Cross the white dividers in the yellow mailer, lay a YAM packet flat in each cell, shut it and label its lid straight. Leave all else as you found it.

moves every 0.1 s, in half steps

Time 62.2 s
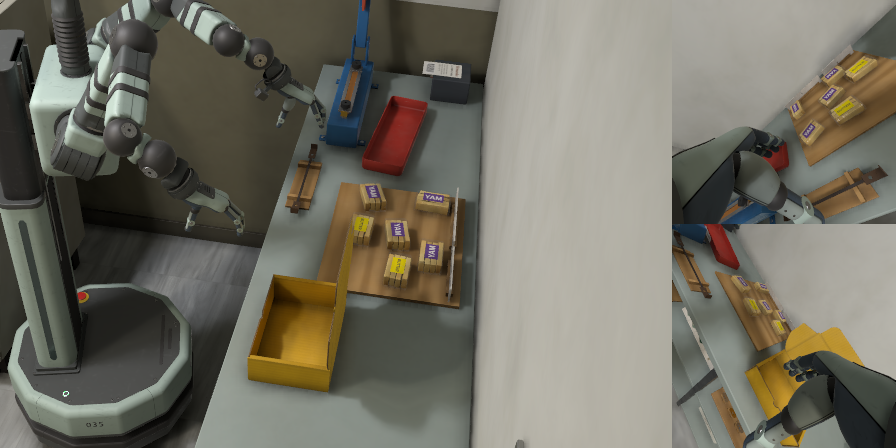C540 R453769572500600500599500511081t513490603i518589604m503590605r489590602e411696621 L493768667500600500401500488081t513510603i518411604m503411605r489410602e415712707

R497498503 L497498503
L494498517
L491498541500496500500
L489498568500494500500
L487498589500492500500
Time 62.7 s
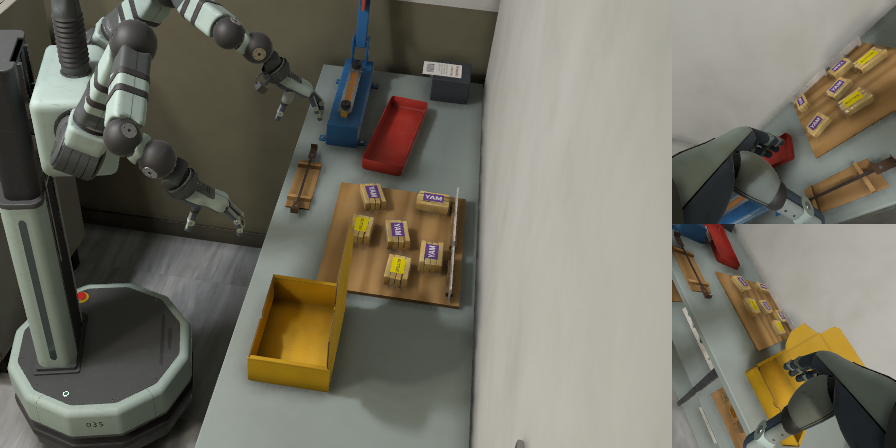C540 R453769572500600500599500511081t513490603i518589604m503590605r489590602e411696621 L492768677500600500401500485081t513510603i518411604m503411605r489410602e415710713

L485498604500490500500
L483498608500490500500
L483498611500490500500
L483498611500490500500
L483500611500490500500
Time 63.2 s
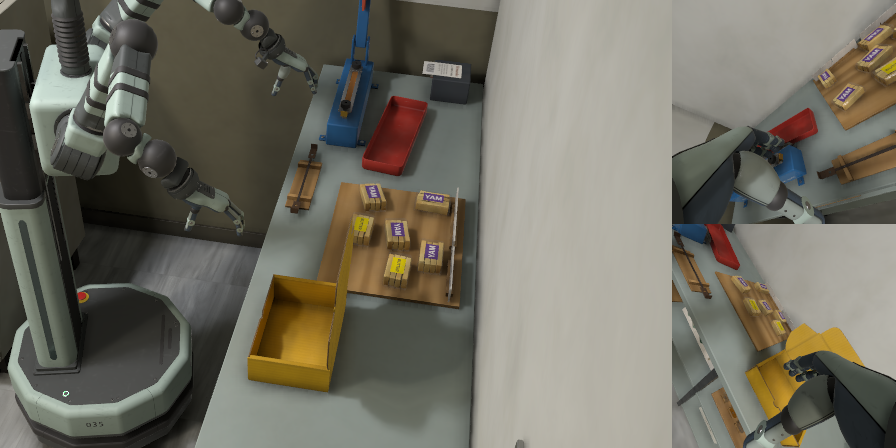C540 R453769572500600500599500511081t513490603i518589604m503590605r489590602e411696621 L488768706500600500403500476081t513510603i518411604m503411605r489410602e410705736

L483498608500490500500e479504577
L484498610500490500500
L484498610500490500500
L485498607500490500500
L483498603500492500500
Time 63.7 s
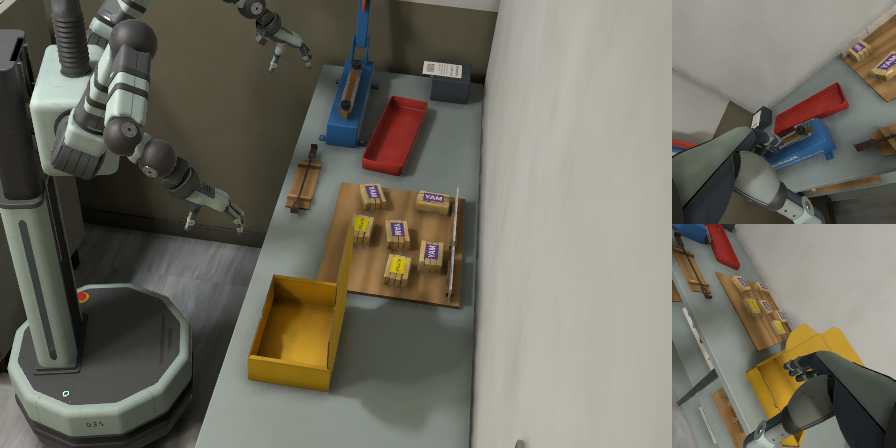C540 R453769572500600500599500511081t513490603i518589604m503590605r489590602e411697621 L484768735500600499406500467081t513510603i518411604m503411605r489410602e402706755

L485498590501492501500
L487500572501494501500
L493500545501496499500
R499500499
L497498503
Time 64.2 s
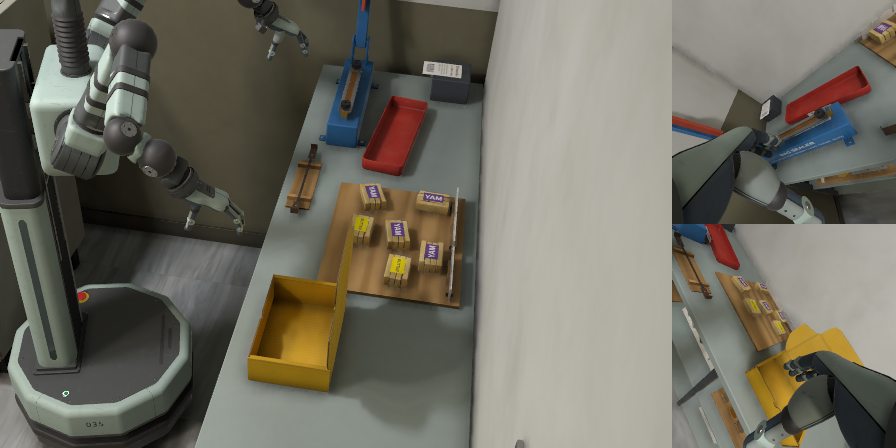C540 R453769572500600500599500511081t513490603i518589604m503590605r489590602e411697621 L482768748500600500407500464081t513510603i518411604m503411605r489410602e397708764

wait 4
L497498500
hold
hold
L497498500
B502499497
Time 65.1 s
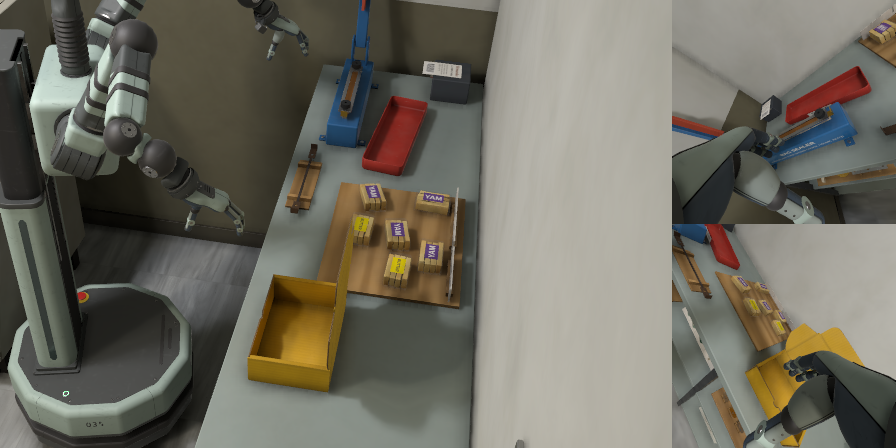C540 R453769572500600500599500511081t513490603i518589604m503590605r489590602e411697621 L482768748500600500407500464081t513510603i518411604m503411605r489410602e397708764

B508495488
B515489475
B523483463
B529478453
B535473443
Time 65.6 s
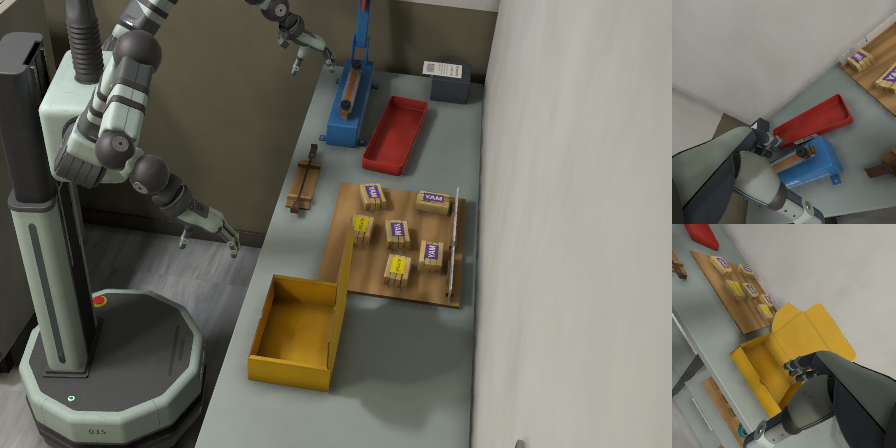C540 R451769554500600499600500498081t513490603i518589604m503590605r489590602e415697609 L503768724500600500403500476081t513510603i518411604m503411605r489410602e417708753

B539469435
B543466428
B544465425
B545463423
B546463422
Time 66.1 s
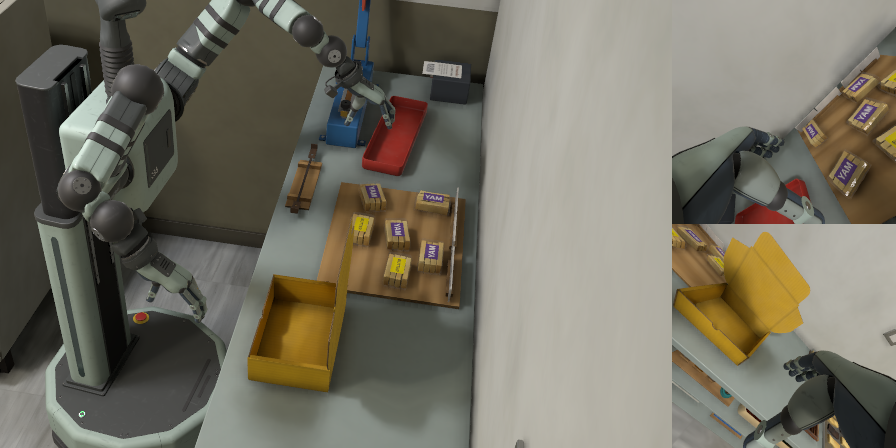C540 R440769513500600500596500471081t513490603i518589604m503590605r489590602e420697578 L536768664500600500400500503081t513510603i518411604m503411605r489410602e459708716

B545464424
B543466427
B539469434
B535473441
B529477451
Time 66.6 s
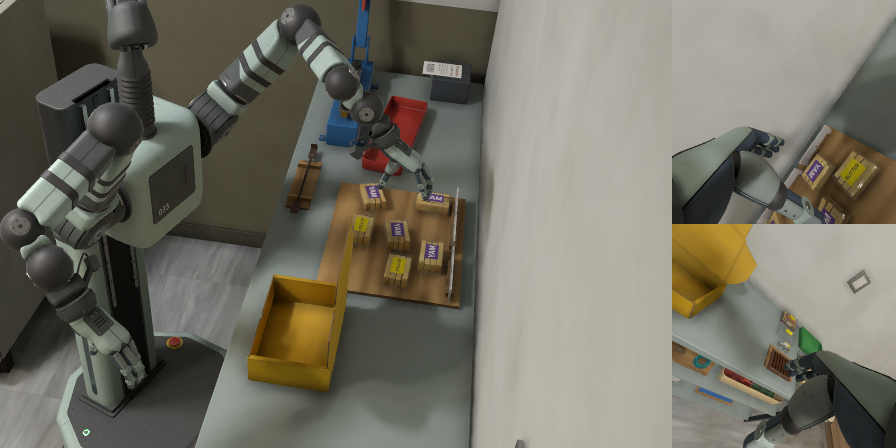C540 R422770483500600500587500450081t513490603i518589604m503590605r489590602e416696547 L550768607500600500403500526081t513510603i518411604m503411605r489410602e490707670

B523483462
B516488474
B509494486
hold
hold
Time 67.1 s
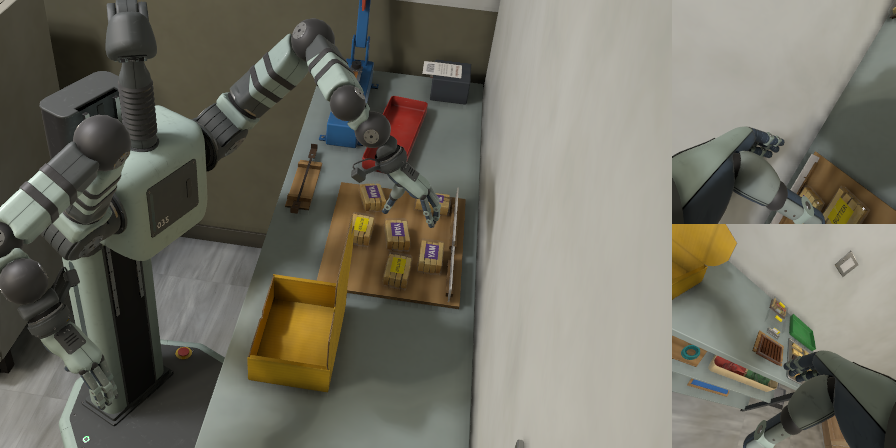C540 R413770473500600500582500443081t513490603i518589604m503590605r489590602e413696537 L551768585500600500406500534081t513510603i518411604m503411605r489410602e498707654

hold
hold
hold
hold
hold
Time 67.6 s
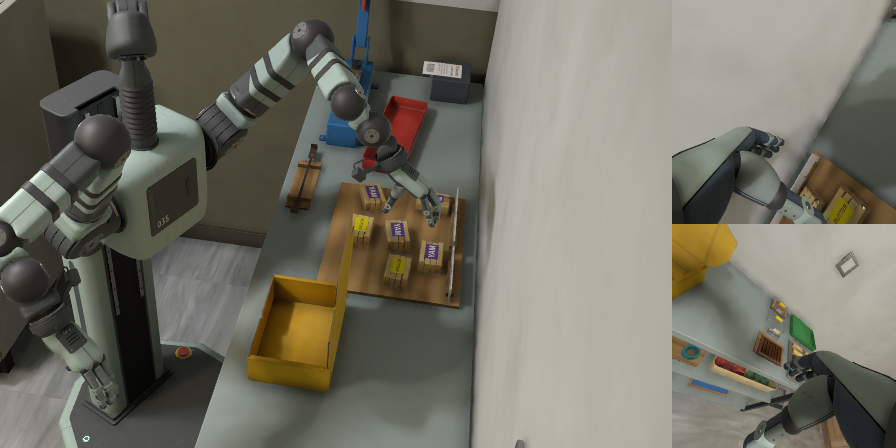C540 R413770473500600500582500443081t513490603i518589604m503590605r489590602e414697537 L551768586500600500406500534081t513510603i518411604m503411605r489410602e498708654

hold
hold
Lr500501500
Li501500500m501500500r500517501
Li502500500r501544490
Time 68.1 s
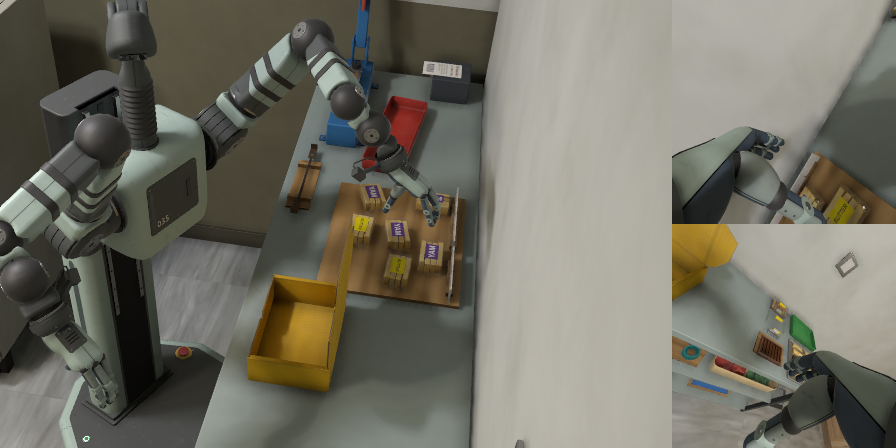C540 R413769473500600500582500443081t513490603i518589604m503590605r489590602e414697537 L551768586500600500406500534081t513510603i518411604m504411605r489414603e498708654

Lm502500500r502554465
Lr502538456
hold
hold
Lr500501495
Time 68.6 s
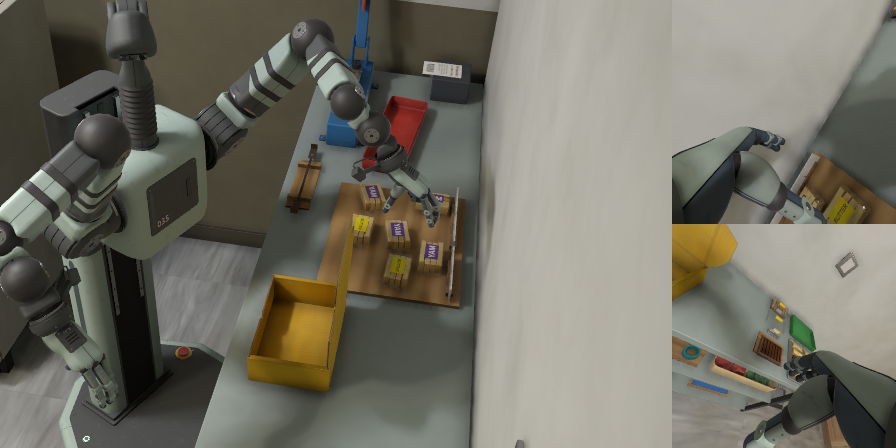C540 R413769473500600500582500443081t513490603i518589604m503590605r489590602e414697537 L551768586500600500406500534081t513511603i520411604m505411605r492467559e498708654

L501500504t500499500i500504501m500502500r500500496
L511508520500498500500t500495501i500508501m500505500
L523516539500496500500t500492501i500511501m500508500r500499498
L536524557500494500500t500490501i500511500m500510500
L545532573500494500500t500489500i500510500m500511500
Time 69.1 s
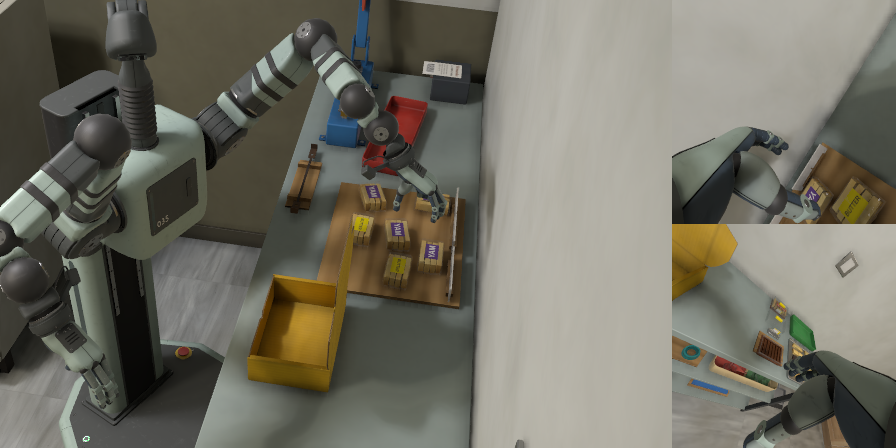C540 R413769473500600500582500443081t513490603i518589604m503590605r489590602e414697537 L556771593500600500405500532070t513503604i520422606m505418605r492466555e499710658

L551536581500492500500t500489500i500511500m500512500
L552538583500492500500t500489500i500511500m500512500
L555536583499492499500t500488500i500511500m500511500
L553536584500492500500t500489500i500504500m500510500
L552536583500492500500t500496500i500504500m500505500e514540539
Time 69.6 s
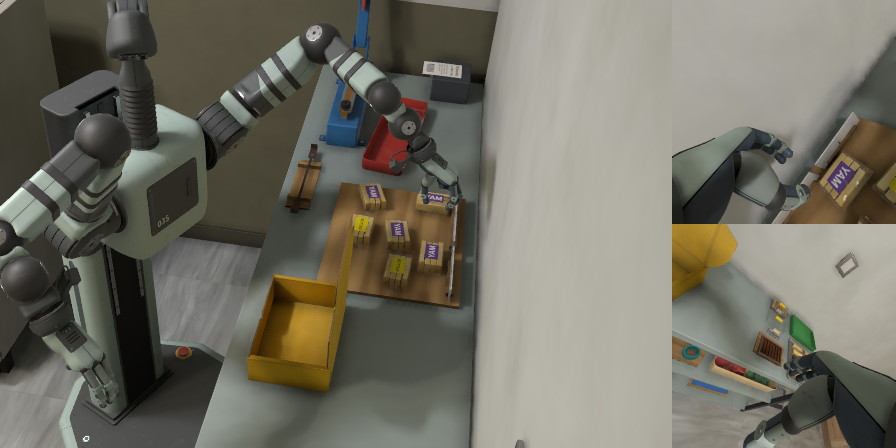C540 R413769473500600500582500443081t513490603i518589604m503590605r489590602e414697537 L571782615500600500403500525037t513486605i520438606m505435605r492466555e503718671

L552538583500492500500t500497500m500504500
L553540581501490499500t500501500m500501500
L548540575501492499500t500494499i500504499m500504499r500500499
L539548562500494500500t500498500i501500500m500501500r500500501
L528556548500496500500t500495500i500502500m500502500r500500499
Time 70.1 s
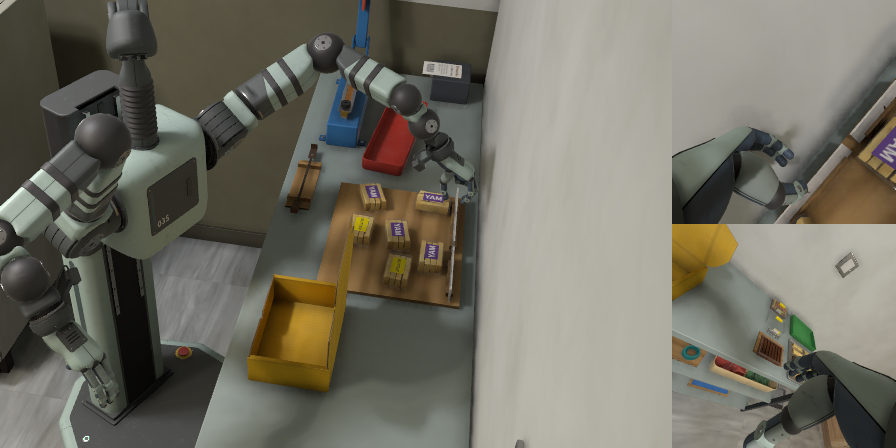C540 R413769473500600500582500443081t513490603i518589604m503590605r489590602e414697537 L585795637499600500402499517029t513482604i520441605m505440605r492466555e506728679

L516554529t500500501i500498500m500499500r500500501
L507546513499498499500t500501500i500499500m500499500
L500526503
L497508500
hold
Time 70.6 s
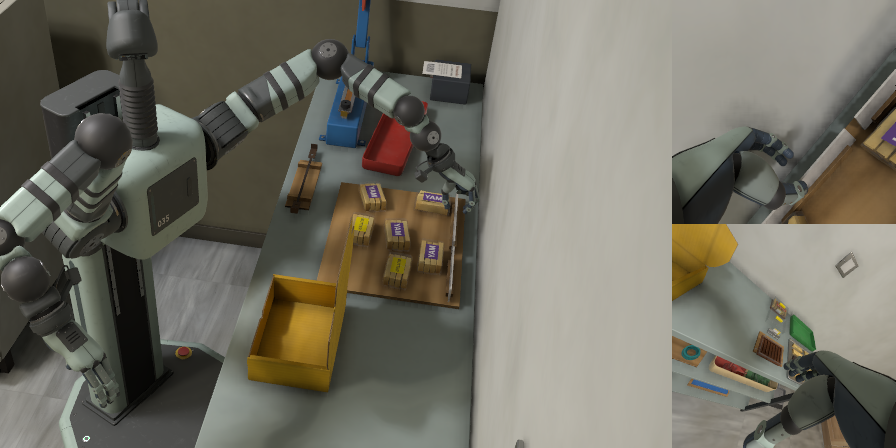C540 R413769473500600500582500443081t513490603i518589604m503590605r489590602e414697537 L587804640500600499401500516030t513482604i520440605m505439605r492466556e508733680

hold
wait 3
L497496497
hold
hold
hold
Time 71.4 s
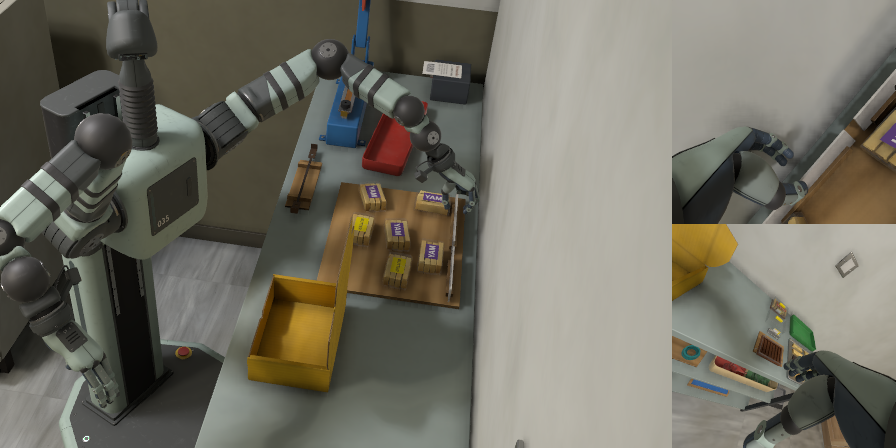C540 R413769473500600500582500443081t513490603i518589604m503590605r489590602e414697537 L587804639500600500401500516030t513482604i520440605m505439605r492466556e508733680

L501520504501498499500t500497500i500503500m500503500
L504540507t500495500i500505500m500505500
L504546507501498501500
L501540504t500496500i500505500m500505500
L499526501t500496500i500505500m500505500
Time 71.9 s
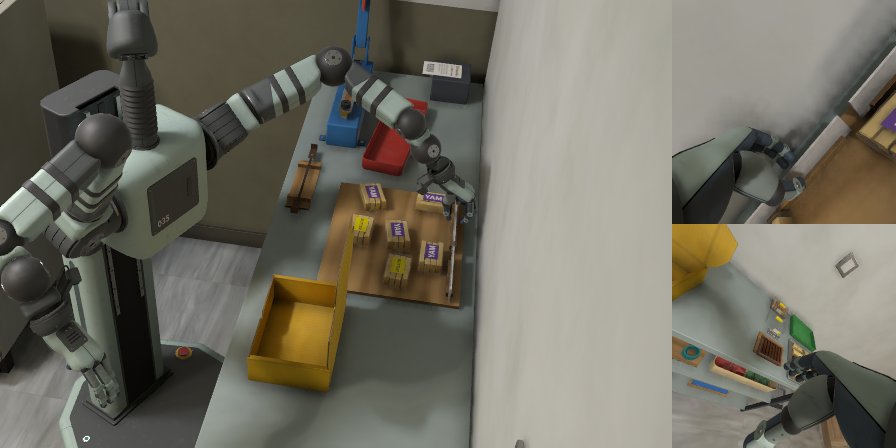C540 R414769473500600500582500443081t513490603i518589604m503590605r489590602e414697537 L588813640499600501401499515019t513477604i520445605m505445605r492466556e510736678

R497500500 L496510501t500496500i500505500m500505500
L496502501t500496500i500505500m500505500
Lt500496500i500505500m500505500
Lt500496500i500505500m500505500
Lt500496500i500506500m500505500
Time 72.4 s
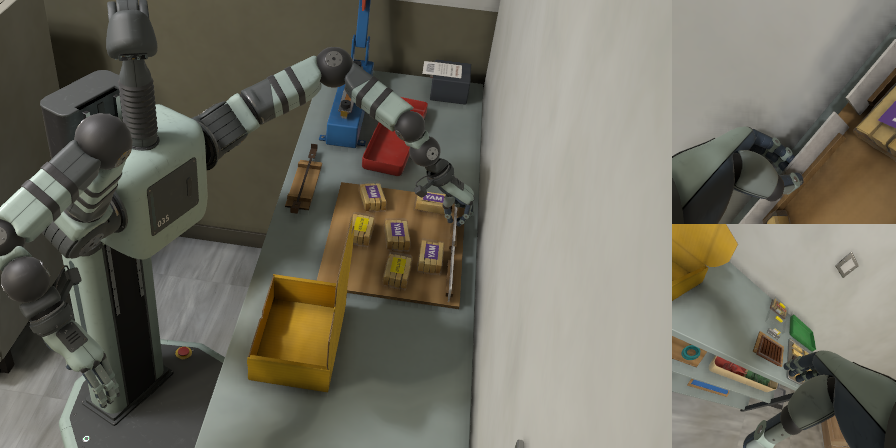C540 R414769473500600500582500443081t513490603i518589604m503590605r489590602e414697537 L588814641499600501401499515006t513471604i520453606m505453605r492466556e510737679

Lt500496500i500506500m500505500
Lt499496500m500505500
Lt499495500
Lt500496499i499503499m500502499r500500499
Lt501489496i498506498m499504497r500500498
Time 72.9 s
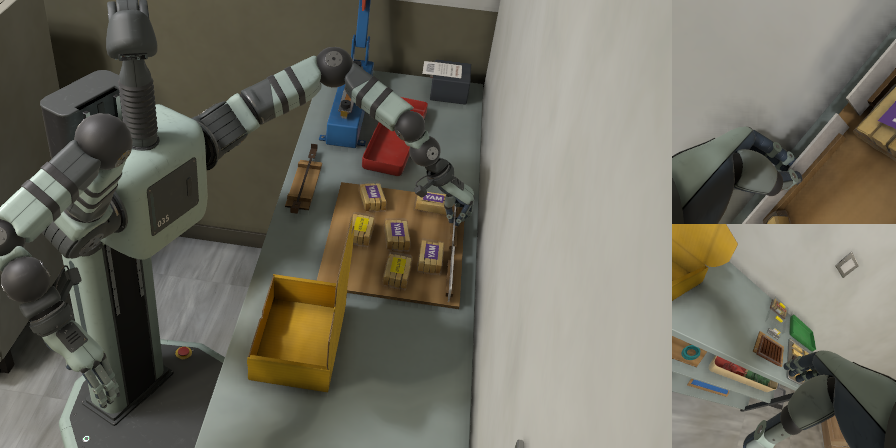C540 R414769473500600500582500443081t513490603i518589604m503590605r489590602e414697537 L588814641500600501401499515000t513469605i520457606m506456606r492466556e510737679

Lt502483493i497509496m499507495r500500497
hold
Lt502483493i497511496m499509496r500500498
Lr500500498
Lr500500498
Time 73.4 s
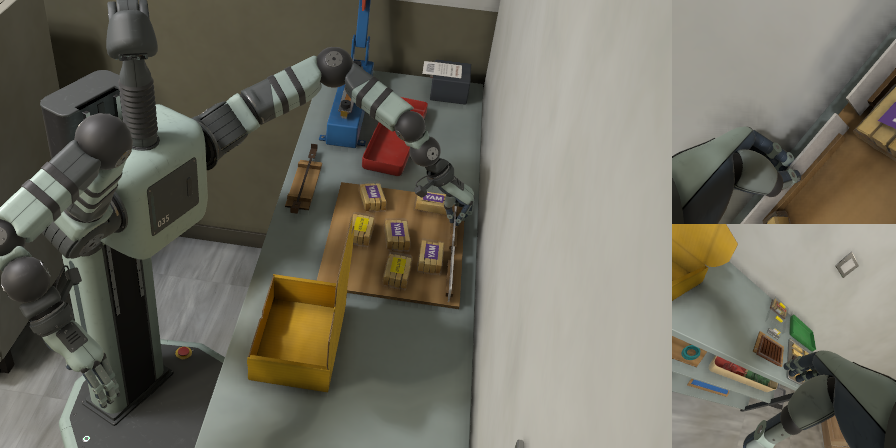C540 R414769473500600500582500443081t513490603i518589604m503590605r489590602e414697537 L588814640500600501401499515000t513468604i520457606m504457605r492466552e510737679

Lr500500498
hold
Lr500500498
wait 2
L497486500r500499498
L497474500
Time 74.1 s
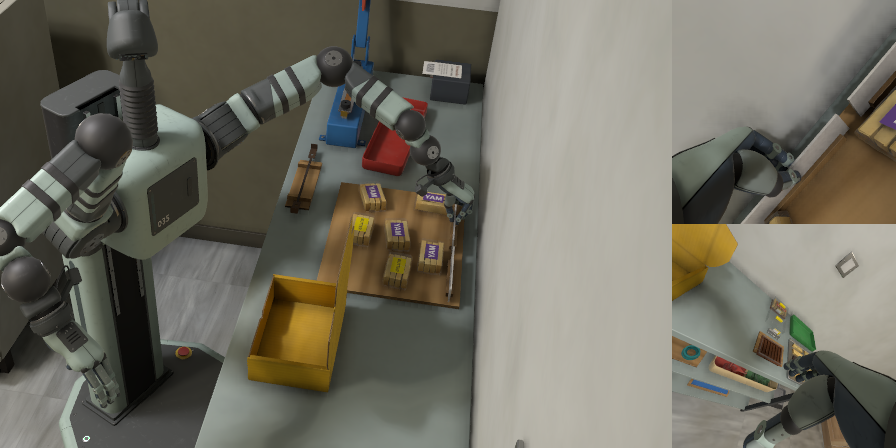C540 R414769473500600500582500443081t513490603i518589604m503590605r489590602e414697537 L588813640499600501401499515000t512468604i520458606m503458605r492466548e510737679

L494456500
L489444497
L474438489r500499499e485480511
L457446480
L436462472
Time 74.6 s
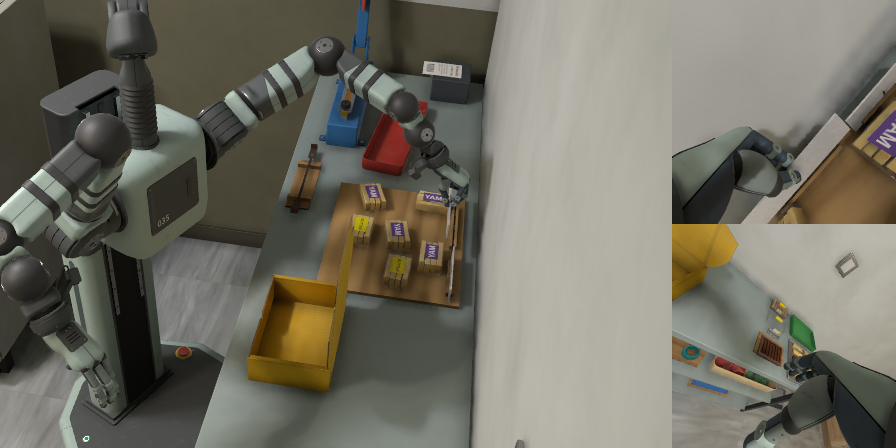C540 R414769473500600500582500443081t513490603i518589604m503590605r489590602e414696537 L581800637500600500401500515000t512468604i520458606m503458605r492464547e506731681

L418478464
L407488458
L403492457
L403492457
L404492455
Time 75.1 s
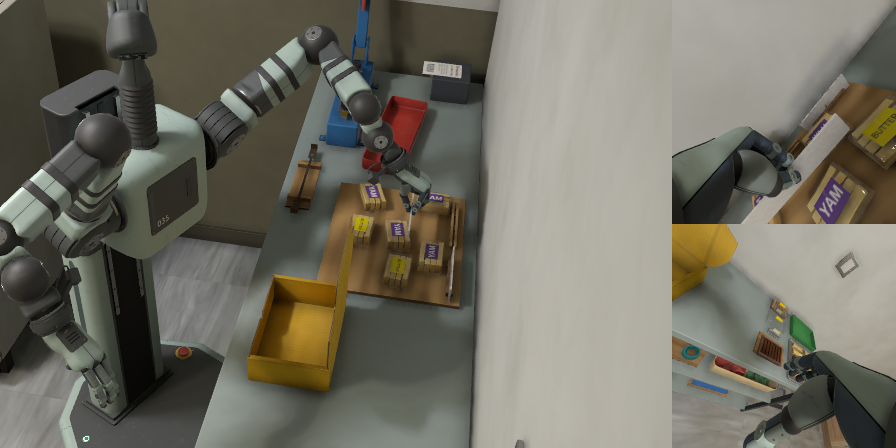C540 R413769473500600500582500443081t513490603i518589604m503590605r489590602e414696537 L557797626500600500401500515000t512468604i520458606m503458605r492464547e501726684

L404494455
L401494455
L403494457
L405494457e492456447
L406494454t501482493
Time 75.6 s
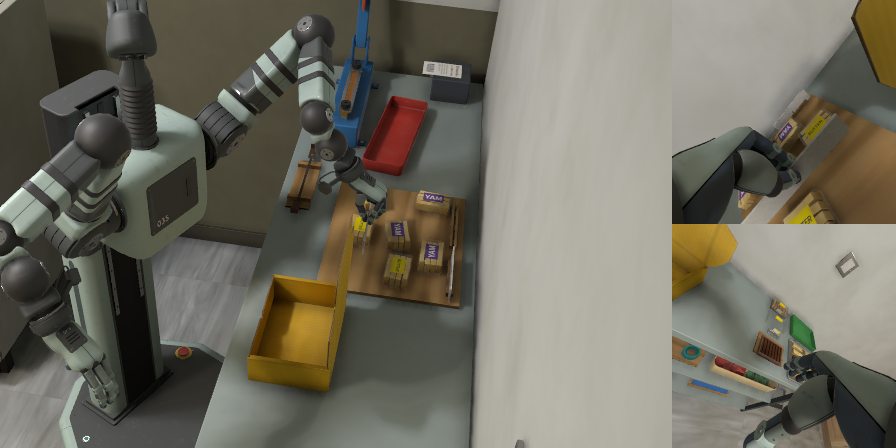C540 R413769473500600500582500443081t513490603i518589604m503590605r489590602e414697537 L531795614500600501401500515000t512468604i520458606m503458605r492464547e499715674

L410496450
L419496442
L433498431
L449500419
L458502408500502500500e483486390
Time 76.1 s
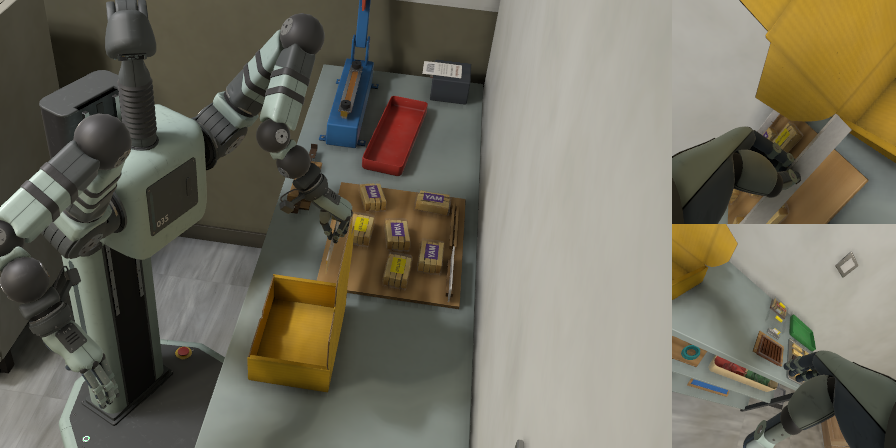C540 R413769473500600500582500443081t513490603i518589604m503590605r489590602e414697537 L514795595500600501401500515000t512468604i520458606m503458605r492464547e492703648

L463504404
L467504402
L467504402
L466504404
L467504402
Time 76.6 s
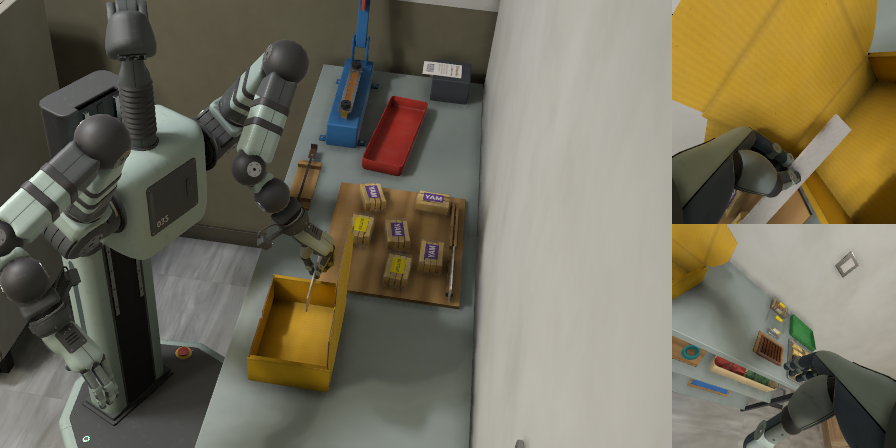C540 R413769473500600500582500443081t513490603i518589604m503590605r489590602e414697537 L504796568500600501401500516000t512468604i520458606m503458605r492464547e485703621

L468504404
L471504407
L472502414
L476502430e477528448
L482500448
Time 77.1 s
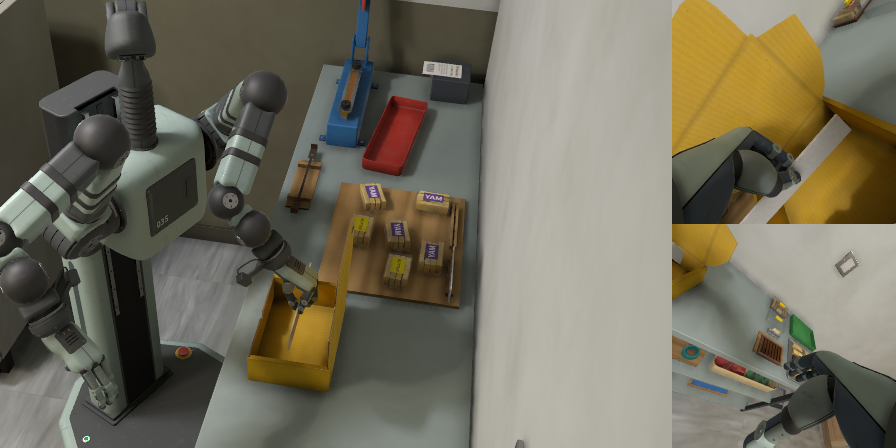C540 R413770473500600500582500443081t513490603i518589604m503590605r489590602e414697537 L497797545500600501401500516000t512468604i520458606m503458605r492464547e475710602

L490500474
hold
hold
hold
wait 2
L501500504
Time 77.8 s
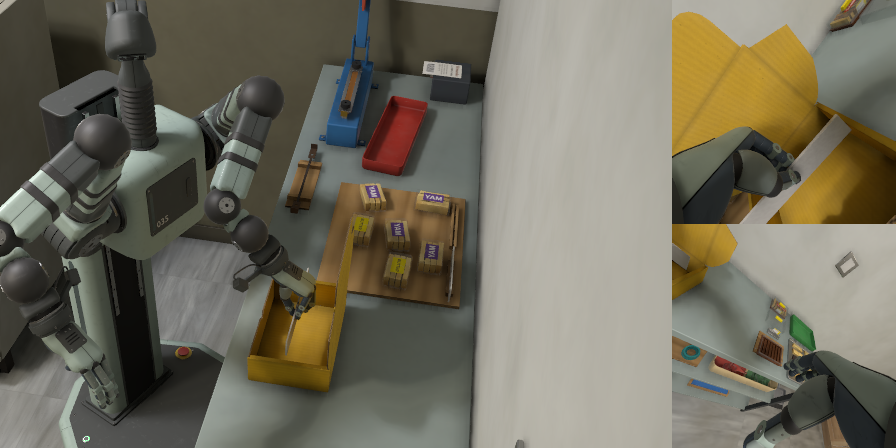C540 R413769473500600500582500443081t513490603i518589604m503590605r489590602e414697537 L496797543500600501401500516000t512468604i520458606m503458605r492464547e474712600

L503500506
Lm501509495
hold
hold
L501498501
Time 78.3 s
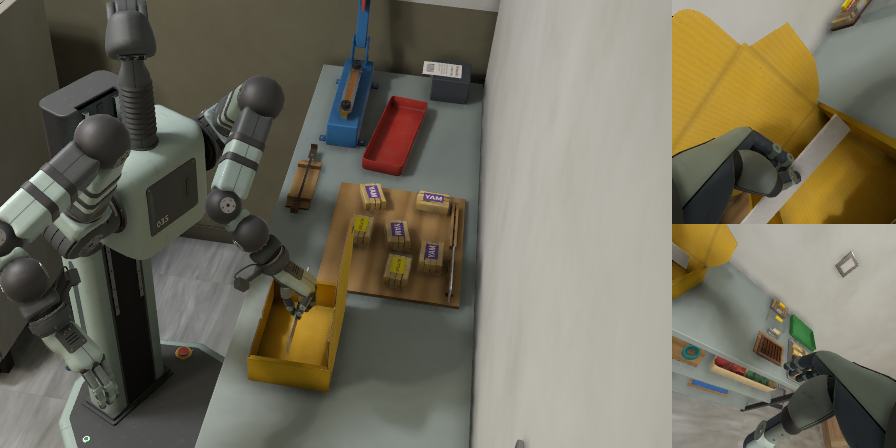C540 R413769473500600500582500443081t513490603i518589604m503590605r489590602e414697537 L497798543500600501401500516000t512468604i520458605m503458605r492464547e474712600

L503500503
L504506504499498499500
L504512504
L503522503499498499500
L503532503497498500500
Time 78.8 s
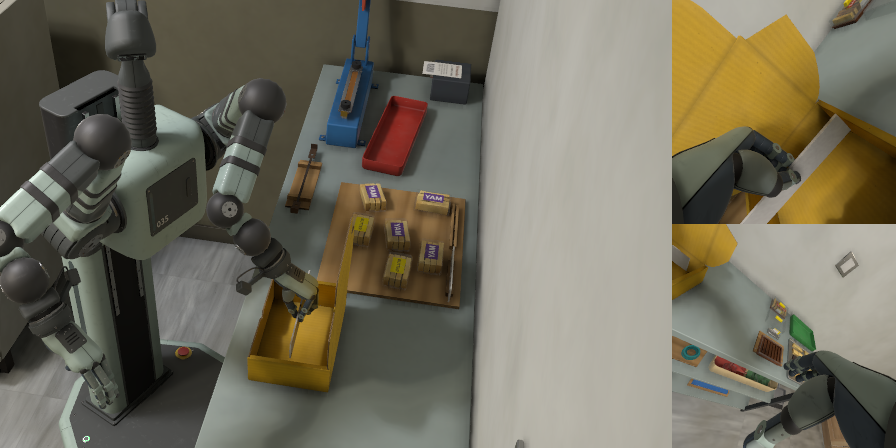C540 R413769473500600500582500443081t513490603i518589604m503590605r489590602e414697537 L498800543501600500401501514000t512468604i520458605m503458605r492464547e475713599

L500542503
L500548503
L500544503
L499538501
L499528501
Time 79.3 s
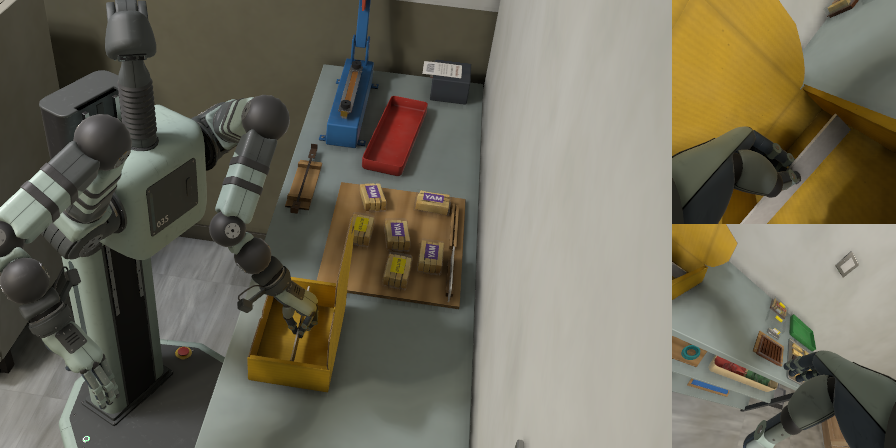C540 R413770473500600500582500443081t513490603i518589604m503590605r489590602e414697537 L498811543501600500401501514000t512468604i520458605m503458605r492464547e477719594

L500518503e512520492
L500508503e513514496
hold
hold
hold
L498498504
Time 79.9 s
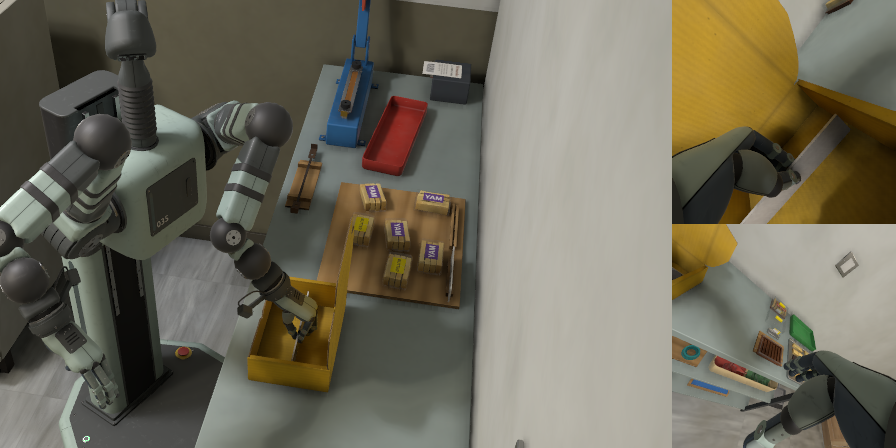C540 R413769473500600500582500443081t513490603i518589604m503590605r489590602e414696537 L498815543501600500401501514000t512468604i520458605m503458605r492464547e478722593

L498500504499502499500
L498504504
L500504503
L500506503
L500506503
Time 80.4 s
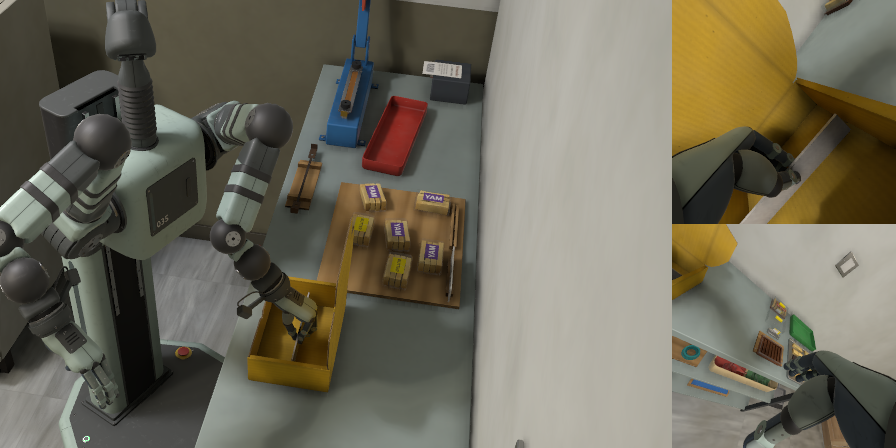C540 R413769473500600500582500443081t513490603i518589604m503590605r489590602e414696537 L498816543502600499401502515000t512468604i520458605m503458605r492464547e478722593

L500498503
hold
hold
hold
hold
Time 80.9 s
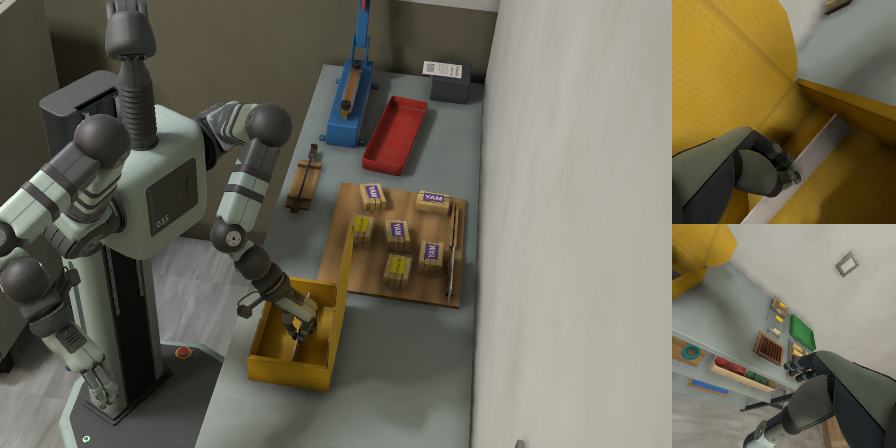C540 R413770473500600500582500443081t513490603i518589604m503590605r489590602e414696537 L498816543502600499401502515000t512468604i520458605m503458605r492464547e479722593

hold
Lt501486495i498508497m502507496
Lt500495499i499503499m501502499
Lt500501500i500499500m499500500
Lm498499500
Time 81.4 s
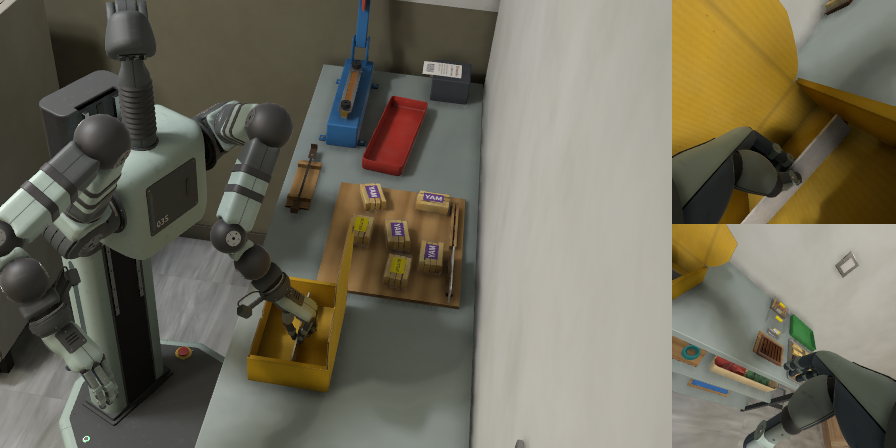C540 R413769473500600500582500443081t513490603i518589604m503590605r489590602e414696537 L498816543502600499401502515000t512471605i519458605m503457605r492464547e479722593

Lm499499500
Lt500500499i500498501m499498500
Lt500502499i501494501m499497500
Lt500505499i501489500m500493500r500501502
Lt501509500i501481499m501489500r500502505
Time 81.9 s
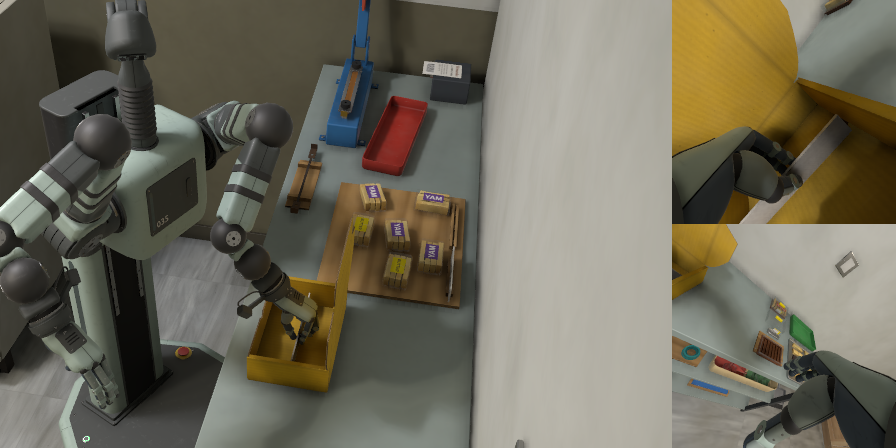C540 R413769473500600500582500443081t513490603i518589604m503590605r489590602e414696537 L498816543502600499401502515009t512474604i520453606m502452605r492465548e479722593

Lt501510500i500485499m501487500r500502505
Lt501511500i500487499m502487500r500501505
Li500493500m502490500r500500504
Lt500504500r500500503
Lt500501500r500500502
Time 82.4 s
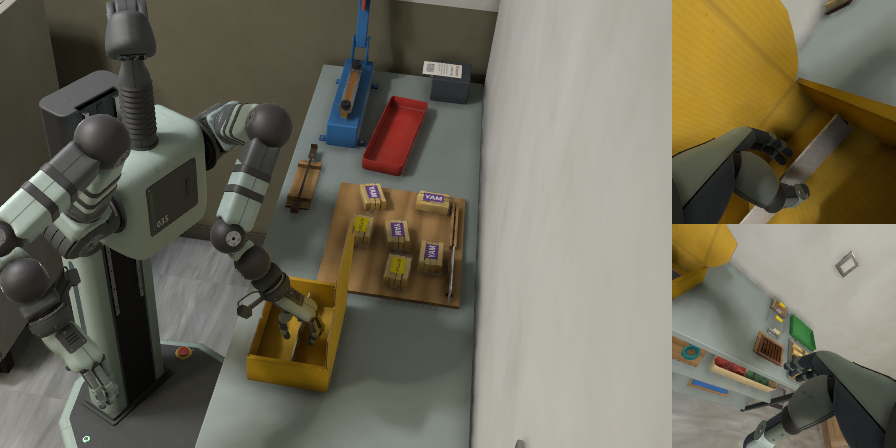C540 R413769473500600500582500443081t513490603i518589604m503590605r489590602e414696537 L498816543502600499401502515036t513486604i520437605m505437605r492466554e479722593

hold
L498496504t500499500
L498490504
L500480503
L500470503
L500460503
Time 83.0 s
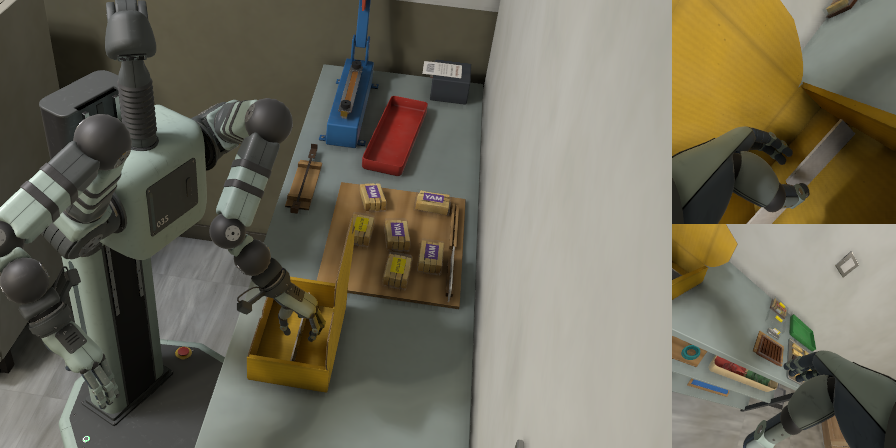C540 R413770473500600500582500443081t513490603i518589604m503590605r489590602e414696537 L498813543502600499401502515036t513485604i520436605m505436605r492466555e478720594

L500452503
L499452501
L500456503
L500474503
hold
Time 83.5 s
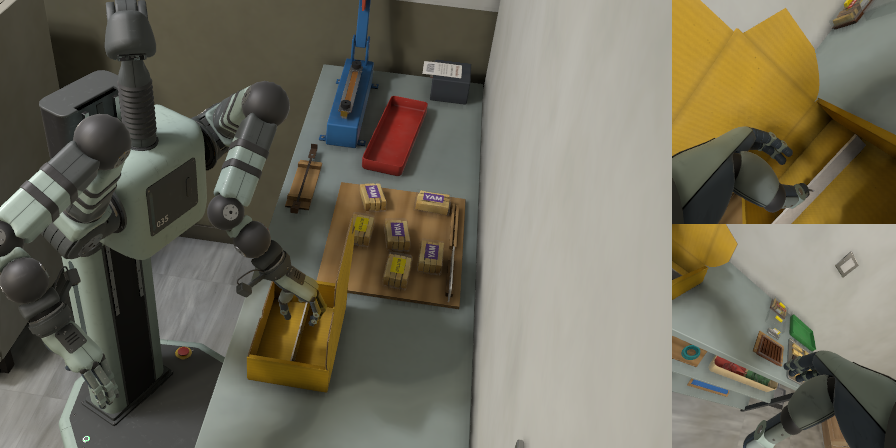C540 R413769473500600500582500443081t513490603i518589604m503590605r489590602e414696537 L498801543502600499401502515036t513485604i520436605m505436605r492466555e476714599

hold
hold
L501484513t500497500i500503500m500503500
L503470527t500495500i500502500m500502500
L509468551t500499500i500501500m500501500
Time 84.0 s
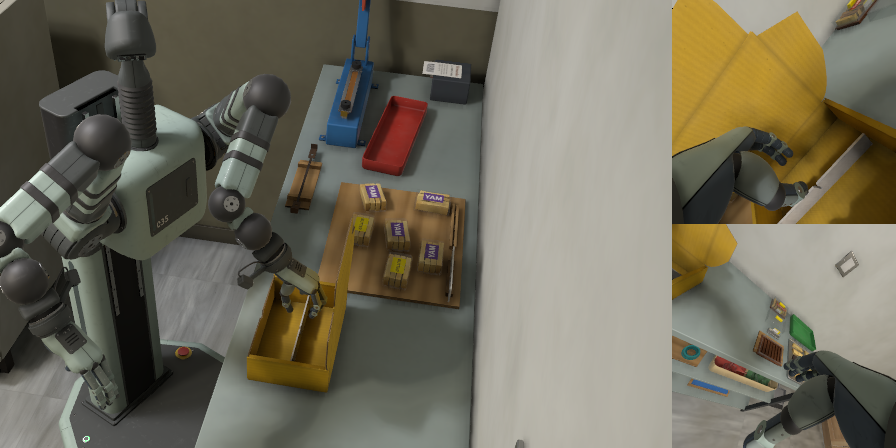C540 R413770473500600500582500443081t513490603i518589604m503590605r489590602e414696537 L499798547502600499401502515031t513482604i520438605m505438605r492466555e477711601

L516474573t500499500i500501500m500501500
L519484591t500493499i499505499m500505499r500500499
L521494603t500498500i500501500m500501500r500500501
L523500610t501493499i500504500m500504499r500500499
L524500611t500503501i500498501m501498501r500500501e540488588
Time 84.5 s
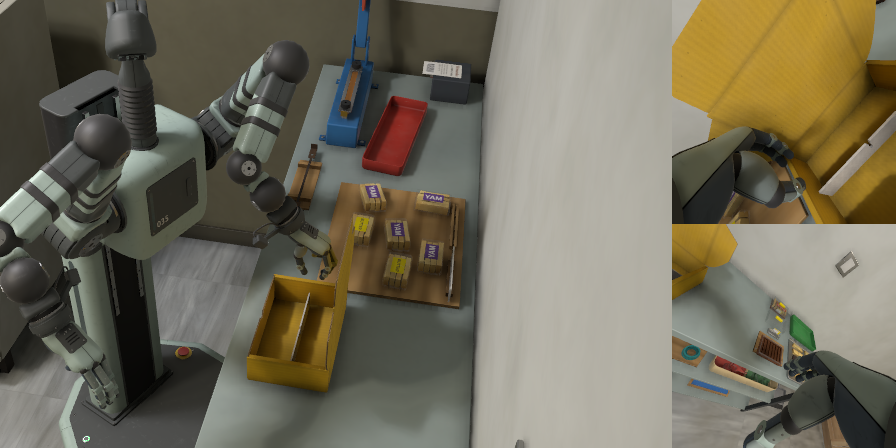C540 R413769473500600500582500443081t513490603i518589604m503590605r489590602e414696537 L504795570502600499401502515025t513478604i520441605m505441605r492466555e485704621

L524500608501500501500e539494589
L527498603i500498500e533498592
L539498589m500499500
L554500564
L576500538t500501500
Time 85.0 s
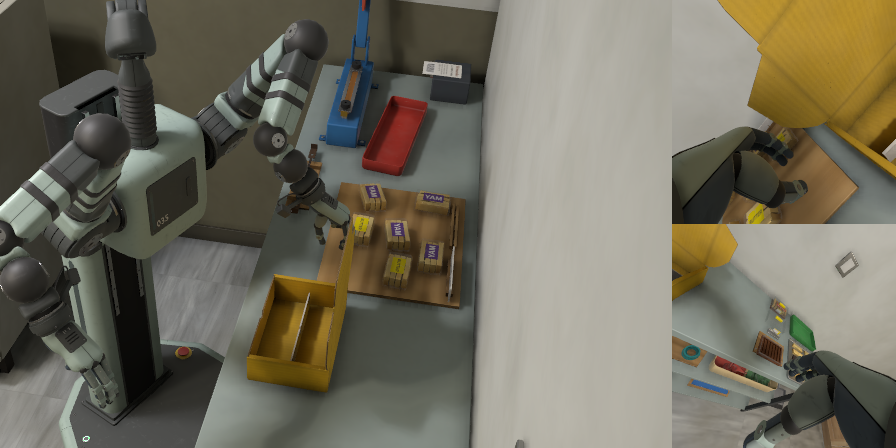C540 R413769473500600500582500443081t513490603i518589604m503590605r489590602e414696537 L515795595501600499401501515029t513481605i520440605m505439605r492466556e494704645

L593500515
L603500500
L606500494501502499500
L609498494e532538511
L609498494
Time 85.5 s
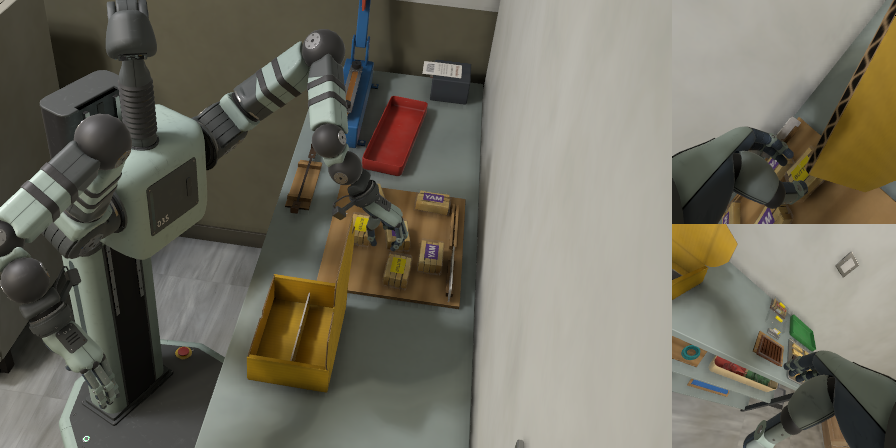C540 R413770473500600500582500443081t513490603i518589604m503590605r489590602e414696537 L544795595500600500401500516030t513482605i520439605m505439605r492466556e504714654

L608498493
L608498493500500500500
L605500493
L602506493
L584518493
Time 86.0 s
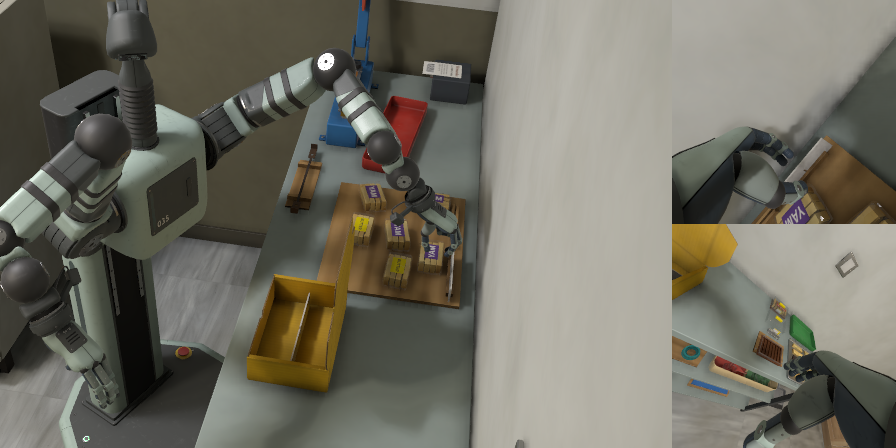C540 R413769473500600500582500443081t513490603i518589604m503590605r489590602e414696537 L573797593500600501401500516030t513482605i520439605m505439605r492466556e510721648

L564532495
L540542499
L517542501
L504526502
hold
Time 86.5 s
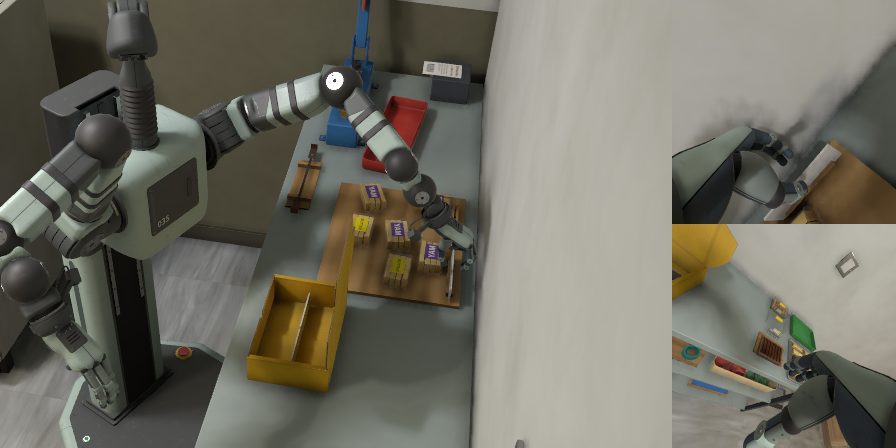C540 R414769473500600500582500443081t513490603i518589604m503590605r489590602e414696537 L580806592500600500401500516030t513482605i520439605m505439605r492466556e514728643

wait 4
L497498500
hold
hold
L497498500
hold
L499500501t500497500i500502500m500502500
L500514503t500494500i500505500m500505500
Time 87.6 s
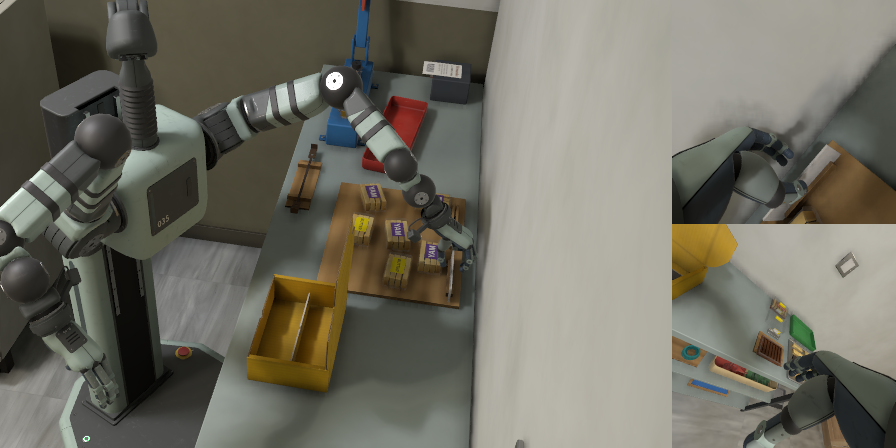C540 R413769473500600500582500443081t513490603i518589604m503590605r489590602e414696537 L580806592500600500401500516029t513481605i520440605m505439605r492466556e514728643

L501528504499498501500m500505500
L501534504t500495500i500505500m500505500
L500534503t500495500i500505500m500505500
L499524501t500495500i500505500m500505500
L499512501t500495500i500505500m500505500
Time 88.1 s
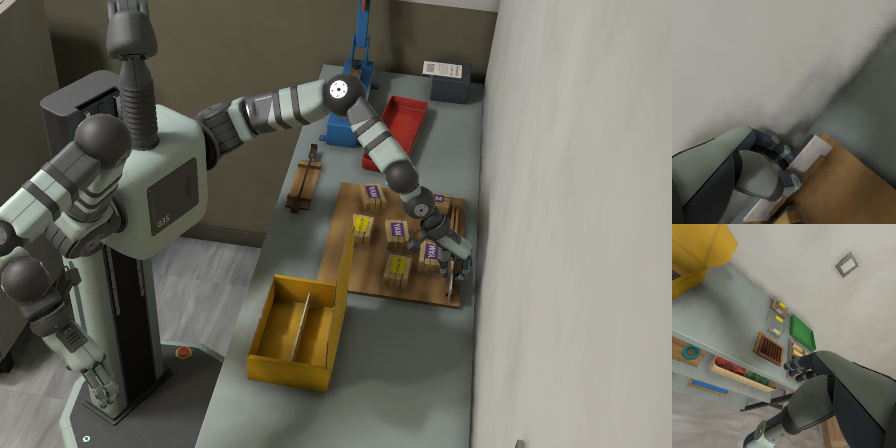C540 R414769473500600500582500443081t513490603i518589604m503590605r489590602e414696537 L581814592500600500401500515012t513473605i520448605m505448605r492466556e516733642

Lt500495500i500505500m500506500
Lt500495500i500505500m500506500
Lt500495500i500505500m500506500
Lt500494500i500506500m500506500
Lt500497499i500504500m500501499
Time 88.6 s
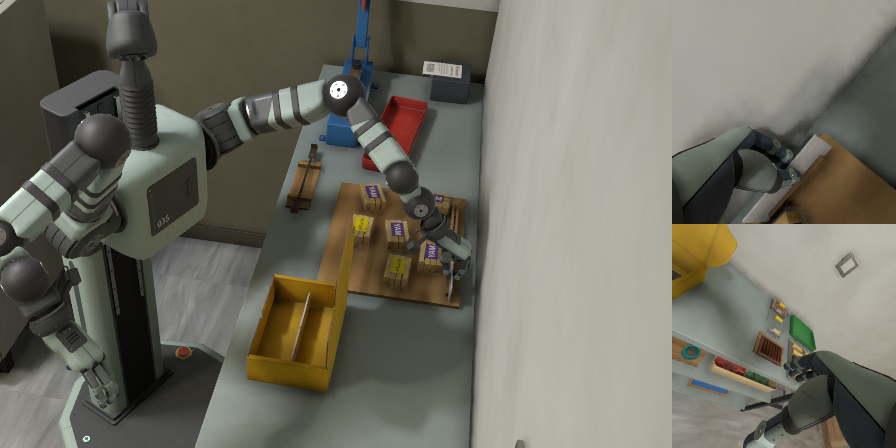C540 R413769473500600500582500443081t513490603i518589604m503590605r489590602e414696537 L581814592500600500401500515000t513468606i520455606m506455606r492466556e516733642

Lt501492497i499503499m499503498r500500499
L497500500t501486494i498505497m499506496r500500497
Lt502482492i498507496m499508495
hold
Li498509496m499509495r500500498
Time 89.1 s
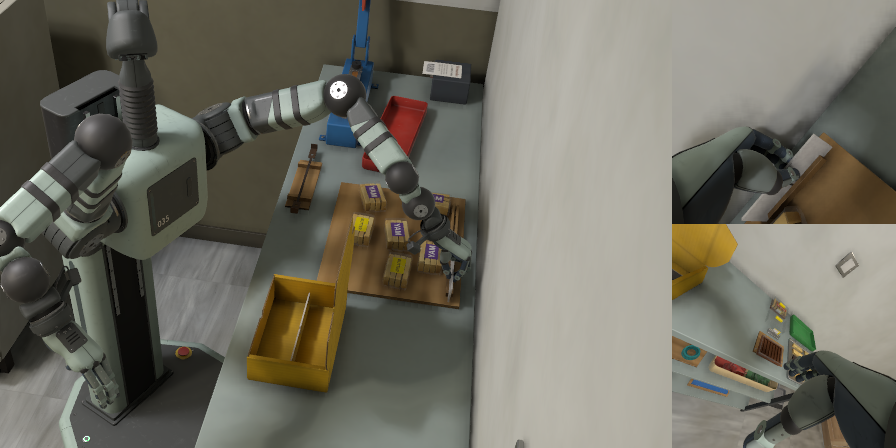C540 R413769473500600500582500443081t513490603i518589604m503590605r489590602e414696537 L581814592500600500401500515000t513465604i520455605m505455605r492466553e516733642

L499496501t502480492i498510496m499511495r500500498
L499486501t504471484i496515493m499516491r500500498
L499474501t505468482i496516492m500517490r500500498
L496454501500502500500t505468481r500500498
L490440504500504500500r500500498e490476515
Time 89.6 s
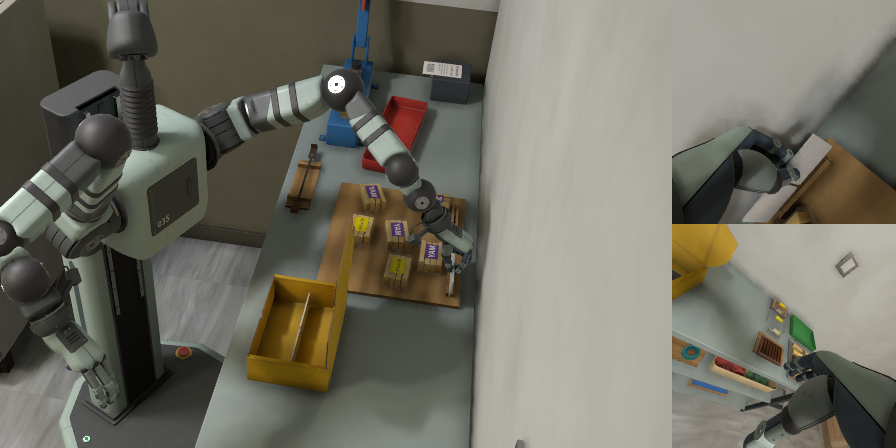C540 R414769473500600500582500443081t513490603i518589604m503590605r489590602e414696537 L581809592500600500401500516000t513465604i521456605m505456605r492466550e514730642

L480438508500510500500i495516492r500499498
L470448512500518500500
L456464514500528500500
L444478519500534500500
L440486520500536500500r500499499
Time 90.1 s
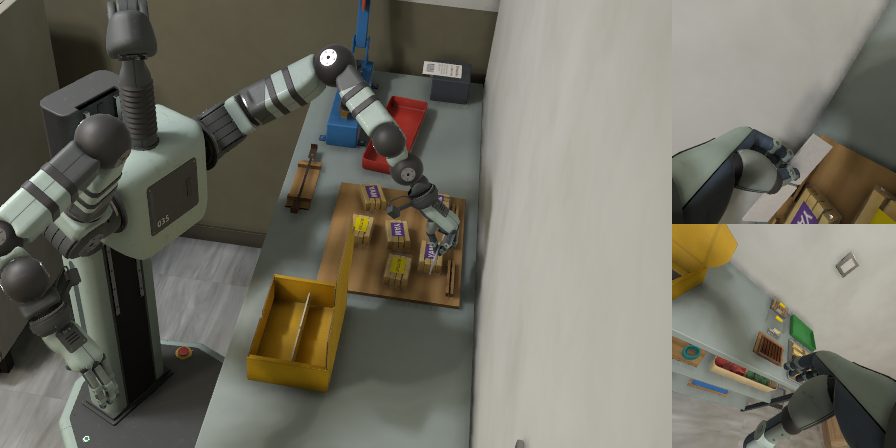C540 R413769473500600500582500443081t513490603i518589604m503590605r489590602e414696537 L570797595500600500407500538000t513465604i521456605m505456605r492465548e510723655

L438488519500538500500
L438490519500538500500
L436490519501538501500
L434492520501538501500
L431492520500538500500e483518564
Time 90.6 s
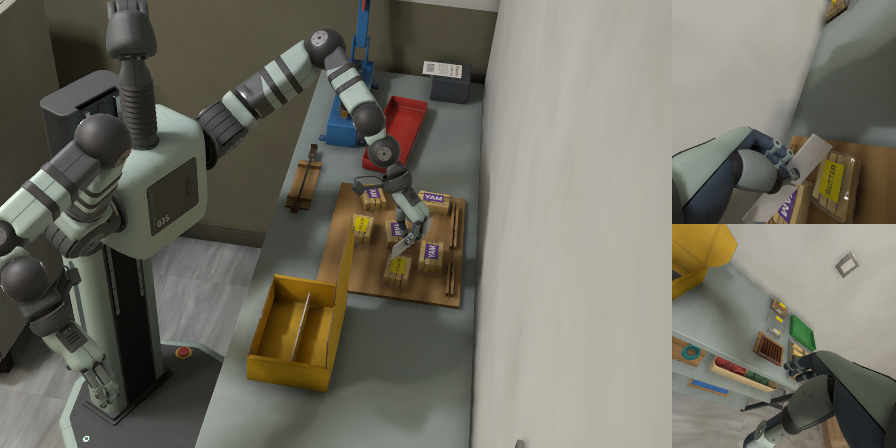C540 R413769473500600500582500443081t513490603i518589604m503590605r489590602e414696537 L553795600500600500427500568000t513465604i521456605m505456605r492464547e505723673

L423494522500538500500
L414494525500536500500
L404496520500534503500
L396498509500534503500e488540546
L396500490501534501500e505544528
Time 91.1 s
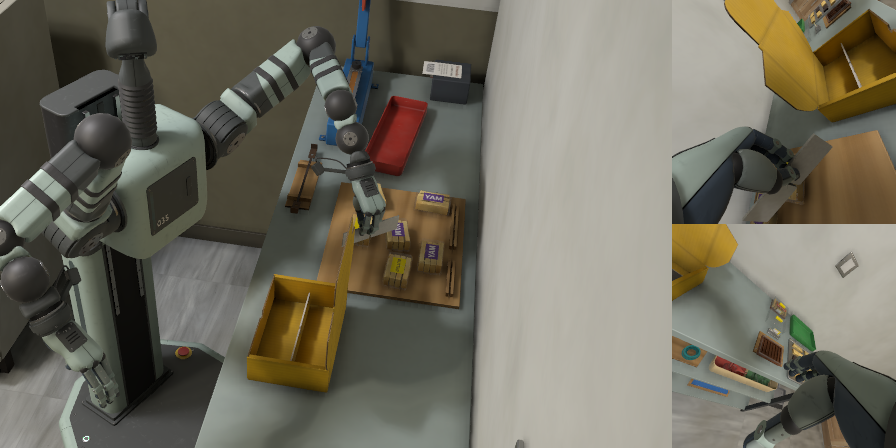C540 R413769473500600500582500443081t513490603i518589604m503590605r489590602e414696537 L528794604500600500453500588000t513465604i521456605m505456605r492464547e500731690

L398500475500532500500e513528502
L398500463500530500500e511494482
L400500456501530501500e510470464
L409500446501528501500
L419500436499528501500
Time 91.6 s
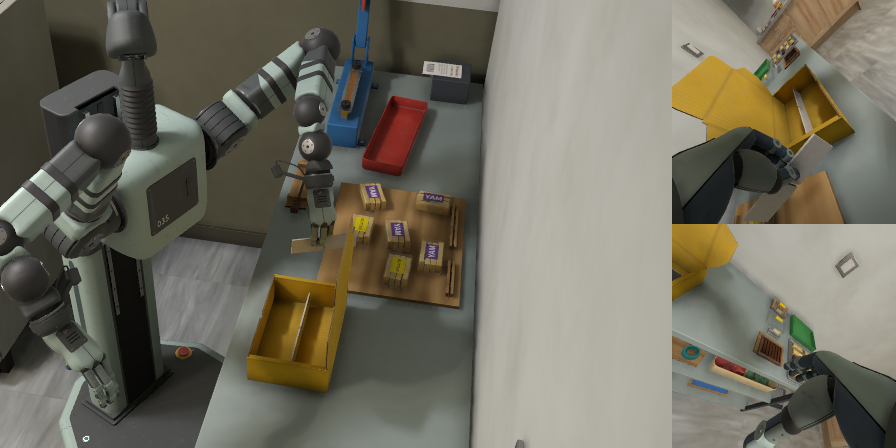C540 R413769473500600500582500443081t513490603i518589604m503590605r489590602e414697537 L502794592500600501479499598000t513465604i521456605m505456605r492464547e503728684

L439502423499528501500
L458504411499526501500
L470506400499524501500i495517491
L476506394500524500500
L481504395500524500500
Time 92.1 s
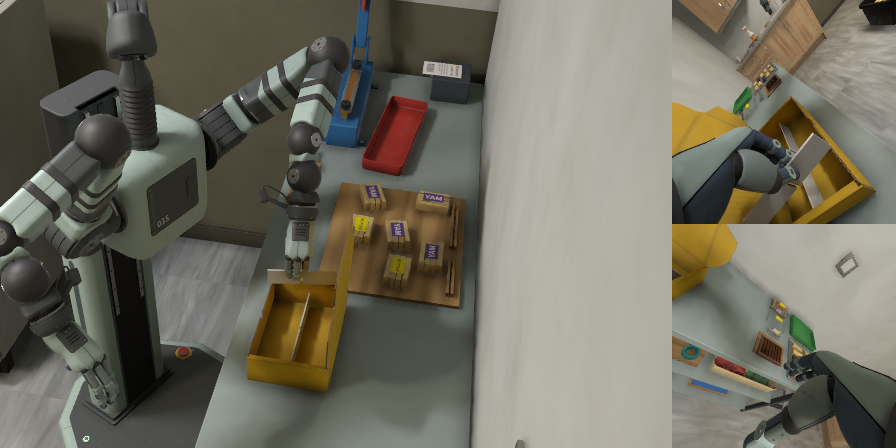C540 R414769473500600500582500443081t513490603i518589604m503590605r489590602e414697537 L493796566500600501503499600000t513465604i519455605m505456605r492464547e507718655

L483504402497524500500
L485504419497520500500
L490502442500514500500
L494500470
L498500491497502500500
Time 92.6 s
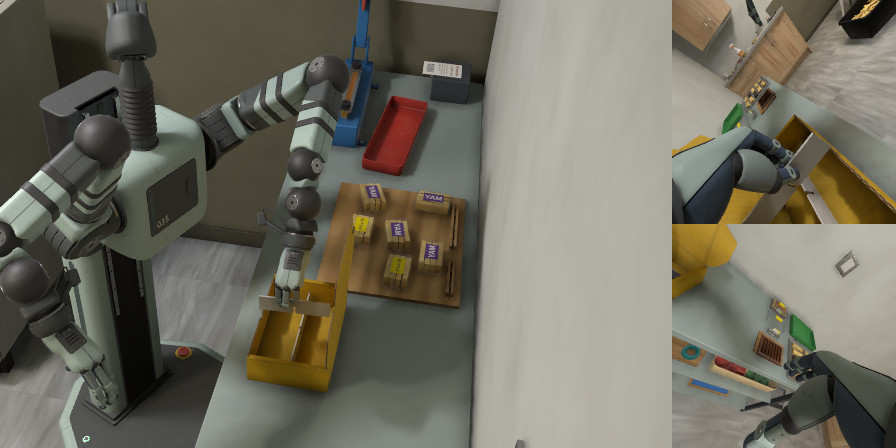C540 R413770473500600500582500443081t513490603i518589604m503590605r489590602e414697537 L490797549500600501516499599000t513465604i519455605m505456605r492464547e506718636

hold
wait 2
L500498503
hold
L501498504
hold
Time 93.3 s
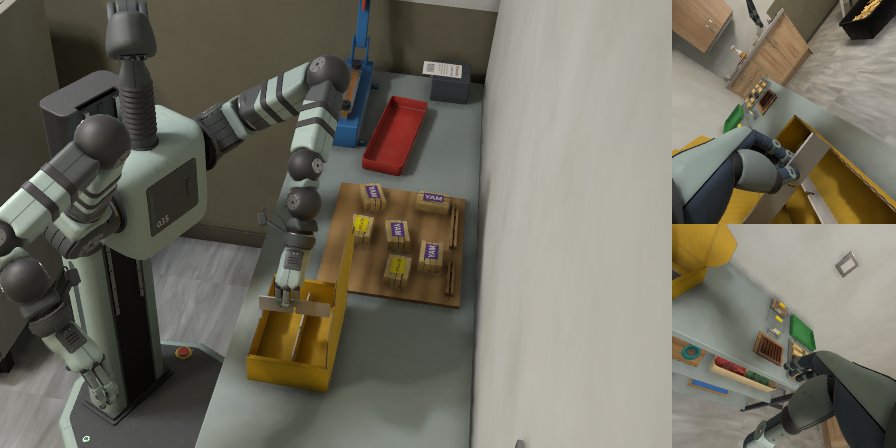C540 R413769473500600500582500443081t513490603i518589604m503590605r489590602e414697537 L490797549500600500516500599000t513465604i519455605m505456605r492464547e507719636

hold
hold
L501500501
L504502502497502500500
L506502503493504501500
L508504503491504502500
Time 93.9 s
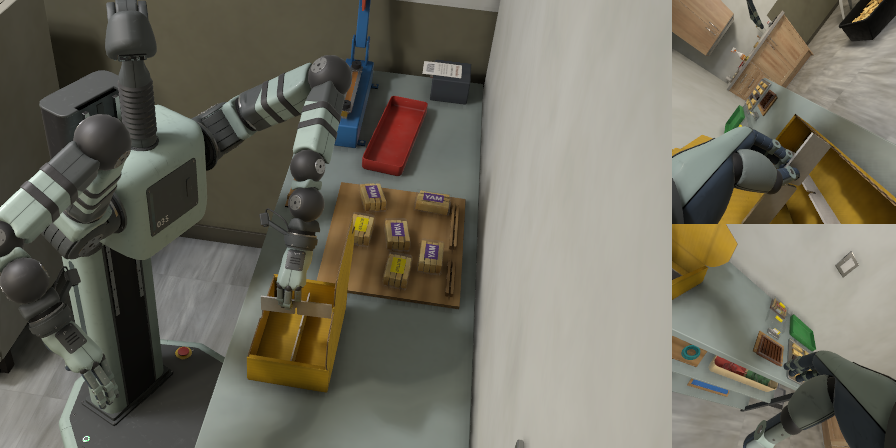C540 R413770473500600500582500443081t513490603i518589604m503590605r489590602e414697537 L491797549499600498518502598000t513465604i519455605m505456605r492464547e508720637

L510510505493504501500
L508516503493504501500
L504522502494504500500
L503524500t504469482
L501524501
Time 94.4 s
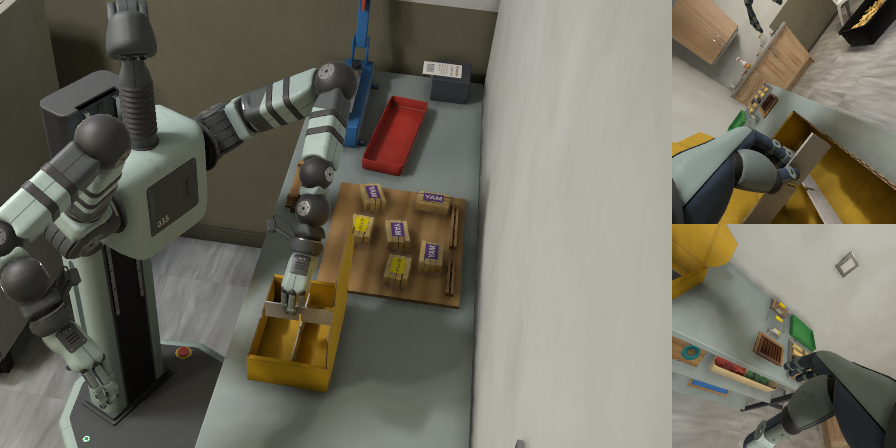C540 R413769473500600500582500443081t513490603i518589604m503590605r489590602e414697537 L493801549499600493521507598000t513465604i519455605m505456605r492464547e511724639

L499518501499500501500
L497510503
hold
hold
hold
L500500500
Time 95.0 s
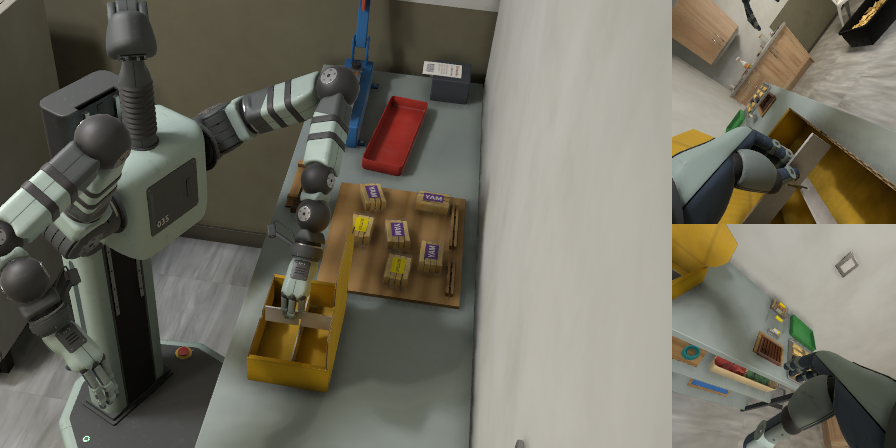C540 R413769473500600500582500443081t513490603i518589604m503590605r489590602e414697537 L493805549498600492521508597000t513465604i519455605m505456605r492464547e512726638

hold
L500504500
L501508501
L500510503501500501500
L500510503501500507500
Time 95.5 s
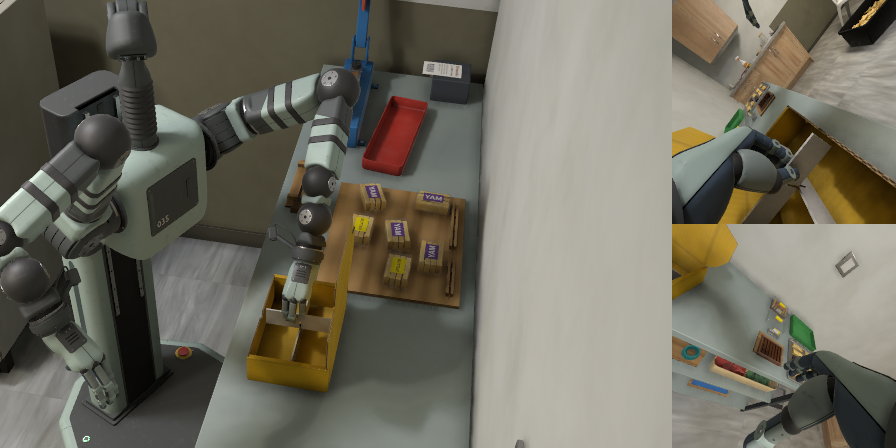C540 R413769473500600500582500443081t513490603i518589604m503590605r489590602e414697537 L494807549497600493521508597000t513465604i519455605m505456605r492464547e512727637

L499510501501500510500
L500512503501500507500
L501512501501500504500
L500514503
L500514503
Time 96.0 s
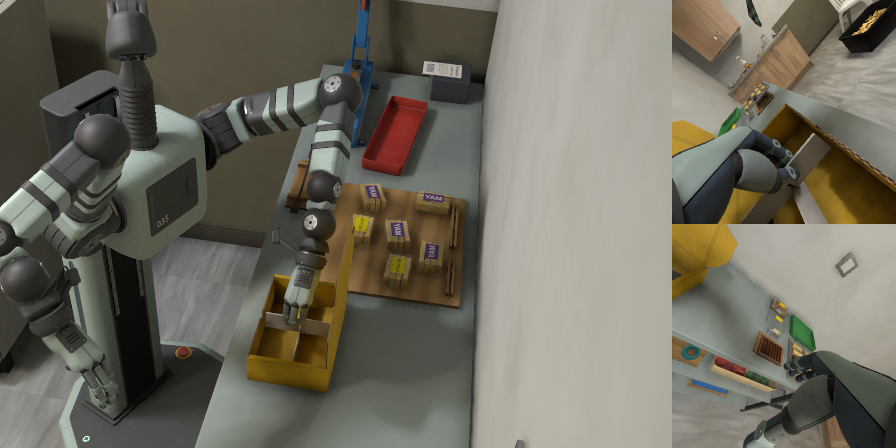C540 R413769473500600500582500443081t513490603i518589604m503590605r489590602e414697537 L494810549492599493521508598000t513465604i519455605m505456605r492464547e514730637

L497514503
L499514501
L497514503
L498514504t503469482m499515491
L497512503499500499500
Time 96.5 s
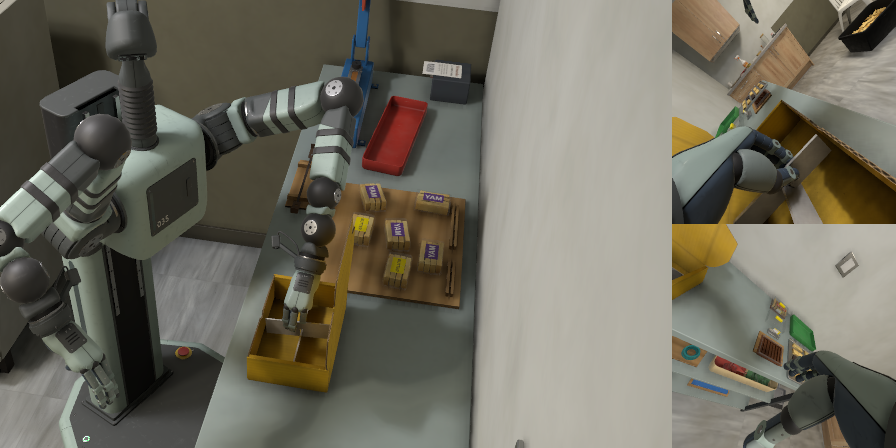C540 R413769473500600500582500443081t513490603i518589604m503590605r489590602e414697537 L494813549492599493521508598000t512465604i519455605m505456605r492464547e514731636

L497512503499500496500
L497514503499500490500
L498514504499500490500
L500514503
L501498501500500500500
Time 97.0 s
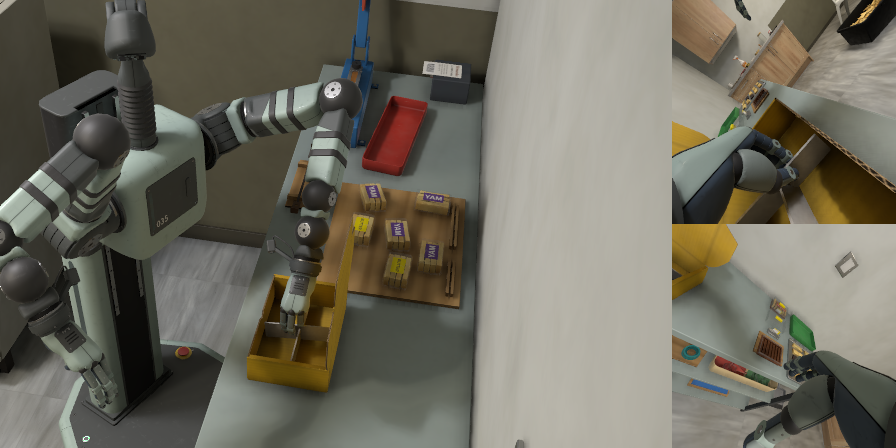C540 R413769473500600500582500443081t513490603i518589604m503590605r489590602e414697537 L493815549498600492521508597000t512465604i519455605m504456605r492464547e514732635

hold
hold
hold
hold
hold
hold
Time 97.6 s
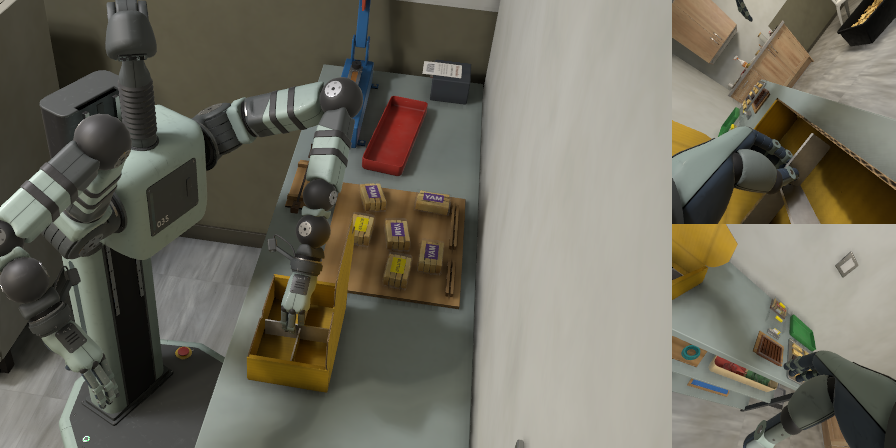C540 R413769473500600500582500443081t513490603i518589604m503590605r489590602e414697537 L493814549497600492521508597000t512465604i519455605m504456605r492464547e514731635

L500502503500500497500
L500506503
L500508503
L500508503
L500510503
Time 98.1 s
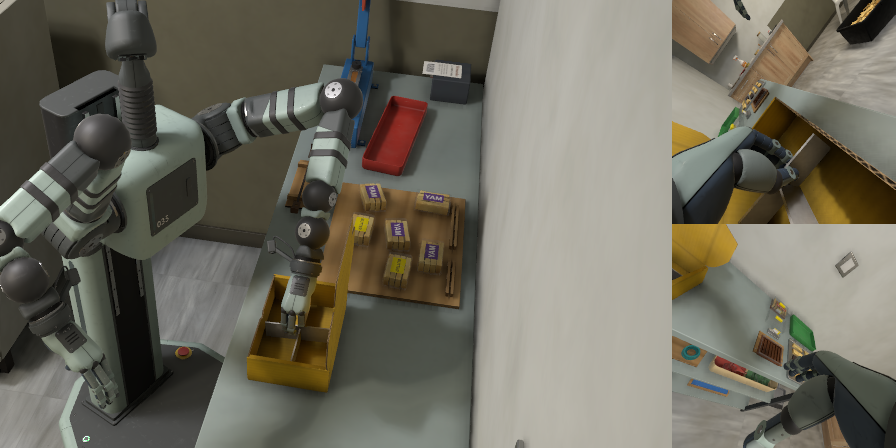C540 R413769473500600500582500443081t513490603i518589604m503590605r489590602e414697537 L493815549499600492521508597000t512465604i519455605m504456605r492464547e514732634

L501512501
L500510503
hold
hold
L499500501500500500500
hold
L499500501
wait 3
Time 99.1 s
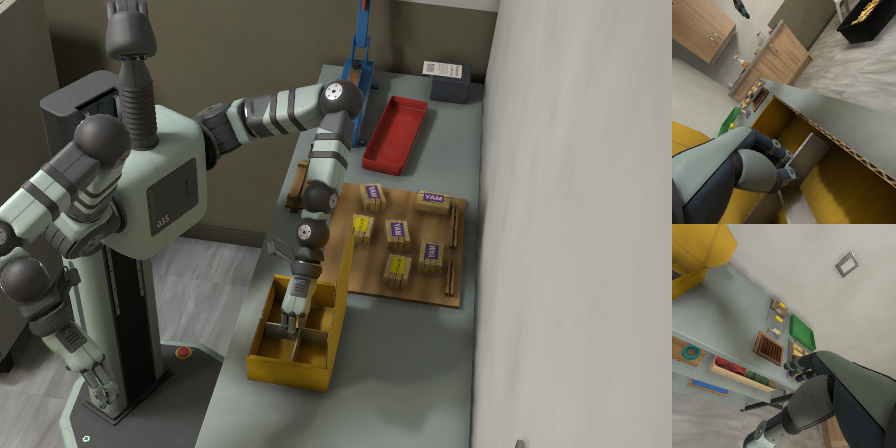C540 R413769473500600500582500443081t513490603i518589604m503590605r489590602e414697537 L494816549499600492521508597000t512465604i520455605m504456605r492464547e514732634

Lt503470483
hold
Lt502472485i497516492m500514492
Lt500487495i499508497m500507497
Lt501500500i499500500m501500500
Lt500501500i499499500m500499500
hold
Lt500500499i500499499m500499499
Lt500501500i500498500m500498500
Lt500506500i500494500m500494500r500500501
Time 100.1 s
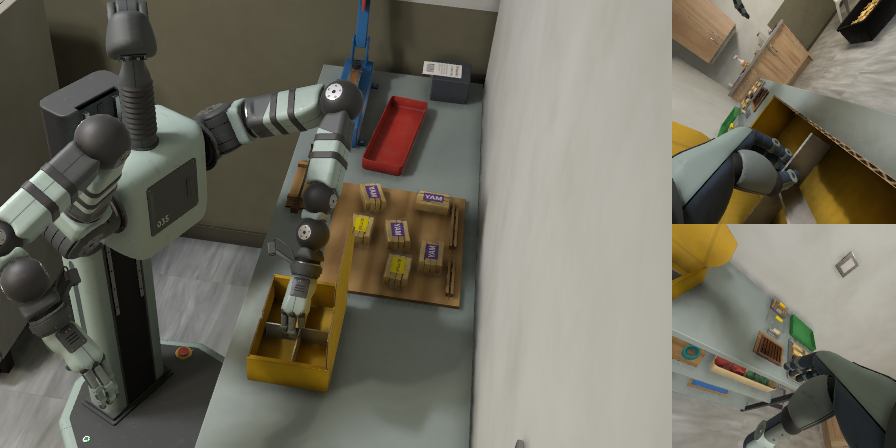C540 R413769473500600500582500443081t513490603i518589604m503590605r489590602e414697537 L494816549499600492521508597001t512468604i519453605m504454605r492464547e514732634

Lt500511500i500490500m500491500r500501504
Lt500512500i501489500m501489500
Lt501512500i501489500m501488500r500501505
Lt501509500i501492500m501491500r500501504
Lr500501504
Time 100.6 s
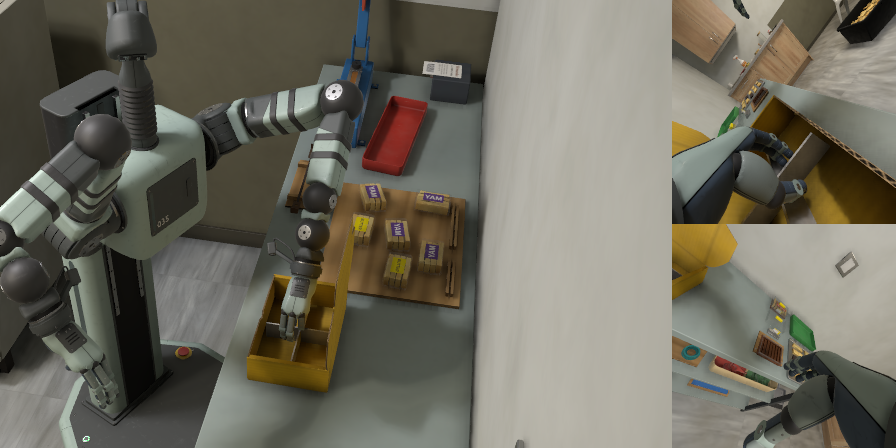C540 R413769473500600500582500443081t513490603i518589604m503590605r489590602e414697537 L494816549499600492521508597028t512481604i520440605m505440605r492466552e514732634

Lt500503500
hold
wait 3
L500502503
L500494503
L500482503
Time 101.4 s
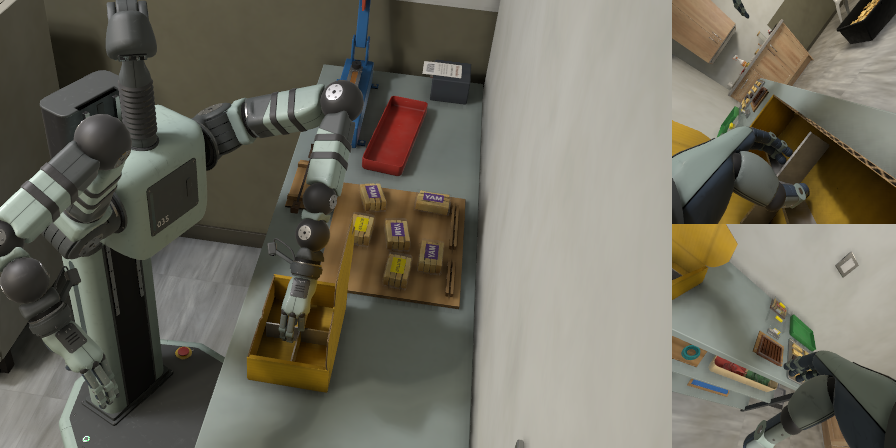C540 R413769473500600500582500443081t513490603i518589604m503590605r489590602e414697537 L494816549499600492521508597036t513485604i520437605m505437605r492466555e514732634

L497464503
L499448501
L499444501
L499446501
L500464503
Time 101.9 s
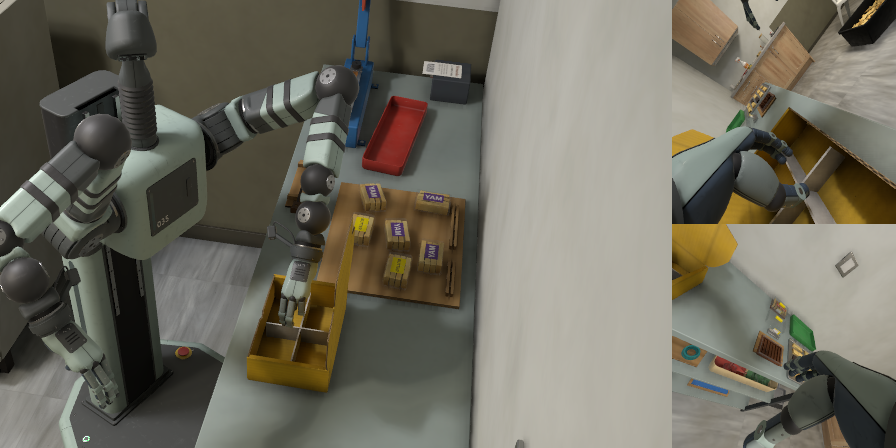C540 R413769473500600500582500443081t513490603i518589604m503590605r489590602e414697537 L493804549499600492521508597036t513485604i520437605m505437605r492466555e511725638

hold
hold
hold
hold
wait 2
L497500500
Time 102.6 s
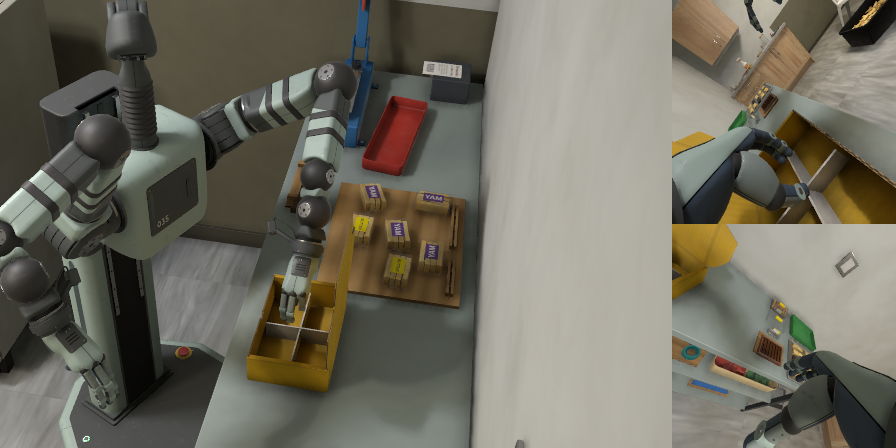C540 R413769473500600500582500443081t513490603i518589604m503590605r489590602e414697537 L494802549499600492521508597036t513485604i520437605m505437605r492466555e511724638

hold
hold
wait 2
Lt500504501i499495501m499505498
Lt500512501i497486501m499518487
Lt500520500i495480500m499526470
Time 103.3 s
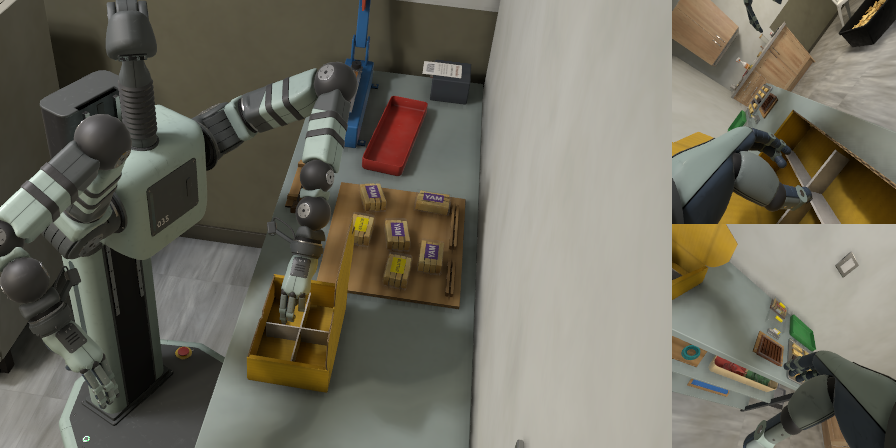C540 R413769473500600500582500443081t513490603i518589604m503590605r489590602e414697537 L493802549499600492521508597039t513489605i519431606m505443602r492466555e511724638

Lt500521498i494482498m500521464
Li495487497m501508473
Lt500508498m501502487
Li499497499m501501495
Lm500501497
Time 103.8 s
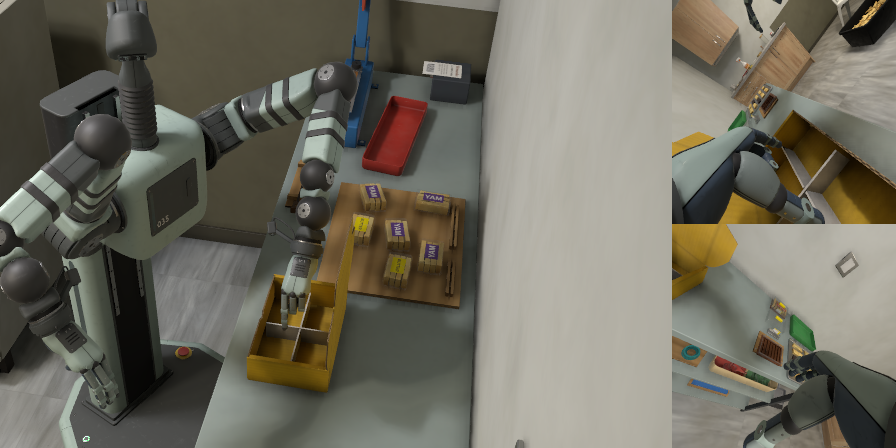C540 R413769473500600500582500443081t513490603i518589604m503590605r489590602e414697537 L493802549499600492521508597060t513510603i513411604m505464565r492466555e511724638

hold
hold
hold
L507496526t500497501i500502501
L518494549501500499500
L528492572
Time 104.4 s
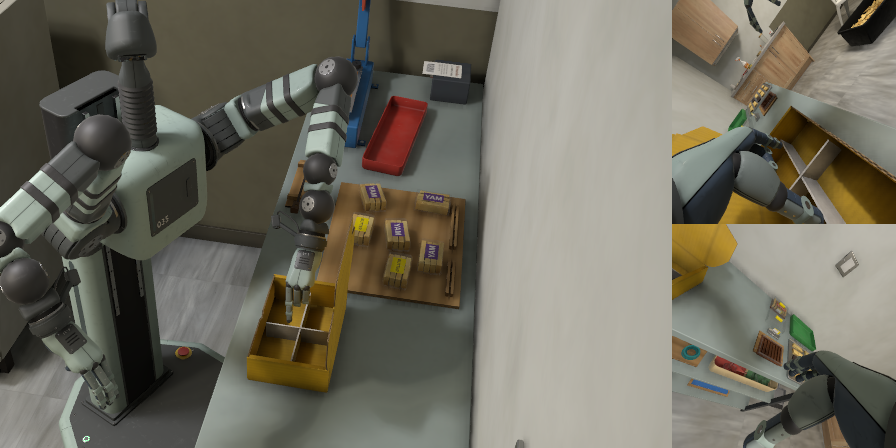C540 R413770473500600500582500443081t513490603i518589604m503590605r489590602e414697537 L496802555499600492521508597058t512508604i513412604m505464563r492466555e511723643

L535490588503500500500e504510589
L539490598
L541490601503498500500
L541492601
L541494601
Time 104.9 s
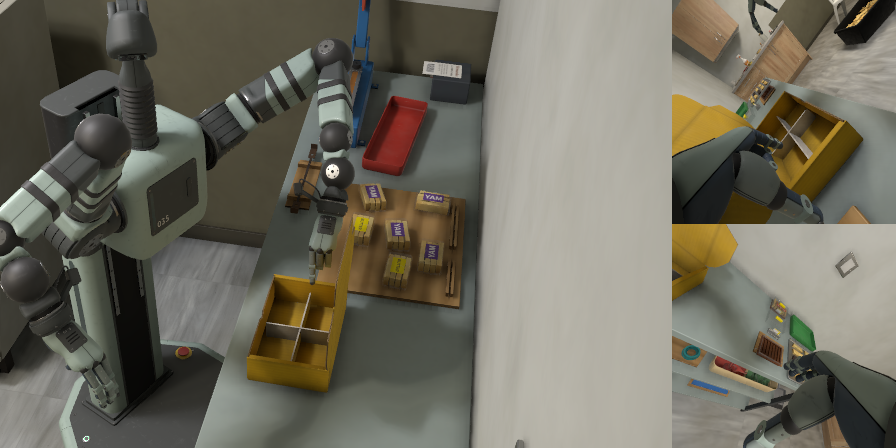C540 R413769473500600500582500443081t513490603i518589604m503590605r489590602e414697537 L507800581499600494520506598057t513508604i513413605m505464563r492466555e509727670

L543496602503500500500
L541498601
L543498596504498499500
L549498594e475562567
L557496591e482570552
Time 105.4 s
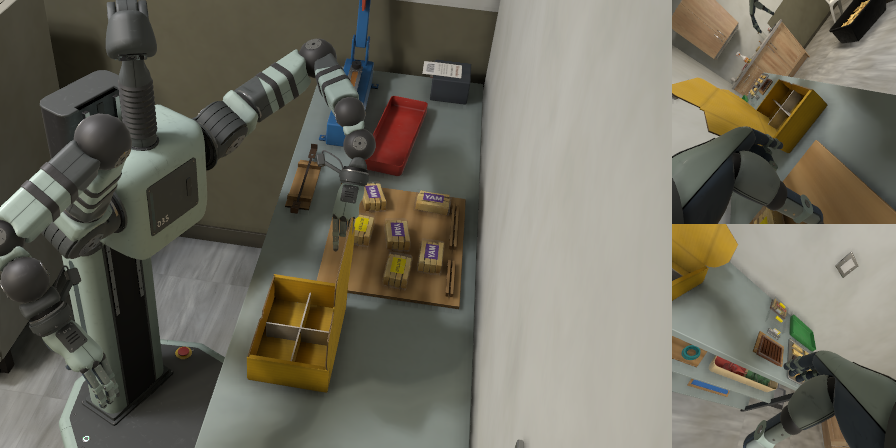C540 R413769473500600500582500443081t513490603i518589604m503590605r489590602e414697537 L518799605499600495520505598057t513508604i513413605m505464563r492466555e501741694

L563496586504500499500e490556531
L570496582e497534514
L575496581
L576494579504498499500
L578494578
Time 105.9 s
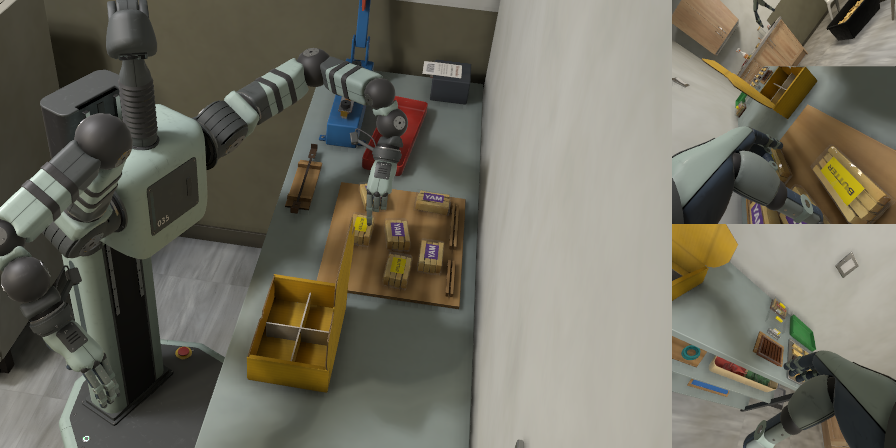C540 R414769473500600500582500443081t513490603i518589604m503590605r489590602e414697537 L538799630499600497519503598057t513508604i513413605m505464563r492466555e499749699

L576494577
L575496578504500499500
L573496576
L573498576504498499500
L572500575e532456429
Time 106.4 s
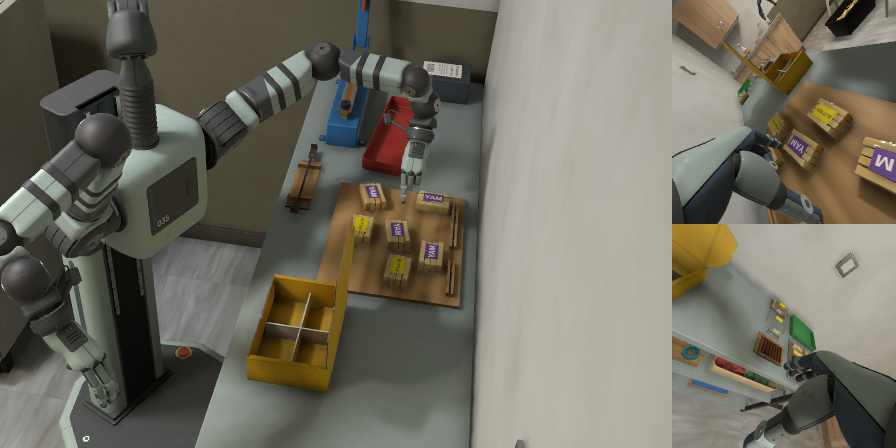C540 R414769473500600500582500443081t513490603i518589604m503590605r489590602e414697537 L559799650499600499518502598057t513508604i513413605m505464563r492466555e504739690

L569504572e535472426
L556514560
L541532544501500499500
L522544526
L509544513
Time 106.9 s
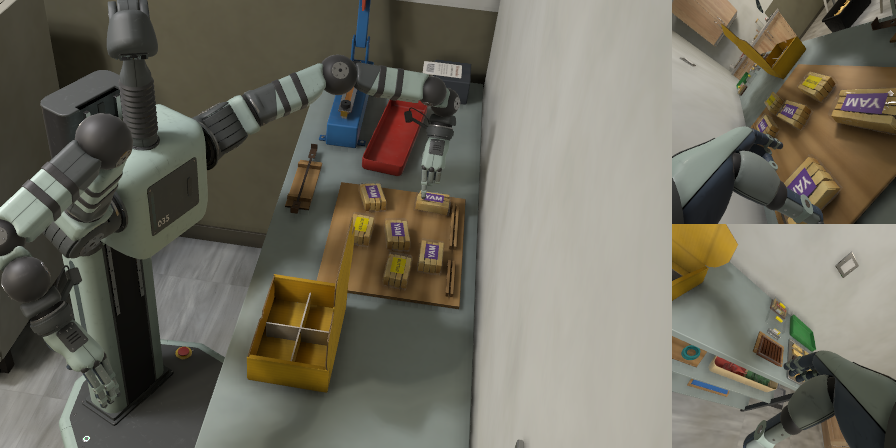C540 R414769473500600500582500443081t513490603i518589604m503590605r489590602e414697537 L571806663499600500518500598057t513508604i513413605m505464563r492466555e512741677

L501526504
hold
L496498498
hold
hold
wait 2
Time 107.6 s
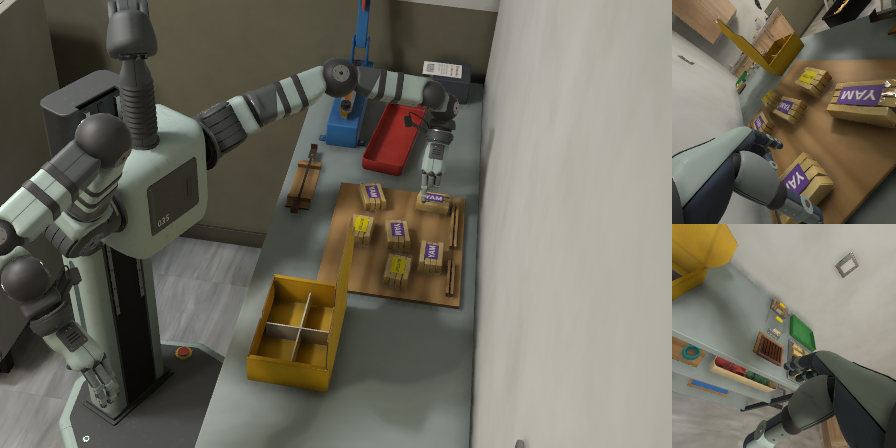C540 R414769473500600500582500443081t513490603i518589604m503590605r489590602e414697537 L571809663500600500518500598057t513508604i513413605m505464563r492466555e513743677

L497496497
hold
hold
L496498498
hold
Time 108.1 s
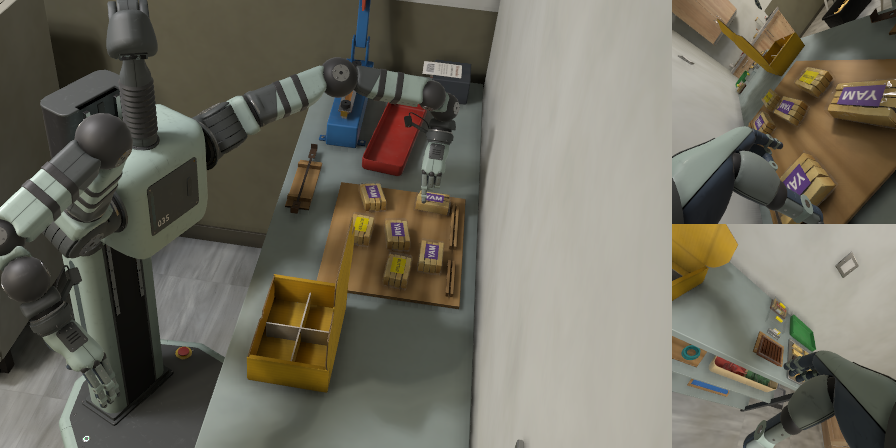C540 R414769473500600500582500443081t513490603i518589604m503590605r489590602e414697537 L571809663500600500518500598057t513508604i513413605m505464563r492466555e513743677

L494506500t500495501i500503501
L489522500501504499500t500492501i500507501
L487530501t500489500i500510500
L492526500500502500500t500490500i500511500
L494518500t500491499i500510499
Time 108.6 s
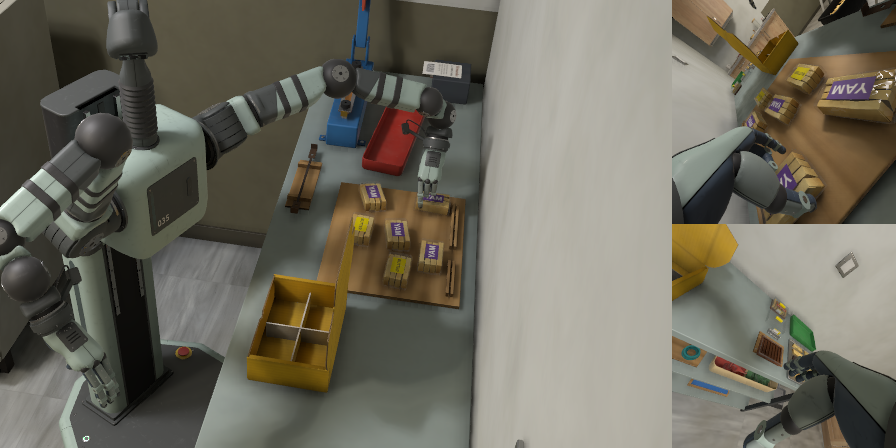C540 R414769473500600500582500443081t513490603i518589604m503590605r489590602e414697537 L570815663500600500520500598039t513496605i513425605m505464563r492466555e512745679

Lt500491500i500505500
L497502500t500500499i500501500
Lt500498500i500504500m500500499
Lt500493500i500510500m500500498r500500498
Lt501489500i501513500m500500497
Lt501489500r500500497
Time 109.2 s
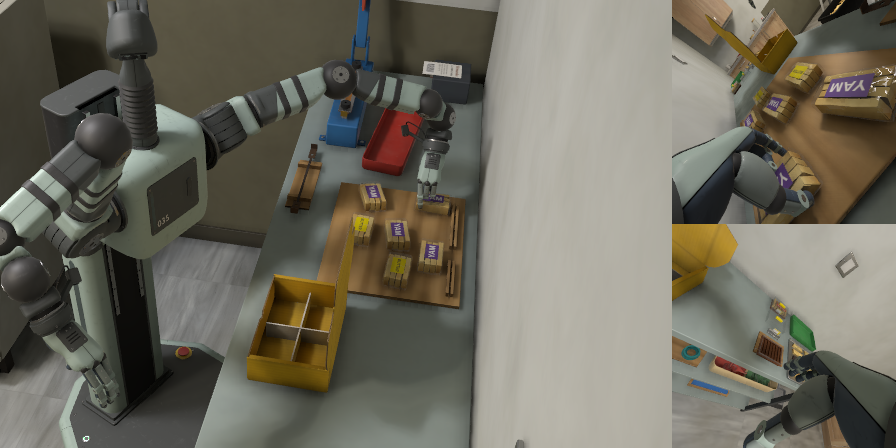C540 R414769473500600500582500443081t513490603i518589604m503590605r489590602e414697537 L570815663500600500520500598034t513493605i513429605m505464561r492466554e513745679

Lt501487499i501512499m500500497
L497498500m500500497r500500498
L497490500r500500498
L497476500m500500497r500500498
L490460495
L479446486500502500500t500489499m500500497r500500498
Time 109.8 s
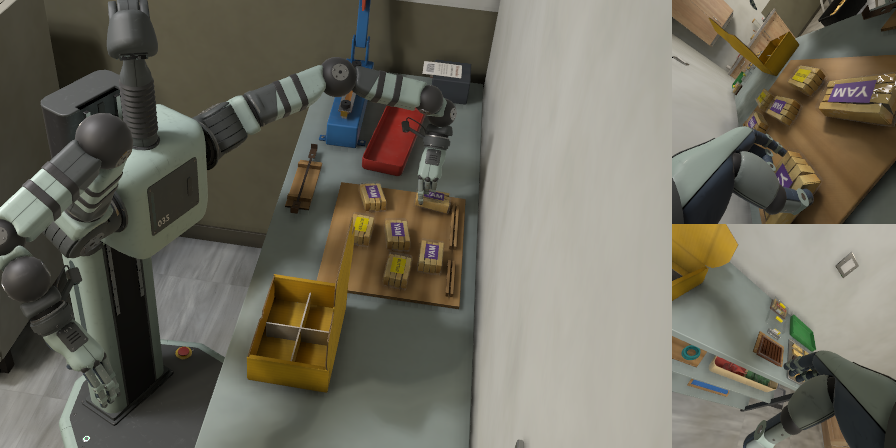C540 R414769473500600500582500443081t513490603i518589604m503590605r489590602e414697537 L569811663500600500520500598032t513492604i513430605m505464556r492466550e512743679

L464444473500504500500
L448452458500506500500
L431464446500508500500m500499498r500499498
L420474437500508500500
L413478433499508501500
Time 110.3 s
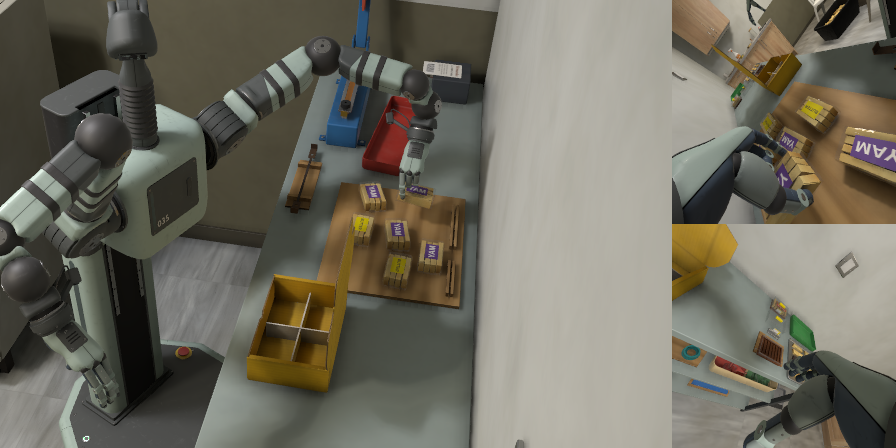C540 R414769473500600500582500443081t513490603i518589604m503590605r489590602e414697537 L555801651500600500526500597033t513492604i513430605m505463553r492466548e502736690

L413480433499508501500
L415482432499510501500r500499500e483536535
L415482432499510501500e492544527
L414480430499510501500e499542517
L412480431499510501500e502532509
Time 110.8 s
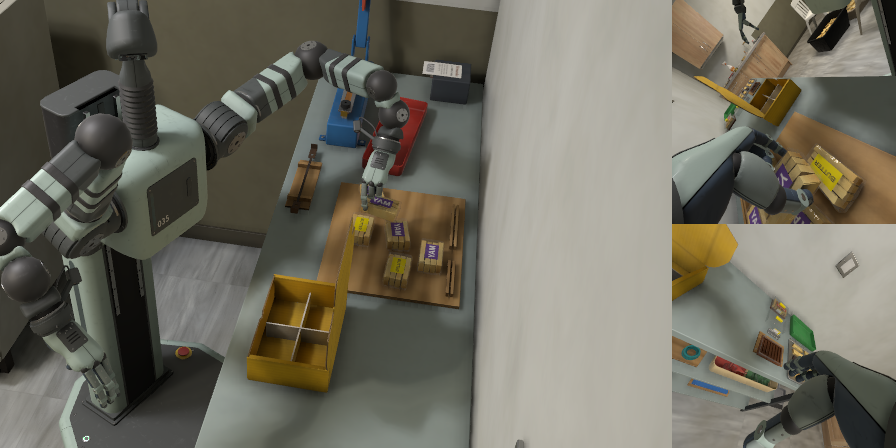C540 R414769473500600500582500443081t513490603i518589604m503590605r489590602e414697537 L535796634500600499533501594033t513492604i513430605m505463553r492465547e498745699

L415482434499508501500e504518502
L412482431499508501500e506504495
L415482432499508501500e509490489
L418484432497508503500
L430486434497500503500
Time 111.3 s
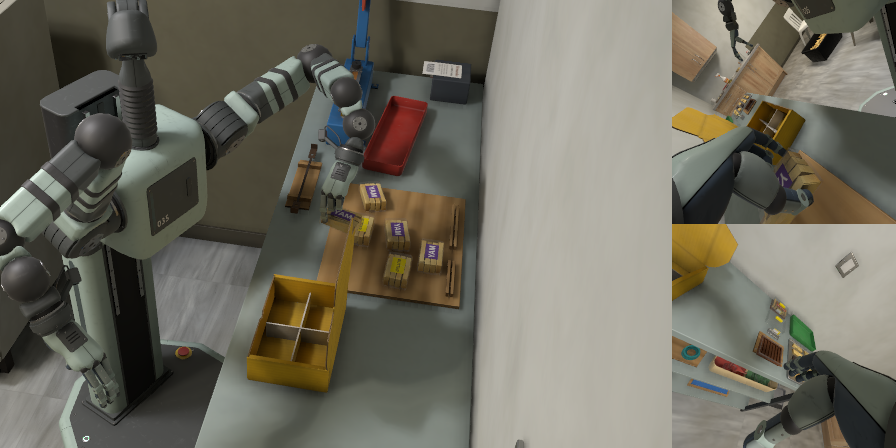C540 R413769473500600500582500443081t513490603i518589604m503590605r489590602e414697537 L510791614499600499541501591033t513492604i513430605m505463553r492465547e500745697

L444488437496490504500
L460492439496482504500
L475496441494472505500
L485498443494466505500
L488500443494462505500
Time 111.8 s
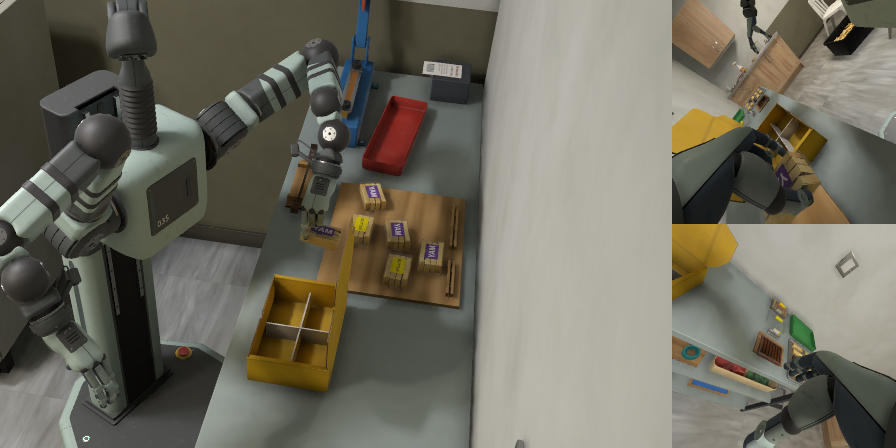C540 R413769473500600500582500443081t513490603i518589604m503590605r489590602e414697537 L501790597496600495522506597033t513492604i513430605m505463553r492465547e503738691

L489500444494462503500
L488498446494462503500
L487498444493464504500
L489500444494462505500
L492500447496462504500
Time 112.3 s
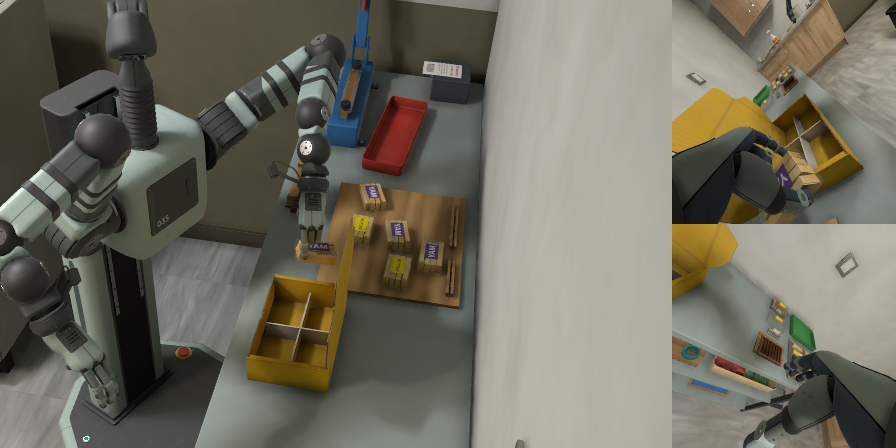C540 R413769473500600500582500443081t513490603i518589604m503590605r489590602e414697537 L498790582495599489487510599033t513492604i513430605m505463553r492465547e506729678

L493498452494462503500
L497498459494464503500
L503498468493462504500
L507500472493462504500
L508500473494464503500
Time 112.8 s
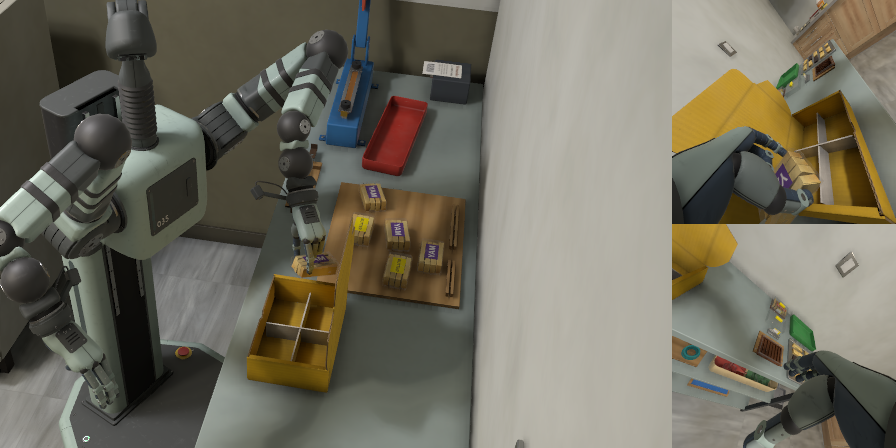C540 R413769473500600500582500443081t513490603i518589604m503590605r489590602e414697537 L499790570497598482454514587033t513492604i513430605m505463553r492465547e505718662

L509500475496462504500
L509498478494462503500
L508500479494462503500
L506500480493464504500
L506500480493462504500
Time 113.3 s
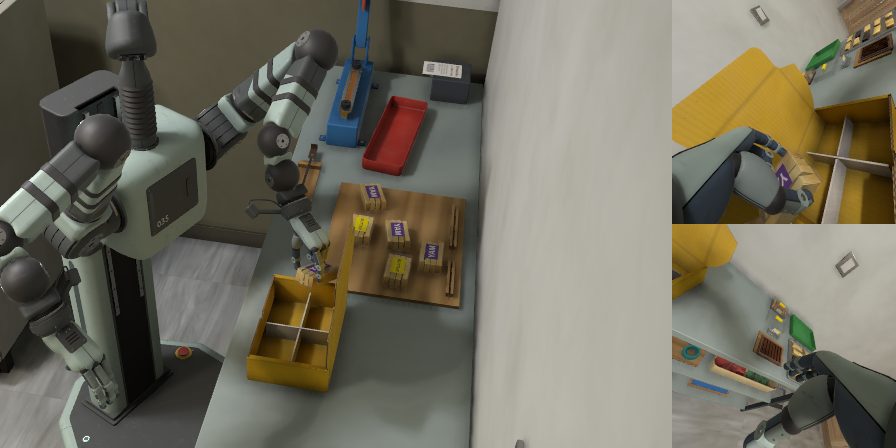C540 R413769473500600500582500443081t513490603i518589604m503590605r489590602e414697537 L501790564501597477426516566033t513492604i513430605m505463553r492465547e499709644

L508502482494462503500
L508502482494462503500
L506502480494462503500
L506500480493464504500
L508500482493466504500
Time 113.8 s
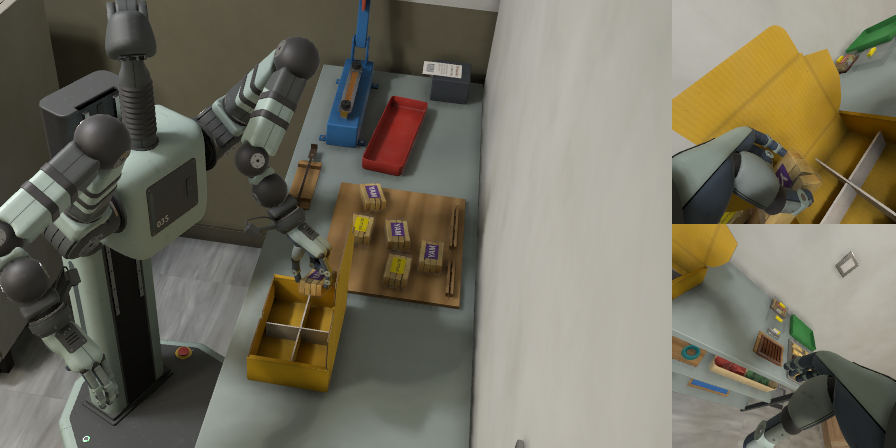C540 R413770473500600500582500443081t513490603i518589604m503590605r489590602e414697537 L504790558507596473408516536033t513492604i513430605m505463553r492465547e489705626

L506502486494468503500
L505502490496474501500
L503500494497484500500
L501498499
L501498501500498500500
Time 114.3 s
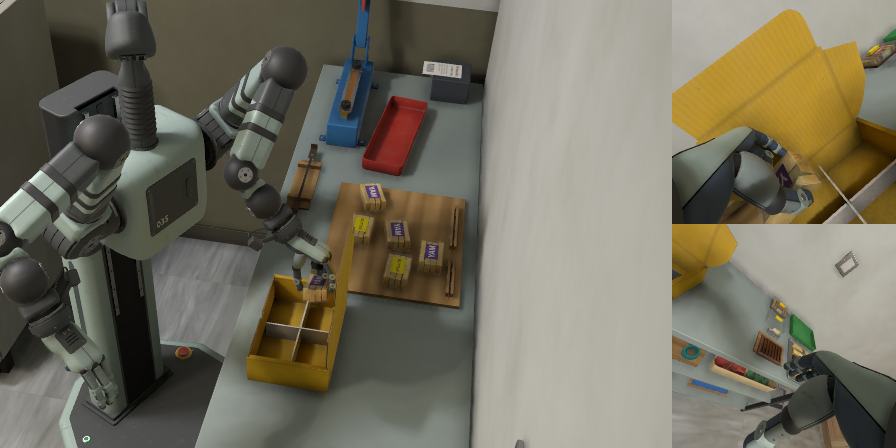C540 R413770473500600500582500443081t513490603i518589604m503590605r489590602e414697537 L505791554511595471403516517033t513492604i513430605m505463553r492465547e485705618

hold
hold
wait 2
L500500506
hold
hold
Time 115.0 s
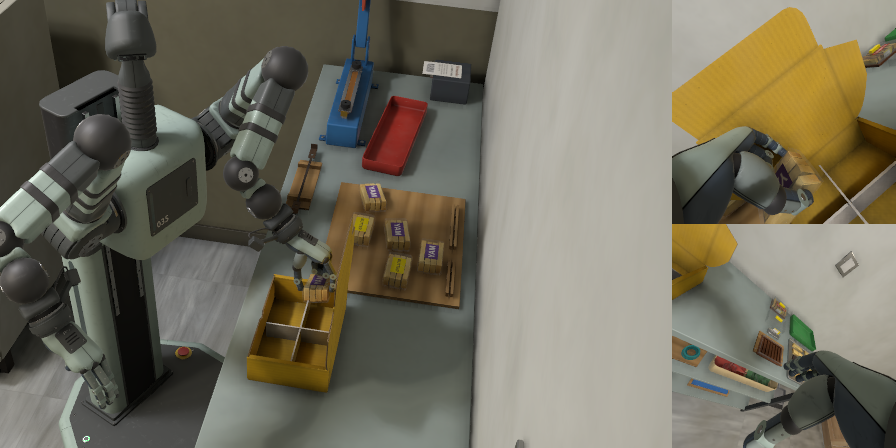C540 R413769473500600500582500443081t513490603i518589604m503590605r489590602e414697537 L505791555511595471403516516033t513492604i513430605m505463553r492465547e485705618

hold
L504510504497500500500
L510522507494502500500
L512534510493502501500
L511540509494502503500e531528493
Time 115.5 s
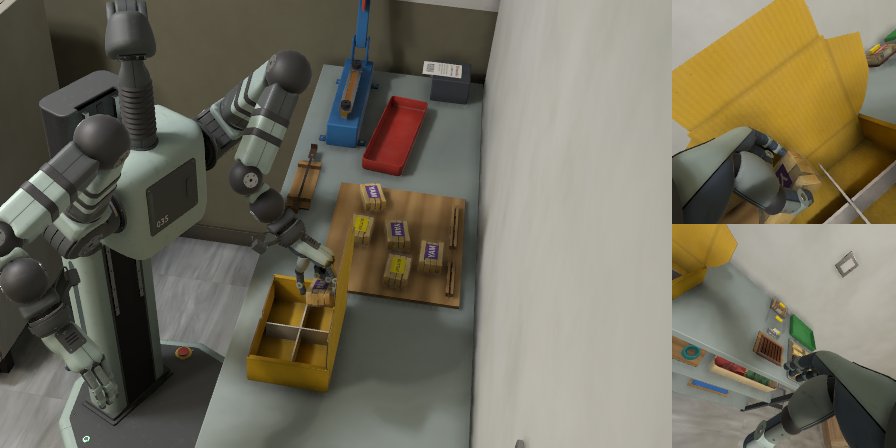C540 R413769473500600500582500443081t513490603i518589604m503590605r489590602e414697537 L507795555510594468403516517033t513492604i513430605m505463553r492465547e487707617

L510546507494500503500
L505546506496500501500
L501542504
L500534503
L500524503
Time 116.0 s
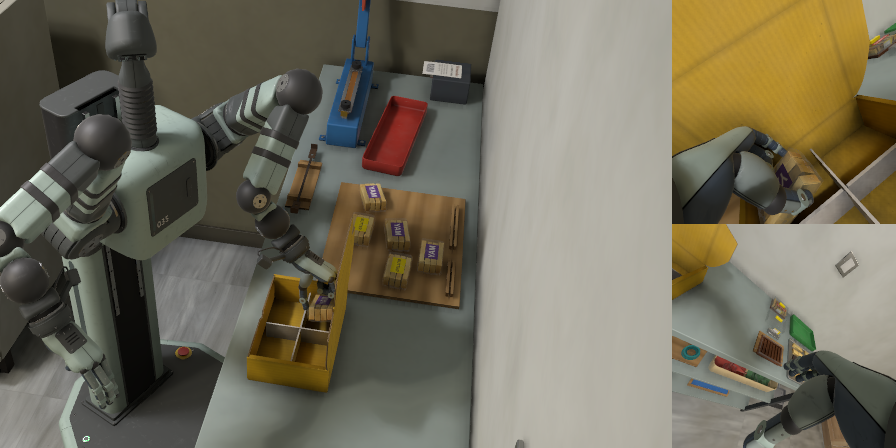C540 R413769473500600500582500443081t513490603i518589604m503590605r489590602e414697537 L509807556509594466403515517033t513492604i513430605m505463553r492465547e492715612

L500516503
L500508503
hold
hold
hold
Lt500494500i501506500
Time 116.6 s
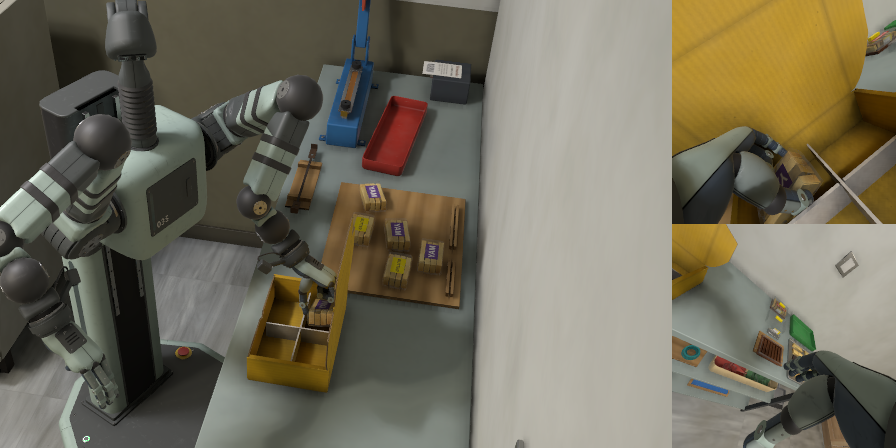C540 R413769473500600500582500443081t513490603i518589604m503590605r489590602e414697537 L509809556509594466403515517033t513492604i513430605m505463553r492465547e492716610

Lt500501500i500501500
Li500499500
hold
Lt501500500i500499500
Lt500501500i500499500
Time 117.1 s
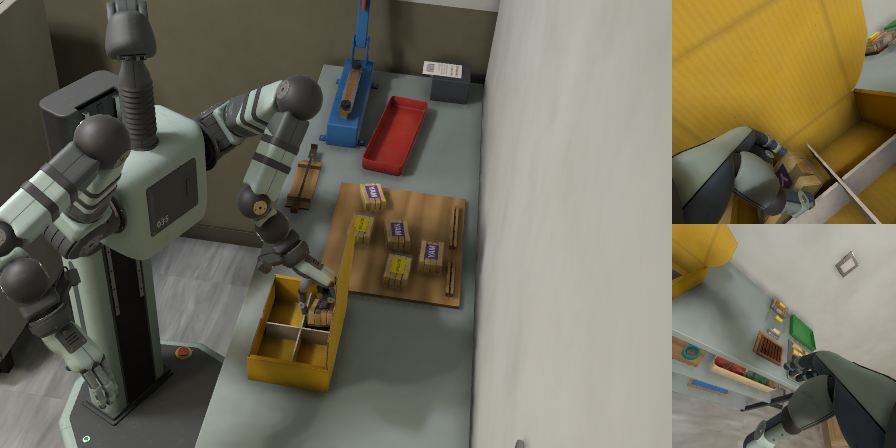C540 R413769473500600500582500443081t513490603i518589604m503590605r489590602e414697537 L509809556509594466403515517037t513495604i513428605m505463553r492465547e492716610

Lt500503500i500496500
Lt500503500
Li500496500
Lt500501500i500498500
hold
Lt500499500
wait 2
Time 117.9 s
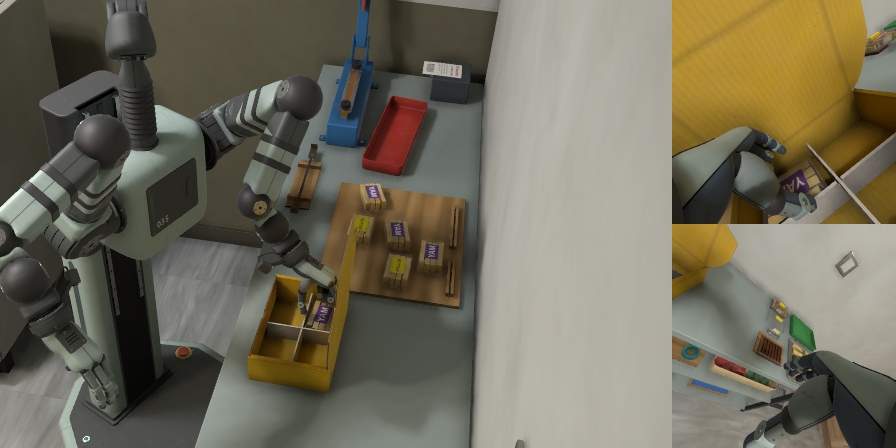C540 R413769473500600500582500443081t513490603i518589604m503590605r489590602e414697537 L509809556509594466403515517041t513497604i513424605m505463553r492465547e492716610

L496490504i500500499
L488480505
L483472505i500501500m500501503r500501503
L479464506m500501506r500501504
L480464508m500501507r500502505
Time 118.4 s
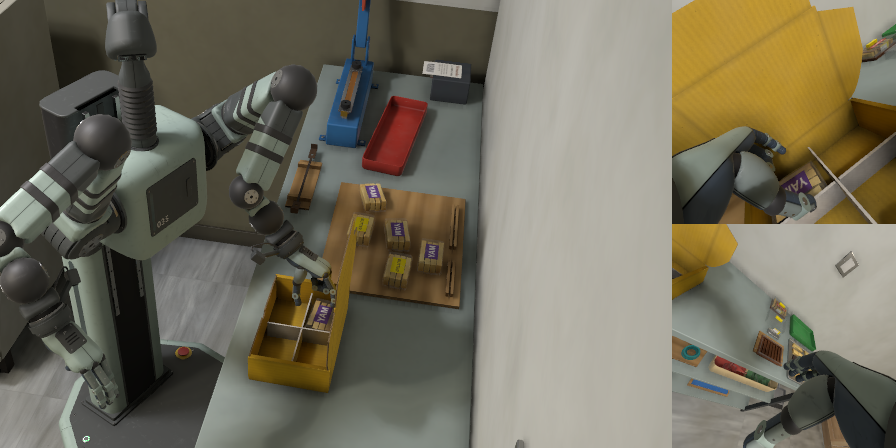C540 R413769473500600500582500443081t513490603i518589604m503590605r489590602e414697537 L505803557509594466403516517040t513497604i513425605m505464557r492466550e489712612

L483466505m500500505r500501505
L490478504m500500504
Lr500500503
hold
hold
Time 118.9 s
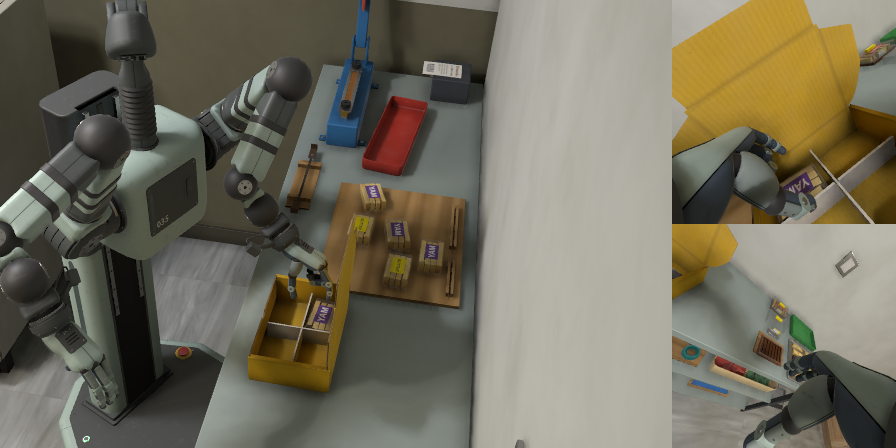C540 R413770473500600500582500443081t513490603i518589604m503590605r489590602e414697537 L503799557509594466403515517040t513497604i513425605m505464562r492466555e487709614

hold
hold
R498490504e501494499 L500492503e507498499
R500478503e501482499 L500480503e507486499
R500466503e501468499 L500468503e504470499
R500456503e500460500 L497456503e501460501
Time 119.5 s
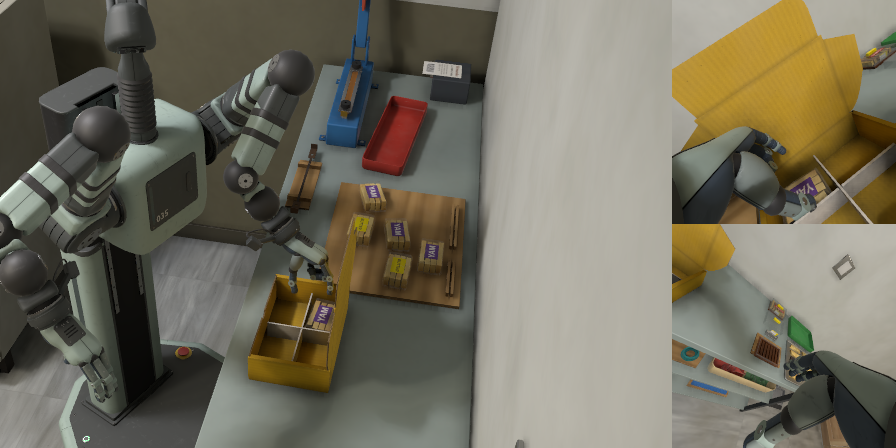C540 R413764473500600500582500443081t513490603i518589604m503590605r489590602e414693537 L503794557509594466403515517040t513497604i513425605m505464562r492466555e488705614

R498446504e498456504 L497446503e498454507
R498446504e498456504 L500446503e500452508
R498454504e500460500 L500454503e501458501
R500456503e501460499 L500458503e501460499
R501458501e503460497 L499460501e501462499
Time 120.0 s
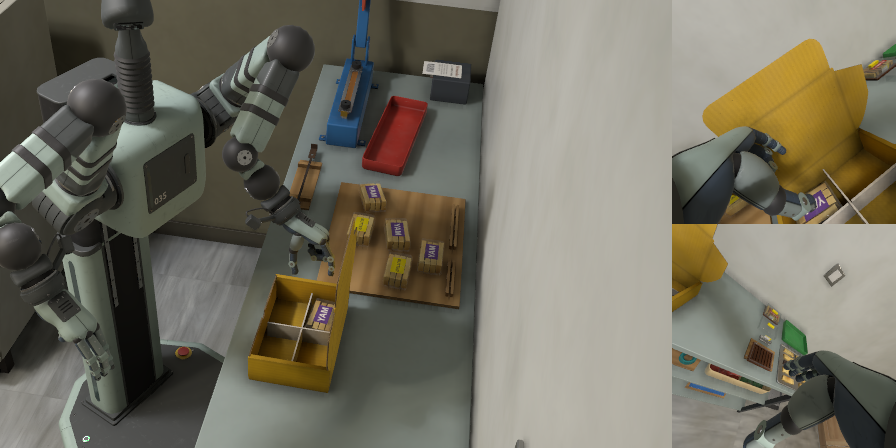C540 R413751473500600500582500443081t513490603i518589604m503590605r489590602e413681538 L503781557509594466403515517040t513497604i513425605m505464562r492466555e487693616

R500458503e501460499 L499460501e501460499
R500460503e501460499 L500458503e501460499
R498460504e503460497 L500458503e501460499
R498458504e503460497 L498458504e501460499
R500458503e501460499 L498460504e501462499
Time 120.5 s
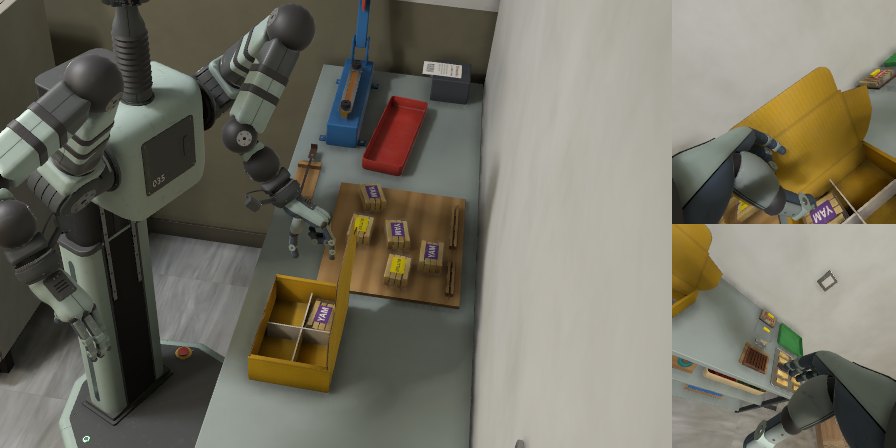C540 R413740473500600500582500443081t513490603i518589604m503590605r489590602e413670538 L503770557509594466403515517040t513497604i513425605m505464562r492466555e487682615

R500456503e501460499 L500458503e503460500
R500462503e502460496 L500462503e503464497
R498470504e505462493 L500470503e505468490
R498484504e505478493 L500486503e505482490
hold
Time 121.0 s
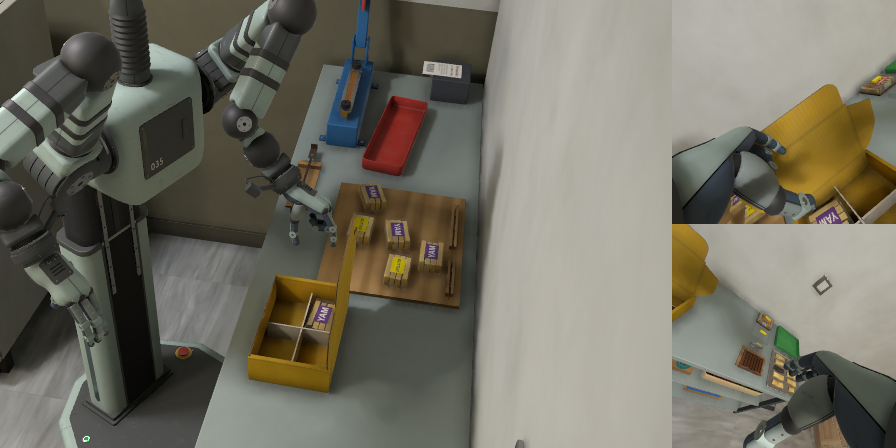C540 R413733473500600500582500443081t513490603i518589604m503590605r489590602e414660537 L503763557509594466403515517040t513497604i513425605m505464562r492466555e488673614

hold
L498496504
L498496504
hold
L501508513t500504500i500496500
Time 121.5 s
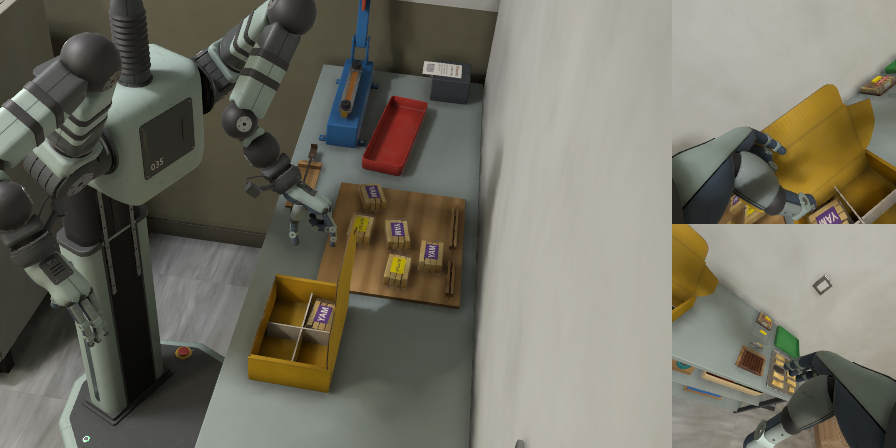C540 R413733473500600500582500443081t513490603i518589604m503590605r489590602e414660537 L503763557509594466403516517040t513497604i513425605m505464562r492466555e488673614

L502524528504500502500t500507500i500493500
L505542544510498502500t500510500i500491500
L506556557513498505500t500508500i500492500
R500498503 L507566567515498505500
L507570572515496505500
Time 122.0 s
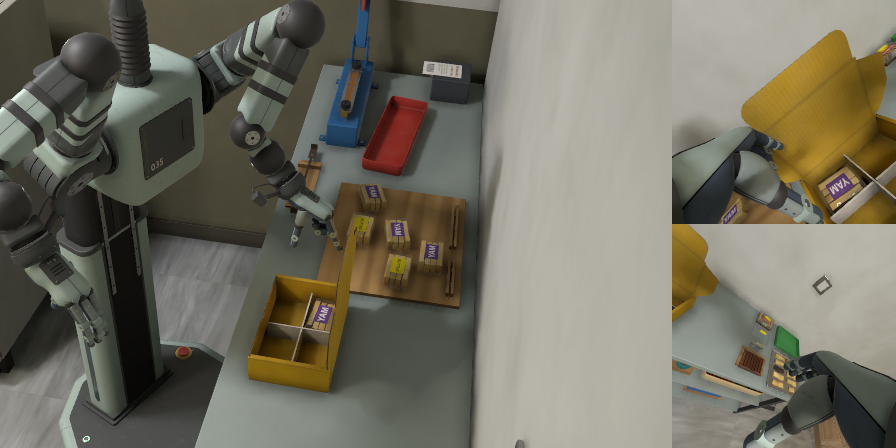C540 R413733473500600500582500443081t513490603i518589604m503590605r489590602e414660537 L505776569507596474402511517056t513507604i513414605m505464562r492466555e492678612

L507572572515496505500
L507570572515498505500e536552489
L511570574515498505500e538556494
L517564574514496503500e541552503
L528550575513498502500
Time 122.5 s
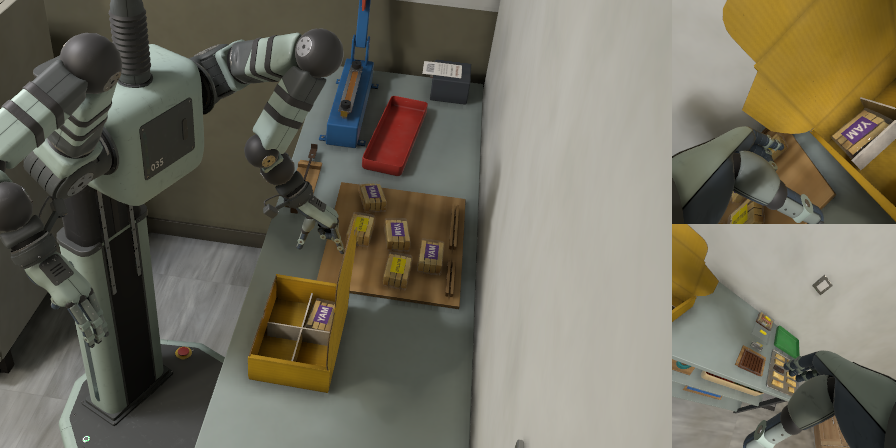C540 R413733473500600500582500443081t513490603i518589604m503590605r489590602e414660537 L508796591503599490401504515055t513507604i513415605m505464562r492466555e501691609

L540534575510498502500
L554520576507498502500
L565508573504498502500
L575498561504500502500
L583496546
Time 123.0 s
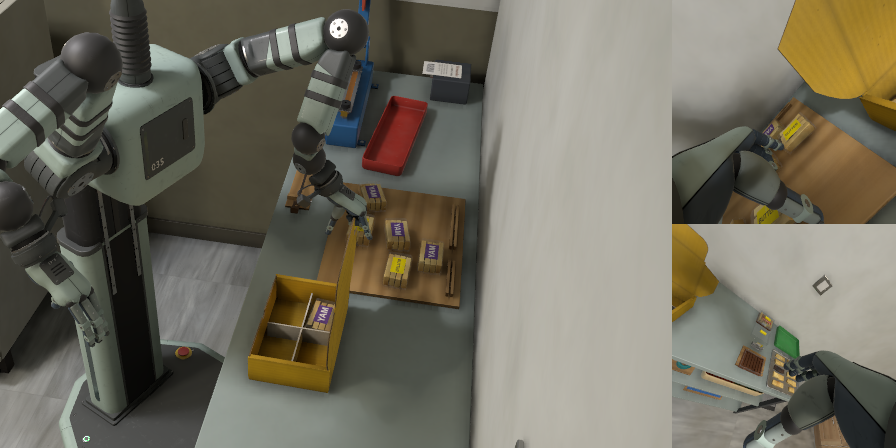C540 R413733473500600500582500443081t513490603i518589604m503590605r489590602e414660537 L526800609501600495401502514055t513507604i513415605m505464562r492466555e514694637

L590494523503500500500e510510614
L595494505503500500500
L601494491503500500500
L602494487503500500500
L598496488503500500500
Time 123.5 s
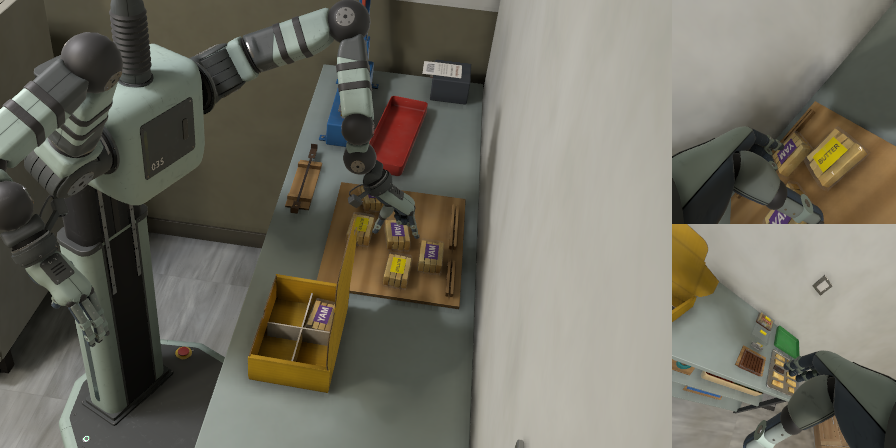C540 R414733473500600500582500443081t513490603i518589604m503590605r489590602e414660537 L552799609500600498401501513055t513507604i513415605m505464562r492466555e515696655

L595498488503500500500
L581510490
L561526492
L538538494501500499500
L519544496
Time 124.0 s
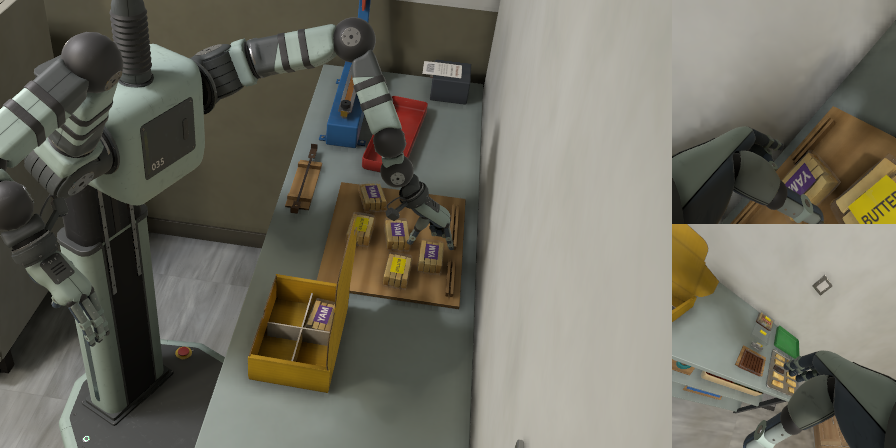C540 R414733473500600500582500443081t513490603i518589604m503590605r489590602e414660537 L569804607500600500401500513055t513507604i513415605m505464562r492466555e518703648

L504532499
L499514501
hold
hold
L499498501
hold
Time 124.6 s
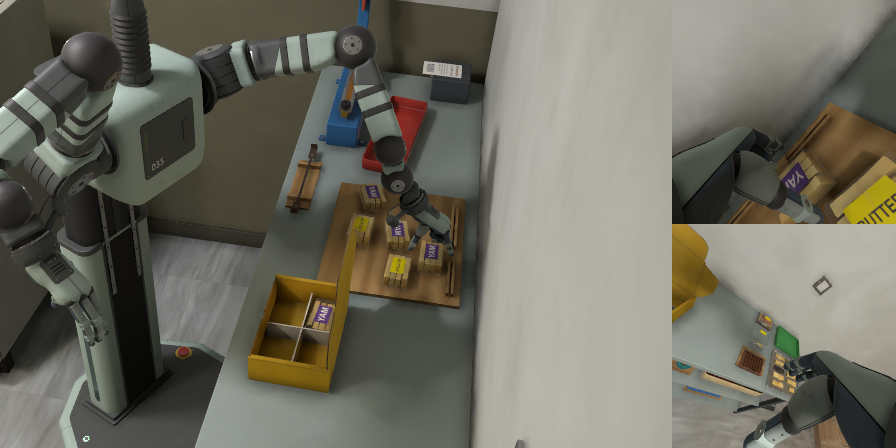C540 R413733473500600500582500443081t513490603i518589604m503590605r489590602e414660537 L570809607500600500401500513055t513507604i513415605m505464562r492466555e519707647

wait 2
L499498499
hold
L499498501
hold
L499502501t500497500i500501500
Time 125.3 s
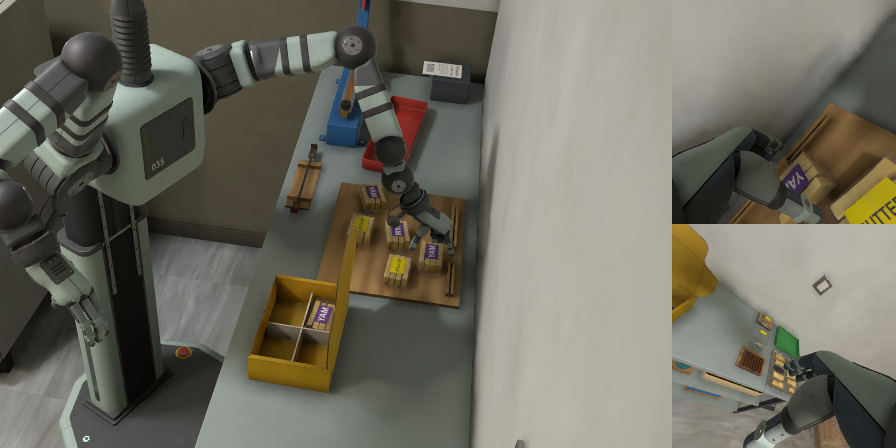C540 R414733473500600500582500443081t513490603i518589604m503590605r489590602e414660537 L570809606500600500401500513055t513507604i513415605m505464562r492466555e519707646

L499516496500504500500t500494500i500505500
L500528492500506500500t500491500i500507500
L500528494t500490500i500507499
L500522497500502500500t500489500
L497522503t501486501i500505499
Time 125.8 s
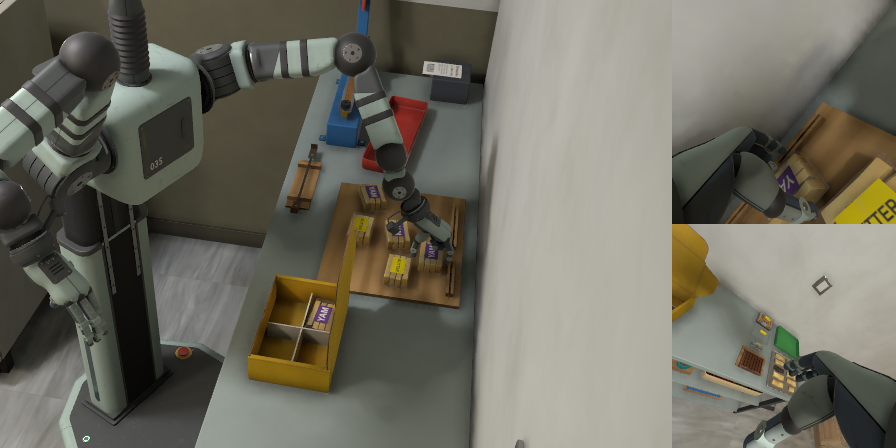C540 R413733473500600500582500443081t513490603i518589604m503590605r489590602e414660537 L571812605499600499401500516044t510502604i513426605m505464562r492466555e520710644

L498522504t502486501
Li499505500
Li500505500
Lt503494501i500502500
Lt503488501i501506500m500500499r500500499
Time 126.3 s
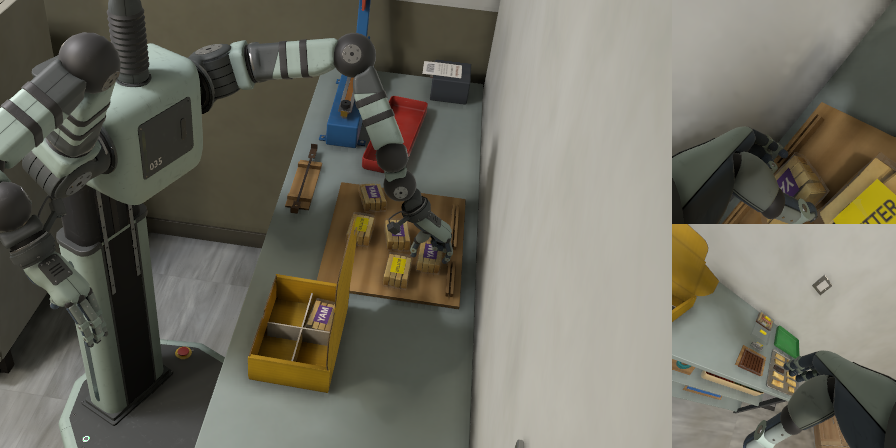C540 R413733473500600500582500443081t513490603i518589604m503590605r489590602e414660537 L571813604498600500401498517042t510502604i513432605m505464562r492466555e520710644

Lt503483501i501510499m500500497r500500497
Lt503482501i501510499
Lt503481501i500508499m500500497
Lt503481500i500505499m500500497r500500498
Lt504485501i499500500r500500498
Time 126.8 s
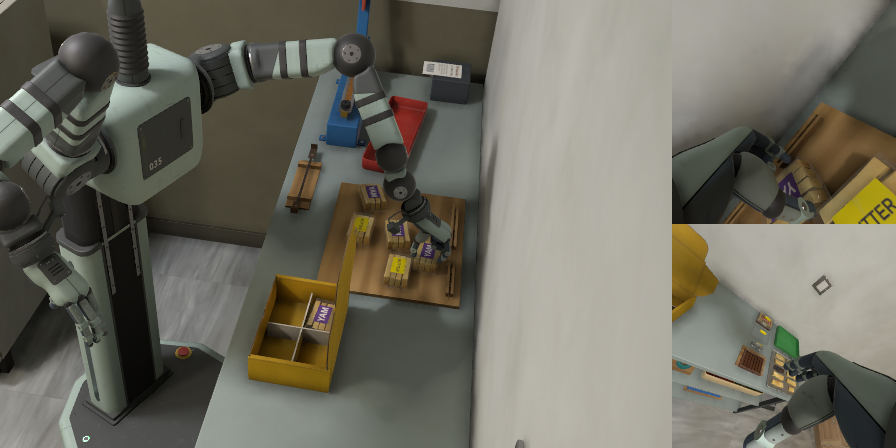C540 R413733473500600500582500443081t513490603i518589604m503590605r489590602e414660537 L571813604498600500401498517034t509500604i513442604m505464557r492466552e520710644

Lt503484500m500500498r500500498
Lt503484500i500501500m500499498r500499498
Lt503492501i500492501m500500505r500500505
Lt502493501i500491501r500500505
Lt503493501i500490501m500500505
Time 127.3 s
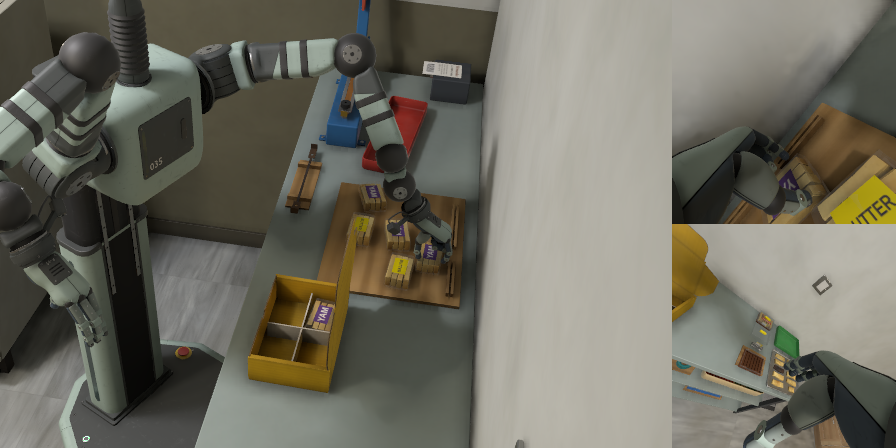C540 R413733473500600500582500443081t513490603i518589604m503590605r489590602e414660537 L571813604499600499401499517030t511491604i513434606m505464561r492466555e520710644

L497516506t503493500i500495500m500499503
L497500506t503492500i500501500
L497488506t503492500m500500501
L501486504t502494500
Lt500499500
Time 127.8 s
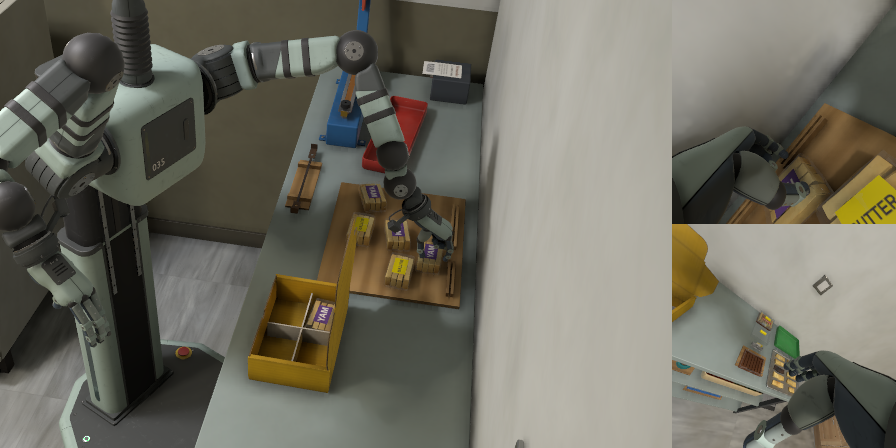C540 R414733473500600500582500443081t513490603i518589604m503590605r489590602e414660537 L571811605500600500401500516023t514484605i513433606m505463562r492466555e520709645

L494496503t499503500
Lt499504500
L498498504t499505500
L500498511t499507500i500496500
L499498520t499509500i500493500
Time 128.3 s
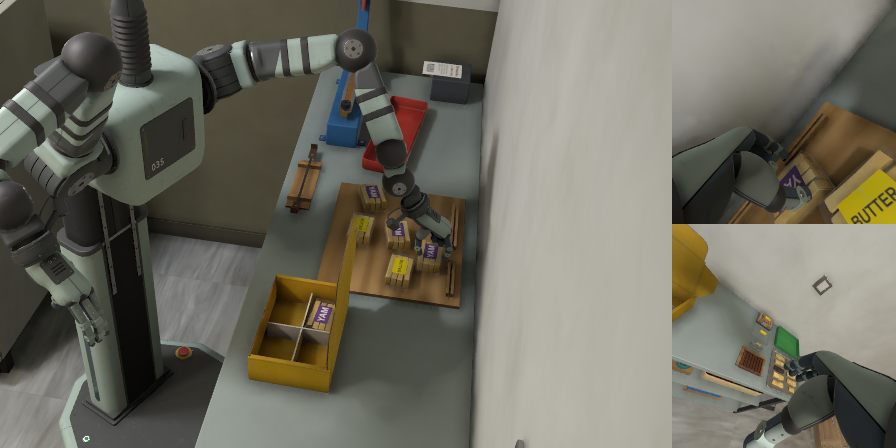C540 R414733473500600500582500443081t513490603i518589604m503590605r489590602e414660537 L571811606500600500401500516030t513490605i512431606m505463562r492466555e520708646

L499498523t500511500i500490500e501504521
L499498523500502500500t500511500i500489500
L499504520t500508500
L498512515
L500520508
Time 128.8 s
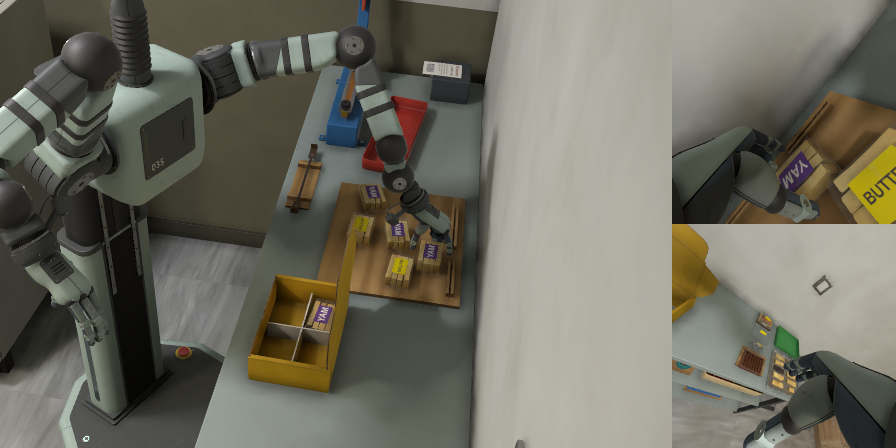C540 R413733473500600500582500443081t513490603i518589604m503590605r489590602e414660537 L571812611500600500402500517049t512502605i512419606m505463562r492466555e520709651

L504520502
L509512498
L514504498
L517500498
L516498496
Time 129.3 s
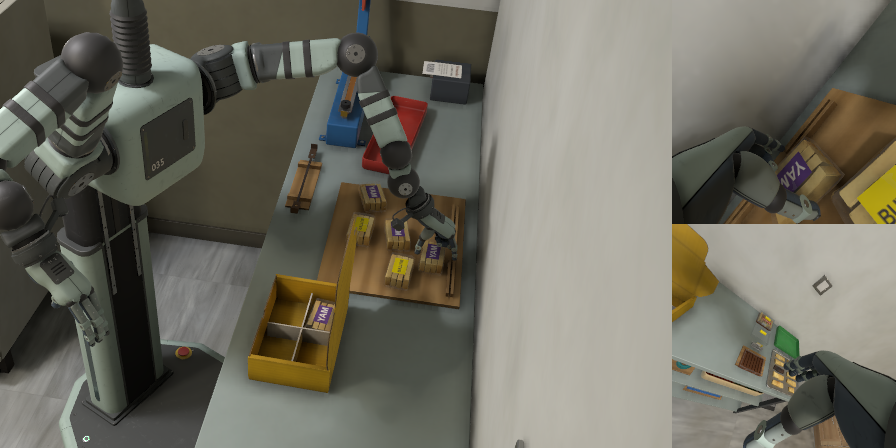C540 R413733473500600500582500443081t513490603i518589604m503590605r489590602e414660537 L575815611500600500401500517049t512503605i512419606m505463562r492466555e521712649

L509498495
L499498490
L492498483
L490498477
L490500477
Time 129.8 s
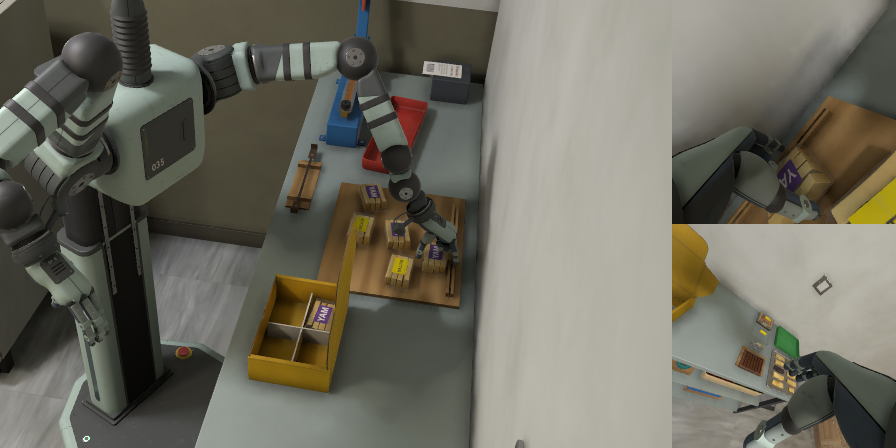C540 R414733473500600500582500443081t513490603i518589604m503590605r489590602e414660537 L574815606500600500401500517049t512503605i512419606m505463562r492466555e521712646

L492500480
L495498488
hold
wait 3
Lt500498500i500501500
Lt500495500i500504500
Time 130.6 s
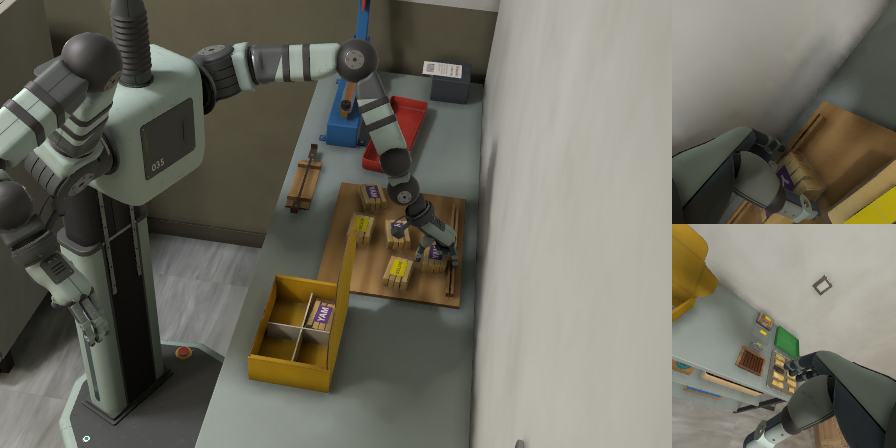C540 R414733473500600500582500443081t513490603i518589604m503590605r489590602e414660537 L574815604500600500401500517048t512502605i512419606m505463562r492466555e521713643

L497500503500498500500t500492500i500508500
Lt500490500i500510500
L496500501t500490500i500509500
Lt500499500i500499500
Lt501496500i501503500m500500498r500500499
L499498501t501492500i501508500m500500497r500500497
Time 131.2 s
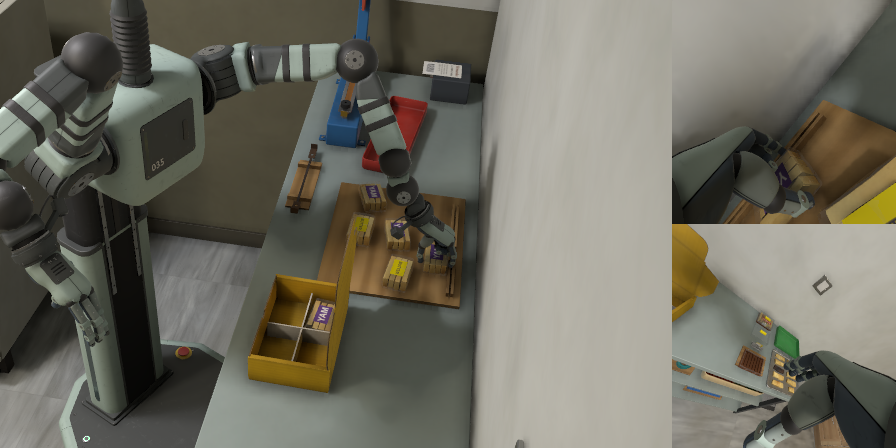C540 R413733473500600500582500443081t513490603i518589604m503590605r489590602e414660537 L573815604500600500401500516036t512494605i512427606m505463562r492466555e521713643

Lt501491500i501510500
Lt500490499i500511499m500500497
Lt500489499m500500497r500500498
Li500511499r500500498
Lt500489499m500500497r500500498
Lr500500498
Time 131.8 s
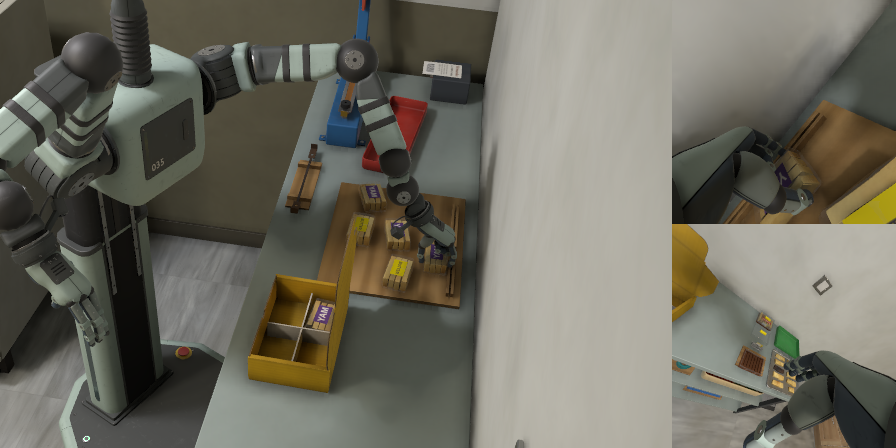C540 R414733473500600500582500443081t513490603i518589604m503590605r489590602e414660537 L573815604500600500401500516033t513492605i512429605m505463556r492466551e521713643

hold
Lm500500498r500499498
hold
L499496501
L499484501m500499498r500499498
L499468501
L497448500
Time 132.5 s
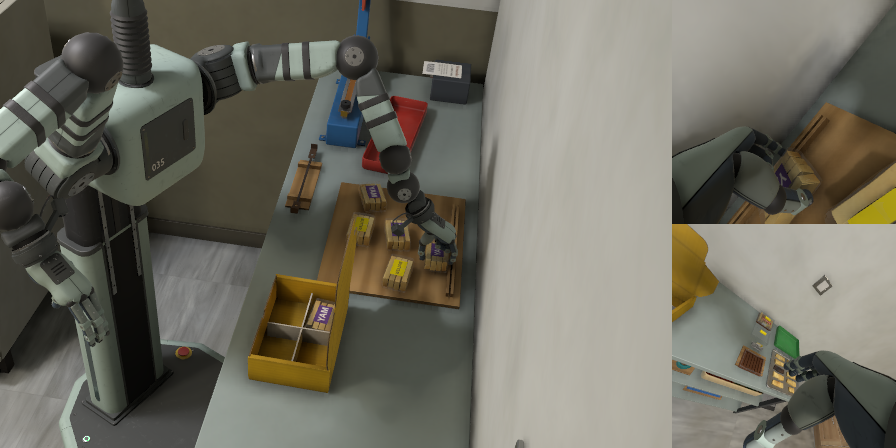C540 R414733473500600500582500443081t513490603i518589604m503590605r489590602e414660537 L573813604500600500401500516033t513492604i512429605m505463553r492465548e520710644

L496430501
L497416503
L499412501501498499500
L499420501
L497440500e490474515
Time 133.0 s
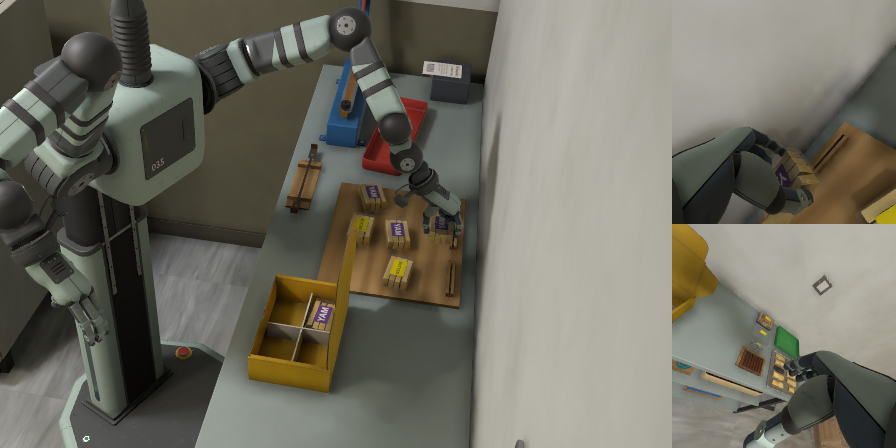C540 R413733473500600500582500443081t513490603i518589604m503590605r489590602e414660537 L573792604500600500401500516033t513492604i512429605m505462552r492464547e516697649

L499468501e495488510
hold
L499498501
hold
hold
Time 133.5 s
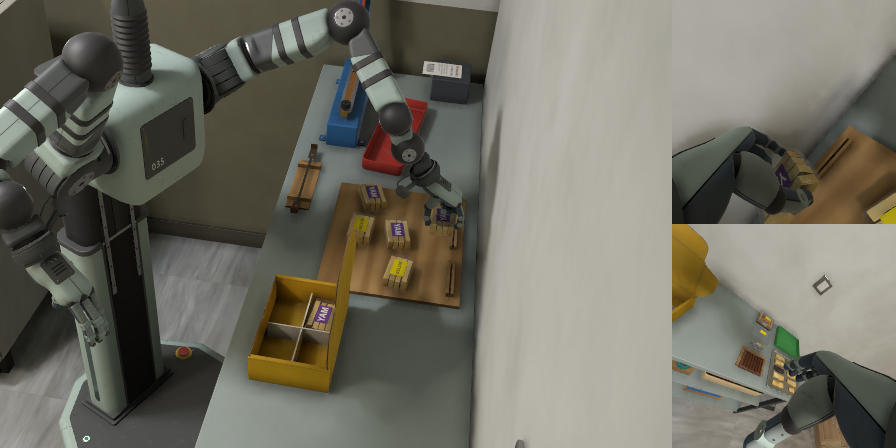C540 R414733473500600500582500443081t513490603i518589604m503590605r489590602e414660537 L573788605500600500401500516033t513492604i512429605m505462552r492464547e515695651

hold
hold
L497498500
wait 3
B499497504
B498488515
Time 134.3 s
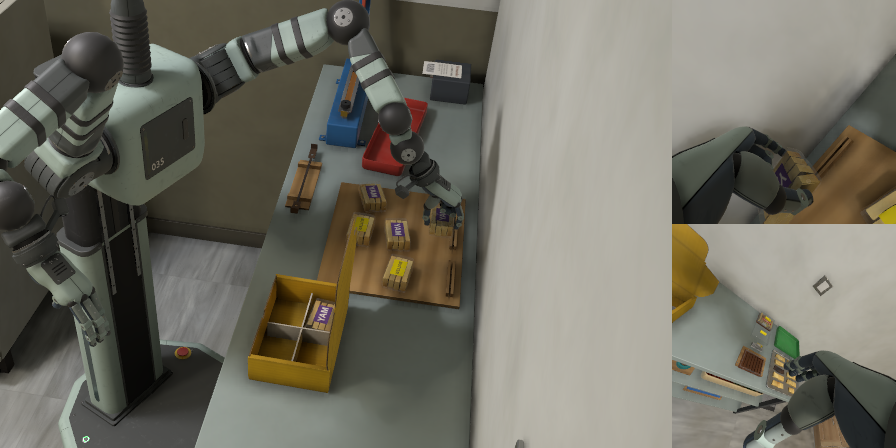C540 R414733473500600500582500443081t513490603i518589604m503590605r489590602e414660537 L573788605500600500401500515033t513492604i512429605m505462552r492464547e515695651

B495476530
B493464545
B492454557
B491446566
B491442571
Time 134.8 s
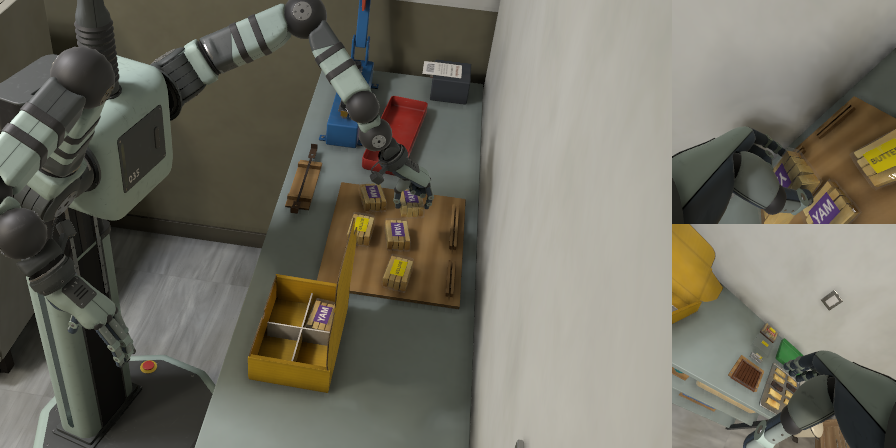C540 R425733460500600500592500461081t513490603i518589604m503590605r489590602e413660524 L555787621500600500400500495033t513492604i512429605m505462552r492464547e493695654

Lt499490499i502511499r500499500 B491443570
B492446567
B492453560
B494462549
L498500504 B495473534
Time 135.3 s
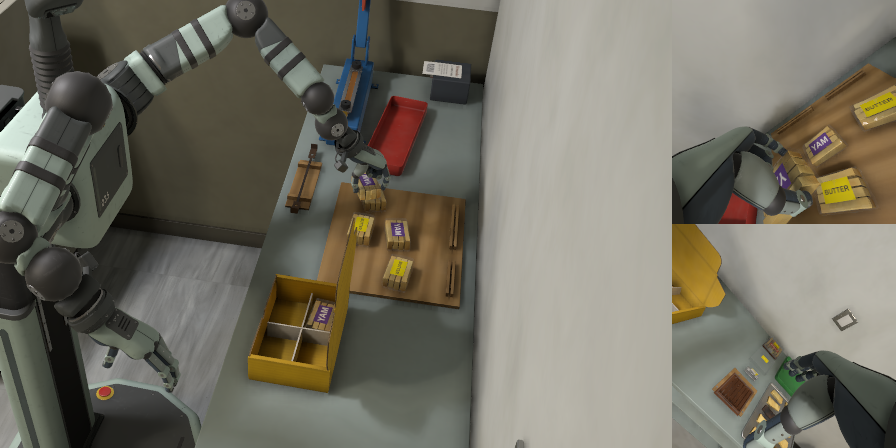C540 R442733449500600500598500482081t513490603i518589604m503590605r489590602e416660509 L533787634500600501404500473034t511492604i514430605m505462552r492464547e463695653

B497485518
hold
Lt502489500i500509500
hold
hold
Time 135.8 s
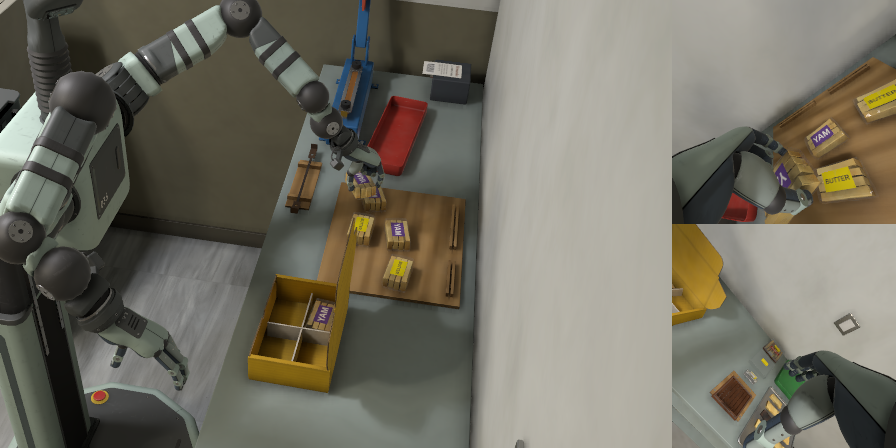C540 R444733450500600499599500484081t513490603i518589604m503590605r489590602e416660507 L531788637500600500404500471033t512492605i513429606m505462552r492464547e459695653

hold
hold
hold
hold
hold
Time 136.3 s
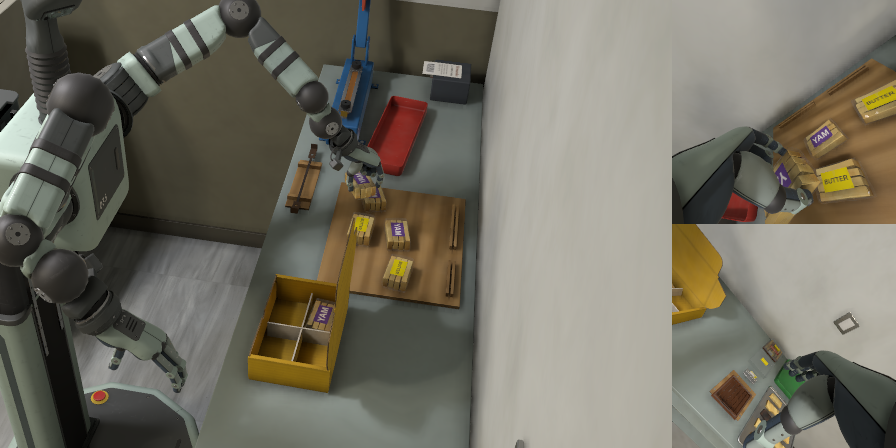C540 R444733449500600500599500484081t513490603i518589604m503590605r489590602e416660507 L531788636500600500404500472033t512491605i513429606m505462552r492464547e459695653

hold
L488498481497504500500
L476500457496508498500
L467500438494510500500
L462500424492512500500
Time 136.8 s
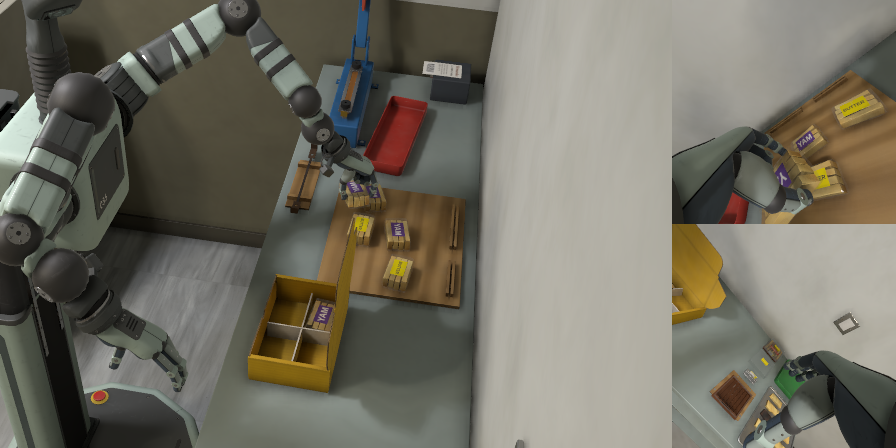C540 R444733449500600500599500484081t513490603i518589604m503590605r489590602e416660507 L526788626500600497403499477033t512491605i513429606m505462552r492464547e459694652

L458502413490514498500
L455504411490514498500
L455502411492514500500
L454502409492516500500
L454504409489516500500e512504472
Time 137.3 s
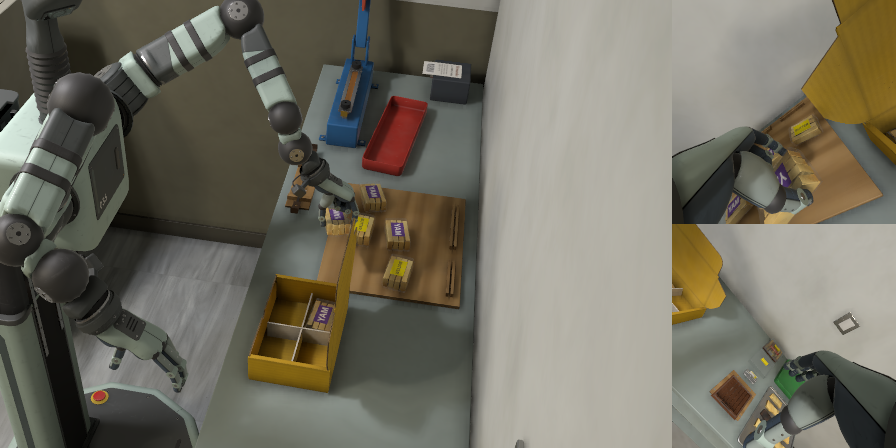C540 R444733449500600500599500484081t513490603i518589604m503590605r489590602e416660507 L515789601500599488400499491033t512491605i513429606m505462552r492464547e461692645

L454504409489516500500e515508469
L455502411489516500500e516506461
L455502411490516498500e516504455
L455504411490516498500e516508453
L455504411490514498500e515510451
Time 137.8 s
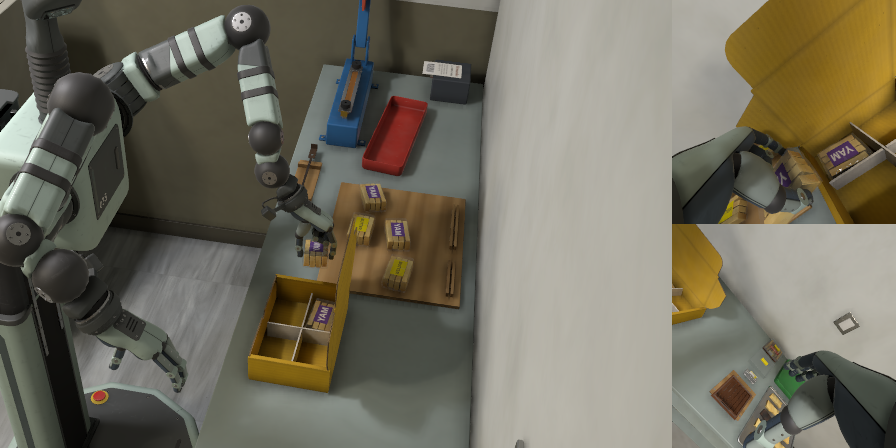C540 R444733449500600500599500484081t513490603i518589604m503590605r489590602e416660507 L505790579499598480400500504033t512491605i513429606m505462552r492464547e465693634

L455502413489514500500
L459502421492514500500
L466502434492512500500
L475500449494508500500
L484500474497504500500
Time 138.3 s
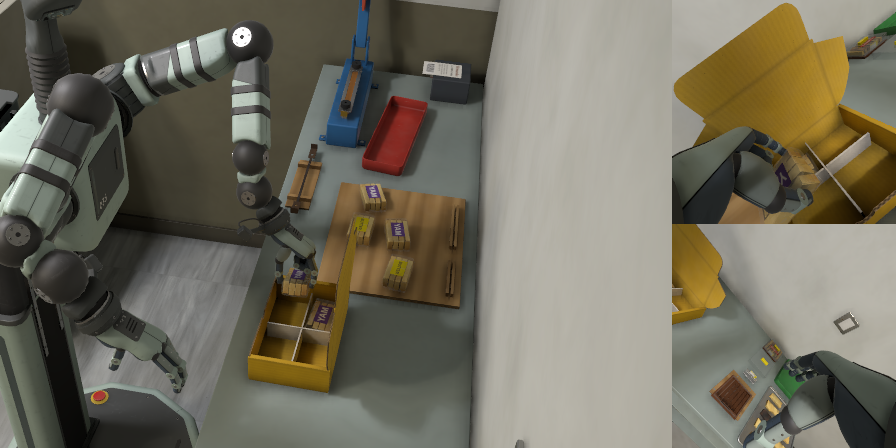C540 R444733449500600500599500484081t513490603i518589604m503590605r489590602e416660507 L495791558497596473401501516033t513491605i513429606m505462552r492464547e467695622

hold
hold
hold
hold
hold
L500498503
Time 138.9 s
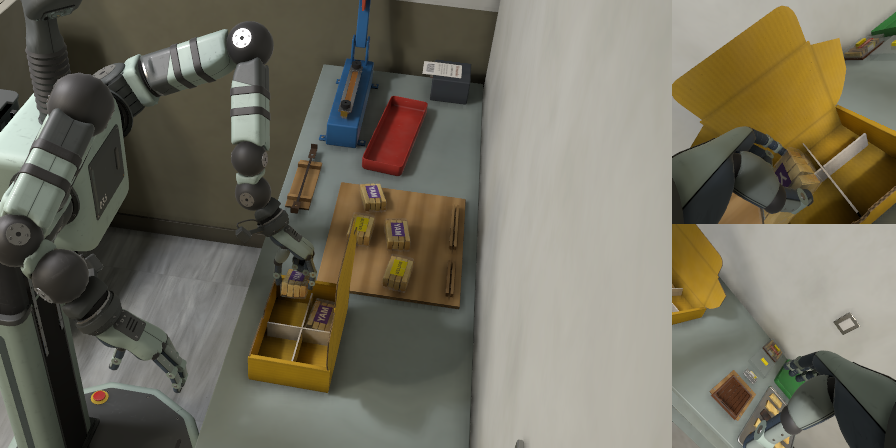C540 R444733449500600500599500484081t513490603i518589604m503590605r489590602e416660507 L495791558497596473401501516033t512491605i513429606m505462552r492464547e467695621

L501498504
Lt502490499i500511499
hold
hold
L494510505497502500500
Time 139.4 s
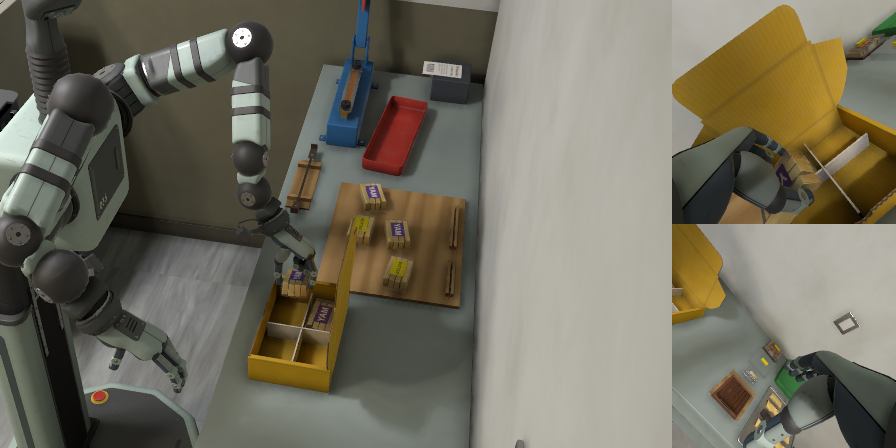C540 R444733449500600500599500484081t513490603i518589604m503590605r489590602e416660507 L495791558497596473401501516033t514492605i512430605m505462552r492464547e467695622

L490524507494502500500
L488536508492502500500
L490544510490502501500
L493548507
L494548505496500501500t499489499
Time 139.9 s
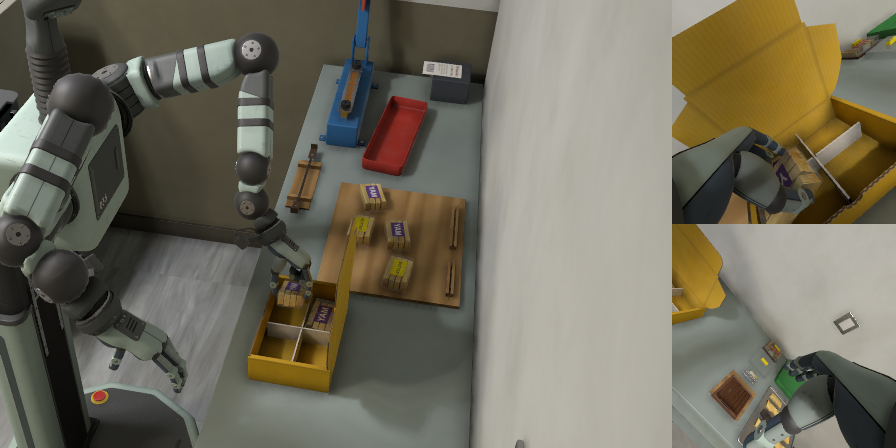C540 R444733449500600500599500484081t513490603i518589604m503590605r489590602e416660507 L493801559496594467402502517033t514492605i512430605m505462552r492464547e470704625

L494542503
L499534501497500500500
L499526501
L499516501
L499508501
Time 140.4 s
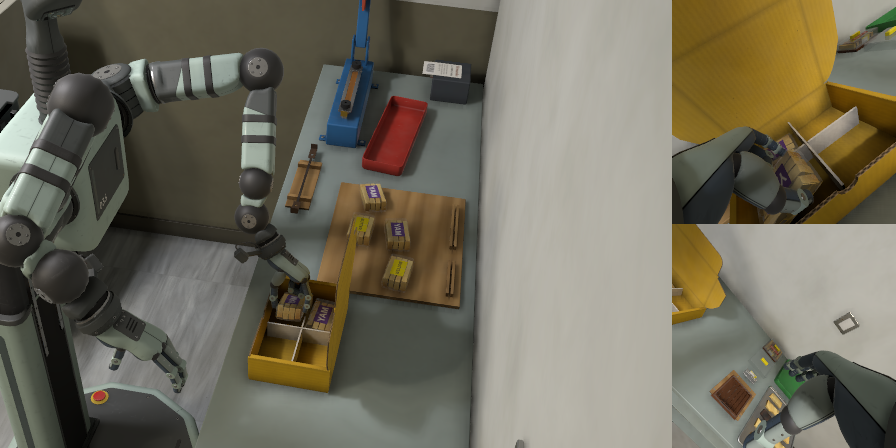C540 R444733449500600500599500484081t513490603i518589604m503590605r489590602e416660507 L493810559495594465402502518033t513492605i512430605m505462552r492464547e472711625

hold
hold
hold
Lt500495500i501505500
Lt501500500i500501500
Lt500501500i500499500
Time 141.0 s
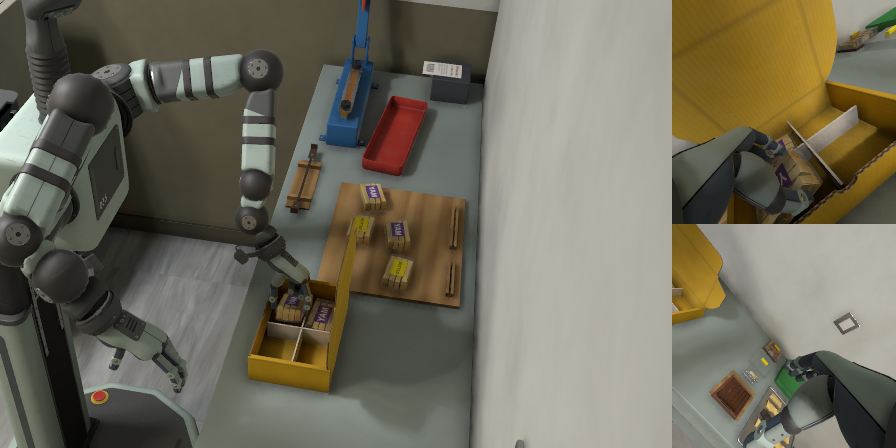C540 R444733449500600500599500484081t513490603i518589604m503590605r489590602e416660507 L493811559495594465402502518035t513493605i512429605m505462552r492464547e472711624

hold
Lt500501500i500499500
Li500499500
L497498503t500503500i500497500
hold
hold
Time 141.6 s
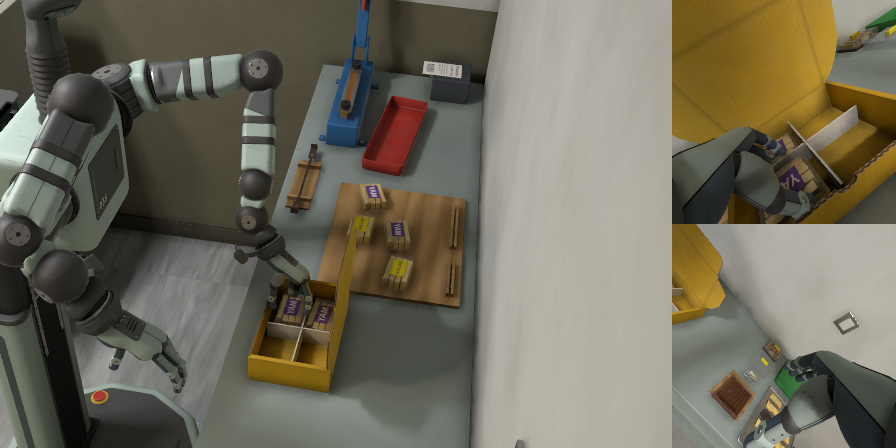C540 R444733449500600500599500484081t513490603i518589604m503590605r489590602e416660507 L493811559495594465402502518039t513496605i512426605m505462552r492464547e472711625

Lm500501502r500501502
Li500501500
hold
Lm500500501
hold
Lt499501500
L497500500
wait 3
L503486500t500502500i500498500
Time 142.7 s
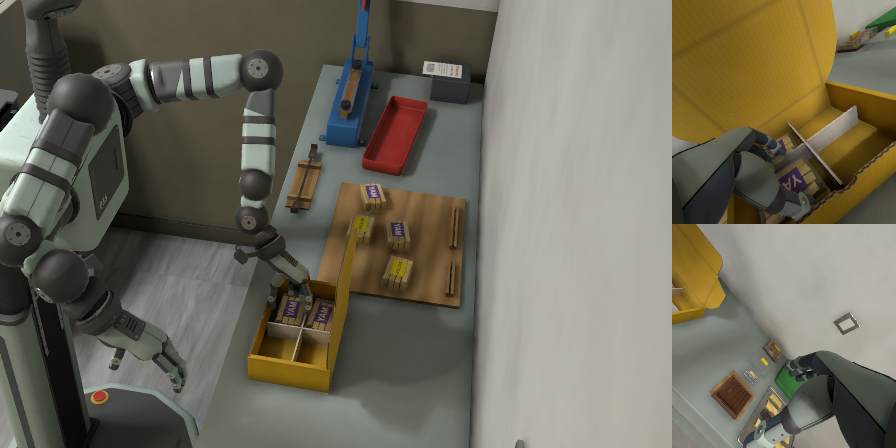C540 R444733449500600500599500484081t513490603i518589604m503590605r489590602e416660507 L493811559495594465402502518040t512497605i512425605m505463555r492464549e472711624

L510472502t500506499i500495500m500500504r500501503
L517458512501500499500t500509500i500492500m500500505r500501504e492472521
L520452525504500499500t500510499i500490499m500500505r500501505
L527456546506498500500m500500504r500501504
L531468569508496500500m500500503
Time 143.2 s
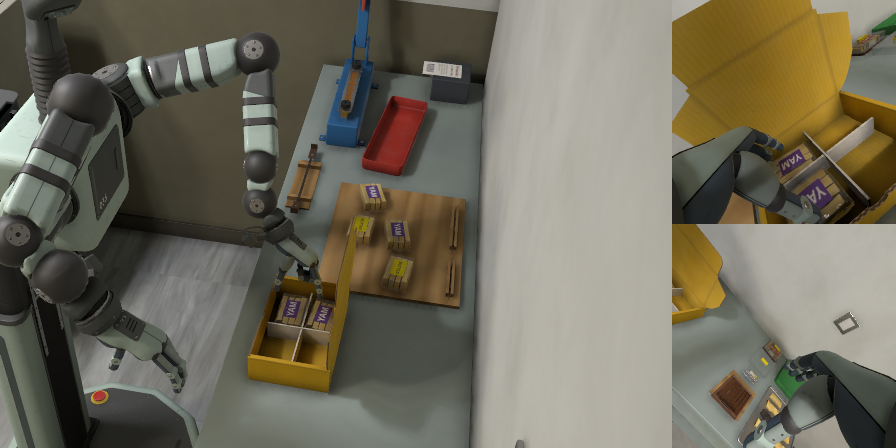C540 R444733449500600500599500484081t513490603i518589604m503590605r489590602e416660507 L498801564496595468401501517056t512507604i512415605m505463560r492466554e470703630

L536482589510494499500t500501500
L540494599511494498500r500500501
L543498602513496499500
L546498599513496499500
L555496588513494499500e486502538
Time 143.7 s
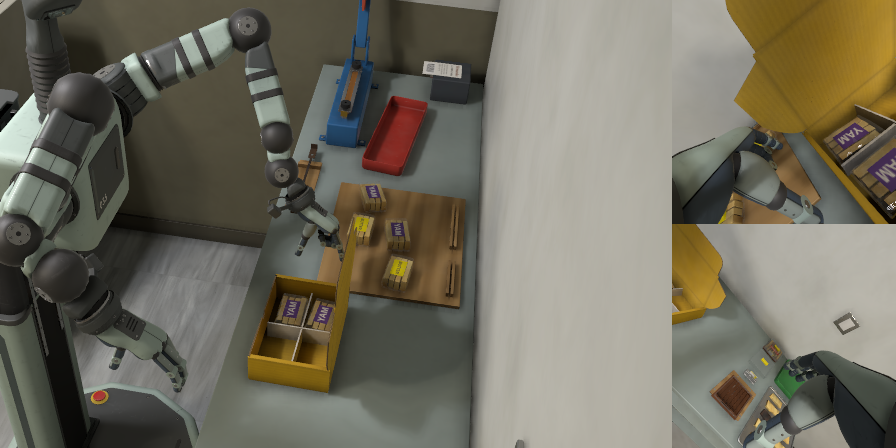C540 R444733449500600500599500484081t513490603i518589604m503590605r489590602e416660507 L509799590498597478401501513057t512508604i512414604m505463562r492466555e464699645

L565498582513494499500
L577498568513494499500
L587496561513494499500
L591496557514494498500
L593498556514496498500
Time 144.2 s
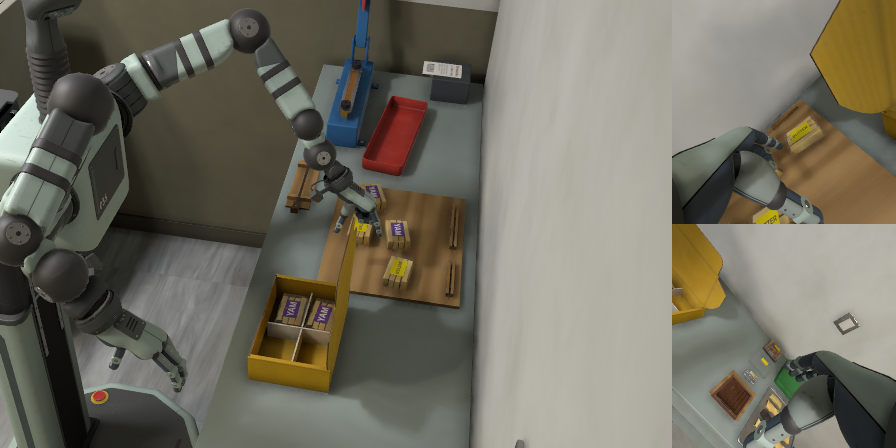C540 R444733449500600500599500484081t513490603i518589604m503590605r489590602e416660507 L531798609499599490400500507057t512508604i512414604m505463562r492466555e465701646

L588500554513496499500
L584504553511494498500
L570518544509496498500
L554534535507496499500
L530544521
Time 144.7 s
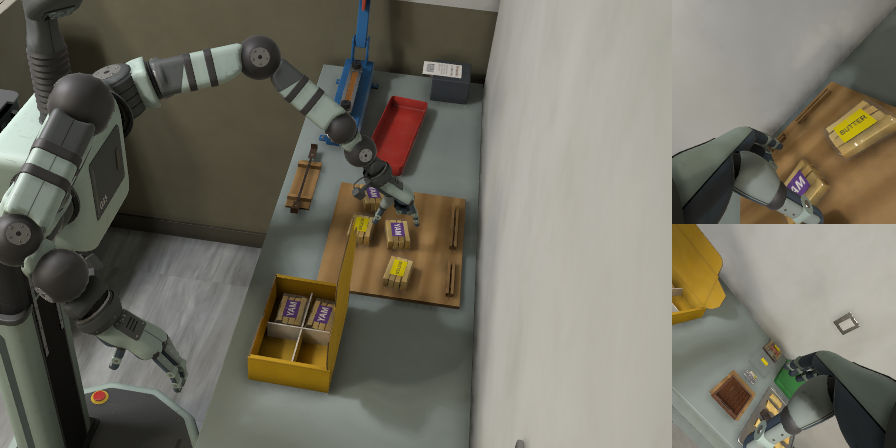C540 R444733449500600500599500484081t513490603i518589604m503590605r489590602e416660507 L550801621500600498400500504057t512508604i512414604m505463562r492466555e470713638

L512544508
L501528504501500499500
hold
L497498500
hold
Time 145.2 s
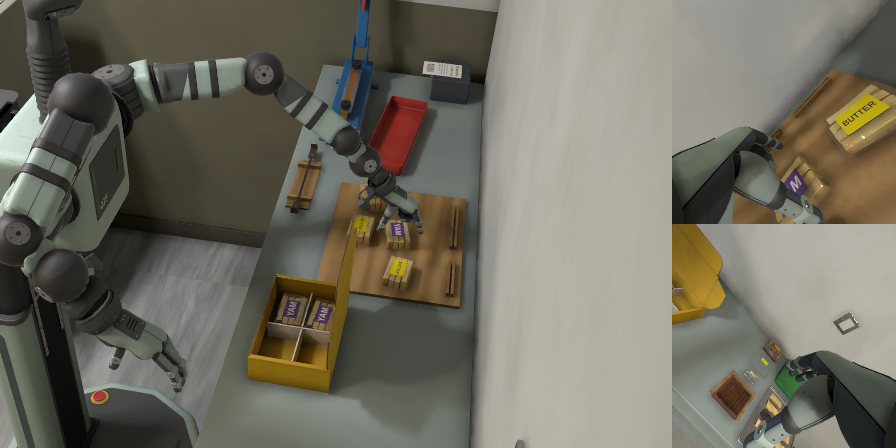C540 R444733449500600500599500484081t513490603i518589604m503590605r489590602e416660507 L553809623500600500400500503057t512508604i512414604m505463562r492466555e472719636

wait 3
L499498499
hold
L497498500
hold
hold
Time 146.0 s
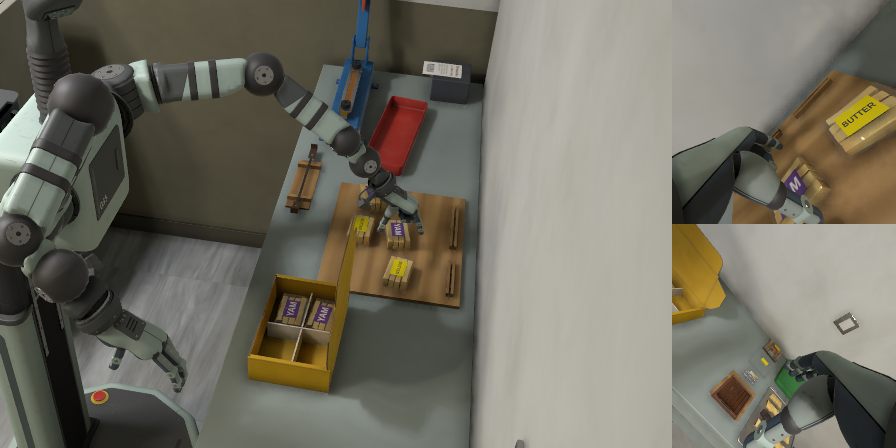C540 R444733449500600500599500484081t513490603i518589604m503590605r489590602e416660507 L553809623500600500400500503057t512508604i512414604m505463562r492466555e472719636

L497514503500494500500t500495501i500506501
L498528504500488500500t500492501i500510501
L500530503499490499500t500489500i500512500
L499522501499494499500t500490500i500512500
L497512500t500491499i500510500
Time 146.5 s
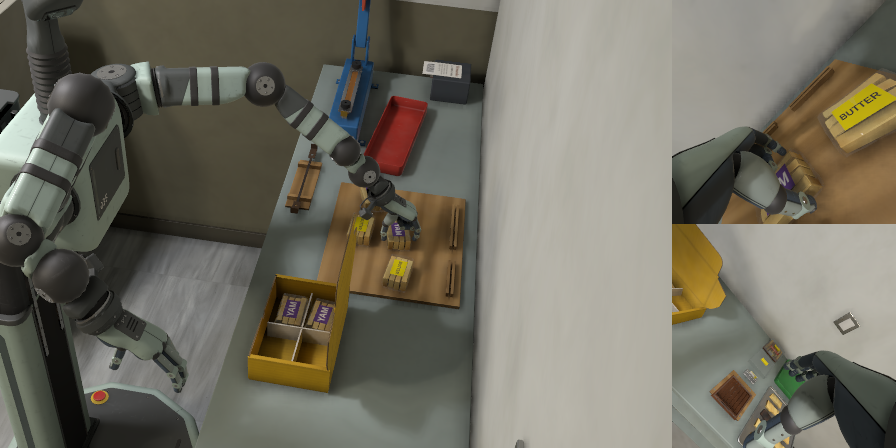C540 R444733449500600500599500484081t513490603i518589604m503590605r489590602e416660507 L554815624500600500400500496038t512496605i512428605m505463562r492466555e472724634

L497504500t500491499i500505500
Lt500499500
Lt500495500i501506500m500500499r500500499
Lt500492501i501512500m500500497r500500497
Lt501489500
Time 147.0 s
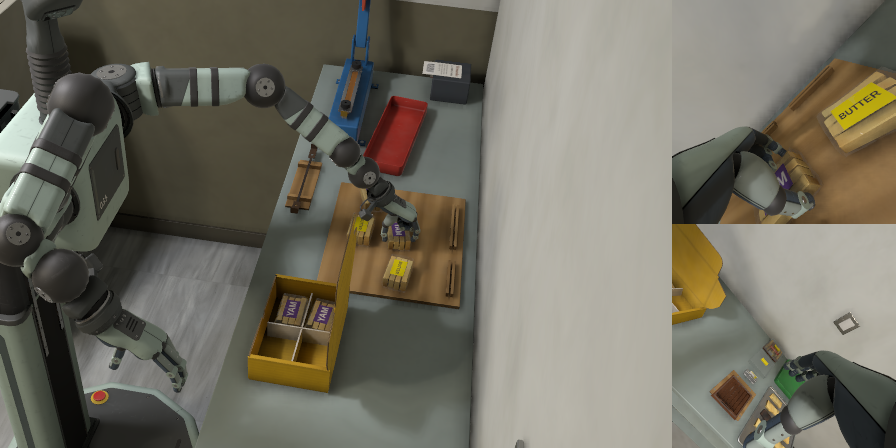C540 R444733449500600500599500484081t513490603i518589604m503590605r489590602e416660507 L554815624500600500400500496036t512495604i512430605m505463561r492466554e472725634

Lt501487500i501513499m500500497
Li501512499m500500497r500500498
Lr500500498
Lm500500497r500500498
L499492501
L499478501m500500498r500500498
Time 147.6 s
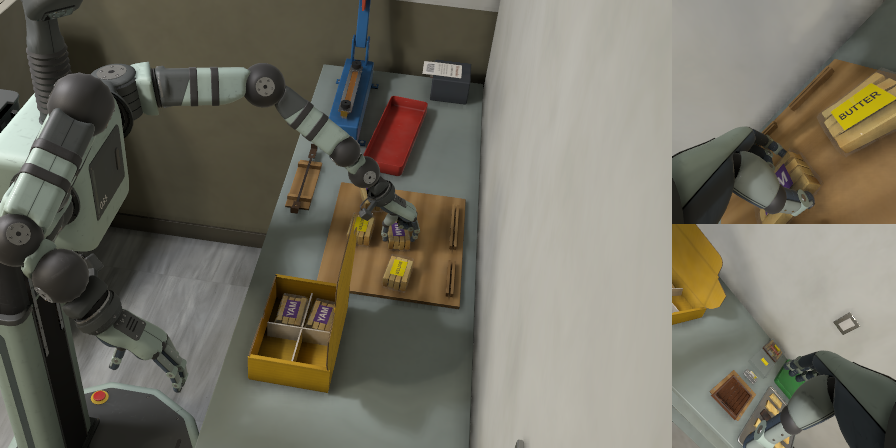C540 R444733449500600500599500484081t513490603i518589604m503590605r489590602e416660507 L554815624500600500400500496034t513494605i512431605m505463556r492466551e472724634

L493460498m500500498
L482446492
L464442482499502499500m500499498r500499498
L446444471497504497500e482436530
L431452461494504497500
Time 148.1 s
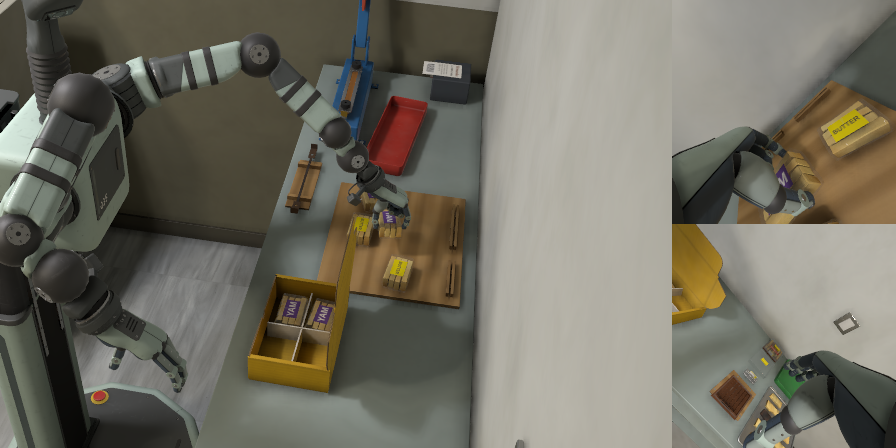C540 R444733449500600500599500484081t513490603i518589604m503590605r489590602e416660507 L545801618502600498400502498034t513494605i512431606m505462553r492465548e470710639

L418462453493506498500
L411470448493506498500r500499499
L410472447493506498500
L410470444492506497500
L412472443492506497500
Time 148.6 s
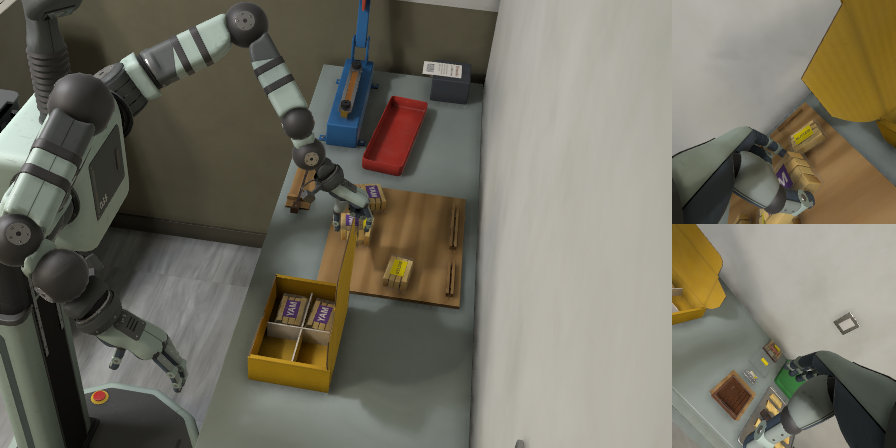C540 R444733449500600500599500484081t513490603i518589604m503590605r489590602e416660507 L522793604505599491400505503034t513494605i512431606m505462553r492464547e463696645

L423476440493506498500
L436482431493506498500
L452488419493506498500e512494457
L467494405494506497500e519502441
L477498399494506497500
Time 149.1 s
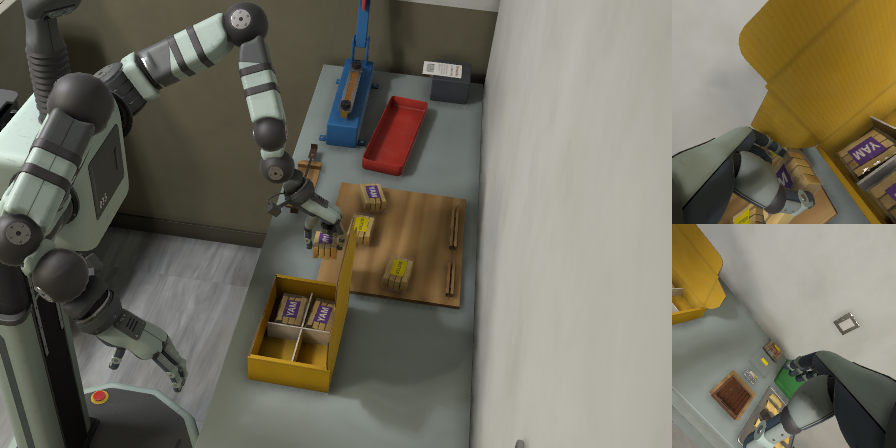C540 R444733449500600500599500484081t513490603i518589604m503590605r489590602e416660507 L509790582507599485401508508034t513494605i512431606m505462553r492464547e464692637

L481500397492506497500
L483504399492506497500
L483506399492506497500
L483510399492506497500
L484514397493506495500
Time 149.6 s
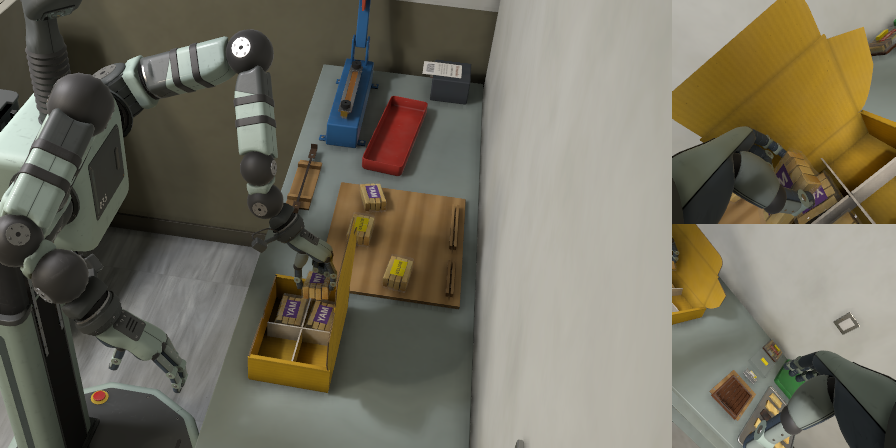C540 R444733449500600500599500484081t513490603i518589604m503590605r489590602e416660507 L505792554508597477402512513034t513494605i512431606m505462553r492464547e467696615

L485516402493506495500
L484514403492506497500
L486512417493506495500
L487510433494504497500
L492506459496502498500
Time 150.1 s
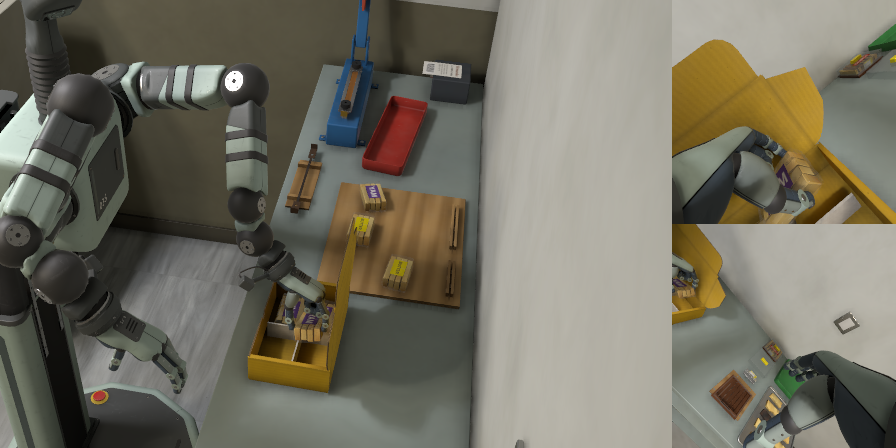C540 R444733448500600500599500484081t513490603i518589604m503590605r489590602e416660507 L502795531510595471403515517034t513494605i512431606m505462553r492464547e466704597

L496500484
L497498500
hold
hold
hold
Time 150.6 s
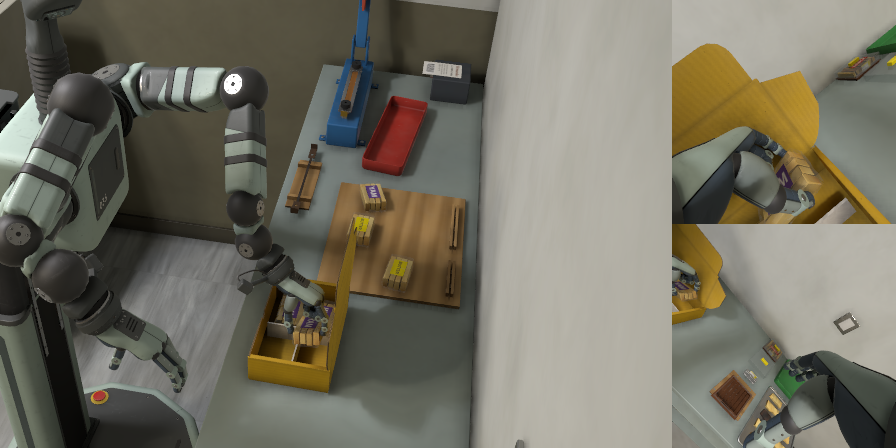C540 R444733449500600500599500484081t513490603i518589604m503590605r489590602e416660507 L502795530510595471403516517034t513494605i512431606m505462553r492464547e466705596

hold
L498498504
hold
hold
hold
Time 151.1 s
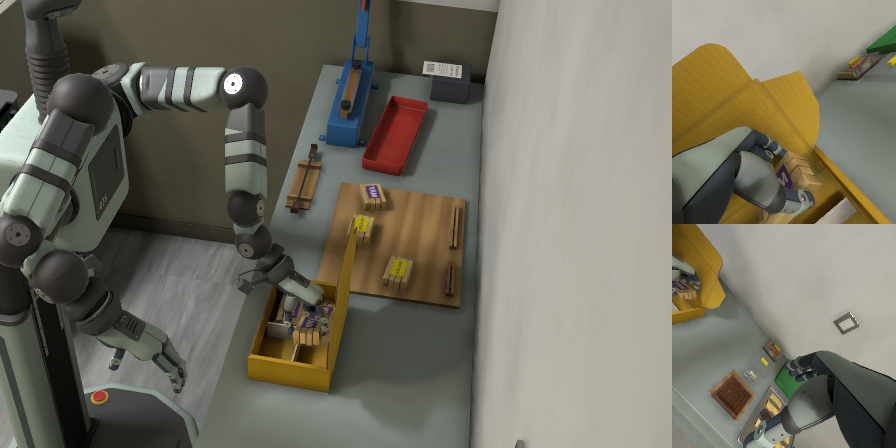C540 R444733449500600500599500484081t513490603i518589604m503590605r489590602e416660507 L502795530510595471403516517034t513494605i512431606m505462553r492464547e466705596

hold
L504508502497502500500
L510522502493502501500
L513534502493502501500e514536512
L511538503493502501500
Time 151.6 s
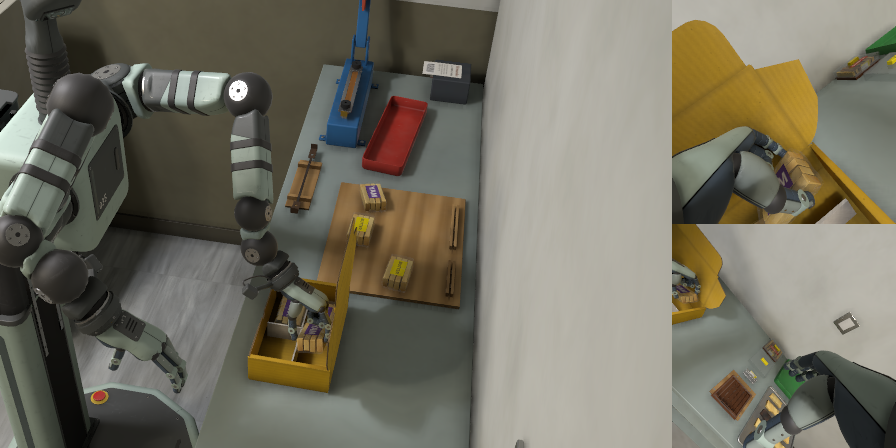C540 R444733449500600500599500484081t513490603i518589604m503590605r489590602e416660507 L504801530509594467403515518034t513494605i512431606m505462553r492464547e468709597

L506540503
L501538501
L497528500
L496518501
L498508504
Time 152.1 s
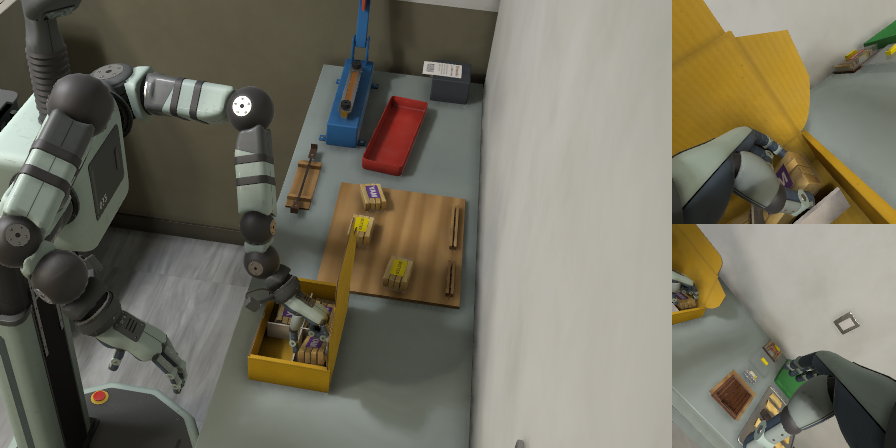C540 R443733448500600500599500484081t513490603i518589604m503590605r489590602e416660507 L505809530509594466403515518034t513494605i512431606m505462553r492464547e469716597

hold
hold
L499498501
Lt500491499i501509499
Lt500497500i500503500
Lt500501500i500499500
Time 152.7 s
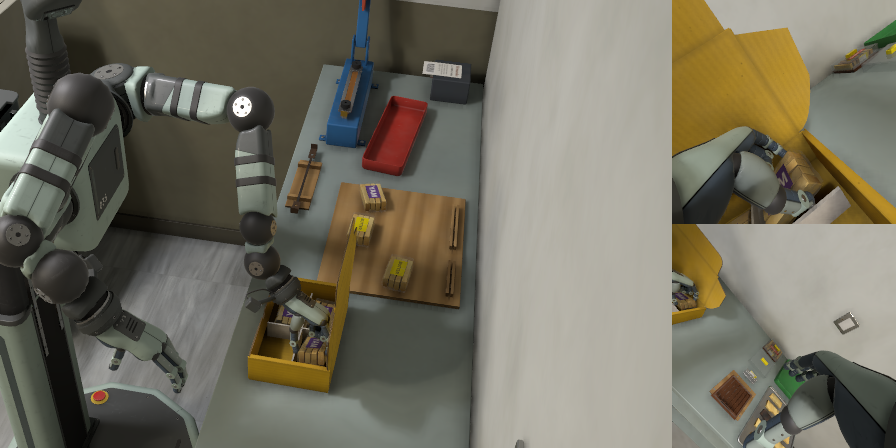C540 R444733448500600500599500484081t513490603i518589604m503590605r489590602e416660507 L505809530509594466403515518035t513494605i512431605m505462553r492464547e469716597

hold
Lt500501500i500499500
Li500499500
Lt500502500i500498500
Li500498500
Li500498500
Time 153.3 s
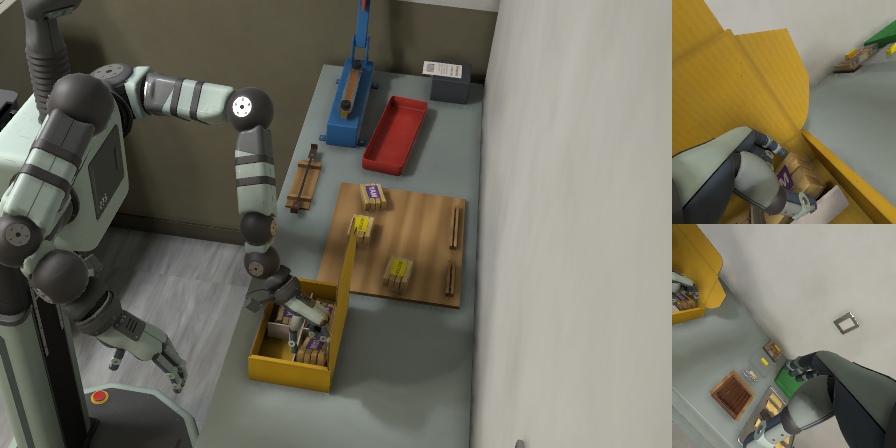C540 R444733449500600500599500484081t513490603i518589604m503590605r489590602e416660507 L505809530508594466403515518039t512497605i512429606m505462553r492464547e469716597

hold
Lt500499500i500498500
Lt500498500
Lt500497500
L497496503t500500501i500496499
L491486502t500505500i501489499m500501504r500501504
L487472507t500509500i501485499m500502506r500502506
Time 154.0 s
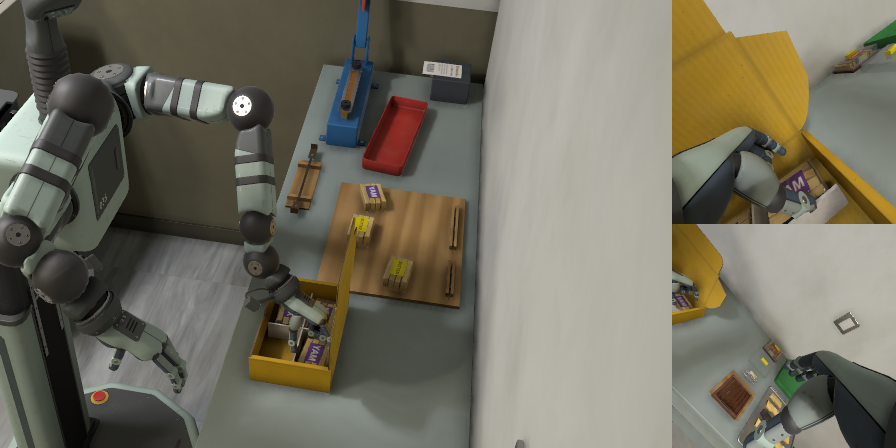C540 R444733449500600500599500484081t513490603i518589604m503590605r489590602e416660507 L504808530508594466403515518042t512498605i512424605m505462553r492465547e469715597

L482460516t500510499i501484497m500501507r500502507
L482452530500498500500i501488496m500500505
L487456553503496500500i500496498m500499504r500500503
L497468573506494503500i499503502
L506482592507492505500
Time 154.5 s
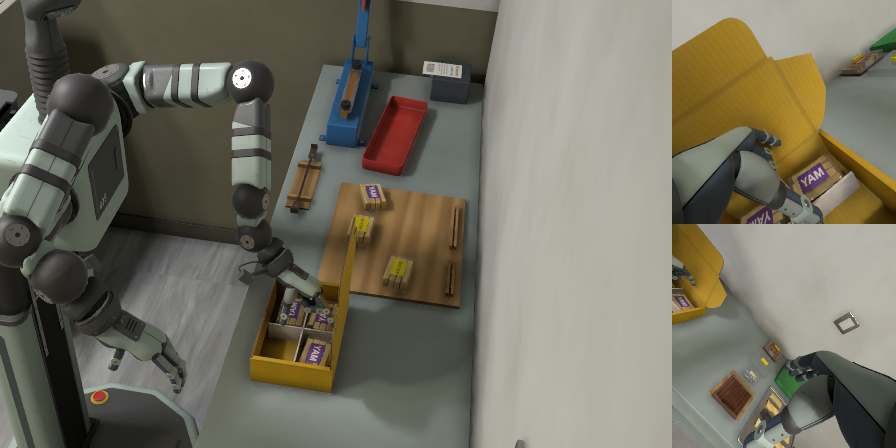C540 R443733448500600500599500484081t513490603i518589604m503590605r489590602e416660507 L501799538509594467402515516059t512507604i513408602m505463561r492466554e469705605

L513494605508492503500i499505502
L516500611508490503500i500503501
L517500610507490505500e498486578
L517500610507492505500e495490580
L517498610508492503500e491490579
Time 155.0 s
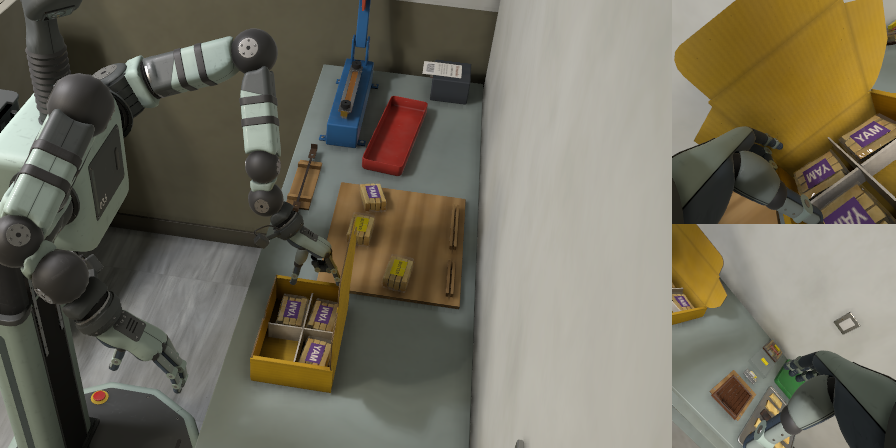C540 R444733449500600500599500484081t513490603i518589604m503590605r489590602e416660507 L505798566508596474401510509057t512508604i512414604m505463562r492466555e469699625

L517498607508490503500
L518500608508490503500
L521500606507490505500
L528500604507490505500
L537500602507492502500
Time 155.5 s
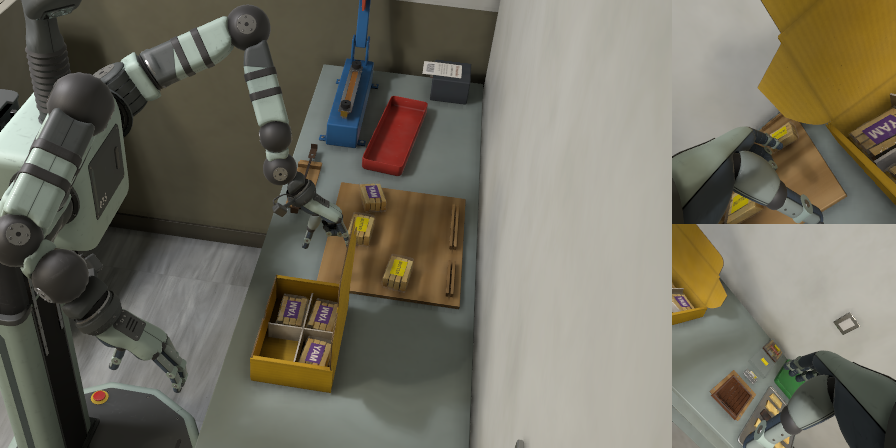C540 R444733449500600500599500484081t513490603i518589604m503590605r489590602e416660506 L512798598506598483400506500057t512508604i512414604m505463562r492466555e464696644

L541500601508492503500
L546498599508490503500
L547498598508490503500
L549498597508490503500e489512529
L549498597508490503500
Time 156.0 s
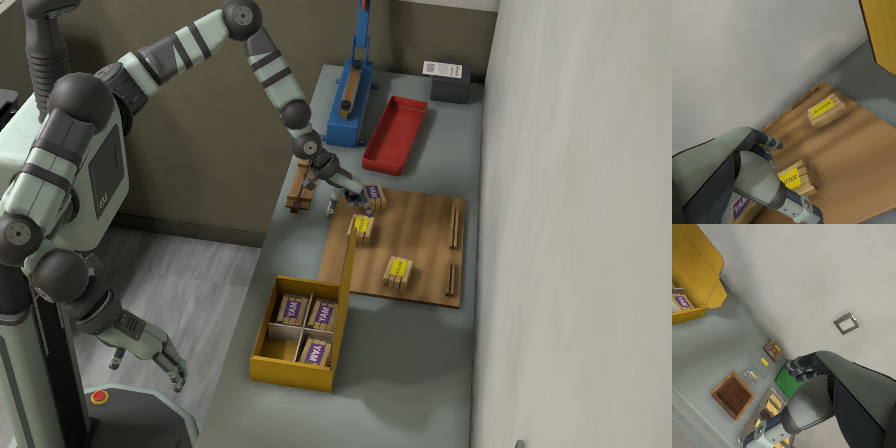C540 R444733449500600500599500484081t513490603i518589604m503590605r489590602e416660507 L524798625504599490400503492057t512508604i512414604m505463562r492466555e459698655

L547500598508492503500
L549500597507492502500
L547502595507490502500
L543506591508490503500
L535520574506494503500
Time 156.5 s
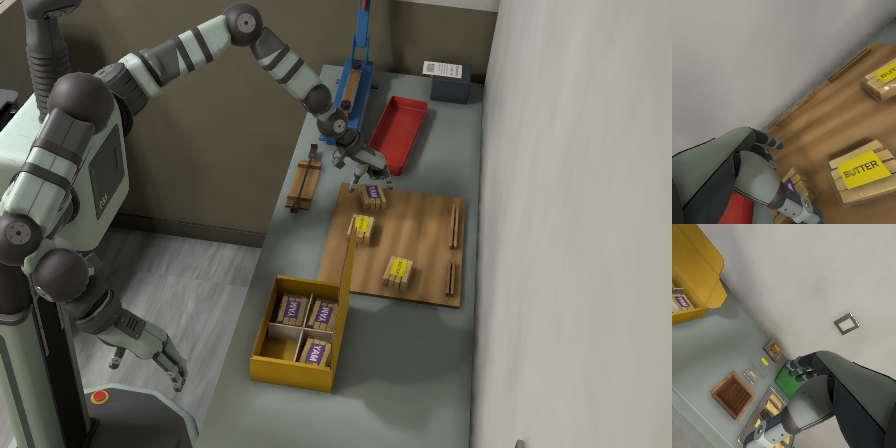C540 R444733449500600500599500484081t513490603i518589604m503590605r489590602e416660507 L537799651501600497401501483057t512508604i512414604m505463562r492466555e460703657

L529536555504496502500
L516546532503496500500
L507544513
L498526504
L497508500
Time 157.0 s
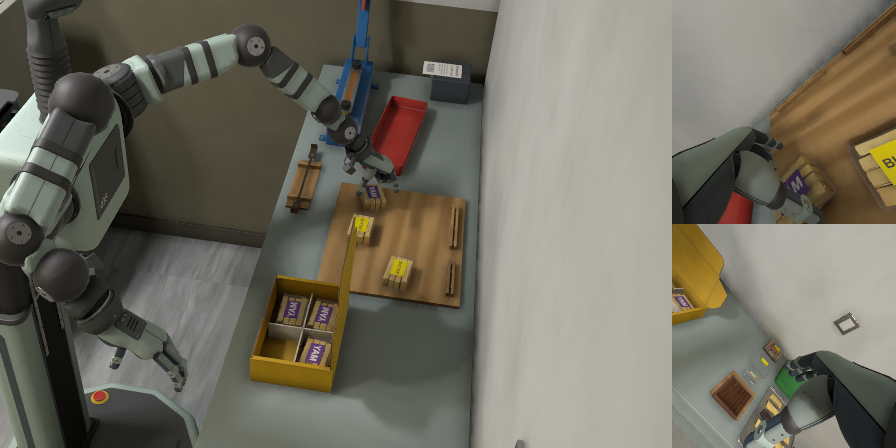C540 R444733449500600500599500484081t513490603i518589604m503590605r489590602e416660507 L542809659500600499402500481057t512508604i512414604m505463562r492466555e464714656

hold
hold
hold
hold
L497498497
hold
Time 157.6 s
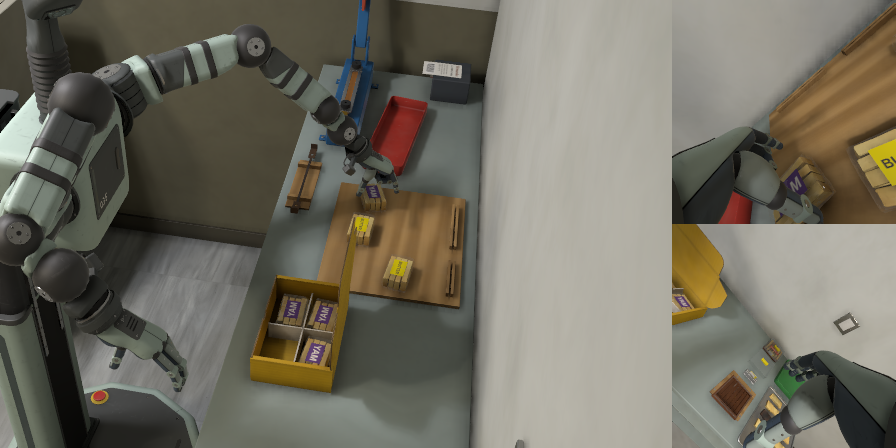C540 R444733449500600500599500484081t513490603i518589604m503590605r489590602e416660507 L542809659500600499402500481057t512508604i512414604m505463562r492466555e464714656

hold
hold
L496510498501502501500t500496500i500506501
L496524498501504501500t500492500i500510501
L496528498t500489500i500512500
L496522498500502500500t500489500i500512500
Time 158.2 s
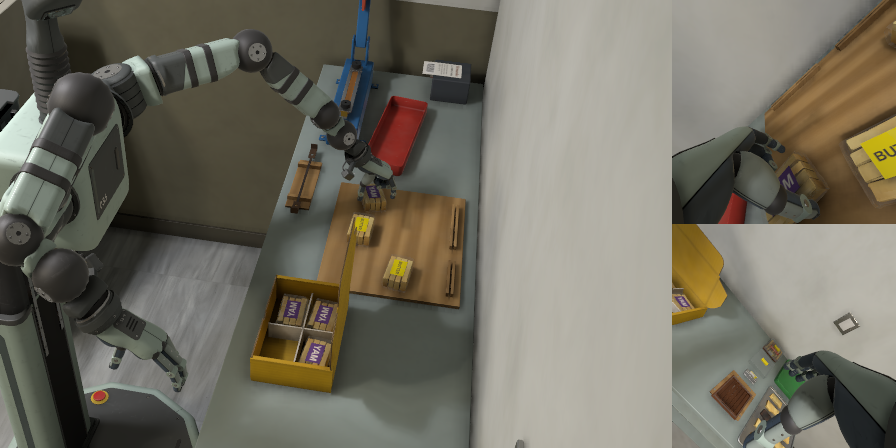C540 R444733449500600500599500484081t513490603i518589604m503590605r489590602e416660507 L541814659499600500402499483045t513500604i513423605m505463562r492466555e465717655

L497510500t500489500i500510500
L497502500t500494500i500505500
Lt500497500
Lt501493500i501507500m500500499r500500499
Lt501489500i501512500m500500497r500500497
Lt501488499i501512499
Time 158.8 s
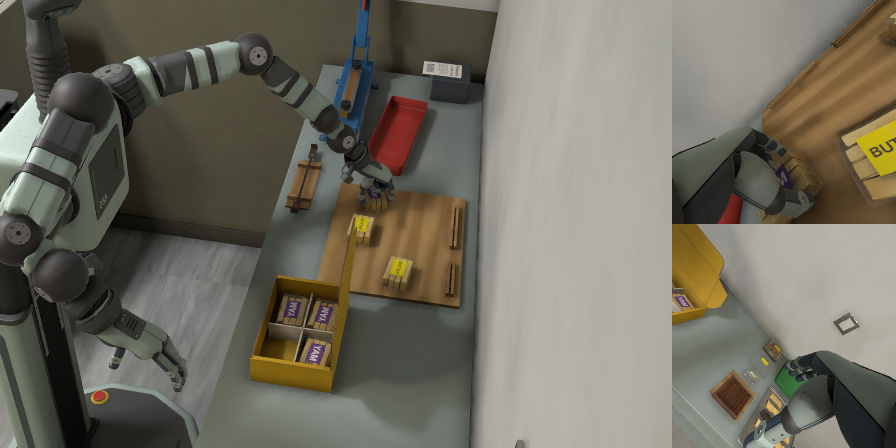C540 R444733449500600500599500484081t513490603i518589604m503590605r489590602e416660507 L541815659500600500401500483035t513494604i513429605m505463562r492466555e465718654

Lt500487499i501512499m500500497
Lm500500497r500500498
Lr500500498
L497486500m500500497r500500498
L497470497
L493454490500502500500i501512499m500500498r500500498
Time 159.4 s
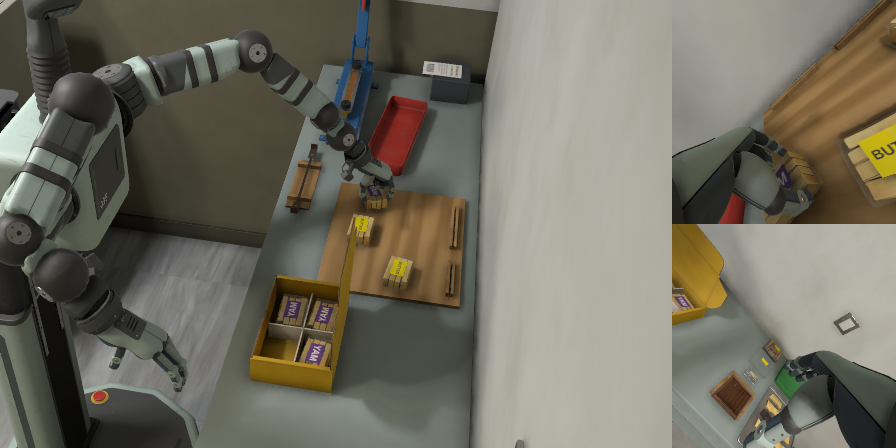C540 R444733449500600500599500484081t513490603i518589604m503590605r489590602e416660507 L541813659500600500401500483033t512493604i513431605m505463556r492466550e465716655

L488446478m500500498
L479448460499504499500
L467456441497504500500m500500498r500499499e484454504
L459466423496506501500e487462501
L458476413494508500500
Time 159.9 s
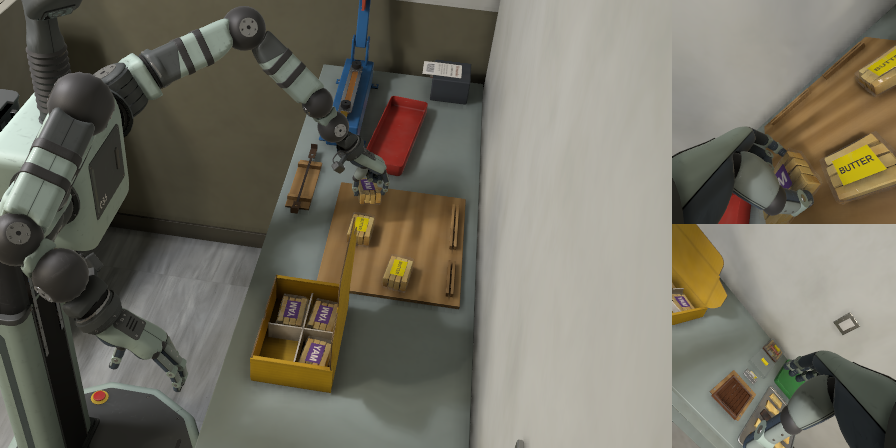C540 R444733449500600500599500484081t513490603i518589604m503590605r489590602e416660507 L535801646500600498401499487033t512493604i513431605m505463553r492465548e461703656

L454482409494508500500
L454482409494508500500t501489500m500499500r500499499
L454482409494506500500
L454482409494506500500
L454480406494508500500
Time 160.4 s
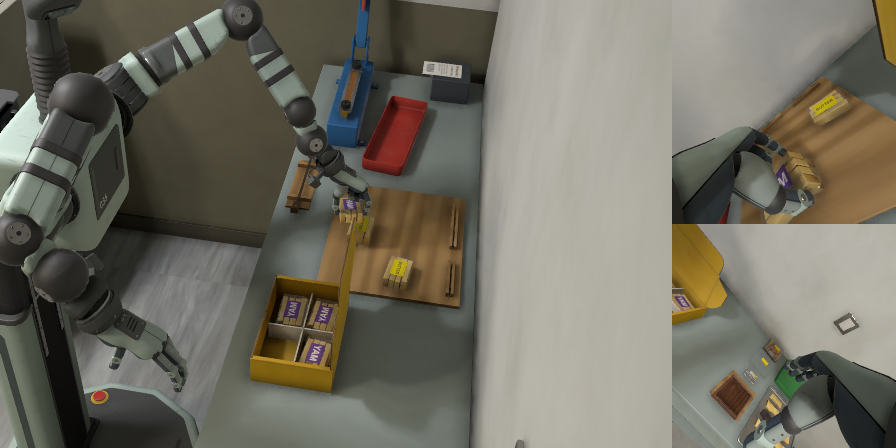C540 R444733449500600500599500484081t513490603i518589604m503590605r489590602e416660507 L524797623500600493400500493034t513493605i513431605m505462553r492464547e460695651

L454482409496508501500
L454482409494508500500
L455484408494508500500
L458488408494508500500
L460492406494508500500e515498443
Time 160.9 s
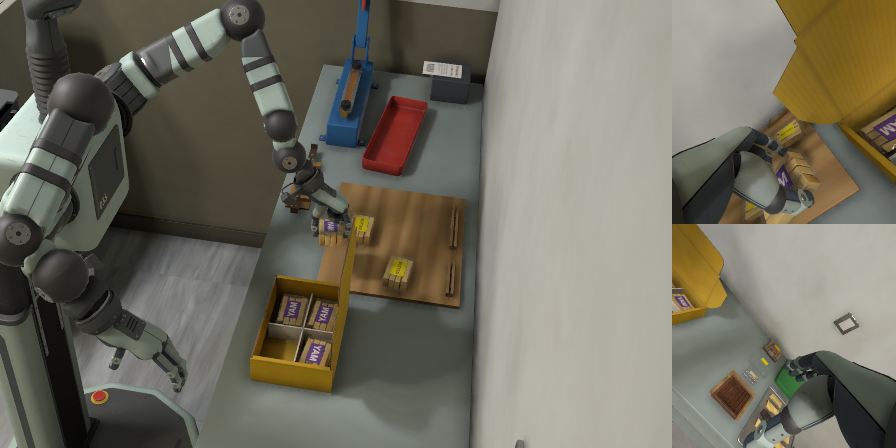C540 R444733449500600500599500484081t513490603i518589604m503590605r489590602e416660507 L512792596500599488400500501034t513493605i513431605m505462553r492464547e462690639

L460496404494508500500e515502437
L463498404494506500500e513504431
L464500405494506500500e511506427
L463502404494508500500e509510427
L464504405494508500500e506514427
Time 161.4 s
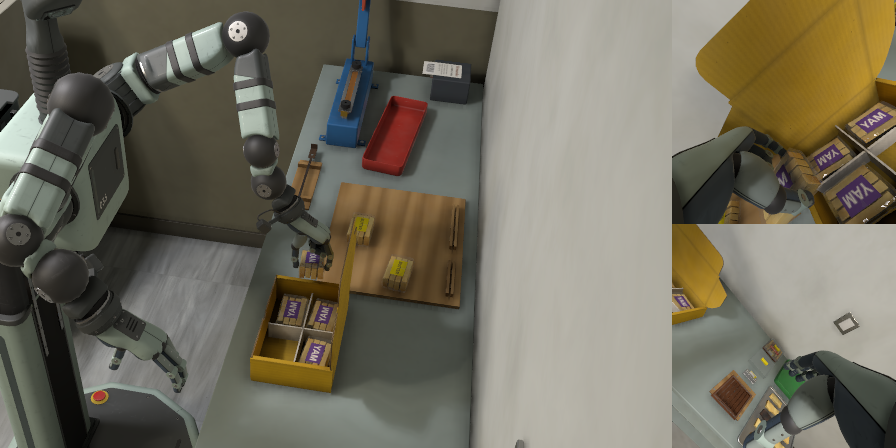C540 R444733449500600500599500484081t513490603i518589604m503590605r489590602e416660507 L502792569499599483400500508034t513493605i513431605m505462553r492464547e465691621

L464508405494508500500e504518425
L464510405496508498500e500520424
L464512405496508498500
L467512411494506500500
L468510415494506500500
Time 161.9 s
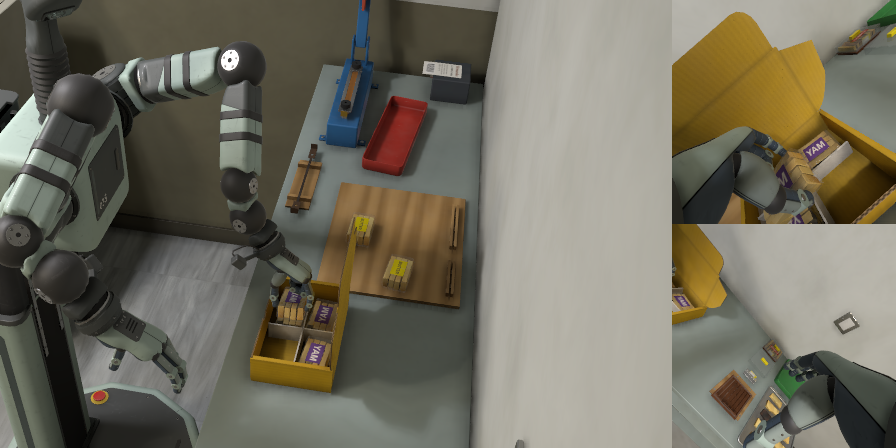C540 R444733448500600500599500484081t513490603i518589604m503590605r489590602e416660507 L493795543498598479401501515034t513493605i513431605m505462553r492464547e464696601

L474508431494506500500
L479506451
L487502474497502500500
L495500494
hold
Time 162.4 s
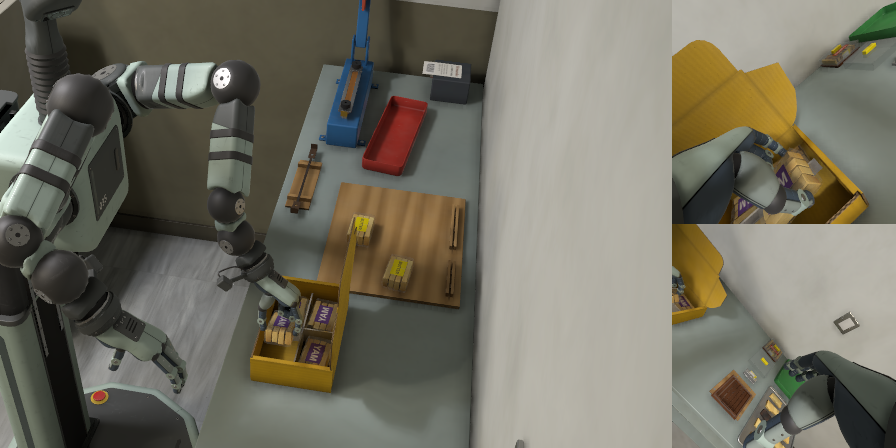C540 R444733448500600500599500484081t513490603i518589604m503590605r489590602e416660507 L489797531497597476402502518034t513493605i513431605m505462553r492464547e463700592

hold
hold
hold
L498498504
hold
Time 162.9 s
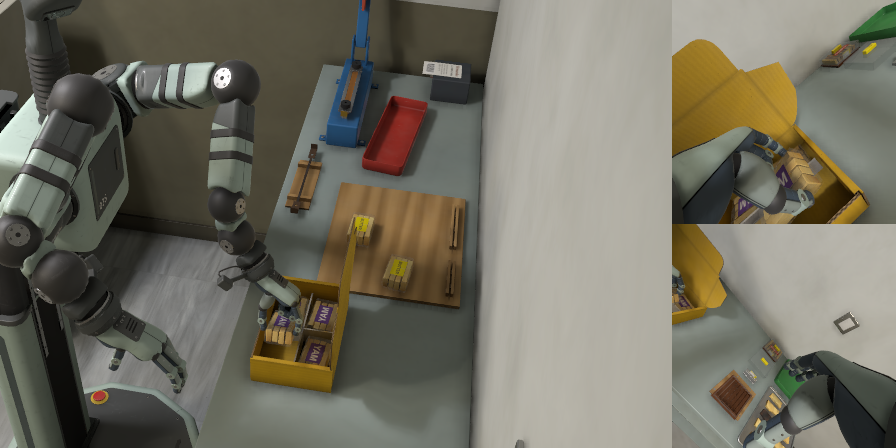C540 R444733448500600500599500484081t513490603i518589604m503590605r489590602e416660507 L489797531497597476402502518034t513493605i513431605m505462553r492464547e463700592

hold
hold
L497510503
L497524503497498500500
L496536501
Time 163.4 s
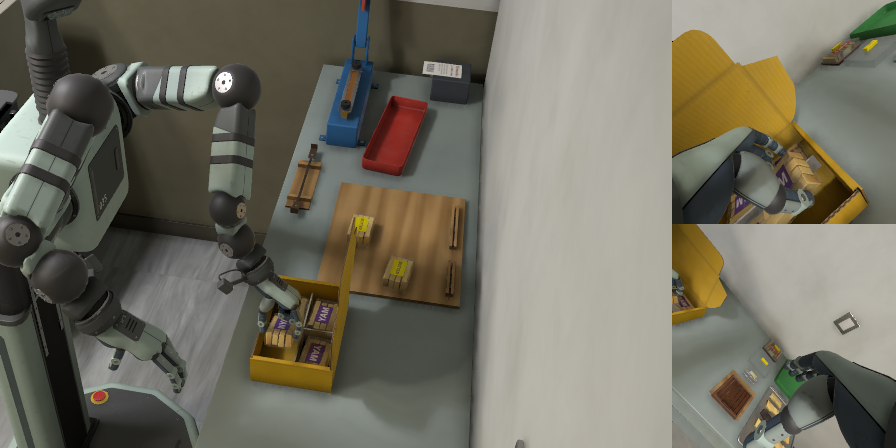C540 R444733449500600500599500484081t513490603i518589604m503590605r489590602e416660507 L489800532498597475401502517034t513493605i513431605m505462553r492464547e463701592

L496540501496500501500
L497540503497500500500
L498536504
L497526503
L497516503
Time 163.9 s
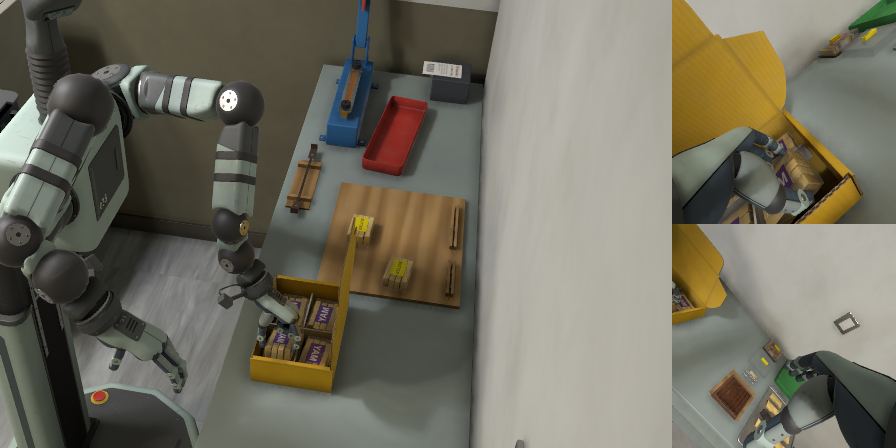C540 R444733449500600500599500484081t513490603i518589604m503590605r489590602e416660507 L489810532497597474401502517034t513493605i513431605m505462553r492464547e465709590

L499508501
hold
hold
hold
Lt501494500i500506500
Lt501500500i500501500
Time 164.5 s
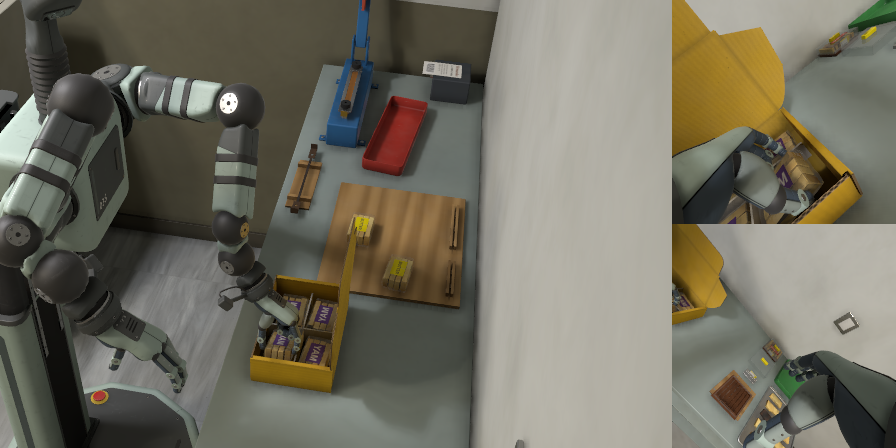C540 R444733449500600500599500484081t513490603i518589604m503590605r489590602e416660507 L489811532498597474401502517034t513493605i513431605m505462553r492464547e465710589

Lt500501500i500499500
hold
Lt499501500i500499500
hold
Lt499503500i500498500
Lt500503500
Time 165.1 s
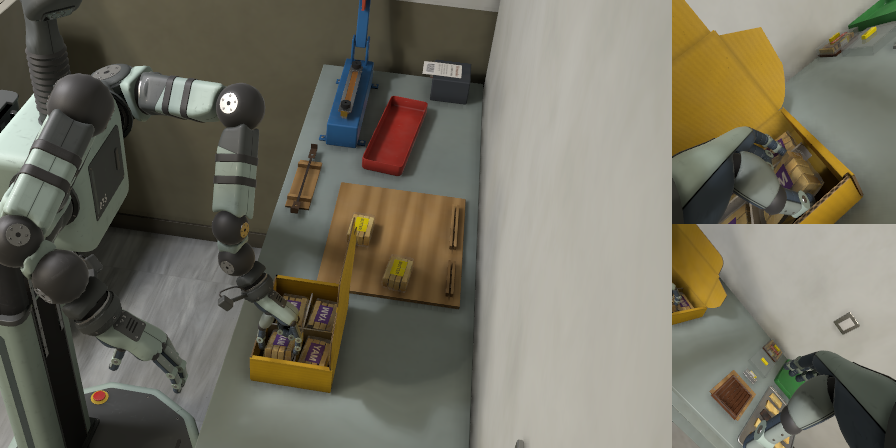C540 R444733449500600500599500484081t513490603i518589604m503590605r489590602e416660507 L489811532498597474401502517038t513496605i513428605m505462553r492464547e465710589

Lt500503500i500498500
Li500499500
Lt500502500
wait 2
L501486501t500499500i500503500m500502509r500502508
L507472502t500497500
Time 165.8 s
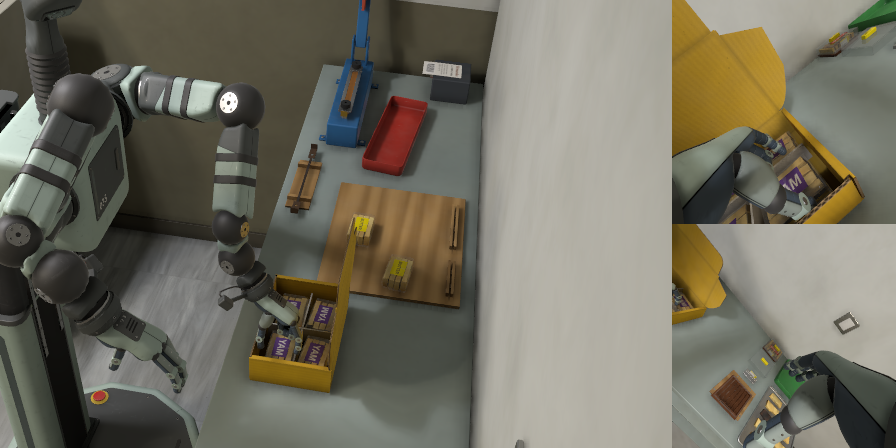C540 R444733449500600500599500484081t513490603i518589604m503590605r489590602e416660507 L489810532497597474401502517041t513498605i513426605m505463554r492465548e465709590

L511454509500502500500i500503500m500501508
L512444522500506497500t500497500
L507438543502512496500t500497500r500500501
L500438565503516494500e503442574
L497444585503522494500t500497500
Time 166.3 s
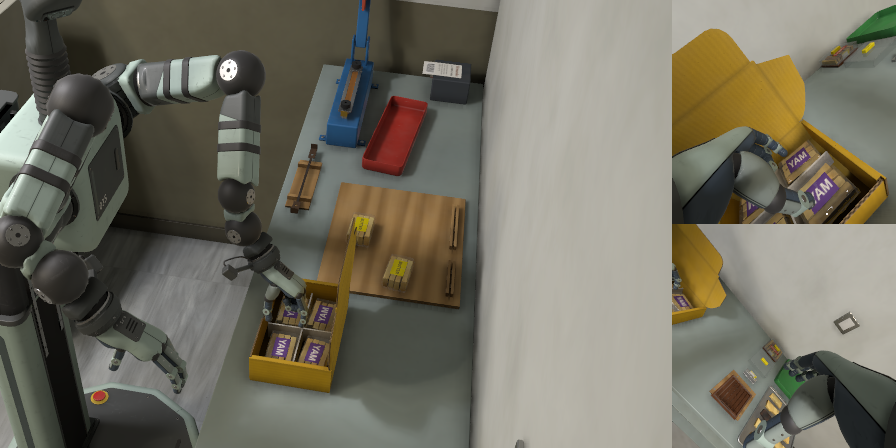C540 R444733448500600500599500484081t513490603i518589604m503590605r489590602e416660507 L491796540498597476403504524035t512494605i513429605m505464562r492466555e465697601

L495452595503524492500t500499500i500504500
L493458596503524492500t500495500i500508500m500500498r500500498
L492460592505524493500t500499500i500499500m500499500r499500500
L493468575503520494500i500497500m500500501r500500501
L494476555503516494500m500500501r500500501
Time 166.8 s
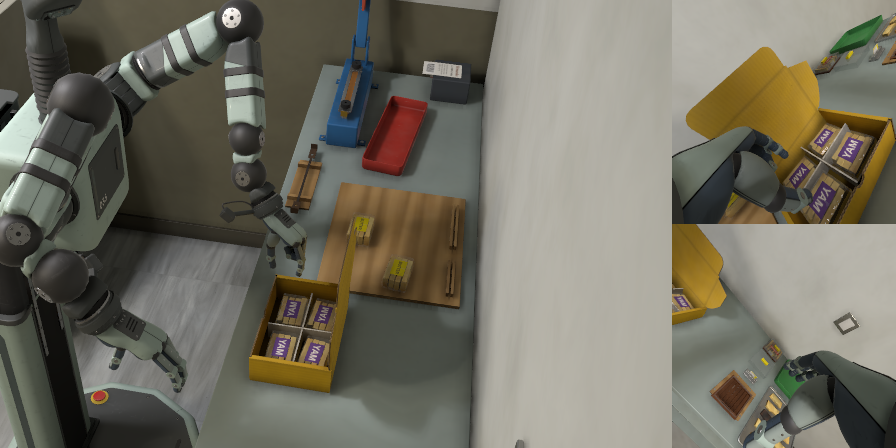C540 R444733449500600500599500484081t513490603i518589604m503590605r489590602e416660507 L490785563500598479411510545031t512491605i513431605m505463562r491466555e461686629

L496486531
hold
hold
hold
hold
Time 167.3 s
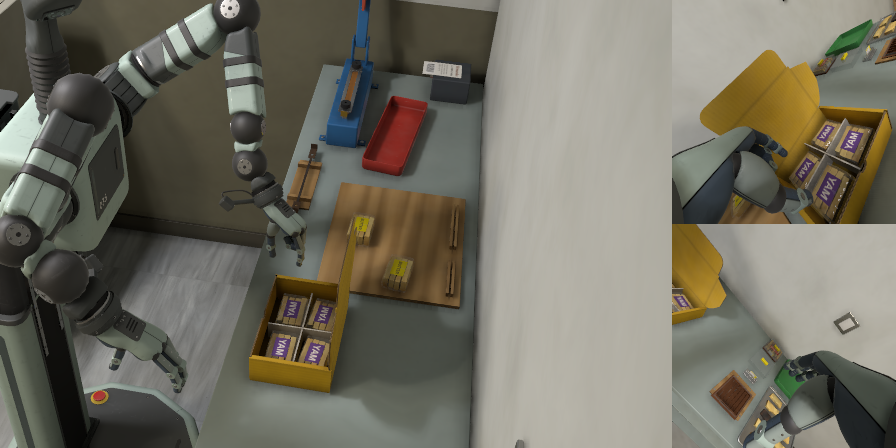C540 R444733449500600500599500484081t513490603i518589604m503590605r489590602e416660507 L490783567500598480413510548032t512492605i513430605m505463562r492466555e460685634

hold
Rm500499500
Ri498500500m500487500r500493501
Ri497500500m500460488r500468497
Ri496500500m501453471r501447476
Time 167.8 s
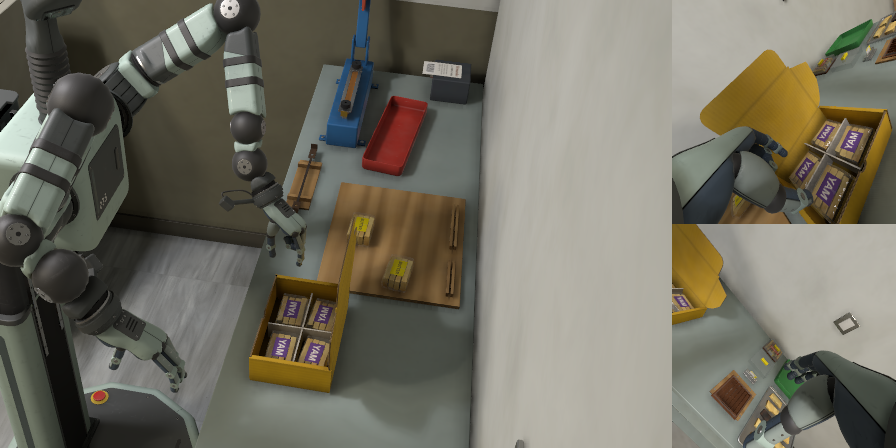C540 R444733449500600500599500484081t513490603i517589604m503582605r489586603e416660507 L490783567500598480413510548032t512492605i513430605m505463562r492466555e460685634

Ri497500500m502463460r502454458
Ri498500500m502483468r502475461
Rr501494477
hold
Rm500500498r500500495
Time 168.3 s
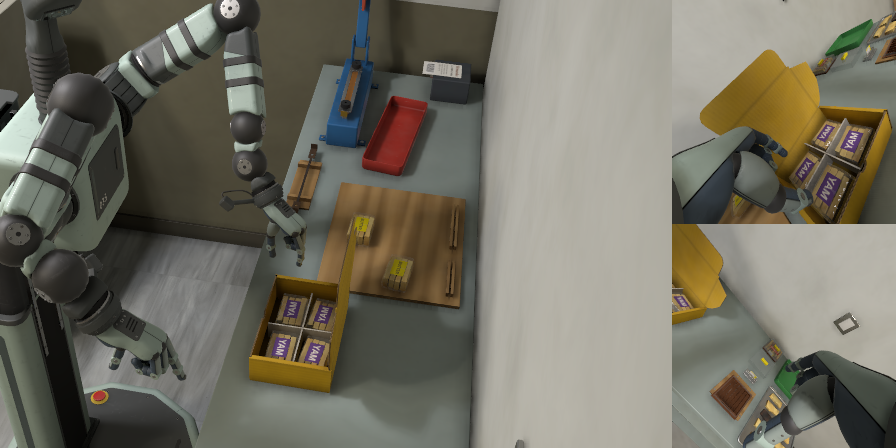C540 R444733449500600500599500484061t513490603i513589604m505536563r492533559e416660507 L490783567500598480413510548032t512492605i513430605m505463562r492466555e460685634

R503500506499496499500t500503501i500497501 L501498501500504500500t500497500i500503500
R509504513499488499500t500506501i500493501 L504494504502512496500t500494500i500507500
R519508523497478497500t500510501i500490501r500500499e492496497 L508492506503518494500t500491500i500510500
R526512531494472497500t500511500i500490500r500500499e489494497 L512490508503522492500t500497500i500504500
R531514534493466495500t500511500i500490500 L514488509503526492500t501486497i501514497m500500498r500500498
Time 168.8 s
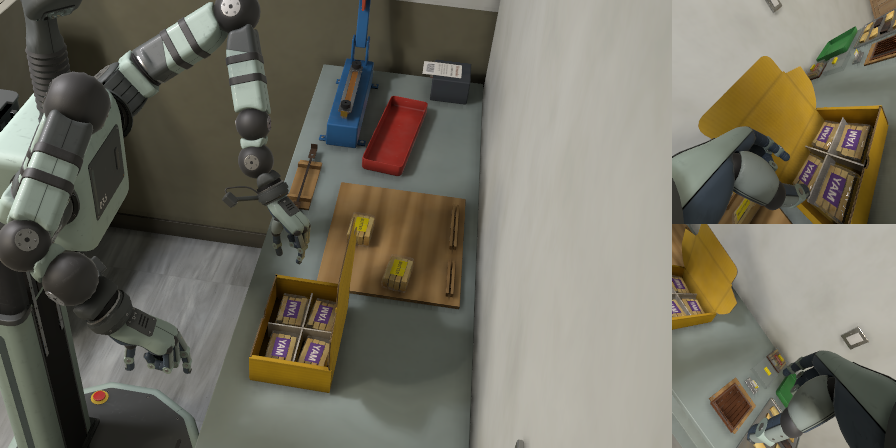C540 R448735453502600498600498498046t513499605i513578605m505537562r492534556e415659506 L492782568502598482420512558022t512485605i513438605m505463562r492466555e459685638

R533516535493464495500t500511500i500490500 L515488508505530490500t500499500i500502500m499500500r500499500
R535516535495464494500t500511500i500489500e498502489 L518488508505532490500t500497500i500501500m500500501r500500501
R535516535495462494500t500512500i500489500e495500486 L517488506505532490500t500494499i500506499m500500501r500500501
R533516535495462494500t500510500i500490500 L515488508505530490500t501481494i502519494m500500497r500500497
R533516535493464495500t500508500i500495500 L515488508505530490500t500501500i500499500m500499500r500500499
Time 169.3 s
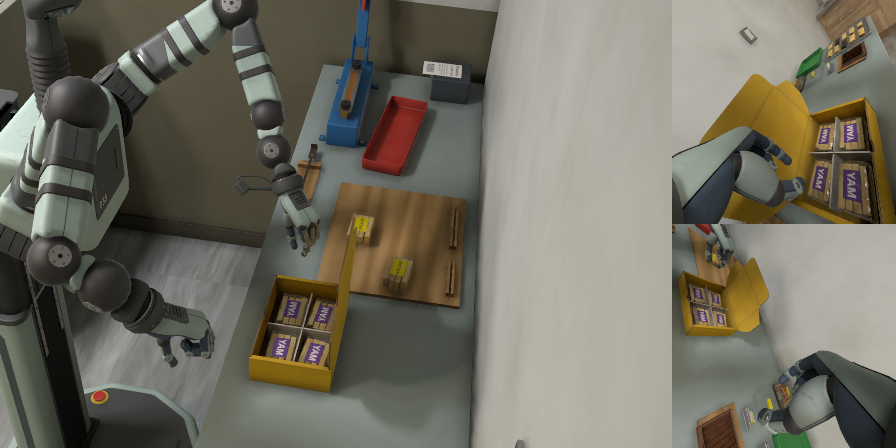C540 R458740462508599493594495532022t513515605i513563605m505537562r492534555e416660504 L497779570506599485441515579005t513474603i513449603m505464562r492466555e458686643

R533516535493464495500t500501500i500496500e503506486 L517488509505532490500i499492502m500500501r500500501
R534516537495462494500t500499500i499500500e502506482 L518488511505532490500m500500502r500500502
R534516537495462494500t500506499i500491499m500500499r500500499e513512485 L515488510505530490500
R534516534493462495500t500501500i500499500m500500501r500501500e522514488 L514486506505530490500
R534516534495464494500t500505499i500496499m500500501r500501500e512510483 L515488508506532489500
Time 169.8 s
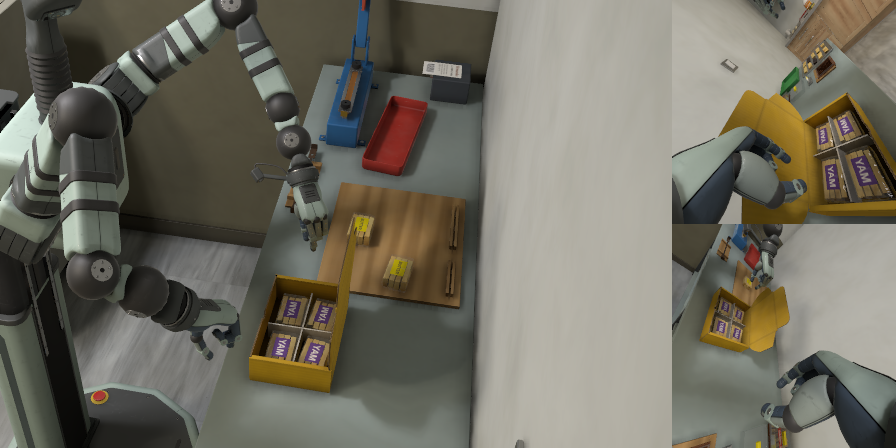C540 R468744471515599491577494563013t513520604i513556605m505537562r492534555e419663501 L502776572511599487467515593015t513480604i513442605m505463562r492466555e458687645

R534516534495464494500t500499500i500503500m500500501r500500501e512512481 L515490508506532489500
R533516535495464494500e520516487 L514490509505530490500
R533516535493464495500e519516485 L515488508505530490500
R534516537493462495500e518516481 L517488509505532490500
R534516534495462494500 L517488509505530490500
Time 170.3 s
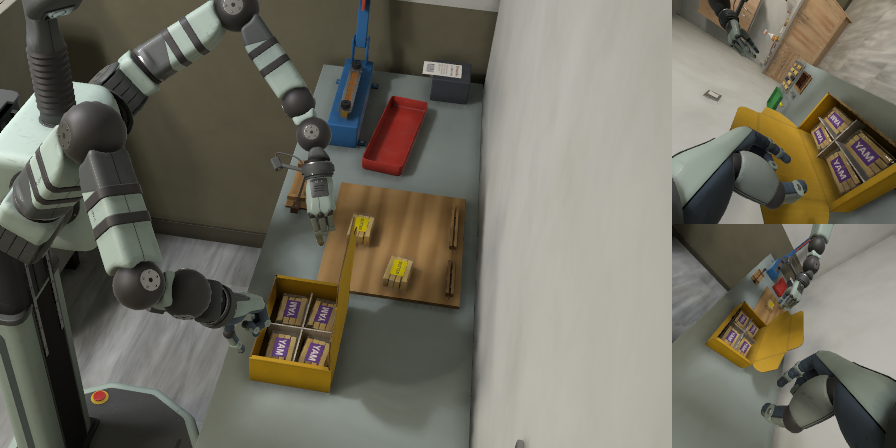C540 R477749479521597492554495584015t513520604i513558605m505537563r492534556e422666496 L506774574516598488494513599016t513481604i513441605m505463562r492466555e459687643

R534516534495464494500 L517488509505530490500
R531516534493464495500e526526487 L515488508505530490500
R533516535493462495500e522526482 L514488509505532490500
R534514534495464494500 L514488509505532490500
R533516532495464494500 L515488508506530489500
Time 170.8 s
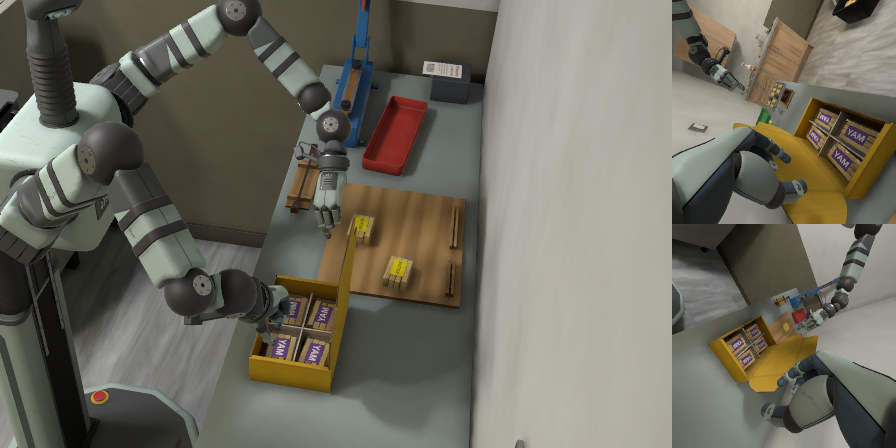C540 R488754489528596495519499598015t513520604i513559605m505537563r492534556e429672494 L512770576522597487527507596016t513481604i513441605m505463562r492466555e460687639

R534518534495462494500 L517488509506530489500
R534516534495464494500e530536486 L517488509505530490500
R534516534493464495500e526536484 L517488509505530490500
R533516535493464495500e533542489 L514488509505532490500
R533516532495464494500e538552494 L514488509505532490500
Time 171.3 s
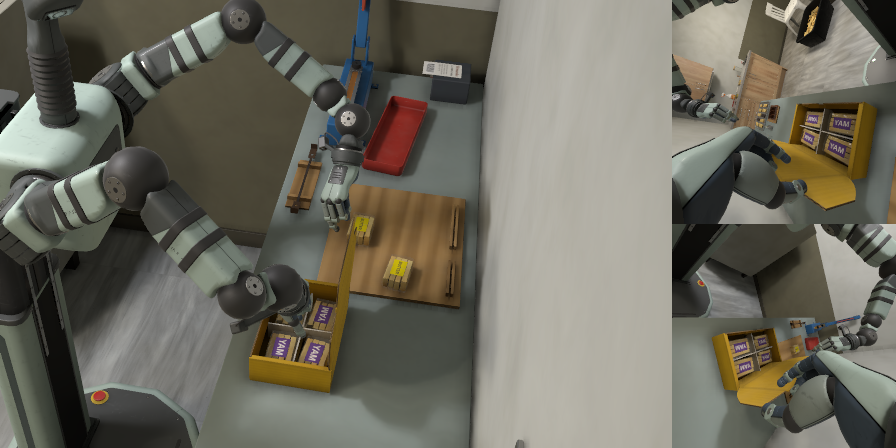C540 R499759498533594500484505599015t513520604i513559605m505537563r492534556e437681492 L517767579527595484554498584016t513481604i513441605m505463562r492466555e463689634

R534516534495464494500e536554491 L515490510505530490500
R534516534495462494500e532558484 L515490508506530489500
R534516534495464494500e533564486 L515492505505528490500
R533522532494468497500 L514498501505524493500
R530524529494476497500 L514506498503520494500
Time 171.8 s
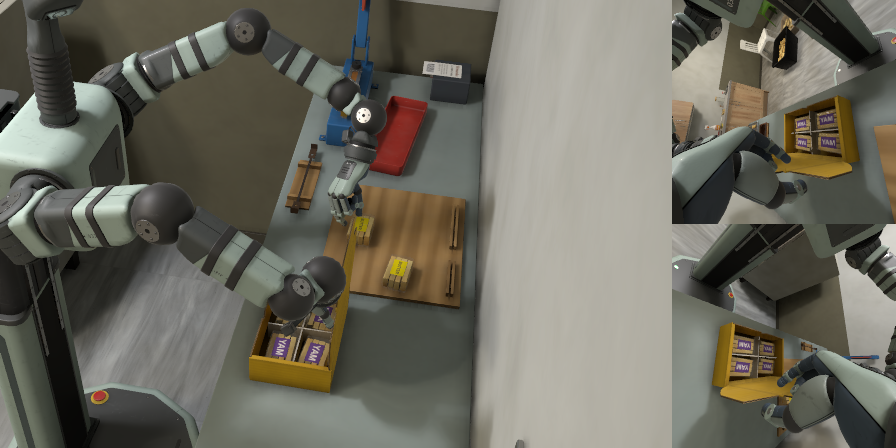C540 R508763506536593507455511589015t513520604i513559605m505537563r492534556e446697490 L521765580530593481572490568016t513481604i513441605m505463562r492466555e465693629

R525524524497484497500 L513512493502514496500
R515518516500490497500 L507510493502508496500
R504508507
L496498498500500500500
hold
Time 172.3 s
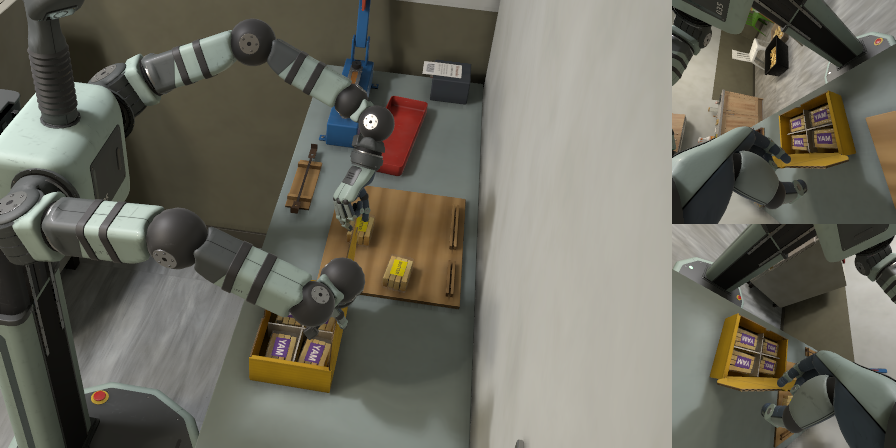C540 R513768511536593509446513583015t513520604i513559605m505537563r492534556e449705490 L524767579531593480578487561016t513481604i513441605m505463562r492466555e467696626

hold
hold
R494500503
R491500502
R490498504
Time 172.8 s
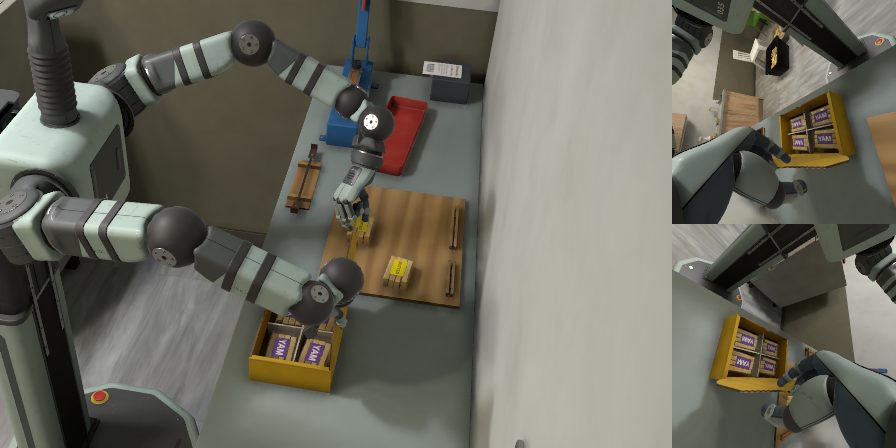C540 R513768511536593509446513583015t513520604i513559605m505537563r492534556e449705490 L524768579531593480578487561016t513481604i513441605m505463562r492466555e467696626

R493498504
hold
L497500500
L497502500
R496510498 L497512500
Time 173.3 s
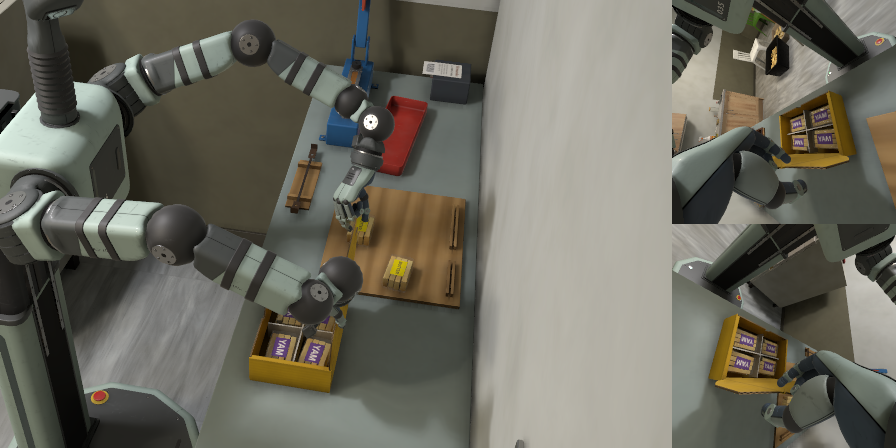C540 R513768511536593509446513583015t513520604i513559605m505537563r492534556e449704490 L524768579531593480578487561016t513481604i513441605m505463562r492466555e467696626

R496524496499500501500 L496524501
R496538496499502501500 L497536500501498499500
R494544497500504500500 L497540500501496499500
R493538501500510497500 L496534501499490499500
R493526504502516496500 L496522501496482496500
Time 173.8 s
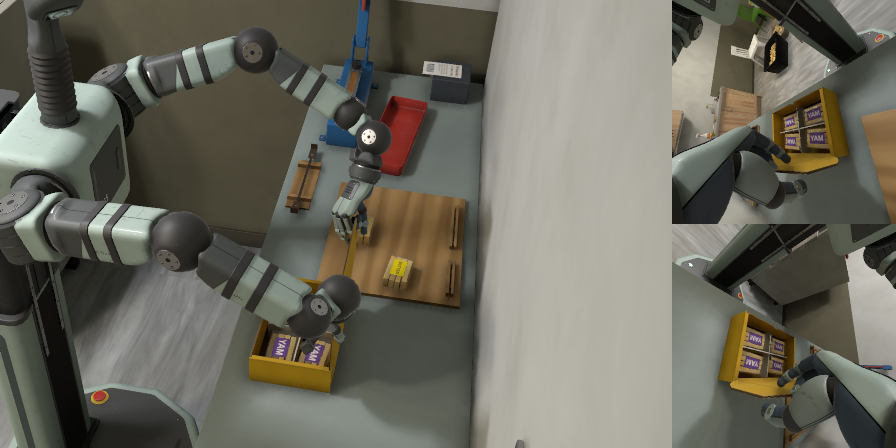C540 R513777510536593508449513585015t513520604i513559605m505537563r492534556e450707492 L524777578532593481576487564016t513481604i513441605m505463562r492466555e469699626

R493512507502524493500 L494510503495474494500
R493504504503530492500 L493502501495468494500
R494498503503534494500 L494498500495466494500
R494498503504536496500 L494498500494466497500
R494500503504536499500r500500499 L493498498496466501500e492488518
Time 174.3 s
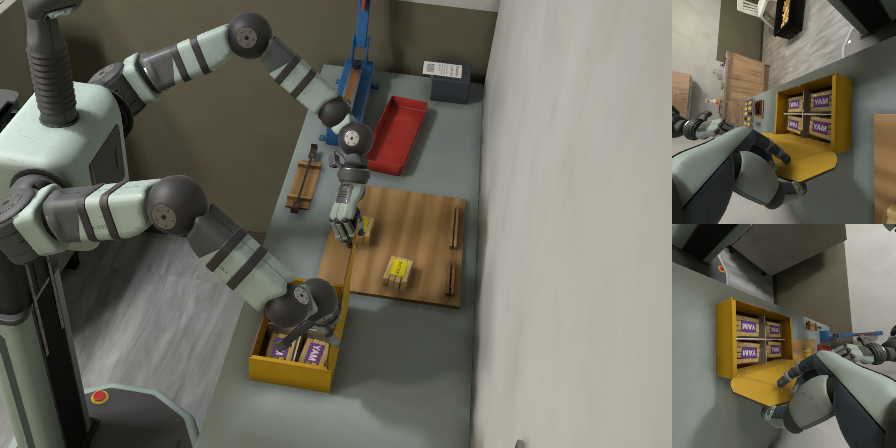C540 R512779510542591499475512596016t512519604i513559605m505537563r492534556e448696499 L524778579541590487554487583016t512481604i513441605m505463562r492466556e466693629

R491500502503534503500 L492498500497466506500t501499500
R490498504504534507500t502501501 L490498498497466506500
R490498504505536509500 L490496498497466508500
R490498504507536507500 L490496498497466508500t503499500
R490498504507534507500t504502500 L489496497497464508500
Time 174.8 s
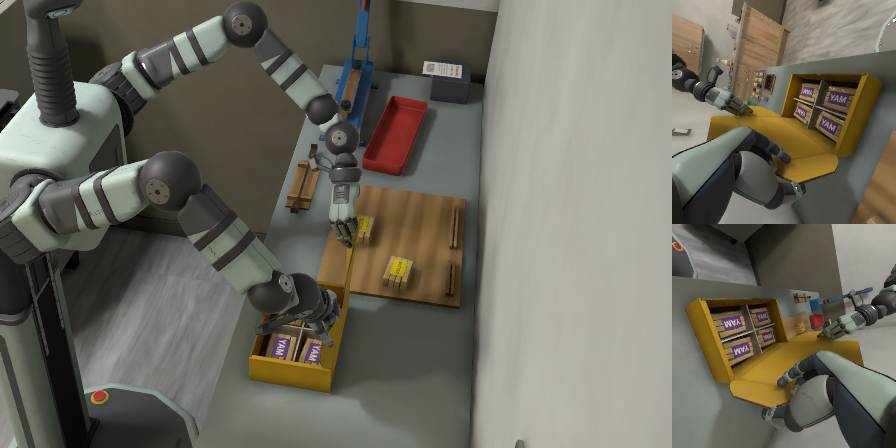C540 R511778511536593490506508599016t510519605i513559605m505537563r491534555e446689503 L522778579538592497526493596016t511481604i513441605m505463562r492466555e463689633

R491498505507534507500 L489496497495464510500t504499501
R491498505508534506500 L490496495494466508500
R493498504507530505500t504501500 L493498495495472507500
R494498505506524503500t505500500 L493498495497478506500t504498500
R496500504503514503500r501500501 L494498497497486503500i499499500
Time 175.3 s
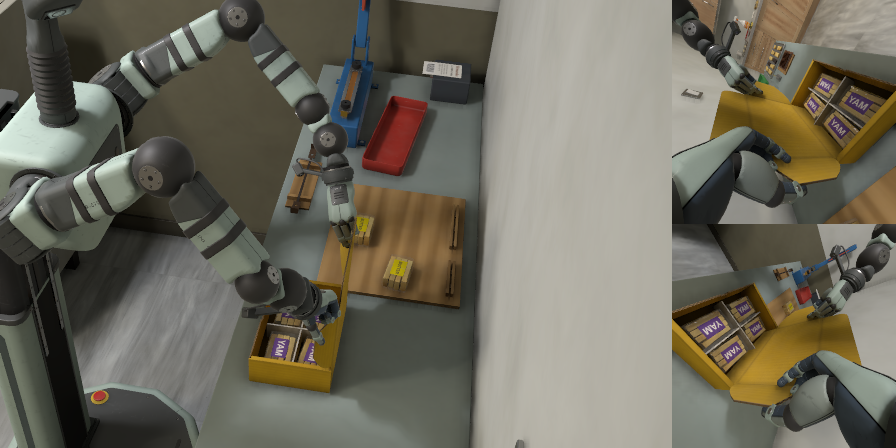C540 R509778512529595487532503595015t512520605i513559605m505537563r492534555e443684505 L520778578531595502500497600017t511482605i513442605m505463562r492466555e462687634

Lt504497499
Lt504497499
Rr500501501 Lt504497499
hold
R499500501501502499500t502501500r499501501 Lt501497500i499501500
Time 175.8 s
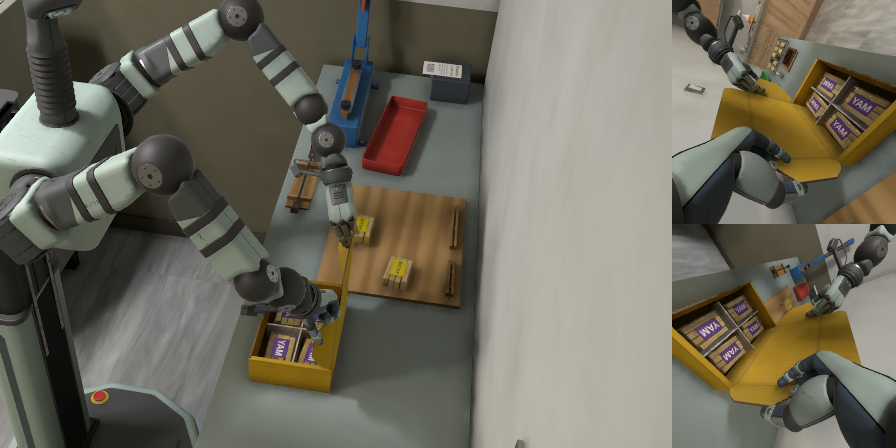C540 R509778512528595487535502594016t513519605i513559605m505537562r492533555e443684506 L520778578531595503496498600016t513481604i513441605m505463562r492466555e461687635

R497500500510502499500t500501500i499497501 L497498500493498501500t500495500i500505500
R494500500518504499500 L496498501484496504500
R490502501523506498500i500496500 L491498502479494506500t500495500i500506500
R486502502523506498500i500494500 L487500501477494505500t501494500i500507500
R483504505521504497500i501493500 L485500498479496503500i500507500
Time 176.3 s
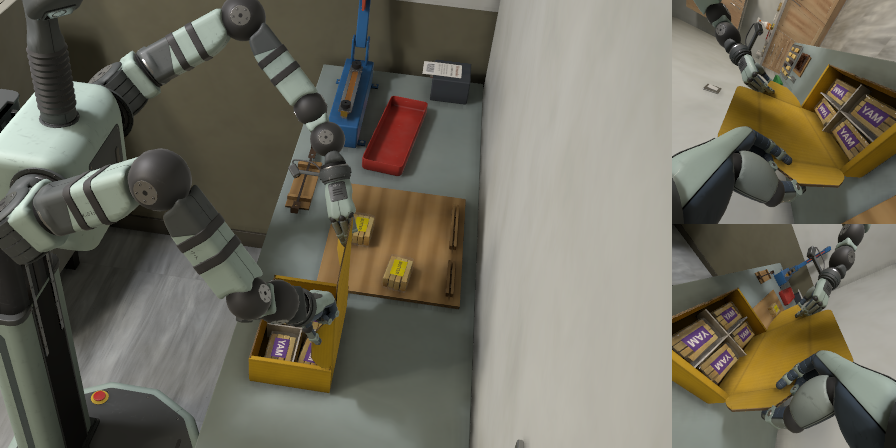C540 R507778513529596501539488591015t511518605i513555606m505537563r491534556e443686498 L518778578527596490493512599013t511479605i513445606m505463562r492466555e462691642

R483506508521504497500 L483500497479496503500t502494499i501508499
R481506512523504495500i501493500 L481502491479496503500t502492499i501509499
R479508519523504495500i501493500 L479502486479496503500i501508499
R481508523521504494500i501493499 L478504482477496502500
R483508526521504494500t502507499m500501500r500500499 L478504479477496502500t502493500i500504500
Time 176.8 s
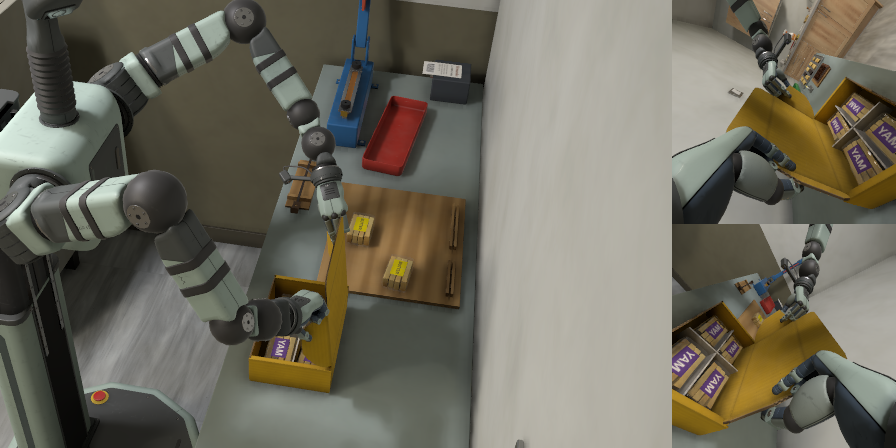C540 R503779516534592518541469586011t511517605i514545606m505536562r492534556e442690490 L514778575526593473489531594005t510477605i514456605m505464562r492466555e462697649

R487510531523502492500t503513498i501492497m500500499r500500498 L481504479477496502500t503495499e506540521
R493510531520502492500t503518496i502488494m500500497r500500497 L487504480477498502500t503488497i501507497m500500499r500500499
R498506518512502495500t503519495i502487493 L493504487t504481494i502513494m500500497r500500497
Rt503517495i502491495m500500497r500500498 L496502493494500500500t504480493i503513493
Ri502491496m500500497r500500498 Lm500500497
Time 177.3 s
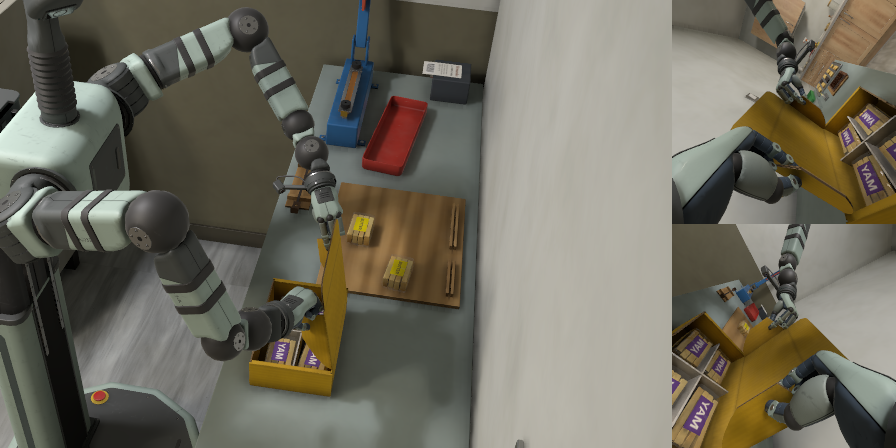C540 R502781522539587529541455580000t511525604i516537603m505537558r492534552e443695486 L512779572525588460486544589000t510472604i518464603m505464560r492466553e462704654

Rr500500498 L493498495500500500500i499508496m500500497r500500498
Rt503514496i502489495m500500497r500500498 Lt506485495r500500498
Rr500500498 Lt507485495m500500497r500500498
R496502501t503512496i502491495m500500498r500501498 L494498497t507486496i502508496r500500498
R484506501499498490500t502510497i501493496m500501498 L483504494499500493500t507488497i501506497m500500497r500500498
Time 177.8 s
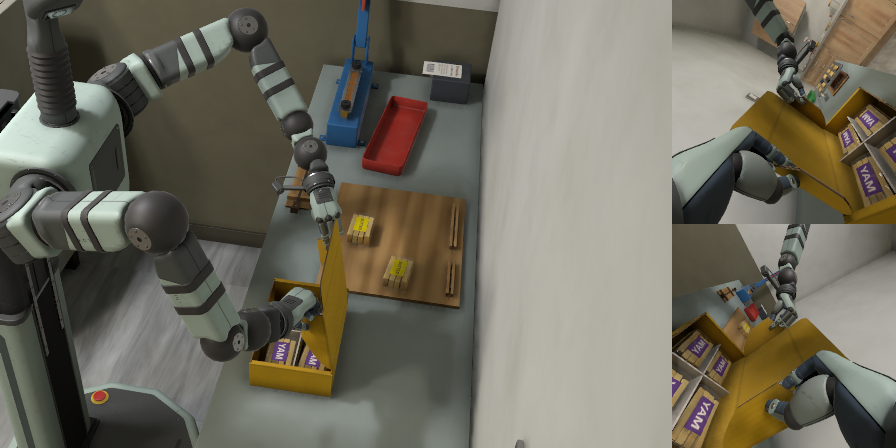C540 R501781522539587529540455580000t511526604i515537603m505537554r492534549e443695486 L511779572526588460486544589000t508472604i515463603m505463556r492466550e462704654

R470514497498498480500t502508498i501495498r500501498 L469512490498500486500t507490497i501504498r500500498
R458524498495496472500t502507498i500496498 L455520490495500480500t507491498i501503499r500499498
R452532498496496466500t502506499r500501499 L447528492495500474500i500502499m500499498
R453538500496498463500t502505499e499568455 L448536499497500473500t506492498
R456544500496500463500i501496498e493576449 L453542505497500473500t506493499r500499499
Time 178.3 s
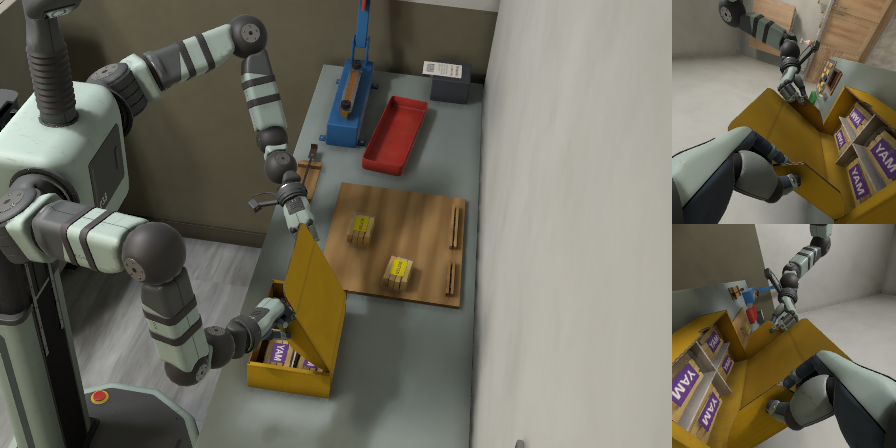C540 R491788522562574527524449582000t510525604i515538603m505538553r492536547e443704478 L500785571544579457495549587000t509472604i515461604m505462553r492465547e462709657

R465542497496502469500t504505499i501497499r500501500e485576446 L461540508497500479500t506494499
R473536495497502476500e482568454 L470536509498500483500
R486522494496500487500i500498499e488542475 L484524506t506496499i501504499
R494512497499500496500 Lt505496499i501505498m500500501
Rt504505499m500500501r500499499 L498508504t504497499i501506498r500500501
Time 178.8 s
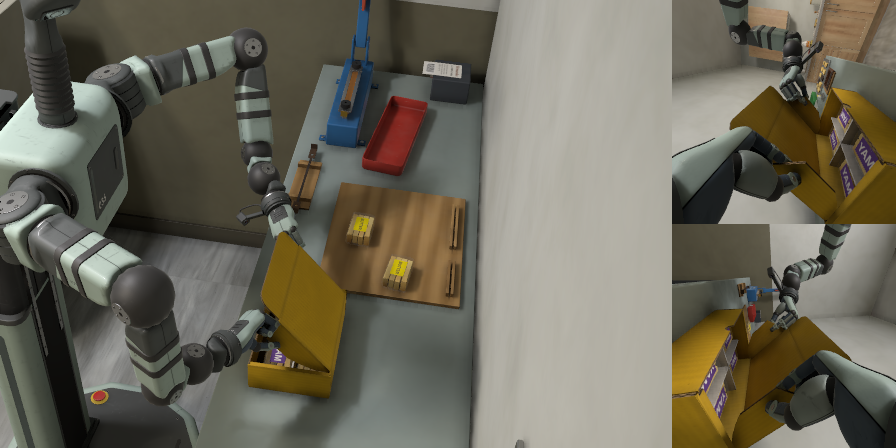C540 R487793521573564525517448584000t510525604i515538603m505538553r491537548e440717470 L496790572552573456501551586000t511471604i514458605m505462553r492464547e462718659

hold
Li501506498
L500500500500500500500
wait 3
L499500501500500500500
Lt502497499
Rr500499500
Rt504505499
hold
Lt500499500i500503499
Lt500501500i500499500
hold
hold
L500498500t501501500i500499500
Lt501502500i500498500
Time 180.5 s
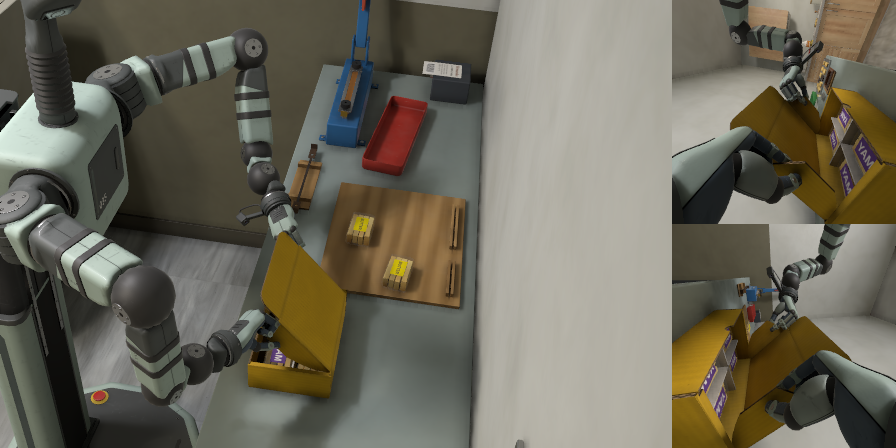C540 R487793521573564525517448584000t511525604i515538603m505538554r491536549e440717469 L496790572553573456501552586001t512472604i514456605m505462554r492464548e462718659

Lt500506500i499493500m500500501r500500501
Rt504505499 Lt500506501i498490500m500500503r500501504
Lm500501507r500502505
Lt501501500r500501505
Lt501499500m500500505r500500504
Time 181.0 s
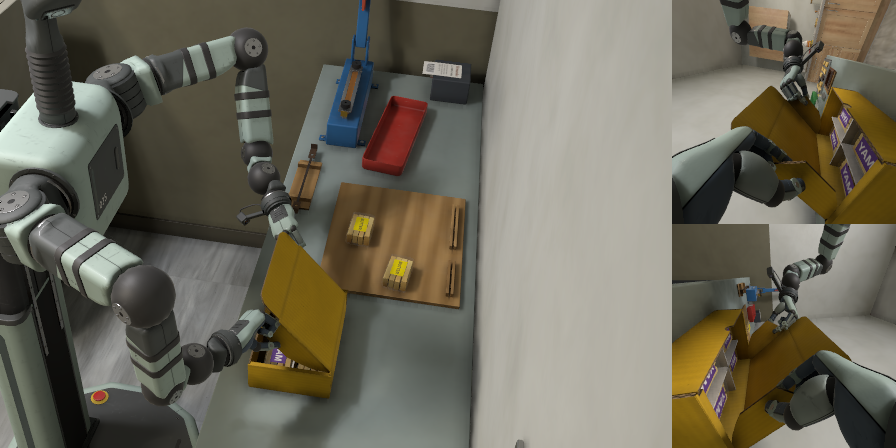C540 R487793521573564525517448584000t511525604i515538603m505538554r491536549e440717469 L496790572553572456501552586011t512478604i513446605m505463559r492466552e462718659

Lt501498500m500500506r499499505
L497500497r499500504
Lm500500505r499500504
Lr500500503
Lt500501500i500498500
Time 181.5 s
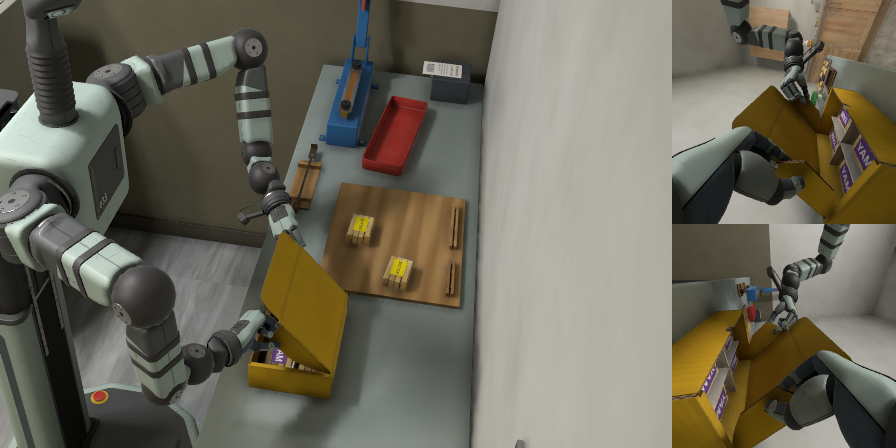C540 R487793521573564525517448583000t511525604i515538603m505538554r491535548e440717469 L496790572553572456501552585009t513476604i513446605m505464565r491467557e462718660

Ri501497499 L494506500t500505500i500495500m500500502
L488512505503502500500t500508500i500491500m500500501
L473516509t500511500i500489500
L460516513503502500500t500512500i500488500m500500499r500499499
Ri500496498 L460514521503500503500m500501498r500500498
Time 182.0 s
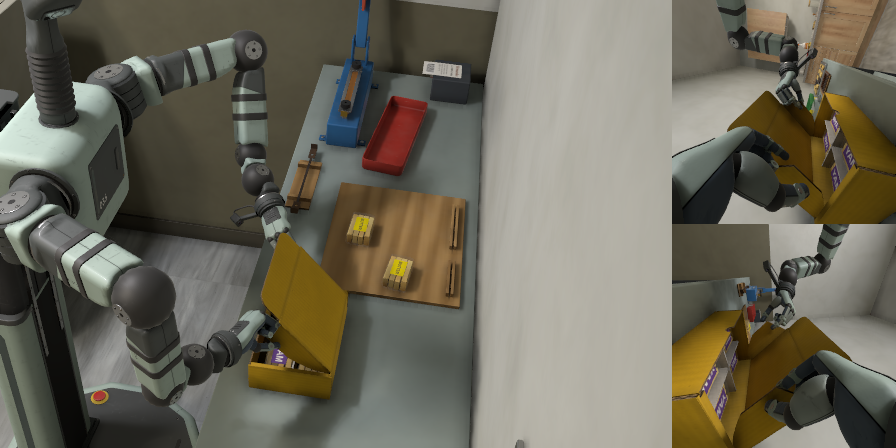C540 R487793521573564525517448583000t511525604i516538603m505538554r491536548e440717469 L492793574552573456501551586023t513485604i513436605m505464566r492466558e462720661

L466510534503500506500m500500496r500500498
Ri500496499 L484498550504498513500
L502484561505496520500r500500499
L508462547505492523500
L509444524508484523500
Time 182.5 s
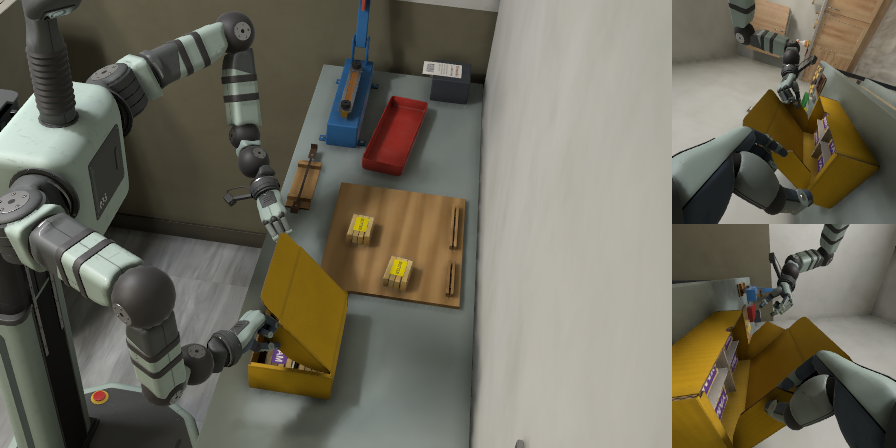C540 R487793521573564525517448584001t511525604i515538604m505538554r491535548e440717469 L487791586543581460492547588033t513492604i513430605m505464562r492466556e454712670

L508432506510478523500
L509426498512476525500
L507422496510476526500
L506424495512476525500
L505430487510474523500
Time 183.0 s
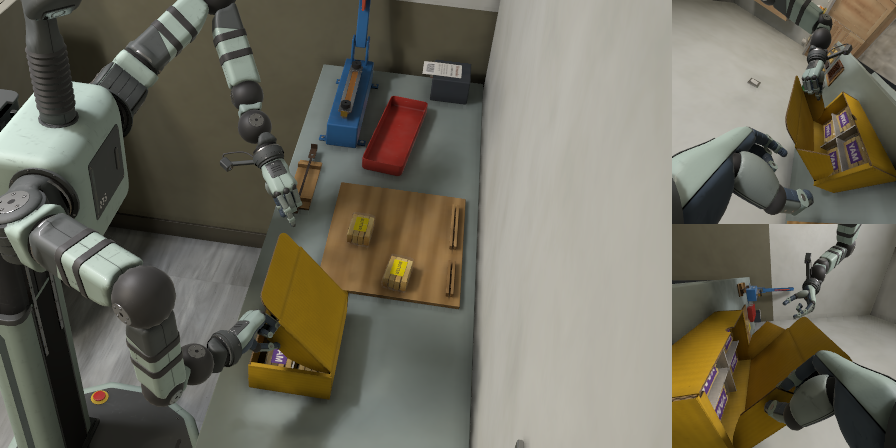C540 R487793521573564525517448584001t511525604i515538604m505538554r491535548e440717469 L489772587530592477464534587033t513492604i513430605m505464562r492466556e445687665

L504438475510474523500e476416435
L498460450510474526500
L492480426510474526500
L487494409510474526500
L485496405509474524500
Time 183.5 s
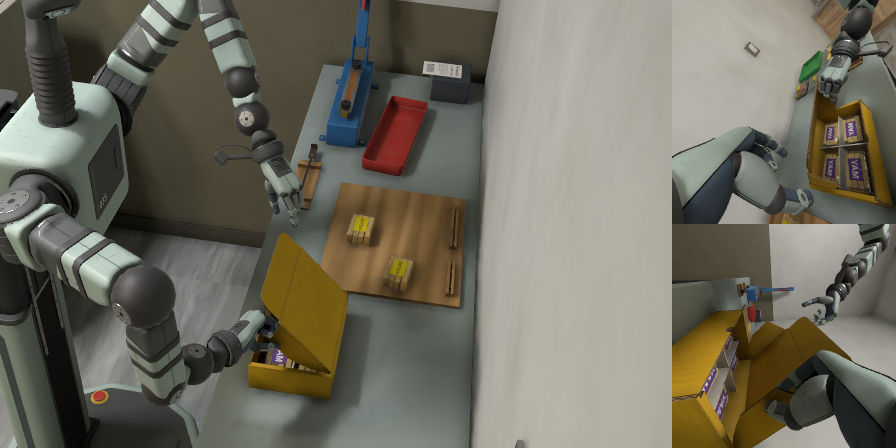C540 R487793521573564525517448584001t511524604i515538604m505538554r491535548e440717469 L488763573512599491438514578033t513492604i513429605m505464562r492466556e443668639

L484496406510474523500
L485498407510474523500
L484500409509474524500
L485502410509476524500
L481510417508478520500
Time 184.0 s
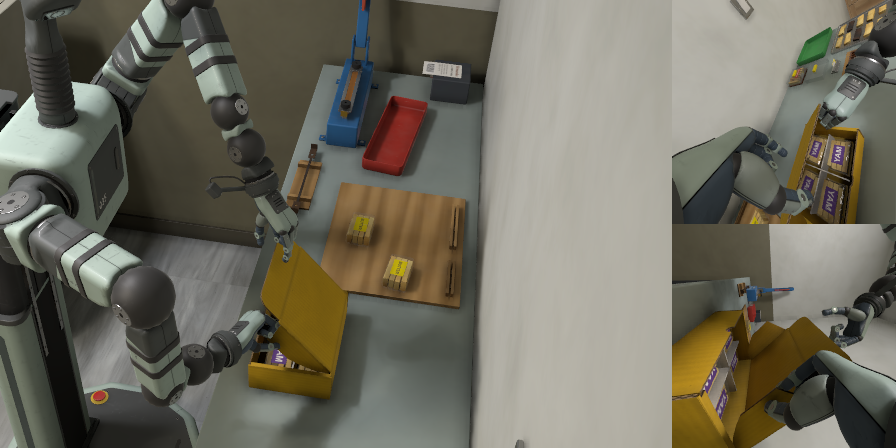C540 R487793521573564525517448584001t511524604i515538604m505538554r491535548e440717469 L484763547491600502421492561033t513492604i513429605m505464562r492466556e441666607

L476520427506482516500
L477526440505486514500
L481524453504488510500
L487514474
L492504491500498503500
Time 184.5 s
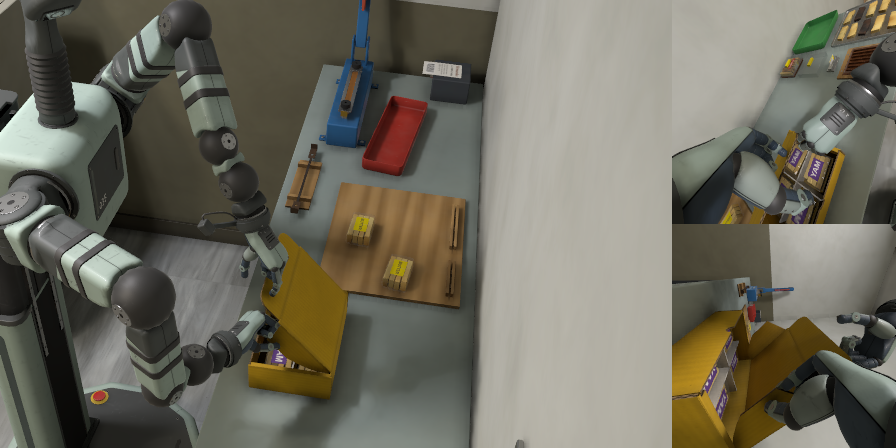C540 R487793521573564525517448584001t511524604i515538604m505538554r491535549e440717469 L478768532479598505416480550033t513492604i513429605m505464562r492466556e441671592

hold
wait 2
L500500503i500501500
hold
L501500504
hold
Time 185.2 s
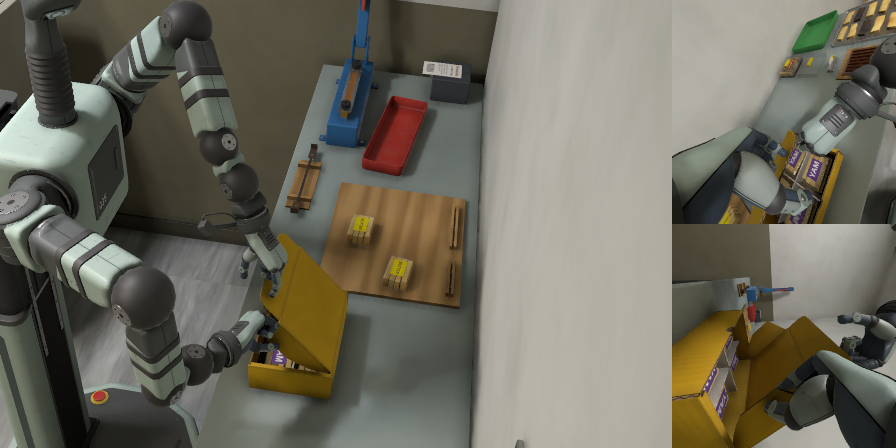C540 R487793521573564525517448584001t511524604i515538604m505538554r491535548e440717469 L478768532479598504416479550033t513492604i512429605m505464562r492466556e442672592

hold
hold
Rt502503500i501498499
Rt500501500i500499500
Rt500499500i500501500
hold
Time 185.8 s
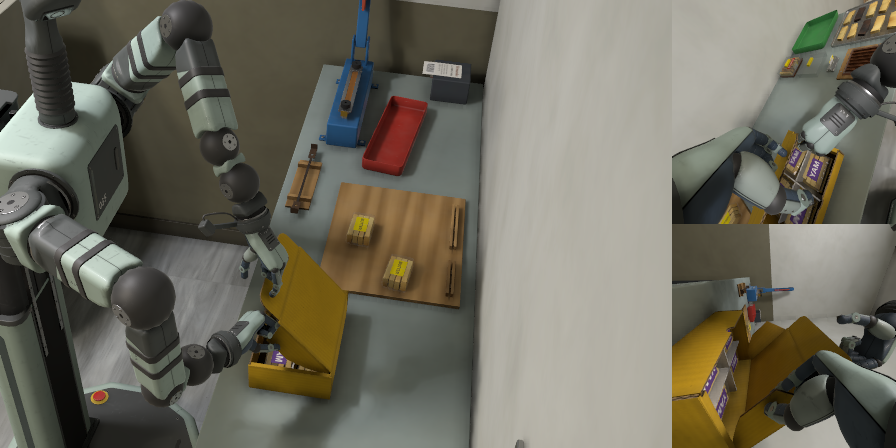C540 R487793521573564525517448583003t510522604i515537604m505538554r491535548e440717469 L478768532479598504416479550033t513492604i512429605m505464562r492466556e442672592

Rt501500500i499502501 Li501501500
Rt501500500i499503501
Rt502496500i499507502
Rt502493500i498513502m500499504r500499504
Rt503493500i498516502m500500505r500499505
Rt503494500i498516502m500500505 Li500501500
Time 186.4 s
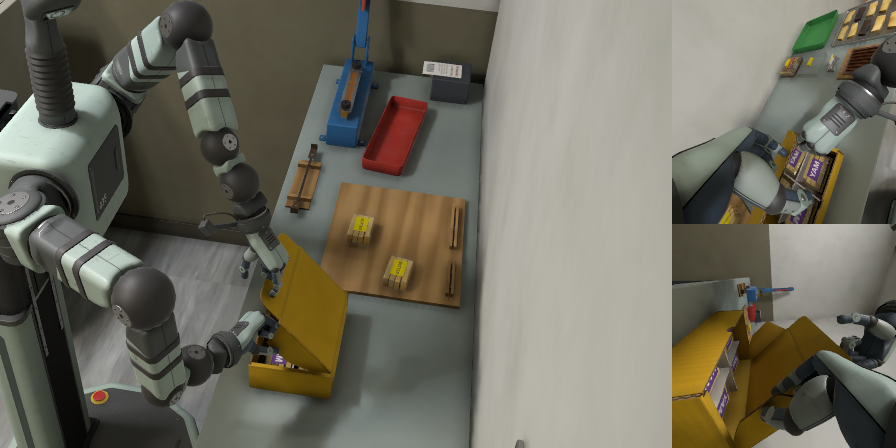C540 R487794521572564525517448583014t511516604i513546606m505537557r491534551e440717469 L479768532479598504416479550033t513492604i513429605m505464562r492466556e442672592

Rt503497500i499510500m500500504r501500504
Ri499504499m500500502r501500505
Rt502500500i500500499m500500502r500500505 Li499501500
Rt501501500m500500501r500500505
Rt501502500r500500504 Li500501501
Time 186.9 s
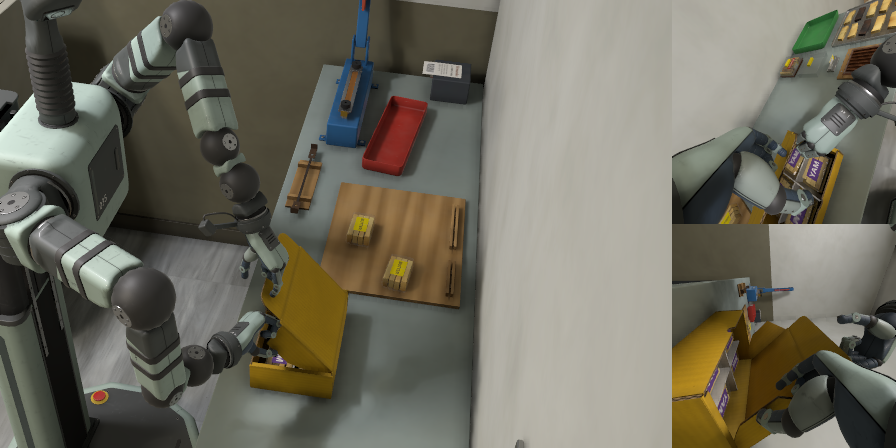C540 R487794520573564525517448583021t514512604i513554605m505538561r492534557e440717469 L479768532479598504416479550033t513492604i512429605m505464562r492466556e442672592

Rt500503500m500499501r500500503
Rt500503500
Rt500504500 Li501502500
R499498501t500504500r499500500
R492496500e492498491
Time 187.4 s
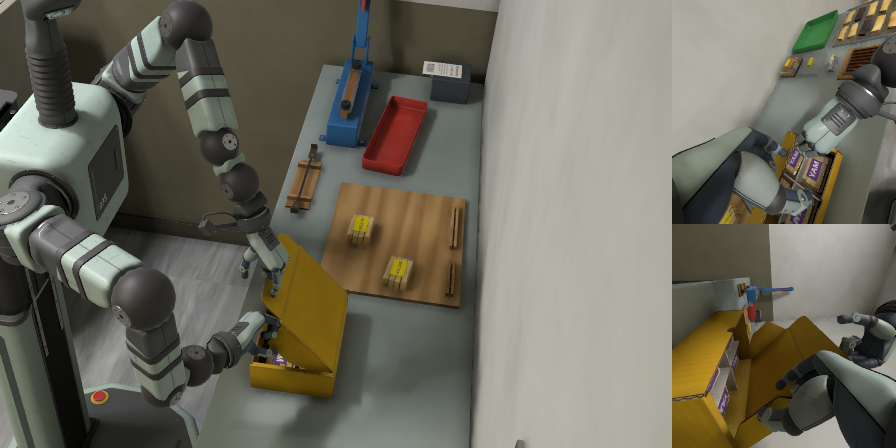C540 R487794520572564525517448583018t514515604i513554605m505537562r492534559e440717469 L479768532479598504416479550033t513492604i512429606m505464562r492466556e442672592

R479496492499498499500t499503500e480500475
R461498484r500500498e468500462 L497498503
R456498470500498503500t499501500r501500497e456494456
R464496455501498510500e452482460 Li500501499
R479492445502498517500t500501500e463468474 L493502504
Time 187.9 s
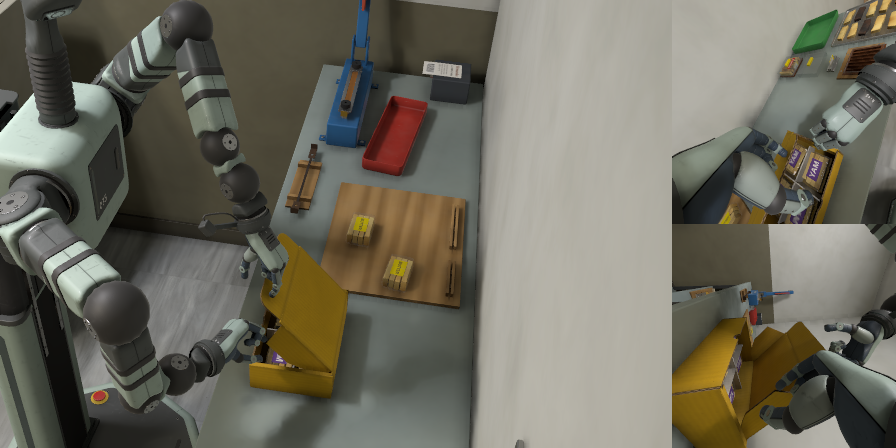C540 R479793513570566526517448584016t513517604i513554605m505537562r492534556e430716460 L479768532479598504416479550033t513492604i513430606m505464562r492466556e442672592

R498492445503502524500 L486510505499500501500
R517498457503506530500t500502500 L471528507498498504500
R536508477503510533500t500503500 L454548510500498508500
R547514492504512534500t500503500 L446562509501498510500i500500501
R550514498504514534500t500503500 L449568509500500511500e536540489
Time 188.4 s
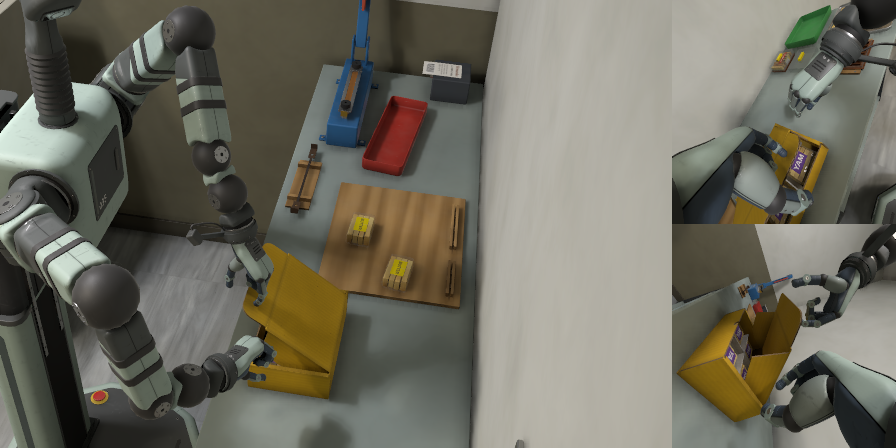C540 R484795504552582525536452580013t513520604i513554605m505537562r492534556e430708461 L470777533474596504416475549033t513492604i512430605m505464562r492466556e443674590

R548514499504514534500t500503500 L456574508501500513500i501500501e550552492
R548514499502514534500t500503500 L463578507502500511500e555564492
R548516496502514534500 L470574506501502510500e548566491
R548514496504514534500 L479566503501502510500e537560493
R547514498504514534500 L487546504e526546495
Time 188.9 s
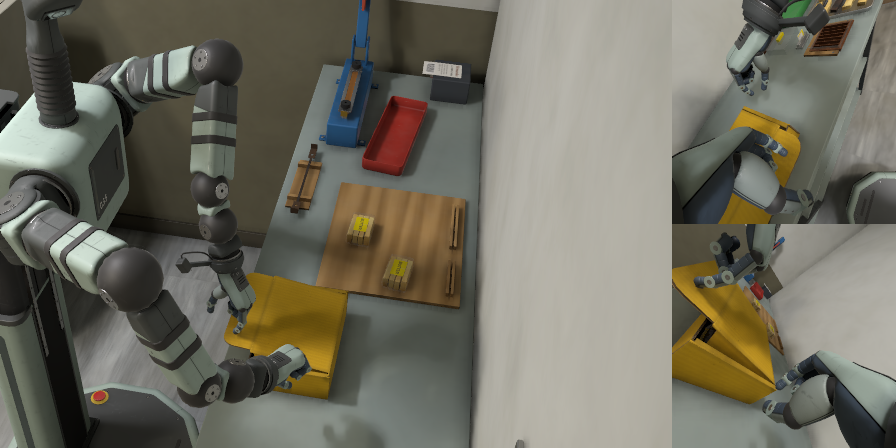C540 R497799502527594523559465572009t513523604i513554605m505537562r492534556e437707469 L461797534464593505420466549033t513492604i513429606m505464562r492466556e455689589

R548516496504514534500 Li500502499
R550516498504514534500 L497502503
R548516499503514535500 Li499500500
R548518502503514535500
R545524513503514533500
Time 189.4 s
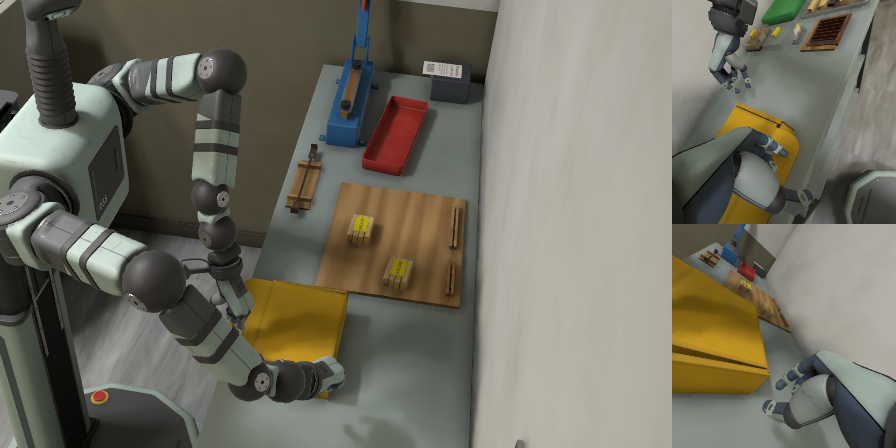C540 R509804501501597525575483564009t513524604i513554605m505537562r492534556e444715475 L460800534464593505420466549032t513492604i513431605m505464562r492466556e457692588

R539528521503514530500 Li500498500
R530528527503512527500
R516520523502508520500 L497500503
R504508513
R498500504 Li499497500
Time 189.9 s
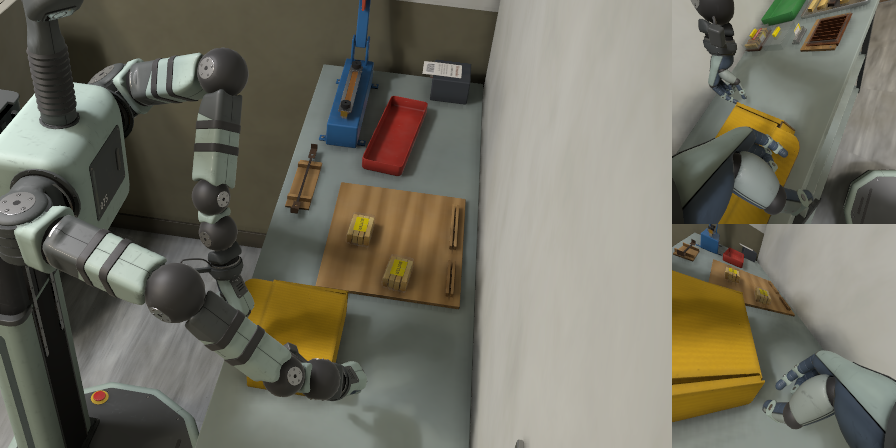C540 R516810506480594528583501555009t513524604i513554605m505537562r492534556e448726482 L461800535464593505420466549033t513492604i513430605m505464562r492466556e457692588

hold
hold
hold
hold
R501496501
hold
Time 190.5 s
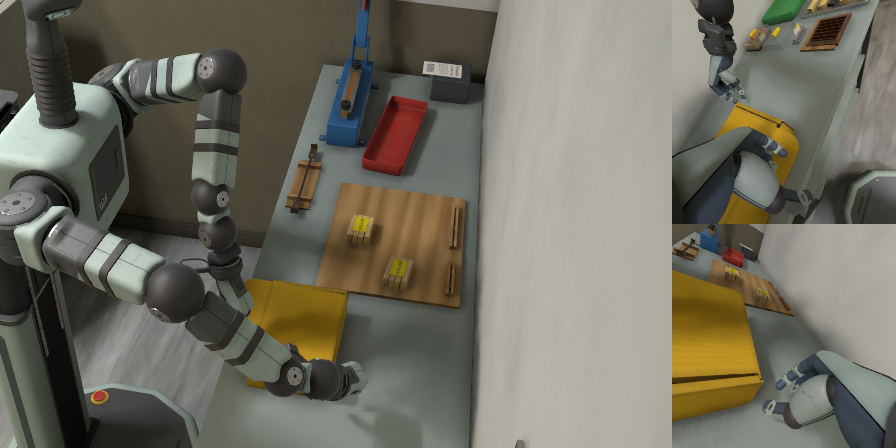C540 R517810506481594528583500555009t513524604i513554605m505537562r492534556e448726482 L460800534464593505420466549033t512492604i512430605m505464562r492466556e457692588

hold
Li500498499
R497498503
R496498504t500499500i500502500 Li501498500
R493500510t500495500i500506500 L497500503
R487504515500502500500t500492500i500509500 L493500504
R482506519 L484502506499500501500
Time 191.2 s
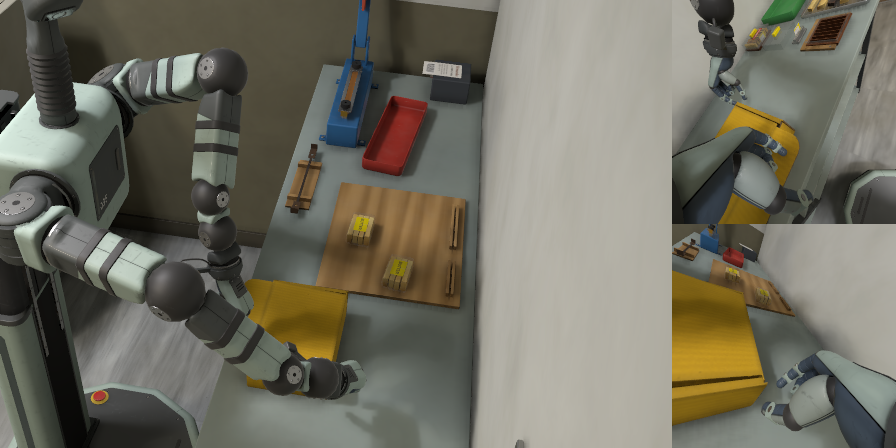C540 R516811507481594529584500555015t513520605i513559605m505537562r492534556e448725482 L460800535464593505420466549034t513492604i513428605m505464562r492466556e457692588

R479506522499502499500t500495500 L474506507e511512506
R479504519 L467510509501502501500i500501500e517518509
R478502515 L468512510501502501500i500502500e513520502
R481500509 L479516506
R484498506 L489518502
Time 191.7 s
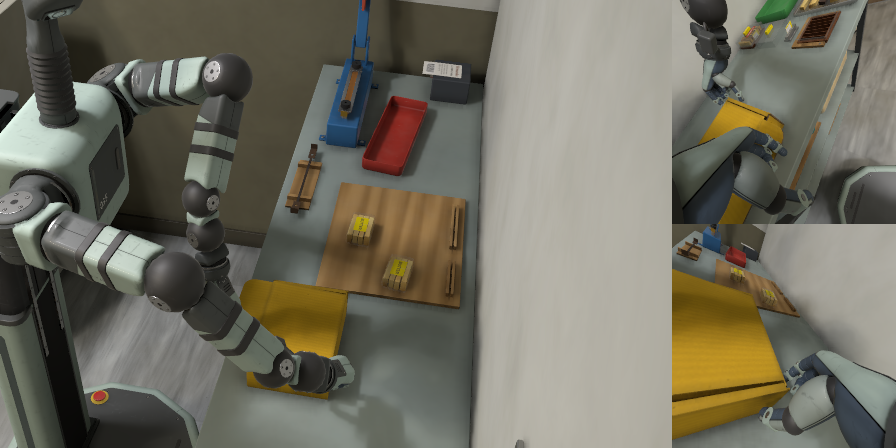C540 R511812511482594528584500554022t513515604i513563605m505537562r492534556e448721482 L454803536463593506421465550033t513492604i513429605m505464562r492466556e459695589

R490498504 L499520501499500499500
L507524502499500496500i499500500e514530501
L511532500498500491500e518546499
L514538501498498486500i499497500e517548498
L515536502497498479500i499495500e510546490
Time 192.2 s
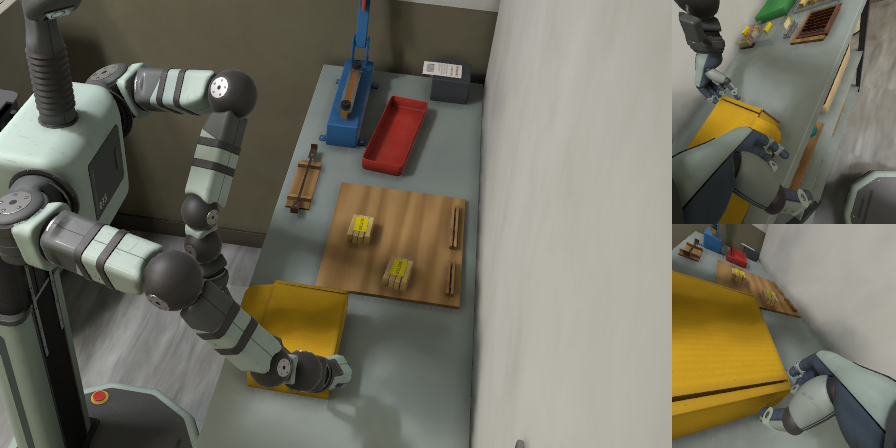C540 R510812511482594528584500554023t513515605i513564605m505537562r492534556e448720482 L454809536467594505419469551031t513492604i513434605m505464562r492466556e462704587

L515530502497500473500i499493500e506546486
Rm499500501 L517522501497500467500i498491500e501544480
L518512499494498464500i498490499e498540480
Ri500497500 L523492498494498467500i498489499e498528486
L527476497495500472500i498489499e501512499
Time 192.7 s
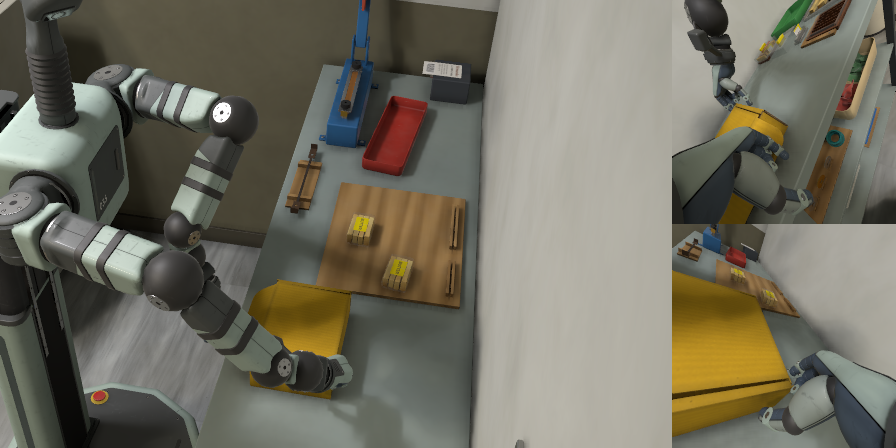C540 R511812511482594528584500554024t513515604i512567606m505537562r492534556e448720482 L459815535495600501414495551030t513492604i513436605m505464562r492466556e462714583

R494502505501500501500i501495499 L530464497497500479500i498486499e508504512
Ri502492499 L530456497498498486500i498484499e513500523
Ri503490499m500500501 L535458497498498491500i498482499e517496533
Ri503490499 L540464496497498494500i499483499e514492530
Ri503489499m501500501 L541476495499498496500
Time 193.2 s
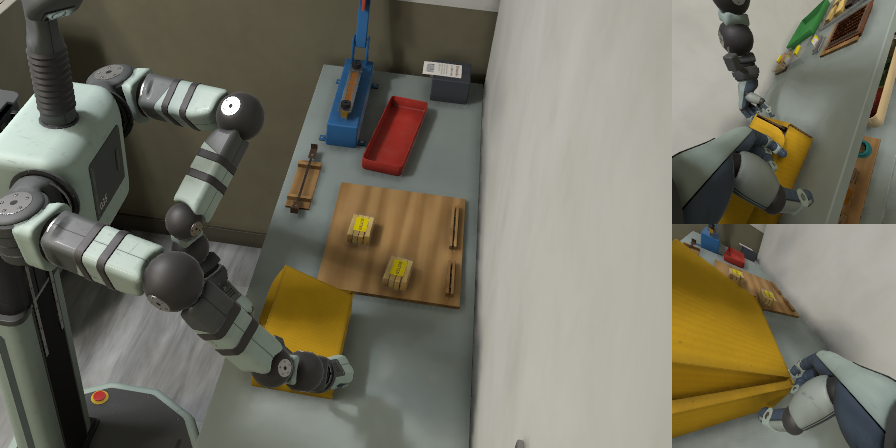C540 R511812511482594529585500553025t513515604i512568605m505536562r492534556e448720482 L468806534506600499414506551034t513492604i512428605m505464562r492466556e465713588

Ri502489499 L536486494499500496500
Ri502490499 L521492499
Ri502490499 L508494500i500495499
Li500497499
Ri501491499 Li501498499
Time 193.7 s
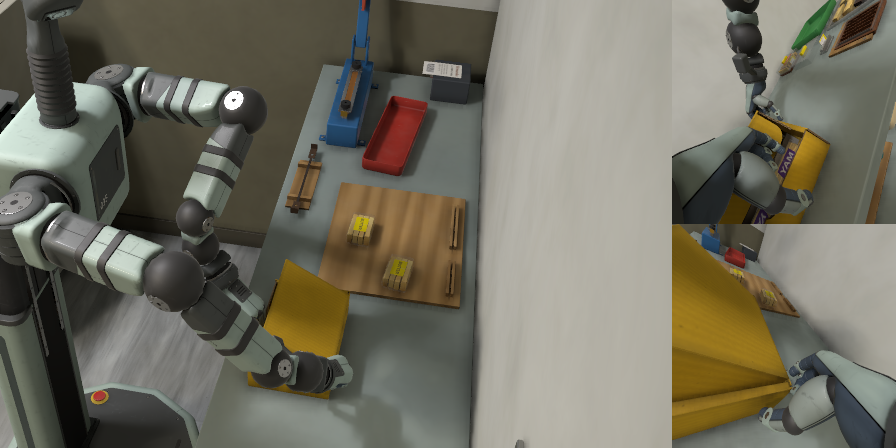C540 R511812511482594529584500554022t513515605i513563605m506536562r492534556e448720482 L472805533508600499414507551036t513492604i512424605m505464562r492466556e466712590

Li501499499
Ri501493500 L499496501i501499500
L488486505501500510500
Ri501495500 L476474506505500520500i500499500
L464464509505498526500
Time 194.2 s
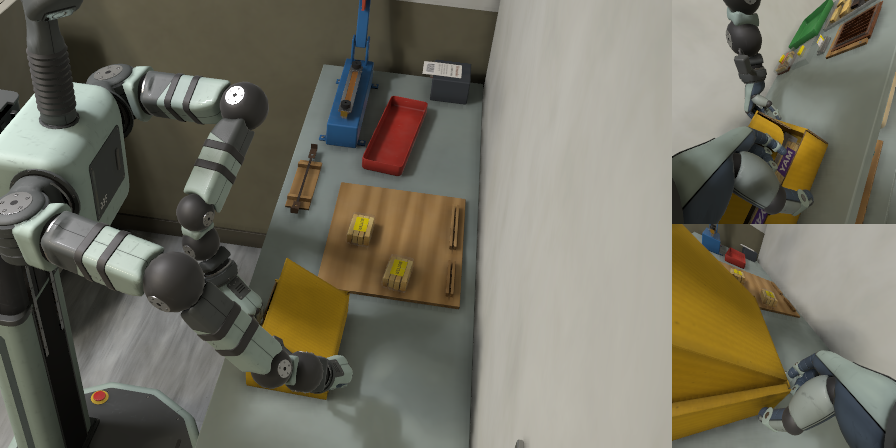C540 R510812511482594529584500554021t513515605i513560605m506536563r492534556e448720482 L470802534501600500414501551035t513492604i513426605m505464562r492466556e466710592

Ri500498499 L454458510505498526500i499500500
L454448510502500523500
Ri500500499 L460440507501502518500i499500500
Ri500501500 L481424506497504511500e500460541
Ri500502500 L508412503493504507500i500501500e502460555
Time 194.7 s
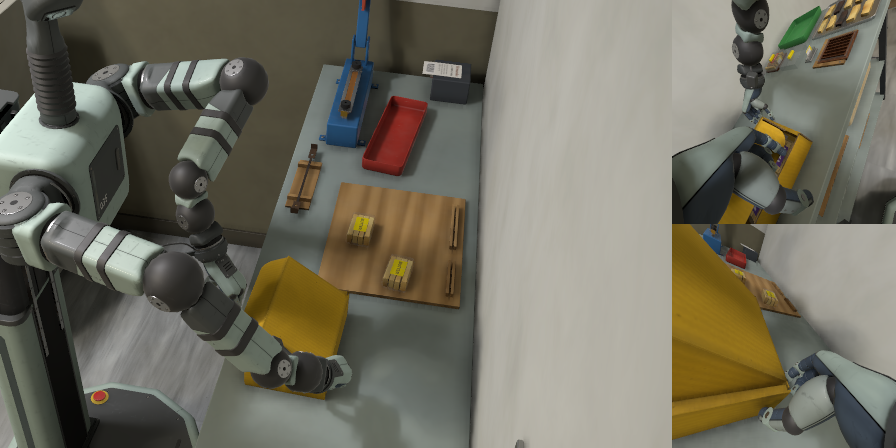C540 R510813511481594529584500554020t513515605i513559605m506536563r492534556e448720482 L460788535483599501416485552034t513492604i512427605m505464562r492466556e466700599

Ri500503501 L541420500491506505500i500502500e506472565
L567438496490508504500i501502500
Ri500503500 L585458492487508504500
L595476491487506504500
L595504491490504504500
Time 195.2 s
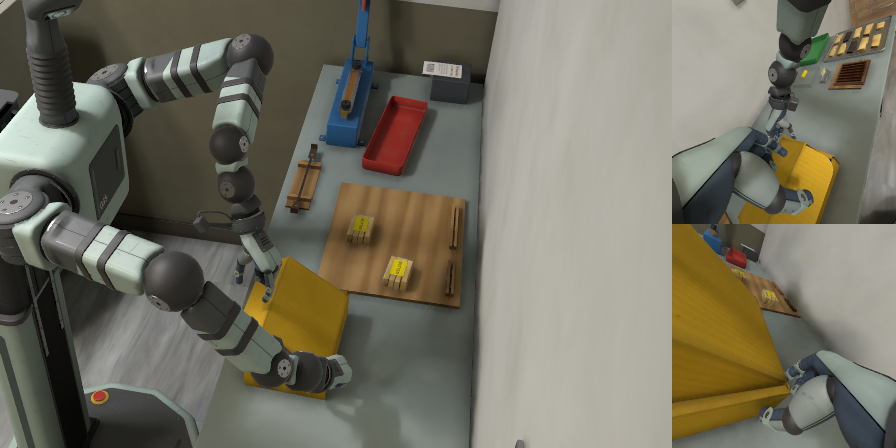C540 R510813512481594529584500554022t513515605i513563605m506536563r492534556e448720482 L476773534479598493419487558033t513492604i513429605m505464562r492466556e468698614

L578524490491504502500
L536536494493504498500
L492540500495502494500e513540505
L466540504489500485500e511536512
L462534506484500477500e509532519
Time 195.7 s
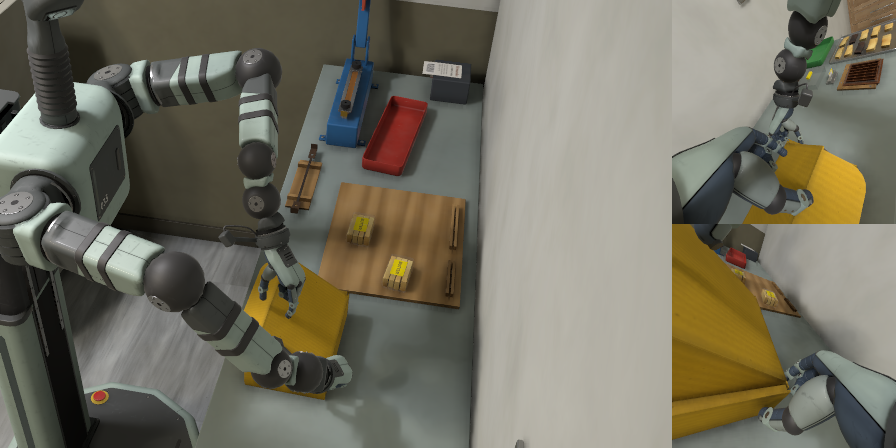C540 R510813511481594529584500554023t513515605i513564605m506536563r492534556e448720482 L486782532482597486421494561033t513492604i513429605m505464562r492466556e471707617

L466530507481500471500e508530520
L474524507480502470500
L484518506480504470500
L493510504478504471500
L498508504478504471500
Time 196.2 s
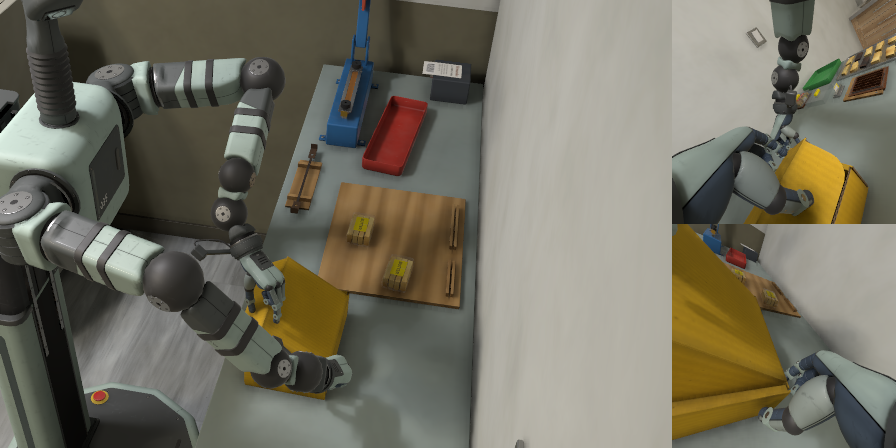C540 R510813512481594529584500554023t513515605i513564605m506536563r492534556e448720482 L481788532508595469425527561034t513493604i513429605m505464562r492466556e473715623

L504510504480504470500
L515514502484504477500
L527520500491502487500t499498500
Rm500500499 L531524496499500499500
L530524494505498506500t497496500
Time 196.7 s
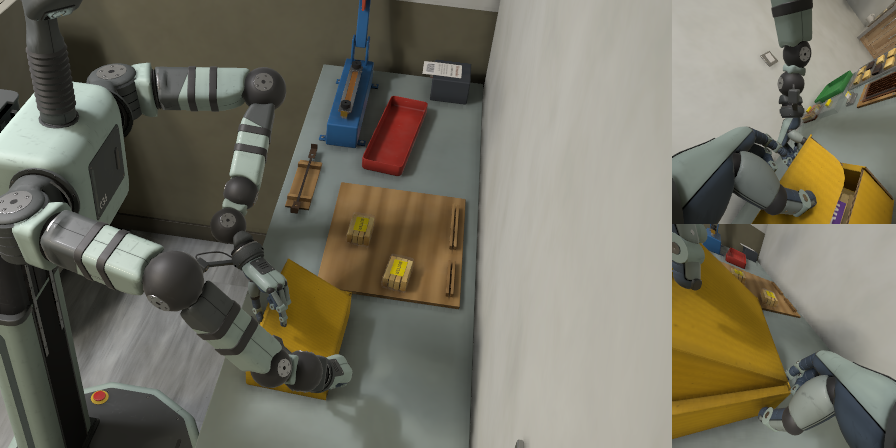C540 R510812512482594529584500554023t513515605i513564605m506537563r492534556e448720482 L485792532522588459432544559036t515495604i513429605m505464562r492466556e473723626

Rm499500499 L519514496505498506500
Rm499500500 Lt497493500
Ri500499501
Lt497492500
Rm500499501 L504500499499502499500t497491500
Ri500499500 L504504502497508497500t497490500
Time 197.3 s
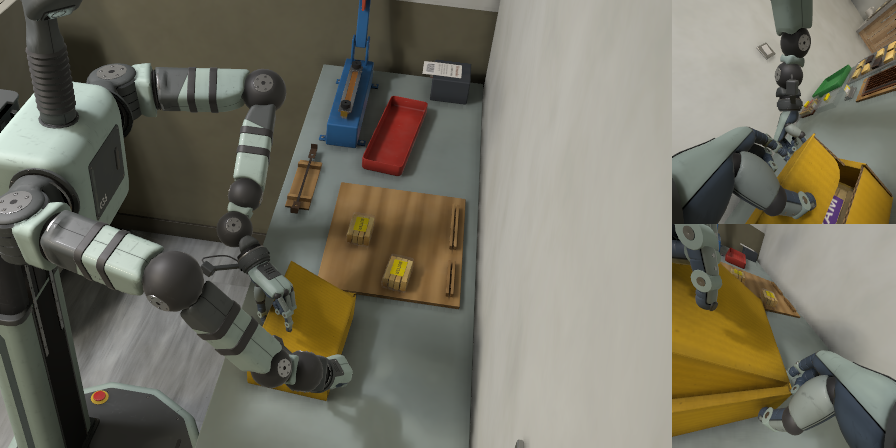C540 R510812511482594529584500554023t513515605i513564606m505537562r492534556e448720482 L487795532519590461430540560036t513495604i513429605m505464562r492466556e473723625

L506508503496514496500t497490500
L506510503495516494500t497491500
Ri500498499m501500501 L504512502496512496500
L503512500t497492500
L503510500
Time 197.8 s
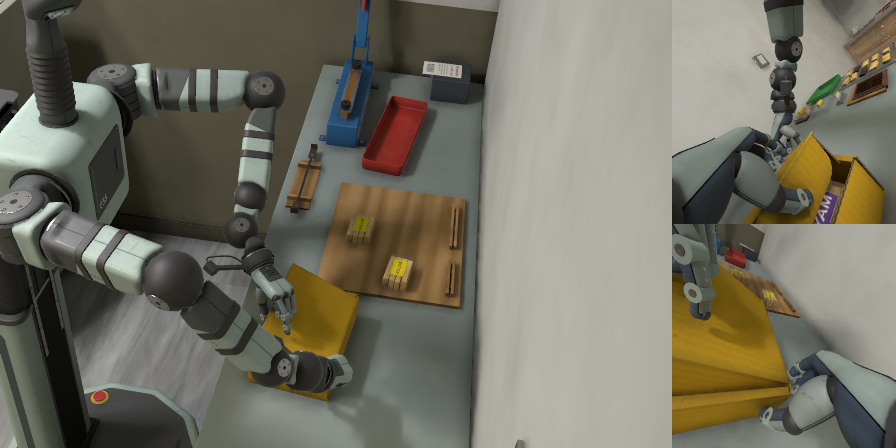C540 R510812511482594529584500554023t513515605i512564605m505536562r492534556e448720482 L487798533517589457437543565033t513491605i513429605m505464562r492466556e473725627

Ri500498500 L500510500
L499510499496502496500
Ri501497500 L497510500
Ri501497500 L497510503497502494500t498496499
Rm499501502 L496508501497502494500
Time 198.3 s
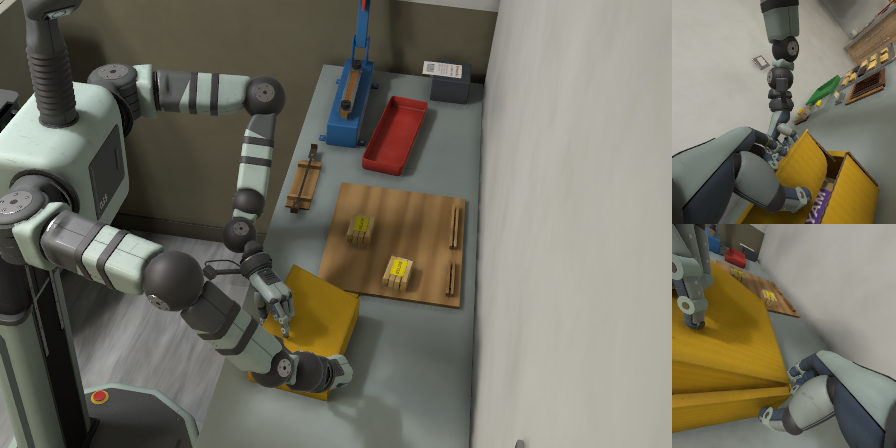C540 R511812511482594529584500554023t513515605i512564605m506536562r492534556e448720482 L486800533519588456439546565030t512489605i513429605m505463562r492466556e473728627

L496510501496502496500t498498500
L494508503e500522503
Ri501497500 L493502501503498506500t499498500
L493496498508494514500
L493490498511492520500t499498500i500502501
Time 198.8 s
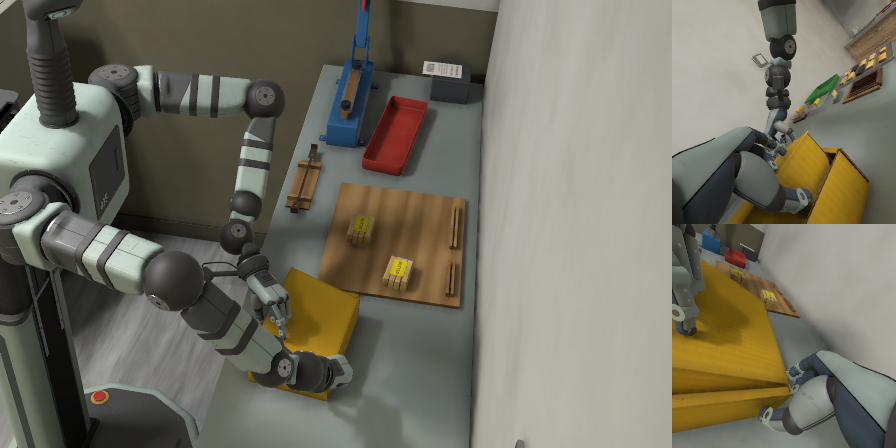C540 R511812511482594529584500554023t513515605i513563605m505537562r492534556e448720482 L485802533516589457436543564033t512492605i513427605m505463562r492466556e473729627

L493488498510492523500i500503501
L490490498510492523500i500504501
R494500503 L492490500512492522500t500495500i500505500
Ri500499500 L493494501509494516500t502493500i501507500m500500498r500500498
Ri500501500m500500499 L496500501505498509500
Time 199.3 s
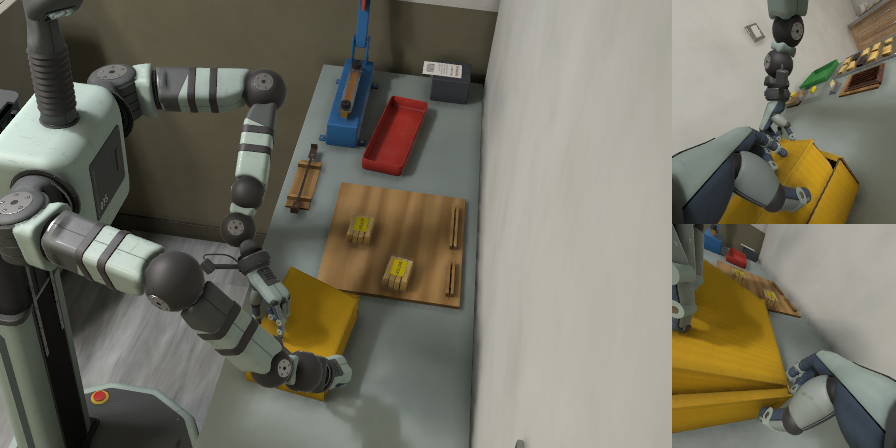C540 R510813512481594529584500554022t513515605i513562605m505537564r492534556e448720482 L483799533502594466425524562029t512488605i512430606m505463562r492466555e473722625

L496504501504500507500t501494499i501508499m500500497r500500497
L497504503505500509500t500493499i500510499m500500497
L496506501507502510500t500494499i501509499r500500498
L496508501507502513500t499496500i500507500m500500497r500500498
Ri500501500 L497508503508502514500t499497500i500505500
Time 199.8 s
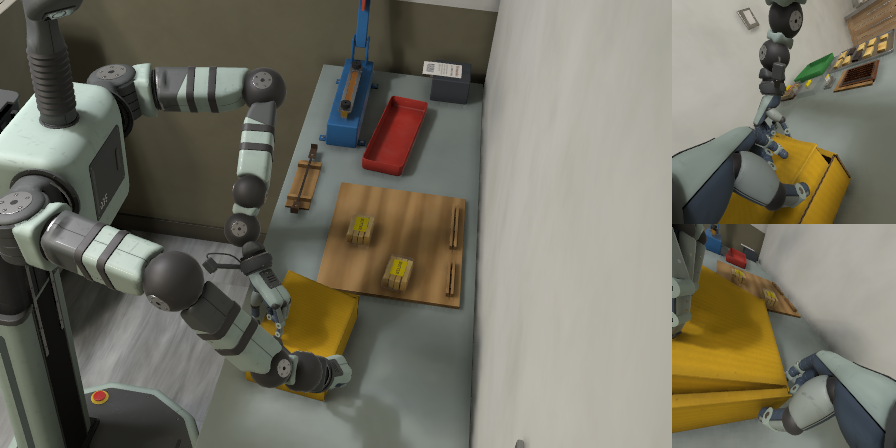C540 R510812512481594529584500554023t513515605i513563605m505537563r492534556e448720482 L482801533495595470424516563024t513485604i513433605m505463558r492466552e473721623

L499508501508500514500t499499500i500503500r500499499
L499508501508500514500m500500501r500499500
L499510501508500514500t499500500i500502500m500500502r500500501
L499508501508500514500t500499500r500500502
L499508501507500513500t500506500i500497500m500500502
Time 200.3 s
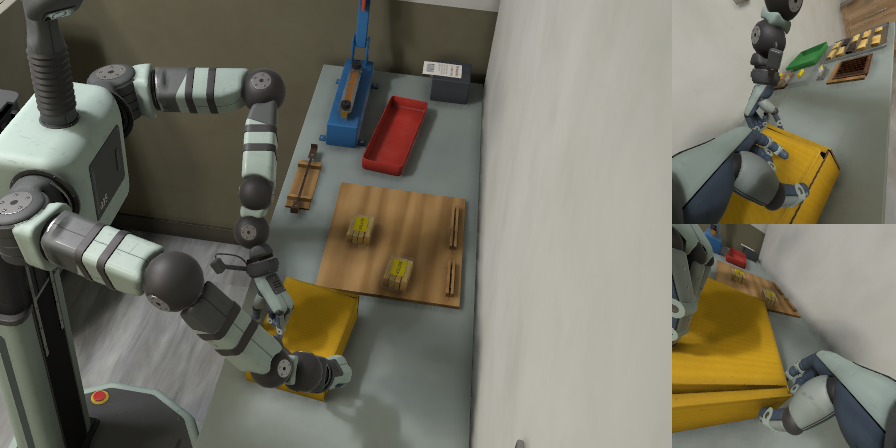C540 R510812511481594529584500554023t513515605i513564605m505537563r492534556e448720482 L482803533482595476423501563023t513485605i513434605m505463558r492466551e473719620

L497510503505500512500t500503500i500501500m500500504r500501504
L496510501504500507500t500506500i500497500m500500504e500512497
L496510501t500504500i500496500
L496512501t500504500i500495500r500500501
L499514501
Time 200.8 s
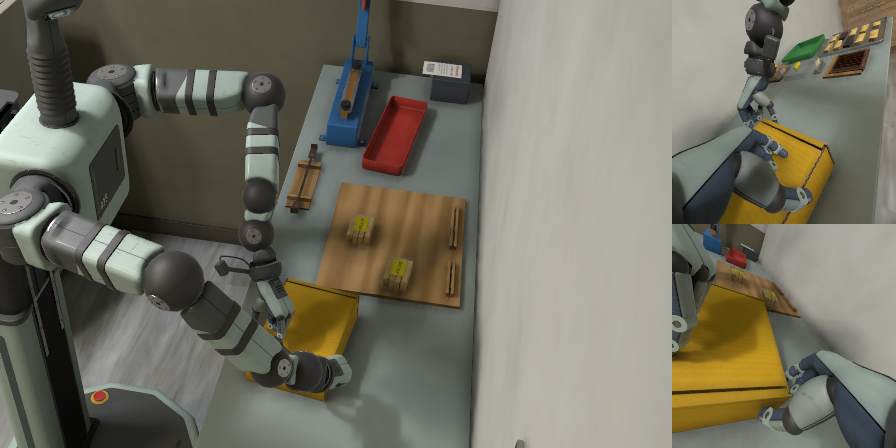C540 R510812512482594529584500554023t513515605i513564605m505537563r492534556e448720482 L481805534475595479423494563030t513490605i513431605m505463562r492467555e473721619

L500512500i500496500
L499500501i500495500
hold
Li499495500
hold
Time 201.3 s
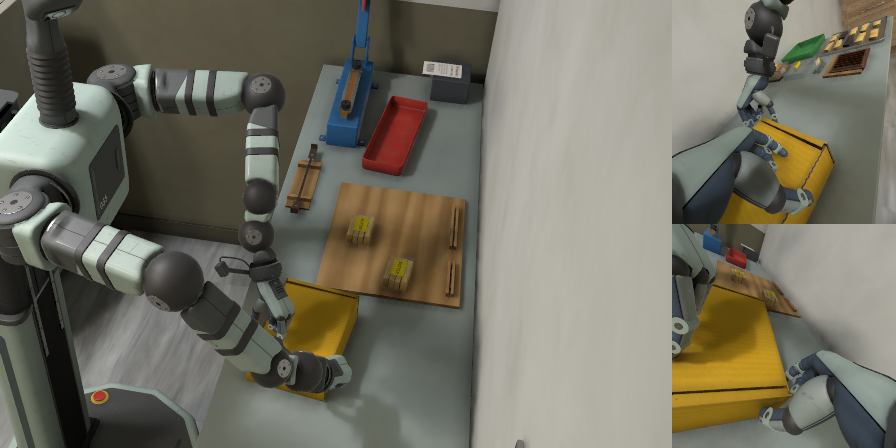C540 R510813512481594529584500554023t513515605i513564605m505537563r492534556e448720482 L481806534475595479423494563032t512492605i513430605m505463562r492467556e473721619

hold
hold
L500498500i500497500
R499490496t500504500i500496500 L500486500t500497500i500503500
R500480492t500505500i500493500 L500470503t500493500i500508500
R498470489t500505500i500495500 L502454517500496497500t500490500i500512500
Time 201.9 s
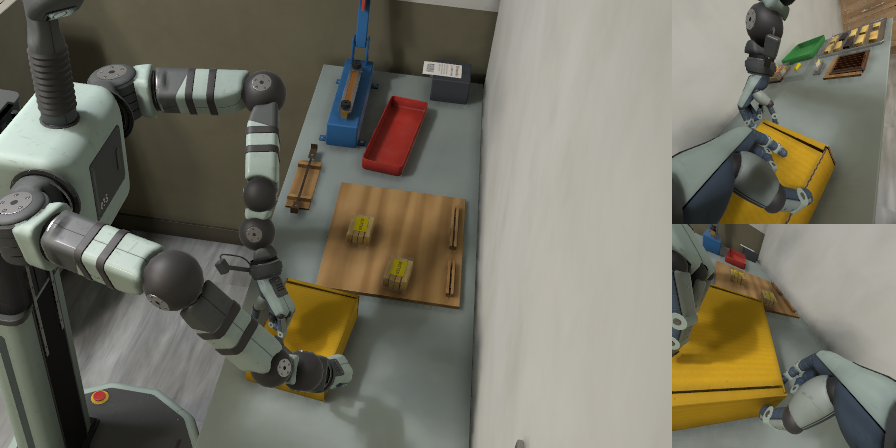C540 R510811510482594529584500554019t513517605i513561605m505537562r492534556e448719481 L482803534475595479423493563030t512490605i513431605m505463562r492467556e473719620

R496466487t499505500i499495500 L509448536502492493500t501491499i501508499m500500499r500500499
R495458486499500496500i499495500 L516450556502488487500t500501500i500501500m499500500r500499500
R491452484499502493500t500504500 L523454572503484483500t500501500i500501500m500500501
R486448485498502489500t500503499i500496499 L526458585505482482500t500497500i500504500m500500501e485464563
R481446488495502486500t501514496i502487496m500500498r500500498 L528460592505480482500t501482496i502517496m500500498r500500498e482472566
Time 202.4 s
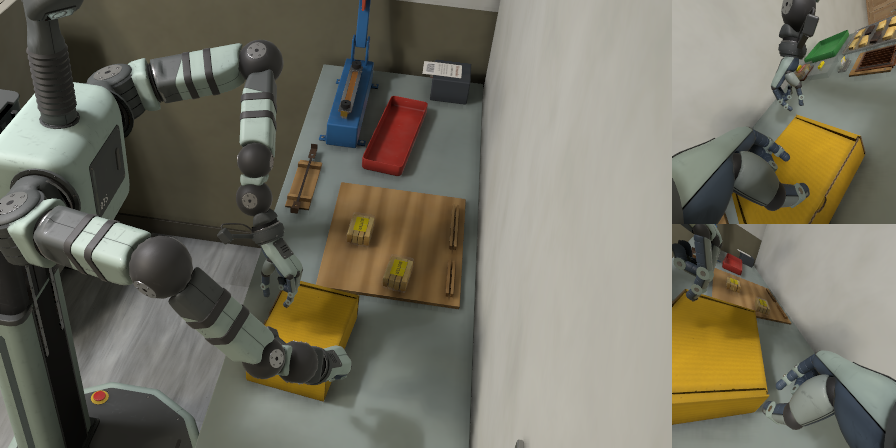C540 R509801506485595529585497553011t512523605i513554606m505537562r492534556e444708478 L486791547487597480416501555021t513485605i513438605m505464563r492466556e471708632

R474442489495504483500t500502500i500499500m501500500r499500500 L529460593505478479500t500498500i500501500m500500499r500501500e479474566
R469440490495504480500t501505499i501495499m500500499r500500499 L529460593505478479500
R465438492494504476500t500495502i499506502m500500501r500500501 L529460593505480479500m500500501r500500501
R465440492494504476500 L529462590505480479500
R465442492494504476500i499505501 L529460590505478479500
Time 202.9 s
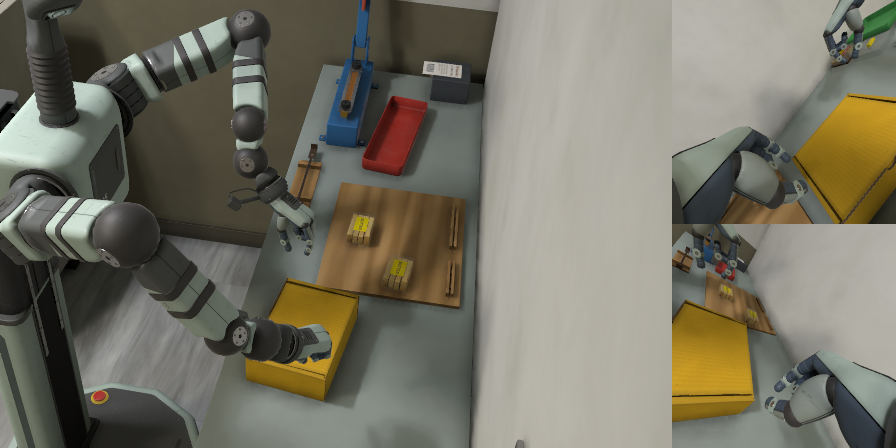C540 R502784503507597523584482551005t513527604i513551605m505537562r492534555e433691475 L496780574512598484408517536017t513482605i513440605m505464562r492466555e463701650

R465442492494504476500 L529460590506478480500
R469448493495504477500 L528464586505480482500e465498557
R473454495496504481500 L527466582505482482500e465506554
R477462496496502484500 L523472569505484485500
R483470497498502489500 L516478550503488489500
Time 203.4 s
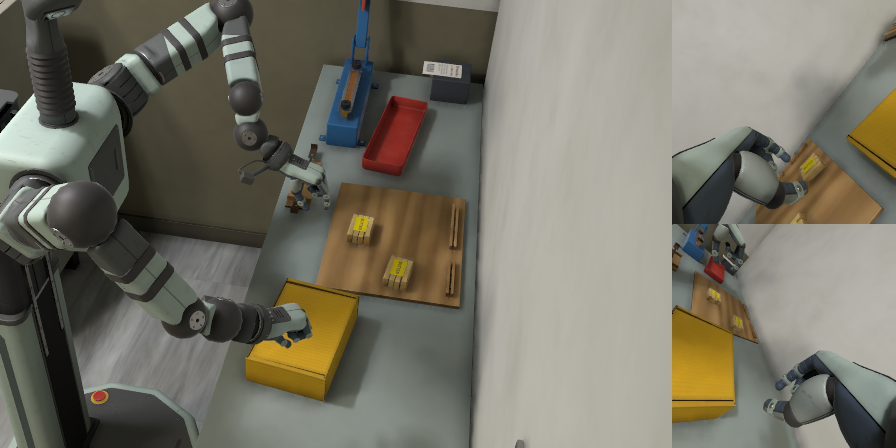C540 R495771501526595518581468549007t513525605i513553605m505537562r492534556e421681471 L504771596530595492407531521018t513482605i513440605m505464562r492466556e454699664

R489482497 L509486527502492493500
R494494497499500499500
R499500499
hold
hold
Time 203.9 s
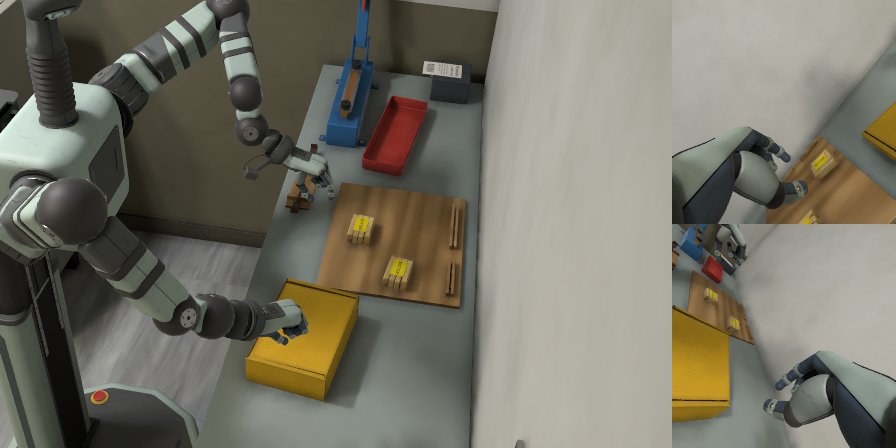C540 R494769500529594517581466549007t513525605i513553605m505537562r492534556e419679471 L506769600533594494408534518018t513482605i513440605m505464562r492466556e452699666

R497498503
L494498500
R496498501 L493496498
hold
hold
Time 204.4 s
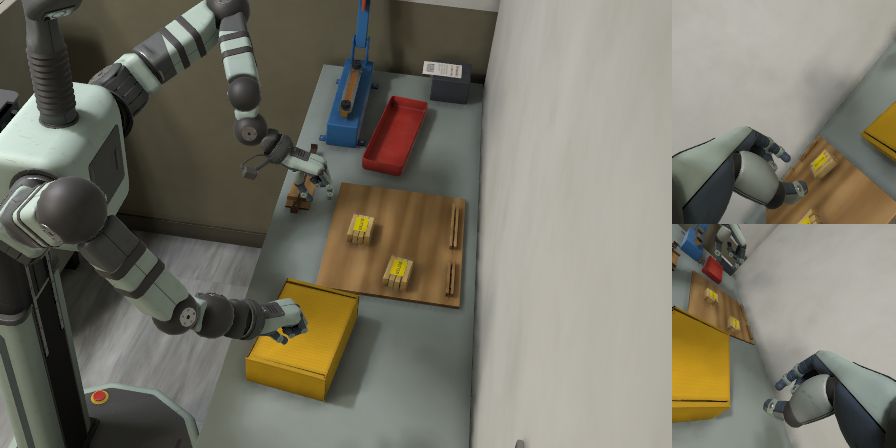C540 R494769501529594517581466549007t513525605i513553605m505537562r492534556e419679471 L505769599533594494408534518018t513482605i513440605m505464562r492466556e452699665

hold
hold
B500503500
B500508500
B501515500
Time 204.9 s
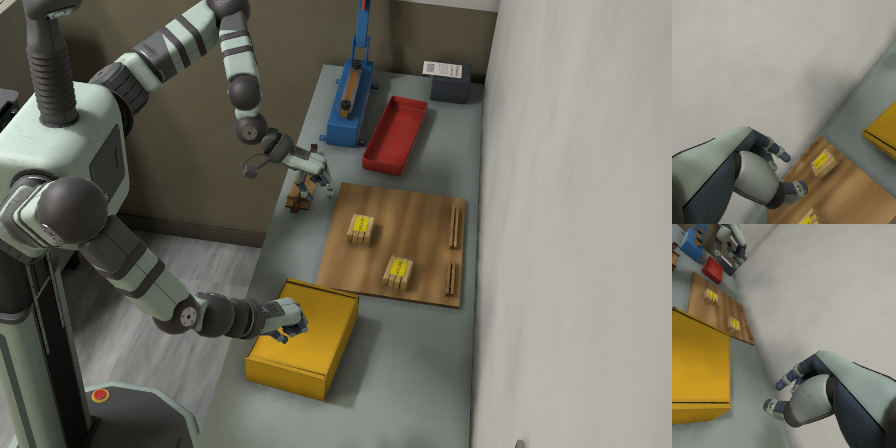C540 R494769502529594518581466549008t513525605i513553605m505537562r492534556e419679473 L505769601533594494408534518018t513482605i513440605m505464562r492466556e452699667

B501522500
B502529499
B502535499
B502541499
B502546499
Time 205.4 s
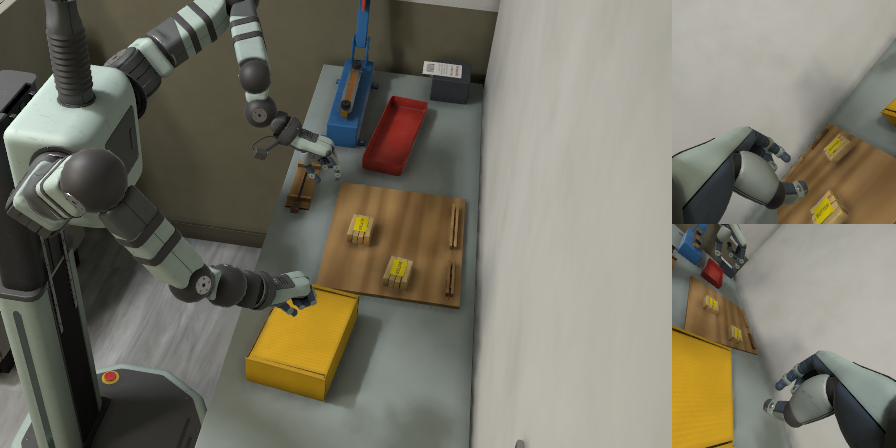C540 R498769520529594517581466548008t513525605i513553605m505537562r492534556e422679489 L509769619533594494408534518018t513482605i513440605m505464562r492466556e456699683

B502551499
B503555499
L498500504 B503559499
B503563499
B503567499
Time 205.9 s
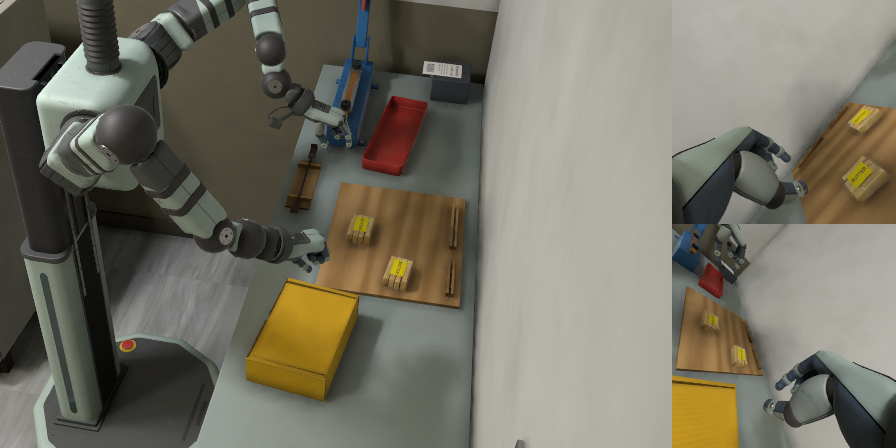C540 R504769550529594517581466548008t513525605i513553605m505537562r492534556e428679518 L516769649533594494408534519018t513482605i513440605m505464562r492466556e463699712

B503568499
B503569499
B504569498
B504569498
B503568499
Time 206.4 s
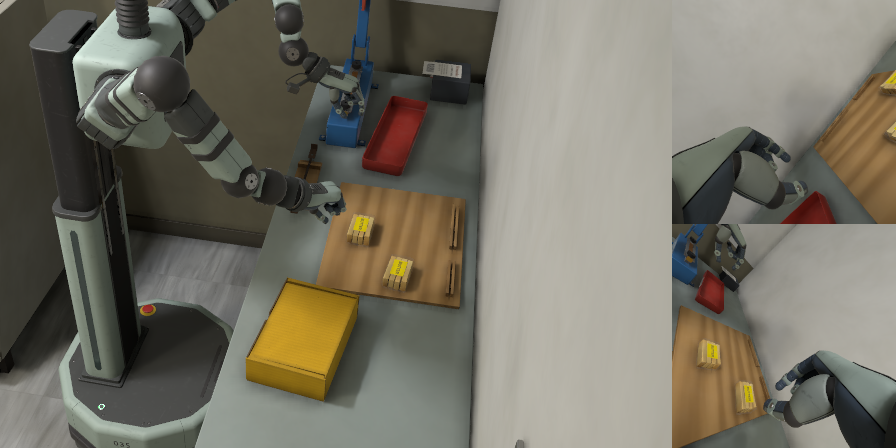C540 R512769587529594517581466548008t513525605i513553605m505537562r492534556e436679555 L525769686533594493408534519018t513482605i513440605m505464562r492466556e472699748

B503567499
B503566499
B503563499
R499498501 B503559499
B503556499
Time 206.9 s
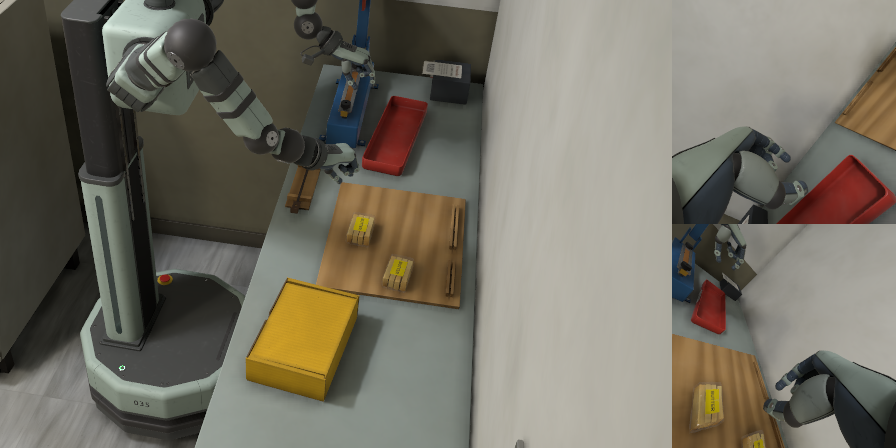C540 R519769620529594517581466547008t513525605i513553605m505537562r492534556e443679588 L532769719533594493408534519018t513482605i513440605m505464562r492466556e480699782

B503550499
B502546499
B502540499
B502534499
B501528499
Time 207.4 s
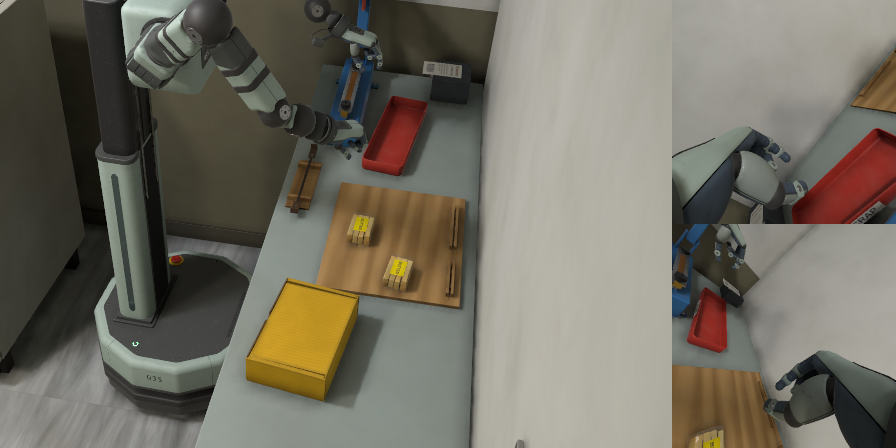C540 R524769641529594517582466547008t513525605i513553605m505537562r492534556e448679611 L537769740533594493408534520018t513482605i513440605m505464562r492466556e485699805

B501522500
B501514500
B501507500
hold
hold
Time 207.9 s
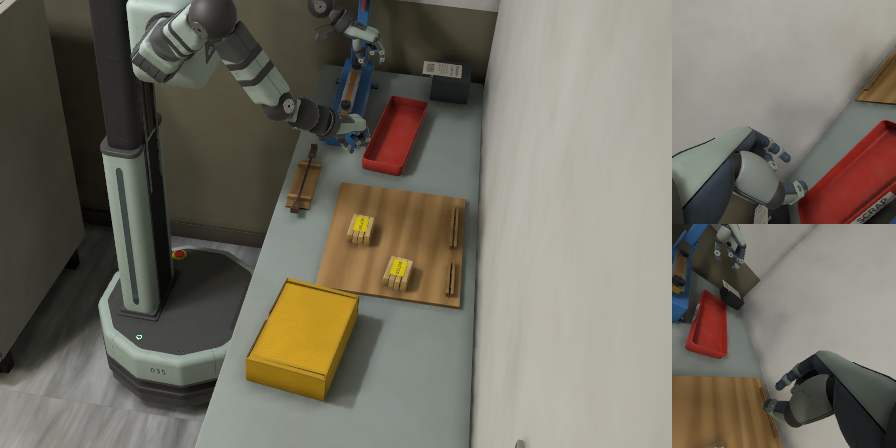C540 R525769646529594517582466547008t513525605i513553605m505537562r492534556e450679618 L539769745533594493408534520018t513482605i513440605m505464562r492466556e487699811

hold
hold
hold
L509506522503494497500
L520512542506486495500
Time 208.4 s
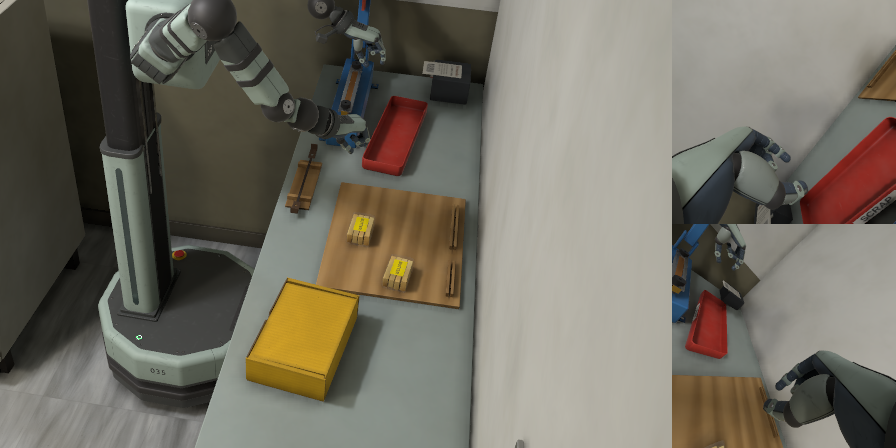C540 R525769646529594517582466547008t513525605i513553605m505537562r492534556e450679618 L539769746534594494408534518018t513482605i513440605m505464562r492466556e487699812

L530518559509480495500
L538522574510476493500
L542526581512472492500
L545528587513470491500e508526503
L546528588513470491500e510526502
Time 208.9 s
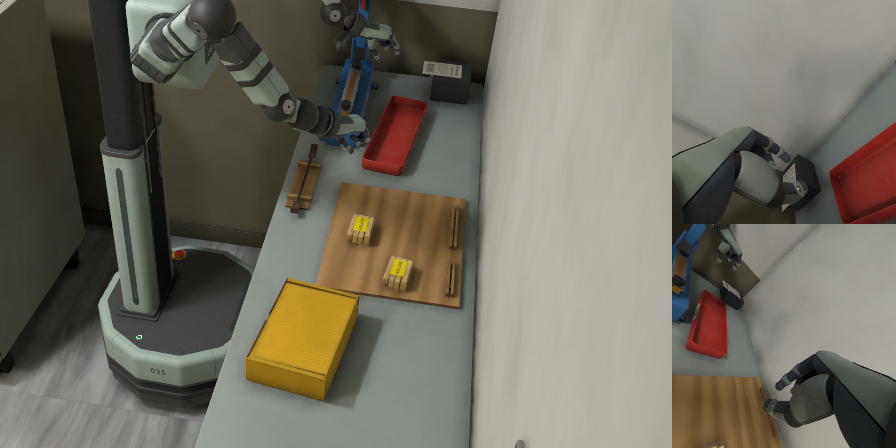C540 R525769646529594517582466547008t513525605i513553605m505537562r492534556e450679618 L552777769539591514408540499018t513482605i513440605m505464562r492466556e487704814

L547528590513470491500
L546526588515470489500
L545526584513472491500
L546528585513470491500
L546528585513470491500
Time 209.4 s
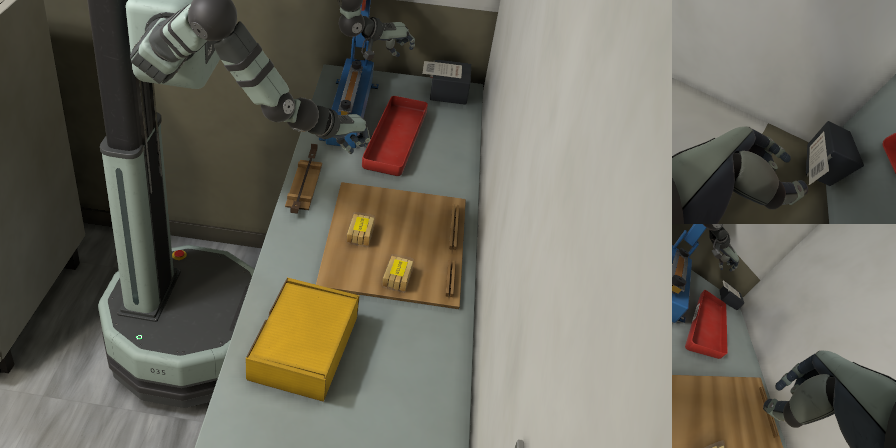C540 R525769646529594517582466547008t513525605i513553605m505537562r492534556e450679618 L563783791540585534414548481018t513482605i513440605m505464562r492466556e491709811

L545532581512474492500
L544538571510476490500e522542474
L539552554507482493500
L533560535504488496500
L525558518503494497500
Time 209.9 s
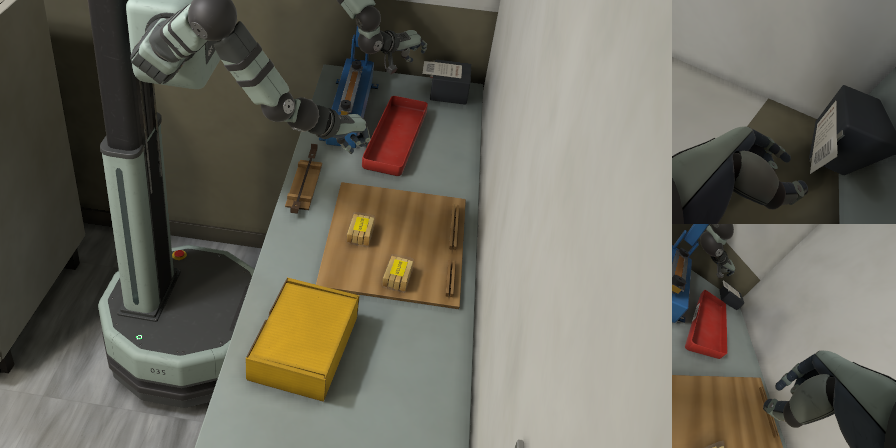C540 R525769646529594517582466547008t513525605i513553605m505537562r492534556e450679618 L576798809537579549422555469018t513482605i513440605m505464562r492466556e498720804

L514550506
L506528500
hold
L497498500
hold
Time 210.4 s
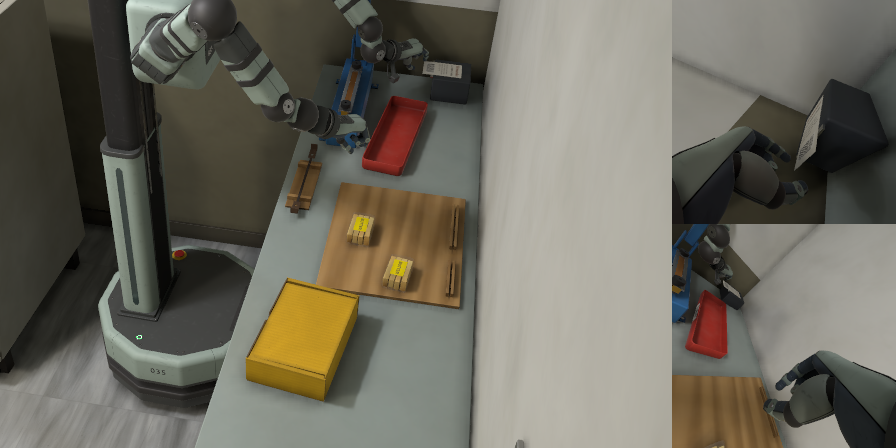C540 R525769646529594517582466547008t513525605i513553605m505537562r492534556e449679618 L577803809537579549423555469018t513482605i513440605m505464562r492466556e500725800

L500500500
L513510499
L524520497501502501500
L531514498
L533502500
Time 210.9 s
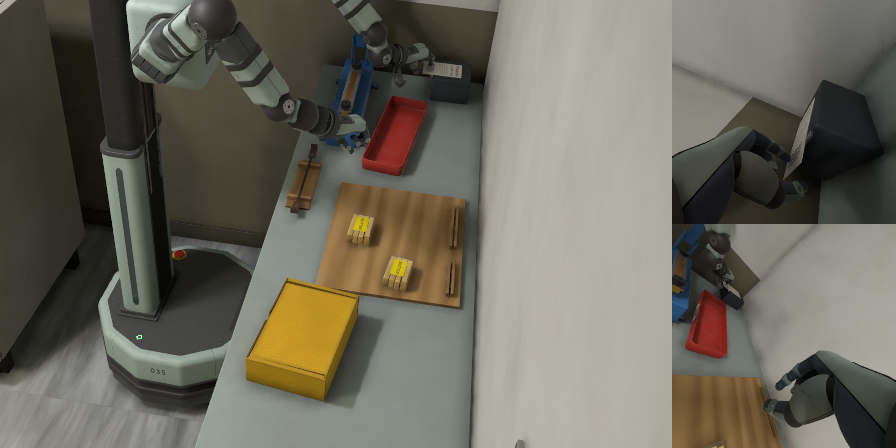C540 R525769646529594517582466547008t513525605i513553605m505537562r492534556e450679618 L583806809537579549422555470018t513482605i513440605m505464562r492466556e502728796

L521488499
L508482500
L507476499
L510474499
L511476498
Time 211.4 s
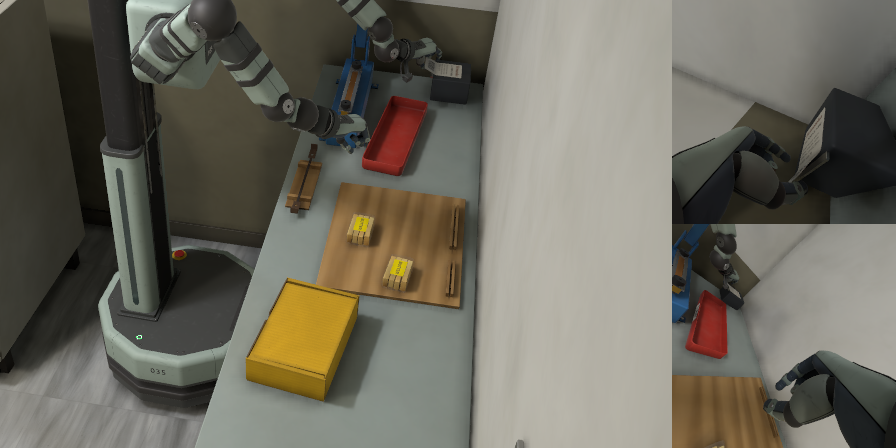C540 R525769646529594517582466547008t513525605i513553605m505537562r492534556e449679618 L587801809537579549422555470018t513482605i513440605m505464562r492466556e503727794

L510482496
L506486497
hold
hold
hold
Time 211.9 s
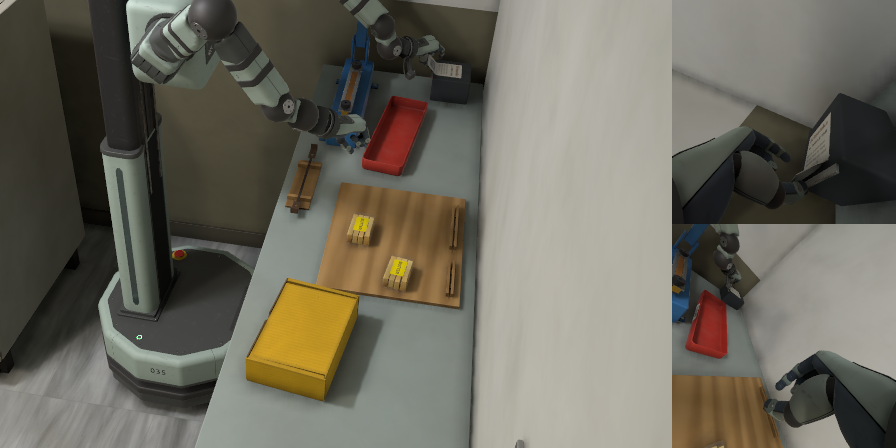C540 R525769646529594517582466547008t513525605i513553605m505537562r492534556e450679618 L589799808537579549422555470018t513482605i513440605m505464562r492466556e503726794

Lt500497500i500501500
L496500498t500494500i500504500
hold
L493500498t500495500i500504500
Lt500496500i500505500
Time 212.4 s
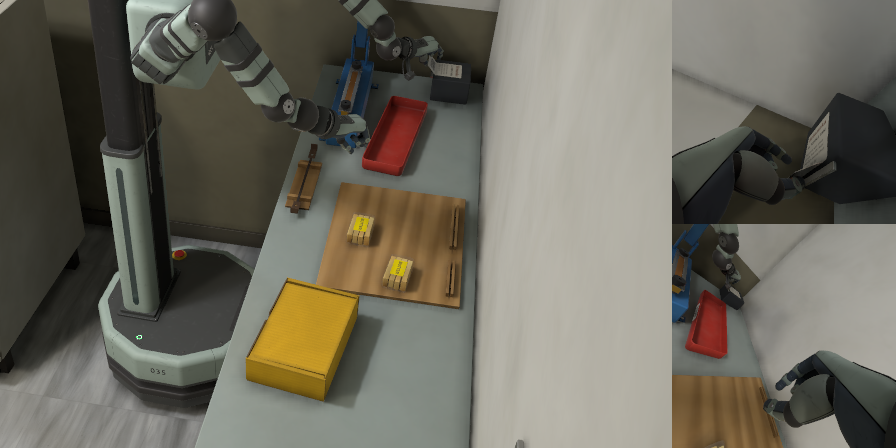C540 R525769646529594517582466547008t513525605i513553605m505537562r492534556e450679618 L588800808537579549422555470010t513476605i513444605m505464562r492466556e503726794

L494498500t500496500
L494500497t500496500i500505500
L494500497t500495500i500505500
L493500498501500499500t500495500i500505500
L493500498t500495500i501505500
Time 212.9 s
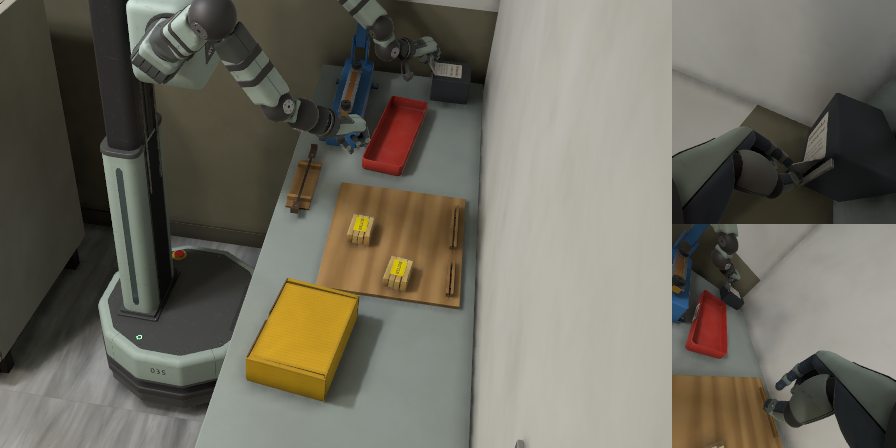C540 R525769646529594517582466547008t513525605i513553605m505537562r492534556e450679618 L587800808537579550422556470000t513470605i513451606m505464562r492466556e503726794

L493500498t500495500i501505500
L494498497t500495500i501505500
L496498498i500505500
Lt500495498i500505498r500500499
Lt501491496i501509496m500500498r500500497
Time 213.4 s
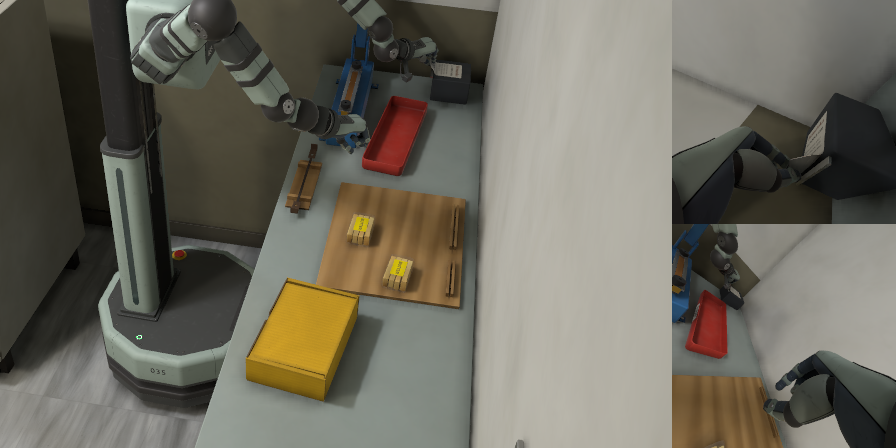C540 R525769646529594517582466547008t513525605i513553605m505537562r492534556e450679618 L586800807537578550422556470000t512467605i514456606m505464562r492466555e503726794

Li501507497m500500497
Lt501490496
Lt502489496m500500497r500500498
Lt501491497i500503498m500500497r500500498
Lt501493498i500501499r500500498
Li500501499m500500498r500499498
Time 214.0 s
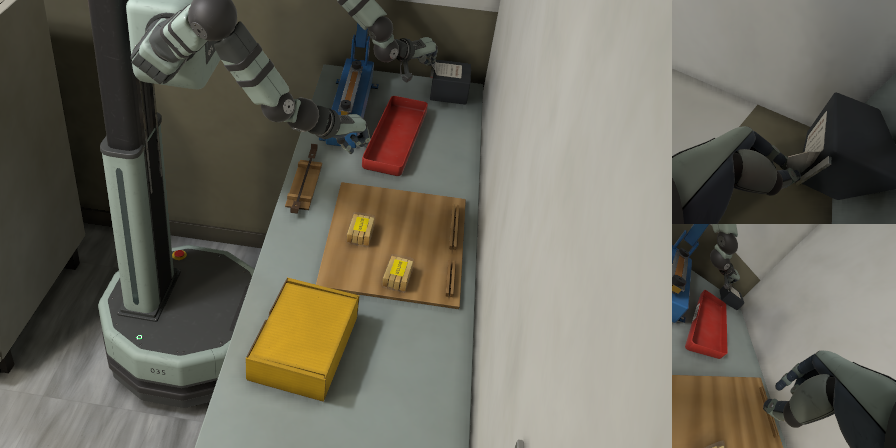C540 R525769646529594517582466547008t513525605i513553605m505537562r492534556e450679618 L587800807537578550422556470000t512467604i514458605m505463557r492466551e503726794

Li500501499
hold
hold
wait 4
L499486499
L500472500
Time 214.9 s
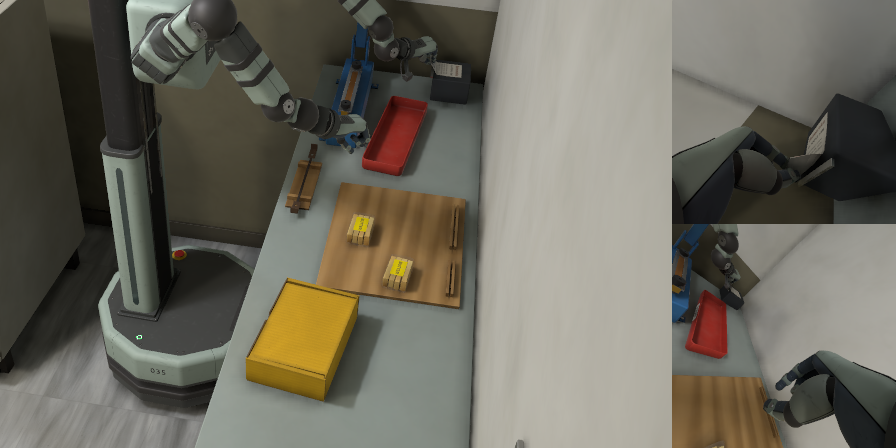C540 R525769646529594517582466547008t513525605i513553605m505537562r492534556e449679618 L587799807537578550422556470000t512466605i514457605m505463556r492465550e503725794

L500452500t502494498
L497438500i500502499
L492420497
L489412491500502500500e484450523
L485418475499506499500e484454521
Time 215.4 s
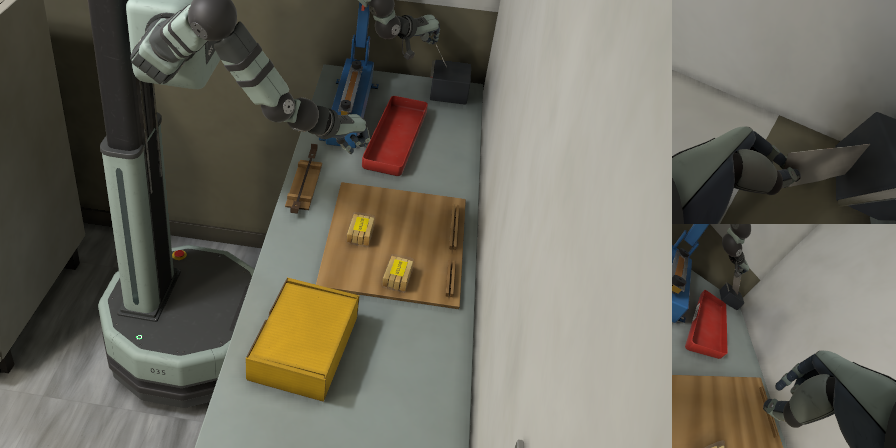C540 R525769646529594517582466547008t513525605i513553605m505537562r492534556e450679618 L586782806538579549422556471000t513466604i514457605m505463556r492465550e500714799

L481432455500510497500e487462509
L477450431503514497500e496474496
L476466413503518497500
L475476403502522496500
L474478399502522496500
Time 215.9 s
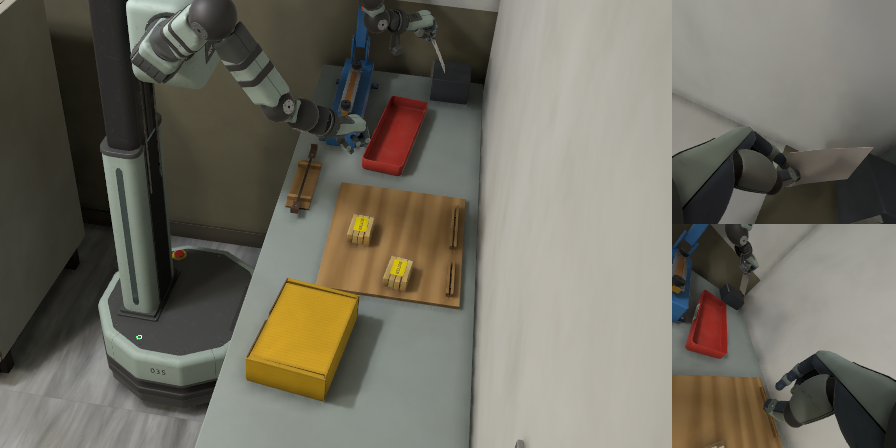C540 R525769646529594517582466547008t513525605i513553605m505537562r492534556e450679618 L580769784548577543420558485000t513466604i514457605m505463556r492465550e498706798

L473480400502522496500
L471482398502522496500
L473484397502524496500e514502462
L473488397502524496500
L473494400502522496500
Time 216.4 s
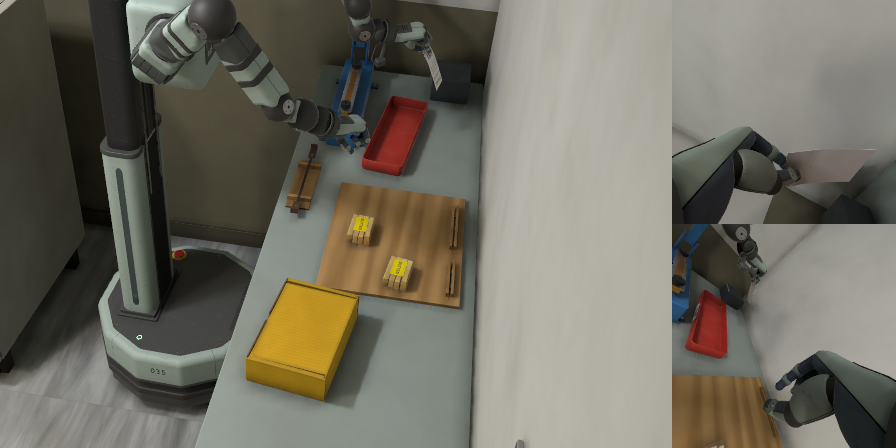C540 R525769646529594517582466547008t513525605i513553605m505537562r492534556e449679618 L574765756559574533421562503000t513466604i514457605m505463556r492465550e501705789

L473498400503522494500
L473500400502524496500
L471498398502524496500
L473498400502522496500e509508445
L473500400502522496500
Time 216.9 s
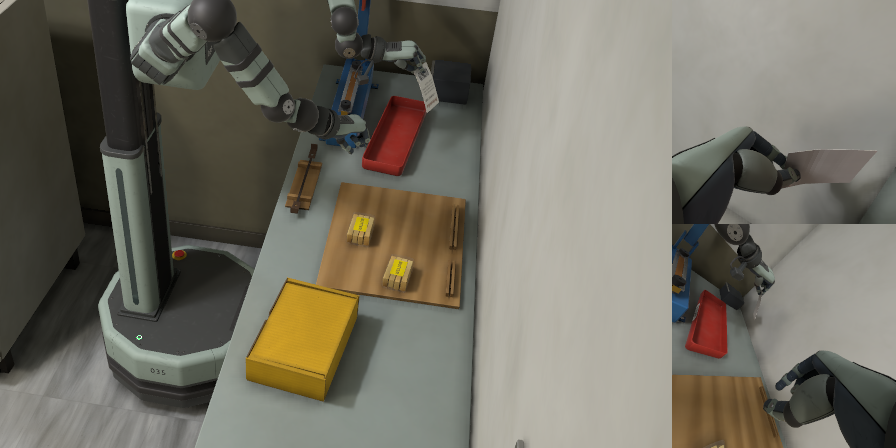C540 R525769646529594517582466547008t513525605i513553605m505537562r492534556e449679618 L568765728568571521426565521000t513466604i514457605m505463556r492465550e505706774

L473500400502524496500
L471500398502524496500
L473498400500524494500
L471498401500524494500
L473498406502522496500
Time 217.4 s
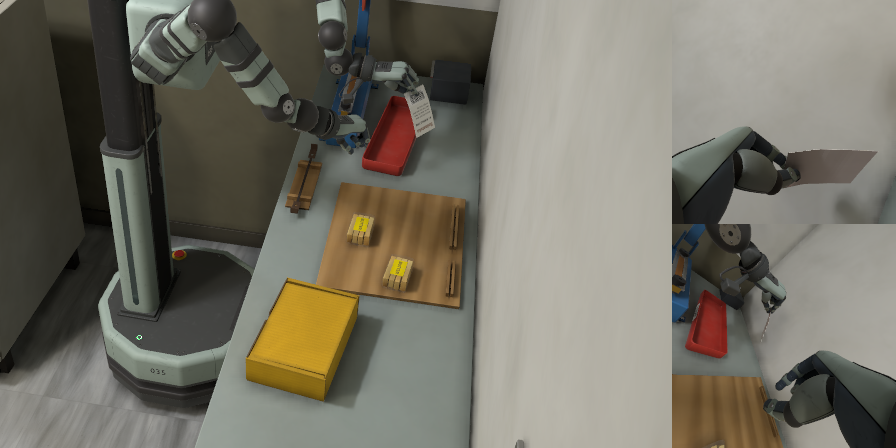C540 R525769646529594517582466547008t513525605i513553605m505537562r492534556e449679618 L563765702573567507435567535000t513466604i514457605m505463556r492465550e504705758

L475498411502520496500
L479498427502518496500
L482498446500514497500
L491498473
L496498493500502500500
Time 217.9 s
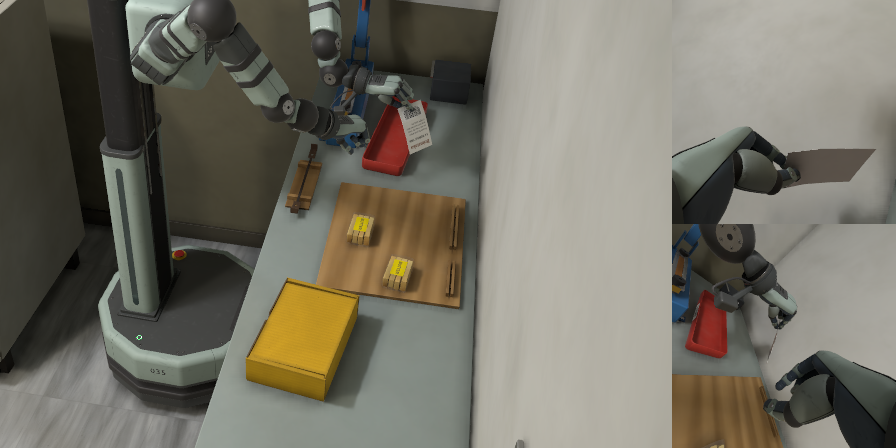C540 R525769645529594517582466547008t513525605i513553605m505537562r492534556e449679618 L558765684576566498442568545000t513466604i514457605m505463556r492465550e500703746

hold
hold
hold
hold
L497500506
hold
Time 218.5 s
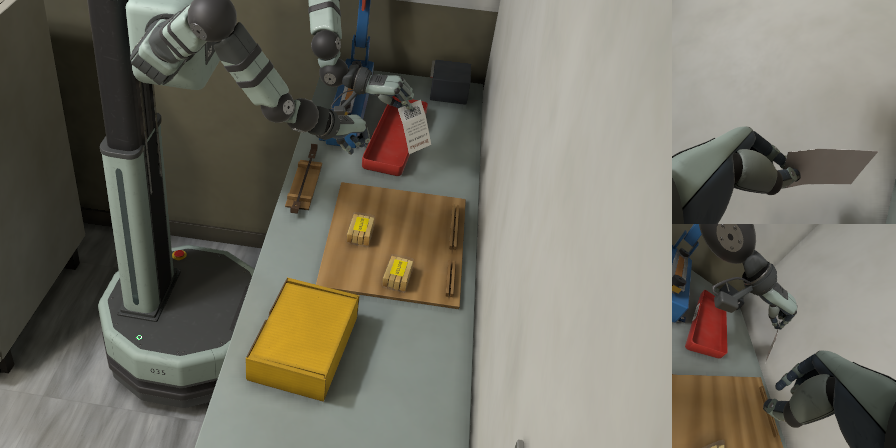C540 R525769646529594517582466547008t513525605i513553605m505537562r492534556e449679618 L558765684576566498442568545000t513466604i514457605m505463556r492465550e500703746

hold
L498498504
hold
hold
B500499500
B499496501
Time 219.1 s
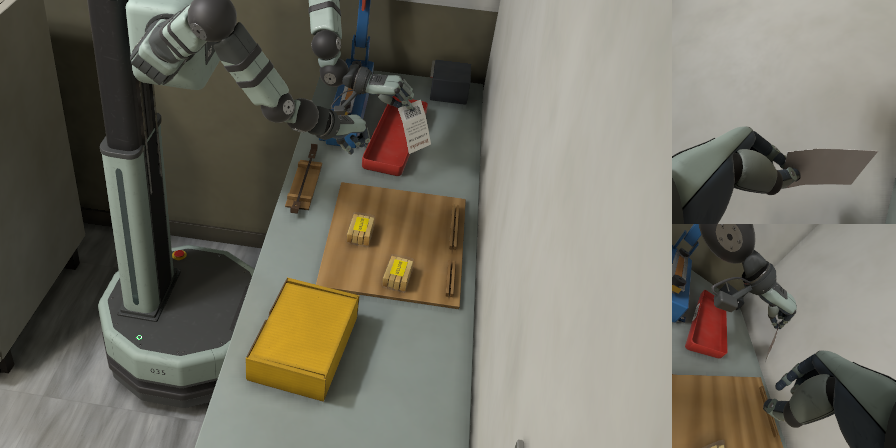C540 R525769646529594517582466547008t513525605i513553605m505537562r492534556e449679618 L559765685576566498442568545000t513466604i514457605m505463556r492465550e500702746

B497492503
B496488505
B494484507
B493479508
B492475510
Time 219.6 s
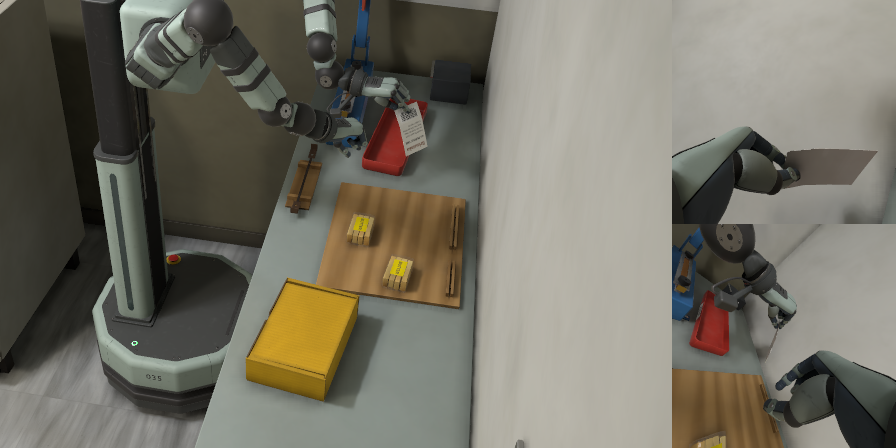C540 R523769642529594517581466549008t513525605i513553605m505537562r492534556e448679612 L556765681576566500441568543000t513466604i514457605m505463556r492465550e496702741

B491472511
B489468513
B488464514
B487461516
B486457517
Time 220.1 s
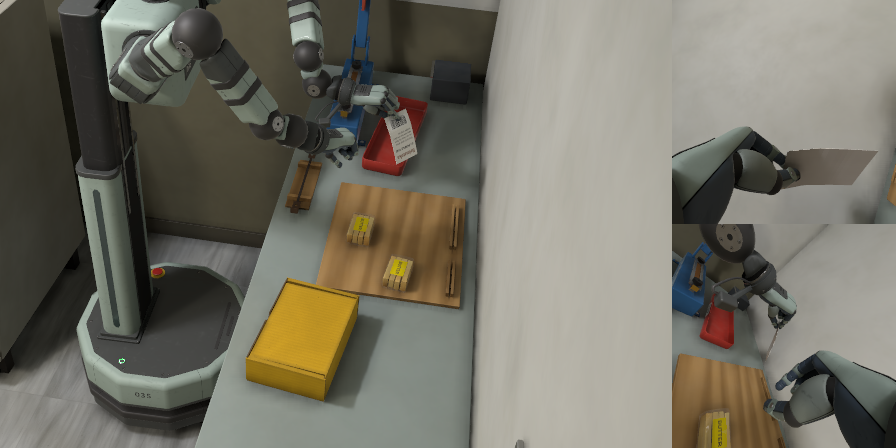C540 R518769631528594519578466553008t513525605i513553605m505537562r492534556e444679598 L548765672575566503439568541000t513466604i514457605m505463556r492465550e486702729

B485455518
B484452519
B483448521
B483446522
B482443522
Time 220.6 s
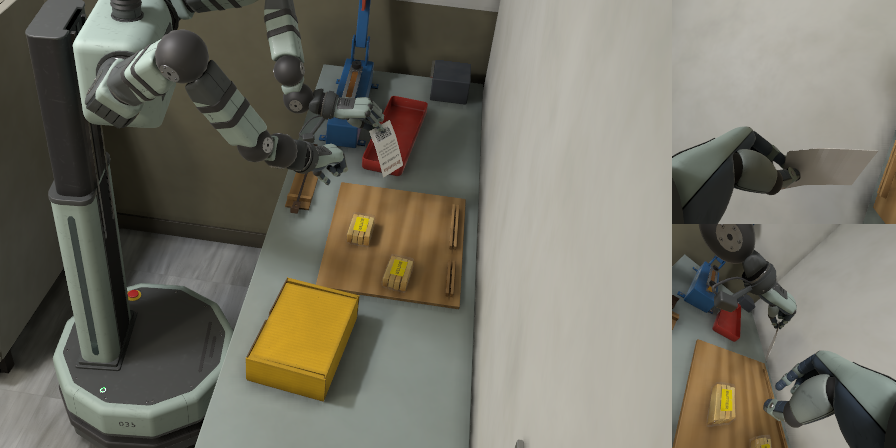C540 R511769614527594521574466558008t513525605i513553605m505537562r492534556e440679576 L539765658575566509436568536000t513466604i514457605m505463556r492465550e472702710

B481441523
B480439524
B480438525
B480436525
B480435526
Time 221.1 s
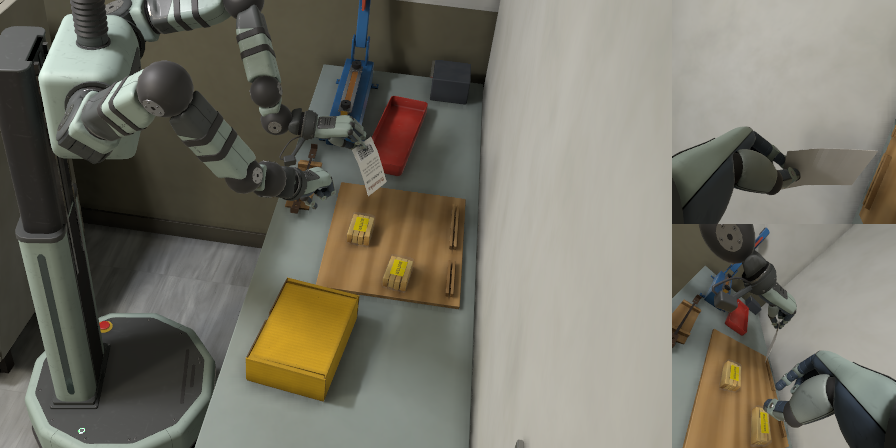C540 R505769593525594523568466565008t513525605i513553605m505537562r492534556e438679549 L528765639574565516433568530000t513466604i514457605m505463556r492465550e457702685

B479433527
B479434527
B478433526
B479434526
B478432527
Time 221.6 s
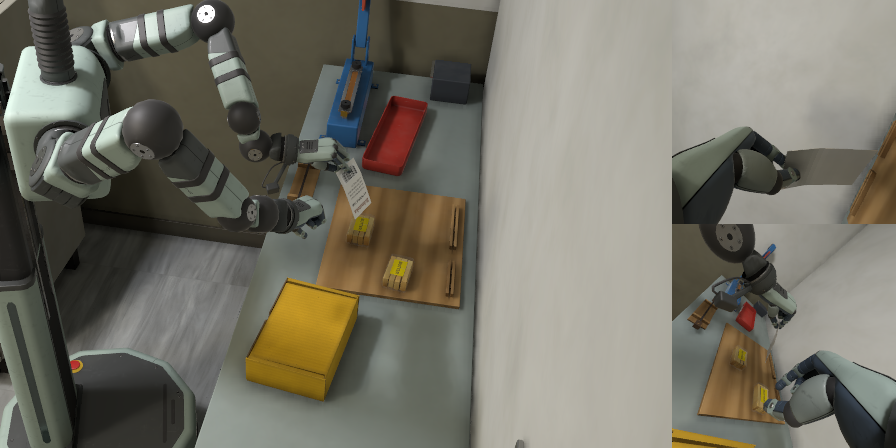C540 R500769570522594526561466571008t513525605i513553605m505537562r492534556e438679519 L518765618572566523431568523000t513466604i514457605m505463556r492465550e443702656

B479434527
B479434526
B479434526
B480437525
B480437525
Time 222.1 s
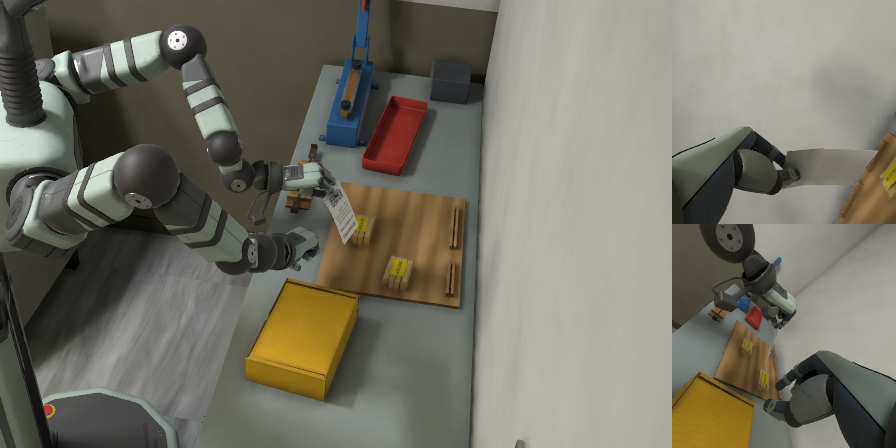C540 R498769548520594528555466576008t513525605i513553605m505537562r492534556e440679489 L512765598570566530429568517000t513466604i514457605m505463556r492465550e432702627

B481439524
B481441523
B482443523
B482445522
B483448521
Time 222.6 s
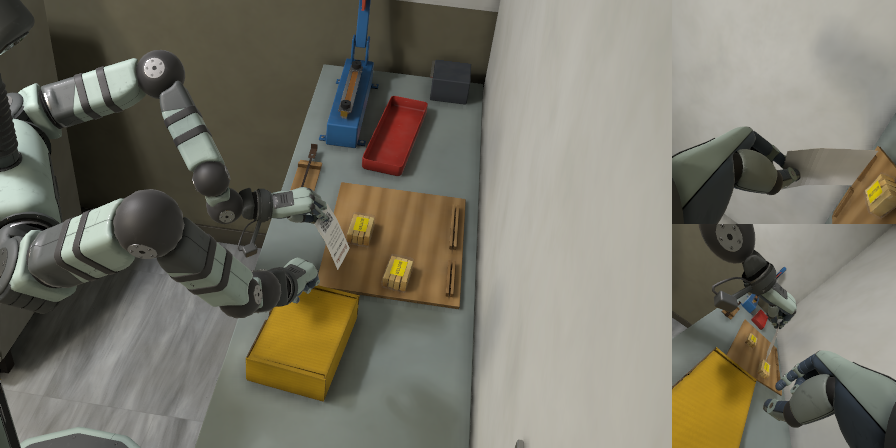C540 R497769525517594529547466582008t513525605i513553605m505537562r492534556e446679463 L507765576566566536427568510000t513466604i514457605m505463556r492465550e425702600

B484452519
Lt500495498i501503498 B485453519
B486456518
B487460516
B488464514
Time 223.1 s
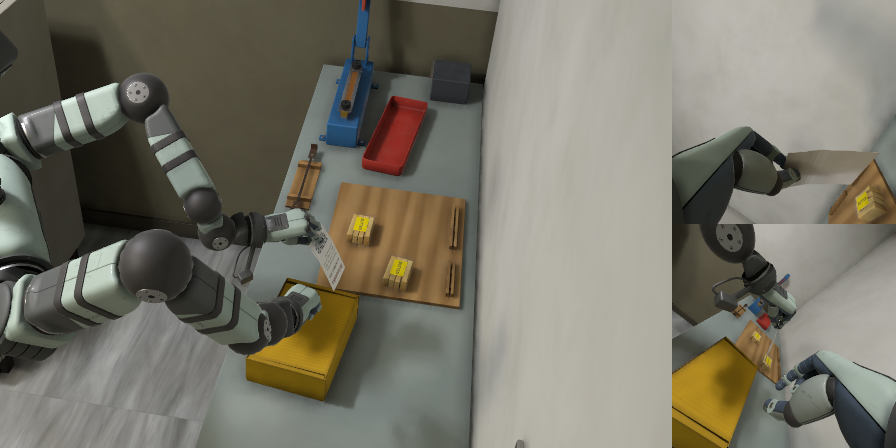C540 R499769509515594530541466584008t513525605i513553605m505537562r492534556e451679444 L504765560564566541427568505000t513467604i514458605m505463556r492465550e421702579

B489467513
B490470512
B491475510
B493479508
B494483507
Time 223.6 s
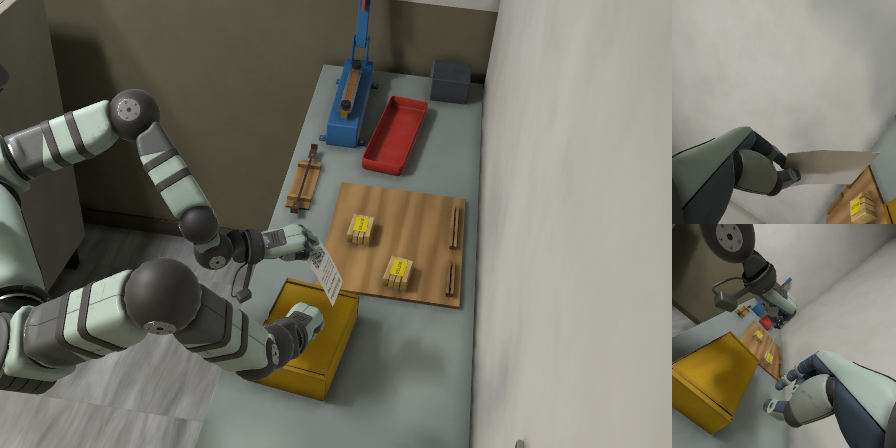C540 R500769499514594531538466586008t513525605i513553605m505537562r492534556e455679432 L503765550562565543427568502000t513467604i515458605m505463556r492465550e420702566

B496487506
B497491504
B498495502
hold
hold
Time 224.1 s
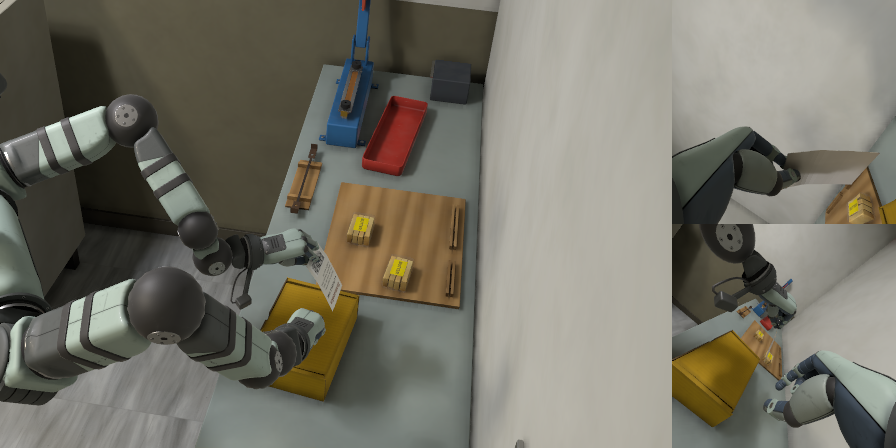C540 R500769496513594531537466587008t513525605i513553605m505537562r492534556e456679429 L503765548561566544427568501000t513467604i515458605m505463556r492465550e419702562

hold
hold
hold
R498508510501500499500 L490510498499502493500
R499516520506500497500 L483522499496502484500
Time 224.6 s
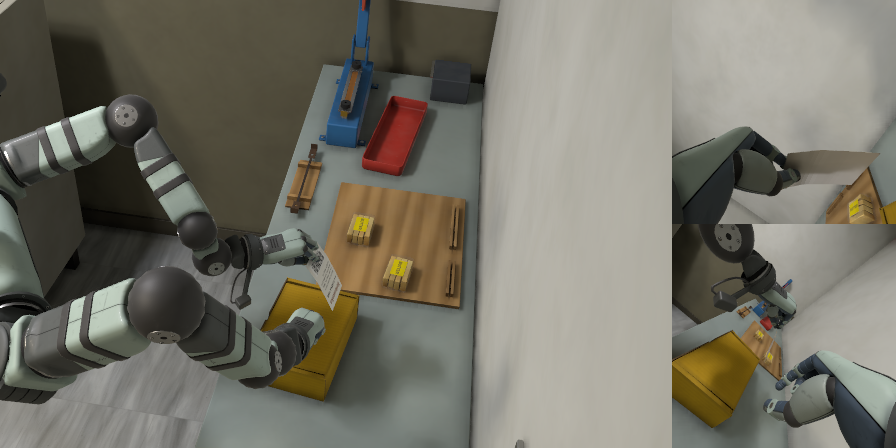C540 R500769497513594532537466586008t513525605i513553605m505537562r492534556e457680429 L503766547563564543428570501000t513467604i515458605m505463556r492465550e420703562

R500524530507500496500 L477534499494502476500t502494498i500501499
R503528535510502496500 L476542500494502470500
R504534540512502495500 L473550498494504467500
R505540544513500493500 L472552496493504466500
R504542548513500493500 L475556496494504470500
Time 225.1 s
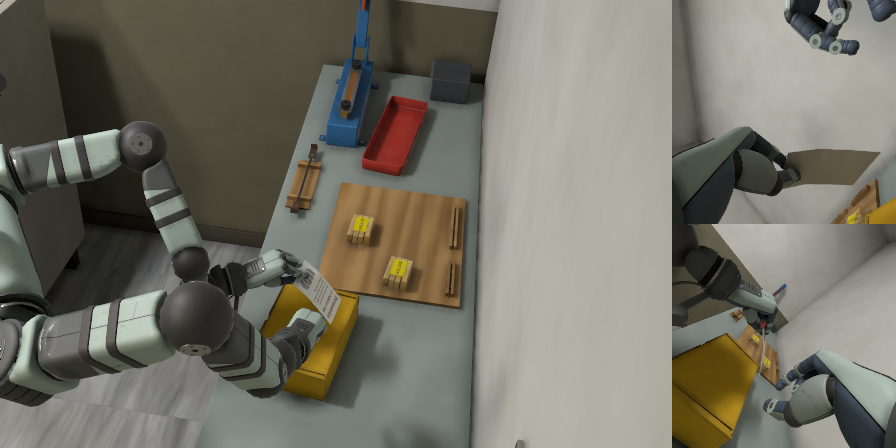C540 R502778507517590540535456583008t513525605i513553605m505537562r492534556e465691434 L497777547579547538449586498000t513467604i514458605m505463556r492465550e423718561

R504542548513502493500 L480558499497504476500
R505544550513502493500 L482562501496502484500
R507544548512500495500 L486558502
R508544547510500496500 L487554504500500503500
R508542547509500498500 L487548504504500510500
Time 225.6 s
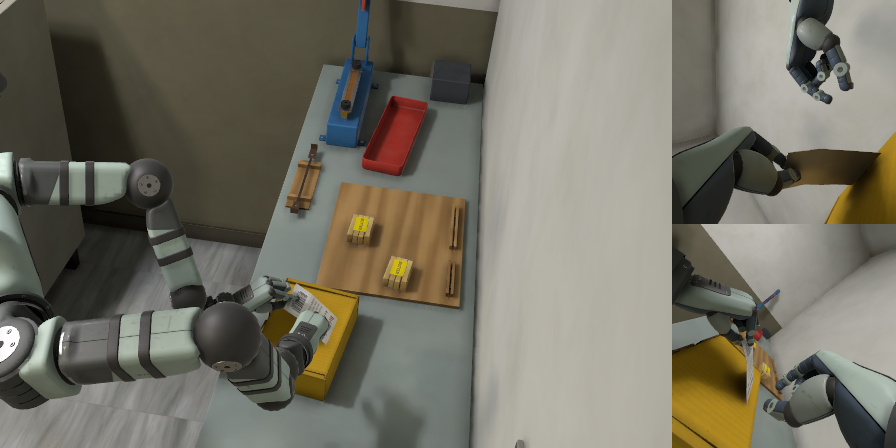C540 R504791521522584549534446577008t513525605i513553605m505537562r492534556e473708443 L494793547585539536459591497000t513467604i514458605m505463556r492465550e425733556

R510536540507502496500 L490540504506500516500
R507532534 L491532502506500519500
R506526527 L493522501505500517500
R506522521501500499500 L494514500504500513500
R504512513 L496508501502500509500
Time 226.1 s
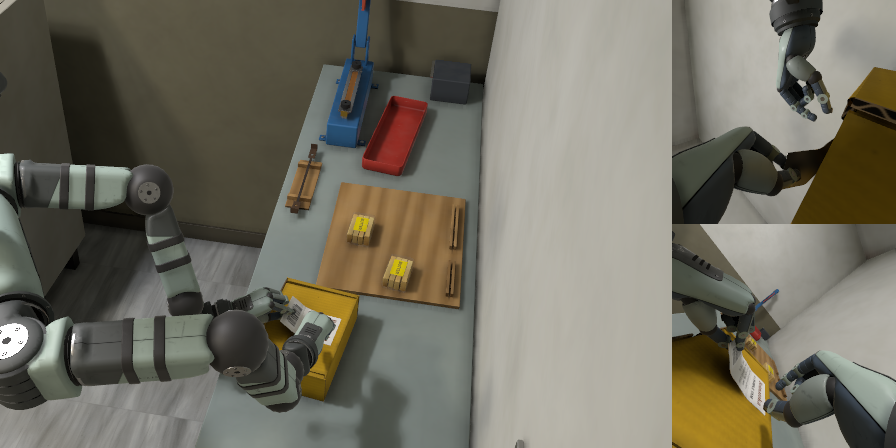C540 R507799529523582552533443575008t513525605i513553605m505537562r492534556e474720450 L492802547579549538447584502000t513467604i514458605m505463556r492465550e425734554

hold
hold
hold
R505500517 Lt500497499i500501500
R517504536 Lt500501500i500499500
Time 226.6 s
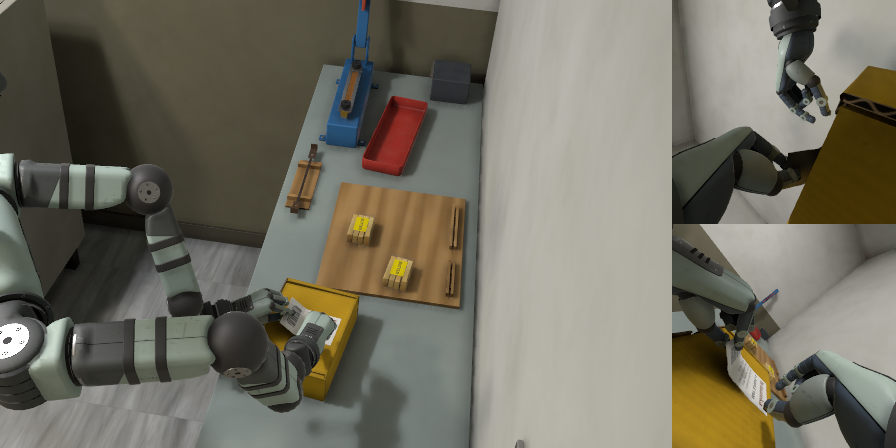C540 R508800531523582553533442575008t513525605i513553605m505537562r492534556e474721452 L492802547578550538445583502000t513467604i514458605m505463556r492465550e425734554

R523506552499500501500
R525508556 Lt500501500i500499500
R517510545 Lt500501500i500498501
R507514526 Li499497501
R502514511 Lt500505500i499492502
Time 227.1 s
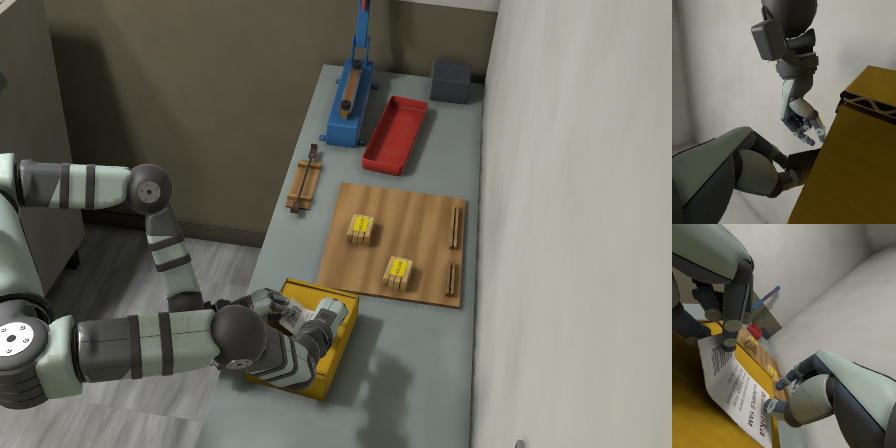C540 R514803543523582552533443575008t513525605i513553605m505537562r492534556e473727460 L492802547578550538445583502000t513469604i514457606m505463556r492465550e425734554

R500512503 Lt499510499i498489500m500500503r500501503
Lt500512499m500500505r500501504
Lt499511499m500500505r500501504
R499506501t499495501 Lt499508500r500500503
Rt498494501 Lt498505500i500499500m500500502r500500502
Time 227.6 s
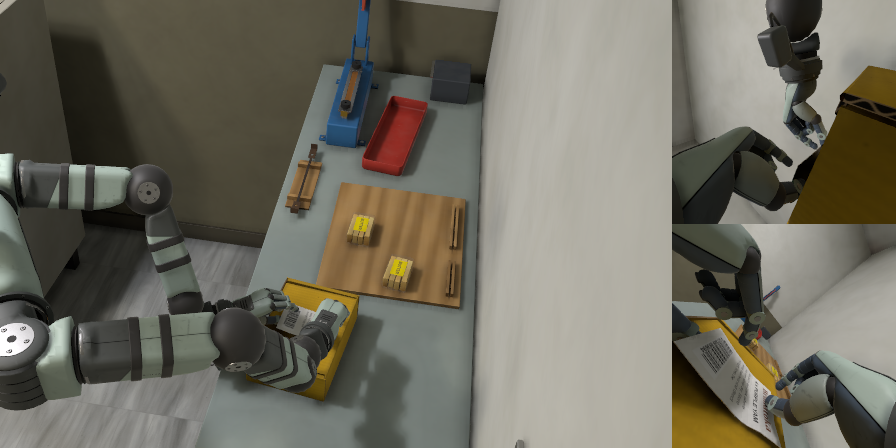C540 R514804543523582553533443575004t514529604i513553605m505537562r492534556e473729461 L492802547578550538445584502014t514481604i513447606m505463561r492466554e425734554

hold
Rt497492501 L494498500t498502501
L489498502t498501501
Rt497491502 L484498506t498500501
Rt497491502 L480498508t499499500
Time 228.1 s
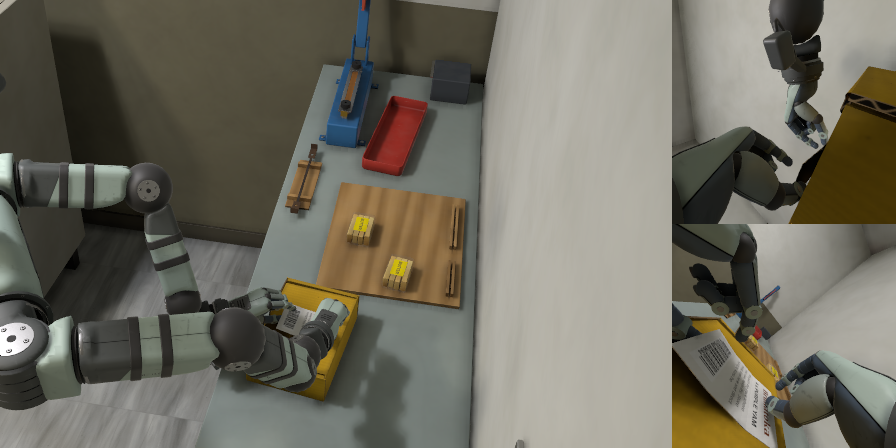C540 R514804543523582553533443575004t513528603i513553605m505537562r492534556e473729461 L490802548578550538445583502015t512483605i513446606m505463562r492466555e425734555

Rt497490502 L477498508t500497500
Rt497490502 L476498506t501496500
L477498508t501495500
Rt497489502 L479498506t501496500
Rt497489502 L486498505t501496500
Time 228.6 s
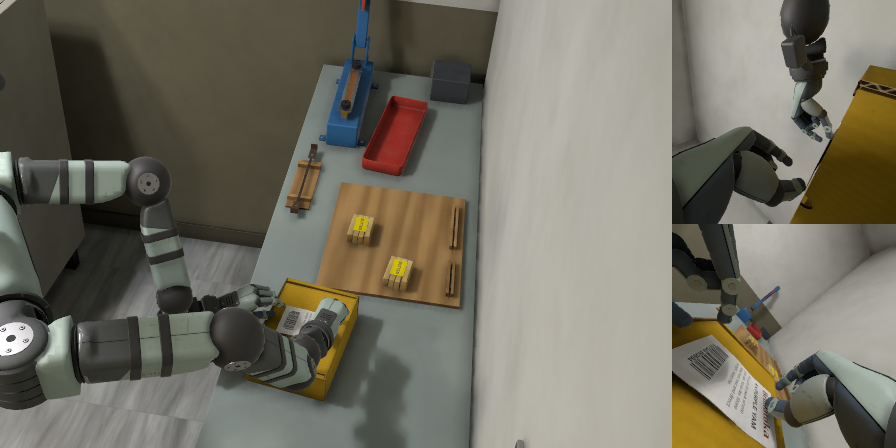C540 R514804544523582553533443575005t513527604i513553605m505537562r492534556e473729461 L485802550578550538445583502010t512478604i513446606m505463562r492466555e424733560

Rt497488502 L491498502
hold
Rt497488502
L500500500
Rt497487502 L498496507
L499482528
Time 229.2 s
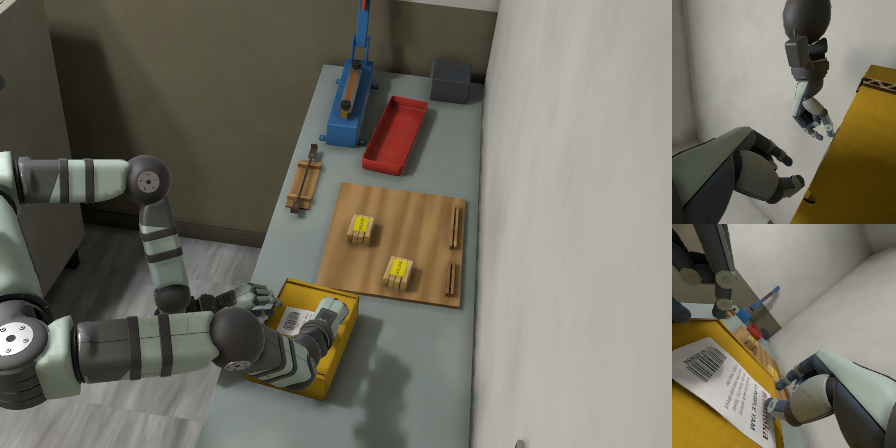C540 R514803544523582553533442575006t513527604i513553605m505537562r492534556e473729461 L484801550578550538445583502007t513475604i513446606m505463562r492466555e424733560

L501466554
L507454575
Rt497487501 L516448586
Rt497486501 L526446587
R496510496 L533446589
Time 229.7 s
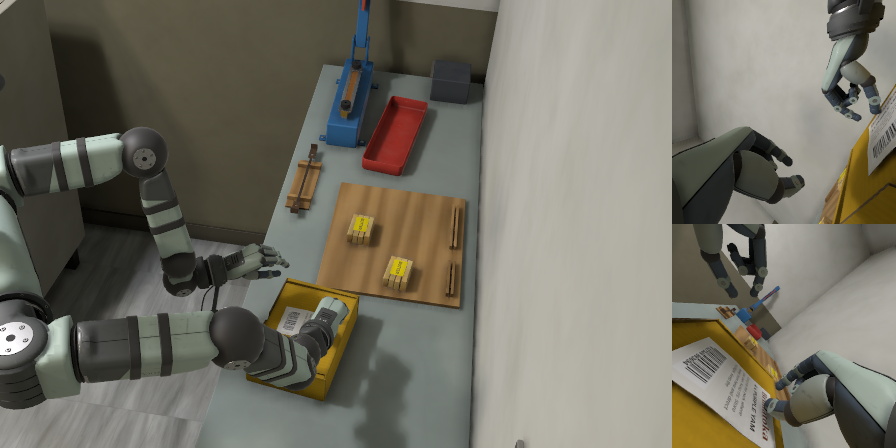C540 R514803544523582553533442575007t513526604i513553605m505537562r492534556e473729461 L487790570578550538445584502007t513475604i513446606m505463562r492466555e423718561

R487510495 L535446585
R479510498 L535448582
R466508502 L528454569
R456508505t502486502 L519464550
R450508508 L509480527
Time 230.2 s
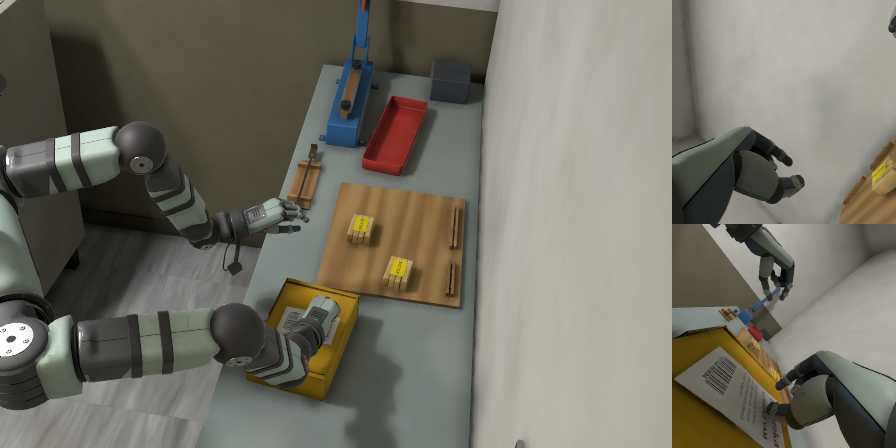C540 R509803545524582553533442575008t508525604i513553605m505537562r492534556e473726462 L496777589578550538445584502007t513475604i513446606m505463562r492466555e424710552

R450508508t505487502
R452510509t506488502 L499500501
R452510509t507488502
R450510508t508489502
R453510508t508489502
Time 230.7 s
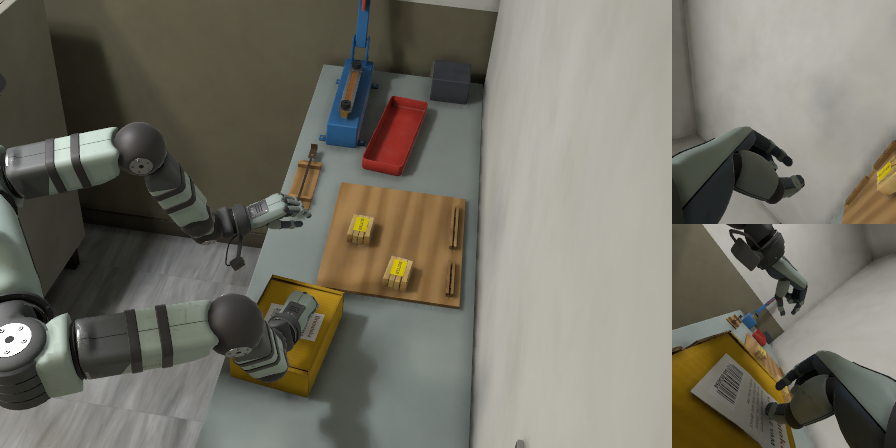C540 R499803547524582553533442575009t509524605i513553605m505537562r492534556e472724464 L496777590578550538445584502007t513475604i513446606m505463562r492466555e424710551

R457508507t508489501
R466508507t508489501e501510501
R479508503e501510501
Re501508501
Rt504491501
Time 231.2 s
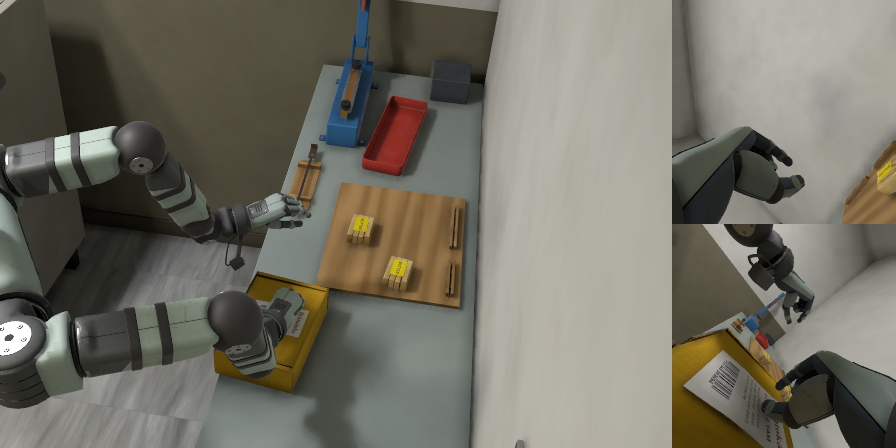C540 R493803549524582553533442575010t514523604i513553605m505537562r492534556e472724465 L496777590578550538445584502007t513475604i513446606m505463562r492466555e424710552

hold
R493504498t503491502
R492494497t502492502
R492482488
R493466474t500495501
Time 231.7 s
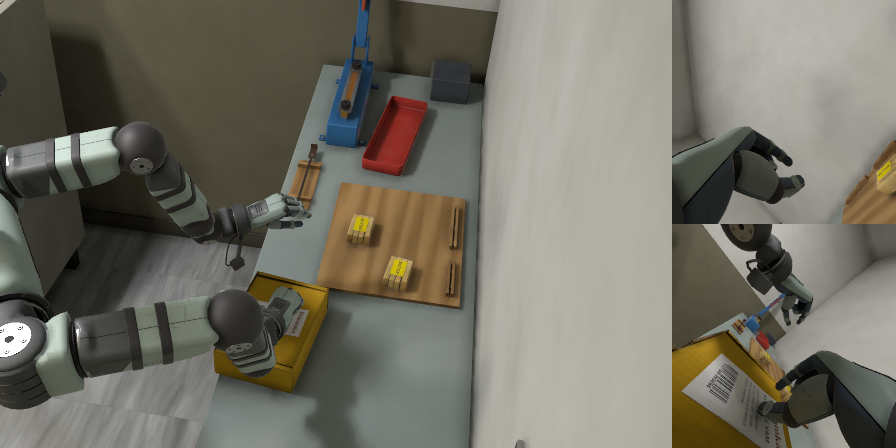C540 R492802548523582552533443575015t516518606i513553605m505537562r492534556e472722464 L496777591578550538445583502007t513475604i513446606m505463562r492466555e424710552

R492452459t498503499
R491448440t497507499
R490448427t497508498
R489450423
R489456429
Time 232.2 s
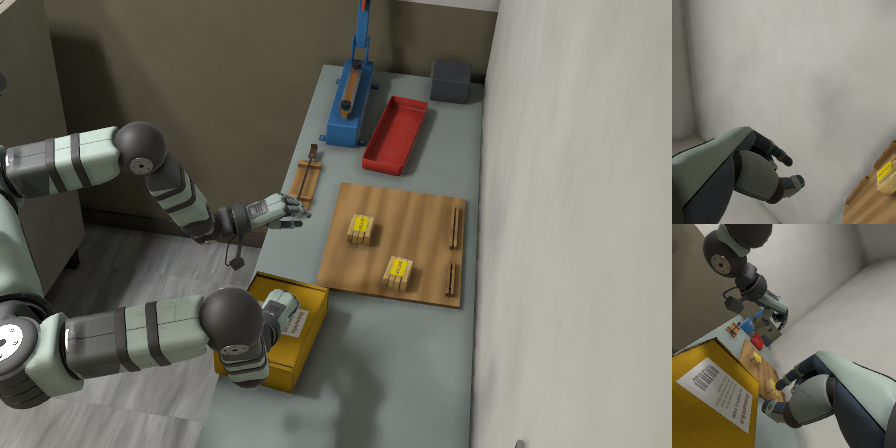C540 R490789532523582552533443575009t513524605i513553605m505537562r492534556e472708450 L496777590578550538445584502007t513475604i513446606m505463562r492466555e424710552

R490464442t499501500
R492472459
R495486480
hold
hold
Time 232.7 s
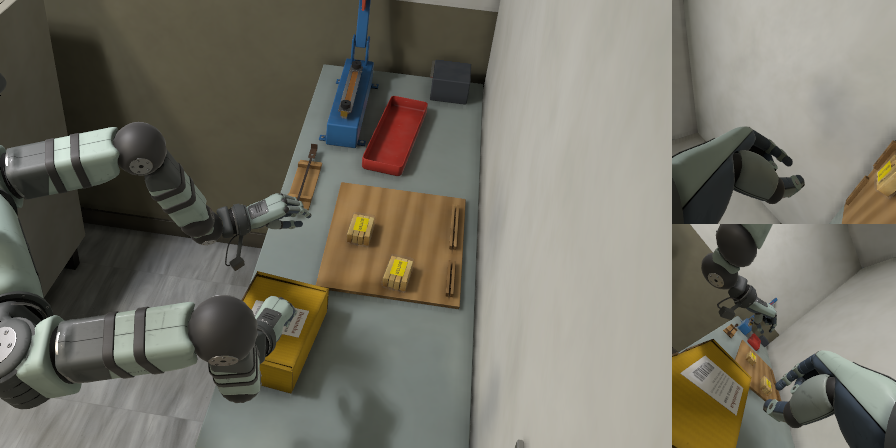C540 R489783522523582552533443575008t513525605i513553605m505537562r492534556e471703441 L496777590578550538445584502007t513475604i513446606m505463562r492466555e424710552

hold
hold
R486508524
R475518553
R467528577
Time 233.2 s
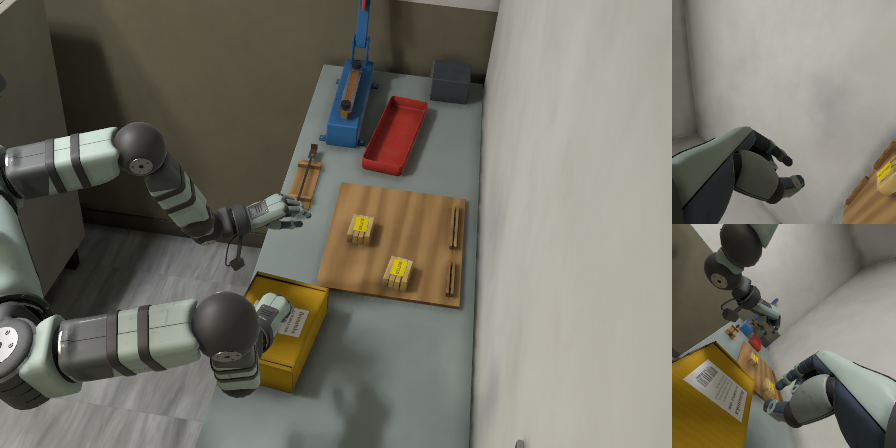C540 R487784526523582552533443575008t513525605i513553605m505537562r492534556e472705446 L496777590578550538445584502007t513475604i513446606m505463562r492466555e424710552

R464534591
R461536593501498499500
R461536590
R469542570
R478546544
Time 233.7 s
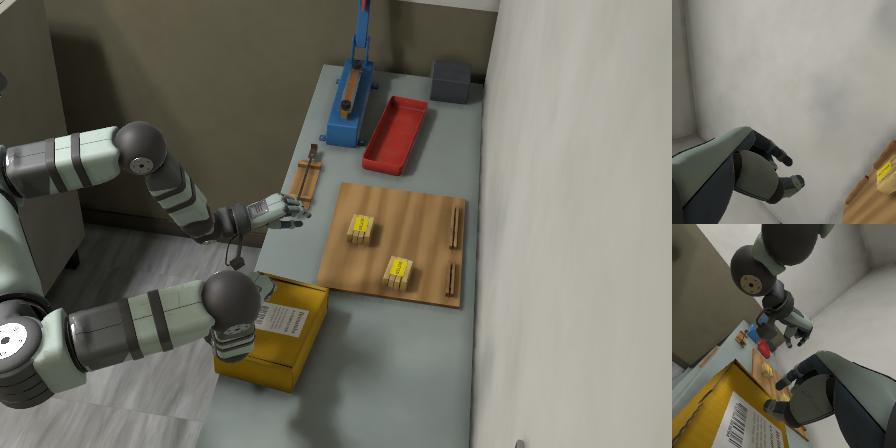C540 R478796551523582553532442575008t513525605i513553605m505537562r492534556e470716467 L496777591578550538445584502007t513475604i513446606m505463562r492466555e424710552

R488544522e498548524
R495538507e501542510
R499528499
R499518496
hold
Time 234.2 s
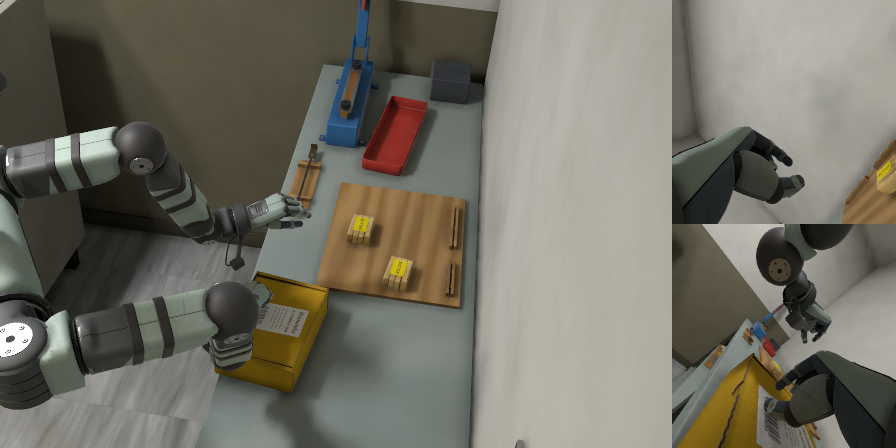C540 R477804554523582553532442575006t513527604i513553605m505537562r492534556e470725471 L496777590578550538445584502007t513475604i513446606m505463562r492466555e424710552

R499506499
Rt500497501
Rt500496501
hold
R499506499t499494501
hold
Rt499493501
R499506499t499492502
Rt499491502
Rt499490502
hold
R507506496t499489502
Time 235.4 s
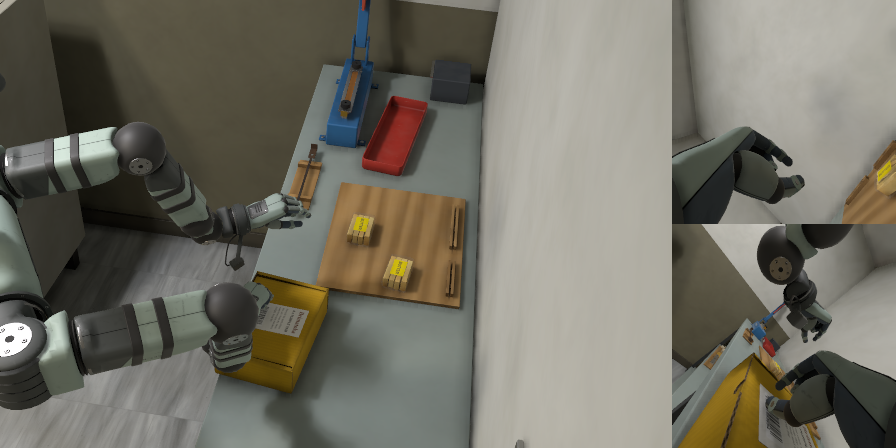C540 R477805554523581553532442575004t513528604i513553605m505537562r492534556e470726471 L496777590578550538445584502007t513475604i513446606m505463562r492466555e424710552

R517508492
R529508490t498488502
R539508489t495488502
R544508486t494488502
R543510485t493487502
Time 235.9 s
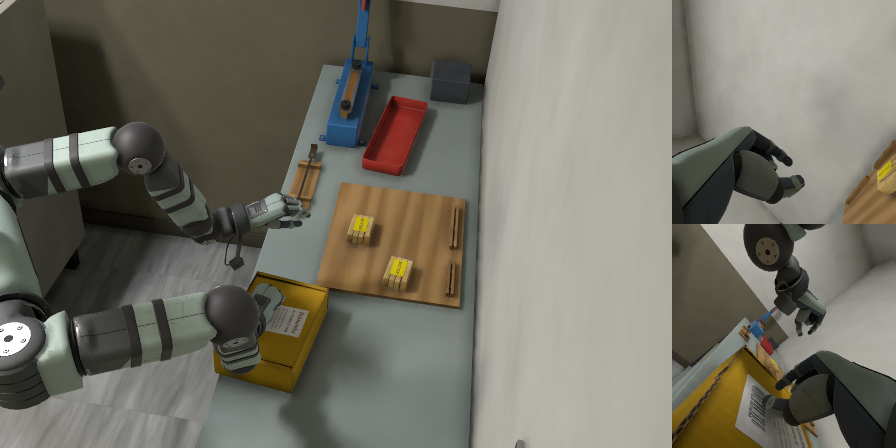C540 R483804552522581554533442575005t517527604i513553605m505537562r492534556e471725468 L496777591578550538445584502007t513475604i513446606m505463562r492466555e424710552

R543510485t492487502
R540512485t491486502
R536512486t490485502
R527512488t489485501
R517512489t489484501
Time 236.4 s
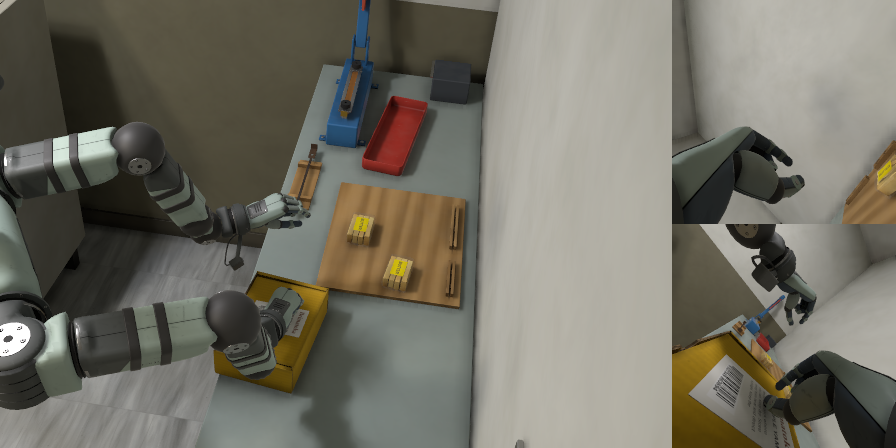C540 R492804550522581554532442574005t515528604i513553605m505537562r492534556e471725466 L496777591578550538445584502007t513475604i513446606m505463562r492466555e424710551

Rt489483501
Rt489483501
Rt489482501
R503510494
R499496496t491481501
R487484495t492481501
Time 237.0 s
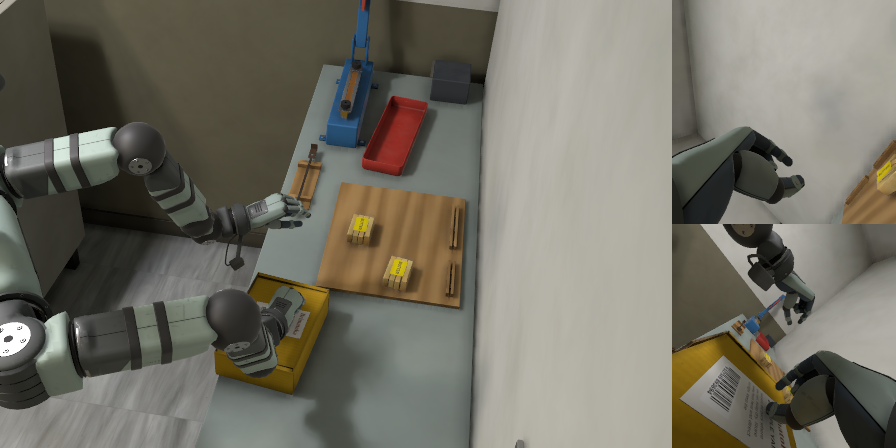C540 R493803550523581554532442575008t509524604i513553605m505537562r492534556e471724466 L496777591578550538445584502007t513475604i513446606m505463562r492466555e424710551

R455484498
R419490504497500500500t499490501
R395496510t503496501e495496521
R389504513499500499500t505502501
R402514509499500499500t507512500
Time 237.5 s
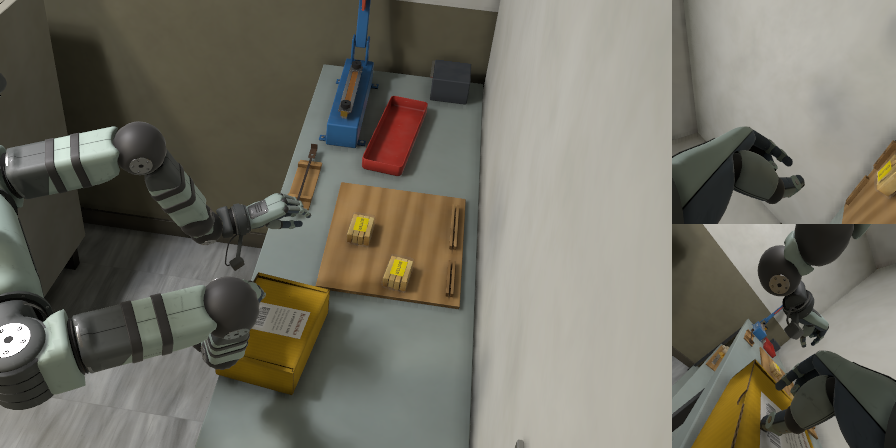C540 R470802552523582552532443576020t506512606i513553605m505537562r492534556e470722470 L496777590578550538445584502007t513475604i513446606m505463562r492466555e424710552

R423522506t507513499
R452536504t507512499
R483546499t506506499
R509540495t505499500
R526532493497500500500t504491503
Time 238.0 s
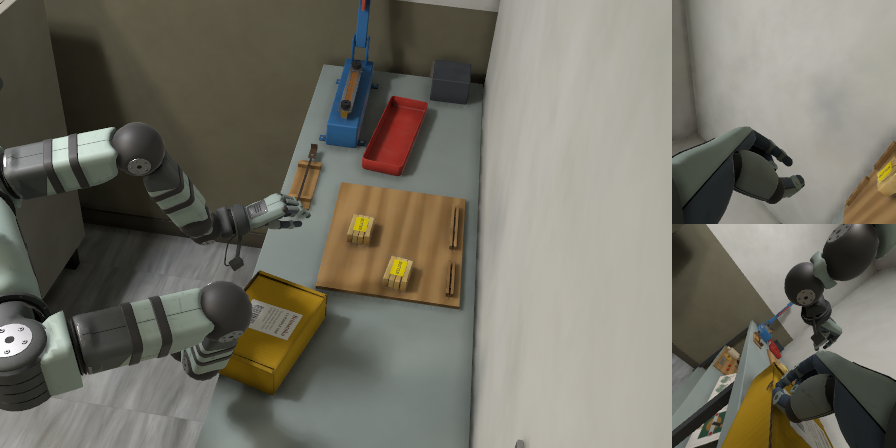C540 R462808552523582552532443575000t514540599i513553605m505537562r492534556e467729476 L496776590578550538445584502007t513475604i513446606m505463562r492466555e424710551

R540524493t502484506
R546520490t498478508
R551518488t493473508
R552518482t492469509
R547518481t487465508
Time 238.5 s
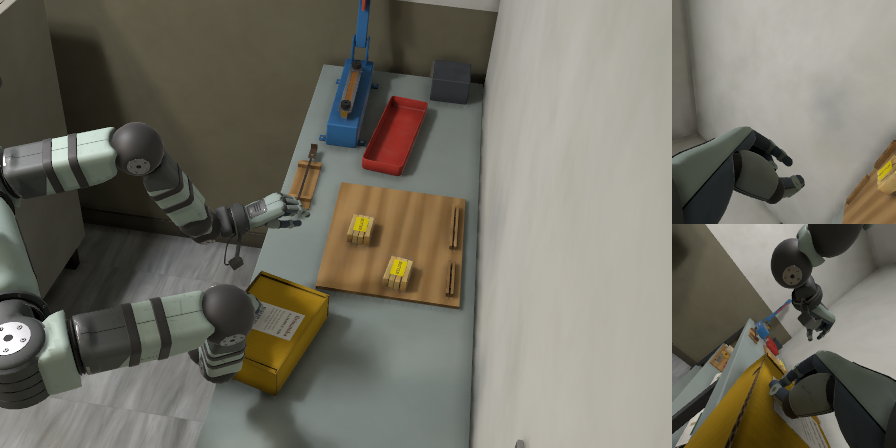C540 R473808550523582553533443575000t523542598i513553605m505537562r492534556e469728472 L496777591578550538445584502007t513475604i513446606m505463562r492466555e424710552

R540520482t485462507
R527522485t486459506
Rt483456505
Rt481455503
Rt480454502
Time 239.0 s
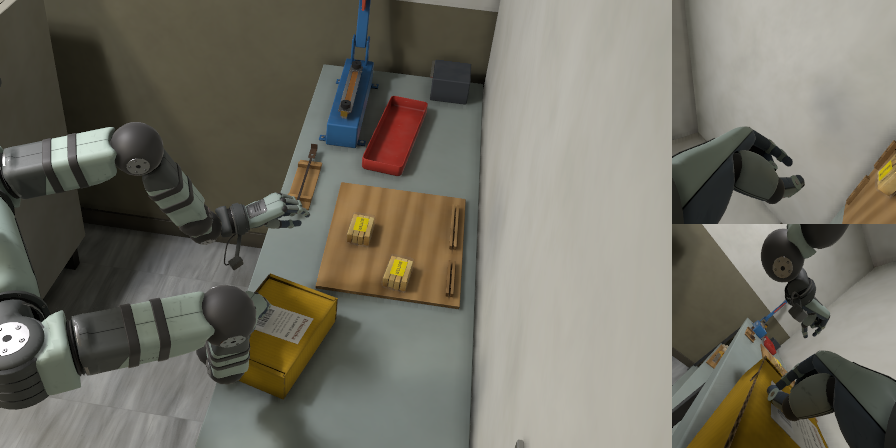C540 R475807550522581554533442575000t520537601i513553605m505537562r492534556e470727470 L496776591578550538445584502007t513475604i513446606m505463562r492466555e424710551

R510528488t479454501i500502500
R509526486t481451499i500505500
R506520486t481448498i500509500
R503508483493500495500t479446495i500511500
R498496480t484445493i500512500
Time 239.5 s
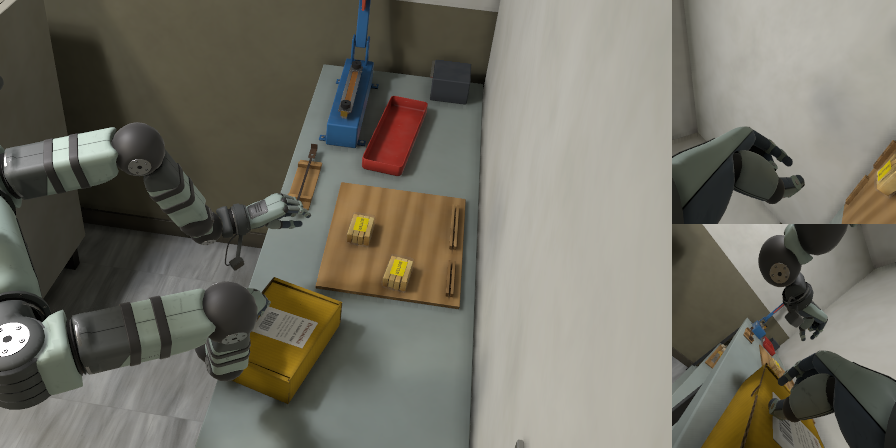C540 R475805550523581553532442575007t509529603i513561605m505537562r492534556e470725470 L496777591578550538445584502007t513475604i513446606m505463562r492466555e424710551

R496480469493500498500t489448491i500509500e505472479
R495468453t495456491e510460466
R492460439t503470492e509462456
R491450429t507489497
R490448427t512517506
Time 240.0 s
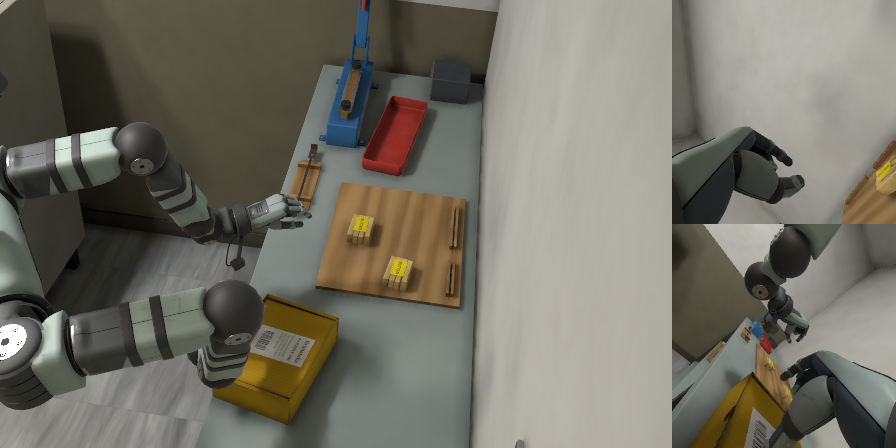C540 R473794535524583551532444576060t502481598i513570605m505537562r492534556e472714461 L497777590578550538445583502007t513475604i513446606m505463562r492466555e424710551

R490452430t510524507
R490462442t509523505
R493472457t505514502
R497484476
hold
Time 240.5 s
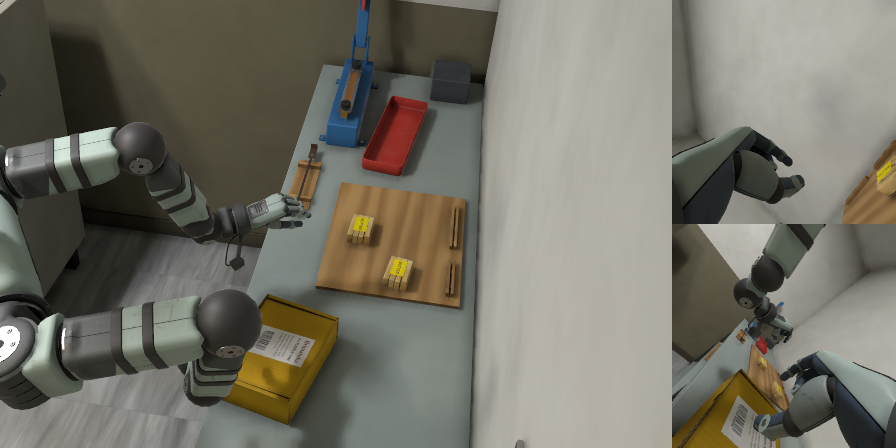C540 R472786523524583551532444576034t513507605i513570605m505537562r492534556e472707449 L496777590578550538445584502007t513475604i513446606m505463562r492466555e424710551

Rt500501500
hold
hold
hold
R496502498
hold
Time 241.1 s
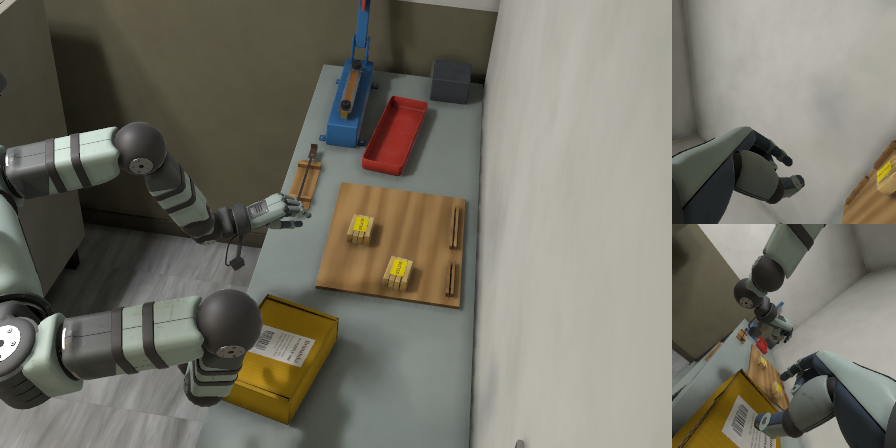C540 R472787523524583551532444576033t513508605i513570605m505537562r492534556e472707449 L496777590578550538445584502007t513475604i513446606m505463562r492466555e424710551

R499502499
hold
hold
R497498500
R498502489501500499500t500503500i500496500
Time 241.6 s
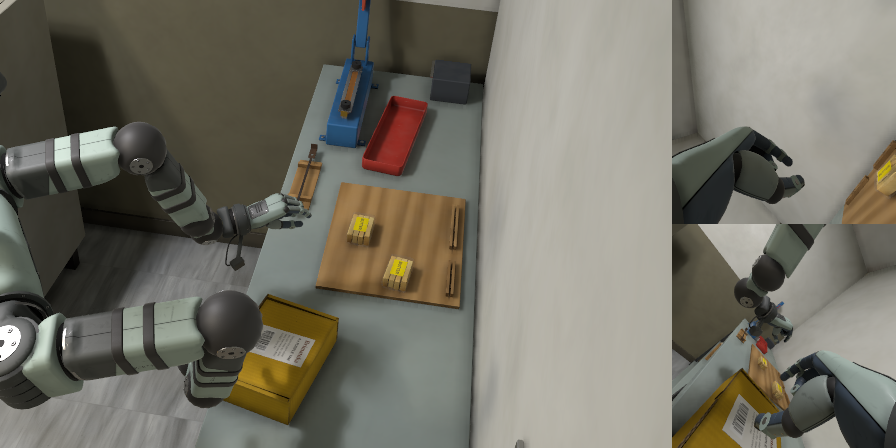C540 R472787523524583551532444576033t513508605i513570605m505537562r492534556e472708448 L496777590578550538445584502007t513475604i513446606m505463562r492466555e424710552

R498510469503500497500t500506500i500493500
R499518452506502497500t500509500i500490500
R499524441507502499500t500511500i500489500
R500526438507500499500t500511500i500489500e500554421
R500524438509500498500t500510500i500495500e491558405
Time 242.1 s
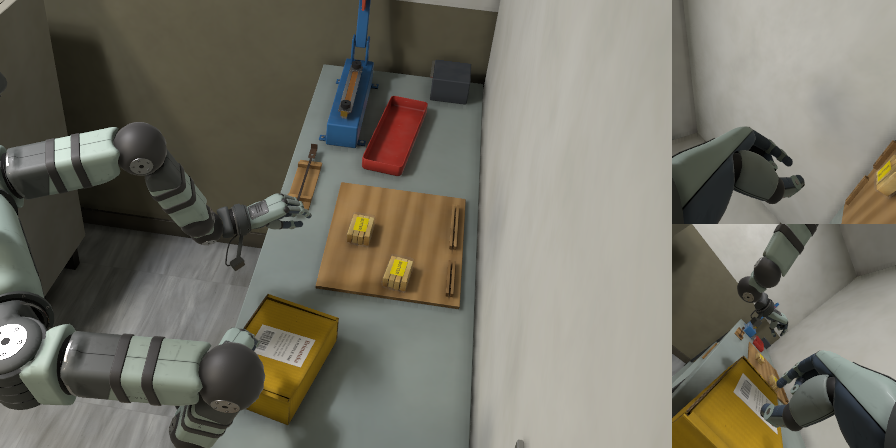C540 R473792511525580554532440574015t513519605i513558606m505537562r492534556e474719435 L496777590578550538445584502007t513475604i513446606m505463562r492466555e424710551

R500524435507502496500t500504500i500495500e485550413
R500524438507502496500t500502500i500499500e478542420 Le501506499
R499526441507502499500t500507498i501490498m500500499r500500499e474540428
R499526441507500499500t500501500i500499500m500499500r500501500e474534442
R499528452506500497500t500506498i500494498r500500499e476532454
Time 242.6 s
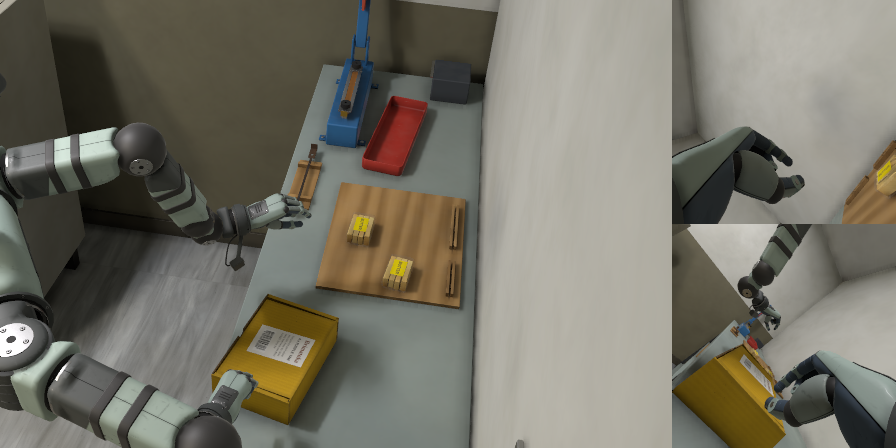C540 R473800492528575560531434568004t513527604i513550605m505536562r492534555e468730413 L496777590578550538445583502007t513475604i513446606m505463562r492466555e424710551

R500532473t499499501i499503501m500500501r500500501e483534472
R499536490t500499500e494536500
R499538501e500536511
R498540504t500499500e495540507
R498540504e494540505
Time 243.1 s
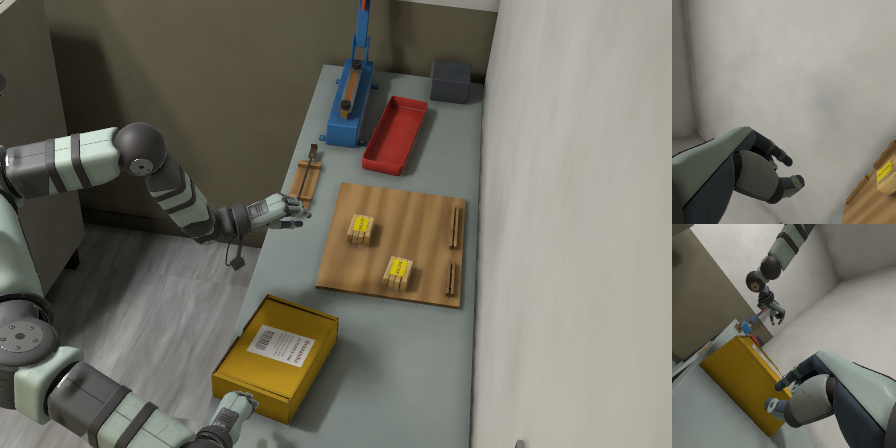C540 R473810491528574561531433568006t513526604i513552606m505537563r492534556e466740410 L496777591578550538445583502007t513475604i513446606m505463562r492466555e424710551

R498536504
R501530510
R506520519
R509510530
R513500537
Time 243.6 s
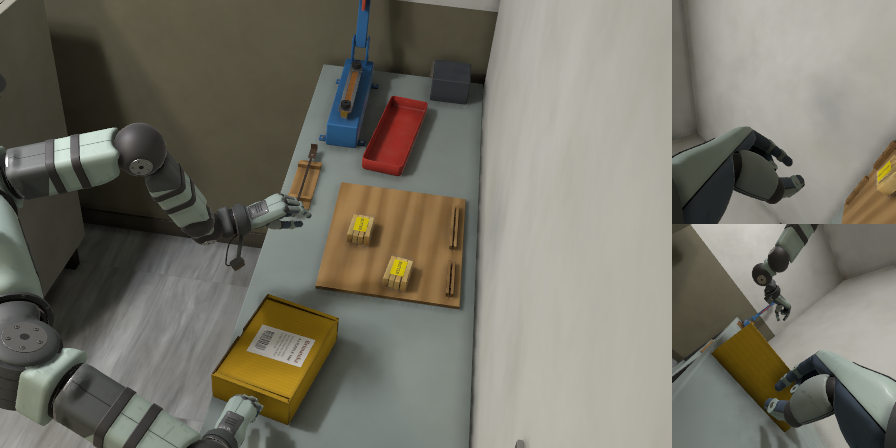C540 R475816495528574561531433568006t513526604i513552606m505537563r492534556e466746415 L496777590578550538445583502007t513475604i513446606m505463562r492466555e424710551

R513498537
R513498537
R514498539i500502500
R513498540
R513498540
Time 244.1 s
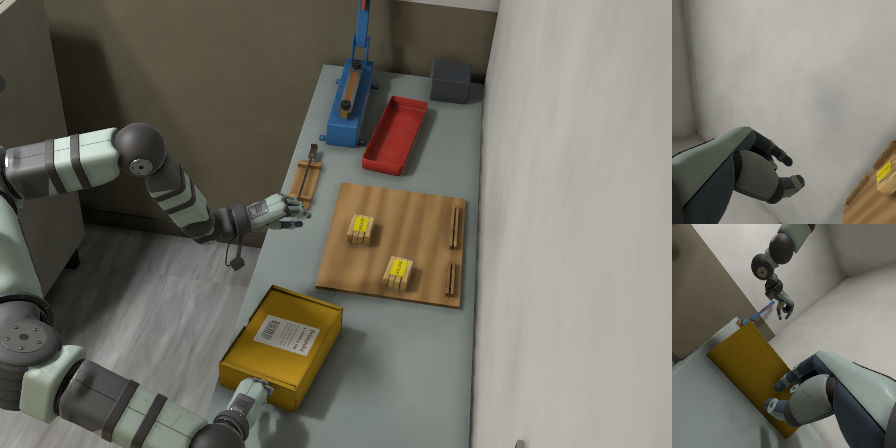C540 R480816505528574561531433568005t513526604i513551605m505537563r492534556e469747422 L496777590578550538445583502007t513475604i513446606m505463562r492466555e424710551

R513498537i499504500
R511498533
R508498523i499504501
hold
R498498504i499503501
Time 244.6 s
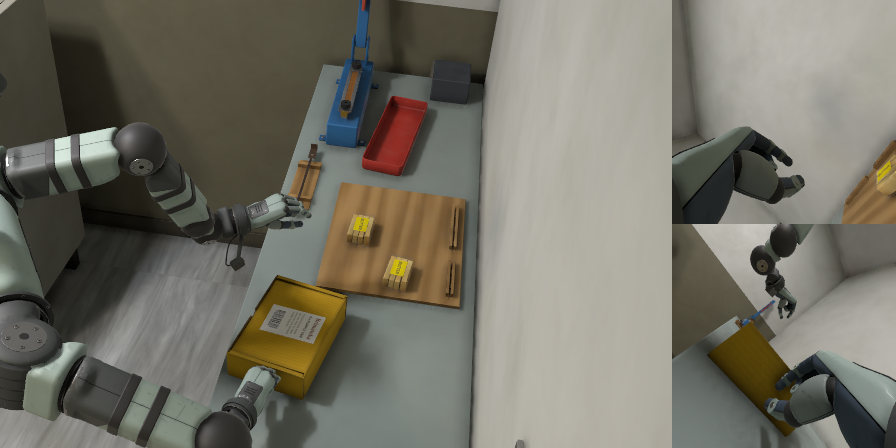C540 R482816511528575560531433568006t513526604i513553605m505537563r492534556e470747428 L496777590578550538445583502007t513475604i513446606m505463562r492466555e424710551

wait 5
Ri500501500
hold
hold
R491496487
R484492471
R480478461503500500500i500499500
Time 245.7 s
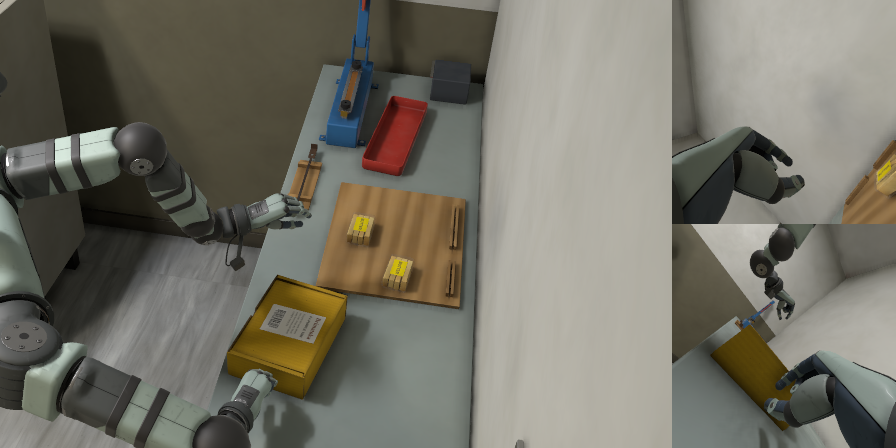C540 R481815507528575560531433568007t513526604i513554605m505537563r492534556e470746425 L496777590578550538445583502007t513475604i513446606m505463562r492466555e424710551

R478462455
R478438452
R479418454
R480418461
R481430468e471448437
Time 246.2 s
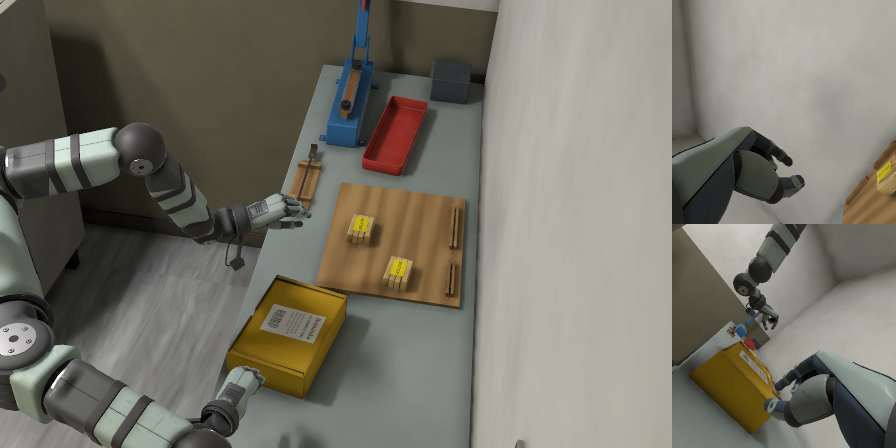C540 R476797496528574561531433567006t513526604i513553605m505537563r492534556e466733410 L496777590578550538445584502007t513475604i513446606m505463562r492466555e424710551

R489460483
R495486494
hold
hold
R499498501
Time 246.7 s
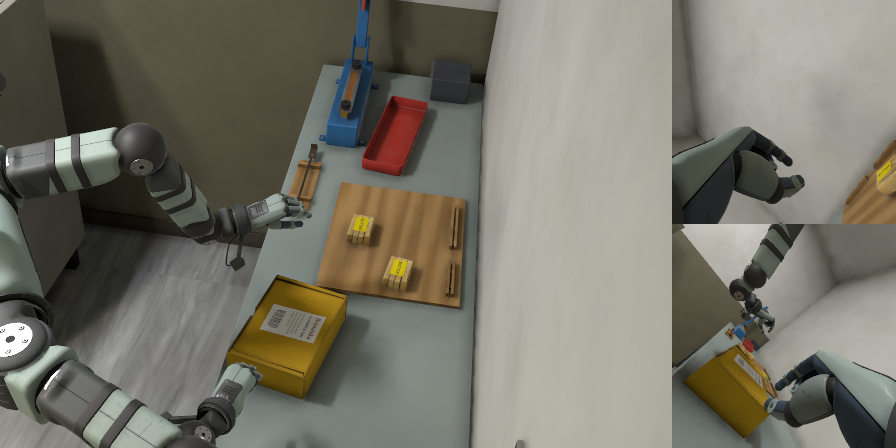C540 R475794494528574561531433567006t513526604i513553605m505537563r492534556e463729404 L497777591578550538445583502007t513475604i513446606m505463562r492466555e424710551

hold
hold
hold
hold
hold
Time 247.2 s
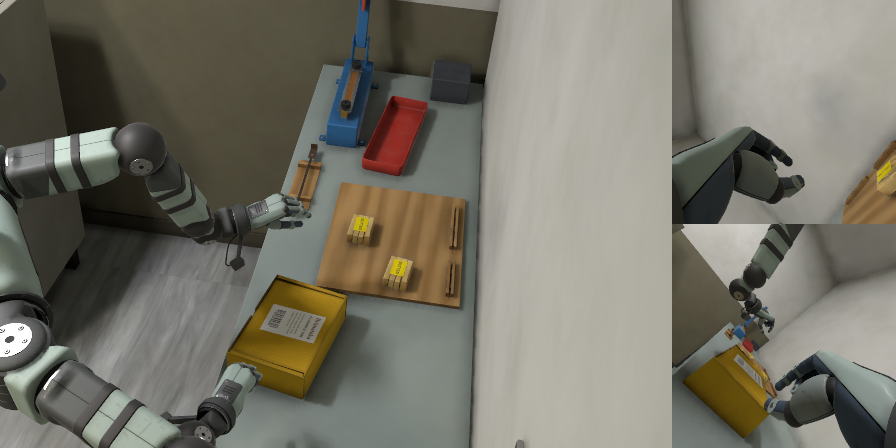C540 R475794494528574561531433567006t513526604i513553605m505537563r492534556e463729404 L496777590578550538445584502007t513475604i513446606m505463562r492466555e424710551

hold
hold
hold
hold
hold
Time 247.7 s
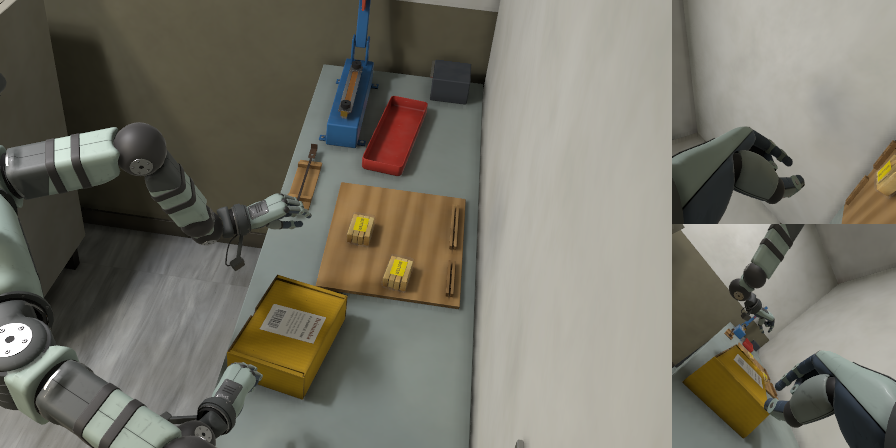C540 R475794494528574561531433567006t513526604i513553605m505537563r492534556e463729404 L496777590578550538445584502007t513475604i513446606m505463562r492466555e424710551

done
